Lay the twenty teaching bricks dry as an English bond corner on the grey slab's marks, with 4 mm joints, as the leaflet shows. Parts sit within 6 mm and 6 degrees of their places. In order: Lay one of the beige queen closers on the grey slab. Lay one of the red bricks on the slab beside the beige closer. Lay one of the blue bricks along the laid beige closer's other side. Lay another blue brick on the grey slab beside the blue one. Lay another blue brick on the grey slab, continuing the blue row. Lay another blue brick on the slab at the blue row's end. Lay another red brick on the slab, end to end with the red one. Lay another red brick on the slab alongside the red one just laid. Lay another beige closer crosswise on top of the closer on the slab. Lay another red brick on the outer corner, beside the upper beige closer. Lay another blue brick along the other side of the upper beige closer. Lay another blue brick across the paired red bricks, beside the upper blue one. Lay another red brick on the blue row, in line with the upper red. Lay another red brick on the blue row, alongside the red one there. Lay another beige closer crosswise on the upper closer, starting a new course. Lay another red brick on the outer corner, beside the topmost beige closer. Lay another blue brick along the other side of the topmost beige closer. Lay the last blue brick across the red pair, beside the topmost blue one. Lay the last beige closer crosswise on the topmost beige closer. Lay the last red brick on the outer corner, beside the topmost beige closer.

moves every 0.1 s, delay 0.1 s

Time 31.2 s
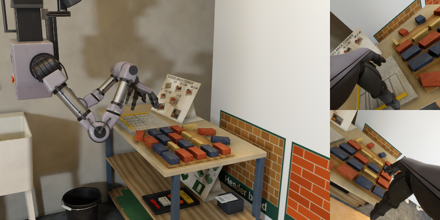C516 R476621692500600500591500542096t515488623i526605624m505606625r484606622l460602603e428635637 L458640795500600500409500458096t515512623i526395624m505394625r484394622l460398603e382635746

hold
Rt500499500i500502499
Rt500492497i501510495m500506497r500503499l500501500
Rt500483491i502519489m500515491r499509495l499506496
Rt500478486i503524483m500522484r498518488l497513490
Rt500483488i502517486m500520484r498519486l495520482
Rt500490491i501511488r498517486
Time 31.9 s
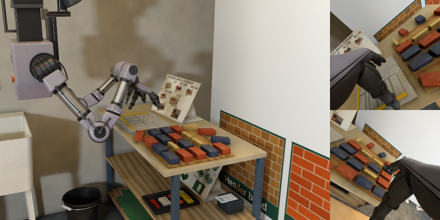C516 R476621692500600500591500542096t515472615i528621617m505620617r483615617l459606600e428635637 L458640795500600500409500458096t515512623i526395624m505394625r484394622l460398603e382635746

Rm500506494
Rr499505495
Rm500501499l499504496
R500498500r500501499 L500498500
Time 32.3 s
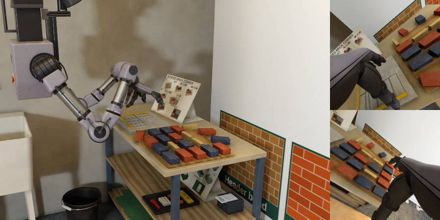C516 R476621692500600500591500542096t515463607i529632605m505633605r481632603l456621587e428635637 L458640795500600500409500458096t515512623i526395624m505394625r484394622l460398603e382635746

R500491500l499504495e500491500 L500491500e500491500
R500483500e499482500 L500483500e500482500
R501476500e500477500 L501476500e500477500
R500473500e504476502 L500473500e502476501
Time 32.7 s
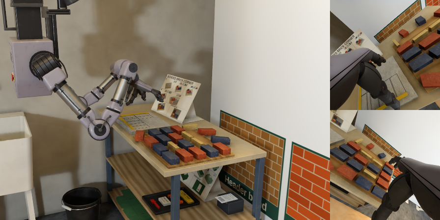C516 R476617692500600500591500542096t515463607i529632605m505633605r481633602l455625582e429631637 L458636795500600500409500458096t515512623i526395624m505394625r484394622l460398603e382631746

R500475500e503477502 L500475500e502478501
R500478500e501479501 L500478500e501479500
R500480500e499480500 L500481500e500480500
R500480500e499480500 L500480500e500479500
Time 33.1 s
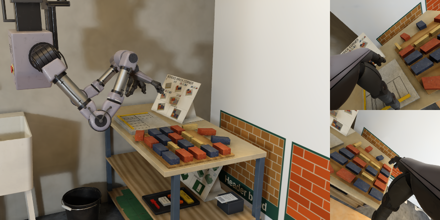C516 R476607692500600500591500542096t515463607i529632605m505633605r481633602l455625581e430621638 L458625795500600500409500458096t515512623i526395624m505394625r484394622l460398603e383622746

R500483500e497481499 L500483500e498480500
R500490500e495486498 L500489500e497485499
hold
hold
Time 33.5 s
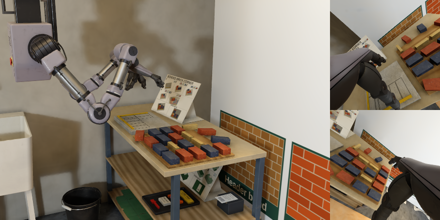C516 R476600692500600500591500542096t515463607i529632605m505633605r481633602l455625581e429613637 L458618795500600500409500458096t515512623i526395624m505394625r484394622l460398603e382614746

hold
L500499500
R500499500
hold
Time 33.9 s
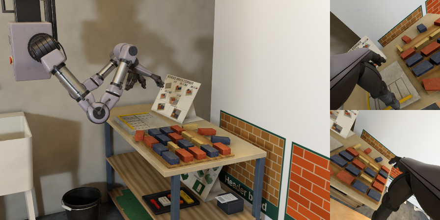C516 R476600692500600500591500542096t515463607i529632605m505633605r481633602l455625581e428613637 L458618795500600500409500458096t515512623i526395624m505394625r484394622l460398603e382614746

R499500501501500500500
R498501503503500501500
R497502506506500502500
R496503508508500503500
R494503510511501505500
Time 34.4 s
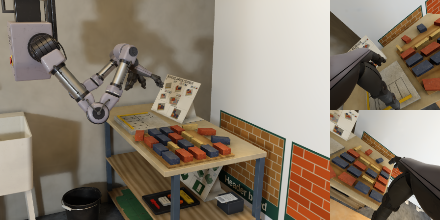C516 R475600694499600504591499542096t515463607i529632605m505633605r481633602l455625581e428614636 L458618795500600500409500458096t515512623i526395624m505394625r484394622l460398603e382614746

R492503511513501507500
R490502513516501509500
R487501514518502511500
R485498515521503514500
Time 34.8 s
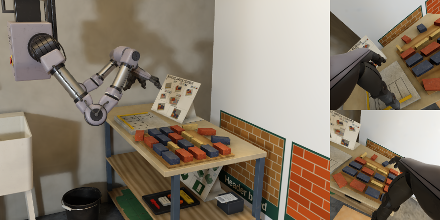C516 R471601699490597523591500541096t515463607i529632605m505633605r481633602l455625581e426615632 L458618795500600500409500458096t515512623i526395624m505394625r484394622l460398603e382614746

R483496515523504517500
R481492514525505521500
R480487512526506526500
R482481508527507530500
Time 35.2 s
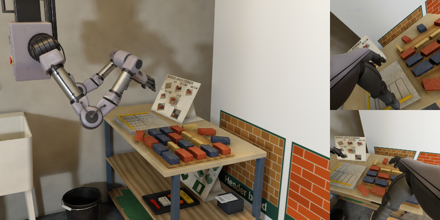C516 R463599707470579554593510537096t515463607i529632605m505633605r481633602l455625581e422616625 L458618795500600500409500458096t515512623i526395624m505394625r484394622l460398603e382614746

R485475504529508536500
R490471499529509540500
R497468494529510545500
R505465488529511550500
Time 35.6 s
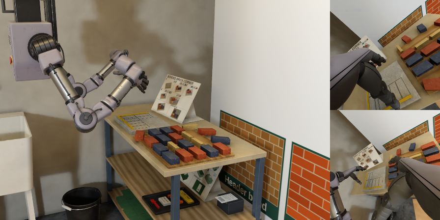C516 R456587710450530582584540536096t515463607i529632605m505633605r481633602l455625581e418615615 L458618795500600500409500458096t515512623i526395624m505394625r484394622l460398603e382614746

R515465480528512553500
R527468473528512556500
R538473467529512560500
R548481461529512562500
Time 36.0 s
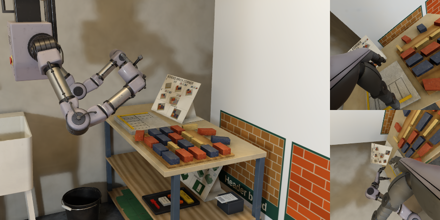C516 R463569703471460587545574550096t515463607i529632605m505633605r481633602l455625581e413613604 L458618795500600500409500458096t515512623i526395624m505394625r484394622l460398603e382614746

R557491454529512564500
R564503448529512564500
R569516443531514564500
R570529437532517562500
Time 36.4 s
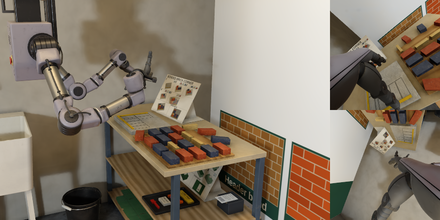C516 R489563682541432561487561578096t515463607i529632605m505633605r481633602l455625581e408609594 L458618795500600500409500458096t515512623i526395624m505394625r484394622l460398603e382614746

R569541432532519560500
R565551427532522556500
R558559421533525554500
R547565419532528550500
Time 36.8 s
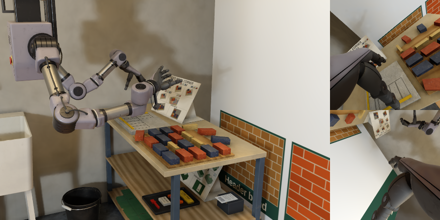C516 R520581652596477517482500598096t515463607i529632605m505633605r481633602l455625581e406604587 L458618795500600500409500458096t515512623i526395624m505394625r484394622l460398603e382614746

R535568420530529546500
R523569423529530543500
R513566426528532540500
R502561432526531536500
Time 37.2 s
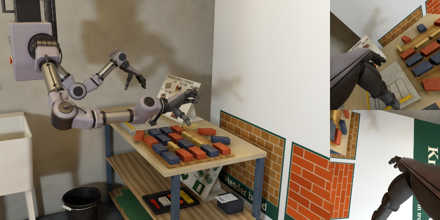C516 R535616612583553481544459580096t515463607i529632605m505633605r481633602l455625581e407598581 L458618795500600500409500458096t515512623i526395624m505394625r484394622l460398603e382614746

R492555441523529532500
R485549448521528529500
R482541457518526525500
R480535464516524522500
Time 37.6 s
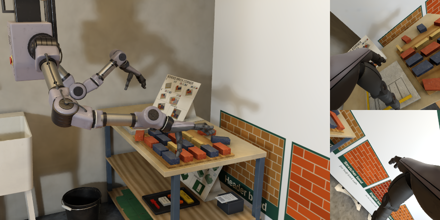C516 R530638590546587479584466543096t515463607i529632605m505633605r481633602l455625581e408596580 L458618795500600500409500458096t515512623i526395624m505394625r484394622l460398603e382614746

R479528471514521519500
R480523477512517516500
R483518483510514514500
R486513487508512511500
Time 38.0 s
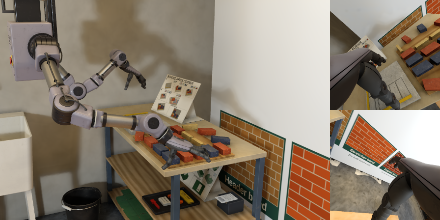C516 R520651577514599491599487508096t515463607i529632605m505633605r481633602l455625581e409593578 L458618795500600500409500458096t515512623i526395624m505394625r484394622l460398603e382614746

R489508491506509508500
R492506495503505505500
R497503498501503502500
R499501500500501501500
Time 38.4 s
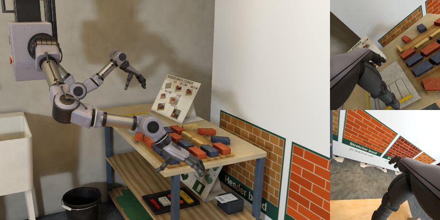C516 R515656574500600500600500493096t515463607i529632605m505633605r481633602l455625581e410592578 L458618795500600500409500458096t515512623i526395624m505394625r484394622l460398603e382614746

hold
hold
R501501500i500498501l500500501 L498500501
R501509500t500503502i499495504m500496503r500496504l501497504 L490501504502499497500
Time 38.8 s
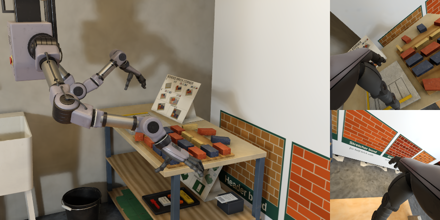C516 R514656574500600500600500493096t515463607i529632605m505633605r481633602l455625581e410592578 L458618795500600500409500458096t515512623i526395624m505394625r484394622l460398603e382614746

R500518500t500507505i499492507m500493507r501493507l501494508 L481502507503497493500
R499524500t500508508i499490509m500490509r501490509l502493509 L469505506504496489500
R499526500t500512509i499489509m500489510r501489509l502492508 L459507504505496485500
R499516500t500512507i499489508m500489508r501489508l502491508 L452508500505497484500
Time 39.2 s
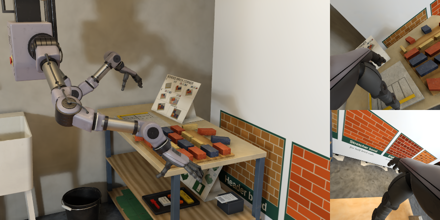C516 R515663573500600500600500493096t515468612i528625612m505627611r482626608l456619589e411597582 L450619798510599504411511455096t515512623i526395624m505394625r484394622l460398603e373620744

R500506500t500511506i499489508m500489508r501489507l502491508 L448509496506498485500
Ri499489507m500489507r501489507l502490507 L447509492506499488500
Rt500504502i499489506m500489506r501489506l502490507 L447509490505499489500
Ri499488503m500488503r501489503l502491506 L448509489504500491500
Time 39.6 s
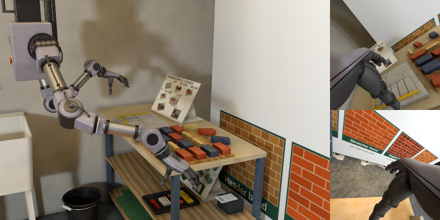C516 R515667573500600500600500493096t515481620i527612622m505613622r483613618l459608599e412599585 L430622797530594513417533454096t515512623i526395624m505394625r484394622l460398603e345630736

Rt500502500i499489502m500489501r501489501l502492505 L452509488504502494500
Rt500503501i499491500m500489500r501489500l502492504 L463508489503502497500
Rt500505502i499491500m500489500r501489500l501494503 L473508491502502498500
Rt500507503i499490500m500489500r501489500l501494503 L487505495
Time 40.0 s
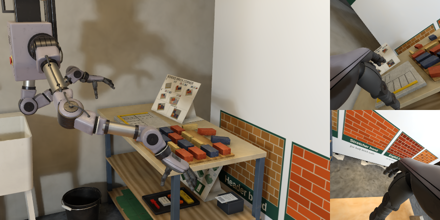C516 R515667573500600500600500493096t515485621i525597625m505599625r485598621l462596606e412599585 L410626792540590518421544458096t515512623i526395624m505394625r484394622l460398603e316630730

Rt500509502i499490500m500489500r501489500l502493502
Rt500509502i499490500m500489500r501489500l502491502
Rt500508501i499490500m500489500r501489500l502490501
Rt500508500i499489500m500489500r501489500l502490500
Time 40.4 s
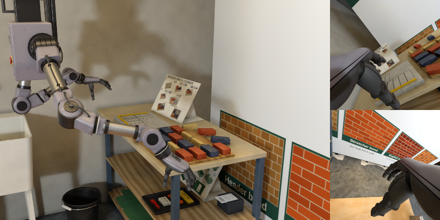C516 R515667573500600500600500493075t515494624i524584625m505584625r486584621l464587609e412599585 L407627791541589518421545459096t515512623i526395624m505394625r484394622l460398603e309628729

Rt500509500i500495500m500495500r500495500l502490500 B501501503
Rt500510500i500495500m500495500r500495500l501497500 B504504511
Rt500510500i500497500m500497500l501497500 L500500501 B508510524
Rt500511500l500498500 B512516538
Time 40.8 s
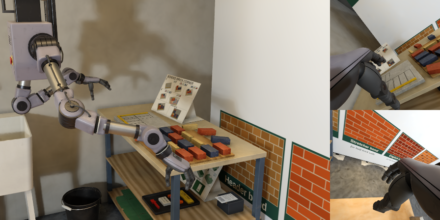C516 R516667576500600500600500494055t515505624i523575625m505575625r487575622l466575610e413599587 L406627792541589519421545458096t515512623i526395624m505394625r484394622l460398603e309628729

Rt500512500 B516521551
Rt500503500i500498500 B518524560
Rt500513498i499492499m500496499l500499500 B520528567
Rt500502500i500499500m500499500 B522530573
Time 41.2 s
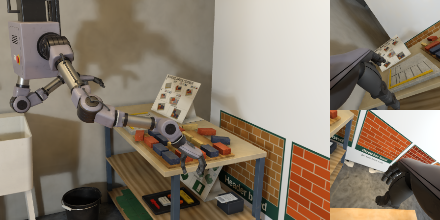C516 R533667612500600500600500508040t515517625i523572625m505572625r487572621l466573610e429599608 L393627811538589524428545447096t515512623i526395624m505394625r484394622l460398603e306628735

B523532576
Rt500499501i500504501m500502501 B523532577
Ri500502500 B522530573
B520527568
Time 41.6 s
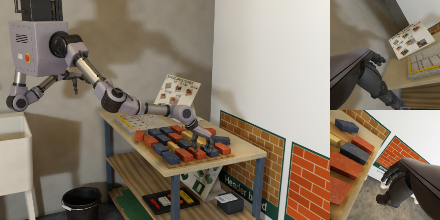C516 R547667673500600500595500530036t515520624i523571625m505571625r487572621l467573610e447599645 L367627835532589532441545433096t515512623i526395624m505394625r484394622l460398603e299628741

B518524559
B515520548
B512516538
B508509525
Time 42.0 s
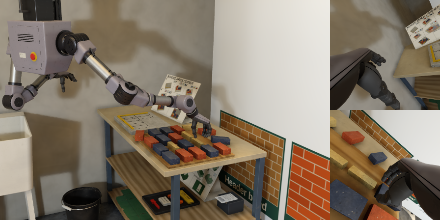C516 R549667723500600499588500547035t516521625i523571625m505572625r487572621l467573610e456599678 L342627850525589537454545423096t515512623i526395624m505394625r484394622l460398603e292628746

B504504511
hold
hold
hold
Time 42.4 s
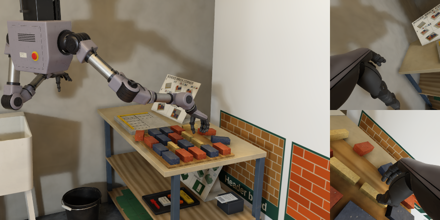C516 R548667735500600500586500551035t516521625i523571625m505572625r487572621l467573610e457599686 L336627853523589538458545421096t515512623i526395624m505394625r484394622l460398603e291628747

hold
hold
hold
R500508499
R500515499
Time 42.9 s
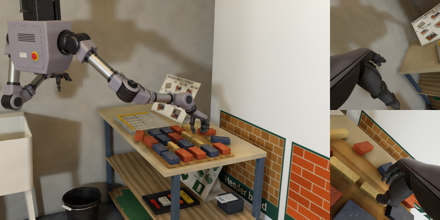C516 R548667735500600500586500551035t516521625i523571625m505572625r487572621l467573610e457599686 L336627853523589538458545421096t515512623i526395624m505394625r484394622l460398603e291628746

R499518499
R500516499
R500511499
hold
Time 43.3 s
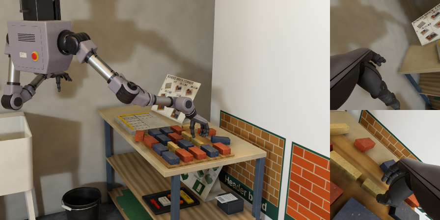C516 R548674734500600500586500551035t515521625i523571625m505572625r487572621l467573610e456603691 L336627853523589538458545421096t515512623i526395624m505394625r484394622l460398603e291628746

hold
hold
hold
R500508500
R500516500
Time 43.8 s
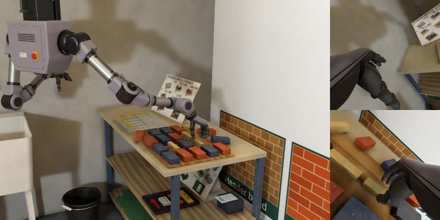C516 R548674734500600500586500551035t515521625i523571625m505572625r487572621l467573610e456603691 L336627853523589538458545421096t515512623i526395624m505394625r484394622l460398603e291628746

R500518500
R500516500
R501511500
R500507500
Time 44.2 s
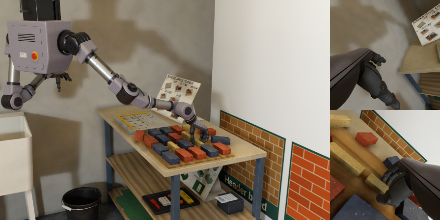C516 R548681734500600500586500551035t515521625i523571625m505572625r487572621l467573610e455605697 L336627853523589538458545421096t515512623i526395624m505394625r484394622l460398603e291628746

hold
hold
hold
Rt500504500i500497500m500496500r500497500l501497500
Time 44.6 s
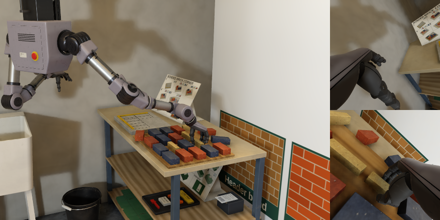C516 R548683734500600500586500551035t515521625i523571625m505572625r487572621l467573610e455605699 L336627853523589538458545421096t515512623i526395624m505394625r484394622l460398603e291628746

Rt500506500i500496500m500495500r500495500l501496500
Ri500496500m500495500l501496500
Rt499505500i500496500m500494500r500495500l501495500
Rt499505500i500496500m500495500r500495500l501495500
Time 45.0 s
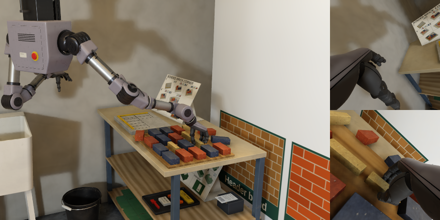C516 R548683734500600500586500551025t516527625i522567625m505567626r487568621l467569610e455605699 L336627853523589538458545421096t515512623i526395624m505394625r484394622l460398603e291628746

Rt500505500i500496500m500494500r500495500l501494500
Rt500501500i500499500m500499500r500495500l501494500
R500501500t501509497i500496499m500498498r500496500
Rt502517494i499493497m500496497
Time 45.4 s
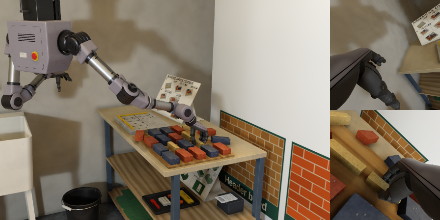C516 R548683734500600500586500551020t515529625i522565626m505564626r488562622l469561610e455605699 L336627853523589538458545421096t515512623i526395624m505394625r484394622l460398603e291628746

Rt502522492i499490497m500494497r500497499
Rr500496499
Ri499489497m500493498
hold
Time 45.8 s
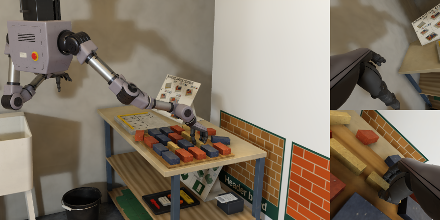C516 R548683734500600500586500551018t515531624i522565625m505563625r488561622l469560610e455605699 L336627853523589538458545421096t515512623i526395624m505394625r484394622l460398603e291628746

hold
R500486501m500494498
R497472503500499500500
R489464513500495500500
R478466525501491500500
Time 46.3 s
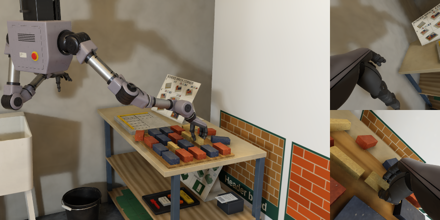C516 R547676735500600499585500552018t515531624i522565625m505563625r488561622l469560610e455604693 L336627853523589538458545421096t515512623i526395624m505394625r484394622l460398603e291628747

R469473536501487500500
R464483540500485501500
R462490544500484501500
R462493544500483501500
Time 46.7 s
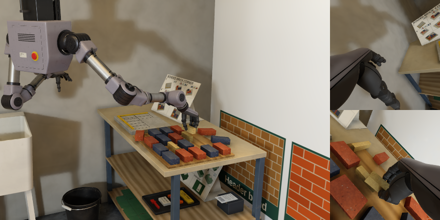C516 R534666750500600500574500567018t515531624i522565625m505563625r488561622l469560610e453603685 L336627853523589538458545421096t515512623i526395624m505394625r484394622l460398603e291628747

R462495544501483501500
R462496544501483500500
R462498544500483500500
R463499543500484501500
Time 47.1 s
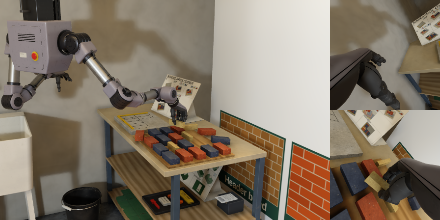C516 R518664769501600500555500583018t515531624i522565625m505563625r488561622l469560610e448609690 L336627853523589538458545421096t515512623i526395624m505394625r484394622l460398603e291628746

R463499544500484501500t501519494r500495498
R463500543500484500500
R462501544501484500500
R461501544501484501500
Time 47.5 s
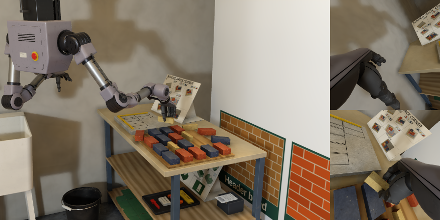C516 R502664788500600500534500594018t515531624i522565625m505563625r488561622l469560610e441617703 L336627853523589538458545421096t515512623i526395624m505394625r484394622l460398603e291628746

R463501542500484500500
R463502542500484500500
R463503543500484500500
R463504543500484501500
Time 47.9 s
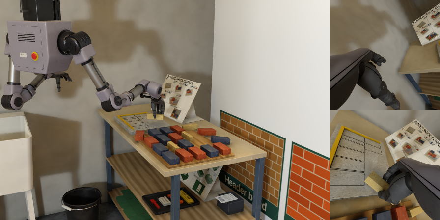C516 R486665806500600500511500599018t515531624i522564625m505563625r488561622l469560610e432623720 L336627853523589538458545421096t515512623i526395624m505394625r484394622l460398603e291628746

R462503543500484500500
R463504542500484500500
R463505542500484500500
R463505543500484500500
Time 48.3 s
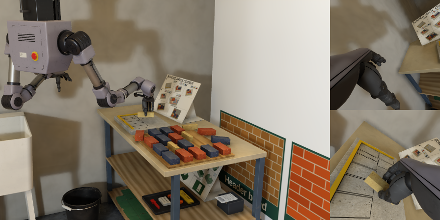C516 R470668825500600500487500599018t515531624i522564625m505563625r488561622l469560610e424622739 L336627853523589538458545421096t515512623i526395624m505394625r484394622l460398603e291628746

R462505544500484500500
R462507543500484500500
R464508541500485500500
R465510539500485500500
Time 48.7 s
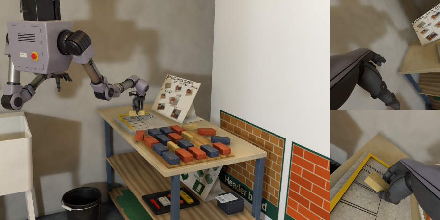C516 R454671843500600500464500593018t515531624i522564625m505563625r488561622l469560610e417616756 L336627853523589538458545421096t515512623i526395624m505394625r484394622l460398603e291628746

R472512532500488500500
R482513521500493500500
R492509509501497500500
R497503503501499500500
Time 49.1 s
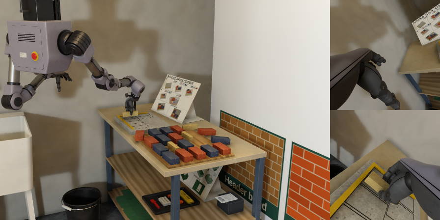C516 R443676855500600499450501586018t515531624i522564625m505563625r488561622l469560610e416605771 L336627853523589538458545421096t515512623i526395624m505394625r484394622l460398603e291628746

hold
hold
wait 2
R501500499
hold
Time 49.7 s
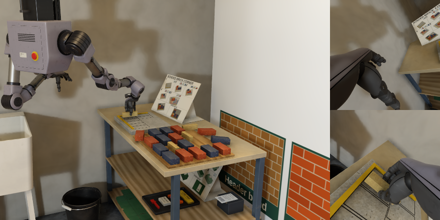C516 R443676855500600500450500586018t515531624i522564625m505563625r488561622l469560610e416604772 L336627853523589538458545421096t515512623i526395624m505394625r484394622l460398603e291628746

hold
hold
R501504500501499499500
R501508500502499499500
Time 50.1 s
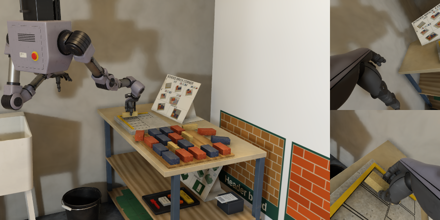C516 R443676855500600500449500586018t515531624i522564625m505563625r488561622l469560610e416604771 L336627853523589538458545421096t515512623i526395624m505394625r484394622l460398603e291628747

R500508499
R499505499
R498503500
R499502500t500515496i500493498m500496499r500497499
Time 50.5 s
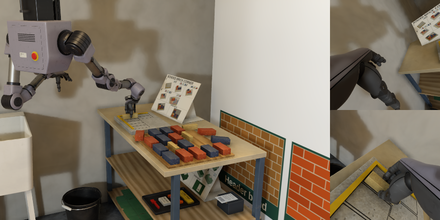C516 R443680855501600502449499586018t515531624i522564625m505563625r488561622l469560610e417604771 L336627853523589538458545421096t515512623i526395624m505394625r484394622l460398603e291628746

R499502500t500505499i500498500m500499500r500499500
R500502500t500499500i500501500m500501500r500501500
Rl500501500
Ri500501500m500501500r500501500l500502500
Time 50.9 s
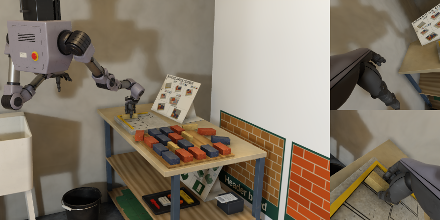C516 R443680855501600502449499586020t515529625i522565625m505564626r488561622l469560610e417604772 L336627853523589538458545421096t515512623i526395624m505394625r484394622l460398603e291628746

Rt500499500i500501500m500501500r500501500
Rt500497500i500503500m500503500r500503500l499504500
Rt500492500i501507500m500507500r499508500l498507500
Rt500490500i501510500m500510500r499510500l498509500
Rm500509500r499511500l497512500
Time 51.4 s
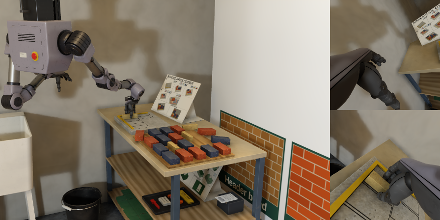C516 R443680855501600502449499586031t515524625i523571625m505569626r487567622l468567610e417604772 L336627853523589538458545421096t515512623i526395624m505394625r484394622l460398603e291628746

Ri500503500m500505500
hold
R500493500
R500482499
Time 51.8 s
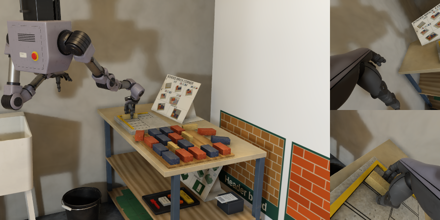C516 R443680855501600502449499586043t515518624i523576625m505576626r487576622l466577610e417604771 L336627853523589538458545421096t515512623i526395624m505394625r484394622l460398603e291628746

R502472492
R507466481500500499500
R511468468t500497500i500503500m500503500r500503500l499502500
R514478457500501499500t500494500i501506500m500506500r499506500l499506500
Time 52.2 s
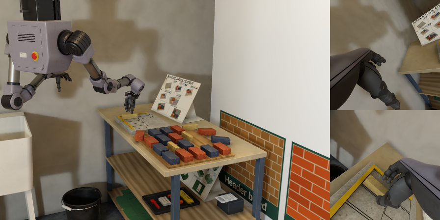C516 R444670851502600502449499586043t515518624i523576625m505576626r487576622l466577610e413611766 L336627853523589538458545421096t515512623i526395624m505394625r484394622l460398603e291628747

R517487451500501498500t500491500i501509500m500509500r499509500l498507500
R518493448500501498500t500489500i501511500m500511500r499510500l499507500
R517496450500501499500t500488500i501511500m500511500r499511500l499506499
R517498450499502499500t500488500i501511500m500511500r499511500l498507498
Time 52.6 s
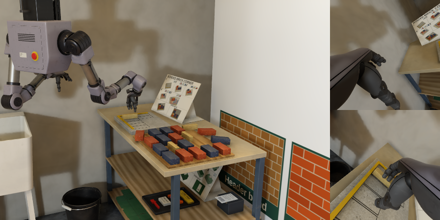C516 R451662832505600503450500587061t515509625i524585625m505585626r486585622l464585610e413621749 L336627853523589538458545421096t515512623i526395624m505394625r484394622l460398603e291628747

R518500448499501499500t500489500i501511500m500511500r499511500l498510497
R518502449500501498500t500489499i501511500m500511500r499510500l498510496
R518502449500501498500t500490498i501508499m500511499r499509500l498510495
R517503450500501499500t500491497i501508497m500509498r499509498l498508496
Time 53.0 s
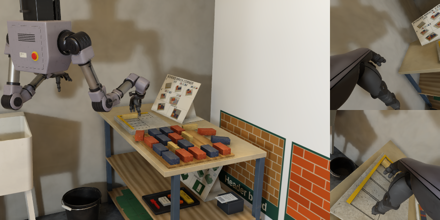C516 R458662810507600503452501588090t515494624i525600625m505599626r485599622l462595606e419627727 L336627853523589538458545421096t515512623i526395624m505394625r484394622l460398603e290628747

R517503450500501499500i501505498l499506497
R517504450500502498500m500503499
R517505450
R517506449500501499500
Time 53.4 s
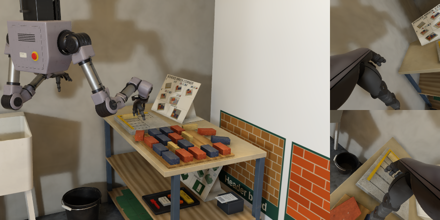C516 R466663786511599503454502589096t515486622i526608623m505608624r484608620l460604602e432621694 L336627853524589538458545421096t515512623i526395624m505394625r484394622l460398603e290628747

R517506449500501498500
R517507451500502498500
R516508451
R517508450501501499500
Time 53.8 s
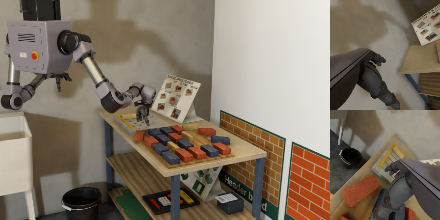C516 R472666767513599503456503590096t515485621i526608623m505609624r484608620l460604602e441608674 L336627853524589538458545421096t515512623i526395624m505394625r484394622l460398603e290628747

R517510451501501498500
R516512454500501498500
R514514460500501498500
R510515472
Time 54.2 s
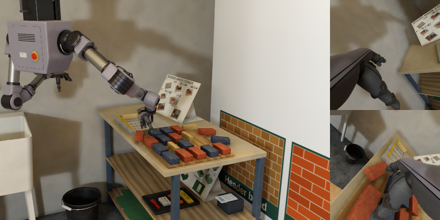C516 R480671744516599503457504590096t515485621i526608623m505609624r484608620l460604602e455577659 L336627853523589538458545421096t515512623i526395624m505394625r484394622l460398603e290628747

R505513484
R501507494
R501501499
hold
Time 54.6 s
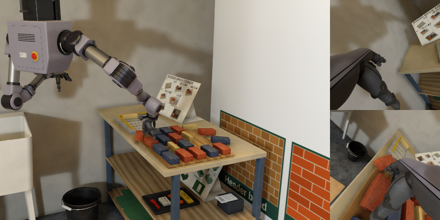C516 R482675738517599504458504591096t515485621i526608623m505609624r484608620l460604602e455576659 L336627853523589538458545421096t515512623i526395624m505394625r484394622l460398603e291628747

hold
hold
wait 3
R499509499500501500500
R499518499
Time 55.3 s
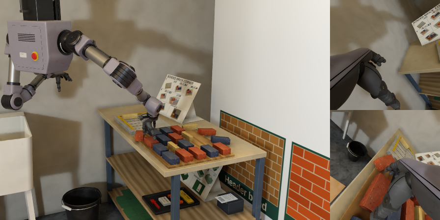C516 R482675738517599503458504591096t515485621i526608623m505609624r484608620l460604602e455576659 L336627853523589538458545421096t515512623i526395624m505394625r484394622l460398603e291628746

R498520499500501500500
R500516500
R501511499
R500507500
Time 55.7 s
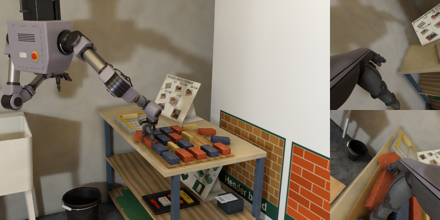C516 R482683738517599503459504591096t515485621i526609623m505609624r484608620l460604602e447590660 L336627853523589538458545421096t515512623i526395624m505394625r484394622l460398603e291628746

R500504499
Ri500497501
hold
Rt501500500i500497501m500499501l501497502
Ri500498501m500495501r500497502l501495503
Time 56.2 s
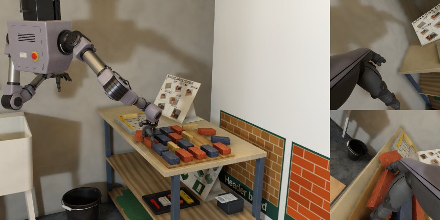C516 R481684738517599503459504591096t515485621i526610622m505609624r484608620l460604602e446591660 L336627853523589538458545421096t515512623i526395624m505394625r484394622l460398603e291628746

Rm500492501r501493502l502493504
Ri500498501m500490501r501490501l502492504
Rt500504502i500495502m500498501r500495500l500499500
Rt500517504i499491503m500498501r500499500
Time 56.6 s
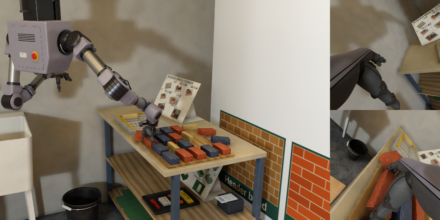C516 R481684737517599503459504591096t516484621i526609623m505603625r484602621l462595607e446591660 L336627853523589538458545421096t515512623i526395624m505394625r484394622l460398603e291628746

Rt500530505i499486504m500495501r500497501
Rt500533504i499485504m500493500r500496501
Ri499485504m500491501r500495501
Rt500528503i499484504r500494501
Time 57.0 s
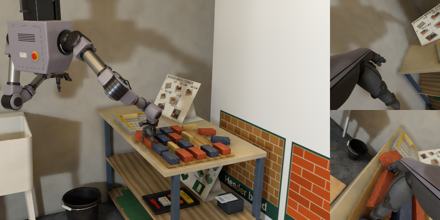C516 R482684737517599503459505591096t515488623i526609623m505604625r484604621l462595607e446591660 L336627853523589538458545421096t515512623i526395624m505394625r484394622l460398603e291628746

Ri499483505m500489501
Ri499483505r500492502
hold
R500500502
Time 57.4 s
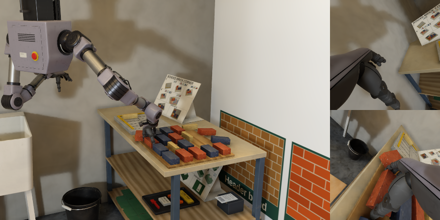C516 R482684737517599502459505591096t515488623i526610622m505605625r484605621l462595607e446590660 L336627853523589538458545421096t515512623i526395624m505394625r484394622l460398603e291628746

R501493504501504500500
R502485506501508500500
R505480508501513500500
R506478509501516500500
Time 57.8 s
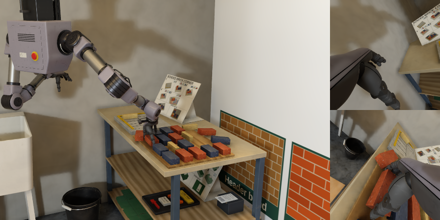C516 R482680738517599501467505594096t515489623i526610622m505605625r484605621l462595607e448587659 L336627853523589538458545421096t515512623i526395624m505394625r484394622l460398603e291628747

R505478511500518500500t499526503i499482505r500493502
R505480511500518500500
R506482511501518500500
R506484510501517500500
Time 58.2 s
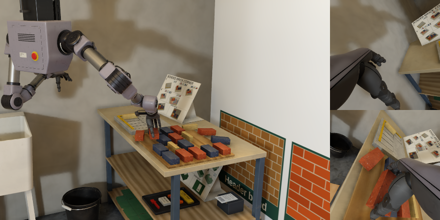C516 R485670743516599496496504600096t515488623i526609622m505605625r484605622l462595607e450582657 L336627853523589538458545421096t515512623i526395624m505394625r484394622l460398603e291628747

R505487508500514500500
R503490507500511500500
R502495504
hold
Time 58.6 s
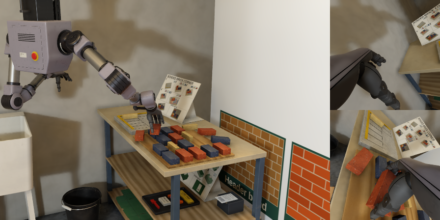C516 R487666745515599494511505599096t515488623i526609622m505605625r484605622l462595607e449583657 L336627853523589538458545421096t515512623i526395624m505394625r484394622l460398603e291628746

hold
hold
R500499500500501499500
hold
R500499500500500500500 B501501507
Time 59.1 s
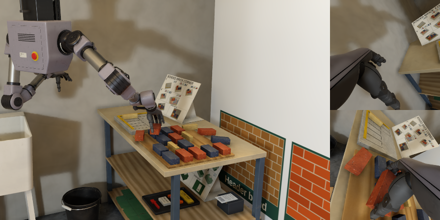C516 R487666746516599494512504599096t515488623i526609622m505605625r484605622l462595607e449583656 L336627853523589538458545421096t515512623i526395624m505394625r484394622l460398603e291628746

B502504519
B503507533
B504510546
B505512557
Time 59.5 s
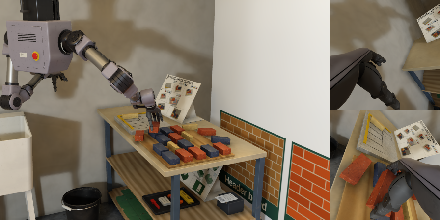C516 R484666757516599495505504600096t515488623i526609622m505605625r484605622l462596606e452583663 L326627854521589540463545418096t515512623i526395624m505394625r484394622l460398603e289628745

B506514566
Rt499525503i499482505 B506516570
B506517575
B506517577
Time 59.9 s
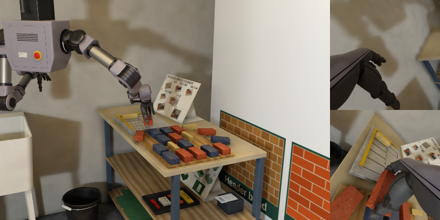C516 R473666790517599498486505599096t515488623i526609622m505605625r484605622l462596606e458583690 L299627854513589543480545413096t515512623i526395624m505394625r484394622l460398603e283628740

B506516576
B506514569
B506513562
B505511552
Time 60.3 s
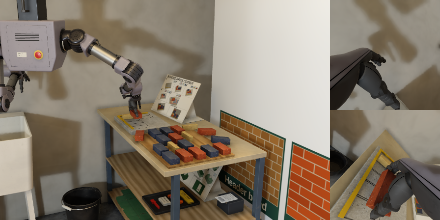C516 R452666822517599502464505593096t515488623i526609622m505605625r484605622l462596606e460583722 L268627847503589545499545411096t515512623i526395624m505394625r484394622l460398603e278628733

B504509541
B503506528
B501503515
hold
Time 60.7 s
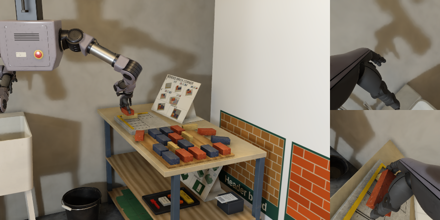C516 R439666837517599503454505589096t515488623i526609622m505605625r484605622l462596606e458583741 L254627841498589545509545411096t515512623i526395624m505394625r484394622l460398603e276628728

hold
hold
hold
hold
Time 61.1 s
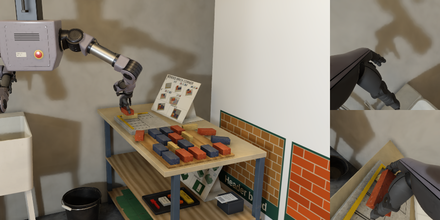C516 R439666837517599504454504589096t515488623i526609622m505605625r484605622l462596606e458583742 L254627841498589545509545411096t515512623i526395624m505394625r484394622l460398603e276628728

hold
R500498503500504500500t500524503i499482505r500492502
R500496506500509500500
R499495509500514500500
R499495512500517500500
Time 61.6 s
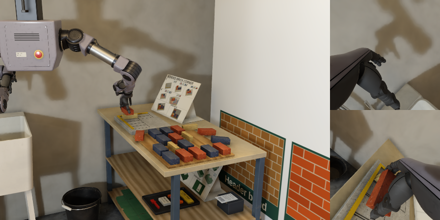C516 R439666838517599502460504591096t515488623i526609622m505605625r484605622l461597606e456585742 L254627841498589545509545411096t515512623i526395624m505394625r484394622l460398603e276628728

R499495513500518500500
R499495513500518499500
R499495512500518499500
R499496512500518500500
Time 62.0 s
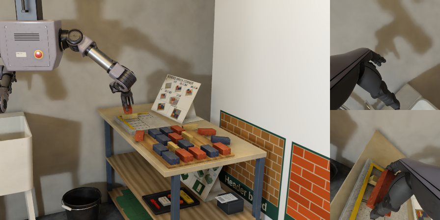C516 R439664843517599498484505599096t515488623i526609622m505605625r484605622l461597606e448598742 L254627841498589545509545411096t515512623i526395624m505394625r484394622l460398603e276628728

R500496513500519500500
R500496513500519499500
R499497513500518499500
R500498512500518499500
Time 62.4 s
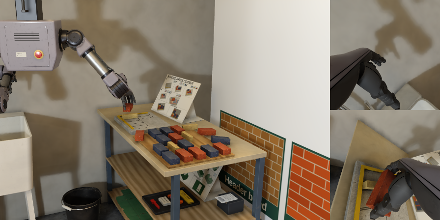C516 R438663849515599493516505599096t515488623i526609622m505605625r484605622l461597606e434613748 L254627841498589545509545411096t515512623i526395624m505394625r484394622l460398603e277628728

R500498513500518499500
R500498513500518499500t499523503i499482505
R499498513500518499500
R500499512500519500500
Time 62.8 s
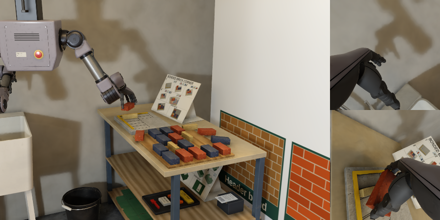C516 R438662854513599489542505591096t515488623i526609622m505605625r484605622l461597606e422622757 L254627841498589545509545411096t515512623i526395624m505394625r484394622l460398603e277628728

R500501512500519500500
R500502513500518499500
R499503513500518499500
R500504512500518500500
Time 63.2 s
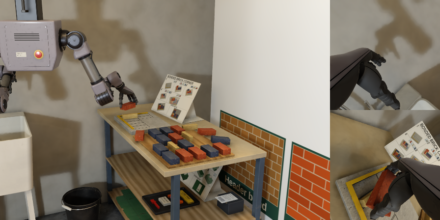C516 R438663858509599486562505578096t515488623i526609622m505605625r484605622l461597606e414625765 L254627841498589545509545411096t515512623i526395624m505394625r484394622l460398603e277628728

R500506512500518500500
R500508513499518499500
R500514513499518499500i499482505
R500519512500517499500
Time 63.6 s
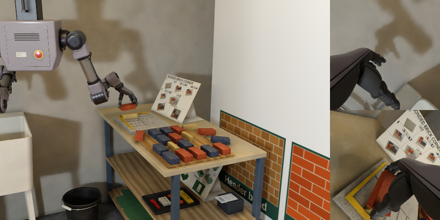C516 R438666863505599484581505558096t515488623i526609622m505605625r484605622l461597606e406626776 L254627841498589545509545411096t515512623i526395624m505394625r484394622l460398603e277628728

R500524508500513500500i499482505
R500524504500507500500t499522503i499482505
R500515502500503499500i499482505
Ri499482505
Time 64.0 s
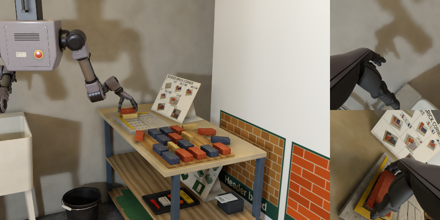C516 R438676867502598483591505541096t515488623i526609622m505605625r484605622l461597606e400626784 L254627841498589545509545411096t515512623i526395624m505394625r484394622l460398603e276628728

Ri499482505
Ri499482505
Ri499482505
Rt498522503i499482505
Ri499482505
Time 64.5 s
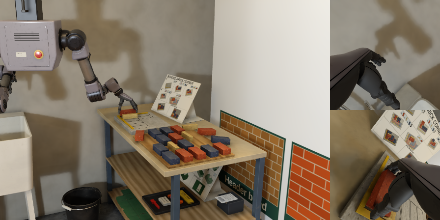C516 R438677867503598483591505541096t515488623i526609622m505605625r484605622l461597606e400626784 L254627841498589545509545411096t515512623i526395624m505394625r484394622l460398603e276628728

R501499500i499482505
Rt499522503i500482505
Ri500482505
Ri500482505
Ri499482505r500492502
R501499500499500500500t500522503i499482505r500492502
R502500499498500499500i499482505r500492502
R502501498497500499500i499482505r500492502
R501502498i499482505r500492502
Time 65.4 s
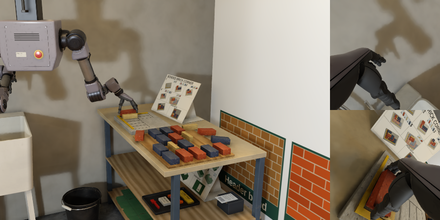C516 R438677867503598481591505541096t515488623i526609623m505605625r484605622l461597606e400625785 L254627841498589545509545411096t515512623i526395624m505394625r484394622l460398603e276628728

R500503499i499482505r500493502
R499504500i499482505r500493502
R499504500i499482505r500493502
R499503500i499482505r500493502
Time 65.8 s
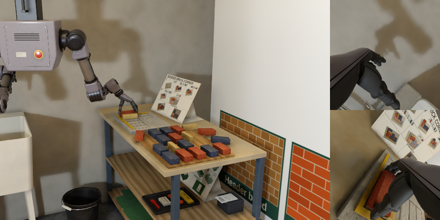C516 R438679866503598480591505541096t515488623i526609623m505605625r484605622l461597606e399625785 L254627841498589545509545411096t515512623i526395624m505394625r484394622l460398603e276628728

R499502501i499482505
R499501501i499482505r500493501
R499501501t500511503i500491503m500494501r500496501l500501500
R500501500t500501500i500500501m500500501r500501500
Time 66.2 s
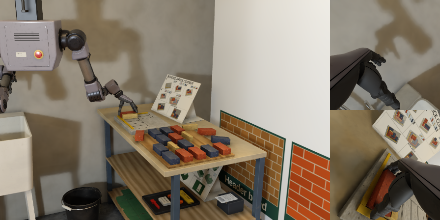C516 R438680866504598480591505541096t515488623i526609623m505605625r484605623l461597606e399625785 L254627841498589545509545411096t515512623i526395624m505394625r484394622l460398603e276628728

R500501500t500500501i500501500m500501500r500501500
Rt500501500i500501499r500502499
Ri500499500m500501499l500501500
Rt501500500i500500499m500502499r500502499l500501499
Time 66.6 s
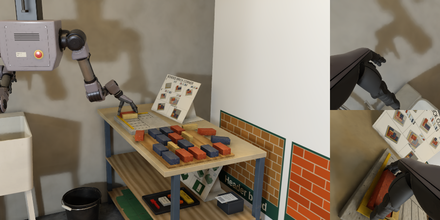C516 R438680866504598480591505541096t515485622i527612622m505606625r484606622l461598605e399625785 L254627841498589545509545411096t515512623i526395624m505394625r484394622l460398603e276628728

Rt500496499i501505497m500505498r499505497l499504498
Rt500491496i501508494m500508496r499509495l498507496
Rt500489494i501510493m500510494r499507495l497512492
Rt500493496i501506495r499508495
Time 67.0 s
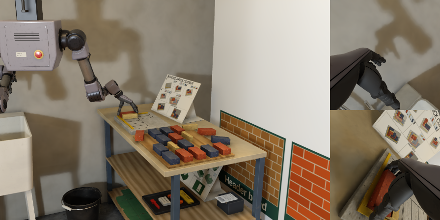C516 R438680866504598480591505541096t515481620i527615619m505611623r483611619l461601604e399625785 L254627841498589545509545411096t515512623i526395624m505394625r484394622l460398603e276628728

Ri500502499r500504497
R500497500i500499501m500501499r500502499l499504497
R503487498500501500500t500501500i500498502
R508478493i500497502
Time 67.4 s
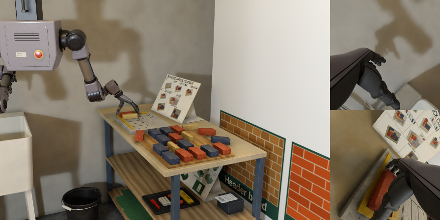C516 R438680866504598480591505541096t515475617i528621615m505618618r483618615l459606600e399625785 L254627841498589545509545411096t515512623i526395624m505394625r484394622l460398603e276628728

R521476484500502500500i500497502l499504497
R532481475500504501500t500502501m500498502r500498502l500500499
R539491469499505502500t500505502i499495503m500495503r501495503
R539501469499504502500i499495503m500495503
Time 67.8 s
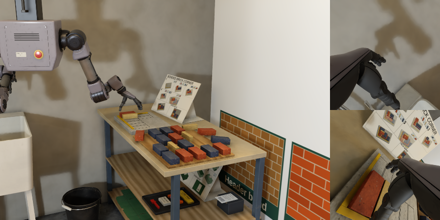C516 R445671860502598480593505538096t515476617i527617617m505618619r483617615l459608599e408625779 L254627841498589545509545411096t515512623i526395624m505394625r484394622l460398603e276628728

R531506474499504501500i499495503
R522506482500503501500t500501500i500499501m500501500
R511503491t500505502i500498501m500498501
R504501497t500498499i500499501m500499501
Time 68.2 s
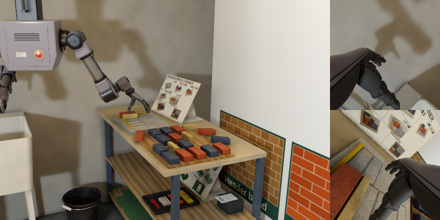C516 R459673848499598479594508532096t515481619i527613620m505614621r483613618l460605601e422621769 L254627841498589545509545411096t515512623i526395624m505394625r484394622l460398603e276628728

Rt501500500i500499500m500499500
Rt500499500
hold
hold
B498497500
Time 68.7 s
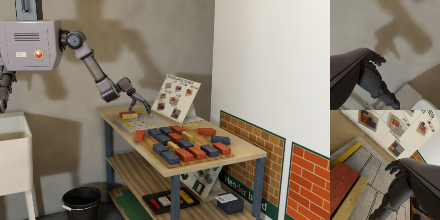C516 R460673848499598479594508532096t515481620i527611620m505612622r483613618l460605601e422621769 L254627841498589545509545411096t515512623i526395624m505394625r484394622l460398603e276628728

Ri500500501 B492490500
B484481500
B476471500
B470463500
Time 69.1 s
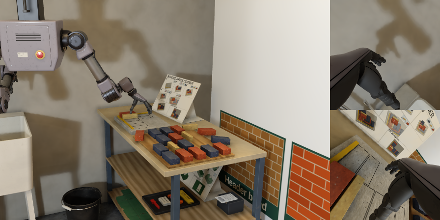C516 R463673846499598479594508532096t515481620i527612621m505612622r483613618l460605601e426621766 L257627839498589545509545411096t515512623i526395624m505394625r484394622l460398603e280628725

B465457500
B462453499
B459451499
B458449500
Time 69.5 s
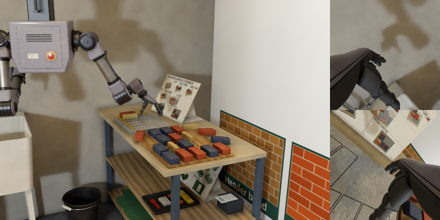C516 R482673832499598479594508532096t515481620i527611621m505612622r483613618l460605601e445621752 L276627825498589545509545411096t515512623i526395624m505394625r484394622l460398603e299628712

B459451500
B463454500
B467459500
B473467500
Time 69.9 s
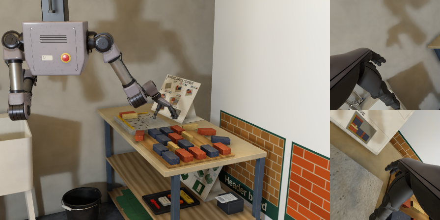C516 R507673814499598479594508532096t515482620i527611621m505612622r483613618l460605601e471621733 L301627807498589545509545411096t515512623i526395624m505394625r484394622l460398603e325628692

B479475500
B486484500
hold
hold
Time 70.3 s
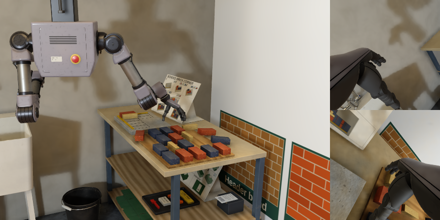C516 R517673806499598479594508532096t515482620i527611621m505612622r483613618l460605601e479621727 L311627800498589545509545411096t515512623i526395624m505394625r484394622l460398603e333628687

hold
hold
hold
hold
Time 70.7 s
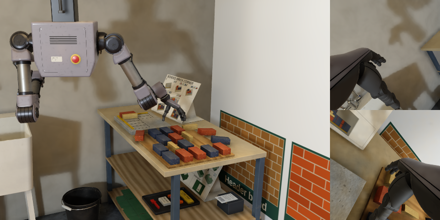C516 R516673807499598479594508532096t515482620i527611621m505612622r483613618l460605601e479621727 L310627800498589545509545411096t515512623i526395624m505394625r484394622l460398603e333628687

hold
R511500492500501500500
R523500482500503501500
R535499472500504501500
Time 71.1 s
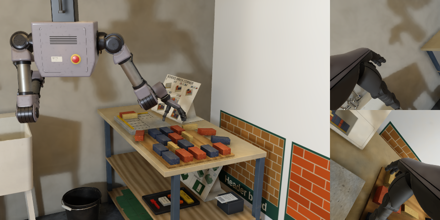C516 R518673806499598479595508532096t515481620i527611621m505612622r483613618l460605601e480620726 L310627800498589545509545411096t515512623i526395624m505394625r484394622l460398603e333628687

R541499467499504501500
R544499464499505501500
R544499465500505502500
R544499465500505502500
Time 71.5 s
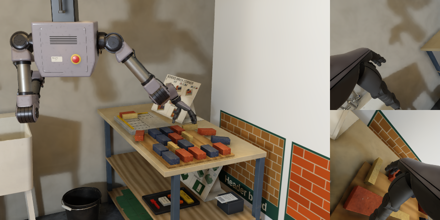C516 R534673792496598479596510525096t515482620i527611621m505612622r483613618l460605601e497609715 L310627800498589545509545411096t515512623i526395624m505394625r484394622l460398603e333628686

R545500464500505501500
R545500465500505501500
R545501465499505502500
R546501464499506501500
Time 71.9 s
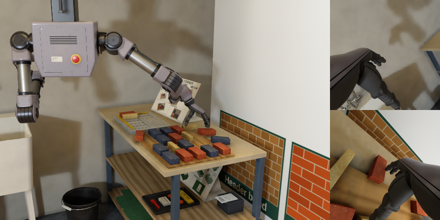C516 R553673777492597479598512518096t515482620i527611621m505612622r483613618l460605601e511591708 L310627800498589545509545411096t515512623i526395624m505394625r484394622l460398603e333628686

R544501465500506501500
R543503465500505501500
R542504466499504501500
R534506472499504501500
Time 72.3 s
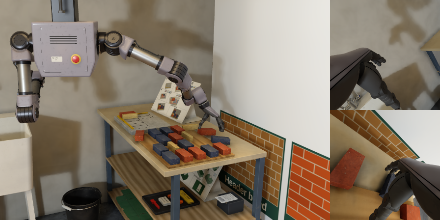C516 R572674761488597479598515510096t515482620i527611621m505612622r483613618l460605601e517580707 L310627800498589545509545411096t515512623i526395624m505394625r484394622l460398603e333628687

R524507481500503500500
R512506490
R504503496
hold
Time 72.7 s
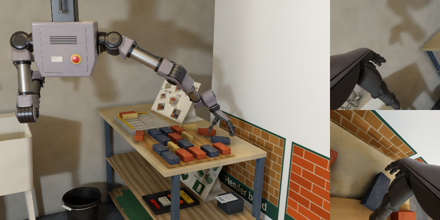C516 R583676752485597480599516506096t515482620i527611621m505612622r483613618l460605601e515583709 L310627800498589545509545411096t515512623i526395624m505394625r484394622l460398603e333628687

hold
hold
hold
R499500500
hold
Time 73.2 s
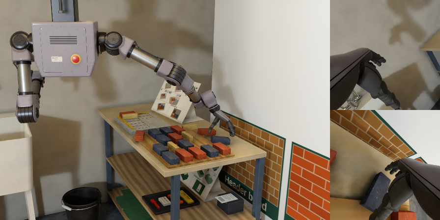C516 R583676752486597480599516506096t515482620i527611621m505612622r483613618l460605601e515584708 L310627800498589545509545411096t515512623i526395624m505394625r484394622l460398603e333628687

R499500500
hold
hold
hold
R502508501
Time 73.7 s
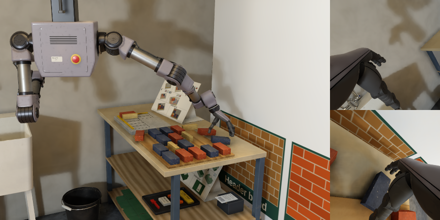C516 R583676752486597480599515506096t515482620i527611621m505612622r483613618l460605601e515584708 L310627800498589545509545411096t515512623i526395624m505394625r484394622l460398603e333628687

R503517501500500501500
R498520501
R496516500
R497511499
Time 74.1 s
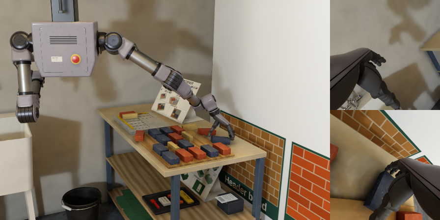C516 R583683752485597480598517506096t515481620i527611621m505612622r483613618l460605601e511591712 L310627800498589545509545411096t515512623i526395624m505394625r484394622l460398603e333628687

R498507499
R498504500
Ri500499500
hold
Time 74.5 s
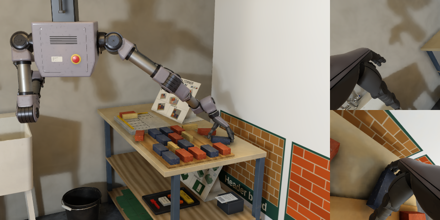C516 R582685752485597480599516506096t515481620i527613621m505612622r483613618l460605601e509595713 L311627800498589545509545411096t515512623i526395624m505394625r484394622l460398603e333628687

R499501500t500503501i500497501m500499501r500499501l501496502
Rt500506503i500499501m500496503r500495503l501494504
Rt500509504m500492503r501492504l502493504
Rt500510504m500490503r501490503l501496502
Rt500508502m500489502r501489501
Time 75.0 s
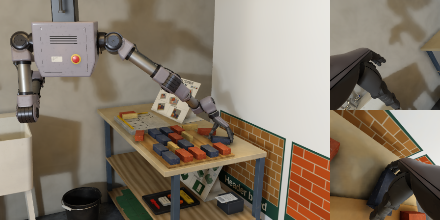C516 R582685752485597480599516506096t515486622i527614620m505609624r484608621l461598605e509595713 L311627800498589545509545411096t515512623i526395624m505394625r484394622l460398603e333628687

Rt500506502i499492503m500501500r500501500l499503498
Rt500518504i499487504m500498500r500497501
Rt500530504i499483505m500495500r500496501
Rt500532504i499485504m500493500r500495501
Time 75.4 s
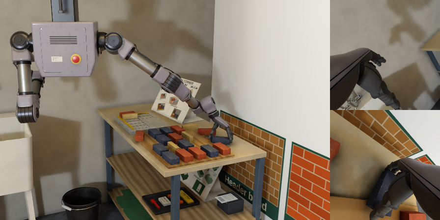C516 R582685752485597480599516506096t515487623i526610622m505607625r484606621l461597606e509595713 L310627800498589545509545411096t515512623i526395624m505394625r484394622l460398603e333628687

Ri499486504m500493501r500495501
Ri499486504r500494502
Ri499486504m500492501
Ri499486504
R499499500
R495490503
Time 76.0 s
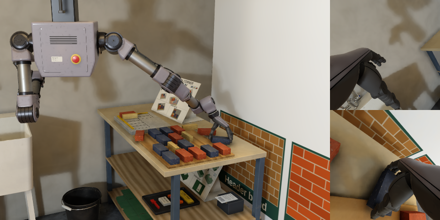C516 R582685752485597480599516506096t515489623i526609622m505607624r484606621l461597606e509595713 L310627800498589545509545411096t515512623i526395624m505394625r484394622l460398603e333628687

R488479508500499500500
R477474518500498499500
R465476526500497499500
R455481531500496500500
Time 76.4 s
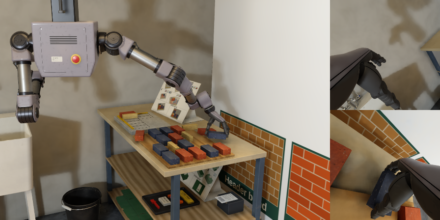C516 R573676759487597480599515508096t514490623i526609622m505607624r484606621l461597606e516582706 L311627800498589545509545411096t515512623i526395624m505394625r484394622l460398603e333628687

R453485532500496500500t502529503i500487504r500494501
R454489532501497500500
R454491533501497500500
R453493534501496499500
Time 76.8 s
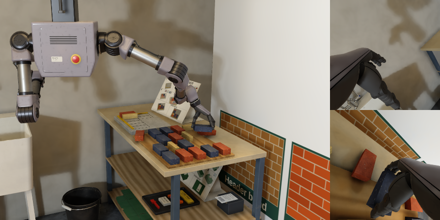C516 R553671772489597480598514513096t515490623i526610622m505607624r484606621l461597606e515583706 L310627800498589545509545411096t515512623i526395624m505394625r484394622l460398603e333628687

R453495533500496499500i500486504r500493502
R453496533500496499500i500486504r500493502
R453497533501496499500i500485504r500493502
R454498532501497499500i500486504r500494502
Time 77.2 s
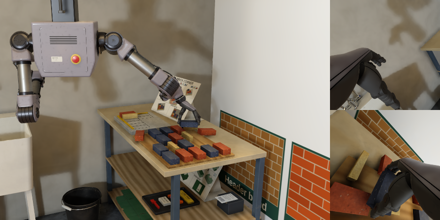C516 R533670786493598480598511519096t516490623i526610621m505607624r484607621l461597606e502603710 L310627800497589545509545411096t515512623i526395624m505394625r484394622l460398603e333628687

R453499532500497500500i500486504r500494502
R453499533500496500500t500528503i500486504r500495501
R454500532501496499500i500486504r500494501
R454501532501497499500i500486504r500494501
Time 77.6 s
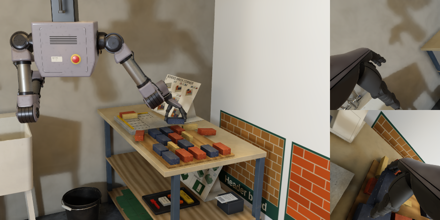C516 R515669799494598480597511523096t515490623i526609621m505607624r484607621l461597606e487616718 L310627800497589545509545411096t515512623i526395624m505394625r484394622l460398603e333628687

R453501532501497499500i500487504r500495501
R453501533501496499500i500487504r500495501
R453502532500496499500i500487504r499495501
R454502531500497499500i500487505r499495501
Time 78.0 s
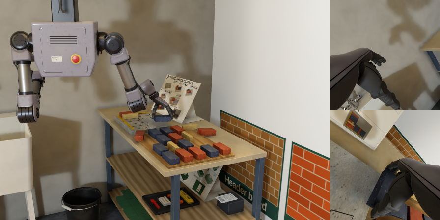C516 R495670812497598481595509528096t515490623i526610621m505607624r484607621l461597606e465626732 L310627800497589545509545411096t515512623i526395624m505394625r484394622l460398603e333628687

R454502532501497499500i500487505m500491502r499495501
R453503533501496499500t500527504i500485505r499495501
R454504532501496499500i500484505r499496501
R454504531501497499500i500484505m500491501r499496501
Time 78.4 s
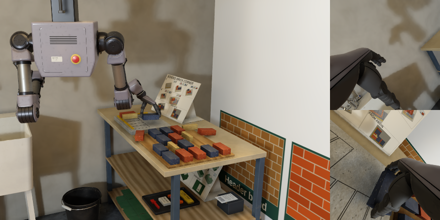C516 R476672826499598481594507534096t515490623i527611621m505607625r484607621l461597606e445627744 L310627800497589545509545411096t515512623i526395624m505394625r484394622l460398603e333628687

R454504532501497499500t501528504i500485505r499496501
R455505531501497499500i500486505r499496501
R456506530501496499500i500486505r499496501
R464507525501497499500t502528504i500485505r499496501
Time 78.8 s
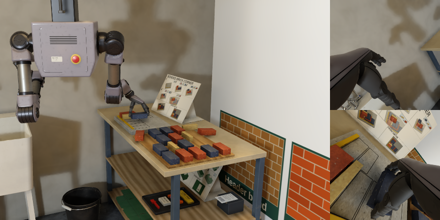C516 R456674840502598482592505538096t514489623i527612621m505607625r484607621l461598605e430622756 L310627800498589545509545411096t515512623i526395624m505394625r484394622l460398603e333628687

R475507518501498499500i500484505r499496501
R487504509i500484505r499496501
Ri500485505r499496501
Ri500485505r499493502
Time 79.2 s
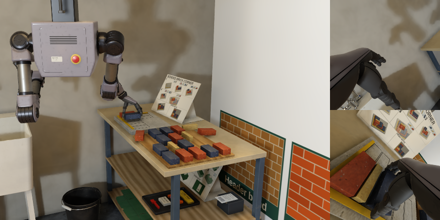C516 R447677846504598483591504540096t515489623i527611622m505607625r484607621l461598605e423616763 L310627800498589545509545411096t515512623i526395624m505394625r484394622l460398603e333628687

Ri500485505r499493502
Ri500485505r499493502
Ri500485505r499494502
R501499501i500485505r499494501
Ri500485505r499495501
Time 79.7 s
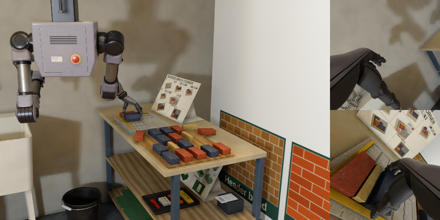C516 R447677846503599483591504540096t515489623i527612622m505607625r484606622l461598605e423616763 L310627800498589545509545411096t515512623i526395624m505394625r484394622l460398603e333628687

R501499501i500485505r499495501
Ri500485505r499494502
Ri500485505r499494502
Ri500485505r499494502
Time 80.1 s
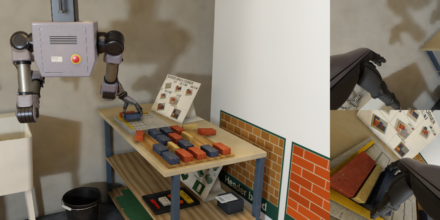C516 R447677846503599483591504540096t515489623i527612622m505607625r484606622l461598605e423616763 L310627800498589545509545411096t515512623i526395624m505394625r484394622l460398603e333628687

R500501501i501485505r499495501
R498505503500499501500i501485505r499495501
R497506504i501485505r499495501
R497505503i501485505r499495501
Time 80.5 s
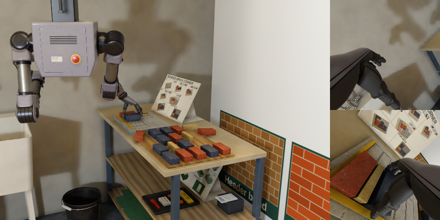C516 R447679847503599483591504541096t515489623i527612622m505607625r484606622l461599605e423616764 L310627800498589545509545411096t515512623i526395624m505394625r484394622l460398603e333628687

R498503501i501485505r499495501
R499502500i501485505r499495501
R499502500t501514503i500493503m500496501r499497501l500501500
R500501501t500501500i500499500m500500501r500500501
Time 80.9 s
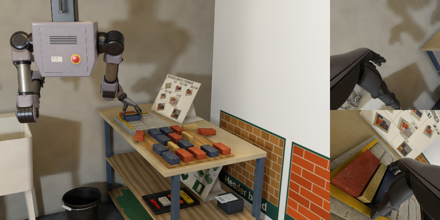C516 R446680847503599483591504541096t515489623i527612621m505607625r484606622l461599605e423615765 L310627800498589545509545411096t515512623i526395624m505394625r484394622l460398603e333628687

R500501500t500499500i500499500m500501500r500501500
R500501500i500499500m500501499r500501499
Rt500501500i500501499r500501499l500501500
Rt500501500i500502499m500501498r500502499l500501499
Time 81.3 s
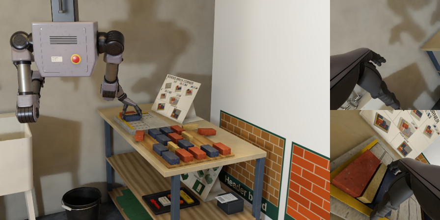C516 R446680847503599483591504541096t515486622i527613620m505608624r484608621l461600604e423615765 L310627800498589545509545411096t515512623i526395624m505394625r484394622l460398603e333628687

Rt500497499i501505497m500505497r499505497l499504498
Rt500489494i501506495m500508495r499508495l498508495
Rt500489494i501507494m500511493r499510494l497513492
Rt500493496i500504497m500507496r499506496l498509494
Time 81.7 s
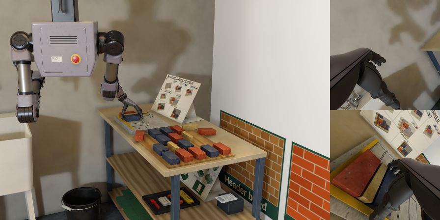C516 R446681847503599483591504541096t515478618i527619616m505616619r483616616l459606601e423615765 L310627800498589545509545411096t515512623i526395624m505394625r484394622l460398603e333628687

Rt500498499i500501500m500503499r500502499l499506496
R500493500i500498502m500499501
R500481500i500496502l500501499
R500473500t500504501i500496502m500497502r500496502l501495504
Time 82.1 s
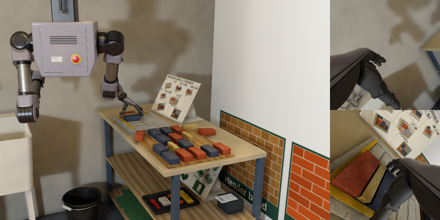C516 R446678847503599483591504541096t515476617i528620616m505619618r483618615l458611597e423615765 L310627800498589545509545411096t515512623i526395624m505394625r484394622l460398603e333628687

R500472500t500505502i499494504m500495503r501494504
R499478500500500500500t500505502m500495503r501494503
Rt500504502i499495503m500495503r500496502
R500498499i499495503r500498501
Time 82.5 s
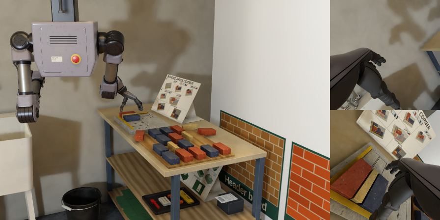C516 R446668848503599484591504541096t515481619i527613620m505613621r483611619l459606601e422616763 L310627800498589545509545411096t515512623i526395624m505394625r484394622l460398603e333628687

Rt500501501m500498502
Rt500501500i500499500m500499500
Rt500499500i500499500m500499500 B501503497
Rt500501500 B504510489
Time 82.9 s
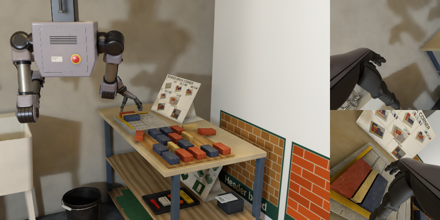C516 R446668847503599484591504541096t515483620i526610622m505611623r483611619l460605601e422616763 L310627800498589545509545411096t515512623i526395624m505394625r484394622l460398603e333628687

B508520478
Rt500501501 B512530467
B516540456
R498500501 B519548447
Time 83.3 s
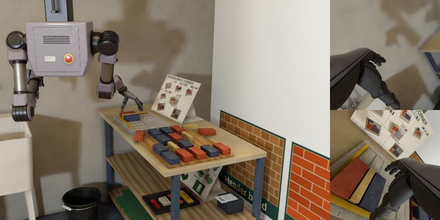C516 R447668845501599484594504534096t515483621i526609622m505611623r483611619l460605601e418616763 L308627808501589545503545411096t515512623i526395624m505394625r484394622l460398603e325628692

B523554439
B525558435
B526561430
B527563429
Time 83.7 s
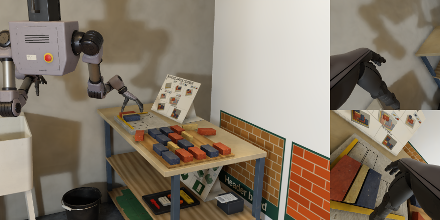C516 R448668840498599484599504514096t515484621i526609622m505611623r483611619l460605601e401616766 L305627833510589544484545412096t515512623i526395624m505394625r484394622l460398603e295628718

B527561431
B525558434
B524555437
B520548445
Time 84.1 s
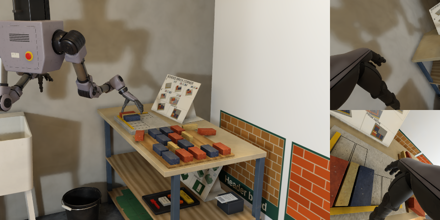C516 R448668836495599485600505496096t515484621i526609622m505611623r483611619l460605601e391616770 L306627854518589541468545416096t515512623i526395624m505394625r484394622l460398603e278628739

B517542453
B513533463
B509523474
B505512486
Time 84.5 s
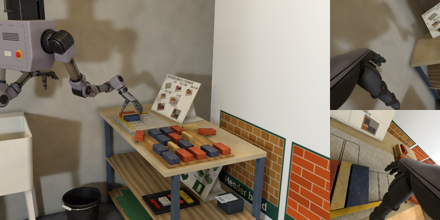C516 R448668832493599485598505483096t515484621i526609622m505611623r483611619l460605601e382616775 L309627869523589538458545421096t515512623i526395624m505394625r484394622l460398603e266628760

hold
hold
hold
hold
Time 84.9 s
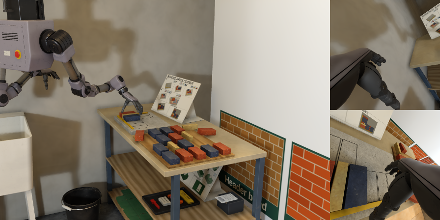C516 R448668831493599485598504482096t515484621i526609622m505611623r483611619l460605601e380616776 L310627870524589538457545422096t515512623i526395624m505394625r484394622l460398603e264628764

hold
hold
R506500492500495500500
R512501483500490500500
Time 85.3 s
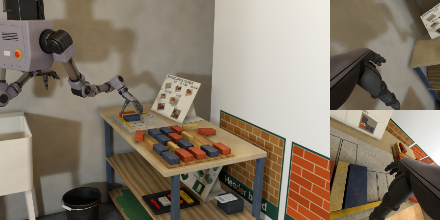C516 R449668831493599485598504482096t515484621i526609622m505610623r483611619l460605601e380616776 L310627870524589538457545422096t515512623i526395624m505394625r484394622l460398603e264628764

R519502474500486500500
R522502469500483500500
R524502466500481500500
R523503465500481500500
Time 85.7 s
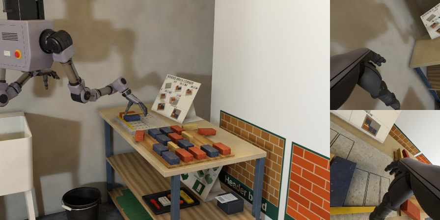C516 R457669820496599484600505505096t515484621i526609622m505610623r483611619l460605601e382622765 L310627870524589538457545422096t515512623i526395624m505394625r484394622l460398603e264628764

R523502465500481500500
R521502466500481499500
R520502465500481499500
R519502464500481500500
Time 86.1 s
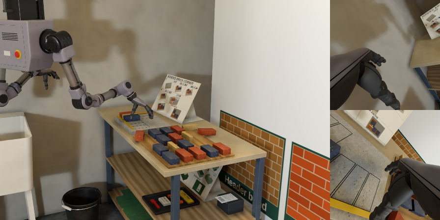C516 R466670805502599483594504533096t515484621i526609622m505610623r483611619l460605601e388627746 L310627870524589538457545422096t515512623i526395624m505394625r484394622l460398603e264628764

R519502463501481500500
R519502464501481500500
R518502463500480500500
R517502462500480500500
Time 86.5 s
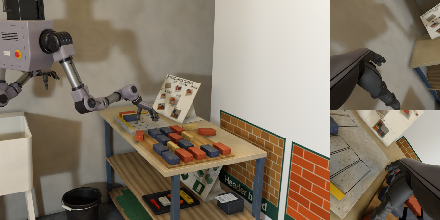C516 R474671790507599485581504559096t515484621i526609622m505610623r483611619l460605601e397626724 L310627870524589538457545422096t515512623i526395624m505394625r484394622l460398603e264628764

R516502462500481501500
R515502462500481501500
R515502461501481500500
R514502461501481500500
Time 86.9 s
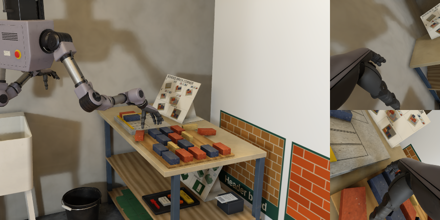C516 R481672774511599487560504580096t515484621i526609622m505610623r483611619l460605601e408616701 L310627870524589538457545422096t515512623i526395624m505394625r484394622l460398603e264628764

R513503460500481501500
R513502460500481501500
R512502460500481500500
R512503459500481500500
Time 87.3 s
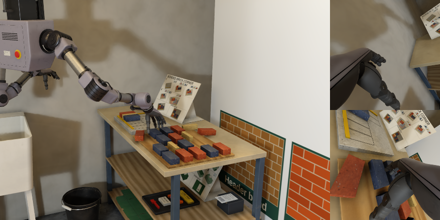C516 R486673757514599490535504594096t515484621i526609622m505610623r483611619l460605601e419598684 L310627870524589538457545422096t515512623i526395624m505394625r484394622l460398603e264628764

R511503460500482501500
R510502460500482501500
R509502459500481501500
R508502459500481501500
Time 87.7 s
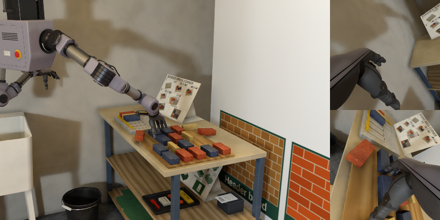C516 R491674740516598494507504600096t515484621i526609622m505610623r483611619l460605601e429579679 L310627870524589538457545422096t515512623i526395624m505394625r484394622l460398603e264628764

R507501460500481501500
R506501459500481501500
R505502458500480501500
R504503459500481501500
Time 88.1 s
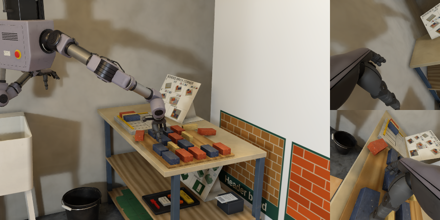C516 R494674721518598500476504597096t515484621i526609622m505610623r483611619l460605601e433576682 L310627870524589538457545422096t515512623i526395624m505394625r484394622l460398603e264628764

R502503466500484501500
R501502474500488501500
R499502485499493501500
R499502494
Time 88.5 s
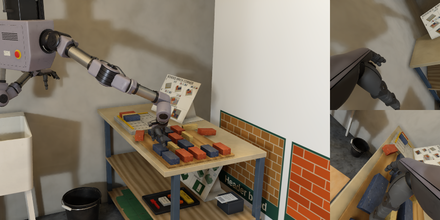C516 R495675710517598504459503591096t515484621i526609622m505610623r483611619l460605601e434580686 L310627870524589538457545422096t515512623i526395624m505394625r484394622l460398603e264628764

hold
hold
R499509501
R499518501500501500500
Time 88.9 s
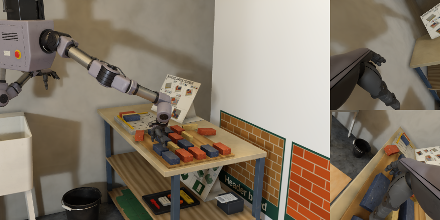C516 R495675709517599503458504591096t515484621i526609622m505610623r483611619l460605601e434581687 L310627870524589538457545422096t515512623i526395624m505394625r484394622l460398603e264628764

R499520502
R500516500
R501511499
R501508499
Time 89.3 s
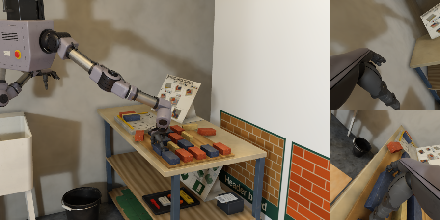C516 R495683709516599503459504591096t515484621i526609622m505610623r483611619l460605601e433589694 L310627870524589538457545422096t515512623i526395624m505394625r484394622l460398603e264628764

hold
hold
R500500499
Rt500503502i500502500m500499501r500498501l501496503
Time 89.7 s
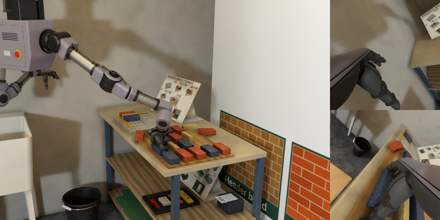C516 R495684709516599503459504591096t515484621i526610622m505610623r483611619l460605601e435591699 L310627870524589538457545422096t515512623i526395624m505394625r484394622l460398603e264628764

Rt500506503m500496503r501495502l501493504
Rt500502501m500492503r501492502l502492505
Ri500499500m500490501r501490501l502492504
Rt500502500i500496501m500499500r500498501l501497502
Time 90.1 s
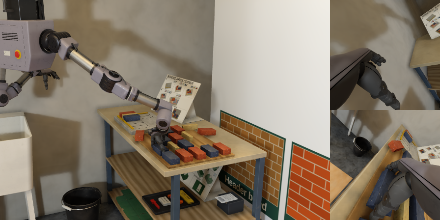C516 R495684709517599503459504591096t515484622i527613621m505606625r484605621l461598605e434591699 L310627870524589538457545422096t515512623i526395624m505394625r484394622l460398603e264628764

Rt500516504i499490503m500500501r500498501l499503499
Rt500528506i499486505m500497501r500497501
Rt500533505i499483505m500492501r500495501
Ri499483505m500491501
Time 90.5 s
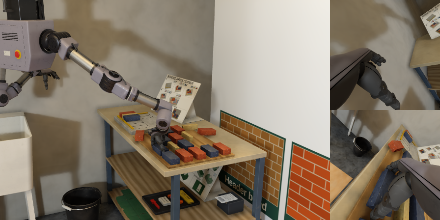C516 R495684709516599503459504591096t515488623i526609622m505606625r484605621l461597606e434590699 L310627870524589538457545422096t515512623i526395624m505394625r484394622l460398603e264628764

Ri499482505r500494501
Ri499483505
Rt502531505i499483505
hold
R500500501
R500491505501501499500
R500480511501503499500
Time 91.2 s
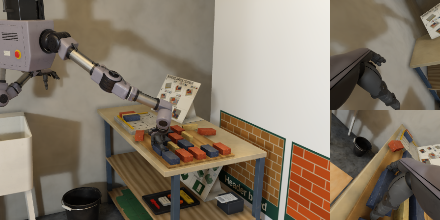C516 R495684709517599502459505591096t515487623i526609622m505605626r484605621l461597606e434590698 L310627870524589538457545422096t515512623i526395624m505394625r484394622l460398603e264628764

R499472523500508500500
R498468539501513501500
R495472550501516501500
R493479553501517500500
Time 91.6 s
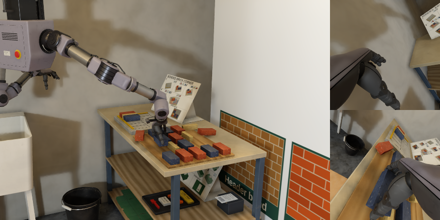C516 R494672721517599500473505596096t515487623i526609622m505605626r484605621l461597606e433577683 L310627870524589538457545422096t515512623i526395624m505394625r484394622l460398603e264628764

R492484554501517500500
R491486553501517500500
R491488550501516500500
R491490547502515500500
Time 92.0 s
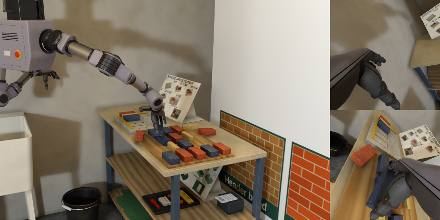C516 R491666743516599495497506600096t515487623i526609622m505605626r484605621l461597606e436567681 L310627870524589538457545422096t515512623i526395624m505394625r484394622l460398603e264628764

R491491547502516499500
R490492550501517499500
R488493554501519499500
R486494556500520499500
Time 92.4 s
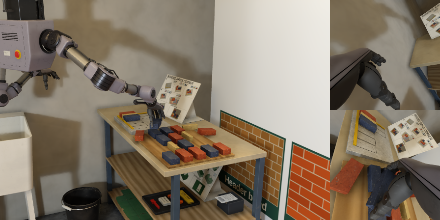C516 R486663763514599492521505598096t515487623i526609622m505605626r484605621l461598606e429584682 L310627870524589538457545422096t515512623i526395624m505394625r484394622l460398603e264628764

R484495556500520499500
R482496557500520498500
R481497554500519498500
R478499554500520499500t501532505i499484505r500494502
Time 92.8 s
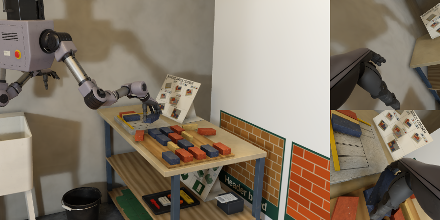C516 R479662786512599489549504587096t515487623i526609622m505605626r484605621l461598606e414613702 L310627870523589538457545422096t515512623i526395624m505394625r484394622l460398603e264628764

R476500554500520500500
R475502553500519500500
R474504553499519500500
R472508551499519499500i499482505r500495501
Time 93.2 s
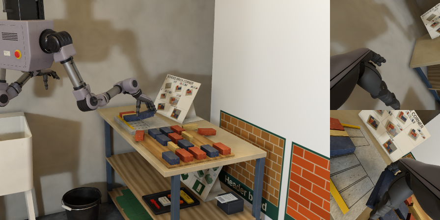C516 R468663810507599486574505567096t515487623i526610622m505605626r484605622l461598606e394627741 L310627870523589538457545422096t515512623i526395624m505394625r484394622l460398603e264628764

R472510549499518499500
R471516547499518500500
R474520543500515500500
R481524530500510499500i499484505r500495501
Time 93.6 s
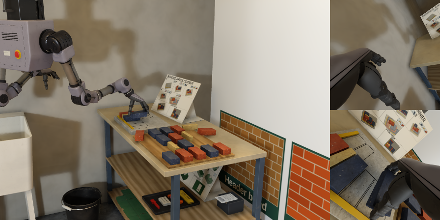C516 R457669828503599484588505548096t515487623i526609622m505605626r484605622l461598606e384625758 L310627870523589538457545422096t515512623i526395624m505394625r484394622l460398603e264628764

R489523516500506499500
R495514506
hold
R500499501
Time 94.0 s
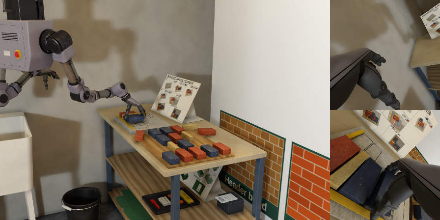C516 R453677834503599484591504541096t515487623i526611622m505605626r484605622l461598606e381622767 L310627870524589538457545422096t515512623i526395624m505394625r484394622l460398603e264628764

hold
R500500501
R499503503499500500500
R498506505
R498506505
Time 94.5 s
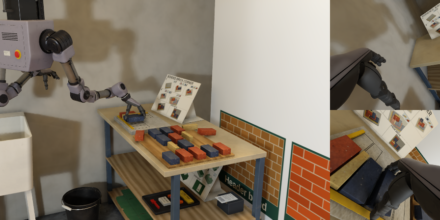C516 R453678834502599483591505541096t515487623i526611622m505605626r484605622l461598606e381621768 L310627870524589538457545422096t515512623i526395624m505394625r484394622l460398603e264628764

R498504502
R498502500
R499503500t500524504i500487504m500494500r500496501
R500502500t500508502i500496502m500498500r500499500l500501500
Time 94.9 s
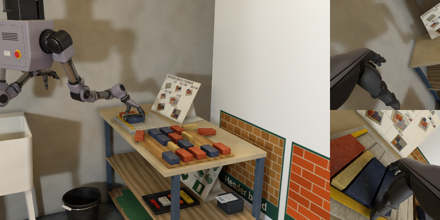C516 R452680835503599483591505541096t515487623i526611622m505605626r484605622l461598606e381621768 L310627870524589538457545422096t515512623i526395624m505394625r484394622l460398603e264628764

R501501500t500499500i500501500m500501500r500501500
Rm500501500
Rt501500500i500499500m500501499r500501500
Rt500501500i500500499m500502499r500502500l500501499
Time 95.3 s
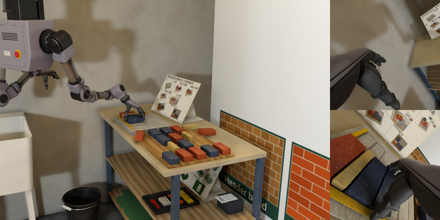C516 R452680836503599483591504541096t515484621i527614621m505606625r484606622l461598605e381621768 L310627870524589538457545422096t515512623i526395624m505394625r484394622l460398603e264628764

Rt500498498i501505497m500504498r500503498l499503499
R499501499499500501500t500495496i501507495m500508496r499508495l499507496
Rt500491494i501509492m500509494r499508495l498509495
Rt500494497i501507492r499508495l498508495
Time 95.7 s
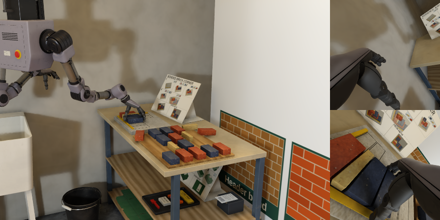C516 R452681835502598483591505541096t515482620i527615620m505611623r484610620l460601603e381621768 L310627870524589538457545422096t515512623i526395624m505394625r484394622l460398603e264628764

Ri500504495l499507495
R500500500i500497501r500502499
R501493498500499500500t500499500i499495504l499503497
R502482494500497500500
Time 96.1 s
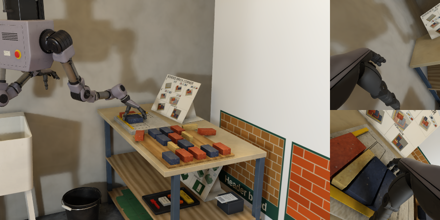C516 R452681835502598482591505541096t515477617i528621614m505617618r483617615l459610598e381621769 L310627870524589538457545422096t515512623i526395624m505394625r484394622l460398603e264628764

R507474484500493500500l499503498
R513473472500488500500i500501500m500501500r500499500l500500499
R516477463500484500500t500504502i500498502m500497503r500496503l501497502
R518484459500482500500t500505502i499496503m500496503r501495503
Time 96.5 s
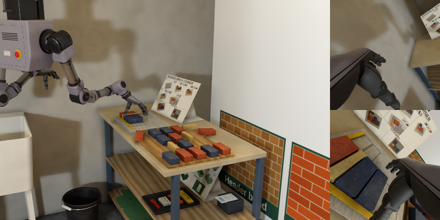C516 R455671829504598483586505550096t515476617i527617617m505617618r483617615l458611597e381624761 L310627870524589538457545422096t515512623i526395624m505394625r484394622l460398603e264628764

R519489458500482500500i499494504m500495503
R520493458500482500500
R519495458500482500500t500498499i500498501m500499500
R518497459500482501500t500504501i500496501m500498500
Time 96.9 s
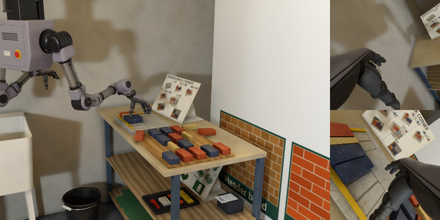C516 R464666809510598485568504574096t515481619i527612621m505613622r483613618l459607600e392628734 L310627870524589538457545422096t515512623i526395624m505394625r484394622l460398603e264628764

R518499458500482501500t500498499i500499500m500500501
R519500458500482500500t500501500m500501500
R520501458501482500500t500504502i500499501m500499500
R520502458501482501500t500501501i500501500m500500499
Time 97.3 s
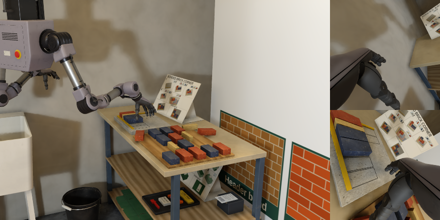C516 R470665794513598487548505588096t515481619i526610621m505612622r483612618l459607600e403623715 L310627870524589538457545422096t515512623i526395624m505394625r484394622l460398603e263628764

R520503458500482501500m500501500
R520503457500482501500m500501500
R519504457501482501500
R520505457501483500500
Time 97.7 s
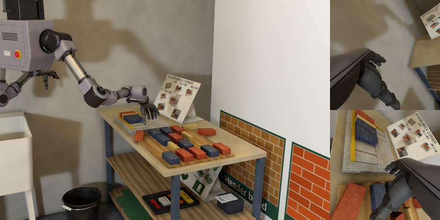C516 R478666776515598491522505597096t515482620i527611621m505613622r483612618l459607600e417606693 L310627870524589538457545422096t515512623i526395624m505394625r484394622l460398603e263628764

R518505464500486500500
R514504472500489500500
R508502483500493501500
hold
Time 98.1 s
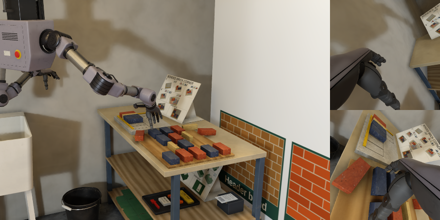C516 R485668761517598496500504600096t515482620i527611621m505613622r483612618l459607600e427589684 L310627870524589538457545422096t515512623i526395624m505394625r484394622l460398603e264628764

R501500498500499500500
hold
hold
hold
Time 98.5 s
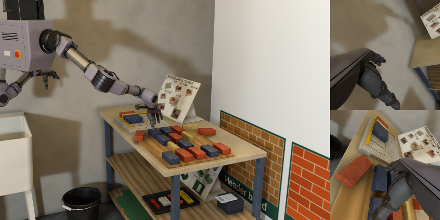C516 R486668759517598496497504600096t515482620i527611621m505613622r483612618l459607600e428587684 L310627870524589538457545422096t515512623i526395624m505394625r484394622l460398603e264628764

B500496500
B501487500
B502475501
B504462501
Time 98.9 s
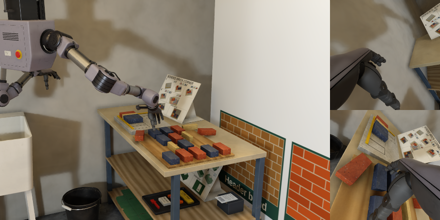C516 R488669758517599496497504600096t515482620i527611621m505613622r483612618l459607600e430587683 L313627869524589538457545422096t515512623i526395624m505394625r484394622l460398603e266628763

B505452501
B506444501
B506439501
R500500500 B506436501
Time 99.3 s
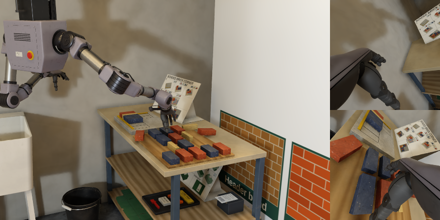C516 R508668749517598496497504600096t515482620i527611621m505613622r483612618l459607600e448587675 L332627859524589538457545422096t515512623i526395624m505394625r484394622l460398603e283628755

B506435501
B506438501
B505442501
B504450501
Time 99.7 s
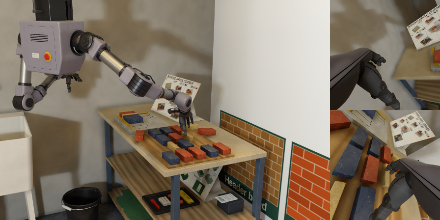C516 R533668737517598496497504600096t515482620i527611621m505613622r483612618l459607600e473587663 L357627847524589538457545421096t515512623i526395624m505394625r484394622l460398603e308628742

B504459500
B503470500
B502481500
hold
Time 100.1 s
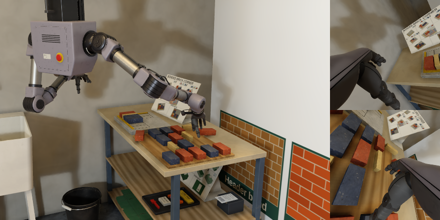C516 R548668730517598496497504600096t515482620i527611621m505613622r483612618l459607600e489587655 L371627840524589538458545421096t515512623i526395624m505394625r484394622l460398603e325628734

hold
hold
hold
hold
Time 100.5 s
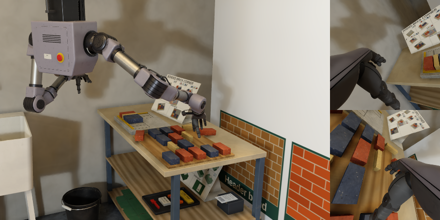C516 R548668730517598496497504600096t515482620i527611621m505613622r483612618l459607600e491587654 L371627840523589538457545421096t515512623i526395624m505394625r484394622l460398603e326628734

hold
R504503491500496500500
R509506480500491500500
R515507470500487500500
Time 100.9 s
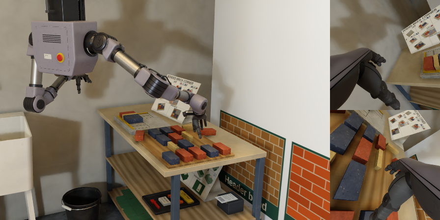C516 R549669728517598497492504600096t515482620i527611621m505613622r483612618l459607600e491586654 L371627840523589538457545421096t515512623i526395624m505394625r484394622l460398603e326628734

R518509465500485500500
R518510463500484501500
R517509464500484501500
R514508470500486500500
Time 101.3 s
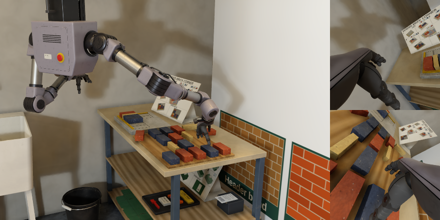C516 R557673711517599502468504595096t515482620i527611621m505613622r483612618l459607600e495586660 L371627840523589538457545421096t515512623i526395624m505394625r484394622l460398603e326628734

R510506477500489500500
R505504488
R502502497499498500500
hold
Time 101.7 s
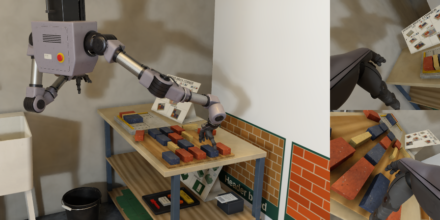C516 R560675705516599504459503591096t515482620i527611621m505613622r483612618l459607600e496589664 L372627840523589538457545421096t515512623i526395624m505394625r484394622l460398603e326628734

R500500500
R500501500
R500508500500501500500
R499516500499501500500
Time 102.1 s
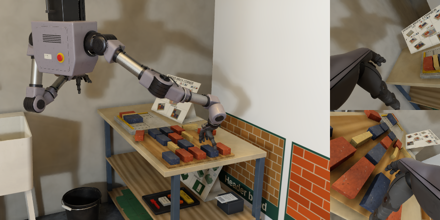C516 R560676705517599504458504591096t515482620i527611621m505613622r483612618l459607600e496589665 L372627840523589538457545421096t515512623i526395624m505394625r484394622l460398603e326628734

R499518499
R500516498
R501511498
R501507499
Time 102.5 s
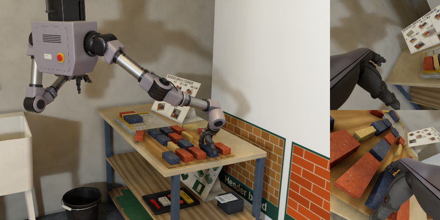C516 R560683704516599503459504591096t515482620i527611621m505613622r483612618l459607600e496594671 L372627840523589538457545421096t515512623i526395624m505394625r484394622l460398603e326628734

R501503499
Ri500499500
R500501499
Rt500502501i500498501m500499501r500499501l500499501
Rt500506503i500499500m500495503r500495503l501496503
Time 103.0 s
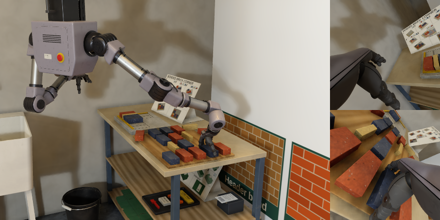C516 R560684704516599503459504591096t515482620i527613620m505612622r483612618l459607600e496595674 L372627840523589538457545421096t515512623i526395624m505394625r484394622l460398603e326628734

Rt500508504i500499500m500492503r501492503l502493505
Rt500510503m500489502r501490502l502491505
Rt500508502i500501500m500500501r501494501l502492504
Rt500510503i500496502m500498501r500499501l500501499
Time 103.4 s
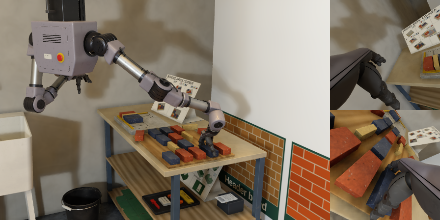C516 R560684704516599503459504591096t515488623i527612620m505607624r484606621l461599605e496595674 L371627840523589538457545421096t515512623i526395624m505394625r484394622l460398603e326628734

Rt500520504i499490503m500495501
Rt500529504i499485504m500490501r500497502
Ri499487504r500495501
Ri500489504m500489501r500494502
Ri500489504
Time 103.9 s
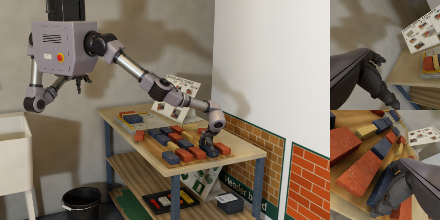C516 R560684704516599503459504591096t515491624i527611621m505608625r484608621l460601603e496595674 L372627840523589538457545421096t515512623i526395624m505394625r484394622l460398603e326628734

Ri500488504
hold
R500499501500501500500
R499493506500503499500
R497485512500506499500
R495479519500510500500i500488504r500493502
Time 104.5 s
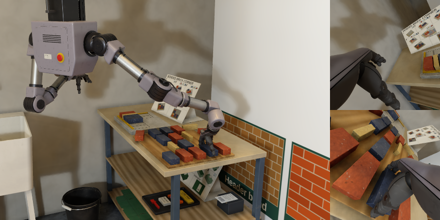C516 R559682706517598502462505592096t515491624i526610621m505608625r484608621l460601603e495594671 L371627840523589538457545421096t515512623i526395624m505394625r484394622l460398603e326628734

R493477526500513500500
R490478531501514500500
R489480533501515500500
R491482531501515501500
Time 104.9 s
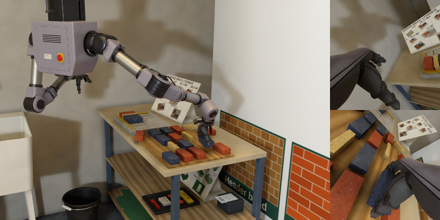C516 R556673717517599498480505598096t515491624i527611621m505608625r484607622l460601603e494587659 L371627840523589538457545421096t515512623i526395624m505394625r484394622l460398603e326628734

R492483529501514500500
R494486524501512500500
R495490518501509500500
R498494510
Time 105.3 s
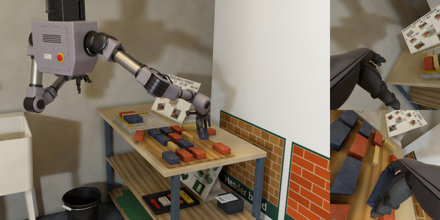C516 R552667729516599495501505600096t515491624i526611621m505608625r484607622l460601603e492586656 L371627840523589538457545421096t515512623i526395624m505394625r484394622l460398603e326628734

hold
Rt499527503i500487504
hold
hold
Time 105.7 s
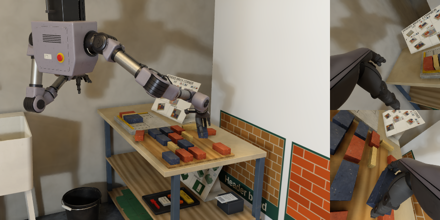C516 R552666729516599496502504600096t515491624i526610621m505608625r484607622l460601603e492586656 L371627840523589538457545421096t515512623i526395624m505394625r484394622l460398603e326628734

Rt500527503i500488503
R500499500i500488503 B498503502
Rt501527503i500489503 B491511507
Ri500489503 B482521515
Ri500489504 B473531522
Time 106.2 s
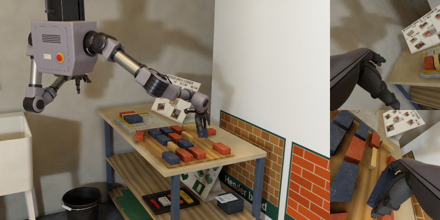C516 R549666731516599496500504600096t514491624i526609621m505608625r484607622l460601603e488586657 L367627839523589539459545421096t515512623i526395624m505394625r484394622l460398603e320628732

Ri500489504 B466539528
Ri500489504r500493502 B461544531
Ri500488504r500493502 B459546533
Ri500488504r500493501 B459546533
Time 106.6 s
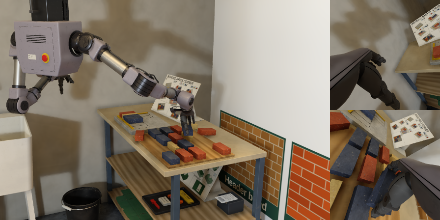C516 R529666740516599497493504600096t514491624i526610621m505608625r484608622l460601603e475586661 L339627835520589540464545418096t515512623i526395624m505394625r484394622l460398603e303628725

Rt501526504i500488504r500493501 B462543531
Ri500488504r500494501 B468537527
Ri500488504r500495501 B475529521
Ri500488503r500495501 B484517513
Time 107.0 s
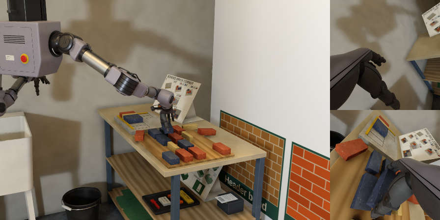C516 R501666749517599498484504599096t514490623i526610621m505608625r484607621l460601603e456586666 L304627826516589542472545415096t515512623i526395624m505394625r484394622l460398603e278628713

Ri500488503r500495501
Ri500488503r500495501
Ri500490503r499495501
Ri500490503r499495501
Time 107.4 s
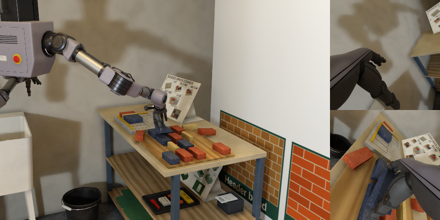C516 R495666751517599499482504598096t515490624i526609621m505608625r484607621l460601603e451586666 L296627823516589542474545414096t515512623i526395624m505394625r484394622l460398603e272628710

Rt502527504i500490504r499496501
Ri500490504r499496501
Ri500489504r499496501
Rt500526504i500487504r499496501
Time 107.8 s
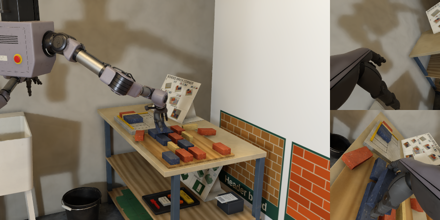C516 R495666751517599499482504598096t515490624i527611621m505608625r484608621l460601603e451586666 L296627823515589542474545414096t515512623i526395624m505394625r484394622l460398603e273628710

Ri500487504r499496501
Ri500487503r499496501
Ri500488503r499496501
R498499505500502500500i500489503r499496501
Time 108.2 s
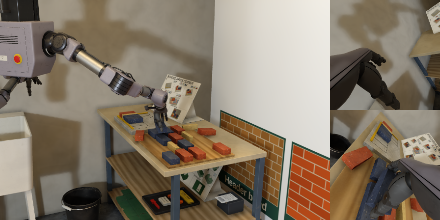C516 R495666751517599499482504598096t515490624i526610621m505608625r484608621l460601603e451586666 L296627823515589542474545414096t515512623i526395624m505394625r484394622l460398603e273628710

R493500513500507500500i501490503r499495501
R488501523500512500500i501490504r499495501
R483502531500516500500i501490504r499495501
R482502536500519500500i501489504r499496501
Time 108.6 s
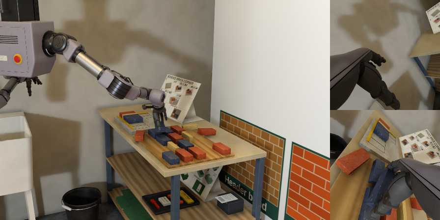C516 R493667756516599497491504600096t515490624i526610621m505608625r484607621l460601603e448593668 L296627823515589542474545414096t515512623i526395624m505394625r484394622l460398603e273628710

R481502538500520499500i500488504r499496501
R481502537501519499500i501488504r499496501
R480503538501520499500i501488504r499496501
R481503538500520499500i501488503r499496501
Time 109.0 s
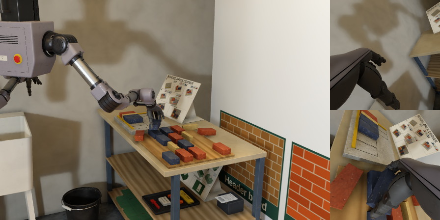C516 R484668773514599493523504597096t515490624i526610621m505608625r484608621l460601603e430616685 L296627823515589542474545414096t515512623i526395624m505394625r484394622l460398603e273628710

R480503538500520500500i501488503r499496501
R480503538500520500500i501489503r499496501
R481503537500520499500i501490503r499495501
R481503538500519499500i501490504r499495501
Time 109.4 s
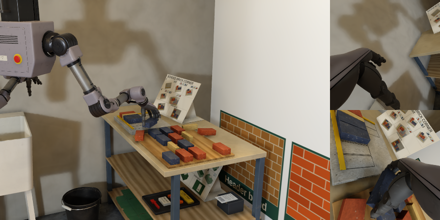C516 R477670786511599489548504588096t515490624i526609621m505608625r484608621l460601603e418623701 L296627823515589542474545414096t515512623i526395624m505394625r484394622l460398603e273628710

R480504539500519500500i501490504r499495501
R480504538499520500500i501489504r499496501
R480505537499520499500i501488504r499496501
R480505537500519499500i501488504r499496501
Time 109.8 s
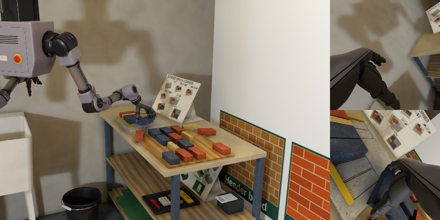C516 R468672804507599486574505568096t515490624i527611621m505608625r484608620l460601603e403623727 L296627823515589542474545414096t515512623i526395624m505394625r484394622l460398603e273628710

R481506537500519500500t500526504i501488504r499496501
R483507533500517500500i501488503r499496501
R487508527500513499500i501488503r499495501
R491507516500508499500i501489503r499495501
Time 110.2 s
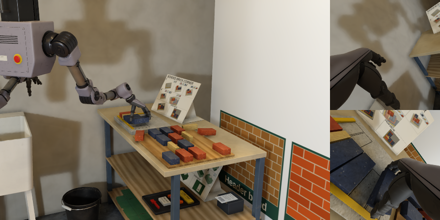C516 R461675817503599484587505548096t515490624i526610621m505608625r484608620l460601603e399617741 L296627823515589542474545414096t515512623i526395624m505394625r484394622l460398603e273628710

R496503506500504500500i501490503r499495502
Ri501490503r499496501
Ri501490503r499495502
R501499501i501490504r499494502
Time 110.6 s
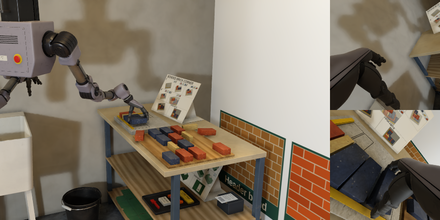C516 R458677821502599484591504541096t515490624i526609621m505608625r484608621l460601603e398613747 L296627823515589542474545414096t515512623i526395624m505394625r484394622l460398603e273628710

Ri501490504r499494502
Rt500525504i501489504r499493502
R500501502499499500500i501488503r499493502
R499505504497499500500i501488503r499493502
R497507505i501489503r499493502
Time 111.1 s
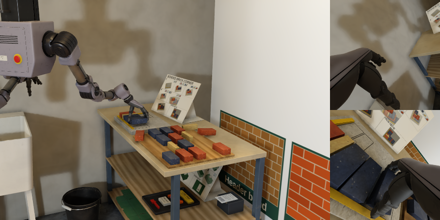C516 R458678822503599483591505542096t515490624i526609621m505608625r484607621l460601603e398611749 L296627823515589542474545414096t515512623i526395624m505394625r484394622l460398603e273628710

R496505503i501490503r499493502
R497504501i501490503r499493502
R499503500i501490503r499493502
R500502500t500513503i501495502m500494501r500496501
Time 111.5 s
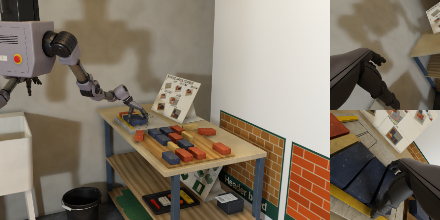C516 R457680823503598481591506542096t515490624i526609621m505608625r484607621l460601603e398610751 L296627823515589542474545414096t515512623i526395624m505394625r484394622l460398603e273628710

R500501500t500501500i500500501m500500501r500500499
R500501500499500500500t500499500i500501500m500501500r500501500l500501500
Ri500500499m500501499r500501499l500501499
Rt500500499r500501500l500501499
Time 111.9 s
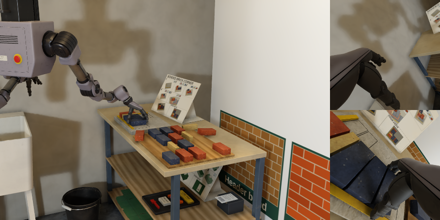C516 R457681823503598481591505542096t515488623i527612621m505609625r484608621l460602603e398610751 L296627823515589542474545414096t515512623i526395624m505394625r484394622l460398603e273628710

R499501500500500500500i500501499m500502499r500502499l500502499
Rt500495497i501505497m500505497r499505497l499506497
R500500500t500490495i501511493m500508495r499508495l498508495
Rt500490496i501509495r499507495l499505496
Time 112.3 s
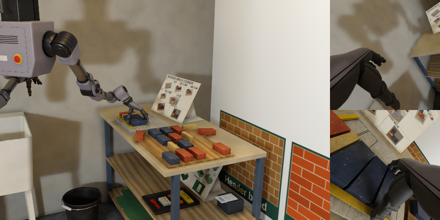C516 R457681823503598481591505542096t515487622i527613619m505611623r483610620l460605601e398610751 L296627823515589542474545414096t515512623i526395624m505394625r484394622l460398603e273628710

Ri501505497l499504497
R501499499i500500501
R504490496500497500500i500498501l500502498
R510480490500494500500i500498502
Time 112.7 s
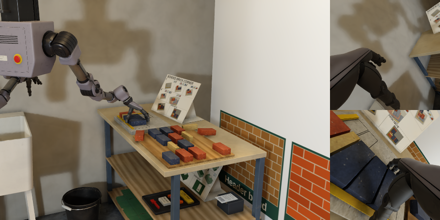C516 R457681823503598481591505542096t515477618i528621614m505617619r483617615l458611597e398610751 L296627823515589542474545414096t515512623i526395624m505394625r484394622l460398603e273628710

R519477481500488500500i500498502
R527481473500484500500i500500501m500498501r500499501l501497502
R531485468500481500500t500504501i500496502m500495503r500496503
R531488466500480500500i499493504r500495503
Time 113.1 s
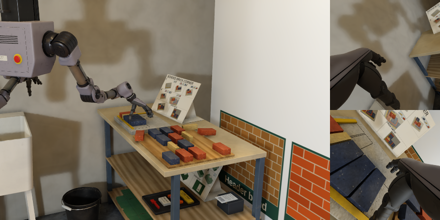C516 R464672816506598482583505556096t515477618i527619616m505617619r483617615l459608599e401617740 L296627823516589542474545414096t515512623i526395624m505394625r484394622l460398603e273628710

R530491466500480501500t500504502
R530493464500481501500i499495503r500498501
R530495462500481500500t500504501i500499500m500498500
R530496459501481500500t500497498i500500501m500499500
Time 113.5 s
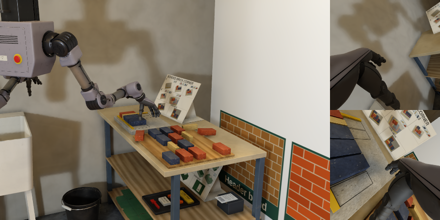C516 R479668799511598485560505580096t515481620i527612621m505613622r483612618l460604602e416622716 L296627823516589542474545414096t515512623i526395624m505394625r484394622l460398603e272628710

R529497457501481501500t500499499i500500501
R528498455500480501500t500504501i500498500
R527499453500480501500t500515505i500494502m500497501
R527500450501481501500t500500501i500500499m500501501
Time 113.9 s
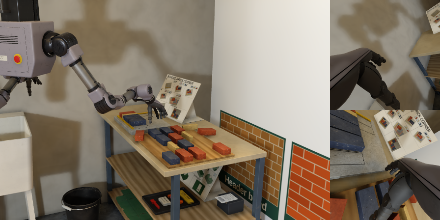C516 R489667783515598489538505592096t515482619i527611621m505612622r483612618l460604602e428618699 L296627823516589542474545414096t515512623i526395624m505394625r484394622l460398603e272628710

R526500448501482501500i500502500m500501500
R524501447500482501500
R521502446500483501500i500501500
R519502444501484501500t500499499
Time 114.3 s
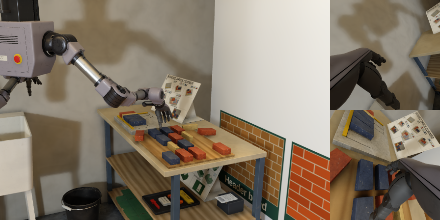C516 R500667762517598493510505599096t515483620i527612621m505612622r483612618l460604602e444602677 L296627823516589542474545414096t515512623i526395624m505394625r484394622l460398603e272628710

R517503443501486501500
R516503442500487501500
R513504441500487501500
R511504442500488500500l500501499
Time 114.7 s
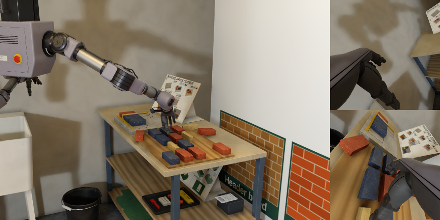C516 R507668735517598499485504599096t515482620i527612621m505612622r483612618l460604602e456574664 L296627823516589542474545414096t515512623i526395624m505394625r484394622l460398603e272628710

R509504442500490500500
R507504441499491501500
R504505441499491501500
R501506442500492501500
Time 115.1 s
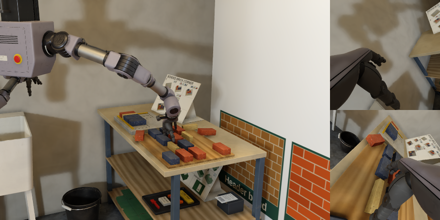C516 R509670714518598501471504596096t515482620i527612621m505612622r483612618l460602603e458566664 L296627823516589542474545414096t515512623i526395624m505394625r484394622l460398603e273628710

R499507441500493501500
R497508444499494500500
R496510453499496500500
R496509466499497501500
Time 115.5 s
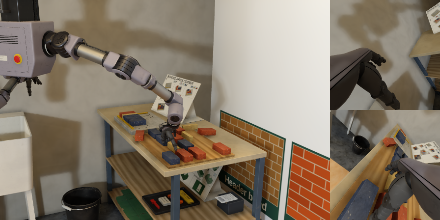C516 R509672690517598504460504592096t515482620i527612621m505612622r483612618l460602603e457568661 L296627823516589542474545414096t515512623i526395624m505394625r484394622l460398603e273628710

R498506481
R500502494
hold
hold
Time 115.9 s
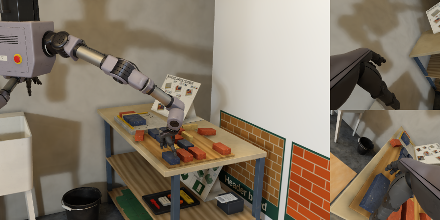C516 R508675681516599504458504591096t515482620i527612621m505612622r483612618l460602603e455572660 L296627823515589542474545414096t515512623i526395624m505394625r484394622l460398603e273628710

R500509499
R500518498500501499500
R500520499
R501517498
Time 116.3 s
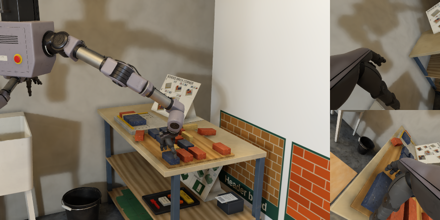C516 R508679681517599504458504591096t515482620i527612621m505612622r483612618l460602603e453577660 L296627823515589542474545414096t515512623i526395624m505394625r484394622l460398603e273628710

R502511499
R501508499
hold
hold
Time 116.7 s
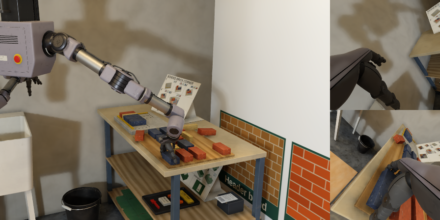C516 R508684680517598504458504591096t515482620i527613621m505612622r483612618l460602603e452584665 L296627823515589542474545414096t515512623i526395624m505394625r484394622l460398603e273628710

Ri500498501
Rt500501501m500499501r500499501l501497502
Rt500504503m500495503r500496503l501495503
Rt500507504m500492503r501492503l502493504
Rt500510504m500490502r501490502l501496502
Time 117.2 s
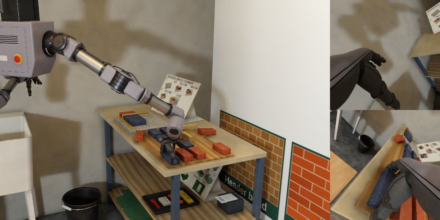C516 R508684680517598503459504591096t515484621i527614620m505609624r484610620l461599605e452585665 L296627823515589542474545414096t515512623i526395624m505394625r484394622l460398603e273628710

Rm500501500r501489501l501497502
Rt500512503i499492503m500498500r500497501l499505498
Rt500524505i499487504m500495501r500498501
Rt501532504i499483505m500490501r500497502
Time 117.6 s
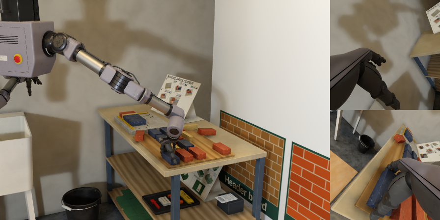C516 R508684680517598503458504591096t515486622i527613621m505608624r484606620l462596606e452585665 L296627823515589542474545414096t515512623i526395624m505394625r484394622l460398603e273628710

Ri499484505r500492502
Rt501528504i499485505r500496501
Ri499484505m500490502r500495501
Ri499484505r500496501
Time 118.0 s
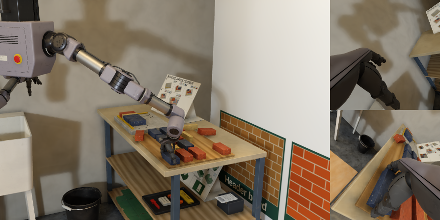C516 R508684680517598503459504591096t515490623i527611621m505607625r484607621l461600604e452585665 L296627823515589542474545414096t515512623i526395624m505394625r484394622l460398603e273628710

hold
R500499499
R501487500
R502474504
R505464518500501500500
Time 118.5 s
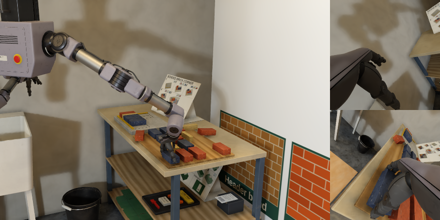C516 R508681680517598503459504591096t515489623i526610621m505607625r484607621l461600604e452582663 L296627823515589542474545414096t515512623i526395624m505394625r484394622l460398603e273628710

R505463534501503500500i499485504r500496501
R505473547501505501500
R504483553500507501500
R503489557500509500500i500487504r500496501
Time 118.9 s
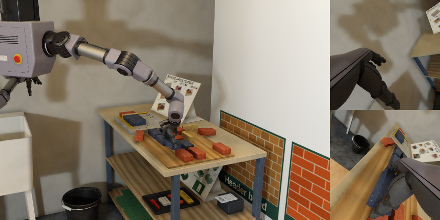C516 R510668695517599502464504593096t515489623i526609622m505607625r484607621l461600604e459563662 L296627823515589542474545414096t515512623i526395624m505394625r484394622l460398603e273628710

R502492557500509500500
R500495558501510500500
R498497557501512499500
R496499554501513499500
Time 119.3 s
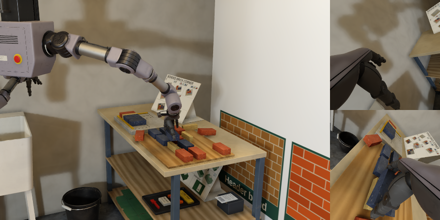C516 R510665722516599498480505598096t515489623i526610621m505607625r484607621l461600604e460563666 L296627823515589542474545414096t515512623i526395624m505394625r484394622l460398603e273628710

R494499551501512499500
R492500550501513499500
R490500551501515499500
R487501551501516499500t500528504i500486504m500490501r500496501
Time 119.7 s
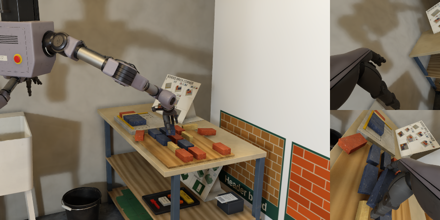C516 R507665741515599496497505600096t515489623i526610621m505607625r484607621l461600604e456576665 L296627823515589542474545414096t515512623i526395624m505394625r484394622l460398603e273628710

R484501551501517498500i500486504r500496501
R481502552500519498500i500487504r500496501
R479503551500520499500t501528504i500487504r500495501
R477503549500520499500i500487504r500495501
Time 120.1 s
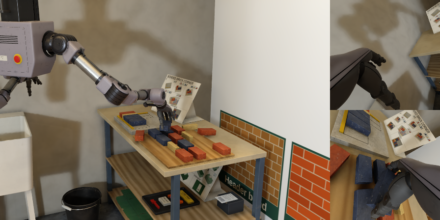C516 R500666762514599492523504597096t514489623i526609621m505607625r484607621l461600604e445600674 L296627823515589542474545414096t515512623i526395624m505394625r484394622l460398603e273628710

R476503546500520499500i500487504r499495501
R475504542500520499500t502527504i500487504r499496501
R474505539499520499500i500487504r499496501
R473505537499520499500i500487504r499496501
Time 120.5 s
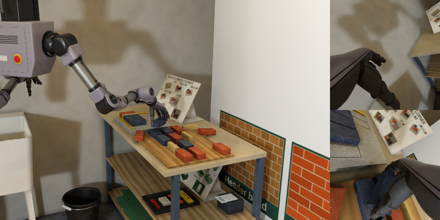C516 R490668780512599489551504586096t515489623i526610621m505607625r484607621l461600604e429617694 L296627823515589542474545414096t515512623i526395624m505394625r484394622l460398603e273628710

R473505536499520499500i500487504r499496501
R471506535499520499500t501527504i500487504r499496501
R470506534499520500500i500487504r499495501
R470507532499519500500i500487504r499495501
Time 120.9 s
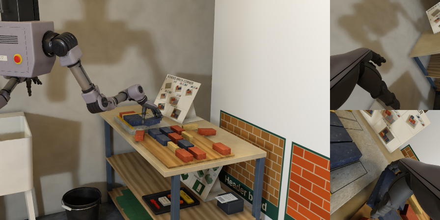C516 R478671795508599485573504568096t515489623i526610621m505607625r484607621l461600604e414623715 L296627823515589542474545414096t515512623i526395624m505394625r484394622l460398603e273628710

R470508531500519499500i500487504r500491502
R472509527500517499500i500487504r500491502
R478511520500513500500i500487504r500491502
R486510513499509500500t500527504i500487504r500492502
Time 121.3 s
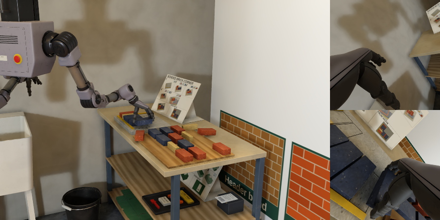C516 R466675807504599484589504546096t515489623i526610621m505607625r484606621l461600604e402621731 L296627823515589542474545414096t515512623i526395624m505394625r484394622l460398603e273628710

R494506506i501487504r500492502
Ri501487504r500492502
Ri501487504r500492502
Ri501487504r500492502
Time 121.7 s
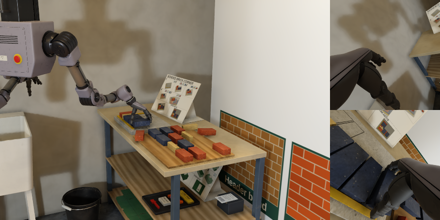C516 R464677809503598483591504541096t515489623i526610621m505607625r484606621l461600604e400619737 L296627823515589542474545414096t515512623i526395624m505394625r484394622l460398603e273628710

Rt499527504i501487504r499492502
Ri501487504r499492502
R500502502500500499500i501487504r499492502
R499506505499499498500i501488504r499492502
R497507505i501488504r499492502
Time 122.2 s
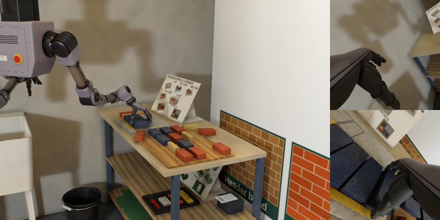C516 R464678809504598483591504541096t515489623i526610622m505607625r484606621l461600604e400619737 L296627823515589542474545414096t515512623i526395624m505394625r484394622l460398603e273628710

R497505503t500527504i501487504r499492502
R498503501i501487504r499492502
R499503500t500523504i501489504m500492501r499493502
R500502500t500509502i500496501m500497500r500497501
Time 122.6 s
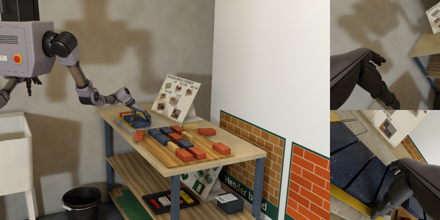C516 R463680810505598482591503542096t515489623i526610621m505607625r484606621l461600604e399619738 L296627823515589542474545414096t515512623i526395624m505394625r484394622l460398603e273628710

Rt501500500i500501500m500501500r500501500
R500501500t501500500l500501499
Ri500501499m500501499
Rt500501500i500500499m500501499r500501499l500502499
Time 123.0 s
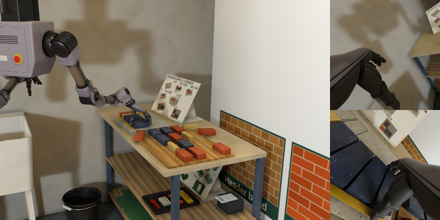C516 R463681810505598482591503542096t515486622i527613621m505608625r484607621l461600604e399619738 L296627823515589542474545414096t515512623i526395624m505394625r484394622l460398603e273628710

Rt500499500i500501498m500503498r500503498l499503498
Rt500495498i501506496m500506497r499506497l499506496
Rt500487493i501510494m500509495r499508495l498509493
Rt501488493i501509494m500507495r499507495l498509493
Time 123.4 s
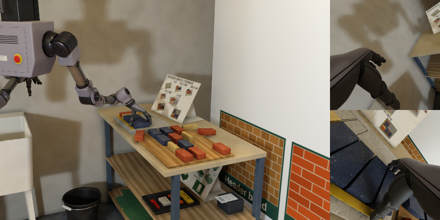C516 R463681810505598482591503542096t515484621i527616618m505612622r483612619l460605601e399619738 L296627823515589542474545414096t515512623i526395624m505394625r484394622l460398603e273628710

Rt501494496i501504497m500504497l499505496
R500499500t500499499m500501499r500502499l500501500
R502491498i500498501
R505481495i500498502l500500501
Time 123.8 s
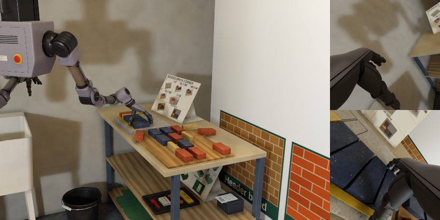C516 R463680810505598482591503542096t515478618i528622613m505618618r483618615l458612596e399619738 L296627823515589542474545414096t515512623i526395624m505394625r484394622l460398603e273628710

R511476489501500501500i500497502
R517476483502500501500t500502501i500501500m500499501r500498501l500499501
R524480475502501501500t500505503i500498502m500495503r501495503l501496503
R529484470502501501500t500509505i499495504m500492505r501492505l502493505
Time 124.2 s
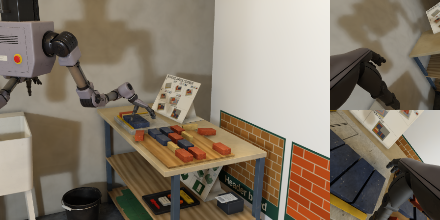C516 R468671805504599484591503542096t515478618i528620615m505617619r483617616l458611597e402621733 L296627823515589542474545414096t515512623i526395624m505394625r484394622l460398603e273628710

R533489468503500501500t500510505i499490506m500490506r501490506l502491506
R533494468503500500500t500505502i499489507m500489504r501489504l502491505
R533497468503500500500i499489506m500489502r501489502l502492505
R532499467503500501500t500503501i499489505m500489501r501489500l502493504
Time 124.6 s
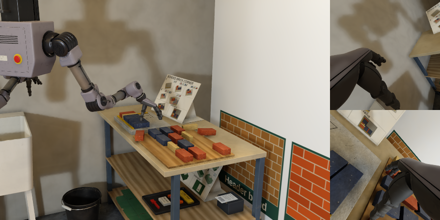C516 R482667791503599488591502541096t515487623i526611622m505605625r484604622l461600604e412623720 L296627823516589542474545414096t515512623i526395624m505394625r484394622l460398603e273628710

R532500468503500501500t500506502i499489502m500489500r501489500l501496502
R533502467503500501500t500509502i499490501m500489500r501489500l501497502
R532504468503501501500t500508501i499490500m500489500r501490500l501496502
R532505467503501501500t500507500i499491500m500495500r500495500l501495502
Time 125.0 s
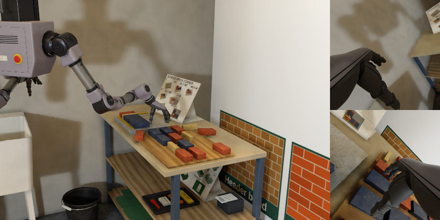C516 R495667778502600493591502542083t515495625i525596626m505591625r485590622l462593607e423620706 L296627823516589542474545414096t515512623i526395624m505394625r484394622l460398603e273628710

R533506467503500500500t500508500i499491500m500496500r500497500l501494502
R533508467503500500500t500509500i500497500
R530509470503500501500t499504500i500497500l501497500
R527510472503500501500t499504500i500498500
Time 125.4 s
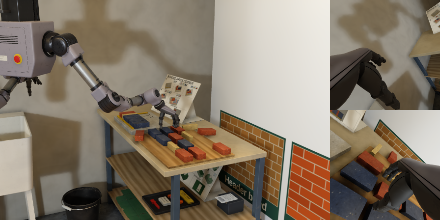C516 R509670764501600497591501541067t516504625i524587626m505586625r486586622l464587610e433615693 L296627823516589542474545414096t515512623i526395624m505394625r484394622l460398603e273628710

R522510478503500500500t500501500i500501500
R516510484t501510500i500497500m500497500
R508507492t500501500i500499500m500499500
R503502498t500503500m500499500
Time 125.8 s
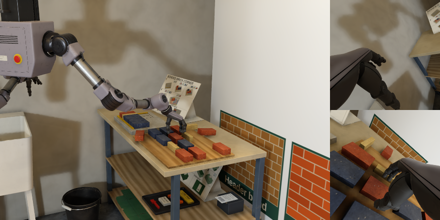C516 R517674755500600500591500542059t515510625i524585626m505584625r486586622l464586609e438610688 L296627823515589542474545414096t515512623i526395624m505394625r484394622l460398603e273628710

Rt500498500m500501500
Rm500501500
R499501500
R499508500
R500516500500501500500
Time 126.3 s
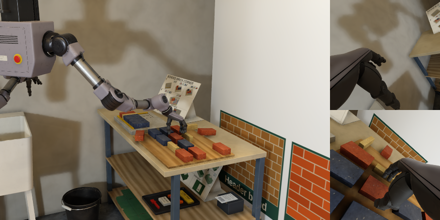C516 R518675755500600500591500541060t515509625i524585626m505585625r486586622l464586609e438610689 L296627823515589542474545414096t515512623i526395624m505394625r484394622l460398603e273628710

R500519501
R500517501
R500512500500500500500
R500508499
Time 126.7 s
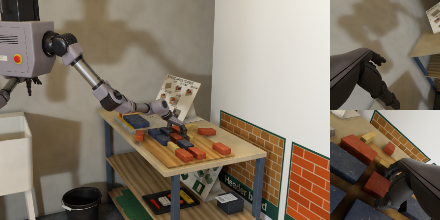C516 R518682755500600500591500541060t515509625i524585626m505585625r486586622l464586609e435613693 L296627823515589542474545414096t515512623i526395624m505394625r484394622l460398603e273628710

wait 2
R499501500t499500500m500499500r500499500l500498500
Rt499504500i500496500m500495500r500495500l501495500
Rt500507500i499493500m500492500r501492500l502492500
Rt500510500i499490500m500489500r501490500l502490500
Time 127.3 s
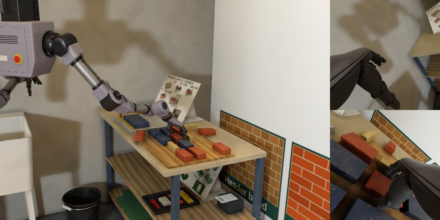C516 R518684755500600500591500541058t515510625i524584626m505583625r486584622l464583609e435613695 L296627823515589542474545414096t515512623i526395624m505394625r484394622l460398603e273628710

Rt500510500i499489500m500489500r501489500l502490500
Rt500498500i499489500m500501500r501489500l501494500
Rt500507499i500498499m500499499r500499500l499500500
Rt501518497i500496499m500498499r500498499l499500500
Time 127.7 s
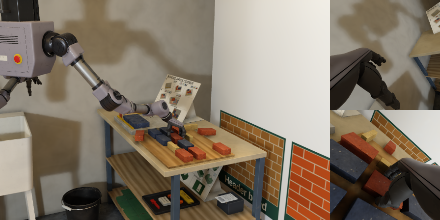C516 R518684755500600500591500541048t515512625i523573626m505576626r487573622l467573609e435613695 L296627823515589542474545414096t515512623i526395624m505394625r484394622l460398603e273628710

Rt501528494i500494498m500494498l500499500
Rt501524495i499492498m500496499r500498499l500499500
Rt501525495i499488498m500493499l500498500
Rt501524495
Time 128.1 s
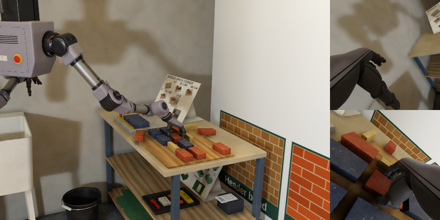C516 R517684755500600500591500541044t516516624i523576626m505575626r487575622l466574609e435613694 L296627823515589542474545414096t515512623i526395624m505394625r484394622l460398603e273628710

Rm500492498r500498500
R500498500
R499489501500499500500
R497478504500498500500
R490469510500494500500
R479465518500489500500
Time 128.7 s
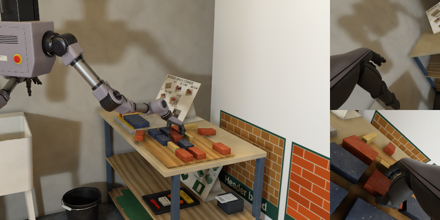C516 R516678756500600500590500543044t516516624i523576626m505575625r487575622l466574609e436612689 L296627823515589542474545414096t515512623i526395624m505394625r484394622l460398603e273628710

R470470524500485500500
R466478528500483501500
R465486529500482501500
R464490530500482501500t500523495r500497499
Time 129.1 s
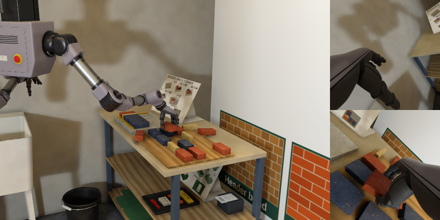C516 R505668765500600500581500559044t516516624i523576626m505575625r487575622l466574609e436611686 L296627823515589542474545414096t515512623i526395624m505394625r484394622l460398603e273628710

R465495529500482501500
R465497530500482500500
R466499529500483500500
R467500528500483501500
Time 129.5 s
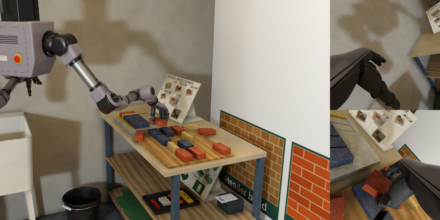C516 R490665778500600500562500578044t515516624i523575626m505575625r487575622l466574609e431616690 L296627823515589542474545414096t515512623i526395624m505394625r484394622l460398603e273628710

R473501523500486501500
R479501518501489500500
R488501510
R497500503500498500500
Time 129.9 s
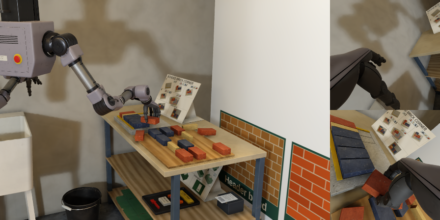C516 R478666788500600500545500589044t515516624i523575626m505575625r487575622l466574609e426620696 L296627823515589542474545414096t515512623i526395624m505394625r484394622l460398603e273628710

hold
hold
hold
R500499500 B504496503
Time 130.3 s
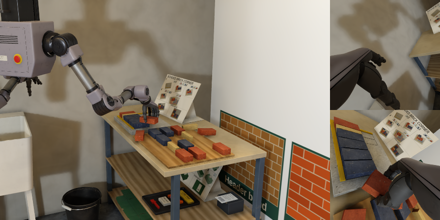C516 R477666789500600500543500590044t515516624i523575626m505575625r487575622l466574609e425620697 L296627823515589542474545414096t515512623i526395624m505394625r484394622l460398603e273628710

B513488508
B523479515
B532471520
B539464524
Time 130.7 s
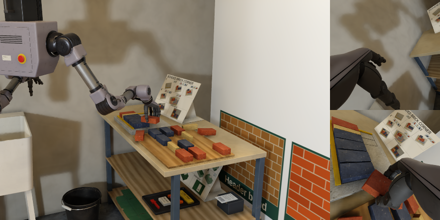C516 R481667795500600500541500591044t515516624i523575626m505575625r487575622l466574609e431620702 L299627825514589542476545414096t515512623i526395624m505394625r484394622l460398603e278628712

B545459528
B547458530
B548457531
B545460528
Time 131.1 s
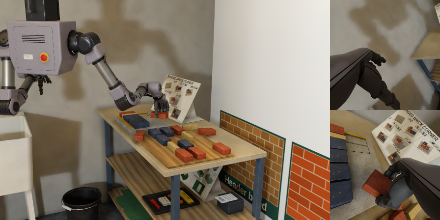C516 R495666819500600500534500594044t515516624i523575626m505575625r487575622l466574609e453620723 L312627835511589543483545412096t515512623i526395624m505394625r484394622l460398603e300628720

B542463526
B536468522
B527475518
B518484512
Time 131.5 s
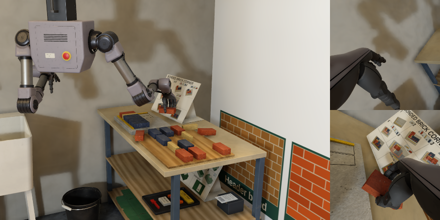C516 R507666844500600500526500596044t515516624i523575626m505575625r487575622l466574609e472620745 L323627846508589544490545411096t515512623i526395624m505394625r484394622l460398603e319628730

B507494505
hold
Rt499524495r500498500
hold
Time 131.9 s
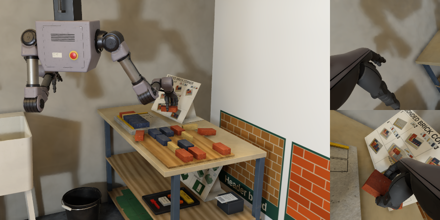C516 R509666851500600500524500597044t515516624i523575626m505575625r487575622l466574609e476620751 L325627848507589544492545411096t515512623i526395624m505394625r484394622l460398603e325628733

hold
hold
hold
R490501505500496500500
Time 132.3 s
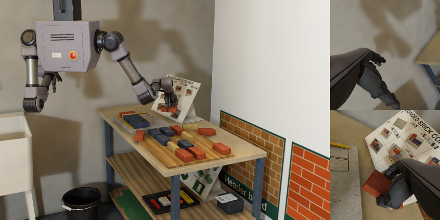C516 R509666850500600500524500597044t514516624i523575626m505575625r487575622l466574609e476620750 L325627848507589544492545411096t515512623i526395624m505394625r484394622l460398603e324628732

R479504511500491500500
R468506518500486500500
R462508521500483500500
R459508523500482500500
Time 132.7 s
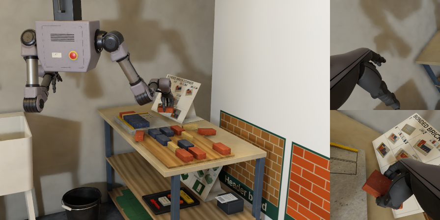C516 R501668855500600500512500599044t514516624i523575626m505575625r487575622l466574609e471622755 L325627848507589544492545411096t515512623i526395624m505394625r484394622l460398603e325628732

R459509522500481500500
R459508523500481500500t501524496i500489498
R459508523500482500500
R459508522500482500500
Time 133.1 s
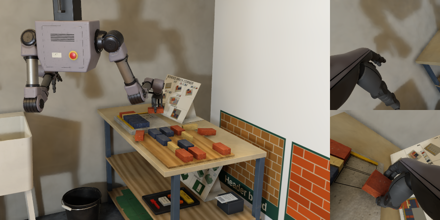C516 R484673864500600500484500599044t514515624i523575626m505575625r487575622l466574609e461624766 L325627848506589544492545411096t515512623i526395624m505394625r484394622l460398603e325628732

R459508521500482500500
R468506518500486500500
R477503513501490500500
R487501507501494501500
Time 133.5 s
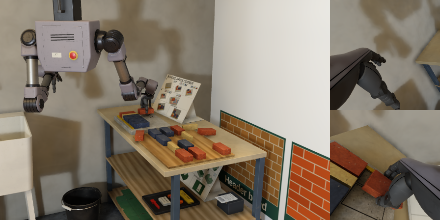C516 R466677874500600500459500591044t514515625i523575626m505575625r487575622l466574609e450621778 L325627848506589544492545411096t515512623i526395624m505394625r484394622l460398603e325628732

hold
R501499501500500500500
hold
R500499500
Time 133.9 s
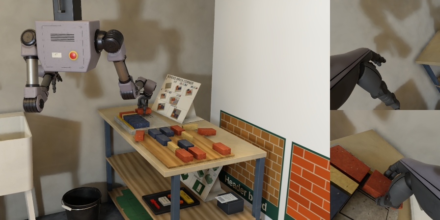C516 R464677875500600500456500590044t514515625i523575626m505575625r487575622l466574609e450621779 L325627848507589544492545411096t515512623i526395624m505394625r484394622l460398603e325628732

R498503499499500501500t502524495i500489498r500498499
R496507499498501501500
R496507500
R497504501
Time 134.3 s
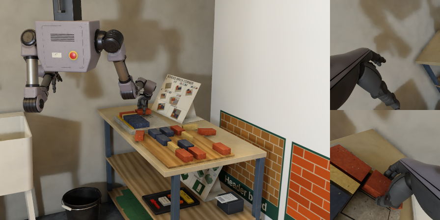C516 R463679875499600499456501590044t515515625i523575626m505575625r487575621l466574609e449621780 L325627848507589544492545411096t515512623i526395624m505394625r484394622l460398603e325628732

R499503501
R500502501t501518497i500492499m500494499r500499500l500499500
R500502501t500506500i500497500m500498500
R500502500t500499500i500501500m500501500r500501500l500501500
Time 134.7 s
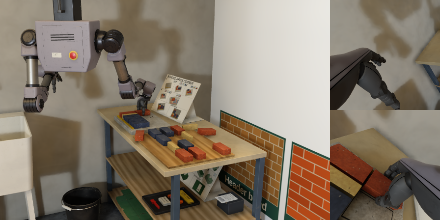C516 R462680875499600499456501590044t515515625i523575626m505575625r487575621l466574609e449621780 L325627848507589544492545411096t515512623i526395624m505394625r484394622l460398603e325628732

hold
Rt500501500i500502500m500502500r500502500l500502500
Rt500501500i500503500m500502500r500502500
Rt500499499i500505500m500505500r500504500l499503500
Rt500496499i501510500m500509500r499507500l499506500
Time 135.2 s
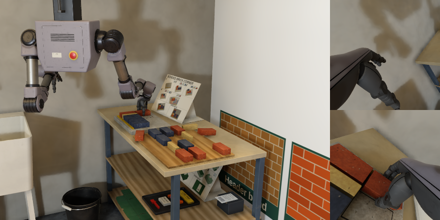C516 R462680875499600499456500590048t515512625i523575625m505576625r487577621l466575609e449621780 L325627848507589544492545411096t515512623i526395624m505394625r484394622l460398603e325628732

Rt500493499i501514500m500513500r499509500l498511500
Rt500492500i502517499m500516500r499510500l498511500
Rt500495500i501510499m500514500r499506500
R500498499i500501500m500504500
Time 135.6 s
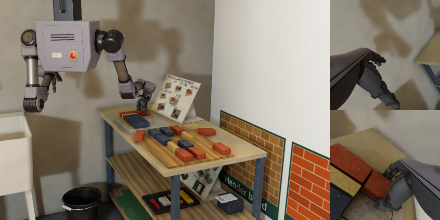C516 R462681875499600499456501590068t515506624i524589625m505589625r486587621l464587609e449621780 L325627848507589544492545411096t515512623i526395624m505394625r484394622l460398603e325628732

R501487499i500496500m500496500
R504476497499501500500t500501500
R513467491499505500500i500498500
R523467483499510499500t500499500i500501500m500501500r500502500l500502499
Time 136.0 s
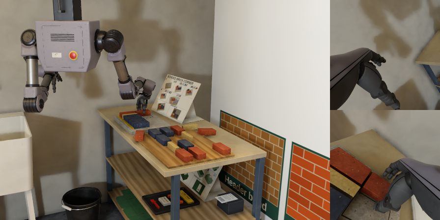C516 R463675875499600498457501590071t515504624i524590625m505591625r485589621l463589609e449621779 L325627848507589544492545411096t515512623i526395624m505394625r484394622l460398603e324628732

R532474474498514499500t500495500i500505500m500505500r499506500l499505498
R538484469497517499500t500491500i501508500m500508500r499509500l498507497
R541491467497518499500t500489500i501507501m500510500r499509500l498508497
R541496467497518499500t501489499i501511500m500511500r499508500l498508496
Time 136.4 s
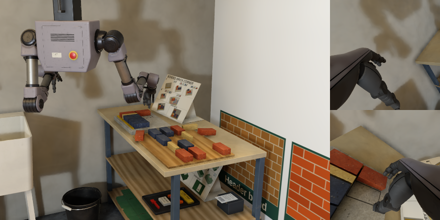C516 R475664865500600496475504597080t515500624i525594625m505595625r485595622l462593607e457624768 L325627848507589544492545411096t515512623i526395624m505394625r484394622l460398603e324628732

R542498466497518499500t501490498i501511498m500511499r499510499l498507496
R542499467497518499500t501490496i501511496m500511497r499512497l499506496
R542500467497518499500t500493496m500507497l498507496
R542501467497518499500
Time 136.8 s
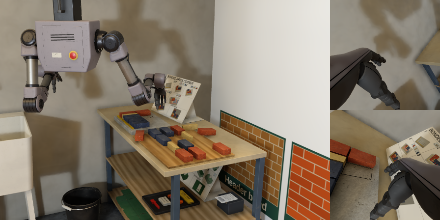C516 R493663850500600492502508600096t515486622i526608623m505609624r484608621l460602603e470623753 L325627848507589544492545411096t515512623i526395624m505394625r484394622l460398603e324628732

R542502467497518498500
R542503467497518498500
R542503467497518498500
R541503468497518499500
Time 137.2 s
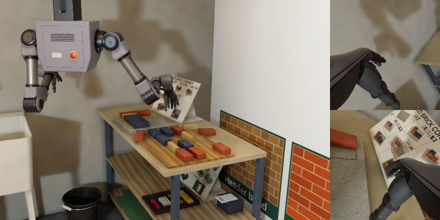C516 R511664836499599488528512595096t515482619i527611621m505612622r483612619l459608599e483616740 L325627848507589544492545411096t515512623i526395624m505394625r484394622l460398603e324628732

R541504468497518499500
R541505467497518498500
R541505466497518498500
R542506466497518498500
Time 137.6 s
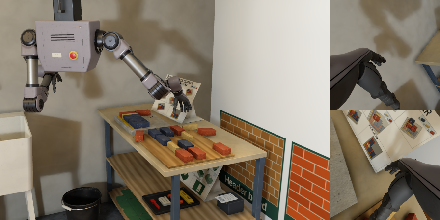C516 R528665822497599484553515584096t515482619i527611621m505612622r483612619l459608600e494606730 L325627848507589544492545411096t515512623i526395624m505394625r484394622l460398603e324628732

R542506468498517498500
R542508467497518498500
R542509467497518499500
R540509468497517499500
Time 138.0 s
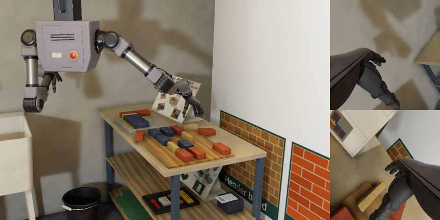C516 R546668807495598481573517566096t515482619i527611621m505612622r483612619l459608600e501597725 L325627848507589544492545411096t515512623i526395624m505394625r484394622l460398603e324628732

R539511469497517498500
R536513471498516498500
R528515477498512498500
R517514487498507499500
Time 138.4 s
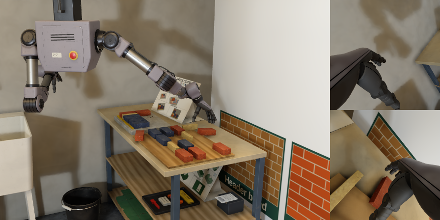C516 R563673793491597480588518545096t515482619i527611621m505612622r483612619l459608600e503595726 L325627848507589544492545411096t515512623i526395624m505394625r484394622l460398603e324628732

R507509495499503499500
R501504499500501499500
hold
R500500500
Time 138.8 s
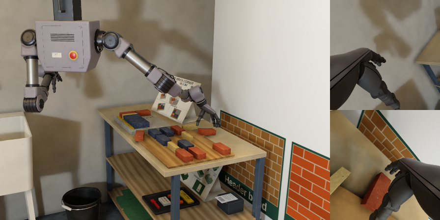C516 R567676790490597479591517538096t515482619i527611621m505612622r483612619l459608600e501598729 L325627848507589544492545411096t515512623i526395624m505394625r484394622l460398603e325628732

hold
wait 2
R499500499
hold
hold
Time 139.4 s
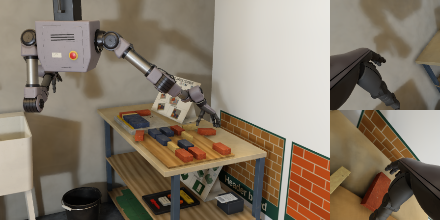C516 R567676789491597479591517538096t515482619i527611621m505612622r483612619l459608600e501598729 L325627848507589544492545411096t515512623i526395624m505394625r484394622l460398603e325628732

hold
R502508501
R502517501
R499520501
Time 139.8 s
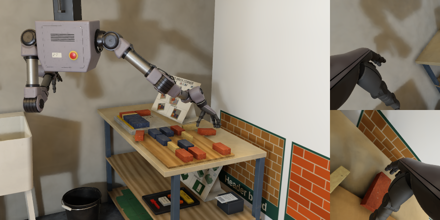C516 R568679790491597479591517538096t515482619i527611621m505612622r483612619l459608600e500599730 L325627848507589544492545411096t515512623i526395624m505394625r484394622l460398603e325628732

R497516500
R497510498
R497507498
hold
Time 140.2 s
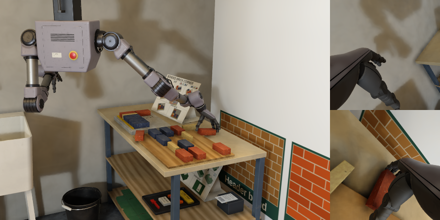C516 R566685789491597479591517538096t515482619i527612621m505612622r483612619l459608600e496604733 L325627848507589544492545411096t515512623i526395624m505394625r484394622l460398603e325628732

R499502500i500499500
hold
Rt500502502i500498501m500497502r500496502l502493505
Rt500505503i500499500m500493503r501492503l502490506
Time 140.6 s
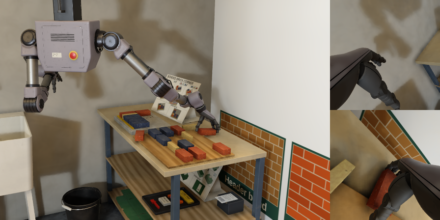C516 R566685789491597479591517538096t515482619i527612621m505612622r483612619l459608600e496604733 L325627848507589544492545411096t515512623i526395624m505394625r484394622l460398603e325628732

Rt500508504m500490503r501490503l502489506
Rt500510503m500489501r501489501l502492504
Rt500504501i500501500m500501500r500499501l500499500
Rt500510502i500496501m500499500l499505497
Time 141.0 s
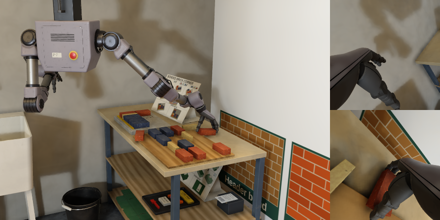C516 R566685789491597479591517538096t516487622i527612621m505605624r484605621l462595607e496605733 L325627848507589544492545411096t515512623i526395624m505394625r484394622l460398603e325628732

Rt500521504i499490503m500496501
Rt500529504i499486504m500491501r500495501
Ri500489503
Rt500531504i499485505m500486501r500494502l500499501
Rr500493502l501497502
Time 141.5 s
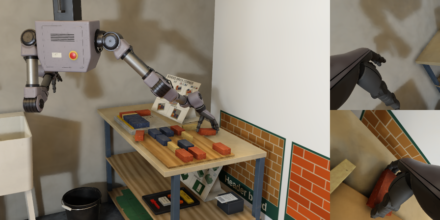C516 R566685789491597479591517538096t515490623i526608621m505606625r484606621l461601603e496604733 L325627848507589544492545411096t515512623i526395624m505394625r484394622l460398603e325628732

Ri499485505
Rt501533504i499485505r500495501
R497495501
R494484504
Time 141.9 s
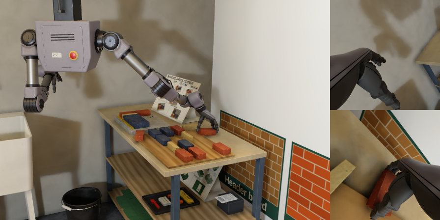C516 R566685790491597479591517538096t514489623i526610622m505606625r484606622l461598605e496604733 L325627848507589544492545411096t515512623i526395624m505394625r484394622l460398603e325628732

R487475512500499499500
R477470522
R467474529501500499500
R461479533501500499500t502533505i499483505r500495501
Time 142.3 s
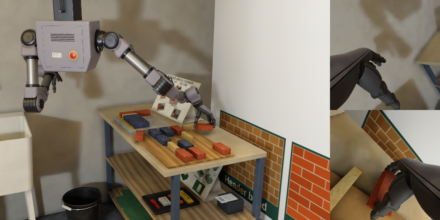C516 R560677794492597479591516539096t514488623i526610622m505606625r484606622l461598605e498601728 L325627848507589544492545411096t515512623i526395624m505394625r484394622l460398603e325628732

R459485533500499499500
R459488534500499499500
R458491536501500499500
R459493535501500499500
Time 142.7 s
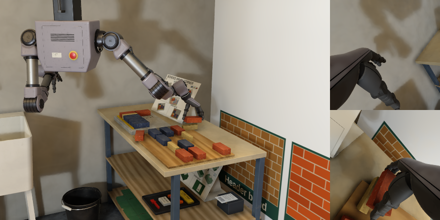C516 R543670808494598480591513540096t515487623i526610622m505606625r484606622l461598605e492608732 L325627848506589544492545411096t515512623i526395624m505394625r484394622l460398603e325628732

R459495535500499498500
R458496535500499498500
R457498536t502534505i499484505r500495501
R458498536501500499500
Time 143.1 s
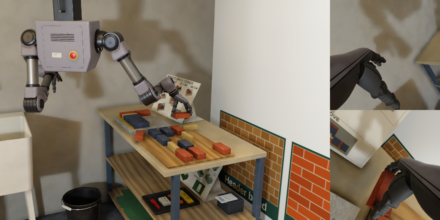C516 R523667825497598481591510540096t515487623i526610622m505606625r484606622l461598605e472622749 L325627848506589544492545411096t515512623i526395624m505394625r484394622l460398603e325628732

R459500535501500498500
R458501535
R457502535500499499500
R459502535501499498500
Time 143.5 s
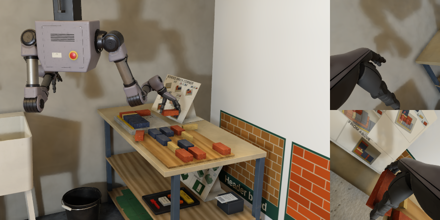C516 R508668838499598482591509540096t515488623i526611622m505606625r484606622l461598605e459626760 L325627848506589544492545411096t515512623i526395624m505394625r484394622l460398603e325628732

R459504534
R458506534501500499500
R459508534501499499500
R460510534501499498500
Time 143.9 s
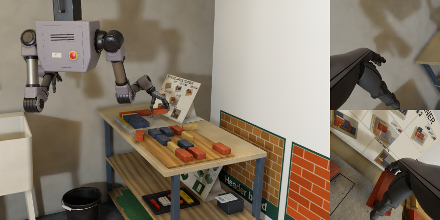C516 R490670853501598483591506541096t515488623i526611622m505606625r484606622l461598605e442625773 L325627848506589544492545411096t515512623i526395624m505394625r484394622l460398603e325628732

R467512528
R476514520
R485512512
hold
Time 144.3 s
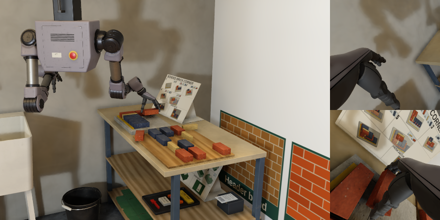C516 R475676866503598483591504542096t516488623i526611622m505606625r484606622l461598605e432620785 L325627848506589544492545411096t515512623i526395624m505394625r484394622l460398603e325628732

R499500501
hold
hold
R500504502502500500500
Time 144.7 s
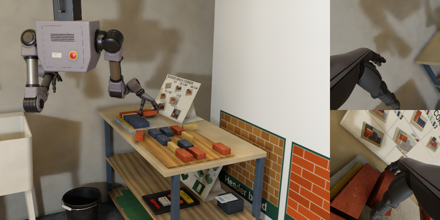C516 R474677866503599484591504542096t516488623i526611622m505606625r484606622l461598605e432620785 L325627848507589544492545411096t515512623i526395624m505394625r484394622l460398603e325628732

R500507503503499501500i499484505m500487502r500495501
R500507503
R500504502
R500502502
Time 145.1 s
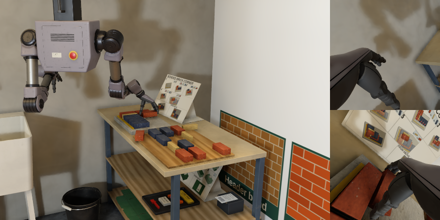C516 R474679867502599486590504543096t516488623i526611622m505606625r484606622l461598605e432620784 L325627848507589544492545411096t515512623i526395624m505394625r484394622l460398603e325628732

R500502501t500525505i500488504m500490501r500496501
R501502500t500508502i500496501m500497500r500499500
Rt501500500i500501500m500501500r500501500
Rt501500500l500501499
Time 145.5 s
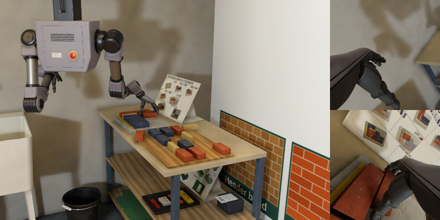C516 R474680868502599486590504543096t515486622i526610622m505606625r484606622l461598605e432620785 L325627848507589544492545411096t515512623i526395624m505394625r484394622l460398603e325628732

R500501500i500501500m500501500r500501500l500502499
Rt500500499i500499500m500501499r500501499
Rt500498498i500504497m500503498r500503498l499504498
Ri500501498m500504498r500504498
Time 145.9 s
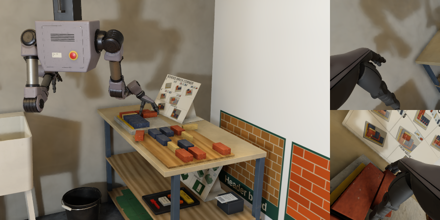C516 R475680868503599486590504543096t516485622i527614621m505607625r484607621l461600604e432620785 L325627848507589544492545411096t515512623i526395624m505394625r484394622l460398603e325628732

Ri500503496
R499501499501501501500i500503496
R500499500503502504500t500499500i500501497m500501499
R501497502506503507500i500498501m500501499r500501499l499502498
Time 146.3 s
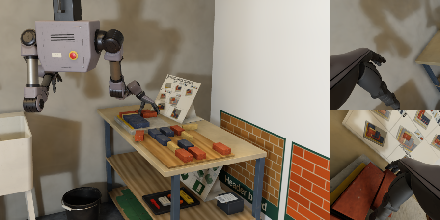C516 R474681868502599487591504542096t516483620i527615619m505611623r483610620l460602603e432620785 L325627848507589544492545411096t515512623i526395624m505394625r484394622l460398603e325628732

R502496502507503508500i499496503l499504498
R502496501505503508500i499496504r500501499
R501495501500501509500i500497502l499503498
R500494501497500509500
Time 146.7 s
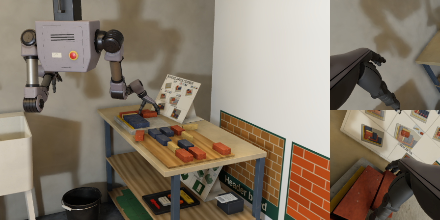C516 R474680868491599495592511539096t516482620i527613620m505612622r483611619l459606601e434621782 L325627848507589544492545411096t515512623i526395624m505394625r484394622l460398603e324628732

R501493501496500509500
R498495499496500508500
R492497496498500505500
R487500494
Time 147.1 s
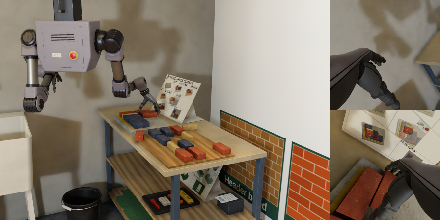C516 R474677868478597491589524538096t516482620i527611621m505612622r483612618l459607599e438619785 L325627848507589544492545411096t515512623i526395624m505394625r484394622l460398603e324628732

R486501493
R488500494
R491500496
R494500497
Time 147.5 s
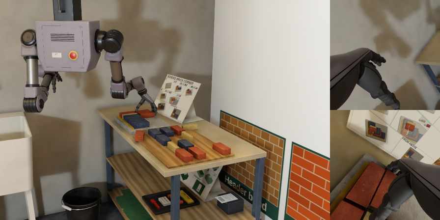C516 R469677866476597490589525538096t516482620i527612621m505612622r483612618l459607599e435621782 L325627848507589544492545411096t515512623i526395624m505394625r484394622l460398603e325628732

hold
hold
hold
R506494496500496500500
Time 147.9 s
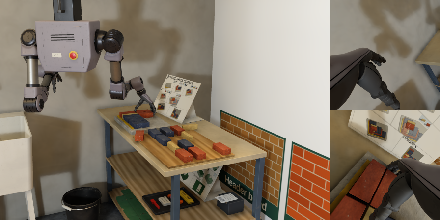C516 R467677865476597490589525538096t516482620i527612621m505612622r483612618l459607599e434622781 L325627848507589544492545411096t515512623i526395624m505394625r484394622l460398603e325628732

R513487490501492499500
R522486483502487499500
R526491479503483499500t500502501i500498501m500498501r500499501l500499501
R529493477503481499500t500506503i499495503m500495503r500496503l501496503
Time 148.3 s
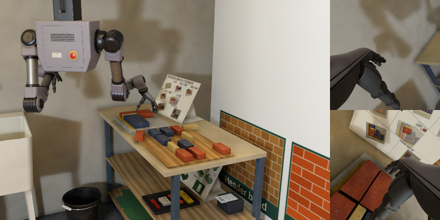C516 R473672860479597489583524551096t516482620i527611621m505612622r483612618l459607599e440625773 L325627848507589544492545411096t515512623i526395624m505394625r484394622l460398603e324628732

R530495476503481499500t499509504i499492504m500492503r501493503l502493505
R530496477503481500500t499511503i499490503m500490502r501490502l502492505
R530497477503481500500t500511502i499489502m500489501r501489501l502492504
R530498477503481499500t500508501i499491501m500489500r501489500l502493503
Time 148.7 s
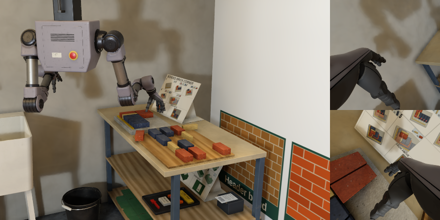C516 R484671851483598488568520570096t515490624i526603625m505604625r484605621l461601604e450627762 L325627848507589544492545411096t515512623i526395624m505394625r484394622l460398603e324628732

R529499477503482499500i499492500m500489500r501490500l502493503
R529499477503482499500t500505500i499491500m500489500r501490500l500499501
R529499477503481499500t500507500i499490500m500489500r501489500l500498501
R529499476504481500500t500509500i499489500m500489500r501489500l501496502
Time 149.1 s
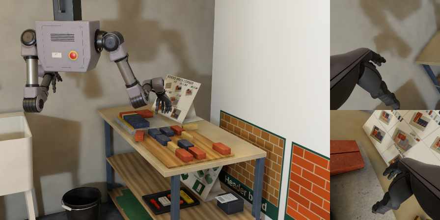C516 R499670840489599488543515589073t515500625i524590626m505588625r485590622l462594607e473622744 L325627848507589544492545411096t515512623i526395624m505394625r484394622l460398603e324628732

R530500476504482500500t500510500i499489500m500489500r501489500l502492502
R530501477503482499500t500510500i499489500m500489500r501489500l502491501
R530502477503482499500t500510500i500495500m500495500r500495500l502490500
R530502476503481500500t500509500i500495500m500496500r500495500l502491500
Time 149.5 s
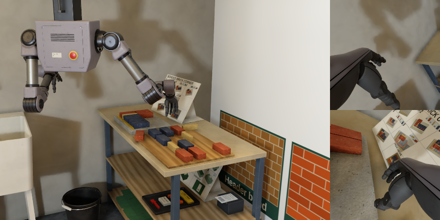C516 R510670831493599490520511597051t515511625i523578626m505576625r487577622l464585610e486613734 L325627848507589544492545411096t515512623i526395624m505394625r484394622l460398603e324628732

R530502476503481500500t500500499l502491500
R530502477503482499500t500508499i499491499m500495499
R530503477503482499500t500501500i500498500m500499500l500499500
R530503476503481500500t500504500l500499500
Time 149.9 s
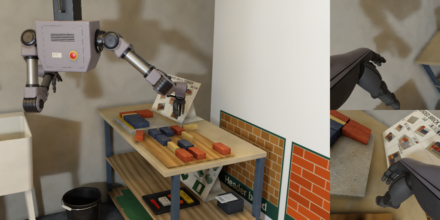C516 R522671821497600493492507599039t515517624i523572626m505571625r487572622l466574609e500599728 L325627848507589544492545411096t515512623i526395624m505394625r484394622l460398603e324628732

R530503476503481500500
R530504477503481499500t500502500m500501500
R528505478503482499500i500501500
R522507482503485500500
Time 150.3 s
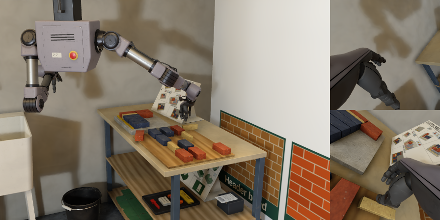C516 R535672811499600497465502594035t515521624i523571626m505571625r487572622l466573609e507590729 L325627848507589544492545411096t515512623i526395624m505394625r484394622l460398603e324628732

R516507487502489500500
R508505493501494500500
hold
hold
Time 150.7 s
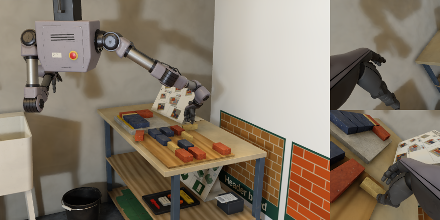C516 R542675806499600501450499587035t515522624i523572626m505572625r487572622l467573609e507591735 L325627848507589544492545411096t515512623i526395624m505394625r484394622l460398603e325628732

hold
R499509500499499499500
R498517500
R497519500
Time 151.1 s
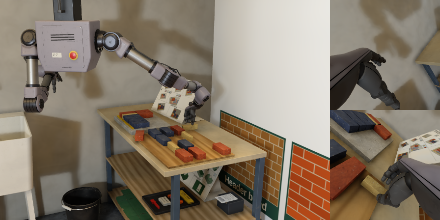C516 R542677805500600500449500586035t515522624i523572626m505572625r487572622l467573609e506592735 L325627848507589544492545411096t515512623i526395624m505394625r484394622l460398603e325628732

R499515500
R501511500
R500507500
R500504500
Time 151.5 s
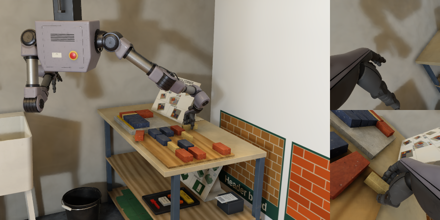C516 R542683805500600500449500586035t515522624i523572626m505572625r487572622l467573609e503597740 L325627848507589544492545411096t515512623i526395624m505394625r484394622l460398603e325628732

hold
hold
Rt500501500i500497500m500498500r500499500l500498500
Rt500505500i499494500m500495500r500495500l501495500
hold
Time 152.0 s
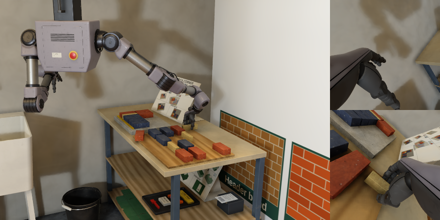C516 R542684805500600500449500586034t515522624i523571626m505571625r487572622l467573609e502597741 L325627848507589544492545411096t515512623i526395624m505394625r484394622l460398603e325628732

Rt500504500i499494500m500495500r500495500l501495500
Rt500504500i499494500m500495500r500495500l501495500
Rt500504500i499494500m500495500r500495500l501495500
Rt500504500i500499499m500495500r500495500l501494500
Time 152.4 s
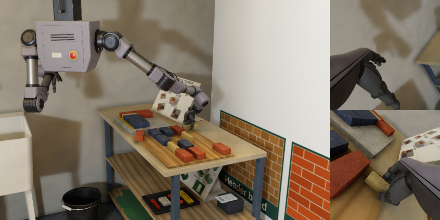C516 R542684805500600500449500586023t515527624i522564626m505565625r488566622l468566610e502597741 L325627848507589544492545411096t515512623i526395624m505394625r484394622l460398603e325628732

Rt500499500m500495500r500495500l501494500
Rt500504499i500494499m500499500r501494500l501494500
Rt501512497i499490498m500498498r501494500
Rt501521494i499487497m500496498r500496499
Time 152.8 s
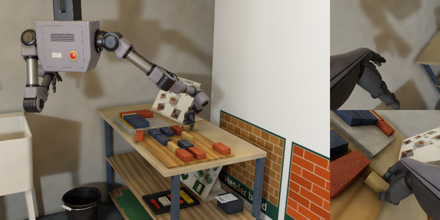C516 R542684806500600500449500586020t515527625i522563625m505561626r488560622l469559610e502597741 L325627848507589544492545411096t515512623i526395624m505394625r484394622l460398603e325628732

Rt502524493i499487496m500495498
Rt502524492r500496498l500499500
Rt502523492i499486495
Rm500495498r500496499
Rl500498499
hold
R500498501
R497490504499503500500
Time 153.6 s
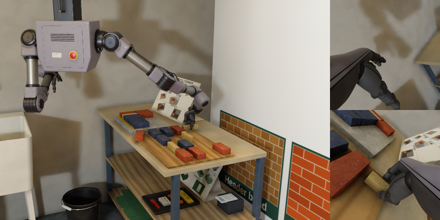C516 R542684805500600500449500586017t515529624i522562626m505561625r488559622l470556609e502597741 L325627848507589544492545411096t515512623i526395624m505394625r484394622l460398603e325628732

R493480508500506499500l499500500
R486473514500511499500
R479473520500515500500
R473476525500518501500
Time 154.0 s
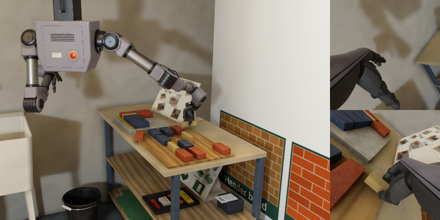C516 R539677808501600499457502590017t515529624i522562626m505561625r488558622l470557609e505593733 L325627848507589544492545411096t515512623i526395624m505394625r484394622l460398603e324628732

R473480525501518501500
R474483525501518501500
R474484525500518500500
R474486525500519500500
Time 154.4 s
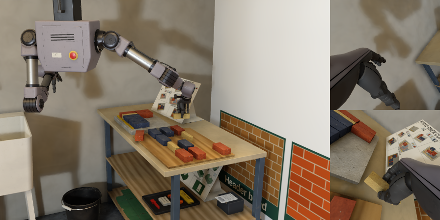C516 R528668819501600499482501598017t515529624i522562626m505561625r488558622l470557609e506591726 L325627848507589544492545411096t515512623i526395624m505394625r484394622l460398603e325628732

R474488525501519500500
R475491525501518500500r500495498
R477495523500517500500
R481500519500514500500
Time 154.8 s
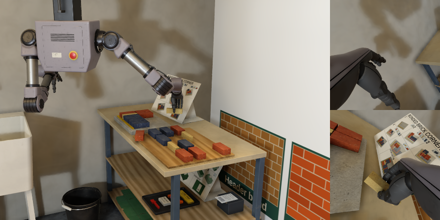C516 R517663830500600499509501600017t515529624i522562626m505561625r488558622l470557609e497603728 L325627848506589544492545411096t515512623i526395624m505394625r484394622l460398603e325628732

R486505514500510500500
R494505507500505500500
hold
R501500500500500499500
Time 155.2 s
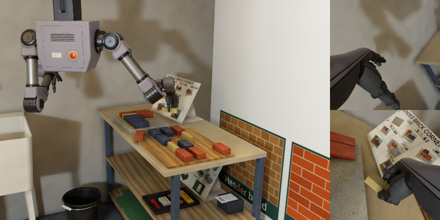C516 R511664836499600499524501597017t515529624i522562626m505561625r488558622l470557609e486613734 L325627848506589544492545411096t515512623i526395624m505394625r484394622l460398603e325628732

hold
hold
B499501500
B497509500
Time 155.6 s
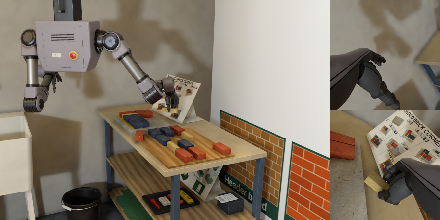C516 R511664836500600499524501597017t515529624i522562626m505561625r488558622l470557609e486614734 L325627848507589544492545411096t515512623i526395624m505394625r484394622l460398603e325628732

B493522500
B488537500
B484548500
B481554500
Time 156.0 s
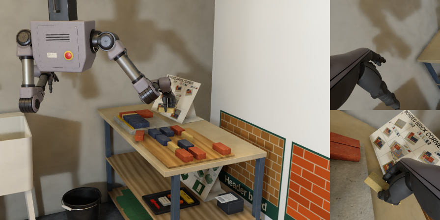C516 R503664835500600499524501597017t515529624i522562626m505561625r488558622l470557609e477614732 L317627847507589544492545411096t515512623i526395624m505394625r484394622l460398603e316628731

B482551500
B485545500
B490532500
B494518500
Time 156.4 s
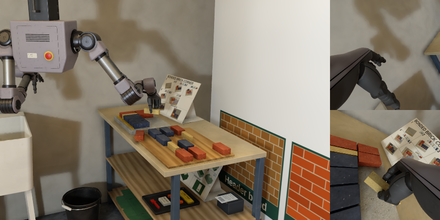C516 R479664830500600499524501597017t515529624i522562626m505561625r488558622l470557609e455614728 L293627842506589544492545411096t515512623i526395624m505394625r484394622l460398603e294628727

R503498500
hold
hold
hold
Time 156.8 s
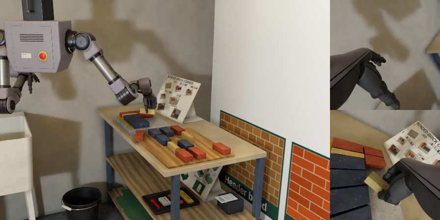C516 R476664829500600499524501597017t515529624i522562626m505561625r488558622l470557609e450614727 L290627841507589544492545411096t515512623i526395624m505394625r484394622l460398603e289628726

hold
hold
R500499501500501500500
R495500505500504500500
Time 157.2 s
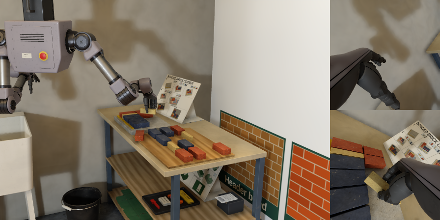C516 R476664829500600499524501597017t515529624i522562626m505561625r488558622l470557609e450614727 L289627841507589544492545411096t515512623i526395624m505394625r484394622l460398603e289628726

R489501511500508500500i499487496
R482503518500512500500
R479504521500515500500
R476503523500517500500
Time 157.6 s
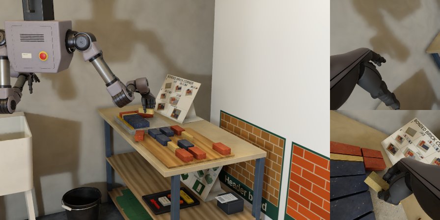C516 R470665835500600499537501593017t516529624i522562626m505561625r488558622l470557609e438622735 L289627841506589544492545411096t515512623i526395624m505394625r484394622l460398603e289628726

R476503524500518499500
R476503525500518499500
R475504525500518499500
R475503524500518499500
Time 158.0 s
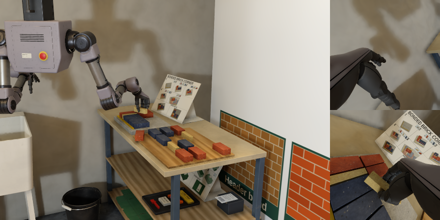C516 R461666843500600499557501582017t516529624i522562626m505561625r488558622l470557609e423627746 L289627841506589544492545411096t515512623i526395624m505394625r484394622l460398603e289628726

R475503524500518500500
R477503523500517500500
R478503522500516499500
R481502519500514499500
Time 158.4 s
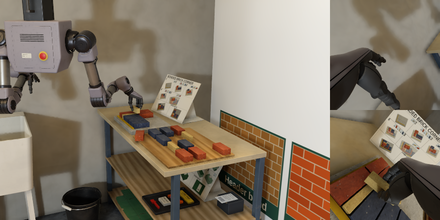C516 R451668854499600499577501564017t516529624i522562626m505561625r488558622l470557609e408627760 L289627841506589544492545411096t515512623i526395624m505394625r484394622l460398603e289628726

R486502514500510500500
R493501507500505500500
R498500502
hold
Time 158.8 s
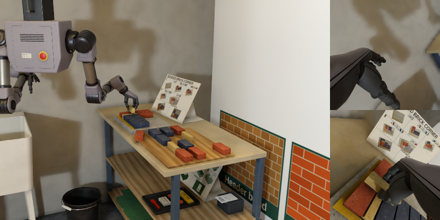C516 R445669860500600499586500552017t516529624i522562626m505561625r488558622l470557609e401625769 L289627841507589544492545411096t515512623i526395624m505394625r484394622l460398603e289628726

hold
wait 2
R501500500
R502500500
hold
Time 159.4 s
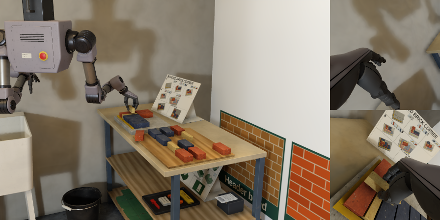C516 R445669860500600499586500552017t516529624i522562626m505561625r488558622l470557609e401625769 L289627841507589544492545411096t515512623i526395624m505394625r484394622l460398603e289628726

hold
hold
R498504500501500500500t501522493m500496499r500494497
R497507500
R498507500
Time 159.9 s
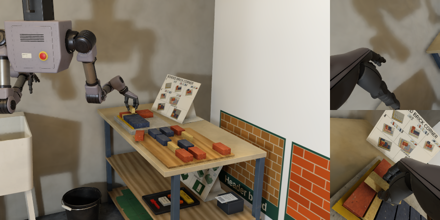C516 R445669860500600500586500552017t516529624i522562626m505561625r488558622l470557609e401625768 L289627841507589544492545411096t515512623i526395624m505394625r484394622l460398603e289628726

R500504500r500496498
R500503500
R500503500t500517495i499490497m500497499r500497499
R500502500t500506499i500497499m500499500r500499500
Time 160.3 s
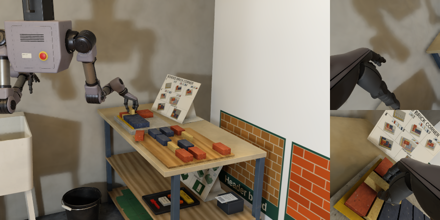C516 R445672860500600500586500552018t515529624i522562626m505561625r488558621l470557609e401625768 L289627841507589544492545411096t515512623i526395624m505394625r484394622l460398603e289628726

R500501500t500499500i500501500m500501500r500499500
R500501500r500500499l500501500
Ri500501500m500501500r500501500l500502500
Rt500500499i500501500m500501500
R500500500t500498500i500503500m500503500r500503500l499504500
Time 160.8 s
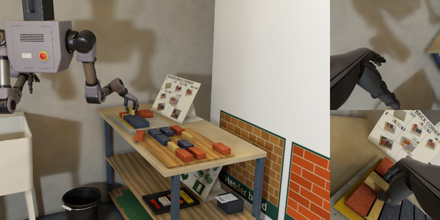C516 R445673860500600500585500552021t515526625i522564626m505562626r488560621l470558609e401625768 L289627841507589544492545411096t515512623i526395624m505394625r484394622l460398603e289628726

Rt500494500i501507500m500507500r499508500l498507500
Rt500492500i501509499m500510500r499513500l498510501
Rt500491500i501510499m500511500r499513500l497514500
Rt500496500i501506500r499509500
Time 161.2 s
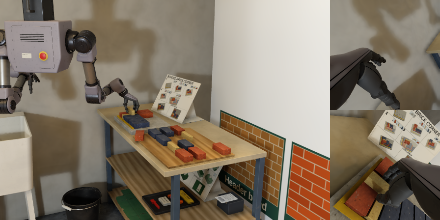C516 R445673860500600500585500552036t515520624i523572626m505570626r487570622l468567610e401625768 L289627841507589544492545411096t515512623i526395624m505394625r484394622l460398603e289628726

Ri500503500l498507500
R500493500
R501482499
R505473495500497499500
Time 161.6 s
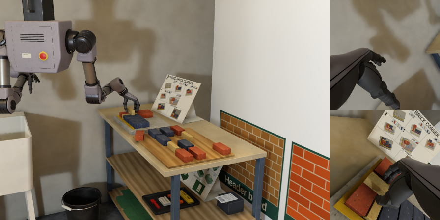C516 R445670860500600500586500552043t515517625i523576625m505576626r487576622l466576610e401625768 L289627841507589544492545411096t515512623i526395624m505394625r484394622l460398603e289628726

R512469489500493499500t500501500i500499500m500499500
R520473482499489499500t500497500i500503500m500503500r500503500l499503500
R526481477499486499500t500494500i501506500m500507500r499507500l499507500
R529489474499484498500t500490500i501510500m500510500r499510500
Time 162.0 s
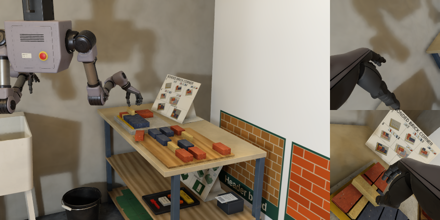C516 R451659854502600500579499562046t515516625i523577625m505577626r486578622l465578610e405626764 L289627841507589544492545411096t515512623i526395624m505394625r484394622l460398603e289628726

R530495473499484498500t500489500i501511500m500511500r499511500l498508500
R530498473499484498500t500489500i501511500m500511500r499511500l498507499
R531500472498483498500t500489500i501511500m500511500r499510500l498508498
R530501472499484499500t500489500i501511500m500511500r499510500l498508497
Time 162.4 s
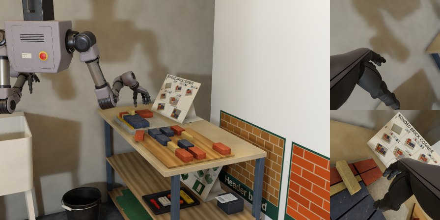C516 R464657842505600499561497579072t515503625i524591626m505591626r485591622l463588609e422627749 L289627841507589544492545411096t515512623i526395624m505394625r484394622l460398603e289628726

R530502472499484499500t500489499i501510499m500511499r499511500l498510496
R530503472499484499500t500489498i501508499m500511499r499511500l498511495
R530505473499484498500t500489496i501510496m500511497r499511498l498510494
R530505473499484498500i501507497m500507498
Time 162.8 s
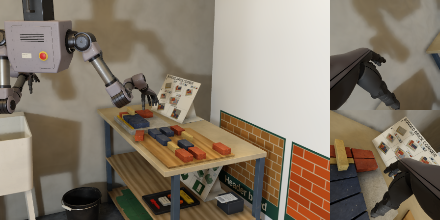C516 R478658829508600499538498593096t515488623i526605624m505607625r484607622l460601604e448615727 L289627841507589544492545411096t515512623i526395624m505394625r484394622l460398603e289628726

R530506472499483499500t500496498l499506496
R531506472499483499500r500501499
R531506473499484499500
R531507472499484499500
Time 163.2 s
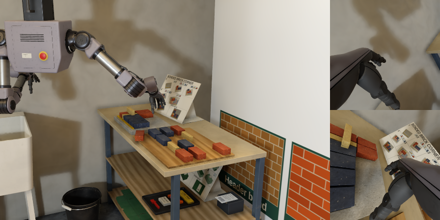C516 R489660819511599499516499599096t515484621i526609622m505610623r483610620l460604602e462601717 L289627841507589544492545411096t515512623i526395624m505394625r484394622l460398603e289628726

R530508472499484499500
R530509472499484498500l499503498
R530509472499484498500
R531510472499484499500
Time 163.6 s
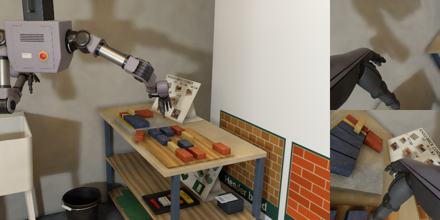C516 R502664807514599501492501600096t515484621i526609622m505610623r483610620l460605601e474581714 L289627841507589544492545411096t515512623i526395624m505394625r484394622l460398603e289628726

R531511472498484498500
R528512475499485498500
R526515476499485499500
R521517480499487500500
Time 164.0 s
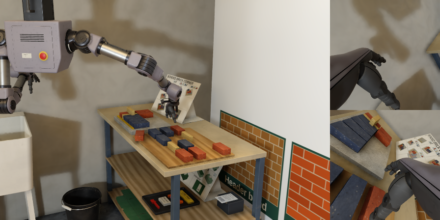C516 R515669795516599503470502595096t515484621i526609622m505610623r483610620l459607600e478574717 L289627841507589544492545411096t515512623i526395624m505394625r484394622l460398603e289628726

R514517486499491500500
R508514491499495499500
hold
hold
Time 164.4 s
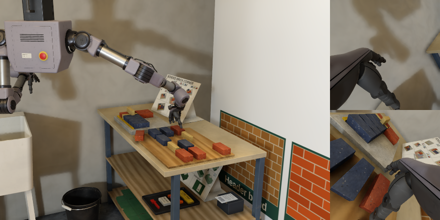C516 R521675790516599504459503591096t515484621i526609622m505610623r483610620l459607600e474583721 L289627841507589544492545411096t515512623i526395624m505394625r484394622l460398603e289628726

R500501500
R500509501
R499517502500499500500
R499519501
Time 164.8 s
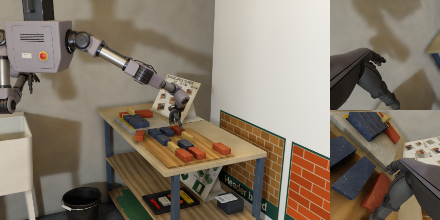C516 R521678790517599503459504591096t515484621i526609622m505610623r483610620l459607600e473585722 L289627841507589544492545411096t515512623i526395624m505394625r484394622l460398603e289628726

R500515499
R501510498
R501507499
R500504500
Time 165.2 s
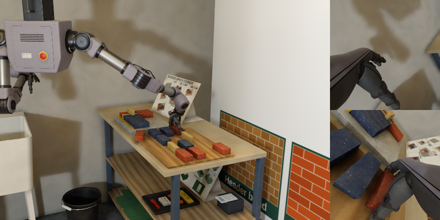C516 R521683789516599504458504591096t515484621i526610622m505610623r483610620l459607600e470592726 L289627841507589544492545411096t515512623i526395624m505394625r484394622l460398603e289628726

hold
hold
Rt500502501i500501500m500499501r500498501l501495503
Rt500505503m500495502r501495502l502492505
Rt500508503m500492502r501492502l502491505
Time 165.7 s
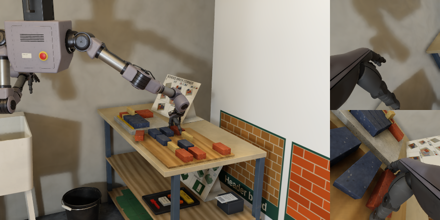C516 R521684790517599504458504591096t515484621i527611622m505610624r484609620l460603603e470593727 L289627841507589544492545411096t515512623i526395624m505394625r484394622l460398603e289628726

Rt500500499m500489501r501490501l502493504
Rt500501500i500497501m500499500r501494501l500499500
Rt500513504i499491503m500497501r500498501l500502499
Rt500527506i499487504m500496501r500499501
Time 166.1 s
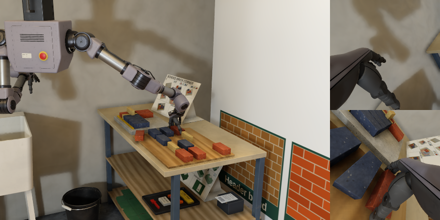C516 R521684790517599504458504591096t515484621i526609622m505604625r484603621l462595607e470593727 L289627841507589544492545411096t515512623i526395624m505394625r484394622l460398603e289628726

Rt500536506i499485504m500492501r500497501
Rt500534505i499486504
R499501501500500500500t501532505i499485504m500491501
Ri499486504r500495501
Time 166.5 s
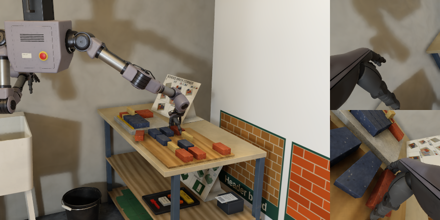C516 R521684789517599503458505591096t515487623i526608622m505605625r484604621l461597606e470592727 L289627841507589544492545411096t515512623i526395624m505394625r484394622l460398603e289628726

Ri499486504
hold
R499500502
R497490503
R493478507
R485470513
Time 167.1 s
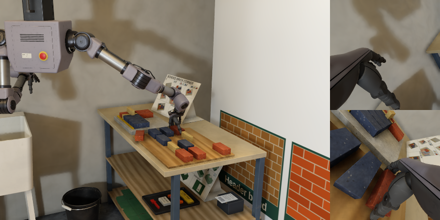C516 R520683790517599503458505591096t515487623i526608622m505605625r484604621l461597606e471591725 L289627841507589544492545411096t515512623i526395624m505394625r484394622l460398603e289628726

R474466520
R465469524
R461475526
R459479529
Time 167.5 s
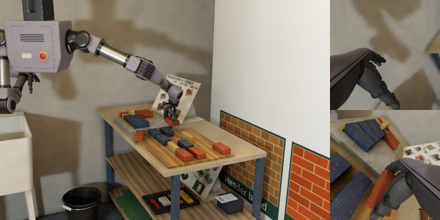C516 R510670797517598503458505591096t515487623i526608622m505605625r484604621l461597606e476578718 L289627841507589544492545411096t515512623i526395624m505394625r484394622l460398603e289628726

R460482529
R459484530
R459486530
R457487531
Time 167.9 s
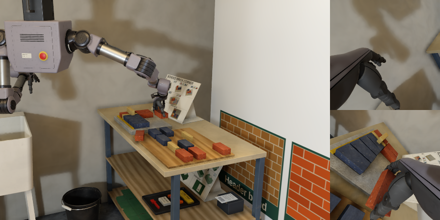C516 R493662809517599503458505591096t515487623i526608622m505605625r484605621l461597606e476578717 L289627841507589544492545411096t515512623i526395624m505394625r484394622l460398603e289628726

R459489531500500500500
R458491531
R458493531
R457495531
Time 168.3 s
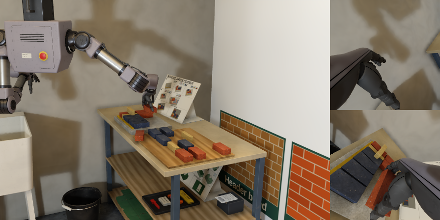C516 R475657822517599502458505591096t515487623i526608622m505605625r484605621l461597606e465598721 L289627841506589544492545411096t515512623i526395624m505394625r484394622l460398603e289628726

R457496531
R457498531
R457500531
R457504531
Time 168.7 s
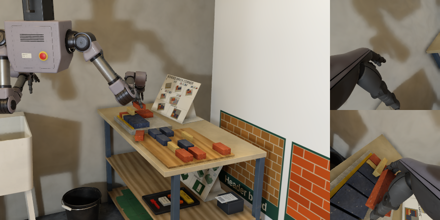C516 R457656836517599503458505591096t515487623i526608622m505605625r484605621l461597606e445618735 L289627841506589544492545411096t515512623i526395624m505394625r484394622l460398603e289628726

R458508531
R461514529
R464519525
R476522516
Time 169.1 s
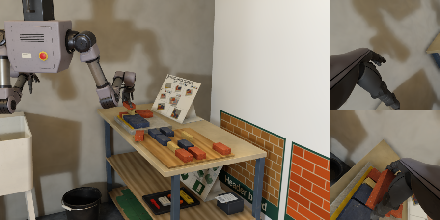C516 R439660849516599502458505591096t515487623i526608622m505605625r484605621l461597606e421627751 L289627841506589544492545411096t515512623i526395624m505394625r484394622l460398603e289628726

R487523509
R496514503
R500504501500500500500
R500499500
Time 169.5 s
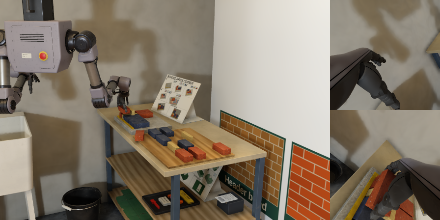C516 R432669854517599502458505591096t515487623i526608622m505605625r484605621l461597606e412628756 L289627841507589544492545411096t515512623i526395624m505394625r484394622l460398603e289628726

hold
hold
hold
R502503501501500497500t502531505i500485504m500490501r500494501
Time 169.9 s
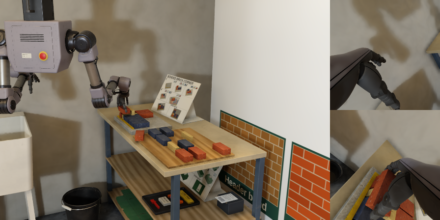C516 R432669853517599502458505591096t515487623i526608622m505605625r484605621l461597606e412628756 L289627841507589544492545411096t515512623i526395624m505394625r484394622l460398603e289628726

R504507501502500496500
R503508501501500497500
R502505501
R501502502t501531505i500486504r499494501
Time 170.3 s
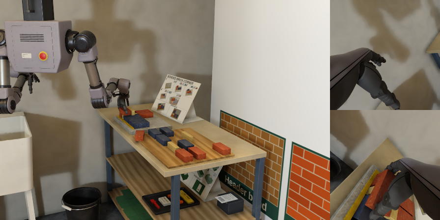C516 R434672854521598503458506591096t516487623i526608623m505605625r484604621l461597606e411628756 L289627841507589544492545411096t515512623i526395624m505394625r484394622l460398603e289628726

R501502501t500523505i500490504m500493501r500496501
R500502500t500508502i500496501m500498500r500499500l500501500
Rt501500500i500499500m500501500r500501500
R500502499t501500500i500499500
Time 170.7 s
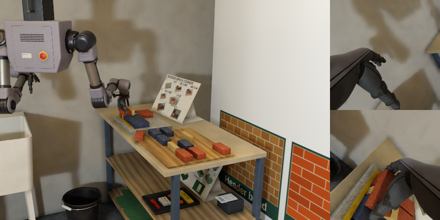C516 R434672854521598504458505591096t515485622i526609622m505605625r484605621l461598606e411628756 L289627841507589544492545411096t515512623i526395624m505394625r484394622l460398603e289628726

R500501499t500500499m500501500r500501500
Rt500500499i500500499m500501500r500501500l500501499
Rt500498498i500502498m500503498r500503499l499503499
Rt500493496i501507495m500509495r499508496l499507496
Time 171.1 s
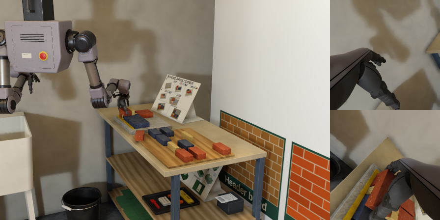C516 R434673854521598504458505591096t516485621i526610621m505607625r484606621l461598605e411628756 L289627841507589544492545411096t515512623i526395624m505394625r484394622l460398603e289628726

Rt499492497i501510494m500510494r499509495l498511493
Ri501507496r499509495l498510493
R500499500t500497499i500502499l498508494
R501490500i500499501l499504497
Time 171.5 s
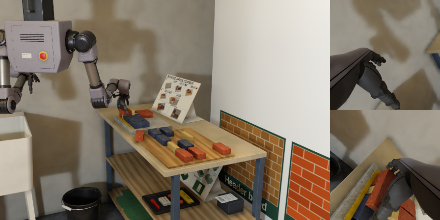C516 R434673854521598503458506591096t515477618i527619616m505617619r483616616l459610598e411628755 L289627841507589544492545411096t515512623i526395624m505394625r484394622l460398603e289628726

R501480499i500498502
R504469495500499500500
R508464490t500501500m500499501r500498501l500499501
R516470481500498501500t500504501i500496502m500495503r501494503l501496503
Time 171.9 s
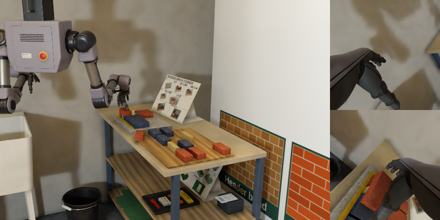C516 R435663853521598504458505590096t515476617i527617617m505617619r483618615l458612596e413628755 L289627841507589544492545411096t515512623i526395624m505394625r484394622l460398603e289628726

R522482474500497501500t500505502i499494504
R521495473499497501500t500505502m500495503r500495503l501495503
R515503479t500504502i499495503l501497502
R508504490500499501500t500502501
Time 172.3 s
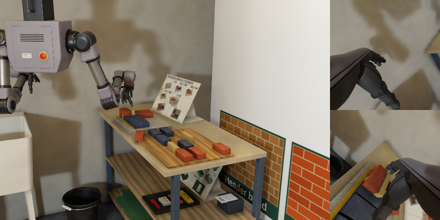C516 R443657842520598504454505589096t515482619i527612621m505612622r483611619l459607599e426626746 L289627841507589544492545411096t515512623i526395624m505394625r484394622l460398603e289628726

R503502497t499500500
Rt500503500i500497501m500498500
Rt500499500i500501500m500499500
Rt500500501i500499500 B500499499
Rt500504502i500497501m500499501 B500499490
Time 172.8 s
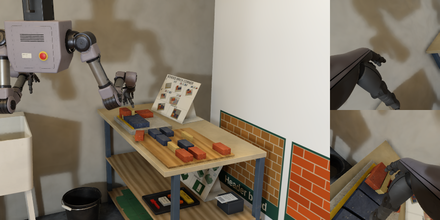C516 R444658841519598505454505588096t515484620i526609623m505610623r483611619l459606600e430625742 L289627841507589544492545411096t515512623i526395624m505394625r484394622l460398603e289628726

Rt500501500i500500499m500501500 B500500474
Ri500502499 B500500457
B500500447
B500499446
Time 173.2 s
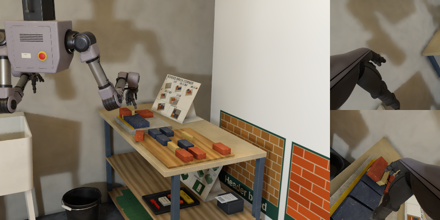C516 R451658834519598503460505591096t515485621i526609622m505610623r483611619l459606600e430625736 L297627845510589544485545412096t515512623i526395624m505394625r484394622l460398603e289628729

Rt500499500 B500499455
B500500472
hold
hold
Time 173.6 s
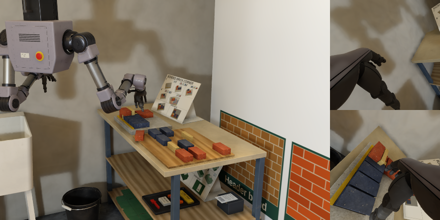C516 R464658818520598501472505596096t515484620i526610622m505611623r483611619l459606600e430625724 L313627849515589542474545414096t515512623i526395624m505394625r484394622l460398603e290628736

hold
hold
hold
hold
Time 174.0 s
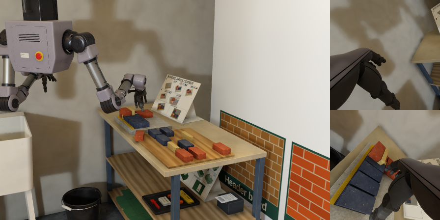C516 R464658818520598501472505596096t515483621i526610622m505611623r483611619l459606600e430625724 L312627849515589542474545414096t515512623i526395624m505394625r484394622l460398603e289628736

R505504491500499500500
R510508480500498500500
R516512468500497501500
R519514462500497501500
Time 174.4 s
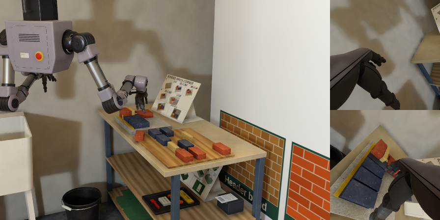C516 R466660813520598501470505595096t515483621i526610622m505611623r483611619l459606600e433624719 L312627850515589542474545414096t515512623i526395624m505394625r484394622l460398603e289628736

R521516459500496501500
R522517458500496501500
R522517457500496501500
R522517457500496501500
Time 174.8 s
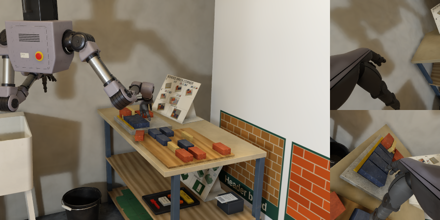C516 R475667796519598502465505594096t515483620i526610622m505611623r483611619l459606600e447612700 L312627849516589542474545414096t515512623i526395624m505394625r484394622l460398603e289628736

R521516458500496501500
R520515461500497501500
R516512469500497501500
R512509477
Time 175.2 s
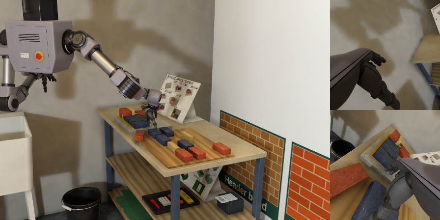C516 R484673778517598503460504592096t515483620i526610622m505611623r483611619l459606600e458595687 L312627849516589542474545414096t515512623i526395624m505394625r484394622l460398603e289628736

R507505488500499500500
hold
hold
hold
hold
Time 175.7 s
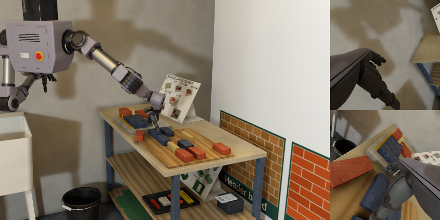C516 R486675774517598503459504591096t515483620i526610622m505611623r483611619l459606600e462589685 L312627850515589542474545414096t515512623i526395624m505394625r484394622l460398603e289628736

hold
R498500501
hold
R499500500
hold
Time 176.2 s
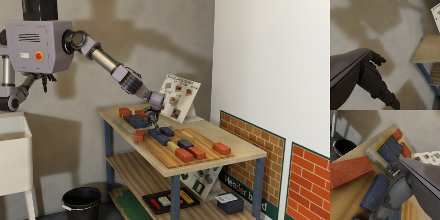C516 R486675774517598503459504591096t515483620i526610622m505611623r483611619l459606600e461589685 L312627850515589542474545414096t515512623i526395624m505394625r484394622l460398603e289628736

hold
R500509500
R500517500500499501500
R499519500
R501516499
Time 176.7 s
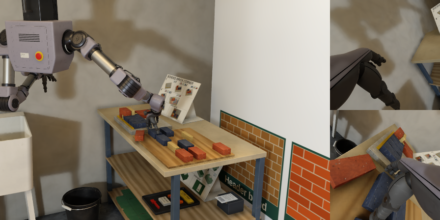C516 R486680774516599504458504591096t515483620i526610622m505611623r483611619l459606600e459594686 L312627849515589542474545414096t515512623i526395624m505394625r484394622l460398603e289628736

R502511498
R501507499
hold
hold
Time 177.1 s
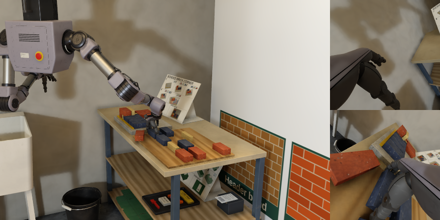C516 R486684774516599504458504591096t515484621i526610621m505611623r483611619l459606600e456599688 L312627850515589542474545414096t515512623i526395624m505394625r484394622l460398603e289628736

R500500499i500499501
Rt500503502i500501500m500497502r500497502l501498502
Rt500506503m500493502r501494503l501495504
Rt500509504m500490502r501491502l502492505
Rt500501500m500489501r501490501l502492505
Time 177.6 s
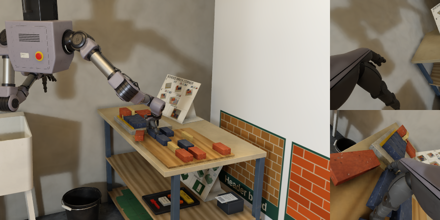C516 R486684773516599504458504591096t515485622i527612621m505607625r484607621l460603603e455599688 L312627850515589542474545414096t515512623i526395624m505394625r484394622l460398603e289628736

Rt500507502i499494502m500501500r500499500l500499501
Rt500519505i499488504m500499501r500498501
Rt500532505i499485504m500497500r500500501
Rt500533505i499486504m500493501r500495501
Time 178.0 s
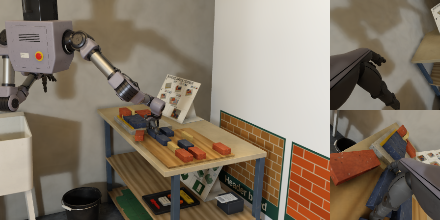C516 R486684773516599503458504591096t515486622i526609622m505606625r484605621l461599605e455599687 L312627849515589542474545414096t515512623i526395624m505394625r484394622l460398603e289628736

Ri499486504m500492501
Rt501530504i499486504
Ri499486504
Ri499486504r500494502
hold
R498495504
R496484510
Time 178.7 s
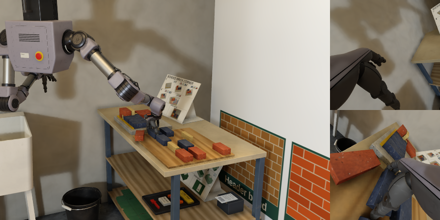C516 R486684773516599503458504591096t515488623i526609622m505606625r484605622l461599605e456599687 L312627849515589542474545414096t515512623i526395624m505394625r484394622l460398603e289628736

R493474521
R490469532
R485469542
R482473548
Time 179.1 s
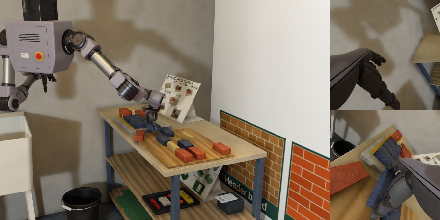C516 R483673783516599503458504591096t515488623i526609622m505606625r484606622l461599605e457598689 L312627849515589542474545414096t515512623i526395624m505394625r484394622l460398603e289628736

R482478549
R481480550
R481482551
R481484552
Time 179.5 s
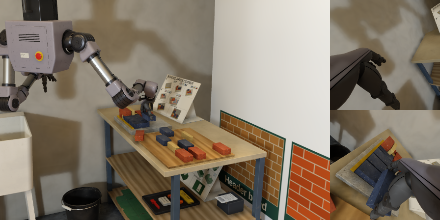C516 R475664804516599503458504591096t515488623i526609622m505606625r484606622l461599605e449612705 L312627849515589542474545414096t515512623i526395624m505394625r484394622l460398603e289628736

R481486552
R481488552500500500500
R480490552
R480492553
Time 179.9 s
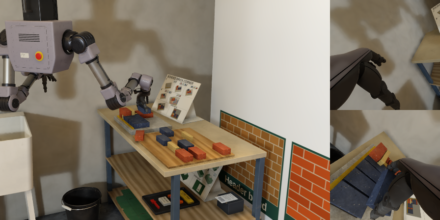C516 R467659826516599503458504591096t515489623i526609622m505606625r484606622l461599605e436622730 L312627849515589542474545414096t515512623i526395624m505394625r484394622l460398603e290628736

R480496553
R480499553
R481506550t501529504i500486504m500491501r500494501
R483514548
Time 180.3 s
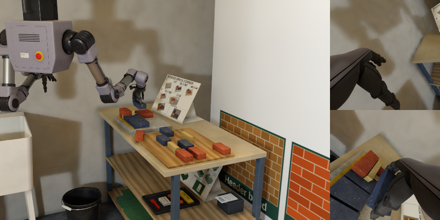C516 R459658849515599503458504591096t515489623i526609622m505606625r484606622l461599605e425621756 L312627850515589542474545414096t515512623i526395624m505394625r484394622l460398603e289628736

R486520537
R491524523
R497521510
R501510502
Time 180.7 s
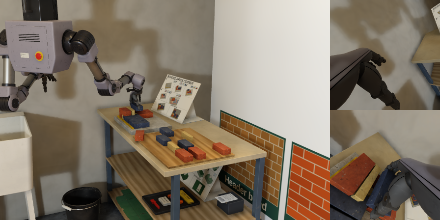C516 R453667863515599502458504590096t515488623i526609622m505606625r484606621l461599605e419614771 L312627850515589542474545414096t515512623i526395624m505394625r484394622l460398603e289628736

hold
R501499500500501500500
hold
hold
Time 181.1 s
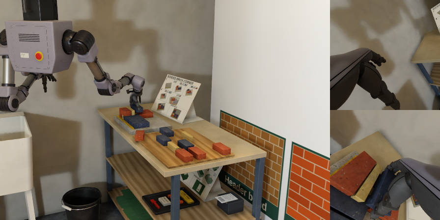C516 R453669863516599503458504591096t515488623i526609622m505606625r484606621l461599605e419614772 L312627849515589542474545414096t515512623i526395624m505394625r484394622l460398603e289628736

R498505499502500497500
R496509498503500495500
R495509498
R498504500
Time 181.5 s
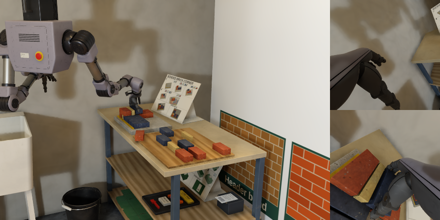C516 R452671862520598505459504591096t515488623i526609622m505606625r484606621l461599605e417615770 L312627849515589542474545414096t515512623i526395624m505394625r484394622l460398603e289628736

R500502500
R500502500t501521504i500489504m500493501r500495501
R500502500t500507502i500496502m500498501r500498500l500501500
R500502500t501500500i500499500m500501500r500501500
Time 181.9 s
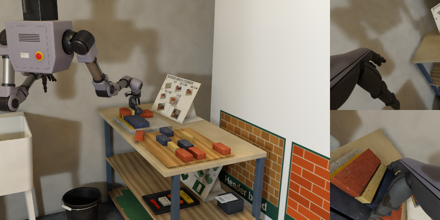C516 R452672862520598505459504591096t515488623i526610622m505606625r484606621l461599605e416616770 L312627850515589542474545414096t515512623i526395624m505394625r484394622l460398603e289628736

Ri500499500
Rt500501500i500500499m500501499r500501500
Rt500501500i500501499m500501499r500501500l500501499
Rt500498499i500503498m500503498r500503499l499503499
Rt501493497i501508495m500506497r499506497l498507496
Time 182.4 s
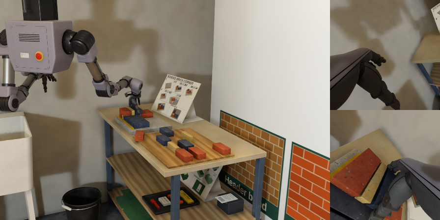C516 R452673862520598505459504591096t514486622i527611621m505608624r484607621l461599604e416615770 L312627850515589542474545414096t515512623i526395624m505394625r484394622l460398603e289628736

Rt501489494i501511492m500509495r499508495l498511493
R500500500t500491496i501509494r499508495l498509493
Rt500496498i500504497l499505496
R500498500i500500501l499503497
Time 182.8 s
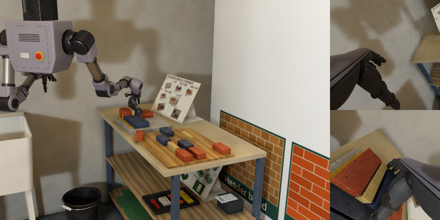C516 R452673862520598505459504591096t515476617i528622613m505616620r483615617l459610598e416616770 L312627850515589542474545414096t515512623i526395624m505394625r484394622l460398603e289628736

R501487499i500498502l499503498
R503475497i500497502
R512468488i500497502
R521469478t500501500m500498501r500497502l501495503
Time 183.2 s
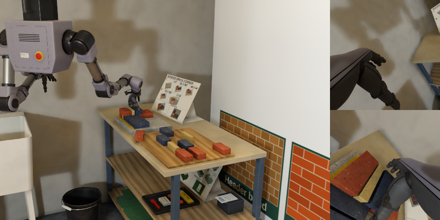C516 R453668862520598505459504591096t515476617i528621615m505617619r483618615l458612597e416616769 L312627850515589542474545414096t515512623i526395624m505394625r484394622l460398603e289628736

R529476468t500505502i499495504m500494504r501494504l501495503
R533484463499500501500r501494504l501495503
R536491459t500504502i499494504m500495503r500495502
R536495458i499494504l500499501
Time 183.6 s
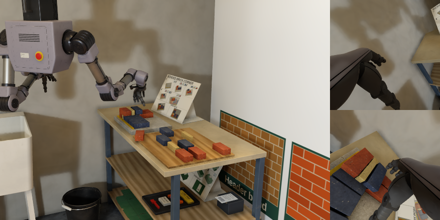C516 R463657850520598505459504591096t515479619i527616618m505613622r483613619l459607599e425619758 L312627850515589542474545414096t515512623i526395624m505394625r484394622l460398603e289628736

R534497458
R533499457
R533500457t500502501
R532501457i500499500
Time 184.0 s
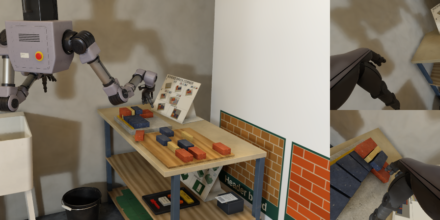C516 R478655831520598505459504591096t515482620i526611622m505610623r483610619l459606600e440619740 L312627850516589542474545414096t515512623i526395624m505394625r484394622l460398603e289628736

R532501455499500501500
R530502455
R529503455500500501500
R528503454
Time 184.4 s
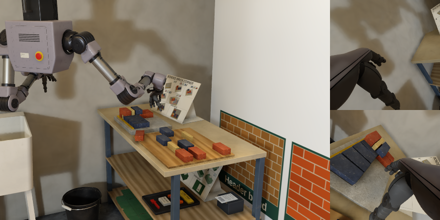C516 R491656812519598504458504591096t515483621i526609622m505610623r483610619l459606600e454610720 L312627850516589542474545414096t515512623i526395624m505394625r484394622l460398603e289628736

R528504452
R527504452
R526505453500500501500
R525505452
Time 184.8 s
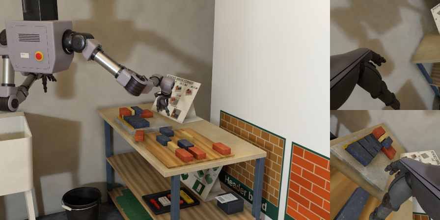C516 R504658790519598504458504591096t515483621i526610622m505610623r483610619l459606600e469587697 L312627850516589542474545414096t515512623i526395624m505394625r484394622l460398603e289628736

R524505452
R523506450499500501500
R521507451
R520507452
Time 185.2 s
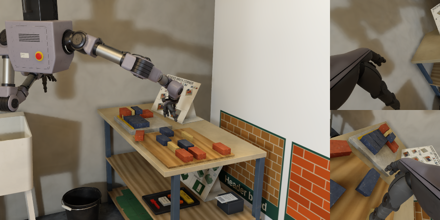C516 R513660771518598504458504591096t515483621i526610622m505610623r483610619l459606600e475570693 L312627849516589542474545414096t515512623i526395624m505394625r484394622l460398603e289628736

R519508452
R518508451
R517510451
R517512451
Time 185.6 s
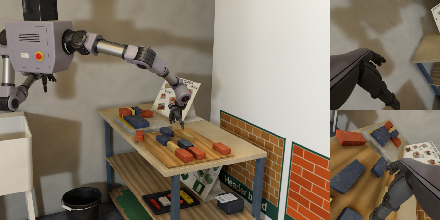C516 R523664748518598504458504591096t515483621i526610622m505610623r483610619l459606600e477561693 L312627850515589542474545414096t515512623i526395624m505394625r484394622l460398603e289628736

R515515452
R514518455
R509521469
R504522482499500501500
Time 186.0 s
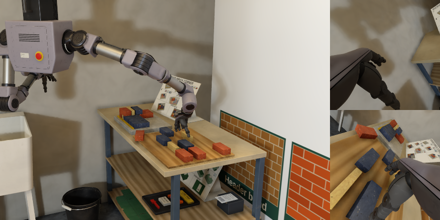C516 R528669730517598504458503591096t515483621i526610622m505610623r483610619l459606600e474569690 L312627849515589542474545414096t515512623i526395624m505394625r484394622l460398603e289628736

R501514493
hold
hold
hold
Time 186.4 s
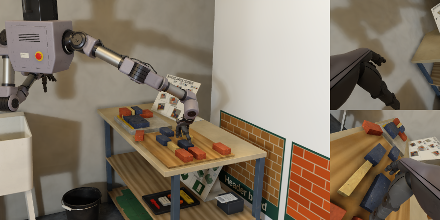C516 R529675725516599504458503591096t515483621i526610622m505610623r483610619l459606600e471578692 L312627850515589542474545414096t515512623i526395624m505394625r484394622l460398603e289628736

R500509501
R500517502
R499520502
R500516500
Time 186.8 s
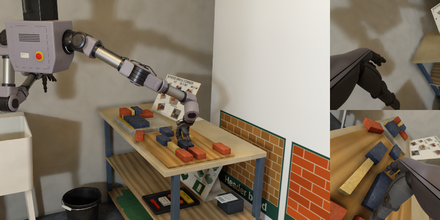C516 R529679725516599504458504591096t515483621i526610622m505610623r483610619l459606600e470583695 L312627849515589542474545414096t515512623i526395624m505394625r484394622l460398603e289628736

R501511498
R501507498
R501504499
hold
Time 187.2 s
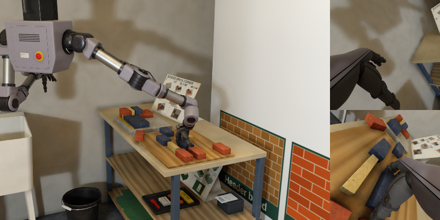C516 R529684725516599504458503591096t515484621i526611622m505610623r483610619l459606600e469589702 L312627850515589542474545414096t515512623i526395624m505394625r484394622l460398603e289628736

hold
Rt500501501m500498501r500500501l500499501
Rt500505502m500494502r500497502l501496503
Rt500508503m500491502r501493502l501494504
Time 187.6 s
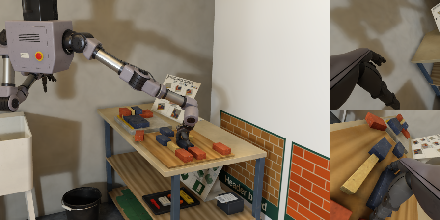C516 R529684725516599504458504591096t515485622i527611621m505608624r484610620l460605601e469589703 L312627850515589542474545414096t515512623i526395624m505394625r484394622l460398603e289628736

Rm500490501r501490502l502492505
Rt500503501i500496502m500501500r500496501l501497501
Rt500515503i499490503m500498500r500497501
Rt500527504i499485504m500495501r500497501
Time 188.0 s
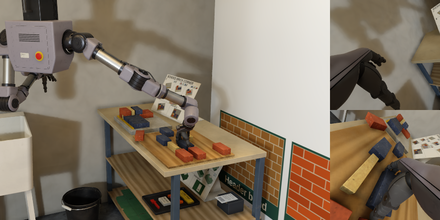C516 R529684725516599503458504591096t515486622i527611622m505606625r484605621l461598605e469589703 L312627850515589542474545414096t515512623i526395624m505394625r484394622l460398603e289628736

Rt500530504i499483505m500492501r500495501
Ri499485504m500491501r500494501l500501500
Ri499485504
Ri499485504
R499501500500500499500i499486504
hold
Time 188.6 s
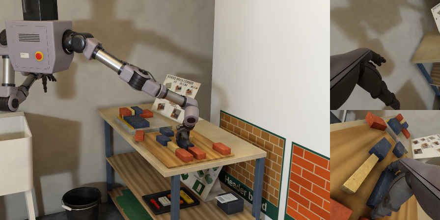C516 R530684725516599503458504591096t515489623i526609622m505606625r484606621l461600604e469589703 L312627850515589542474545414096t515512623i526395624m505394625r484394622l460398603e289628736

hold
R497493509
R492485519
R486480532
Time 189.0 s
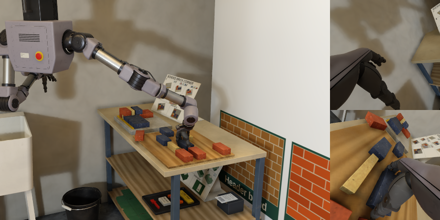C516 R529683726517598503459504591096t515489623i526609622m505606625r484606621l461600604e469587699 L312627850515589542474545414096t515512623i526395624m505394625r484394622l460398603e289628736

R481479542
R478481547
R477483549
R478485550
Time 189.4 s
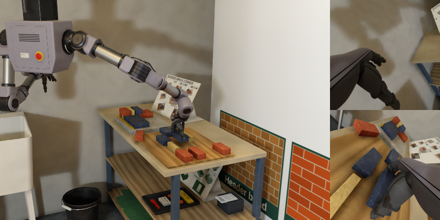C516 R522675742517598503459505591096t515489623i526609622m505606625r484606621l461600604e472575690 L312627850515589542474545414096t515512623i526395624m505394625r484394622l460398603e289628736

R479486549t502527503i499486504r500493502
R478487549
R478487550
R478488550
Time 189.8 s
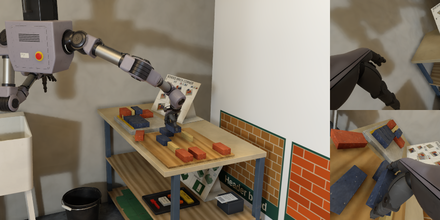C516 R513670763517598503458505591096t516489623i526609622m505606625r484606621l461600604e472576691 L312627849515589542474545414096t515512623i526395624m505394625r484394622l460398603e289628736

R478489551
R478490550t499526503i499485504
R478490550
R479491549
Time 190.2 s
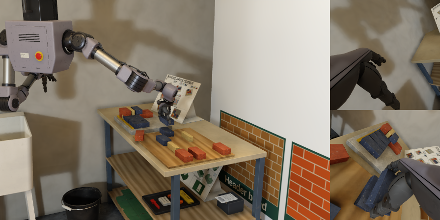C516 R502665787517599503458505591096t516490623i526609622m505606625r484606621l461600604e464596701 L312627849515589542474545414096t515512623i526395624m505394625r484394622l460398603e289628736

R478492550
R477492550t499526503i500486504r500493502
R477492551500501500500i500486504r500493502
R478493550i500486504r500493502
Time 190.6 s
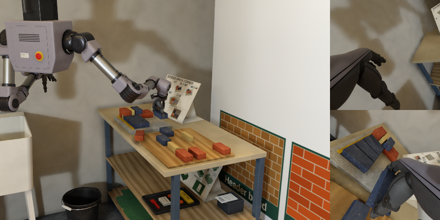C516 R494662805517599503458504591096t516490623i526609622m505606625r484606621l461600604e456608714 L312627850515589542474545414096t515512623i526395624m505394625r484394622l460398603e290628736

R478494550i500486504m500490501r500494502
R478495549i500486504
R477496551i500486504
R477497550t499525503i500486504r500494501
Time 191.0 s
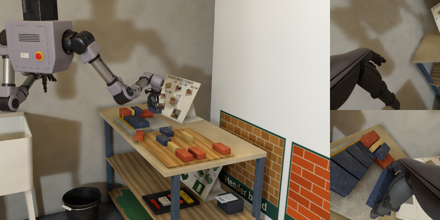C516 R483660830517599502459505591096t515490623i526609622m505607625r484606622l461600604e442616743 L312627850515589542474545414096t515512623i526395624m505394625r484394622l460398603e289628736

R477498551i500486504
R477501551i500486504
R478504550t500525503i500486504
R478509549i500486504
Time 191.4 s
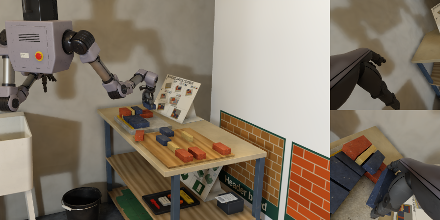C516 R475660848517599502459505591096t515490623i526609622m505607625r484606621l461600604e434614760 L312627850515589542474545414096t515512623i526395624m505394625r484394622l460398603e289628736

R481513544i500486504
R486518531i500485504r500493502
R492520518i500485504r500493502
R497514507i500486504r500493502
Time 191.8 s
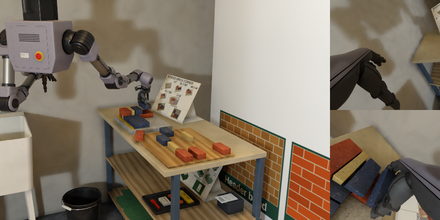C516 R467665867517599502459505591096t515490623i526609622m505607625r484606621l461600604e428604778 L312627850515589542474545414096t515512623i526395624m505394625r484394622l460398603e289628736

Ri500486504r500494502
Ri500486504r500494501
Rt501525503i500486504r500494501
Ri500486504r500494501
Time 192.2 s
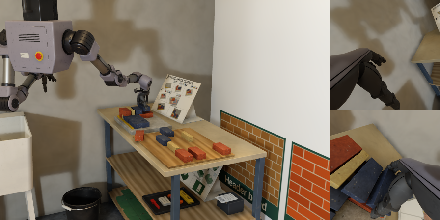C516 R466669869517599503459505591096t515490623i526609622m505607625r484606622l461600604e427602781 L312627849515589542474545414096t515512623i526395624m505394625r484394622l460398603e289628736

Ri500486504r500494502
R501499500i500486504r500494502
R502499500i500486504r500494502
Ri500486504r500494501
Ri500486504m500489501r500494501
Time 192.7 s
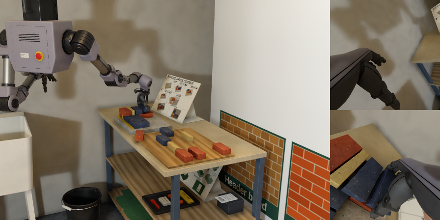C516 R466669868517599503459505591096t515490623i526609622m505607625r484606622l461600604e427602781 L312627849515589542474545414096t515512623i526395624m505394625r484394622l460398603e289628736

Ri500486504r500495501
Rt500524503i500485505m500489502r500494501
R499501500i500485505r500494502
R496505499500499499500i500485505r500494502
R495507499i500484505r500494502
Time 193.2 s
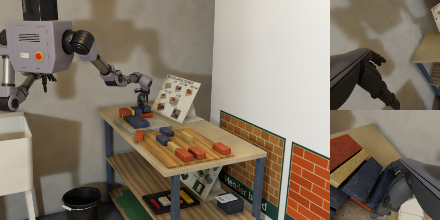C516 R466669868517599503459504591096t515490623i526610622m505607625r484606621l461600604e427602781 L312627849515589542474545414096t515512623i526395624m505394625r484394622l460398603e289628736

R496506499i500483505r500495501
R499503500i500483505r499495501
R500502500i500483505r499495501
R500502500t500512503i500492503m500495501r500497501
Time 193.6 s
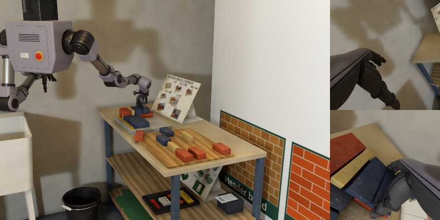C516 R465672868518598503458505591096t515490623i526610622m505606625r484606622l461600604e426603781 L312627849515589542474545414096t515512623i526395624m505394625r484394622l460398603e289628736

R500502501t501500500i500500501m500500501r500500501
Rt500501500i500501500m500501500r500501500l500501500
Rt500501500i500500499m500501499l500501499
Ri500500499m500502498r500502499l500501499
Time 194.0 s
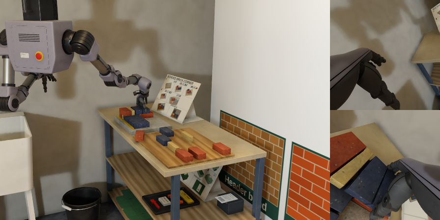C516 R465673868518598503458504591096t516487622i527615620m505607626r484607622l461601604e426602781 L312627850515589542474545414096t515512623i526395624m505394625r484394622l460398603e289628736

Ri500501499r500502498l500501499
Rt500498500i501505496m500505497r499505497l498507496
Rt500491496i501506493m500508495r499508495l497513491
Rt500487494i501510489m500510494r499508495
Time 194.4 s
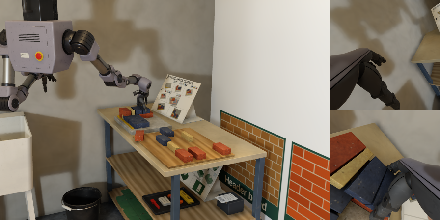C516 R465673868517598503458504591096t515485622i527616620m505609624r484609620l461600604e427602781 L312627850515589542474545414096t515512623i526395624m505394625r484394622l460398603e289628736

Rt500491495m500507496r499507495l499506495
Rt500497498i500503498m500502499r500503498l499504497
Rt500502500i500498503
Ri499495505
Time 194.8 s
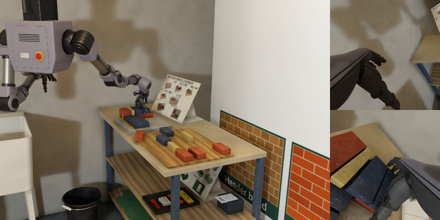C516 R465673868518598503458505591096t515475617i528625610m505619618r483618615l459609599e426602781 L312627850515589542474545414096t515512623i526395624m505394625r484394622l460398603e289628736

R500492499
R501479498i500497503l500501499
R507469490500503500500i500497502
R516465479501508501500t499500500i500499501r500499500l500499501
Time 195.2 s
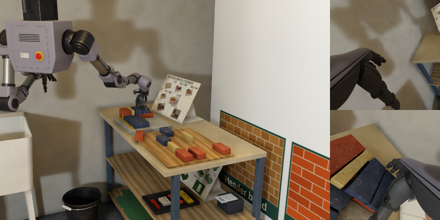C516 R465669868518598503458505591096t516478617i528620615m505618619r483618615l458612596e426604779 L312627850515589542474545414096t515512623i526395624m505394625r484394622l460398603e289628736

R523472467501511502500t500504502i500496502m500496502r500496503l502490507
R529482458500514502500t500508504i499494504m500492504r501492505l503488508
R532491454500515502500t500511506i499490506m500490506r501490506l503487508
R533496454501516502500i499489506m500489504r501489504l502491505
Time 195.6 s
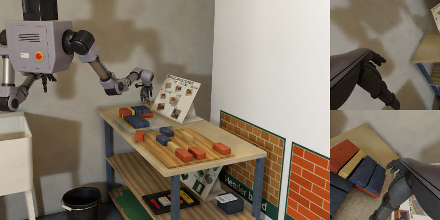C516 R473657855517599502473503596096t515481619i527616618m505614621r483614617l460603603e430613765 L312627850515589542474545414096t515512623i526395624m505394625r484394622l460398603e289628736

R533498453501516502500t500502501i499489505m500489503r501489502l502492503
R533500454501515502500i499489503m500489501r501489501l502492503
R533502454501515502500t500502501i499491502m500491501r501490500l501496502
R533503453501516501500t500506502i499492501m500490500r501490500l501497500
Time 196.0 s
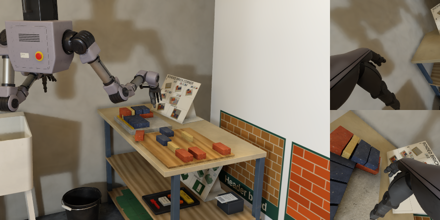C516 R487656835514599500495501600096t515487623i526602625m505600625r484600622l463589609e440618745 L312627849516589542474545414096t515512623i526395624m505394625r484394622l460398603e289628736

R532504454501516501500t500510502i499492500m500490500r501490500
R532505454501515502500t500509501i499491500m500495500r501495500
R532505454501515502500t500510500i499491500m500495500r500495500
R533505454501516502500t500509500i500496500m500496500
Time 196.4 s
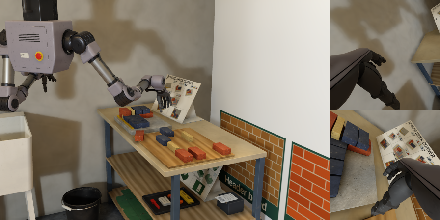C516 R501657815512599498518500598078t515496625i525591626m505589625r486588622l464585609e450614723 L312627849516589542474545414096t515512623i526395624m505394625r484394622l460398603e289628736

R533506453501516502500i500501500m500499500
R532507454501515502500t500506501i500496500m500497500
R533508453501515501500t499500500i500498500m500499500
R532509454501516501500t499502500
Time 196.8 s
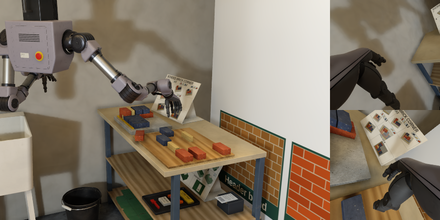C516 R516660793508600497543499590064t516506625i524586626m505585625r486586622l464586609e460601702 L312627849516589542474545414096t515512623i526395624m505394625r484394622l460398603e289628736

R532510454501516501500
R532511455501515501500t500502499
R527511462501512501500t500499500i500499500
R521511470501510501500t501510500i500494500m500497500
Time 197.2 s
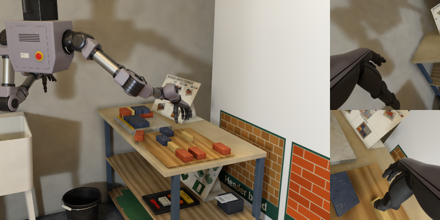C516 R528664776506600498560498580062t515507625i524585626m505585625r486586622l464586609e463593694 L312627849516589542474545414096t515512623i526395624m505394625r484394622l460398603e289628736

R512509482500507501500t500501500i500500499m500501500
R504504494i500502500m500501500
hold
R500500500
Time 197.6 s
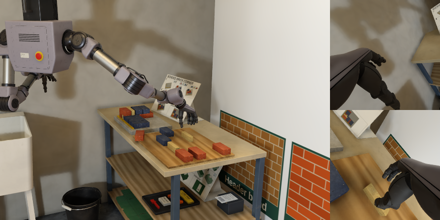C516 R533667767504600498568499573059t515510625i524584625m505585625r486586622l464586609e464592693 L312627849515589542474545414096t515512623i526395624m505394625r484394622l460398603e289628736

hold
B495500500
B483500500
B467501500
B454501500
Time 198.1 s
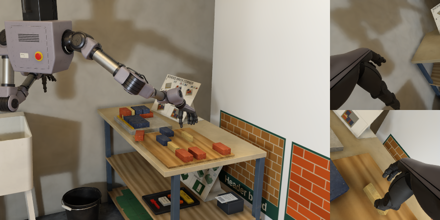C516 R533667766504600498568499573061t515509625i524585626m505585625r486586622l464586609e463592690 L312626848515589542474545415096t515512623i526395624m505394625r484394622l460398603e288628734

B446501500
B444501500
B447501499
B458500499
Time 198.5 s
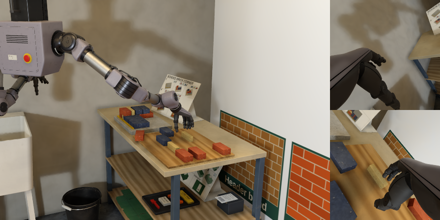C516 R524667741504600497568499573061t515509625i524585626m505585625r486586622l464586609e453592664 L303627824515589542474545414096t515512623i526395624m505394625r484394622l460398603e278628708

B473500500
B489500500
hold
hold
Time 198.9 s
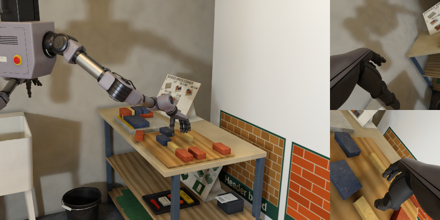C516 R520667731504600498568499573061t515509625i524585626m505585625r486585622l464586609e451592657 L299627814515589542474545414096t515512623i526395624m505394625r484394622l460398603e276628701

hold
hold
hold
hold
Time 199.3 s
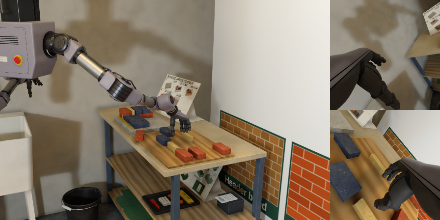C516 R521667732504600498568499573061t515509625i524585626m505585625r486585622l464586609e451592658 L300627815515589542474545414096t515512623i526395624m505394625r484394622l460398603e276628702

hold
R506502491500503500500
R513504481501506501500
R520506471501509501500
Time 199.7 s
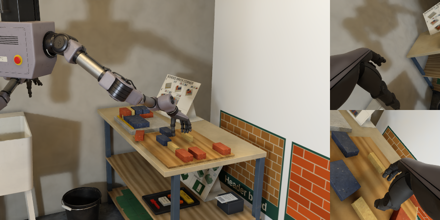C516 R522668730504600498570499571061t515509625i524585626m505585625r486585622l464586609e451591657 L300627815515589542474545414096t515512623i526395624m505394625r484394622l460398603e276628702

R525507465501512501500
R527509462501513501500
R528509461501513501500
R528509461501513501500
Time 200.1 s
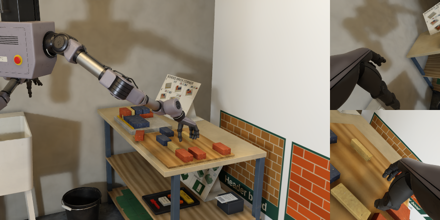C516 R532671715502600499581499558061t515509625i524585626m505585625r486585622l464586609e452589656 L300627815515589542474545414096t515512623i526395624m505394625r484394622l460398603e276628702

R526508463501513501500
R520507470500510500500
R515505478500507500500
R508503489500504500500
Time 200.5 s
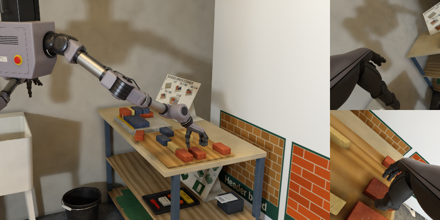C516 R543674700500600501590500543061t515509625i524585626m505585625r486585622l464586609e453591660 L300627815515589542474545414096t515512623i526395624m505394625r484394622l460398603e276628702

R504501496
hold
R500500500
R500501500
R501508500499500500500
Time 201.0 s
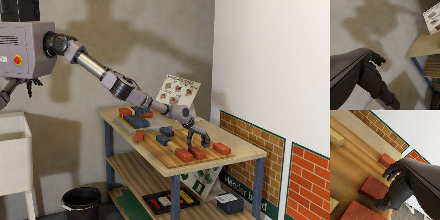C516 R544675699500600501591500542061t515509625i524585626m505585625r486585622l464586609e453591661 L300627815515589542474545414096t515512623i526395624m505394625r484394622l460398603e276628702

R501516501
R500519502
R499517501
R500511500
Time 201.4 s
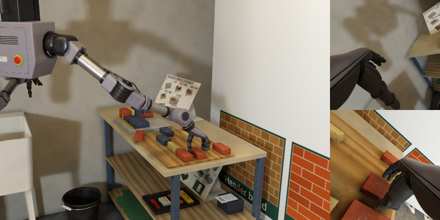C516 R544680699500600500591500542061t515509625i524585626m505585625r486585622l464586609e452596668 L300627815515589542474545414096t515512623i526395624m505394625r484394622l460398603e276628702

R500507500
R500503500
hold
hold
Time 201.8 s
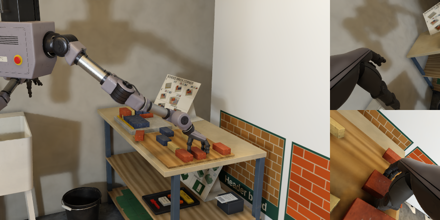C516 R544683699500600500591500542061t515509625i524585626m505585625r486585622l464586609e451598672 L300627815515589542474545414096t515512623i526395624m505394625r484394622l460398603e276628702

Rt500501500i500499500m500498500r500498500l501497500
Rt500505500i500495500m500495500r500495500l501494500
Rt500508500i499492500m500491500r501492500l502492500
Rt500510500i499490500m500490500r501490500l502491500
Rt500511500i499489500m500489500r501489500l502490500
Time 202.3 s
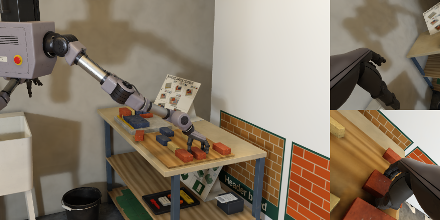C516 R543684699500600500591500542053t515513625i524581626m505580625r486581622l465580609e451598672 L300627815515589542474545414096t515512623i526395624m505394625r484394622l460398603e276628702

Rt500499500i500499500m500499500r501494500l501496500
Rt501509499i500498499m500500499r500499500l499500500
Rt501519496i500495498m500499498r500499500l499500500
Rt501525495i499491498m500495498
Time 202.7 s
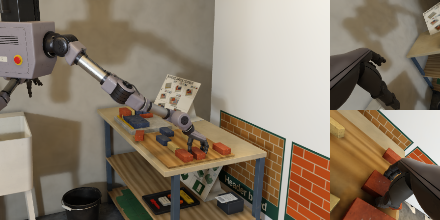C516 R544684699500600500591500542047t515514625i523576626m505576626r487574622l466574609e451598672 L300627815515589542474545414096t515512623i526395624m505394625r484394622l460398603e276628702

Rt501522496r500497499l499499500
Rt501523495i499488498m500492498l499499500
Rl499499500
Rt500523495m500493499r500498499l499499500
R500498501l499499500
R498488505
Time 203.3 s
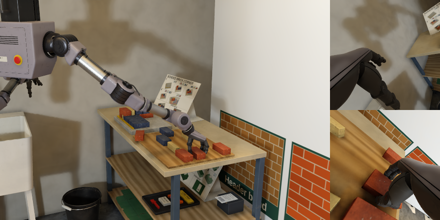C516 R543684699500600500591500542044t516516624i523576625m505576625r487575622l466574609e451598672 L300627815515589542474545414096t515512623i526395624m505394625r484394622l460398603e276628702

R493478511
R484473522
R474475535
R468479543
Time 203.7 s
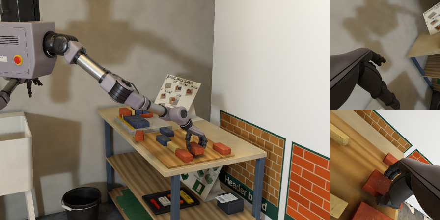C516 R540676704500600499591500542044t515516624i523576625m505576625r487576621l466575609e451594661 L300627815516589542474545414096t515512623i526395624m505394625r484394622l460398603e276628702

R467483544r500498500l499499500
R467488544l499499500
R467490545l499499500
R467491546500499500500l499499500
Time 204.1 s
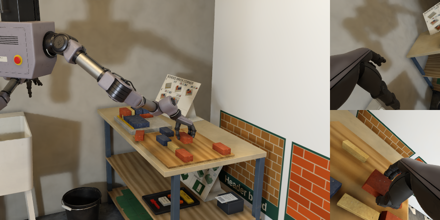C516 R526669722500600499591500542044t515517624i523576625m505576625r487576622l466575609e450593657 L300627815515589542474545414096t515512623i526395624m505394625r484394622l460398603e276628702

R467492546l499499500
R467494545l499499500
R466495546l499499500
R467496545500499501500l499499500
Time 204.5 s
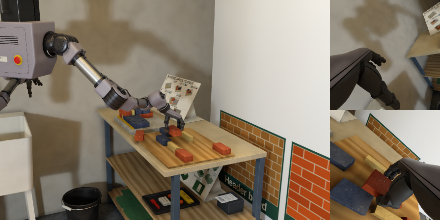C516 R512666741501600499591500542044t515517624i523576625m505576625r487576622l466575609e443604664 L300627815515589542474545414096t515512623i526395624m505394625r484394622l460398603e276628702

R467496546l498499500
R467496545t502522495l498498500
R466497546l498498500
R466498545l498498500
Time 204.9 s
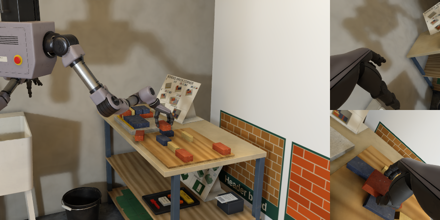C516 R498665761500600499590500543044t515517624i523576625m505576625r487576622l466575609e432617680 L300627815515589542474545414096t515512623i526395624m505394625r484394622l460398603e277628702

R467498545500499500500l498498500
R467498546l498498500
R467499545l498498500
R467500545l498498500
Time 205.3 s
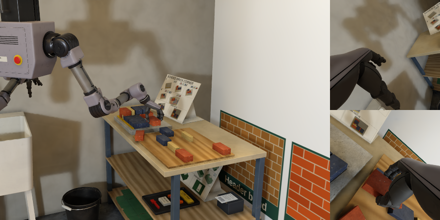C516 R484665780500600499590500544044t515517624i523576625m505576625r487576622l466575609e419624700 L300627815515589542474545414096t515512623i526395624m505394625r484394622l460398603e277628702

R467500544l498498500
R466500545500499500500l498498500
R467501544l498498500
R467502544l498498500
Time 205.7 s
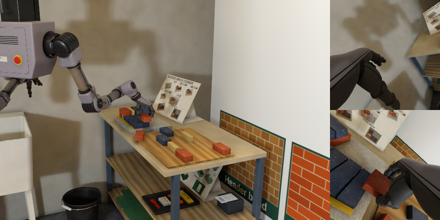C516 R469665800500600499590501544044t515517624i523576625m505576625r487576622l466575609e406623719 L300627815515589542474545414096t515512623i526395624m505394625r484394622l460398603e276628701

R467502545l498498500
R466503546l498498500
R468503544l498498500
R475505534500499500500l498498500
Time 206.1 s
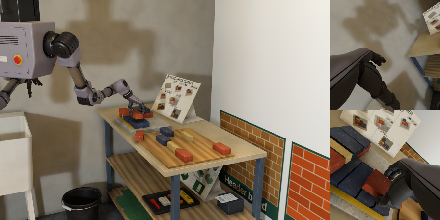C516 R455666819500600499590501544044t515517624i523576625m505576625r487576622l466575609e397617735 L300627815515589542474545414096t515512623i526395624m505394625r484394622l460398603e276628702

R482505524t500522495r500497499l498498500
R490504513l497498500
Rl497498500
Rr500498500l497498500
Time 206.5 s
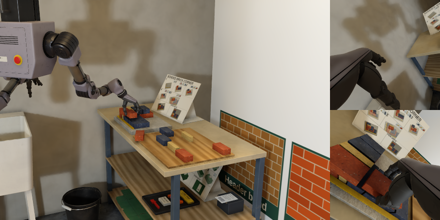C516 R447669830500600499589501545044t515516624i523576625m505576625r487576621l466575609e394610745 L300627815515589542474545414096t515512623i526395624m505394625r484394622l460398603e276628702

Ri500489499l497498500
Ri500489499l497498500
R500503502501500499500l497498500
R499507503502500499500t501522496l497498500
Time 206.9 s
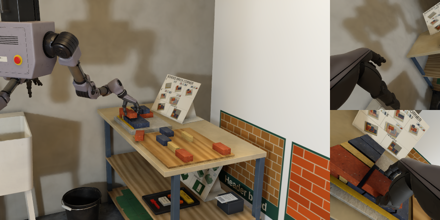C516 R447669830500600499589501545044t515517624i523576626m505576625r487576622l466575609e394610745 L300627815515589542474545414096t515512623i526395624m505394625r484394622l460398603e276628702

R499507503i500488498l497498500
R500504503i500488498l497498500
R501502502500500499500i500489498l497498500
R500502501t501517497i500492499m500495499l498499500
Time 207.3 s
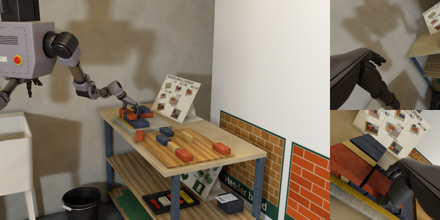C516 R447672831501600500589499545044t515516624i523576626m505576625r487576622l466575609e394609745 L300627815515589542474545414096t515512623i526395624m505394625r484394622l460398603e276628702

R499502500t500506500i500497500m500498500r500499500l499500500
Rt500499500i500501500m500501500r500501500
R500501500l500501500
Ri500501500m500501500r500501500
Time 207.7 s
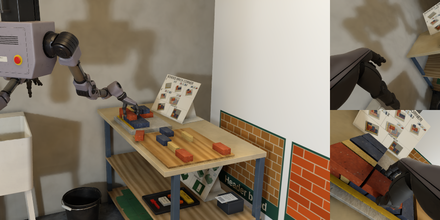C516 R447672831501600500589499545047t515514625i523577626m505577626r487577622l466575609e394609746 L300627815515589542474545414096t515512623i526395624m505394625r484394622l460398603e276628702

Rt500499500i500501500m500501500r500502500l500502500
Rt500498500i500503500m500503500r500504500l499503500
R500500500t500494500i501506500m500506500r499507500l499506500
Rt500492500i501508500m500509500r499509500l498510500
Rt500492500i501509500m500509500r499509500l498510500
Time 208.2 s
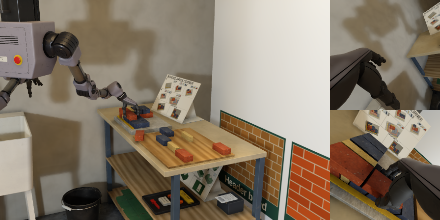C516 R447673831501600500589499545056t515511625i524582626m505582626r486582622l465581609e394609746 L300627815515589542474545414096t515512623i526395624m505394625r484394622l460398603e276628702

hold
Ri500503500
R501494498
R503483495500499500500
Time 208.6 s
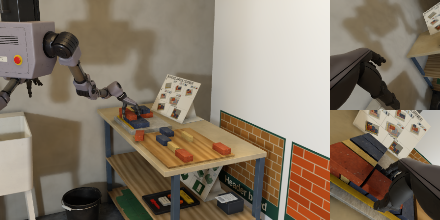C516 R447672831501600500589499545070t515504625i524589626m505589626r485590622l463589609e394609746 L300627815515589542474545414096t515512623i526395624m505394625r484394622l460398603e276628702

R507476486500495500500
R514475473499491499500
R521479461498487499500t500496500i500504500m500504500r500504500l499504499
R524487456498485499500t500492500i501507500m500508500r499507500l499506498
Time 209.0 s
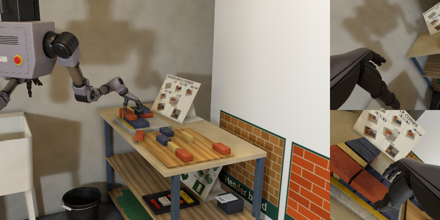C516 R451662823502600500585498553070t515504624i524590626m505589626r485590622l463589609e393615738 L300627815515589542474545414096t515512623i526395624m505394625r484394622l460398603e276628702

R525494455499484498500t500490500i501510500m500511500r499510500l498508497
R525500453499484498500t501490499i501509499m500511499r499509500l498508496
R525503452498484499500t501490498i501510498m500511499r499509499l498508496
R525505454498485499500t500490496i501510496m500511497r499511497l498510494
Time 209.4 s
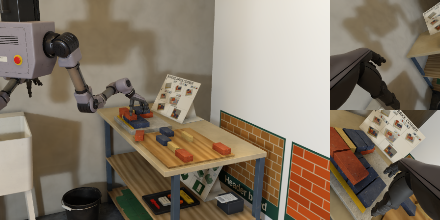C516 R461661803505600499570497572094t515492624i525601625m505602625r484601622l461597606e401624719 L300627815516589542474545414096t515512623i526395624m505394625r484394622l460398603e276628702

R525506454499484499500t500491496i501509496m500509497r499510497l498507496
R525508453499484499500i501505497
R525510453499485499500i500504498m500502499
R524511455499485499500i500504497l499503497
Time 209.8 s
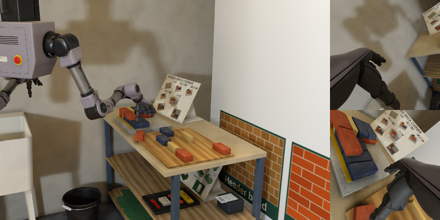C516 R473664781508600499548498588096t515482620i526608623m505613622r483612619l460605601e419624689 L300627815516589542474545414096t515512623i526395624m505394625r484394622l460398603e276628702

R521509462499487499500
R517508470499490499500
R511505481500494500500l500502499
R504503492
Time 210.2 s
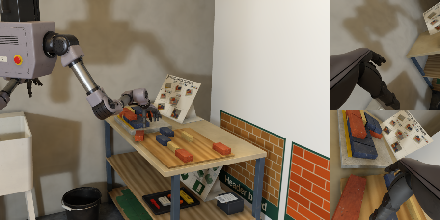C516 R480667768509600499534498594096t515482620i526608624m505612622r483612619l460605601e430617673 L300627815516589542474545414096t515512623i526395624m505394625r484394622l460398603e276628702

hold
R500500500500500500500l500502498
hold
hold
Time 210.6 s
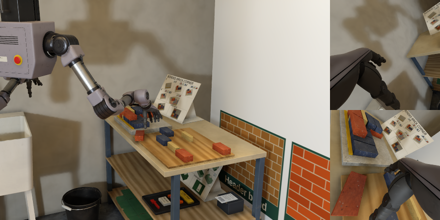C516 R480667767509600499533498594096t515482620i526608624m505612622r483612619l459607600e431617673 L300627815515589542474545414096t515512623i526395624m505394625r484394622l460398603e276628702

Rl499503498 B502497500
B506490500
B512478500
Rl500500499 B518467500
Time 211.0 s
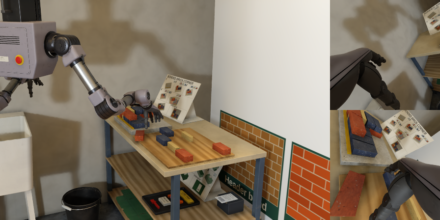C516 R483668768509600499533498594096t515482620i526608624m505612622r483612619l459608599e433617673 L302627815515589542474545414096t515512623i526395624m505394625r484394622l460398603e278628702

Rl500499500 B523457500
Rl500499500 B527450500
B529446500
R500500500 B531443501
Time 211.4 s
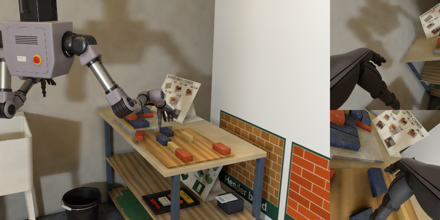C516 R508668771509600499533498594096t515482620i526608624m505612622r483612619l459607599e459617677 L327627819515589542474545414096t515512623i526395624m505394625r484394622l460398603e304628706

B530444501
B529446500
B525453500
B521460500
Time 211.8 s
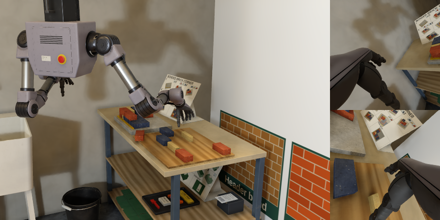C516 R531667775509600499533498594096t515482620i526608624m505612622r483612619l459607599e479617680 L350627823515589542474545414096t515512623i526395624m505394625r484394622l460398603e324628709

B516470500
B510481500
B504492500
hold
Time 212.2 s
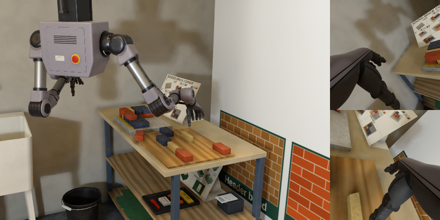C516 R544667777509600499533498594096t515482620i526608624m505612622r483612619l459607599e494617682 L364627825515589542474545414096t515512623i526395624m505394625r484394622l460398603e339628711

hold
hold
hold
hold
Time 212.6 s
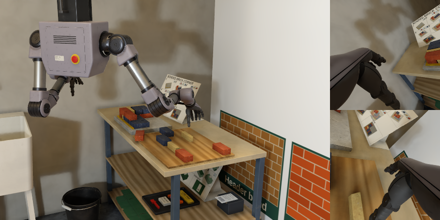C516 R543667777509600499533498594096t515482620i526608624m505612622r483612619l459607599e494617682 L363627824515589542474545414096t515512623i526395624m505394625r484394622l460398603e339628711

hold
R506501488500496500500
R513503475499492499500
R521504462499487498500
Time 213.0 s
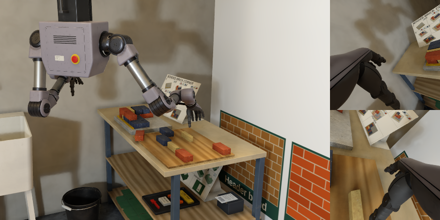C516 R545668774510600499530498595096t515482620i526608623m505612622r483612619l459607599e496615680 L363627825515589542474545414096t515512623i526395624m505394625r484394622l460398603e339628711

R524506455499484499500
R526506451499483499500
R526506451499483499500
R526506451499484499500
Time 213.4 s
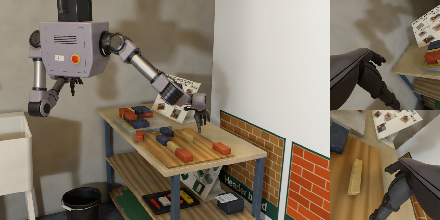C516 R555670755512599500507499600096t515482620i526608623m505612622r483612619l459607599e509597666 L363627824516589542474545414096t515512623i526395624m505394625r484394622l460398603e339628711

R525505454499485499500
R525505455498485498500
R525505454498485498500
R525505454498484499500
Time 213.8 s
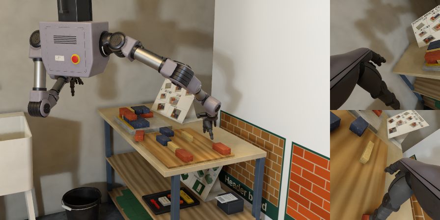C516 R566673735516599501484501599096t515482620i526608623m505612622r483612619l459607599e520577663 L363627824516589542474545414096t515512623i526395624m505394625r484394622l460398603e339628711

R525504454499484499500
R522504458499485500500
R516504466499488500500
R509504480499493500500
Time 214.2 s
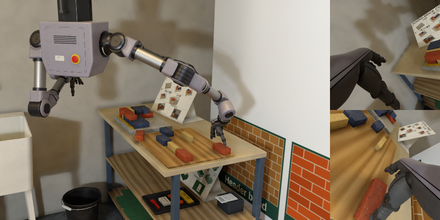C516 R576674717517599504463503593096t515482620i526608623m505612622r483612619l459607599e522576666 L363627824515589542474545414096t515512623i526395624m505394625r484394622l460398603e339628711

R504502491
R500501498
R499500500499500500500
hold
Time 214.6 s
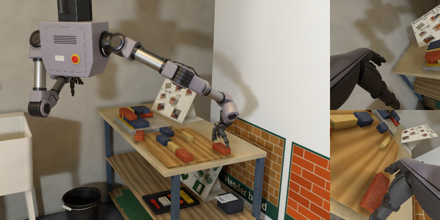C516 R577675713517598504459504591096t515482620i526608623m505612622r483612619l459607599e522579667 L363627824515589542474545414096t515512623i526395624m505394625r484394622l460398603e339628711

hold
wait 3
R499500500
hold
hold
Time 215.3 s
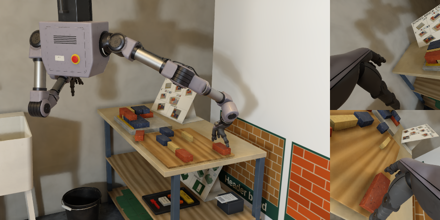C516 R577675713517599503459504591096t515482620i526608623m505612622r483612619l459607599e522578667 L363627824515589542474545414096t515512623i526395624m505394625r484394622l460398603e339628711

R500502500
R500509500
R499516501
R498518501
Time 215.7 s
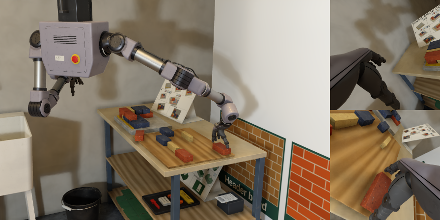C516 R577678713517599503459504591096t515482620i526608623m505612622r483612619l459607599e521580668 L363627824515589542474545414096t515512623i526395624m505394625r484394622l460398603e339628711

R499516500
R501512499i500504497
R501509498i500503497
R500505498i500503497
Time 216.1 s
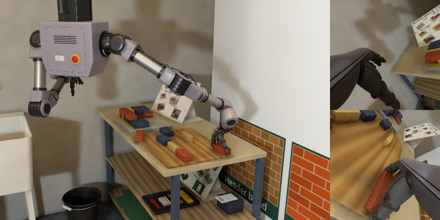C516 R577683713517599504459503591096t515482620i526610622m505612622r483612619l459607599e519588672 L363627825515589542474545414096t515512623i526395624m505394625r484394622l460398603e340628711

Ri500503496
Ri500501499
Rt500502501m500498501r500497501l500499501
Rt500506503i499496503m500494503r501494503l501496504
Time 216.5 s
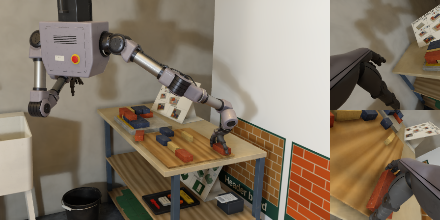C516 R577684713517599503459504591096t515482620i527613620m505612622r483612619l459607599e518589673 L363627824515589542474545414096t515512623i526395624m505394625r484394622l460398603e339628711

Rt500509504i499493505m500491503r501491503l502493505
Rt500502501i499490505m500489502r501490502l502492505
Rt500499499i499493502m500489500r501489501l502492505
Rt500503501i500497501m500500501r500499500l501497502
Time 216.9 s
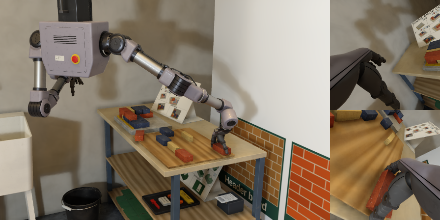C516 R576684713517599503459504591096t515481620i526607624m505602625r484601622l461599605e518589673 L363627825515589542474545414096t515512623i526395624m505394625r484394622l460398603e339628711

Rt500518505i500496501m500500501r500499500
Rt500530507i500494503m500498501r500499500
Rt500536506i499486504m500492501r500496501
Rt500533505i499484505m500491501r500494501
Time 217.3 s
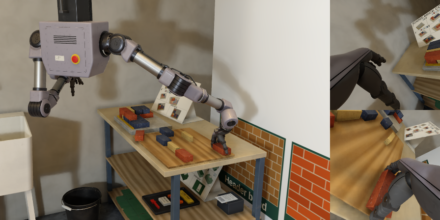C516 R577684712517599503459504591096t515485622i526610623m505604626r484603621l461597606e518589673 L363627824515589542474545414096t515512623i526395624m505394625r484394622l460398603e339628711

Rt501532505i499482505
Ri499483504m500491500
Ri499483505
R499500502
R495493508i499487504
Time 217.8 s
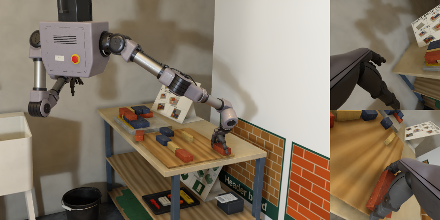C516 R577684712517599503459505591096t515485622i526608623m505603626r484603621l461597606e518588672 L363627824515589542474545414096t515512623i526395624m505394625r484394622l460398603e339628711

R488486517501499500500i499484504
R480482528501498500500
R473482535
R468484541500498501500i499486504
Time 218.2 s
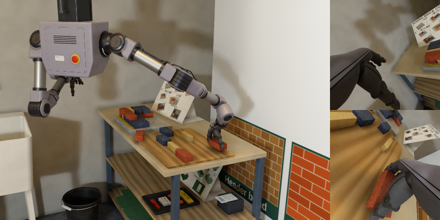C516 R571679721517598503458504590096t515485622i526607623m505603625r484603621l461597606e520582667 L363627824515589542474545414096t515512623i526395624m505394625r484394622l460398603e339628711

R466487542500497501500
R467489543
R467490543501498500500
R467490543501498500500
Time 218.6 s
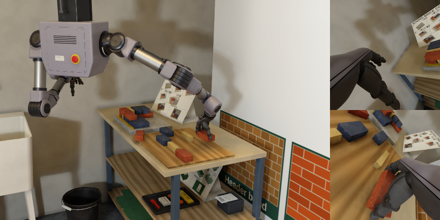C516 R556673739516599503455505589096t515485622i526608623m505604625r484603621l461597606e520579664 L363627824515589542474545414096t515512623i526395624m505394625r484394622l460398603e340628711

R466491544501498500500
R468492543500498500500
R467492544500498500500
R467492543501498500500
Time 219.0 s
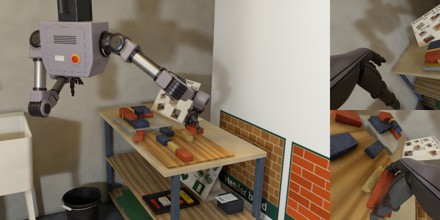C516 R542670758516599504452504588096t515485622i526608623m505604625r484603621l461597606e514592667 L363627824515589542474545414096t515512623i526395624m505394625r484394622l460398603e340628711

R467493543501498500500
R467493543501498500500
R466493544500498499500
R467493543500498499500
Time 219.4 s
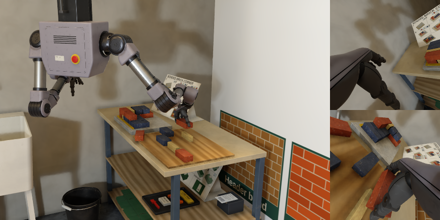C516 R528667776516599505450504586096t515485622i526608623m505604625r484603621l461597606e502610679 L363627824515589542474545414096t515512623i526395624m505394625r484394622l460398603e340628711

R467493543500498500500
R467494543500498500500t501531505i500486504m500490501r500493502
R468494541500498500500
R474495534500498500500
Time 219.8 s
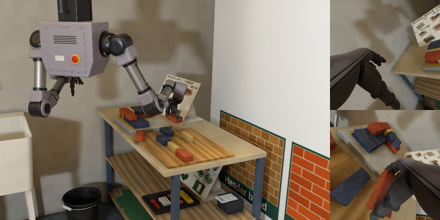C516 R514665794516599505447504585096t515485622i526608623m505604625r484604621l461597606e487622699 L363627824515589542474545414096t515512623i526395624m505394625r484394622l460398603e340628711

R482496525i500486504r500494501
R490498513
R496498504
hold
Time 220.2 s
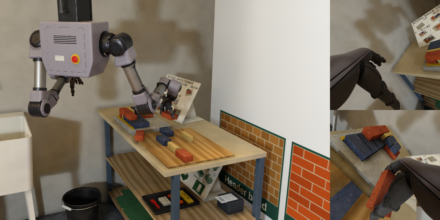C516 R507664803516599505446504584096t515485622i526608623m505604626r484604621l461597606e478625712 L363627825515589542474545414096t515512623i526395624m505394625r484394622l460398603e340628711

hold
hold
hold
B499504498
B499514492
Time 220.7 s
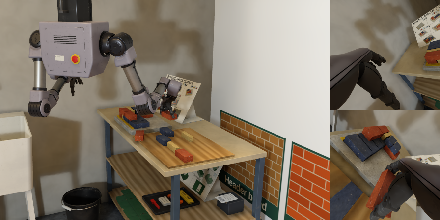C516 R507664803516599505446504584096t515485622i526608623m505604626r484604621l461597606e478625712 L363627824515589542474545414096t515512623i526395624m505394625r484394622l460398603e339628711

B498528484
B497542477
Rt502531505i500487504r500494502 B496552471
Ri500487504r500494502 B496559467
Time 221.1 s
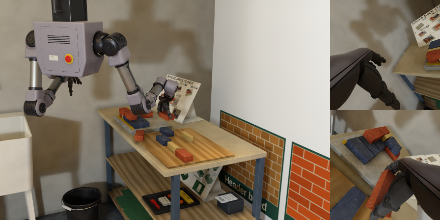C516 R502664801516599505450504586096t515485622i526608623m505604626r484604621l461597606e468625711 L358627828517589541471545416096t515512623i526395624m505394625r484394622l460398603e330628716

Ri500486504r500494501 B497561465
Ri500486504r499495501 B497558467
Rt500530505i500486504r499495501 B497553469
Ri500486504r499494501 B497543475
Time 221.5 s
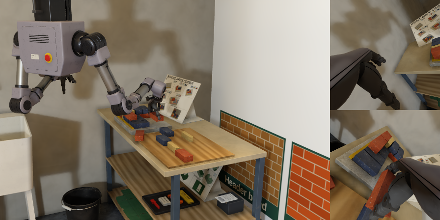C516 R486664797516599503459504591096t516486622i526608623m505604626r484603622l461597606e443625711 L345627839521589540462545419096t515512623i526395624m505394625r484394622l460398603e307628730

Ri500486504r499494501 B498531482
Ri500487504r499494501 B499516491
Ri500487504r499494501
Ri500487504r499494501
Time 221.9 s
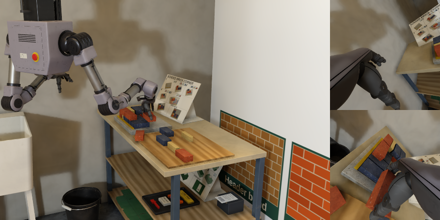C516 R476664796516599502464504593096t515485622i526608623m505604626r484603622l461597606e430625712 L339627845523589538458545421096t515512623i526395624m505394625r484394622l460398603e294628739

Ri500486504r499494501
Ri500486504r499494501
Ri500486504r499494501
Ri500487504r499494501
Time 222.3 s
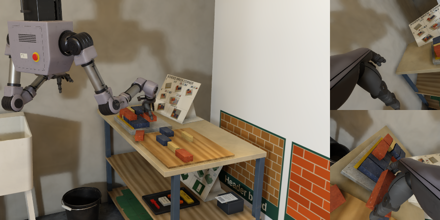C516 R477664796516599502464504593096t515485622i526608623m505604626r484603622l461597606e430625712 L340627845523589538458545421096t515512623i526395624m505394625r484394622l460398603e295628738

Ri500487504r500494501
Ri500487504r500494501
Ri500486504m500489501r500494501
Ri500486504r500494501
R499498502i500486504r500494501
R495495511t500530505i500487504r500494501
R490492522500499500500i500487504r499494501
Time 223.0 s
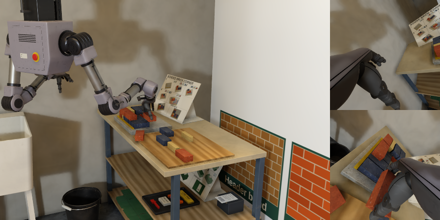C516 R477664796516599502464504593096t515485622i526608623m505604626r484603622l461597606e430625712 L340627845523589538458545421096t515512623i526395624m505394625r484394622l460398603e295628738

R484490535500498500500i500487504r499494501
R481490542i500487504r499494502
R479492545500498500500i500486504r499494502
R479497544i500486504r499494502
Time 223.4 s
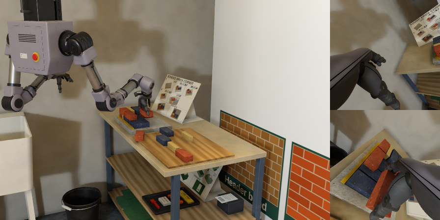C516 R470660811516599502462504592096t515485622i526609623m505604626r484604622l461597606e424625727 L340627845523589538458545421096t515512623i526395624m505394625r484394622l460398603e295628738

R479506543500498499500i500486504r499495501
R482514537i501487504r499495501
R488519524i501487504r499495501
R495520511i501487504r499495501
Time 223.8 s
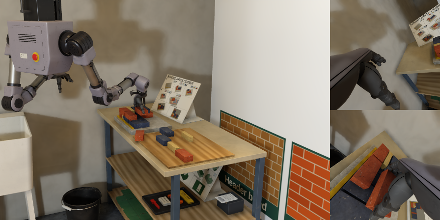C516 R462664828516599502460505591096t515485622i526608623m505604626r484604622l461597606e417620743 L339627845523589538458545421096t515512623i526395624m505394625r484394622l460398603e295628738

R498513503501499500500i501486504r499495501
Ri501486504r499495501
Ri501487504r499495501
R501499500i501487504r499495501
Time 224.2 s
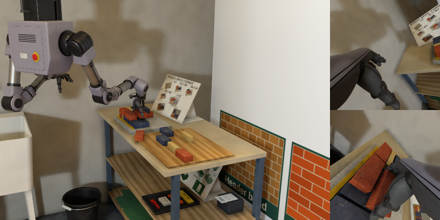C516 R461669830516599503459504591096t515485622i526608623m505604626r484604622l461597606e416619745 L340627845523589538458545421096t515512623i526395624m505394625r484394622l460398603e295628738

R500500500i501487504r499495501
R499504499499501500500i501487504r499495501
R497507498i501486504r499495501
R497507498i501486504r499495501
R498504499500500499500i501487504r499495501
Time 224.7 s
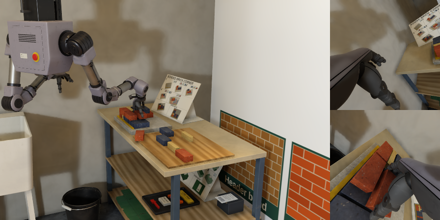C516 R460671829516599502460505591096t515485622i526608623m505604626r484604622l461597606e415620745 L340627845523589538458545421096t515512623i526395624m505394625r484394622l460398603e295628738

R499502500i501487504r499495501
R500502500500500500500t500521505i501491503m500492501r499496501
R501502499t500506502i500497501m500498500r500499500
R501501500t500499500i500499500m500501500r500501500
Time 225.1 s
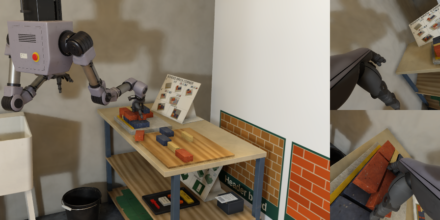C516 R460672829517599502460505591096t515485622i526609623m505604626r484604622l461597606e415620745 L339627845523589538458545421096t515512623i526395624m505394625r484394622l460398603e295628738

Ri500500499
Rt500501500i500501499m500501500r500501500l500501499
Rt500501500m500501499r500501500l500502499
Rt501500500i500504498m500504498r500504498l499504498
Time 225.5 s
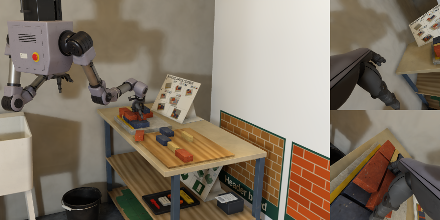C516 R460673829517599502460505591096t515481621i526609622m505605626r484605622l461597606e415620745 L340627845523589538458545421096t515512623i526395624m505394625r484394622l460398603e295628738

Rt501496498i501505498m500507497r499507497l498508495
R501500500501500503500t500497498i500497501m500497501r500503498
R504499500503499509500r500497501l500501499
R508497500504499513500t500501500m500500499r500501499l499505496
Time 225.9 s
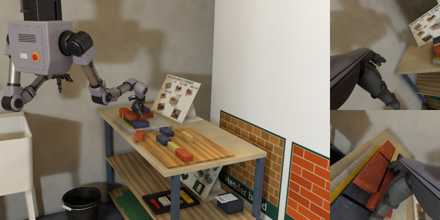C516 R460673829515599502459504591096t515478619i527613620m505610624r483611620l460601603e416620745 L339627845523589538458545421096t515512623i526395624m505394625r484394622l460398603e295628738

R509496500505499514500t500502501i500497501r500503499
R506495500506500512500t500504502i500497501m500499500r500498500l500501500
R503495499508500509500t500505502m500500499r500502499l499505497
R501494499510500506500t500502500i500504499m500504499l499503498
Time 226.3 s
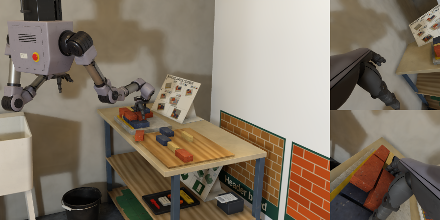C516 R462671830497600509459490591096t515480620i526607622m505608623r483610619l460603603e425618743 L340627845523589538458545421096t515512623i526395624m505394625r484394622l460398603e294628738

R501495499510500505500i501506498
R498497503508500504500l500502498
R496498510i500501500
R493499514
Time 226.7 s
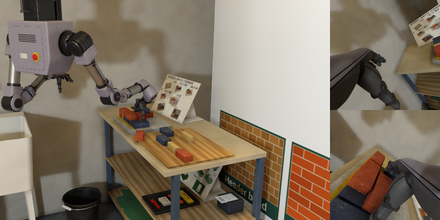C516 R462669831489597523460475588096t515482620i527612621m505612622r483612618l459606600e428619739 L340627845523589538458545421096t515512623i526395624m505394625r484394622l460398603e295628738

R493499514i500499500l500501500
R494500512
R496500509t500501501
R497500506
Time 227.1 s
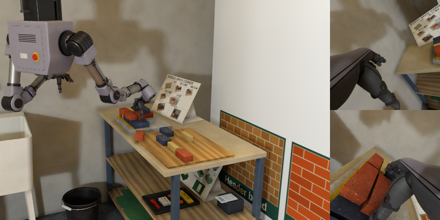C516 R459669836489597523460475588096t515481619i526611621m505612622r483612618l459608599e427617742 L340627845523589538458545421096t515512623i526395624m505394625r484394622l460398603e295628738

R499500502t500502501
hold
Rt500503501
Rt500503501
R502497495500502500500
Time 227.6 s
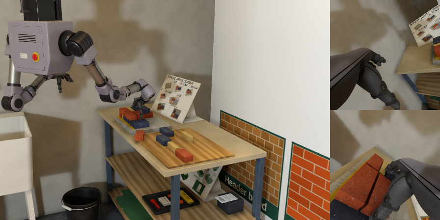C516 R459669837489597523460475588096t515481620i527611621m505612622r483612618l459607600e427617744 L340627845523589538458545421096t515512623i526395624m505394625r484394622l460398603e295628738

R507491486499505500500t500503501
R513489472498509500500t500501500
R519491460497514501500t500499500
R522495451497517501500t500502501i500498501m500496502r500497502l502493504
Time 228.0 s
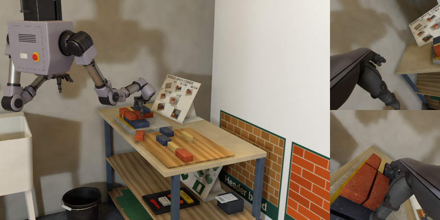C516 R463665829492597522469476592096t515484620i527611621m505612622r483612618l459607600e426622732 L340627845523589538458545421096t515512623i526395624m505394625r484394622l460398603e294628739

R523498448497518501500t500506503i499495503m500493503r501494503l502491506
R524500449497518502500t500509504i499492504m500490503r501491503l502489506
R525501449496519502500t500510503i499490503m500489501r501489502
R524501449496518501500t500510502i499490502m500489501r501490501l501496502
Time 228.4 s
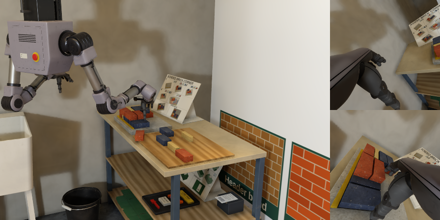C516 R473664807495598520495480598096t515489623i526605624m505604625r484605621l461597606e428626709 L340627845523589538458545421096t515512623i526395624m505394625r484394622l460398603e294628739

R523502449497518501500i499492501m500489500r501490500l501496502
R523503450497518501500t500506500i499492500m500489500r501490500l501494502
R524504450496518501500t500507500i499491500m500489500r501489500l502492502
R524504450496517501500t500509500i499490500m500489500r501489500l502491501
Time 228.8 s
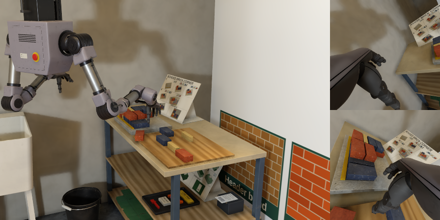C516 R482665788498599516519485597079t515498625i525595626m505591625r485593622l462592608e431624692 L340627845523589538458545421096t515512623i526395624m505394625r484394622l460398603e294628739

R524504449496518501500t500510500i499490500m500489500r501489500l502491501
R524504449497518501500t500509500i499489500m500489500r501489500l502491500
R524505450497518501500t500509500i499489500m500495500r501490500l501494500
R524506450496518501500t500509500i499494500m500495500r500495500l501496500
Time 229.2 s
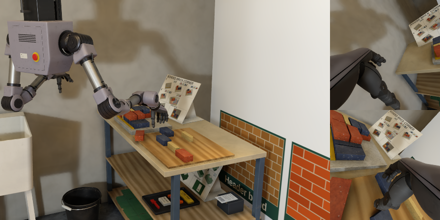C516 R492667766500599511544490589055t515510625i524581626m505577626r486579622l465580609e437615671 L340627845524589538458545421096t515512623i526395624m505394625r484394622l460398603e294628739

R523506451496518501500t500509500i500495500r500496500l501495500
R524507449497518500500t500500499
R524507449497518500500t500509498i499491499m500496499
R523508451496518501500t500502500i500498500m500499500
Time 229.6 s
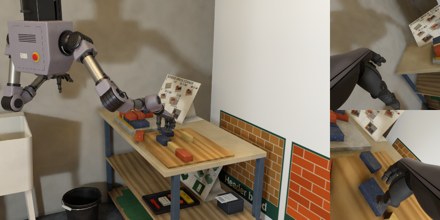C516 R502669744501600506566495575039t515519625i523574626m505573626r487572622l466574609e443601656 L340627845524589538458545421096t515512623i526395624m505394625r484394622l460398603e294628739

R524509451496518501500t500506499i500497499m500498499
R521510458497515501500t500499500i500503500m500501500
R516510467498512501500
R510508479499508500500
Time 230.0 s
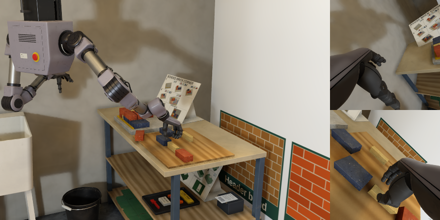C516 R511673723500600501583500556032t515523624i523570625m505570625r487572622l467573609e448589649 L340627845523589538458545421096t515512623i526395624m505394625r484394622l460398603e294628738

R504504491
hold
hold
hold
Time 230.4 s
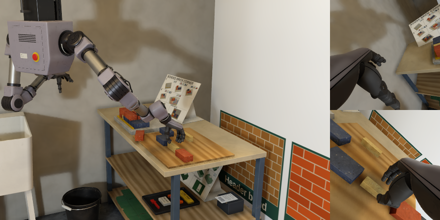C516 R514675718500600500586500550035t515522624i523572625m505571625r487572622l467573609e448588648 L340627845523589538458545421096t515512623i526395624m505394625r484394622l460398603e294628738

R499508500
R499517501500501500500
R498520501
R499516501
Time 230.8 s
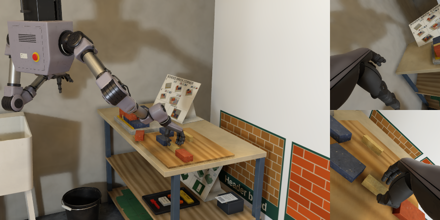C516 R514680718500600500587500550035t515522624i523572625m505571625r487572622l467573609e444596651 L339627845523589538458545421096t515512623i526395624m505394625r484394622l460398603e295628738

R501511500
R501507500
hold
hold
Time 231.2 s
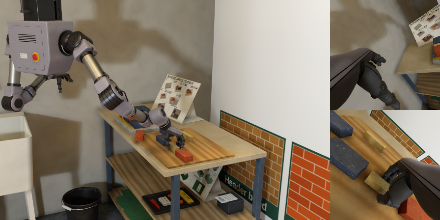C516 R514684718500600500587500550035t515522624i523572625m505571625r487572622l467573609e441600653 L340627845523589538458545421096t515512623i526395624m505394625r484394622l460398603e295628738

R500500500i500499500m500499500r500498500l500498500
Rt500504500i500496500m500496500r500495500l501495500
Rr500495500
Ri500496500m500496500r500494500l501495500
Rt500503500i500496500m500496500r500494500l501495500
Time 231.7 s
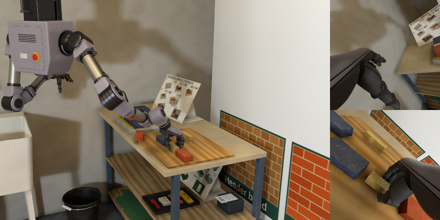C516 R514684718500600500587500550028t515525624i522568625m505568625r487567622l467568609e441600653 L340627845523589538458545421096t515512623i526395624m505394625r484394622l460398603e295628738

Ri500496500m500496500r500494500l501495500
Rt500503500i500496500m500496500r501494500l501495500
Ri500501500m500495500r501494500l501495500
Rt500503500i500501500r500499500l501495500
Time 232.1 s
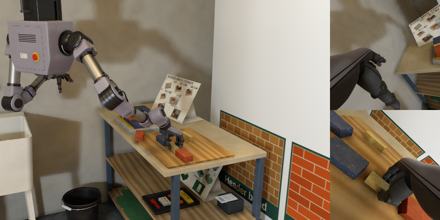C516 R514684718500600500587500550021t515527624i522564625m505563625r488560622l469561609e441600653 L340627845523589538458545421096t515512623i526395624m505394625r484394622l460398603e295628738

Rt500498500m500495500r500500499l501495500
Rt500507499i500495499m500499499r500498499l500499500
Rt501515496i499491498m500498498r500497499
Rt502522493i499488496m500496497r500497499
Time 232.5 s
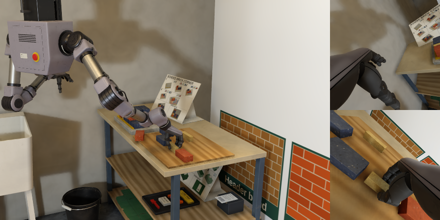C516 R514684718500600500587500550020t515527624i522563625m505561625r488559622l470558609e441600653 L340627845523589538458545421096t515512623i526395624m505394625r484394622l460398603e295628738

Ri499491497r500497499
Ri499490497m500494498l500499500
Ri499489497
Rt501519494
Rr500496499
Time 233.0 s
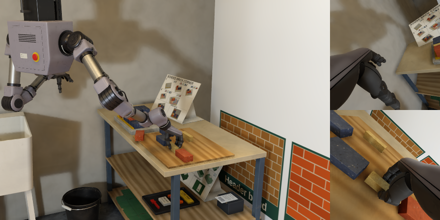C516 R514684718500600500587500550018t516529624i522563625m505561625r488559622l470558609e441600653 L340627845523589538458545421096t515512623i526395624m505394625r484394622l460398603e295628738

hold
R501500499
hold
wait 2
R500487501
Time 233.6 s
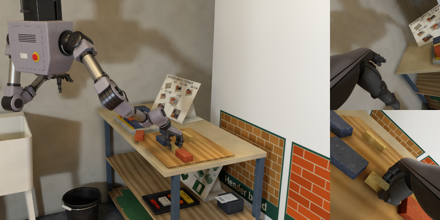C516 R514684718500600500587500550018t516529624i522563625m505561625r488559622l470558609e441600653 L340627845523589538458545421096t515512623i526395624m505394625r484394622l460398603e295628738

R499473503500499500500
R494462513500495500500
R487462525500491501500
R480468537500488501500
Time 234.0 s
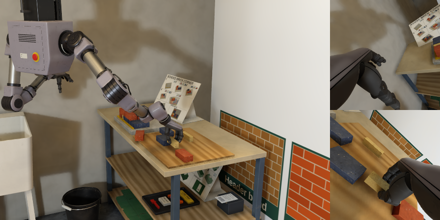C516 R513674720500600500585500552018t516529624i522563625m505561625r488559622l470558609e448590648 L340627845523589538458545421096t515512623i526395624m505394625r484394622l460398603e294628738

R477475544500486501500
R475483548500484500500
R474487548500484500500
R474490548500484500500
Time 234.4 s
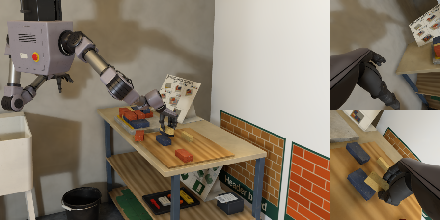C516 R504663738500600500573500568018t516529624i522563625m505561625r488559622l470558609e450590651 L340627845523589538458545421096t515512623i526395624m505394625r484394622l460398603e295628738

R474491549500483500500
R474493550500483500500
R474493550500483500500
R474494550500483500500
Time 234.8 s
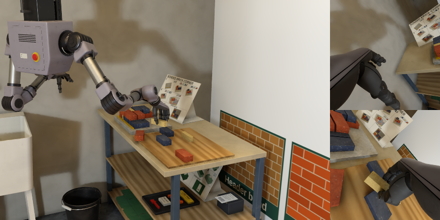C516 R493660758500600499555500584018t516529624i522563625m505561625r488559622l470558609e440611666 L340627845523589538458545421096t515512623i526395624m505394625r484394622l460398603e295628738

R475495549500484501500
R475496548500484501500
R474496550500483500500
R474497550500483500500
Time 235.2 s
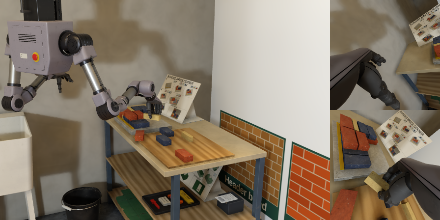C516 R482658780500600499533501594018t516529624i522563625m505561625r488559622l470558609e431624691 L340627845523589538458545421096t515512623i526395624m505394625r484394622l460398603e295628738

R474498550500483500500
R474498549500484500500
R473498550500484500500
R474498549500484500500
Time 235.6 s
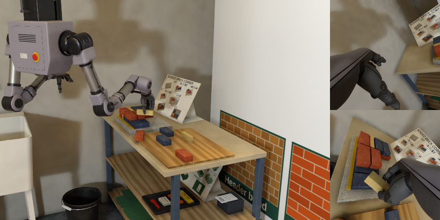C516 R469657804500600499505501600018t516529624i522563625m505561625r488559622l470558609e420627723 L340627845523589538458545421096t515512623i526395624m505394625r484394622l460398603e295628738

R475499549501483500500
R475500548501484500500
R474500549500484500500
R473500550500483500500
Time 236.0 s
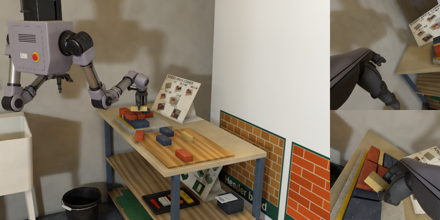C516 R460657822500600500484500599018t516529624i522563625m505561625r488559622l470558609e416623738 L340627845523589538458545421096t515512623i526395624m505394625r484394622l460398603e295628738

R474501549501484500500
R475502548501484500500
R476504546500485499500
R482506537501488499500
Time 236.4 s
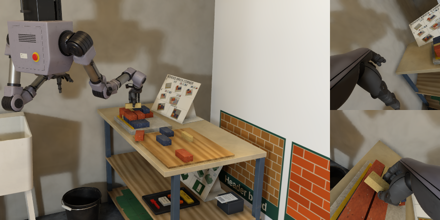C516 R447658846500600499457501591018t516529624i522563625m505561625r488559622l470558609e415607762 L340627845523589538458545421096t515512623i526395624m505394625r484394622l460398603e295628738

R487508526501492500500
R494506512500496500500
R498502504
Rr500495498
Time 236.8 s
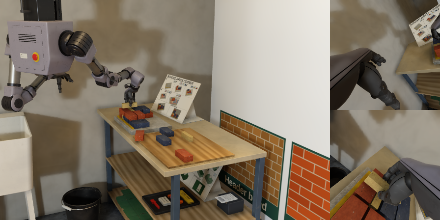C516 R443660855500600499448501585018t516529624i522563625m505561625r488559622l470558609e417600769 L340627845523589538458545421096t515512623i526395624m505394625r484394622l460398603e295628738

hold
R501500499501500500500
R501504499503500500500
R501509498504500500500
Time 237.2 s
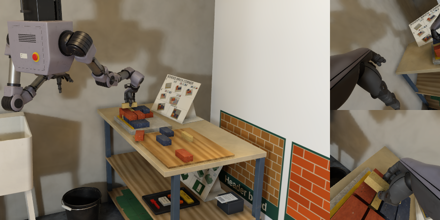C516 R442661855500600500448500585018t516529624i522563625m505561625r488559622l470558609e417600768 L340627845523589538458545421096t515512623i526395624m505394625r484394622l460398603e295628738

R501509498
R501505500
R500502501
R500502500t500515496i499492497m500496499r500497499
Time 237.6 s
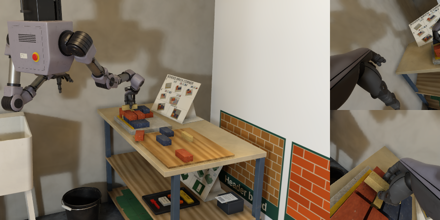C516 R443664855500600503448497585018t516529624i522563625m505561625r488559622l470558609e417602767 L340627845523589538458545421096t515512623i526395624m505394625r484394622l460398603e295628738

R500503499t500505499i500497499m500499500r500499500
R500502500t500499500i500501500m500501500r500501500
Rl500501500
Ri500501500m500501500r500501500l500502500
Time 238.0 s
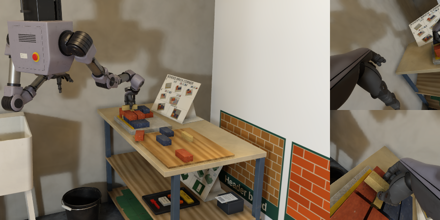C516 R443665855501600503448497585021t516527624i522564625m505562625r488560622l470558609e417602767 L340627845523589538458545421096t515512623i526395624m505394625r484394622l460398603e295628738

Rt500499500i500501500m500501500r500501500
Rt500497500i500503500m500503500r500503500l499504500
Rt500493500i501507500m500508500r499508500l498507500
Rt500491500i501509500m500511500r499513500l498511500
Ri501508500m500510500r499513500l498510500
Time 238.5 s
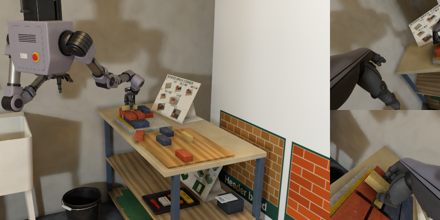C516 R443665855501600503448497585034t516521624i523571625m505570625r487568622l468566609e417602767 L340627845523589538458545421096t515512623i526395624m505394625r484394622l460398603e295628738

Rt500497500l498510500
hold
R501490499l499504500
R502477497
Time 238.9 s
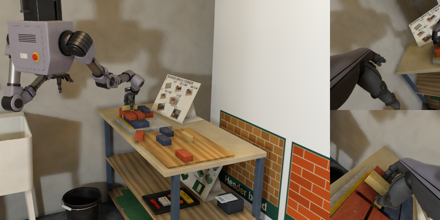C516 R443665855500600503448497585042t515518624i523575625m505576625r487576622l466576609e417602767 L340627845523589538458545421096t515512623i526395624m505394625r484394622l460398603e295628738

R507470485
R515471470500501500500t500499500i500501500m500501500l500501500
R521480457500501499500t499496500i500504500m500504500r500504500l499504500
R525489451500501499500t500492500i501508500m500508500r499508500l499506500
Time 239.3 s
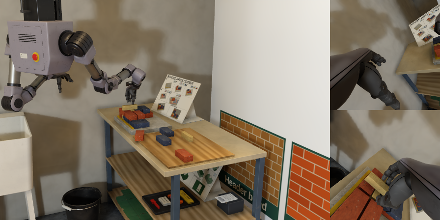C516 R447653846501600504449497586043t515517624i523576625m505576625r487576622l466577609e416608761 L340627845523589538458545421096t515512623i526395624m505394625r484394622l460398603e294628738

R526496448500501499500t500490500i501510500m500510500r499510500l498509500
R526499448499501499500t500489500i501511500m500511500r499511500l498510499
R527501447499501499500t500489500i501511500m500511500r499511500l498510498
R527503447499501499500t500488500i501511500m500511500r499511500l498509497
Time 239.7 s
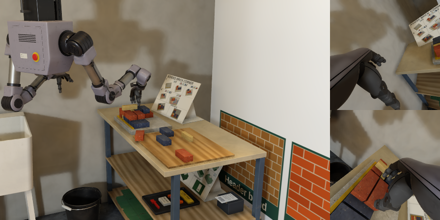C516 R458650824504600504450498587067t515506624i524588625m505588625r485589622l463588609e420618745 L340627845523589538458545421096t515512623i526395624m505394625r484394622l460398603e294628739

R527504448t500488500i501509500m500511500r499511500l498508497
R527504448500501499500t500489500i501509500m500511500r499510500l498508496
R527504448500501499500t500490498i501510498m500511499r499510499l498507496
R525505449500501499500t500490496i501511496m500511497r499510497l498509495
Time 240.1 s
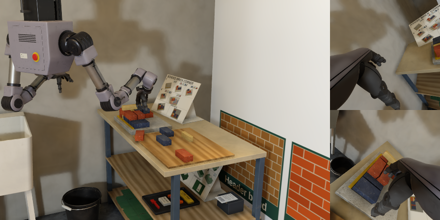C516 R470652799506600504452499588096t515490624i526604625m505604625r484604622l461598605e434623716 L340627845524589538458545421096t515512623i526395624m505394625r484394622l460398603e294628739

R525505449500501499500t500491496i501508496r499508496
R526505449500501499500t500495497i501509495m500505497
R526506449500501499500m500502499
R526506449500501499500l500502498
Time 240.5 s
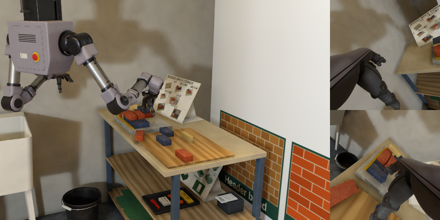C516 R481654778508600504453500588096t515482620i526609623m505612622r483612618l459606601e447615689 L340627845524589538458545421096t515512623i526395624m505394625r484394622l460398603e294628739

R526507448500501499500
R526507449500501499500
R526507449500501499500l500502499
R525507450500501499500l500502499
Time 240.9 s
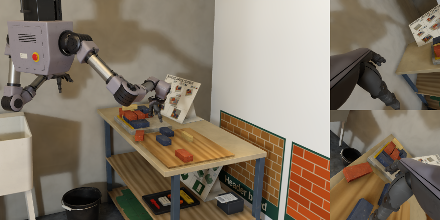C516 R491657758510599504454501589096t515482620i526610623m505613622r483612618l460605601e456600670 L340627845524589538458545421096t515512623i526395624m505394625r484394622l460398603e294628739

R526508448500501499500
R525508450500501499500l499502498
R525509449500501499500
R525509449500501499500l500501499
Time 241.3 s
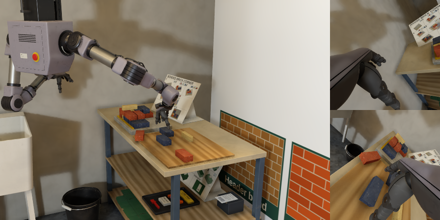C516 R501660737512599504455501589096t515482620i526610623m505613622r483612618l459606601e466573659 L340627845524589538458545421096t515512623i526395624m505394625r484394622l460398603e294628739

R526509449500501499500
R525509451500501499500l500502499
R524511450500501499500l500502499
R524512450500501499500
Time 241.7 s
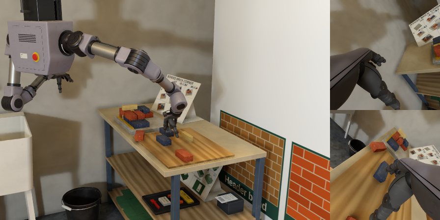C516 R513664715514599505457502590096t515482619i526610623m505613622r483612618l460605601e471560659 L340627845523589538458545421096t515512623i526395624m505394625r484394622l460398603e294628738

R524514452500501499500l499502498
R524517452499501498500
R519519460l500501499
R513519473
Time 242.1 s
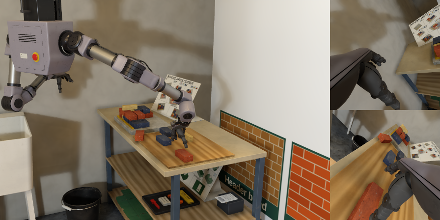C516 R523671694516599505458503591096t515482619i526610623m505613622r483612618l460605601e467571658 L340627845523589538458545421096t515512623i526395624m505394625r484394622l460398603e294628738

R507514486l500502499
Rl500502499
R501501499
Rl499503498
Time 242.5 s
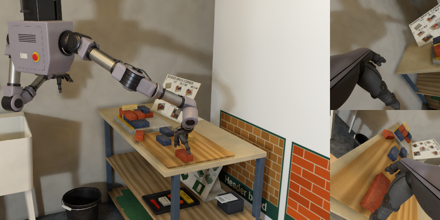C516 R525675689516599504458503591096t515482620i526610623m505613622r483612618l459606601e465581662 L340627845523589538458545421096t515512623i526395624m505394625r484394622l460398603e295628738

R500501501500501500500
R500507501
R499515502499500500500
R499518502
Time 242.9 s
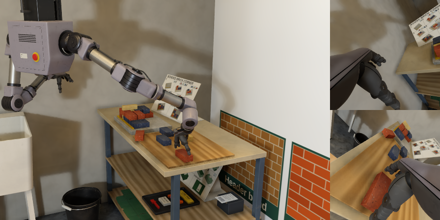C516 R525677689516599504459503591096t515482619i526610623m505613622r483612618l459608599e465582662 L340627845523589538458545421096t515512623i526395624m505394625r484394622l460398603e295628738

R501517500
R502512498
R501509498i500503498
R500506498i500502498
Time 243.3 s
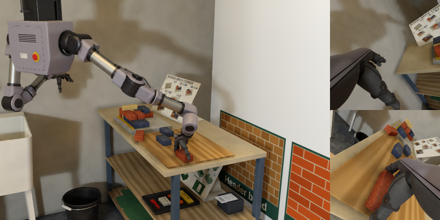C516 R525683689516599504459503591096t515482619i527613621m505613622r483612618l459609599e464589670 L340627845523589538458545421096t515512623i526395624m505394625r484394622l460398603e295628738

R500503498i500502497
hold
Rt500499500i500498500m500499501l501496502
Rt500503502i500500499m500495503r500497502l502492505
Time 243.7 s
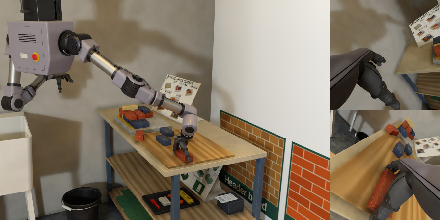C516 R525684688516599503459504591096t515482619i527614619m505613622r483612618l459608599e464590671 L340627845523589538458545421096t515512623i526395624m505394625r484394622l460398603e295628738

Rt500507504i500501499m500492503r501494504l502490506
Rt500510505i500502499m500489502r501491503l502491505
Rt500501500i500503499m500489500r501489502
Rt500504501m500499500r500499500l499503498
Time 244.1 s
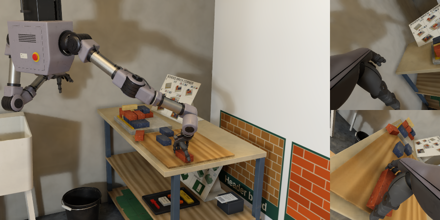C516 R525684688517599503459504591096t515485622i527615619m505606625r484606621l461597606e464590671 L340627845523589538458545421096t515512623i526395624m505394625r484394622l460398603e295628738

Rt500516504i500495502m500497501
Rt500529506i499489504m500496502r500503500
Rt500532505i499487504m500491501r500499501
Rt500527503m500486501r500495501
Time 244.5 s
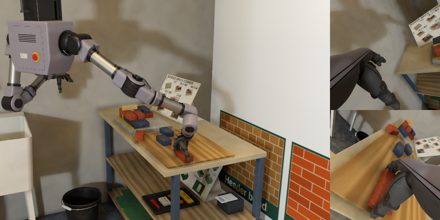C516 R525684688517599503459504591096t515491624i526610621m505608625r484608621l460601603e464590671 L340627845523589538458545421096t515512623i526395624m505394625r484394622l460398603e295628738

Rt500529504i499488504m500481500r500492502l500498502
hold
Rt500530504i500489504r500494502
hold
R499497507500503499500
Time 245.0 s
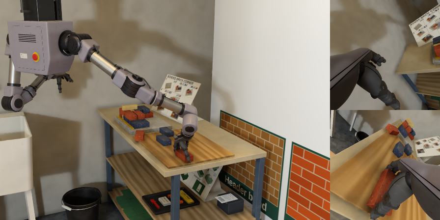C516 R525684688517599503459504591096t515489623i526608621m505606625r484607621l461599605e464590671 L340627845523589538458545421096t515512623i526395624m505394625r484394622l460398603e295628738

R496490517501506499500
R491485529501510500500i500490503m500483501r500493502
R489481539500514500500
R486481547500516501500
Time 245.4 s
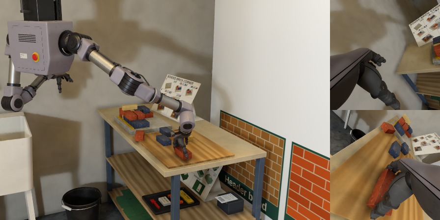C516 R524681695518598501467505594096t515489623i526609621m505606625r484607622l461599605e463584661 L339627845523589538458545421096t515512623i526395624m505394625r484394622l460398603e294628738

R484482550501517501500
R485484549501517500500
R486486546501516500500
R487487545501515500500
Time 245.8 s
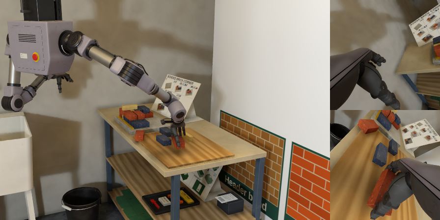C516 R518674714516599496491506599096t515489623i526609621m505607625r484607622l461599605e464573655 L340627845523589538458545421096t515512623i526395624m505394625r484394622l460398603e295628738

R487486547502515500500
R487486547502515499500
R487485549501517499500t501531504i500491503
R487485550500518499500
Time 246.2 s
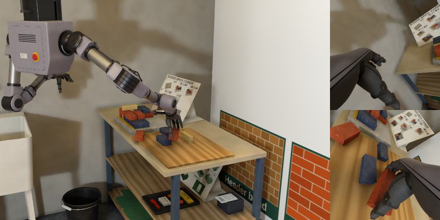C516 R512668733514599494513504599096t515489623i526609621m505607625r484607622l461599605e458584655 L340627845523589538458545421096t515512623i526395624m505394625r484394622l460398603e295628738

R488485550500517499500
R488487547500516499500
R490490538500513499500
R493493526500509499500
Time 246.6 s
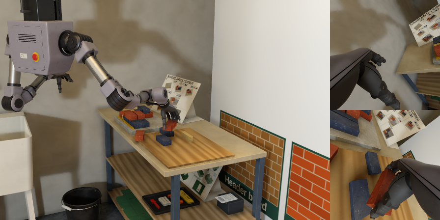C516 R506663754513599490537504593096t515489623i526609621m505607625r484607622l461599605e447607669 L340627845523589538458545421096t515512623i526395624m505394625r484394622l460398603e295628738

R497496512
R499498503500501500500t499530504i500490503m500482501r500492502
Ri500490503r500492502
Ri500490503
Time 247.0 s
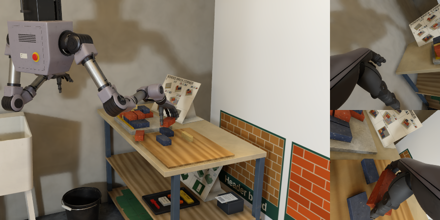C516 R504661761512599489545504589096t515489623i526609621m505607625r484607622l461599605e442615677 L340627845523589538458545421096t515512623i526395624m505394625r484394622l460398603e295628738

Ri500491503 B500502503
Ri500491503 B499512514
Ri500491503 B497528532
Ri500491503 B495542547
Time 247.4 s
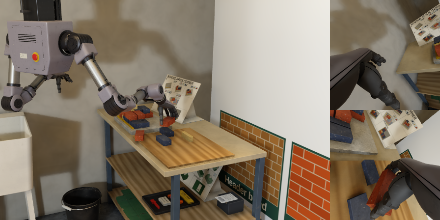C516 R502661766513599489542504590096t515489623i526609621m505607625r484607622l461599605e440615683 L334627846522589539460545420096t515512623i526395624m505394625r484394622l460398603e290628738

R496501503i501491503r500492502 B494549556
Rt499530504i501491503r500492502 B495545552
Ri501491503r500492502 B496534539
Ri501491503m500481501r500492502 B498516519
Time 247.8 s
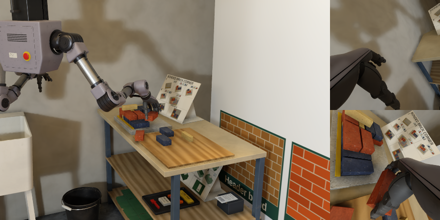C516 R476661795514599491529504595096t515489623i526609621m505607625r484607622l461599605e429615702 L300627850517589542471545415096t515512623i526395624m505394625r484394622l460398603e273628738

Rt499529504i501491503r500492502
Ri501491503r500492502
Ri501491503r500492502
Ri501491503r500492502
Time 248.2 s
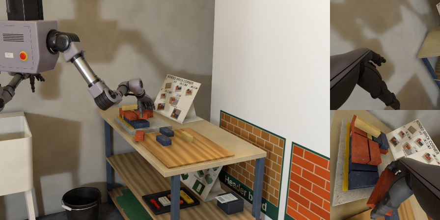C516 R472661800515599492526504596096t514489623i526609621m505607625r484607622l461599605e427615706 L293627850516589542474545414096t515512623i526395624m505394625r484394622l460398603e270628737

Ri501491503r500492502
Ri501491503r500492502
Ri501491503r500492502
Ri501491503r500492502
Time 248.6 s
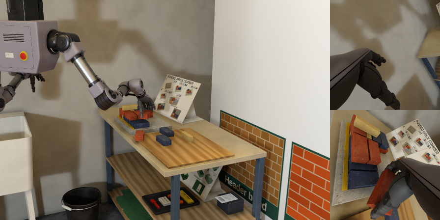C516 R471661800514599492526504596096t514489623i526609621m505607625r484607622l461599605e427615706 L293627850515589542474545414096t515512623i526395624m505394625r484394622l460398603e270628737

Ri501491503r500492502
Ri501491503r500492502
R498497504500502500500i501491503r500492502
R493494514500505500500i501491503r500492502
R487491527500509500500i501491503r500492502
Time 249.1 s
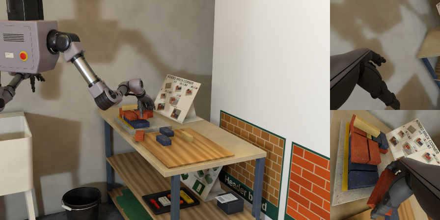C516 R471661800514599491527504596096t514489623i526609621m505607625r484607622l461599605e426615707 L293627850515589542474545414096t515512623i526395624m505394625r484394622l460398603e270628737

R481487538500514500500t500528504i501491503r500492502
R477485545500517500500i501491503r500492502
R476485548500518499500i501491503r500492502
R475486548500518499500i501492503r500492502
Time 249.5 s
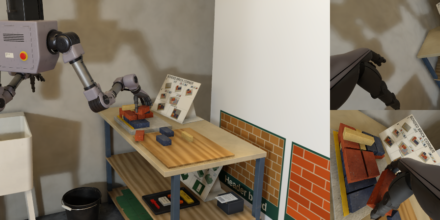C516 R464656815512599489545504589096t514489623i526609621m505606625r484607622l461599605e413625727 L293627850515589542474545414096t515512623i526395624m505394625r484394622l460398603e270628737

R474487549500518500500i501492502r500492502
R474489550500518500500i501492502r500492502
R475490550500518499500i501492502r500492502
R475493550499518499500i501493502r500492502
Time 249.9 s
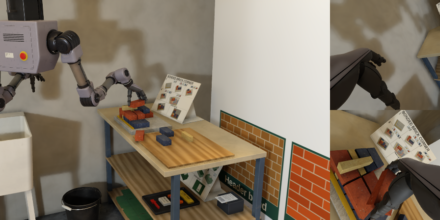C516 R453652835508599487567504574096t515489623i526609621m505606625r484607622l461599605e396624755 L293627850515589542474545414096t515512623i526395624m505394625r484394622l460398603e270628737

R474497550500518499500i501493503r500492502
R475502549500518500500i501493503r500492502
R477511545500516500500i501492503r500492502
R481519537500513499500i501492502r500492502
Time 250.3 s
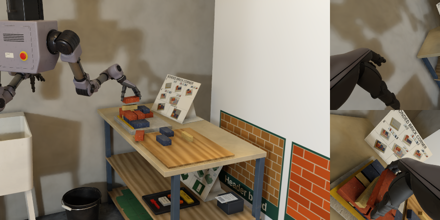C516 R443651856504599484584505553096t515489623i526609621m505606625r484607622l461599605e386613777 L293627850515589542474545414096t515512623i526395624m505394625r484394622l460398603e270628737

R487523523501509499500i501492502r500492502
R494521511i501492502r500492502
R499513503i501493502m500481501r500492502
R501503501500500500500i501493502r500492502
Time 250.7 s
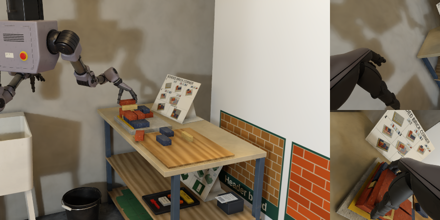C516 R437660867503599484591504541096t515489623i526608621m505606625r484607622l461599605e385603788 L293627850515589542474545414096t515512623i526395624m505394625r484394622l460398603e270628737

Ri501493502r500492502
Ri501493503r500492502
R500501499i501493503r500492502
R500505498498501500500i501493503r500492502
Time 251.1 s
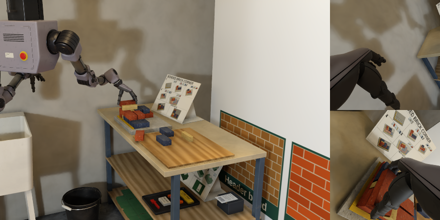C516 R437661867503599484591504541096t515489623i526608621m505606625r484607622l461599605e386602788 L293627850515589542474545414096t515512623i526395624m505394625r484394622l460398603e270628737

R501507497496501499500t500527504i501492502m499480501r500492502
R502505498i501492502r500492502
R501503499i502493502r500492502
R500502500i502494502r500492502
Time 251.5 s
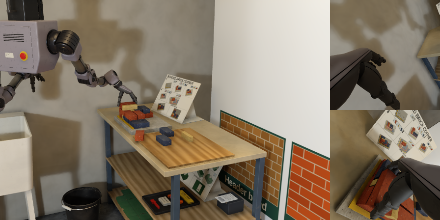C516 R437663866503598480591505540096t515488623i526608621m505606625r484606622l461599605e386601789 L293627850515589542474545414096t515512623i526395624m505394625r484394622l460398603e270628737

R500503500t499517504i501496502m500488502r500495501
Rt500503501i500499501m500498501r500499500
Rt500501500i500500499m500501500r500501500
R500501500t500501500i500500499m500501499r500501499l500501499
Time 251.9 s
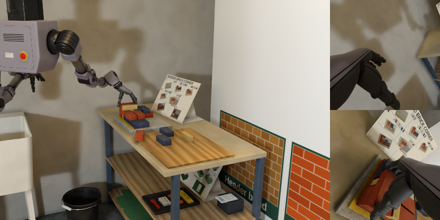C516 R437664866504598480591505540096t515486622i526609621m505606626r484606622l461599605e387601789 L293627850515589542474545414096t515512623i526395624m505394625r484394622l460398603e270628737

Ri500501499m500501499r500501499l500502499
Rt501500500m500501499r500502499
Rt500497499i500504497m500504497r500504498l499504497
Rt500491496i501510494m500507496r499507496l498508494
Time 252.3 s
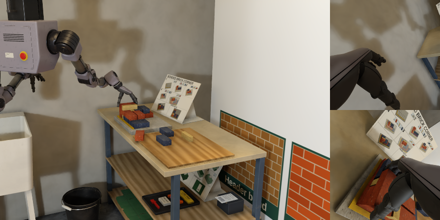C516 R437665866504598480591505540096t515486622i526610620m505608624r484608621l460601604e387601789 L293627850515589542474545414096t515512623i526395624m505394625r484394622l460398603e270628737

Rt500489494i501513492m500509495r499508495l498509494
Rt500493496l498508495
hold
R500499500i500501500r500501499
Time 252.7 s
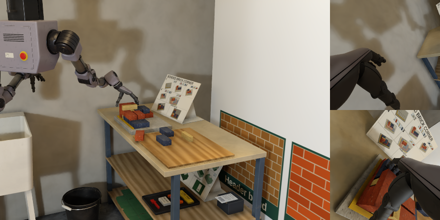C516 R437665866504598480591505540096t515477617i528623612m505617619r483617616l458611597e387601789 L293627850515589542474545414096t515512623i526395624m505394625r484394622l460398603e270628737

R502491497500498500500i500499502
R506481493500496500500i500498502
R513478483500491500500i500497502
R521480473500486501500t500501500m500498501r500499501l500499501
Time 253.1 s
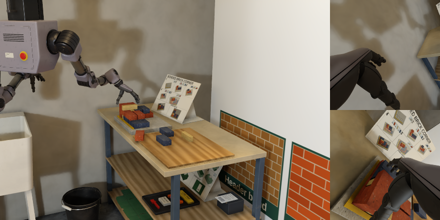C516 R439659864504598481590505544096t515476617i528622614m505618619r483617615l458612596e386604787 L293627850515589542474545414096t515512623i526395624m505394625r484394622l460398603e270628737

R525487467500483501500t500505502i499495504m500495503r500496503l501496503
R527491465500482500500t500505503m500495503r501495503
R527496466500482500500t500504502i499495504
R527499466500482500500i499493504
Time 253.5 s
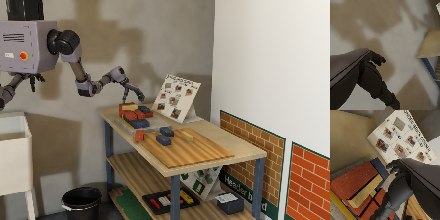C516 R450654850509598483576505565096t515480619i527617618m505613622r483613618l459608599e390616773 L293627850515589542474545414096t515512623i526395624m505394625r484394622l460398603e269628737

R528501465500482500500i500497501m500499500
R527502466500482501500t500495498i500498501
R527503466500482501500t500499499i500499501
R527504465500482501500t500505501i500499500m500499500
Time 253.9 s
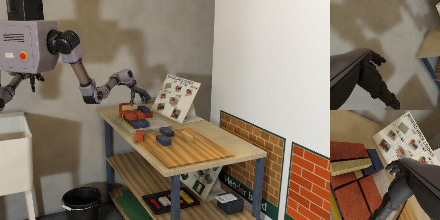C516 R461655836512598486555505583096t515479619i527613620m505612622r483612618l459608599e401622756 L293627850515589542474545414096t515512623i526395624m505394625r484394622l460398603e269628737

R527506465500482501500t500516505i500494502m500496501
R527507465500482501500t500501500i500499500m500501500
R528507466501482500500t500496499
R528508466501482501500i500502500
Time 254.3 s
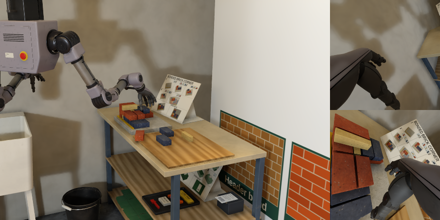C516 R472657821515598489531505595096t515487621i526610621m505611622r483612618l459608599e417622736 L293627850516589542474545414096t515512623i526395624m505394625r484394622l460398603e269628737

R528509465500482501500
R527510466500483501500
R527511465501482501500
R528512465501482501500
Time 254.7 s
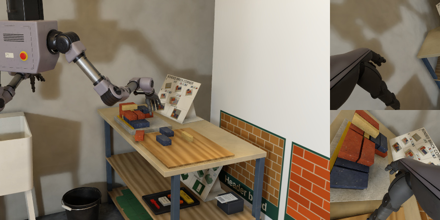C516 R484661807517598494504505600096t515482620i527611621m505613622r483612618l459608599e432613718 L293627850516589542474545414096t515512623i526395624m505394625r484394622l460398603e269628737

R529513464500482501500
R528515465500483501500
R527516467501483501500
R526519467501483501500
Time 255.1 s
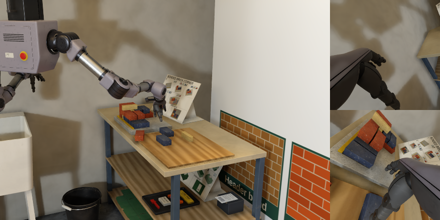C516 R495667792517599499477505597096t515482620i527611621m505613622r483612618l459608599e443601709 L293627850515589542474545414096t515512623i526395624m505394625r484394622l460398603e269628737

R521519474500486500500
R515519482500490500500
R507513491500494500500
R502505497
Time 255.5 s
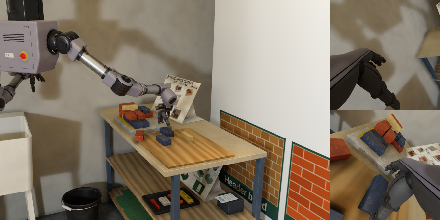C516 R503675782516599504460503592096t515482620i527611621m505613622r483612618l459608599e446598715 L293627850515589542474545414096t515512623i526395624m505394625r484394622l460398603e270628737

R500501499
hold
R500501500
R500507500
R500516499
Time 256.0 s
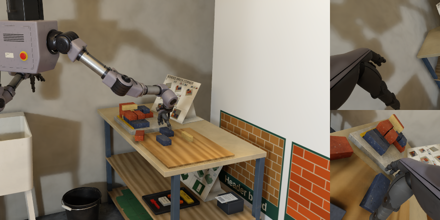C516 R503675782517599503459504591096t515482620i527611621m505613622r483612618l459608599e446598716 L293627850515589542474545414096t515512623i526395624m505394625r484394622l460398603e270628737

R499519499499499500500
R500517499
R501511498
R501508498
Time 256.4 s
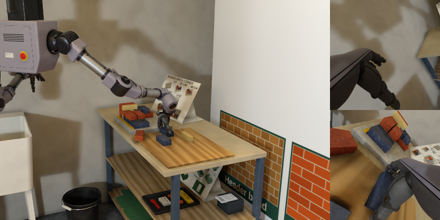C516 R503682781516599503458504591096t515482620i527611621m505613622r483612618l459608599e444601722 L293627850515589542474545414096t515512623i526395624m505394625r484394622l460398603e270628737

hold
hold
Rt500501501m500499501l500499501
Rt500504503m500495503r500496502l501496503
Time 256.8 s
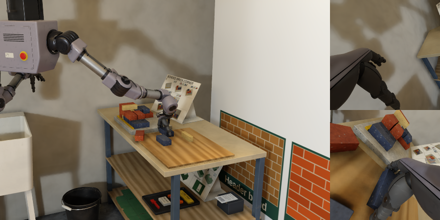C516 R503684781516599503458504591096t515482620i527613621m505613622r483612618l459608599e444601724 L293627850515589542474545414096t515512623i526395624m505394625r484394622l460398603e270628737

Rt500507504m500492503r501493504l502493504
Rt500510504m500490502r501490503l502492505
Rt500506502m500489501r501489502l502492504
Rt500510503i500493503m500498501r500501500l500499501
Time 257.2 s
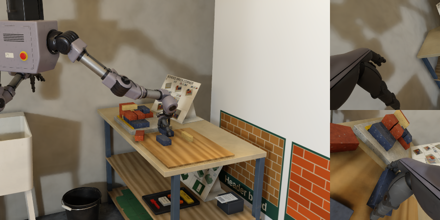C516 R504684781517599503458505591096t515485622i527613621m505606625r484605621l461599605e444601724 L293627850515589542474545414096t515512623i526395624m505394625r484394622l460398603e270628737

R500501499t500522505i499488504m500497501r500498501
Rt500535505i499484504m500494501r500497501
Rt500532505m500491501r500497501
Ri499486504r500494502
Ri499486504m500490501r500496501
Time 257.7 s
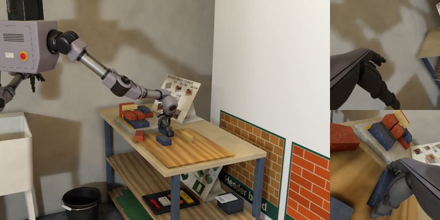C516 R504684780517599502459505591096t515489623i526609621m505607625r484607621l461600604e444601724 L293627850515589542474545414096t515512623i526395624m505394625r484394622l460398603e270628737

Ri499487504
hold
R499500501
R496493505501503500500
R491484511501507500500
R485477518500512500500
R479475525500516500500
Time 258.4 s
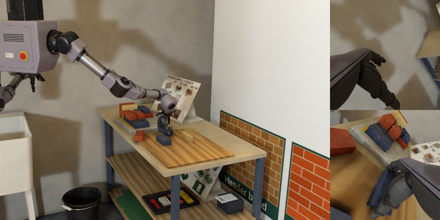C516 R502681782517599502463505593096t514489623i526609621m505607625r484607621l461600604e444602719 L293627850515589542474545414096t515512623i526395624m505394625r484394622l460398603e270628737

R475477529500519500500
R474480529501519501500
R475482529501519501500
R475483529500520500500
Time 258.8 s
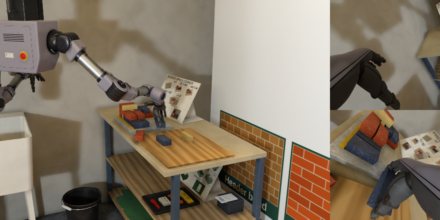C516 R492672793516599497488505599096t514489623i526609621m505607625r484607621l461600604e439605710 L293627850515589542474545414096t515512623i526395624m505394625r484394622l460398603e270628737

R474484530500520500500
R475486529500519500500
R476487528500519500500
R475486529500520500500
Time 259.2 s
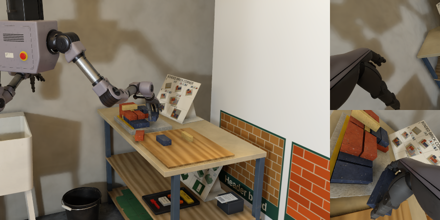C516 R481665805514599492517505598096t514489623i526609621m505607625r484607621l461600604e430614716 L293627850515589542474545414096t515512623i526395624m505394625r484394622l460398603e270628737

R475487529500520500500t502528504i500487504r500496501
R476488529500519499500
R476490529500519499500i500486504r500496501
R475491529499519500500
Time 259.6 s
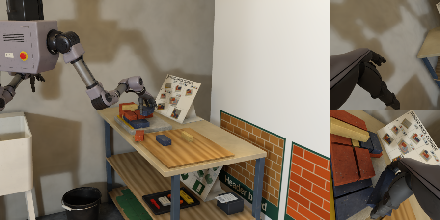C516 R471660817512599489545505589096t515489623i526610621m505607625r484607621l461600604e416623731 L293627850515589542474545414096t515512623i526395624m505394625r484394622l460398603e270628737

R475492529499519500500i500486504r500495501
R475492530500519500500t500528504i500486504r500495501
R475494529500519500500i500487504r500496501
R475496528499519500500i500487504r499496501
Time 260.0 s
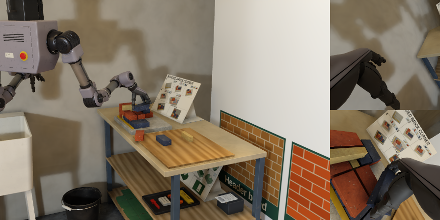C516 R460657830508599486569505572096t515489623i526609621m505607625r484607621l461600604e401625749 L293627850515589542474545414096t515512623i526395624m505394625r484394622l460398603e270628737

R475499529499519500500i500487504r499496501
R476502528499518500500i500486504m500489501r499496501
R481509522499514500500t501527504i500486504r499496501
R487515515500510500500i500486504r499496501
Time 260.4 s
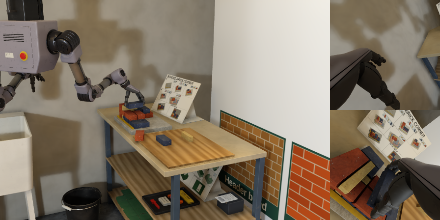C516 R450656841503599484587506550096t515489623i526610621m505607625r484607621l461600604e390620766 L293627850515589542474545414096t515512623i526395624m505394625r484394622l460398603e270628737

R494512507500506499500i500487504r499496501
R498504503i500487504r499496501
Ri500487504r499495501
Ri500487504r499495501
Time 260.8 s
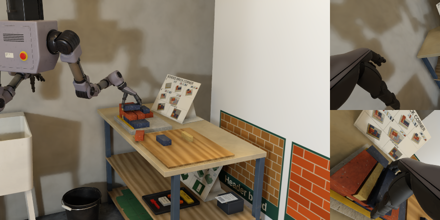C516 R446661846502599483591505541096t515489623i526609621m505607625r484607621l461600604e387617770 L293627850515589542474545414096t515512623i526395624m505394625r484394622l460398603e270628737

R500500500i500487504r499496501
R500503502499499500500i500487504r499496501
R500506504498499499500i500487504r499496501
R500506505498499499500i500486504r499496501
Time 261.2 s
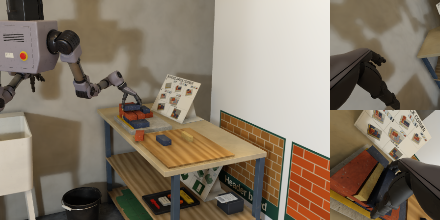C516 R446662846502598483591505541096t515489623i526610621m505607625r484607621l461600604e387617771 L293627850515589542474545414096t515512623i526395624m505394625r484394622l460398603e270628737

R499505503i500486504r499496501
R500503501i500487504r499496501
R500502501t501523504i500489504m500491501r499496501
R501502501t500509503i500495502m500496501r500498501
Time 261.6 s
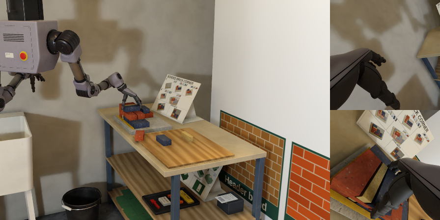C516 R446664847503598481591506542096t515489623i526609621m505607625r484607621l461600604e388616772 L293627850515589542474545414096t515512623i526395624m505394625r484394622l460398603e270628737

R500501500t500499500i500499500m500501500r500501500
Ri500499500l500501500
R499501500i500500499m500501499r500501499
Rt500502501i500501500m500501499r500501499l500501499
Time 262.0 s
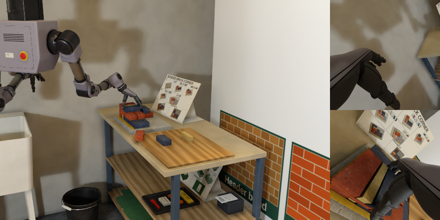C516 R446665847503598481591505542096t514486622i527611621m505608625r484608621l461600604e388616772 L293627850515589542474545414096t515512623i526395624m505394625r484394622l460398603e270628737

Rt501500500i500502498m500502498r500503498l499503498
Rt501496498i501507496m500506497r499506496l499506496
Rt501488493i501512491m500509494r499509495l497512492
Rt500489494i501510493r499508495l498511493
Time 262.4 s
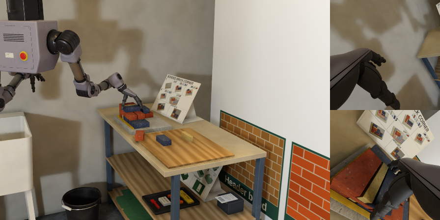C516 R446665847503598481591506542096t515485622i527614619m505611623r483611619l461600604e388616772 L293627850515589542474545414096t515512623i526395624m505394625r484394622l460398603e270628737

Rt500494497i501505497m500503498r500504497
R502495498500499500500i500500501r500501500
R507484493500497500500i500498502r500499501l499503498
R515478485500493500500i500497502
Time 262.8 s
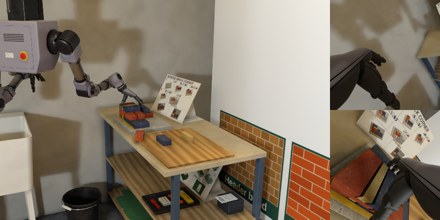C516 R446664847503598481590505542096t515476617i528623613m505618619r483618614l458610598e388616772 L293627850515589542474545414096t515512623i526395624m505394625r484394622l460398603e270628737

R526479474500487500500i500497502
R532486466500482500500t500503500i500497502m500497502r500497502l501497502
R534493462500481501500t500504501i499495503m500495503r501495503
R534497460500480501500t500505502i499496503
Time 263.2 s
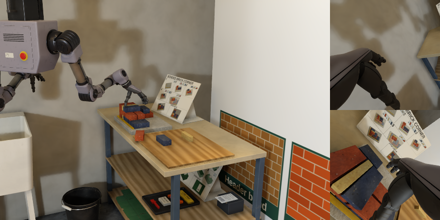C516 R456656837506598482582505558096t515477617i528620615m505617619r483617615l458610598e394621762 L293627850515589542474545414096t515512623i526395624m505394625r484394622l460398603e269628737

R533500460500480500500i500496503
R530503460500481500500i500497503
R529505458500481501500i499496503
R528506458501481501500t500504501i500497501m500498501
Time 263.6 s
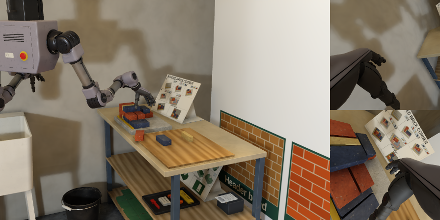C516 R470656820511598484561506579096t515481619i527615619m505613622r483613618l460605601e411624739 L293627850516589542474545414096t515512623i526395624m505394625r484394622l460398603e269628737

R527507457501481501500t499500500i500497501m500500501
R524508456501481501500t500499500l500501499
R523509456501481501500m500501500
R523510455501481501500
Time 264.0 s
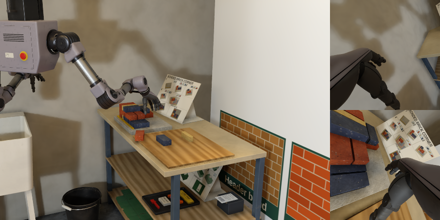C516 R481659802515598489535506593096t515483620i527611621m505612623r483612618l460605602e429614712 L293627850516589542474545414096t515512623i526395624m505394625r484394622l460398603e269628737

R522510452500481501500l499504497
R520511451500481501500
R518512452501481501500
R517513453501482501500
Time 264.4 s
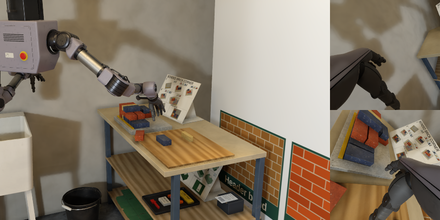C516 R489663782517598493507506600096t515482620i527611621m505613622r483612618l460604602e445591692 L293627850516589542474545414096t515512623i526395624m505394625r484394622l460398603e269628737

R516512454500483501500
R515512456500484500500
R514513454500483500500
R512514453500483501500
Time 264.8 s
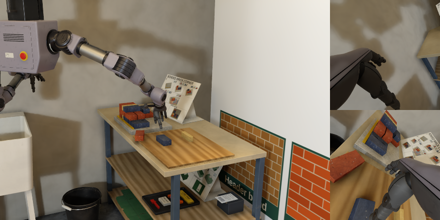C516 R495668763518598499480505598096t515482620i527611621m505613622r483612618l460604602e454570690 L293627850515589542474545414096t515512623i526395624m505394625r484394622l460398603e269628737

R508514461500485501500
R505514470500489501500
R502510482500494501500
R501504493
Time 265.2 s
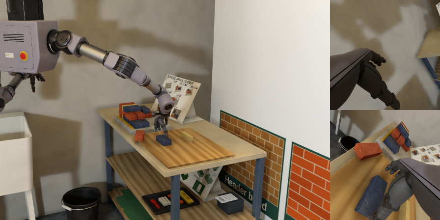C516 R499674747517598503459504591096t515482620i527611621m505613622r483612618l460604602e453573690 L293627850515589542474545414096t515512623i526395624m505394625r484394622l460398603e270628737

hold
hold
R500509499
R500517499
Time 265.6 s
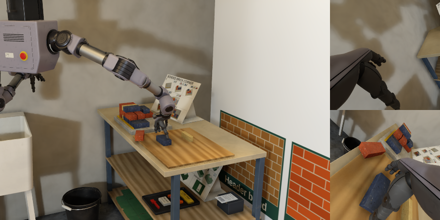C516 R499675746517599503458504591096t515482620i527611621m505613622r483612618l460604602e453574690 L293627850515589542474545414096t515512623i526395624m505394625r484394622l460398603e270628737

R499520499
R501516499
R502511498
R501507498
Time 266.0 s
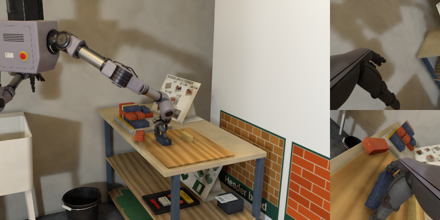C516 R499682745516599503458504591096t515482620i527611621m505613622r483612618l460604602e449584692 L293627850515589542474545414096t515512623i526395624m505394625r484394622l460398603e270628737

hold
R500502499
Rt500502501i500501500m500497501r500499501l501497502
Rt500506503m500493503r500496503l501494503
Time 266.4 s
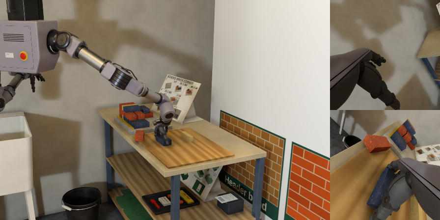C516 R499684745517599503458504591096t515482620i527613620m505613622r483612618l460604602e448586693 L293627850515589542474545414096t515512623i526395624m505394625r484394622l460398603e270628737

Rt500509504m500490503r501492504l502493504
Rt500511504m500489502r501490503l502493504
Rt500508502m500501500r501489501l501496502
Rt500510502i499492503m500498500r500499500l499504498
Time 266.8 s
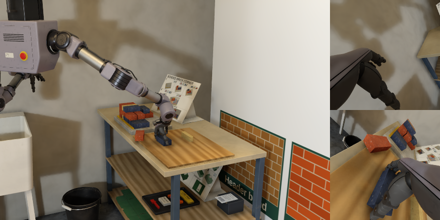C516 R499684745517599503458504591096t515487623i527614620m505607625r484607621l461597606e448586693 L293627850515589542474545414096t515512623i526395624m505394625r484394622l460398603e270628737

Rt500520504i499487505m500494501r500496501
Rt500529503i499483505m500489501
R500500500t500527503i499485504r500493502
Rt500532504i499481506m500485501l500499501
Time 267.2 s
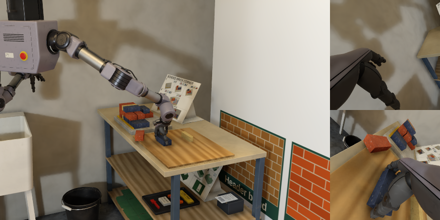C516 R499684744517599503458504591096t515491623i526610621m505607625r484606621l461600604e448586693 L293627850515589542474545414096t515512623i526395624m505394625r484394622l460398603e270628737

Ri499482506r500493502l501497502
Ri499483506
hold
R500499501500501500500i499482506m500488501r500495501
R500492508500504500500
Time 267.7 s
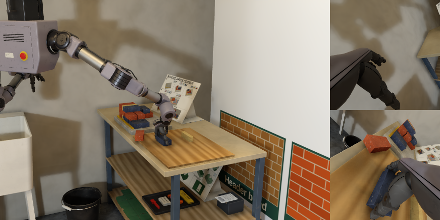C516 R499684745516599503458504591096t515488623i527611622m505606625r484605622l462596606e448586693 L293627850515589542474545414096t515512623i526395624m505394625r484394622l460398603e270628737

R499483518500508499500
R496478531499513499500
R493478540499516500500
R490480545501518500500
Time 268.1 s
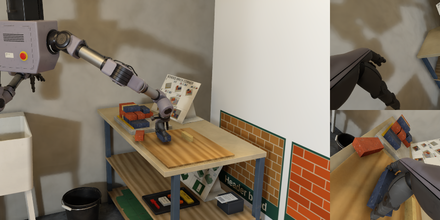C516 R499679751517599500469505595096t514488623i527612622m505605625r484605622l462596606e450580690 L293627850515589542474545414096t515512623i526395624m505394625r484394622l460398603e270628737

R488482546501520500500t503535505i499481506r500496501
R487484545501520500500
R486485544501519500500
R485486544501520499500
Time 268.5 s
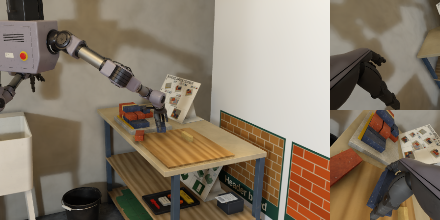C516 R494671770516599495496505600096t515487623i527612622m505606625r484606622l462596606e447584690 L293627850515589542474545414096t515512623i526395624m505394625r484394622l460398603e270628737

R485487542501520499500i499482506r500496501
R484488540501519499500
R482488540500520499500
R479489540500520500500
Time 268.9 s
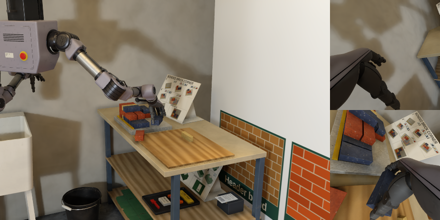C516 R487666787514599492525504597096t515487623i527613621m505606625r484606621l462596606e438602697 L293627850515589542474545414096t515512623i526395624m505394625r484394622l460398603e270628737

R478490540500520500500
R477491539500519500500
R476492537499519500500
R474493535499519500500
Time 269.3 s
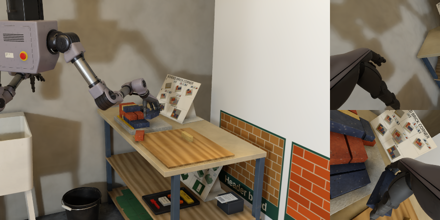C516 R478661804511599489552504586096t515487623i527613621m505606625r484606621l462596606e423619716 L293627850515589542474545414096t515512623i526395624m505394625r484394622l460398603e270628737

R472493536499519500500
R471495535499519500500
R469496534499519500500
R468498533499519500500
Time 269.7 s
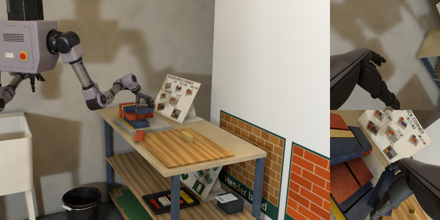C516 R467659819507599486574504567096t515487623i527613621m505606625r484606621l462596606e407625739 L293627850515589542474545414096t515512623i526395624m505394625r484394622l460398603e270628737

R469500531499518500500i499481506r499495501
R473505525500514500500
R480509517500510500500i499482506r499495501
R490507508i500483506r499495501
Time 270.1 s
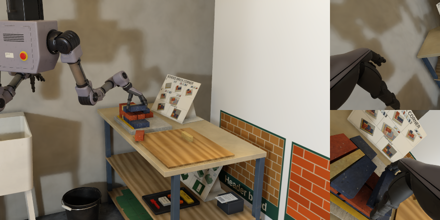C516 R455659831503599484589504546096t515487623i527612622m505606625r484605621l462596606e393624757 L293627850515589542474545414096t515512623i526395624m505394625r484394622l460398603e270628737

Ri500483505r499495501
Rt501535505i499482506r499495501
R500499500500500500500i499481506r499495501
R500500501i500484505r499495501
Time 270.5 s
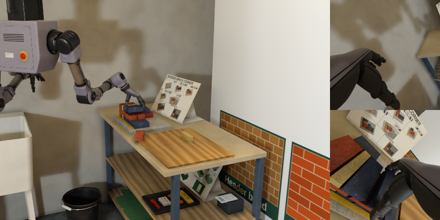C516 R452661833502599484590505542096t516487623i527612622m505606625r484605621l462596606e391623759 L293627850515589542474545414096t515512623i526395624m505394625r484394622l460398603e270628737

R499504503500500499500i500484505r499495501
R499507505i500484505m500487501r499495501
R499507504i500484505r499495501
R500504503i500485505r499495501
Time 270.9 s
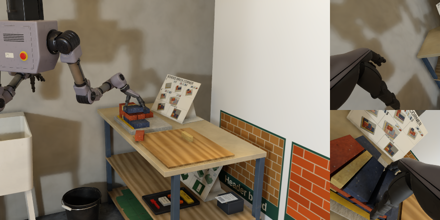C516 R452663834503599484591504542096t515488623i527611622m505606625r484606621l462596606e390623760 L293627850515589542474545414096t515512623i526395624m505394625r484394622l460398603e270628737

R500502502i500485505r499495501
R500503500t500526505i500489504m500490501r499496501
Rt500508503i500496502m500497501r500499500l500501500
R500502499t501500500i500499500m500501500r500501500
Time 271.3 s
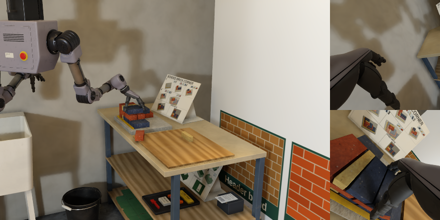C516 R452665835503599484591504542096t515487623i527612621m505606625r484606621l462596606e390623761 L293627850515589542474545414096t515512623i526395624m505394625r484394622l460398603e270628737

Rt500501500i500499500
Rt500501501i500499500m500501500r500501500l500501500
Ri500501499m500501499r500501500l500501499
Rt500499499i500503498m500503498r500503499l499502499
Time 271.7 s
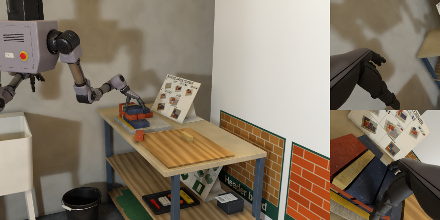C516 R452665835503599484591504542096t515483621i527613621m505608625r484607621l461597606e390622761 L293627850515589542474545414096t515512623i526395624m505394625r484394622l460398603e270628737

Rt500495496i501506496m500508495r499508495l499506497
R500501500t500491494i501507495m500509494r499508495l497512493
Rt500493497i500503498r499507495l497513492
Rt500497499i500499500m500503498
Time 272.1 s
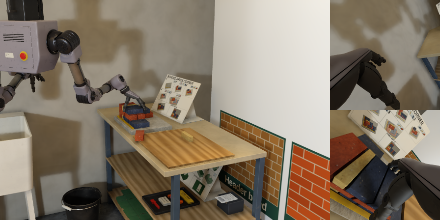C516 R452665835503599484591504542096t515479618i527618617m505614620r483614617l460602603e390623760 L293627850515589542474545414096t515512623i526395624m505394625r484394622l460398603e270628737

R501491500i500497502l499506495
R501479499
R509470493501500500500
R520468483501499500500t500501500i500498501l500499501
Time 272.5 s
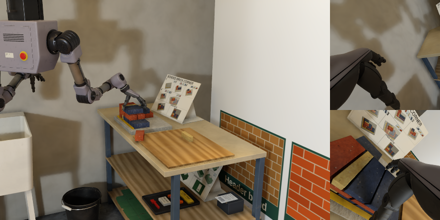C516 R452661835503599484591504542096t515477617i527617617m505617618r483617615l458612596e390622761 L293627850515589542474545414096t515512623i526395624m505394625r484394622l460398603e270628737

R530476473501499501500t500504502i499495503m500496503r500497503l501496504
R536488468502499501500t500508504i499492505m500493505r501493505l502493506
R540496465502499501500t500510505i499490506m500490506r501490506l502491507
R541501464502499500500t500508504i499489505m500489504r501489504l502491506
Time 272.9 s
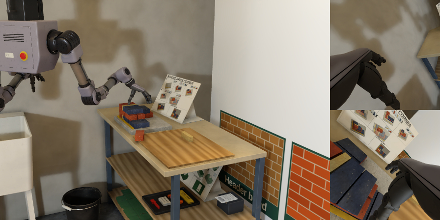C516 R465651823503599487590503544096t515482620i527611621m505613622r483613618l459607600e405624748 L293627850515589542474545414096t515512623i526395624m505394625r484394622l460398603e269628737

R541503465502499500500t500503502i499489503m500489502r501489502l502491505
R540505466502499501500t500499500i499489502m500489501r501489501l502492504
R541506465502499501500t500502500i499491500m500490500r501490500l502492504
R541507465503499500500t500505502i499491500m500489500r501490500l502492503
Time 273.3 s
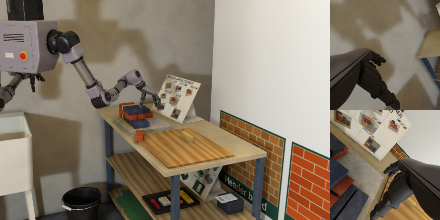C516 R480652810502599489589503545096t515487623i525598626m505600625r484600622l461597606e418621735 L293627850516589542474545414096t515512623i526395624m505394625r484394622l460398603e269628737

R539509465503499500500t500509502i499490500m500489500r501490500l502491502
R539510465502499501500t500510501i499490500m500489500r501489500l502492501
R539510466502499501500t500511500i499490499m500489500r501489500l502493500
R540510466502499500500t500511500i499490500m500489500r501489500l501494499
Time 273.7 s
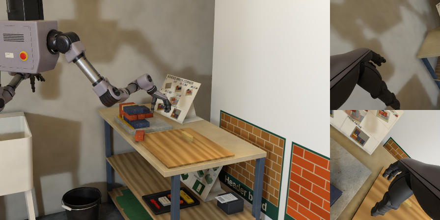C516 R497656795501600493588502547076t515495624i524586626m505587625r486587622l464583611e432612717 L293627850516589542474545414096t515512623i526395624m505394625r484394622l460398603e269628737

R540512466502499500500t500511500i499490500m500489500r501489500l501496498
R539513466503499500500t500511500i500495500m500495500r500495500l501496499
R539514466t500511500i500495500m500496500r500496500l500499499
R539515465502499500500t500511500r500498500l501497500
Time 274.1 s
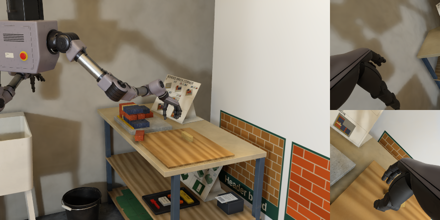C516 R516662779501600496587501548048t515510624i523574625m505574625r487574622l466575610e442601706 L293627850515589542474545414096t515512623i526395624m505394625r484394622l460398603e269628737

R537517468502499500500t500501500i500498500m500499500
R535520470502499500500t500509499i500495499m500497499
R527522476t500502500i500500499m500499500
R519522484501500500500t500505500i500501500
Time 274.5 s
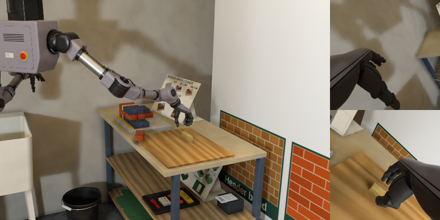C516 R530669766500600499587501550039t515517624i523571625m505572625r487573622l466573609e444599709 L293627850515589542474545414096t515512623i526395624m505394625r484394622l460398603e270628737

R509515493t500507499i500498500m500499500
R502507498500500499500t499500500i500502500m500501500
Rt499500500i500501500
Rt500498501
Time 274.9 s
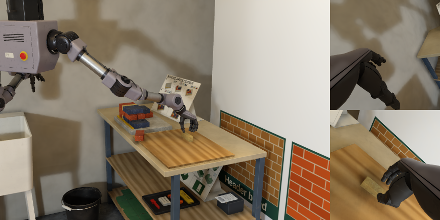C516 R535675762500600500587500550031t515524624i523570625m505571625r487572622l466573610e445600716 L293627850515589542474545414096t515512623i526395624m505394625r484394622l460398603e270628737

R500501501
R500507501
R500515501
R500518501
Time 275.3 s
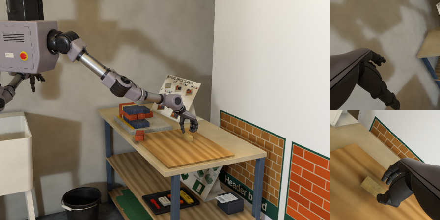C516 R536677762500600500587500550035t515522625i523572625m505572625r487572622l466573610e444601720 L293627850515589542474545414096t515512623i526395624m505394625r484394622l460398603e270628737

R500516501
R500513500
R500509500
hold
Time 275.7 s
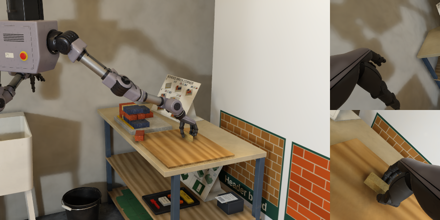C516 R535683762500600500587500550035t515522625i523572625m505572625r487572622l466573610e444601726 L293627850515589542474545414096t515512623i526395624m505394625r484394622l460398603e270628737

hold
hold
Rt500502500
Rt500505500i500497500m500496500r500496500l501496500
R500501500500499501500t500506500i500496500r500495500
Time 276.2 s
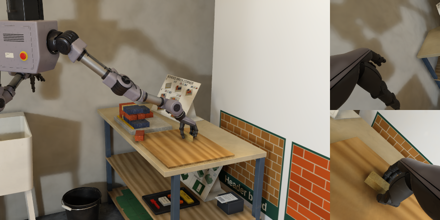C516 R535684762500600500587500550034t515522625i523572625m505572625r487572622l466573610e444601728 L293627850515589542474545414096t515512623i526395624m505394625r484394622l460398603e270628737

Rt500505500m500495500r500495500l501495500
R500499501500500500500t500505500i500496500m500495500r500495500l501495500
Rt500505500i500496500m500495500r500495500l501495500
Rt500500499i500496500m500495500r500495500l501494500
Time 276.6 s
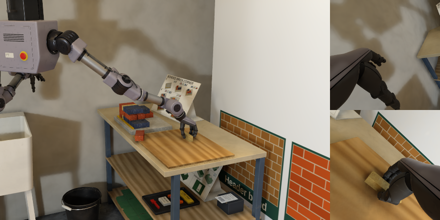C516 R535684762500600500586500550024t515528625i522568625m505567625r487567622l468568610e444600729 L293627850515589542474545414096t515512623i526395624m505394625r484394622l460398603e270628737

Rt500502499i500500501m500499500r500496500
Rt501510497i500497499m500499499
Rt502520495i500493498m500498499
Rt502522493i499490497m500496498r500497499
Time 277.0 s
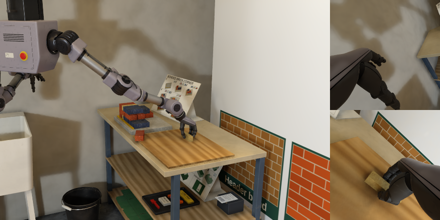C516 R535684762500600500586500550020t515530624i522566626m505564625r488562622l469562610e444601729 L293627850515589542474545414096t515512623i526395624m505394625r484394622l460398603e270628737

Ri499489497m500495498r500496499
Ri499488496m500493497l500499500
Rm500493498
hold
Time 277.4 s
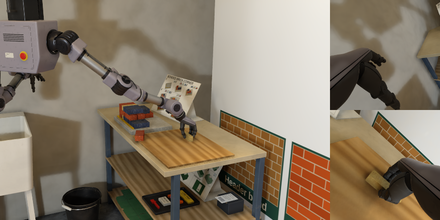C516 R535684762500600500586500550018t516532624i522566625m505564625r488562622l469561610e444601729 L293627850515589542474545414096t515512623i526395624m505394625r484394622l460398603e270628737

Rt501520493m500494498
R498493503
R493482508
R483476517
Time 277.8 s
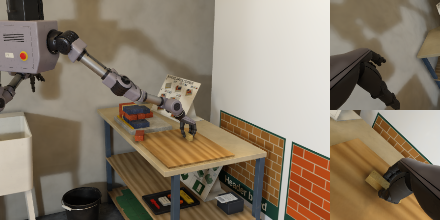C516 R534681764500600500586500550017t515532624i522566625m505564625r488562622l469561610e443602723 L293627850515589542474545414096t515512623i526395624m505394625r484394622l460398603e270628737

R473474527
R467476534
R465477538
R464480538500499501500
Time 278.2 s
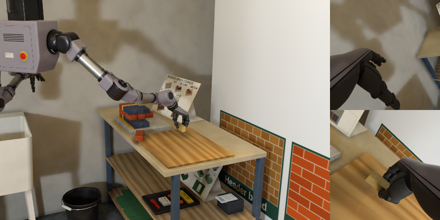C516 R523671775500600499586500550017t515532624i522566625m505564625r488562622l469561610e441604713 L293627850515589542474545414096t515512623i526395624m505394625r484394622l460398603e270628737

R464483538i499489497r500495498
R464484539
R464485539
R463485540
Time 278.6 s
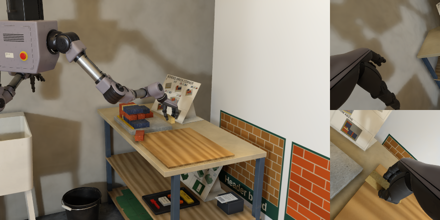C516 R506663793500600499586500551018t515532624i522566625m505564625r488562622l469561610e435610716 L293627850515589542474545414096t515512623i526395624m505394625r484394622l460398603e270628737

R463486540500499500500
R463487540
R462488540
R463489539
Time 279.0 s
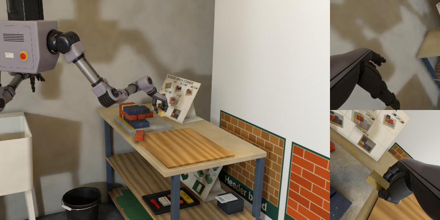C516 R492658808500600499586500551018t515532624i522566625m505564625r488562622l469561610e428616725 L293627850515589542474545414096t515512623i526395624m505394625r484394622l460398603e270628737

R463489540500499501500
R463490539
R462490540500499500500
R463492539
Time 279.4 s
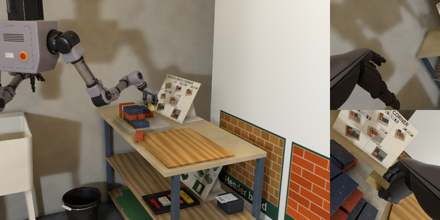C516 R476654825500600500585501552018t515532624i522566625m505564625r488562622l469561610e415621742 L293627850515589542474545414096t515512623i526395624m505394625r484394622l460398603e270628737

R463493540
R462493540
R461494541
R462496539500499500500
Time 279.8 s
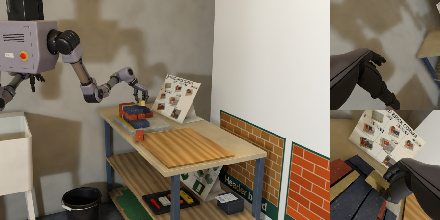C516 R458651845500600499585501552018t515532624i522566625m505564625r488562622l469561610e398620763 L293627850515589542474545414096t515512623i526395624m505394625r484394622l460398603e270628737

R464499538
R470503532
R478508523
R488508513
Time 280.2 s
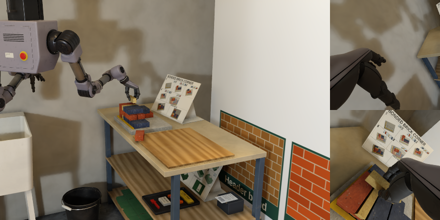C516 R446651857500600499585501553018t515532624i522566625m505564625r488562622l469561610e390616772 L293627850515589542474545414096t515512623i526395624m505394625r484394622l460398603e270628737

hold
R499500501
hold
hold
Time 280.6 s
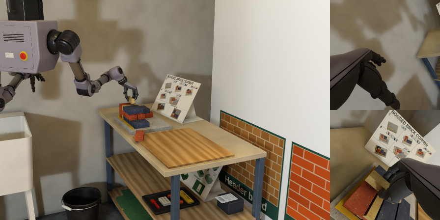C516 R444653860500600499585500553018t515532624i522566625m505564625r488562622l469561610e388615774 L293627850515589542474545414096t515512623i526395624m505394625r484394622l460398603e270628737

R501503499501499500500
R501507499
R501508498500499500500
R501505499
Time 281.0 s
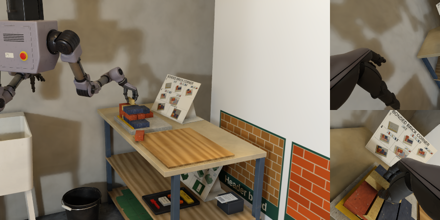C516 R444655859500600500584500554018t515532624i522566625m505564625r488562622l469561610e388615773 L293627850515589542474545414096t515512623i526395624m505394625r484394622l460398603e270628737

R501503500
R500502501t501518494i499490497r500496499
R500502500t500508498i500496499m500497499r500498499
R500501500t500499500i500501500m500501500r500501500
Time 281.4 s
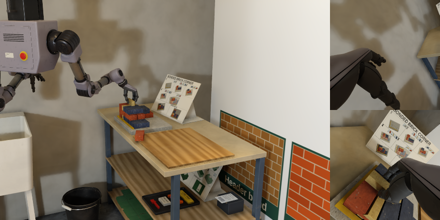C516 R444657859500600500584500554018t515532624i522566625m505564625r488562622l469561610e388616773 L293627850515589542474545414096t515512623i526395624m505394625r484394622l460398603e270628737

Rl500501500
R500501500i500501500m500501500r500501500
Rt500500499i500501500m500501500r500501500l500502500
Rt500499500i500502500m500502500r500502500l499503500
R500500500t500494500i500505500m500505500r499506500l499507500
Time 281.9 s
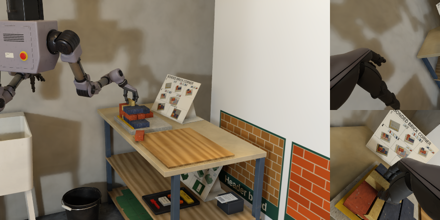C516 R444657859500600500584500554022t515529624i522568625m505566625r488564622l469563610e388616773 L293627850515589542474545414096t515512623i526395624m505394625r484394622l460398603e270628737

Rt500488500i501508500m500508500r499511500l498509500
Ri501508500m500508500r499511500l498510500
Ri500505500l498509500
Ri500501500l499505500
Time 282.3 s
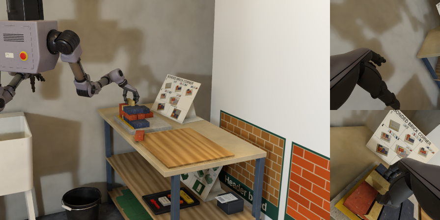C516 R444657859500600500584500554041t515519624i523576625m505574625r487575622l467573610e388616773 L293627850515589542474545414096t515512623i526395624m505394625r484394622l460398603e270628737

R500491500i500499500m500501500
R500479499
R503472489500496499500
R506471475499492499500i500501500m500501500r500501500l500501500
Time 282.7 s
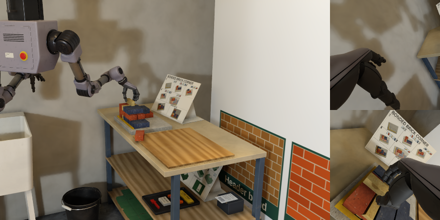C516 R444651859500600500584500555043t515517624i523576625m505576625r487576622l466576610e388615773 L293627850515589542474545414096t515512623i526395624m505394625r484394622l460398603e270628737

R508482460498488499500t500496500i500504500m500505500r500504500l499505500
R509493453498486498500t500493500i501508500m500508500r499508500l498508500
R510503450498485498500t500490500i501510500m500510500r499510500l498510500
R511508449497484498500t500489500i501511500m500511500r499511500
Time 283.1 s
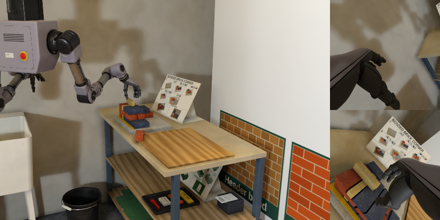C516 R448645841503600499572498569054t515513624i524582625m505582625r486582622l464583610e391622761 L293627850515589542474545414096t515512623i526395624m505394625r484394622l460398603e269628737

R511510449497484498500t500488500i501511500m500511500r499511500l499506499
R511512449498485499500t500488500i501511500m500511500r499511500l498509497
R511513449498485499500t500488500i501510500m500511500r499511500l498510496
R511514449498485499500t500489499i501507500m500511500r499510500l498510496
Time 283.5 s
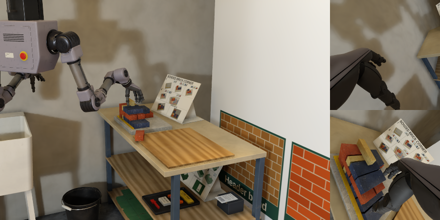C516 R452649820507600497554499584083t515498624i525596626m505596626r485596622l462592608e401628736 L293627850516589542474545414096t515512623i526395624m505394625r484394622l460398603e269628737

R510515451498485499500t500490498i501510498m500511499r499510499l498510495
R511516450498485499500t500490496i501510496m500511497r499510497l498511493
R511518449498485498500i501508496m500508497r499508497
R511518451498486499500t500495497i501505497l499506496
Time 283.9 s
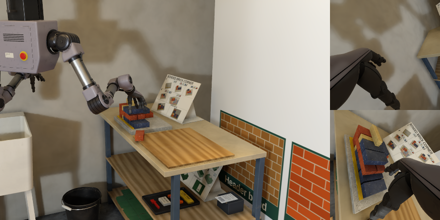C516 R457655798511599495534501594096t515485622i526608624m505610624r484609620l460604602e417620704 L293627850516589542474545414096t515512623i526395624m505394625r484394622l460398603e269628737

R510520451498485499500i501507497r500502499
R510521452499485499500
R509524455499487499500
R509526459498488499500i500500499
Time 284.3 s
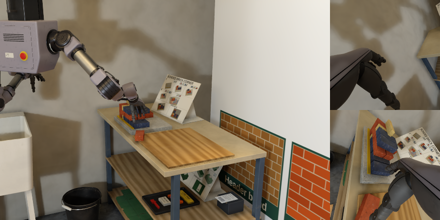C516 R460664778515599495513503599096t515482620i527613621m505613623r483612619l459608600e435595681 L293627850516589542474545414096t515512623i526395624m505394625r484394622l460398603e269628737

R507527467499490499500
R505525478499493500500i500500499
R502517489
hold
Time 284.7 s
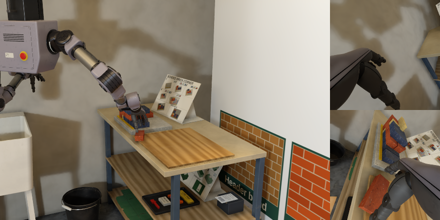C516 R463675766516599496500504600096t515482619i526609623m505613623r483612619l459608599e437586675 L293627850515589542474545414096t515512623i526395624m505394625r484394622l460398603e270628737

R501501500
hold
hold
R500508501500500499500
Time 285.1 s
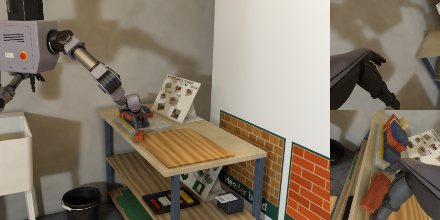C516 R463675766516599495500505600096t515482619i526609623m505613623r483612619l459608599e436587675 L293627850515589542474545414096t515512623i526395624m505394625r484394622l460398603e270628737

R501517501
R499519501
R499515499
R500511498
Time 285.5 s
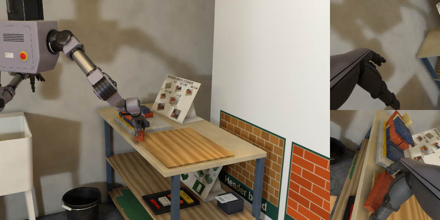C516 R463681766517599496500504600096t515482619i526610623m505613623r483612619l459608599e431595676 L293627850515589542474545414096t515512623i526395624m505394625r484394622l460398603e270628737

R500508497i500504497
Ri500504497
R501502498i500504496
Rt500501500i499494502m500497501r500497501l501494504
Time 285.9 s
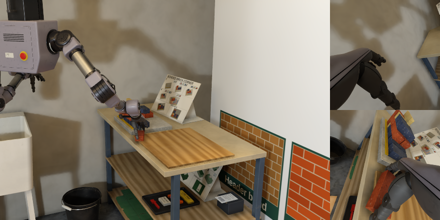C516 R463684766517599496500504600096t515482619i527613621m505613623r483612619l459608599e428598677 L293627850515589542474545414096t515512623i526395624m505394625r484394622l460398603e270628737

Rt500504503m500493503r501494503l502491505
Rt500507504i500498501m500490503r501491503l502490506
Rt500510504i500501499m500489501r501490502l502492504
Rt500502501m500489500r501489501
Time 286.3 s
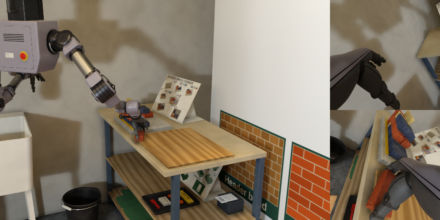C516 R463684765517598495500505600096t515483621i526610622m505605625r484605621l461598605e428598677 L293627850515589542474545414096t515512623i526395624m505394625r484394622l460398603e270628737

Rt500509503i500496502m500499501r500499500l500502499
Rt500520505i499491503m500496501r500497501
Rt500534506i499485504m500494501
R500501500501500500500t500535506i499486504m500491501r500495501
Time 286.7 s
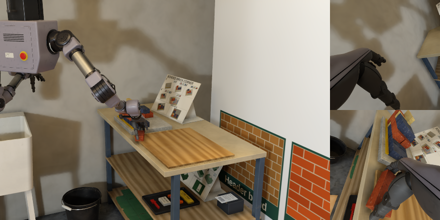C516 R463684765517598495500505600096t515487622i526607623m505605625r484605621l461599605e428598677 L293627850515589542474545414096t515512623i526395624m505394625r484394622l460398603e270628737

Ri499487504m500490501r500494501
Rt501531505i499488504m500489501r500493502
Ri499487504
Ri499486504m500490501
R499499501i499486504r500495501
R498489506
R496477513501498500500
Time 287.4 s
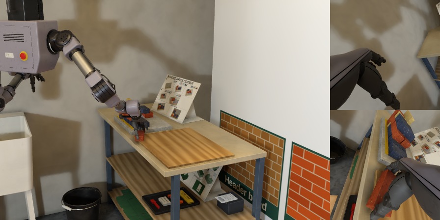C516 R463684765517599495501505600096t514486622i526608623m505605625r484604622l461599605e428598677 L293627850515589542474545414096t515512623i526395624m505394625r484394622l460398603e270628737

R492467525501496500500
R488463534500495500500
R484465542500494500500
R484468545500494500500
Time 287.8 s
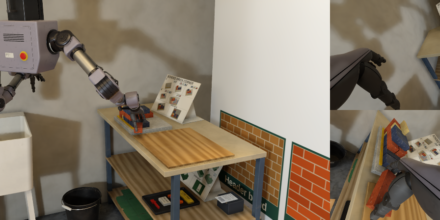C516 R460672774517599497496504600096t514487622i526608623m505605625r484605622l461599605e434594679 L293627850515589542474545414096t515512623i526395624m505394625r484394622l460398603e270628737

R483471547500493500500
R483473548500493500500
R482474550500493500500
R483476549500493500500
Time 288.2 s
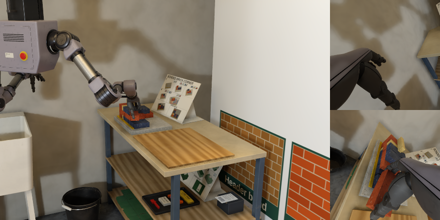C516 R453660794517599498486504599096t514487622i526608623m505605625r484605622l461599605e429609693 L293627850515589542474545414096t515512623i526395624m505394625r484394622l460398603e270628737

R483478549500493500500
R482479551500493500500t502530505i499486504r500494501
R481481553501493500500
R482484551501493500500
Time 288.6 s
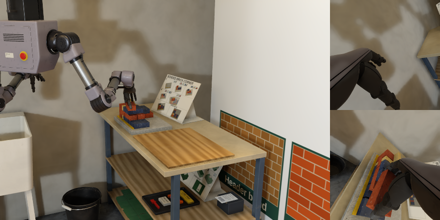C516 R446650815517599500476505597096t514486622i526608623m505605625r484605622l461599605e417623721 L293627850515589542474545414096t515512623i526395624m505394625r484394622l460398603e270628737

R481487552500492500500
R481491553500492499500
R481499552500493499500
R482507548500493500500
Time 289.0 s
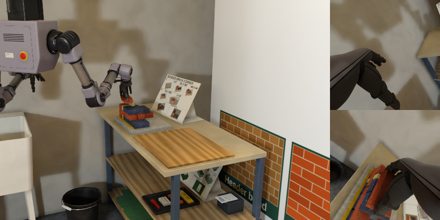C516 R438645838517599502465504594096t515486622i526608623m505605625r484604622l461599605e405623749 L293627850515589542474545414096t515512623i526395624m505394625r484394622l460398603e270628737

R488516533500495500500
R494521518
R498515505501499499500i500487504m500489501r500494501
R500506501
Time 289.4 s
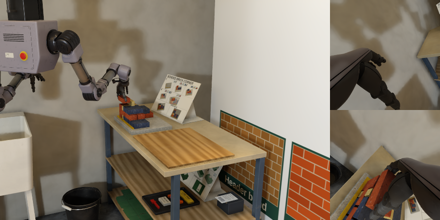C516 R432651853516599502458505591096t515486623i526608623m505605625r484604622l461599605e398619763 L293627850515589542474545414096t515512623i526395624m505394625r484394622l460398603e270628737

hold
hold
hold
hold
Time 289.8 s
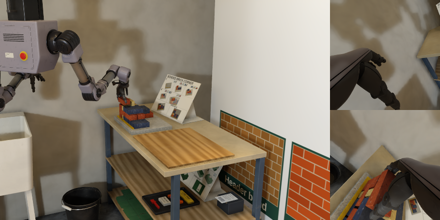C516 R432653853517598503458504590096t515486623i526609623m505605625r484604621l461599605e398620763 L293627850515589542474545414096t515512623i526395624m505394625r484394622l460398603e270628737

R501503501500501499500
R503507502501502498500t500530505i500486504r500493502
R502507502
R502504501
R502502501i500487504r500495501
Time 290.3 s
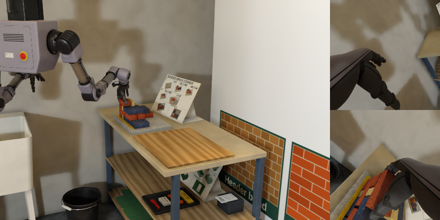C516 R433655854519598503459504591096t515486622i526608623m505604625r484604622l461599605e397620763 L293627850515589542474545414096t515512623i526395624m505394625r484394622l460398603e270628737

R501503501t500522505i500490503m500492501r500496501
R500502500t500507502i500497501m500497500r500499500
R500501500t501500500i500499500m500501500r500501500
Rt501500500i500501500l500501499
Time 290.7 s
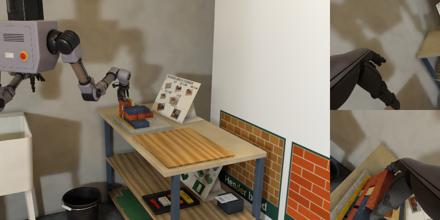C516 R433656854519598504459504591096t515485622i526608623m505605626r484604622l461599605e397620763 L293627850515589542474545414096t515512623i526395624m505394625r484394622l460398603e270628737

Ri500501500m500501500r500501500l500502499
Rt500500499i500501499m500501499r500501500
Rt500498498i500502498m500503498r500503499l499503498
Rt500493495i501506495m500509495r499509495l499506496
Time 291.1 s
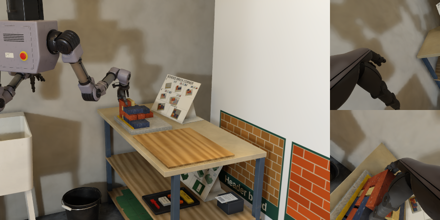C516 R433657854519598504459504591096t515484621i527611622m505606625r484606622l461601604e398620763 L293627850515589542474545414096t515512623i526395624m505394625r484394622l460398603e270628737

Rt500492496i501508494m500511494r499511494l498509494
Ri501505497r499508495l498509494
Ri500501500
R499493499t500499500
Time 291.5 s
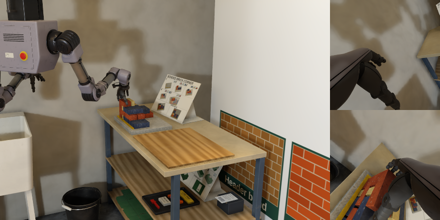C516 R433657854519598504459504591096t515477617i527618616m505617619r483617616l458611597e397620763 L293627850515589542474545414096t515512623i526395624m505394625r484394622l460398603e270628737

R499483497l500501499
R497473492
R494465485
R490464478
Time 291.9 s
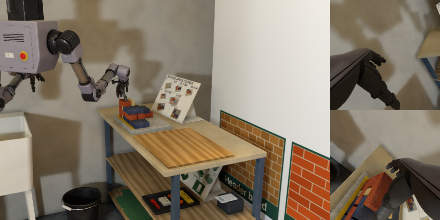C516 R432648852519598504459504591096t515476617i527617617m505618619r483617615l458611597e398620762 L293627850515589542474545414096t515512623i526395624m505394625r484394622l460398603e270628737

R488466472l499503498
R487471468
R486475466l500502499
R488481469
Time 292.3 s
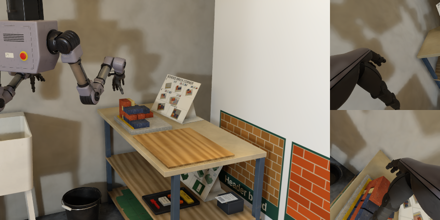C516 R427634840519598505459504591096t515476617i527617617m505618619r483617615l458613595e396623756 L293627850515589542474545414096t515512623i526395624m505394625r484394622l460398603e270628737

R491486476
R495492486
hold
R499500499
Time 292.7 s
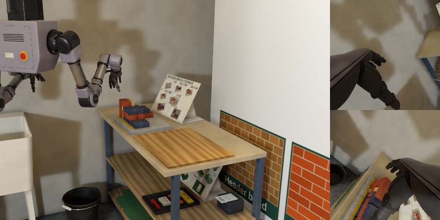C516 R424629831519598504459504591096t515476617i527617617m505618619r483617615l458611597e395626751 L293627850515589542474545414096t515512623i526395624m505394625r484394622l460398603e270628737

hold
hold
hold
hold
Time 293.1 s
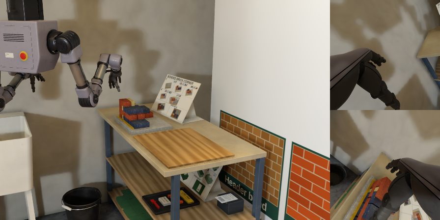C516 R424629831519598504459504591096t515476617i527617617m505618619r483617615l458611597e395626751 L293627850515589542474545414096t515512623i526395624m505394625r484394622l460398603e270628737

hold
hold
hold
hold
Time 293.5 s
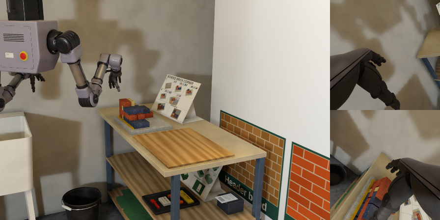C516 R424629831519598504459504591096t515476617i527617617m505618619r483617615l458611597e395626751 L293627850515589542474545414096t515512623i526395624m505394625r484394622l460398603e270628737

done
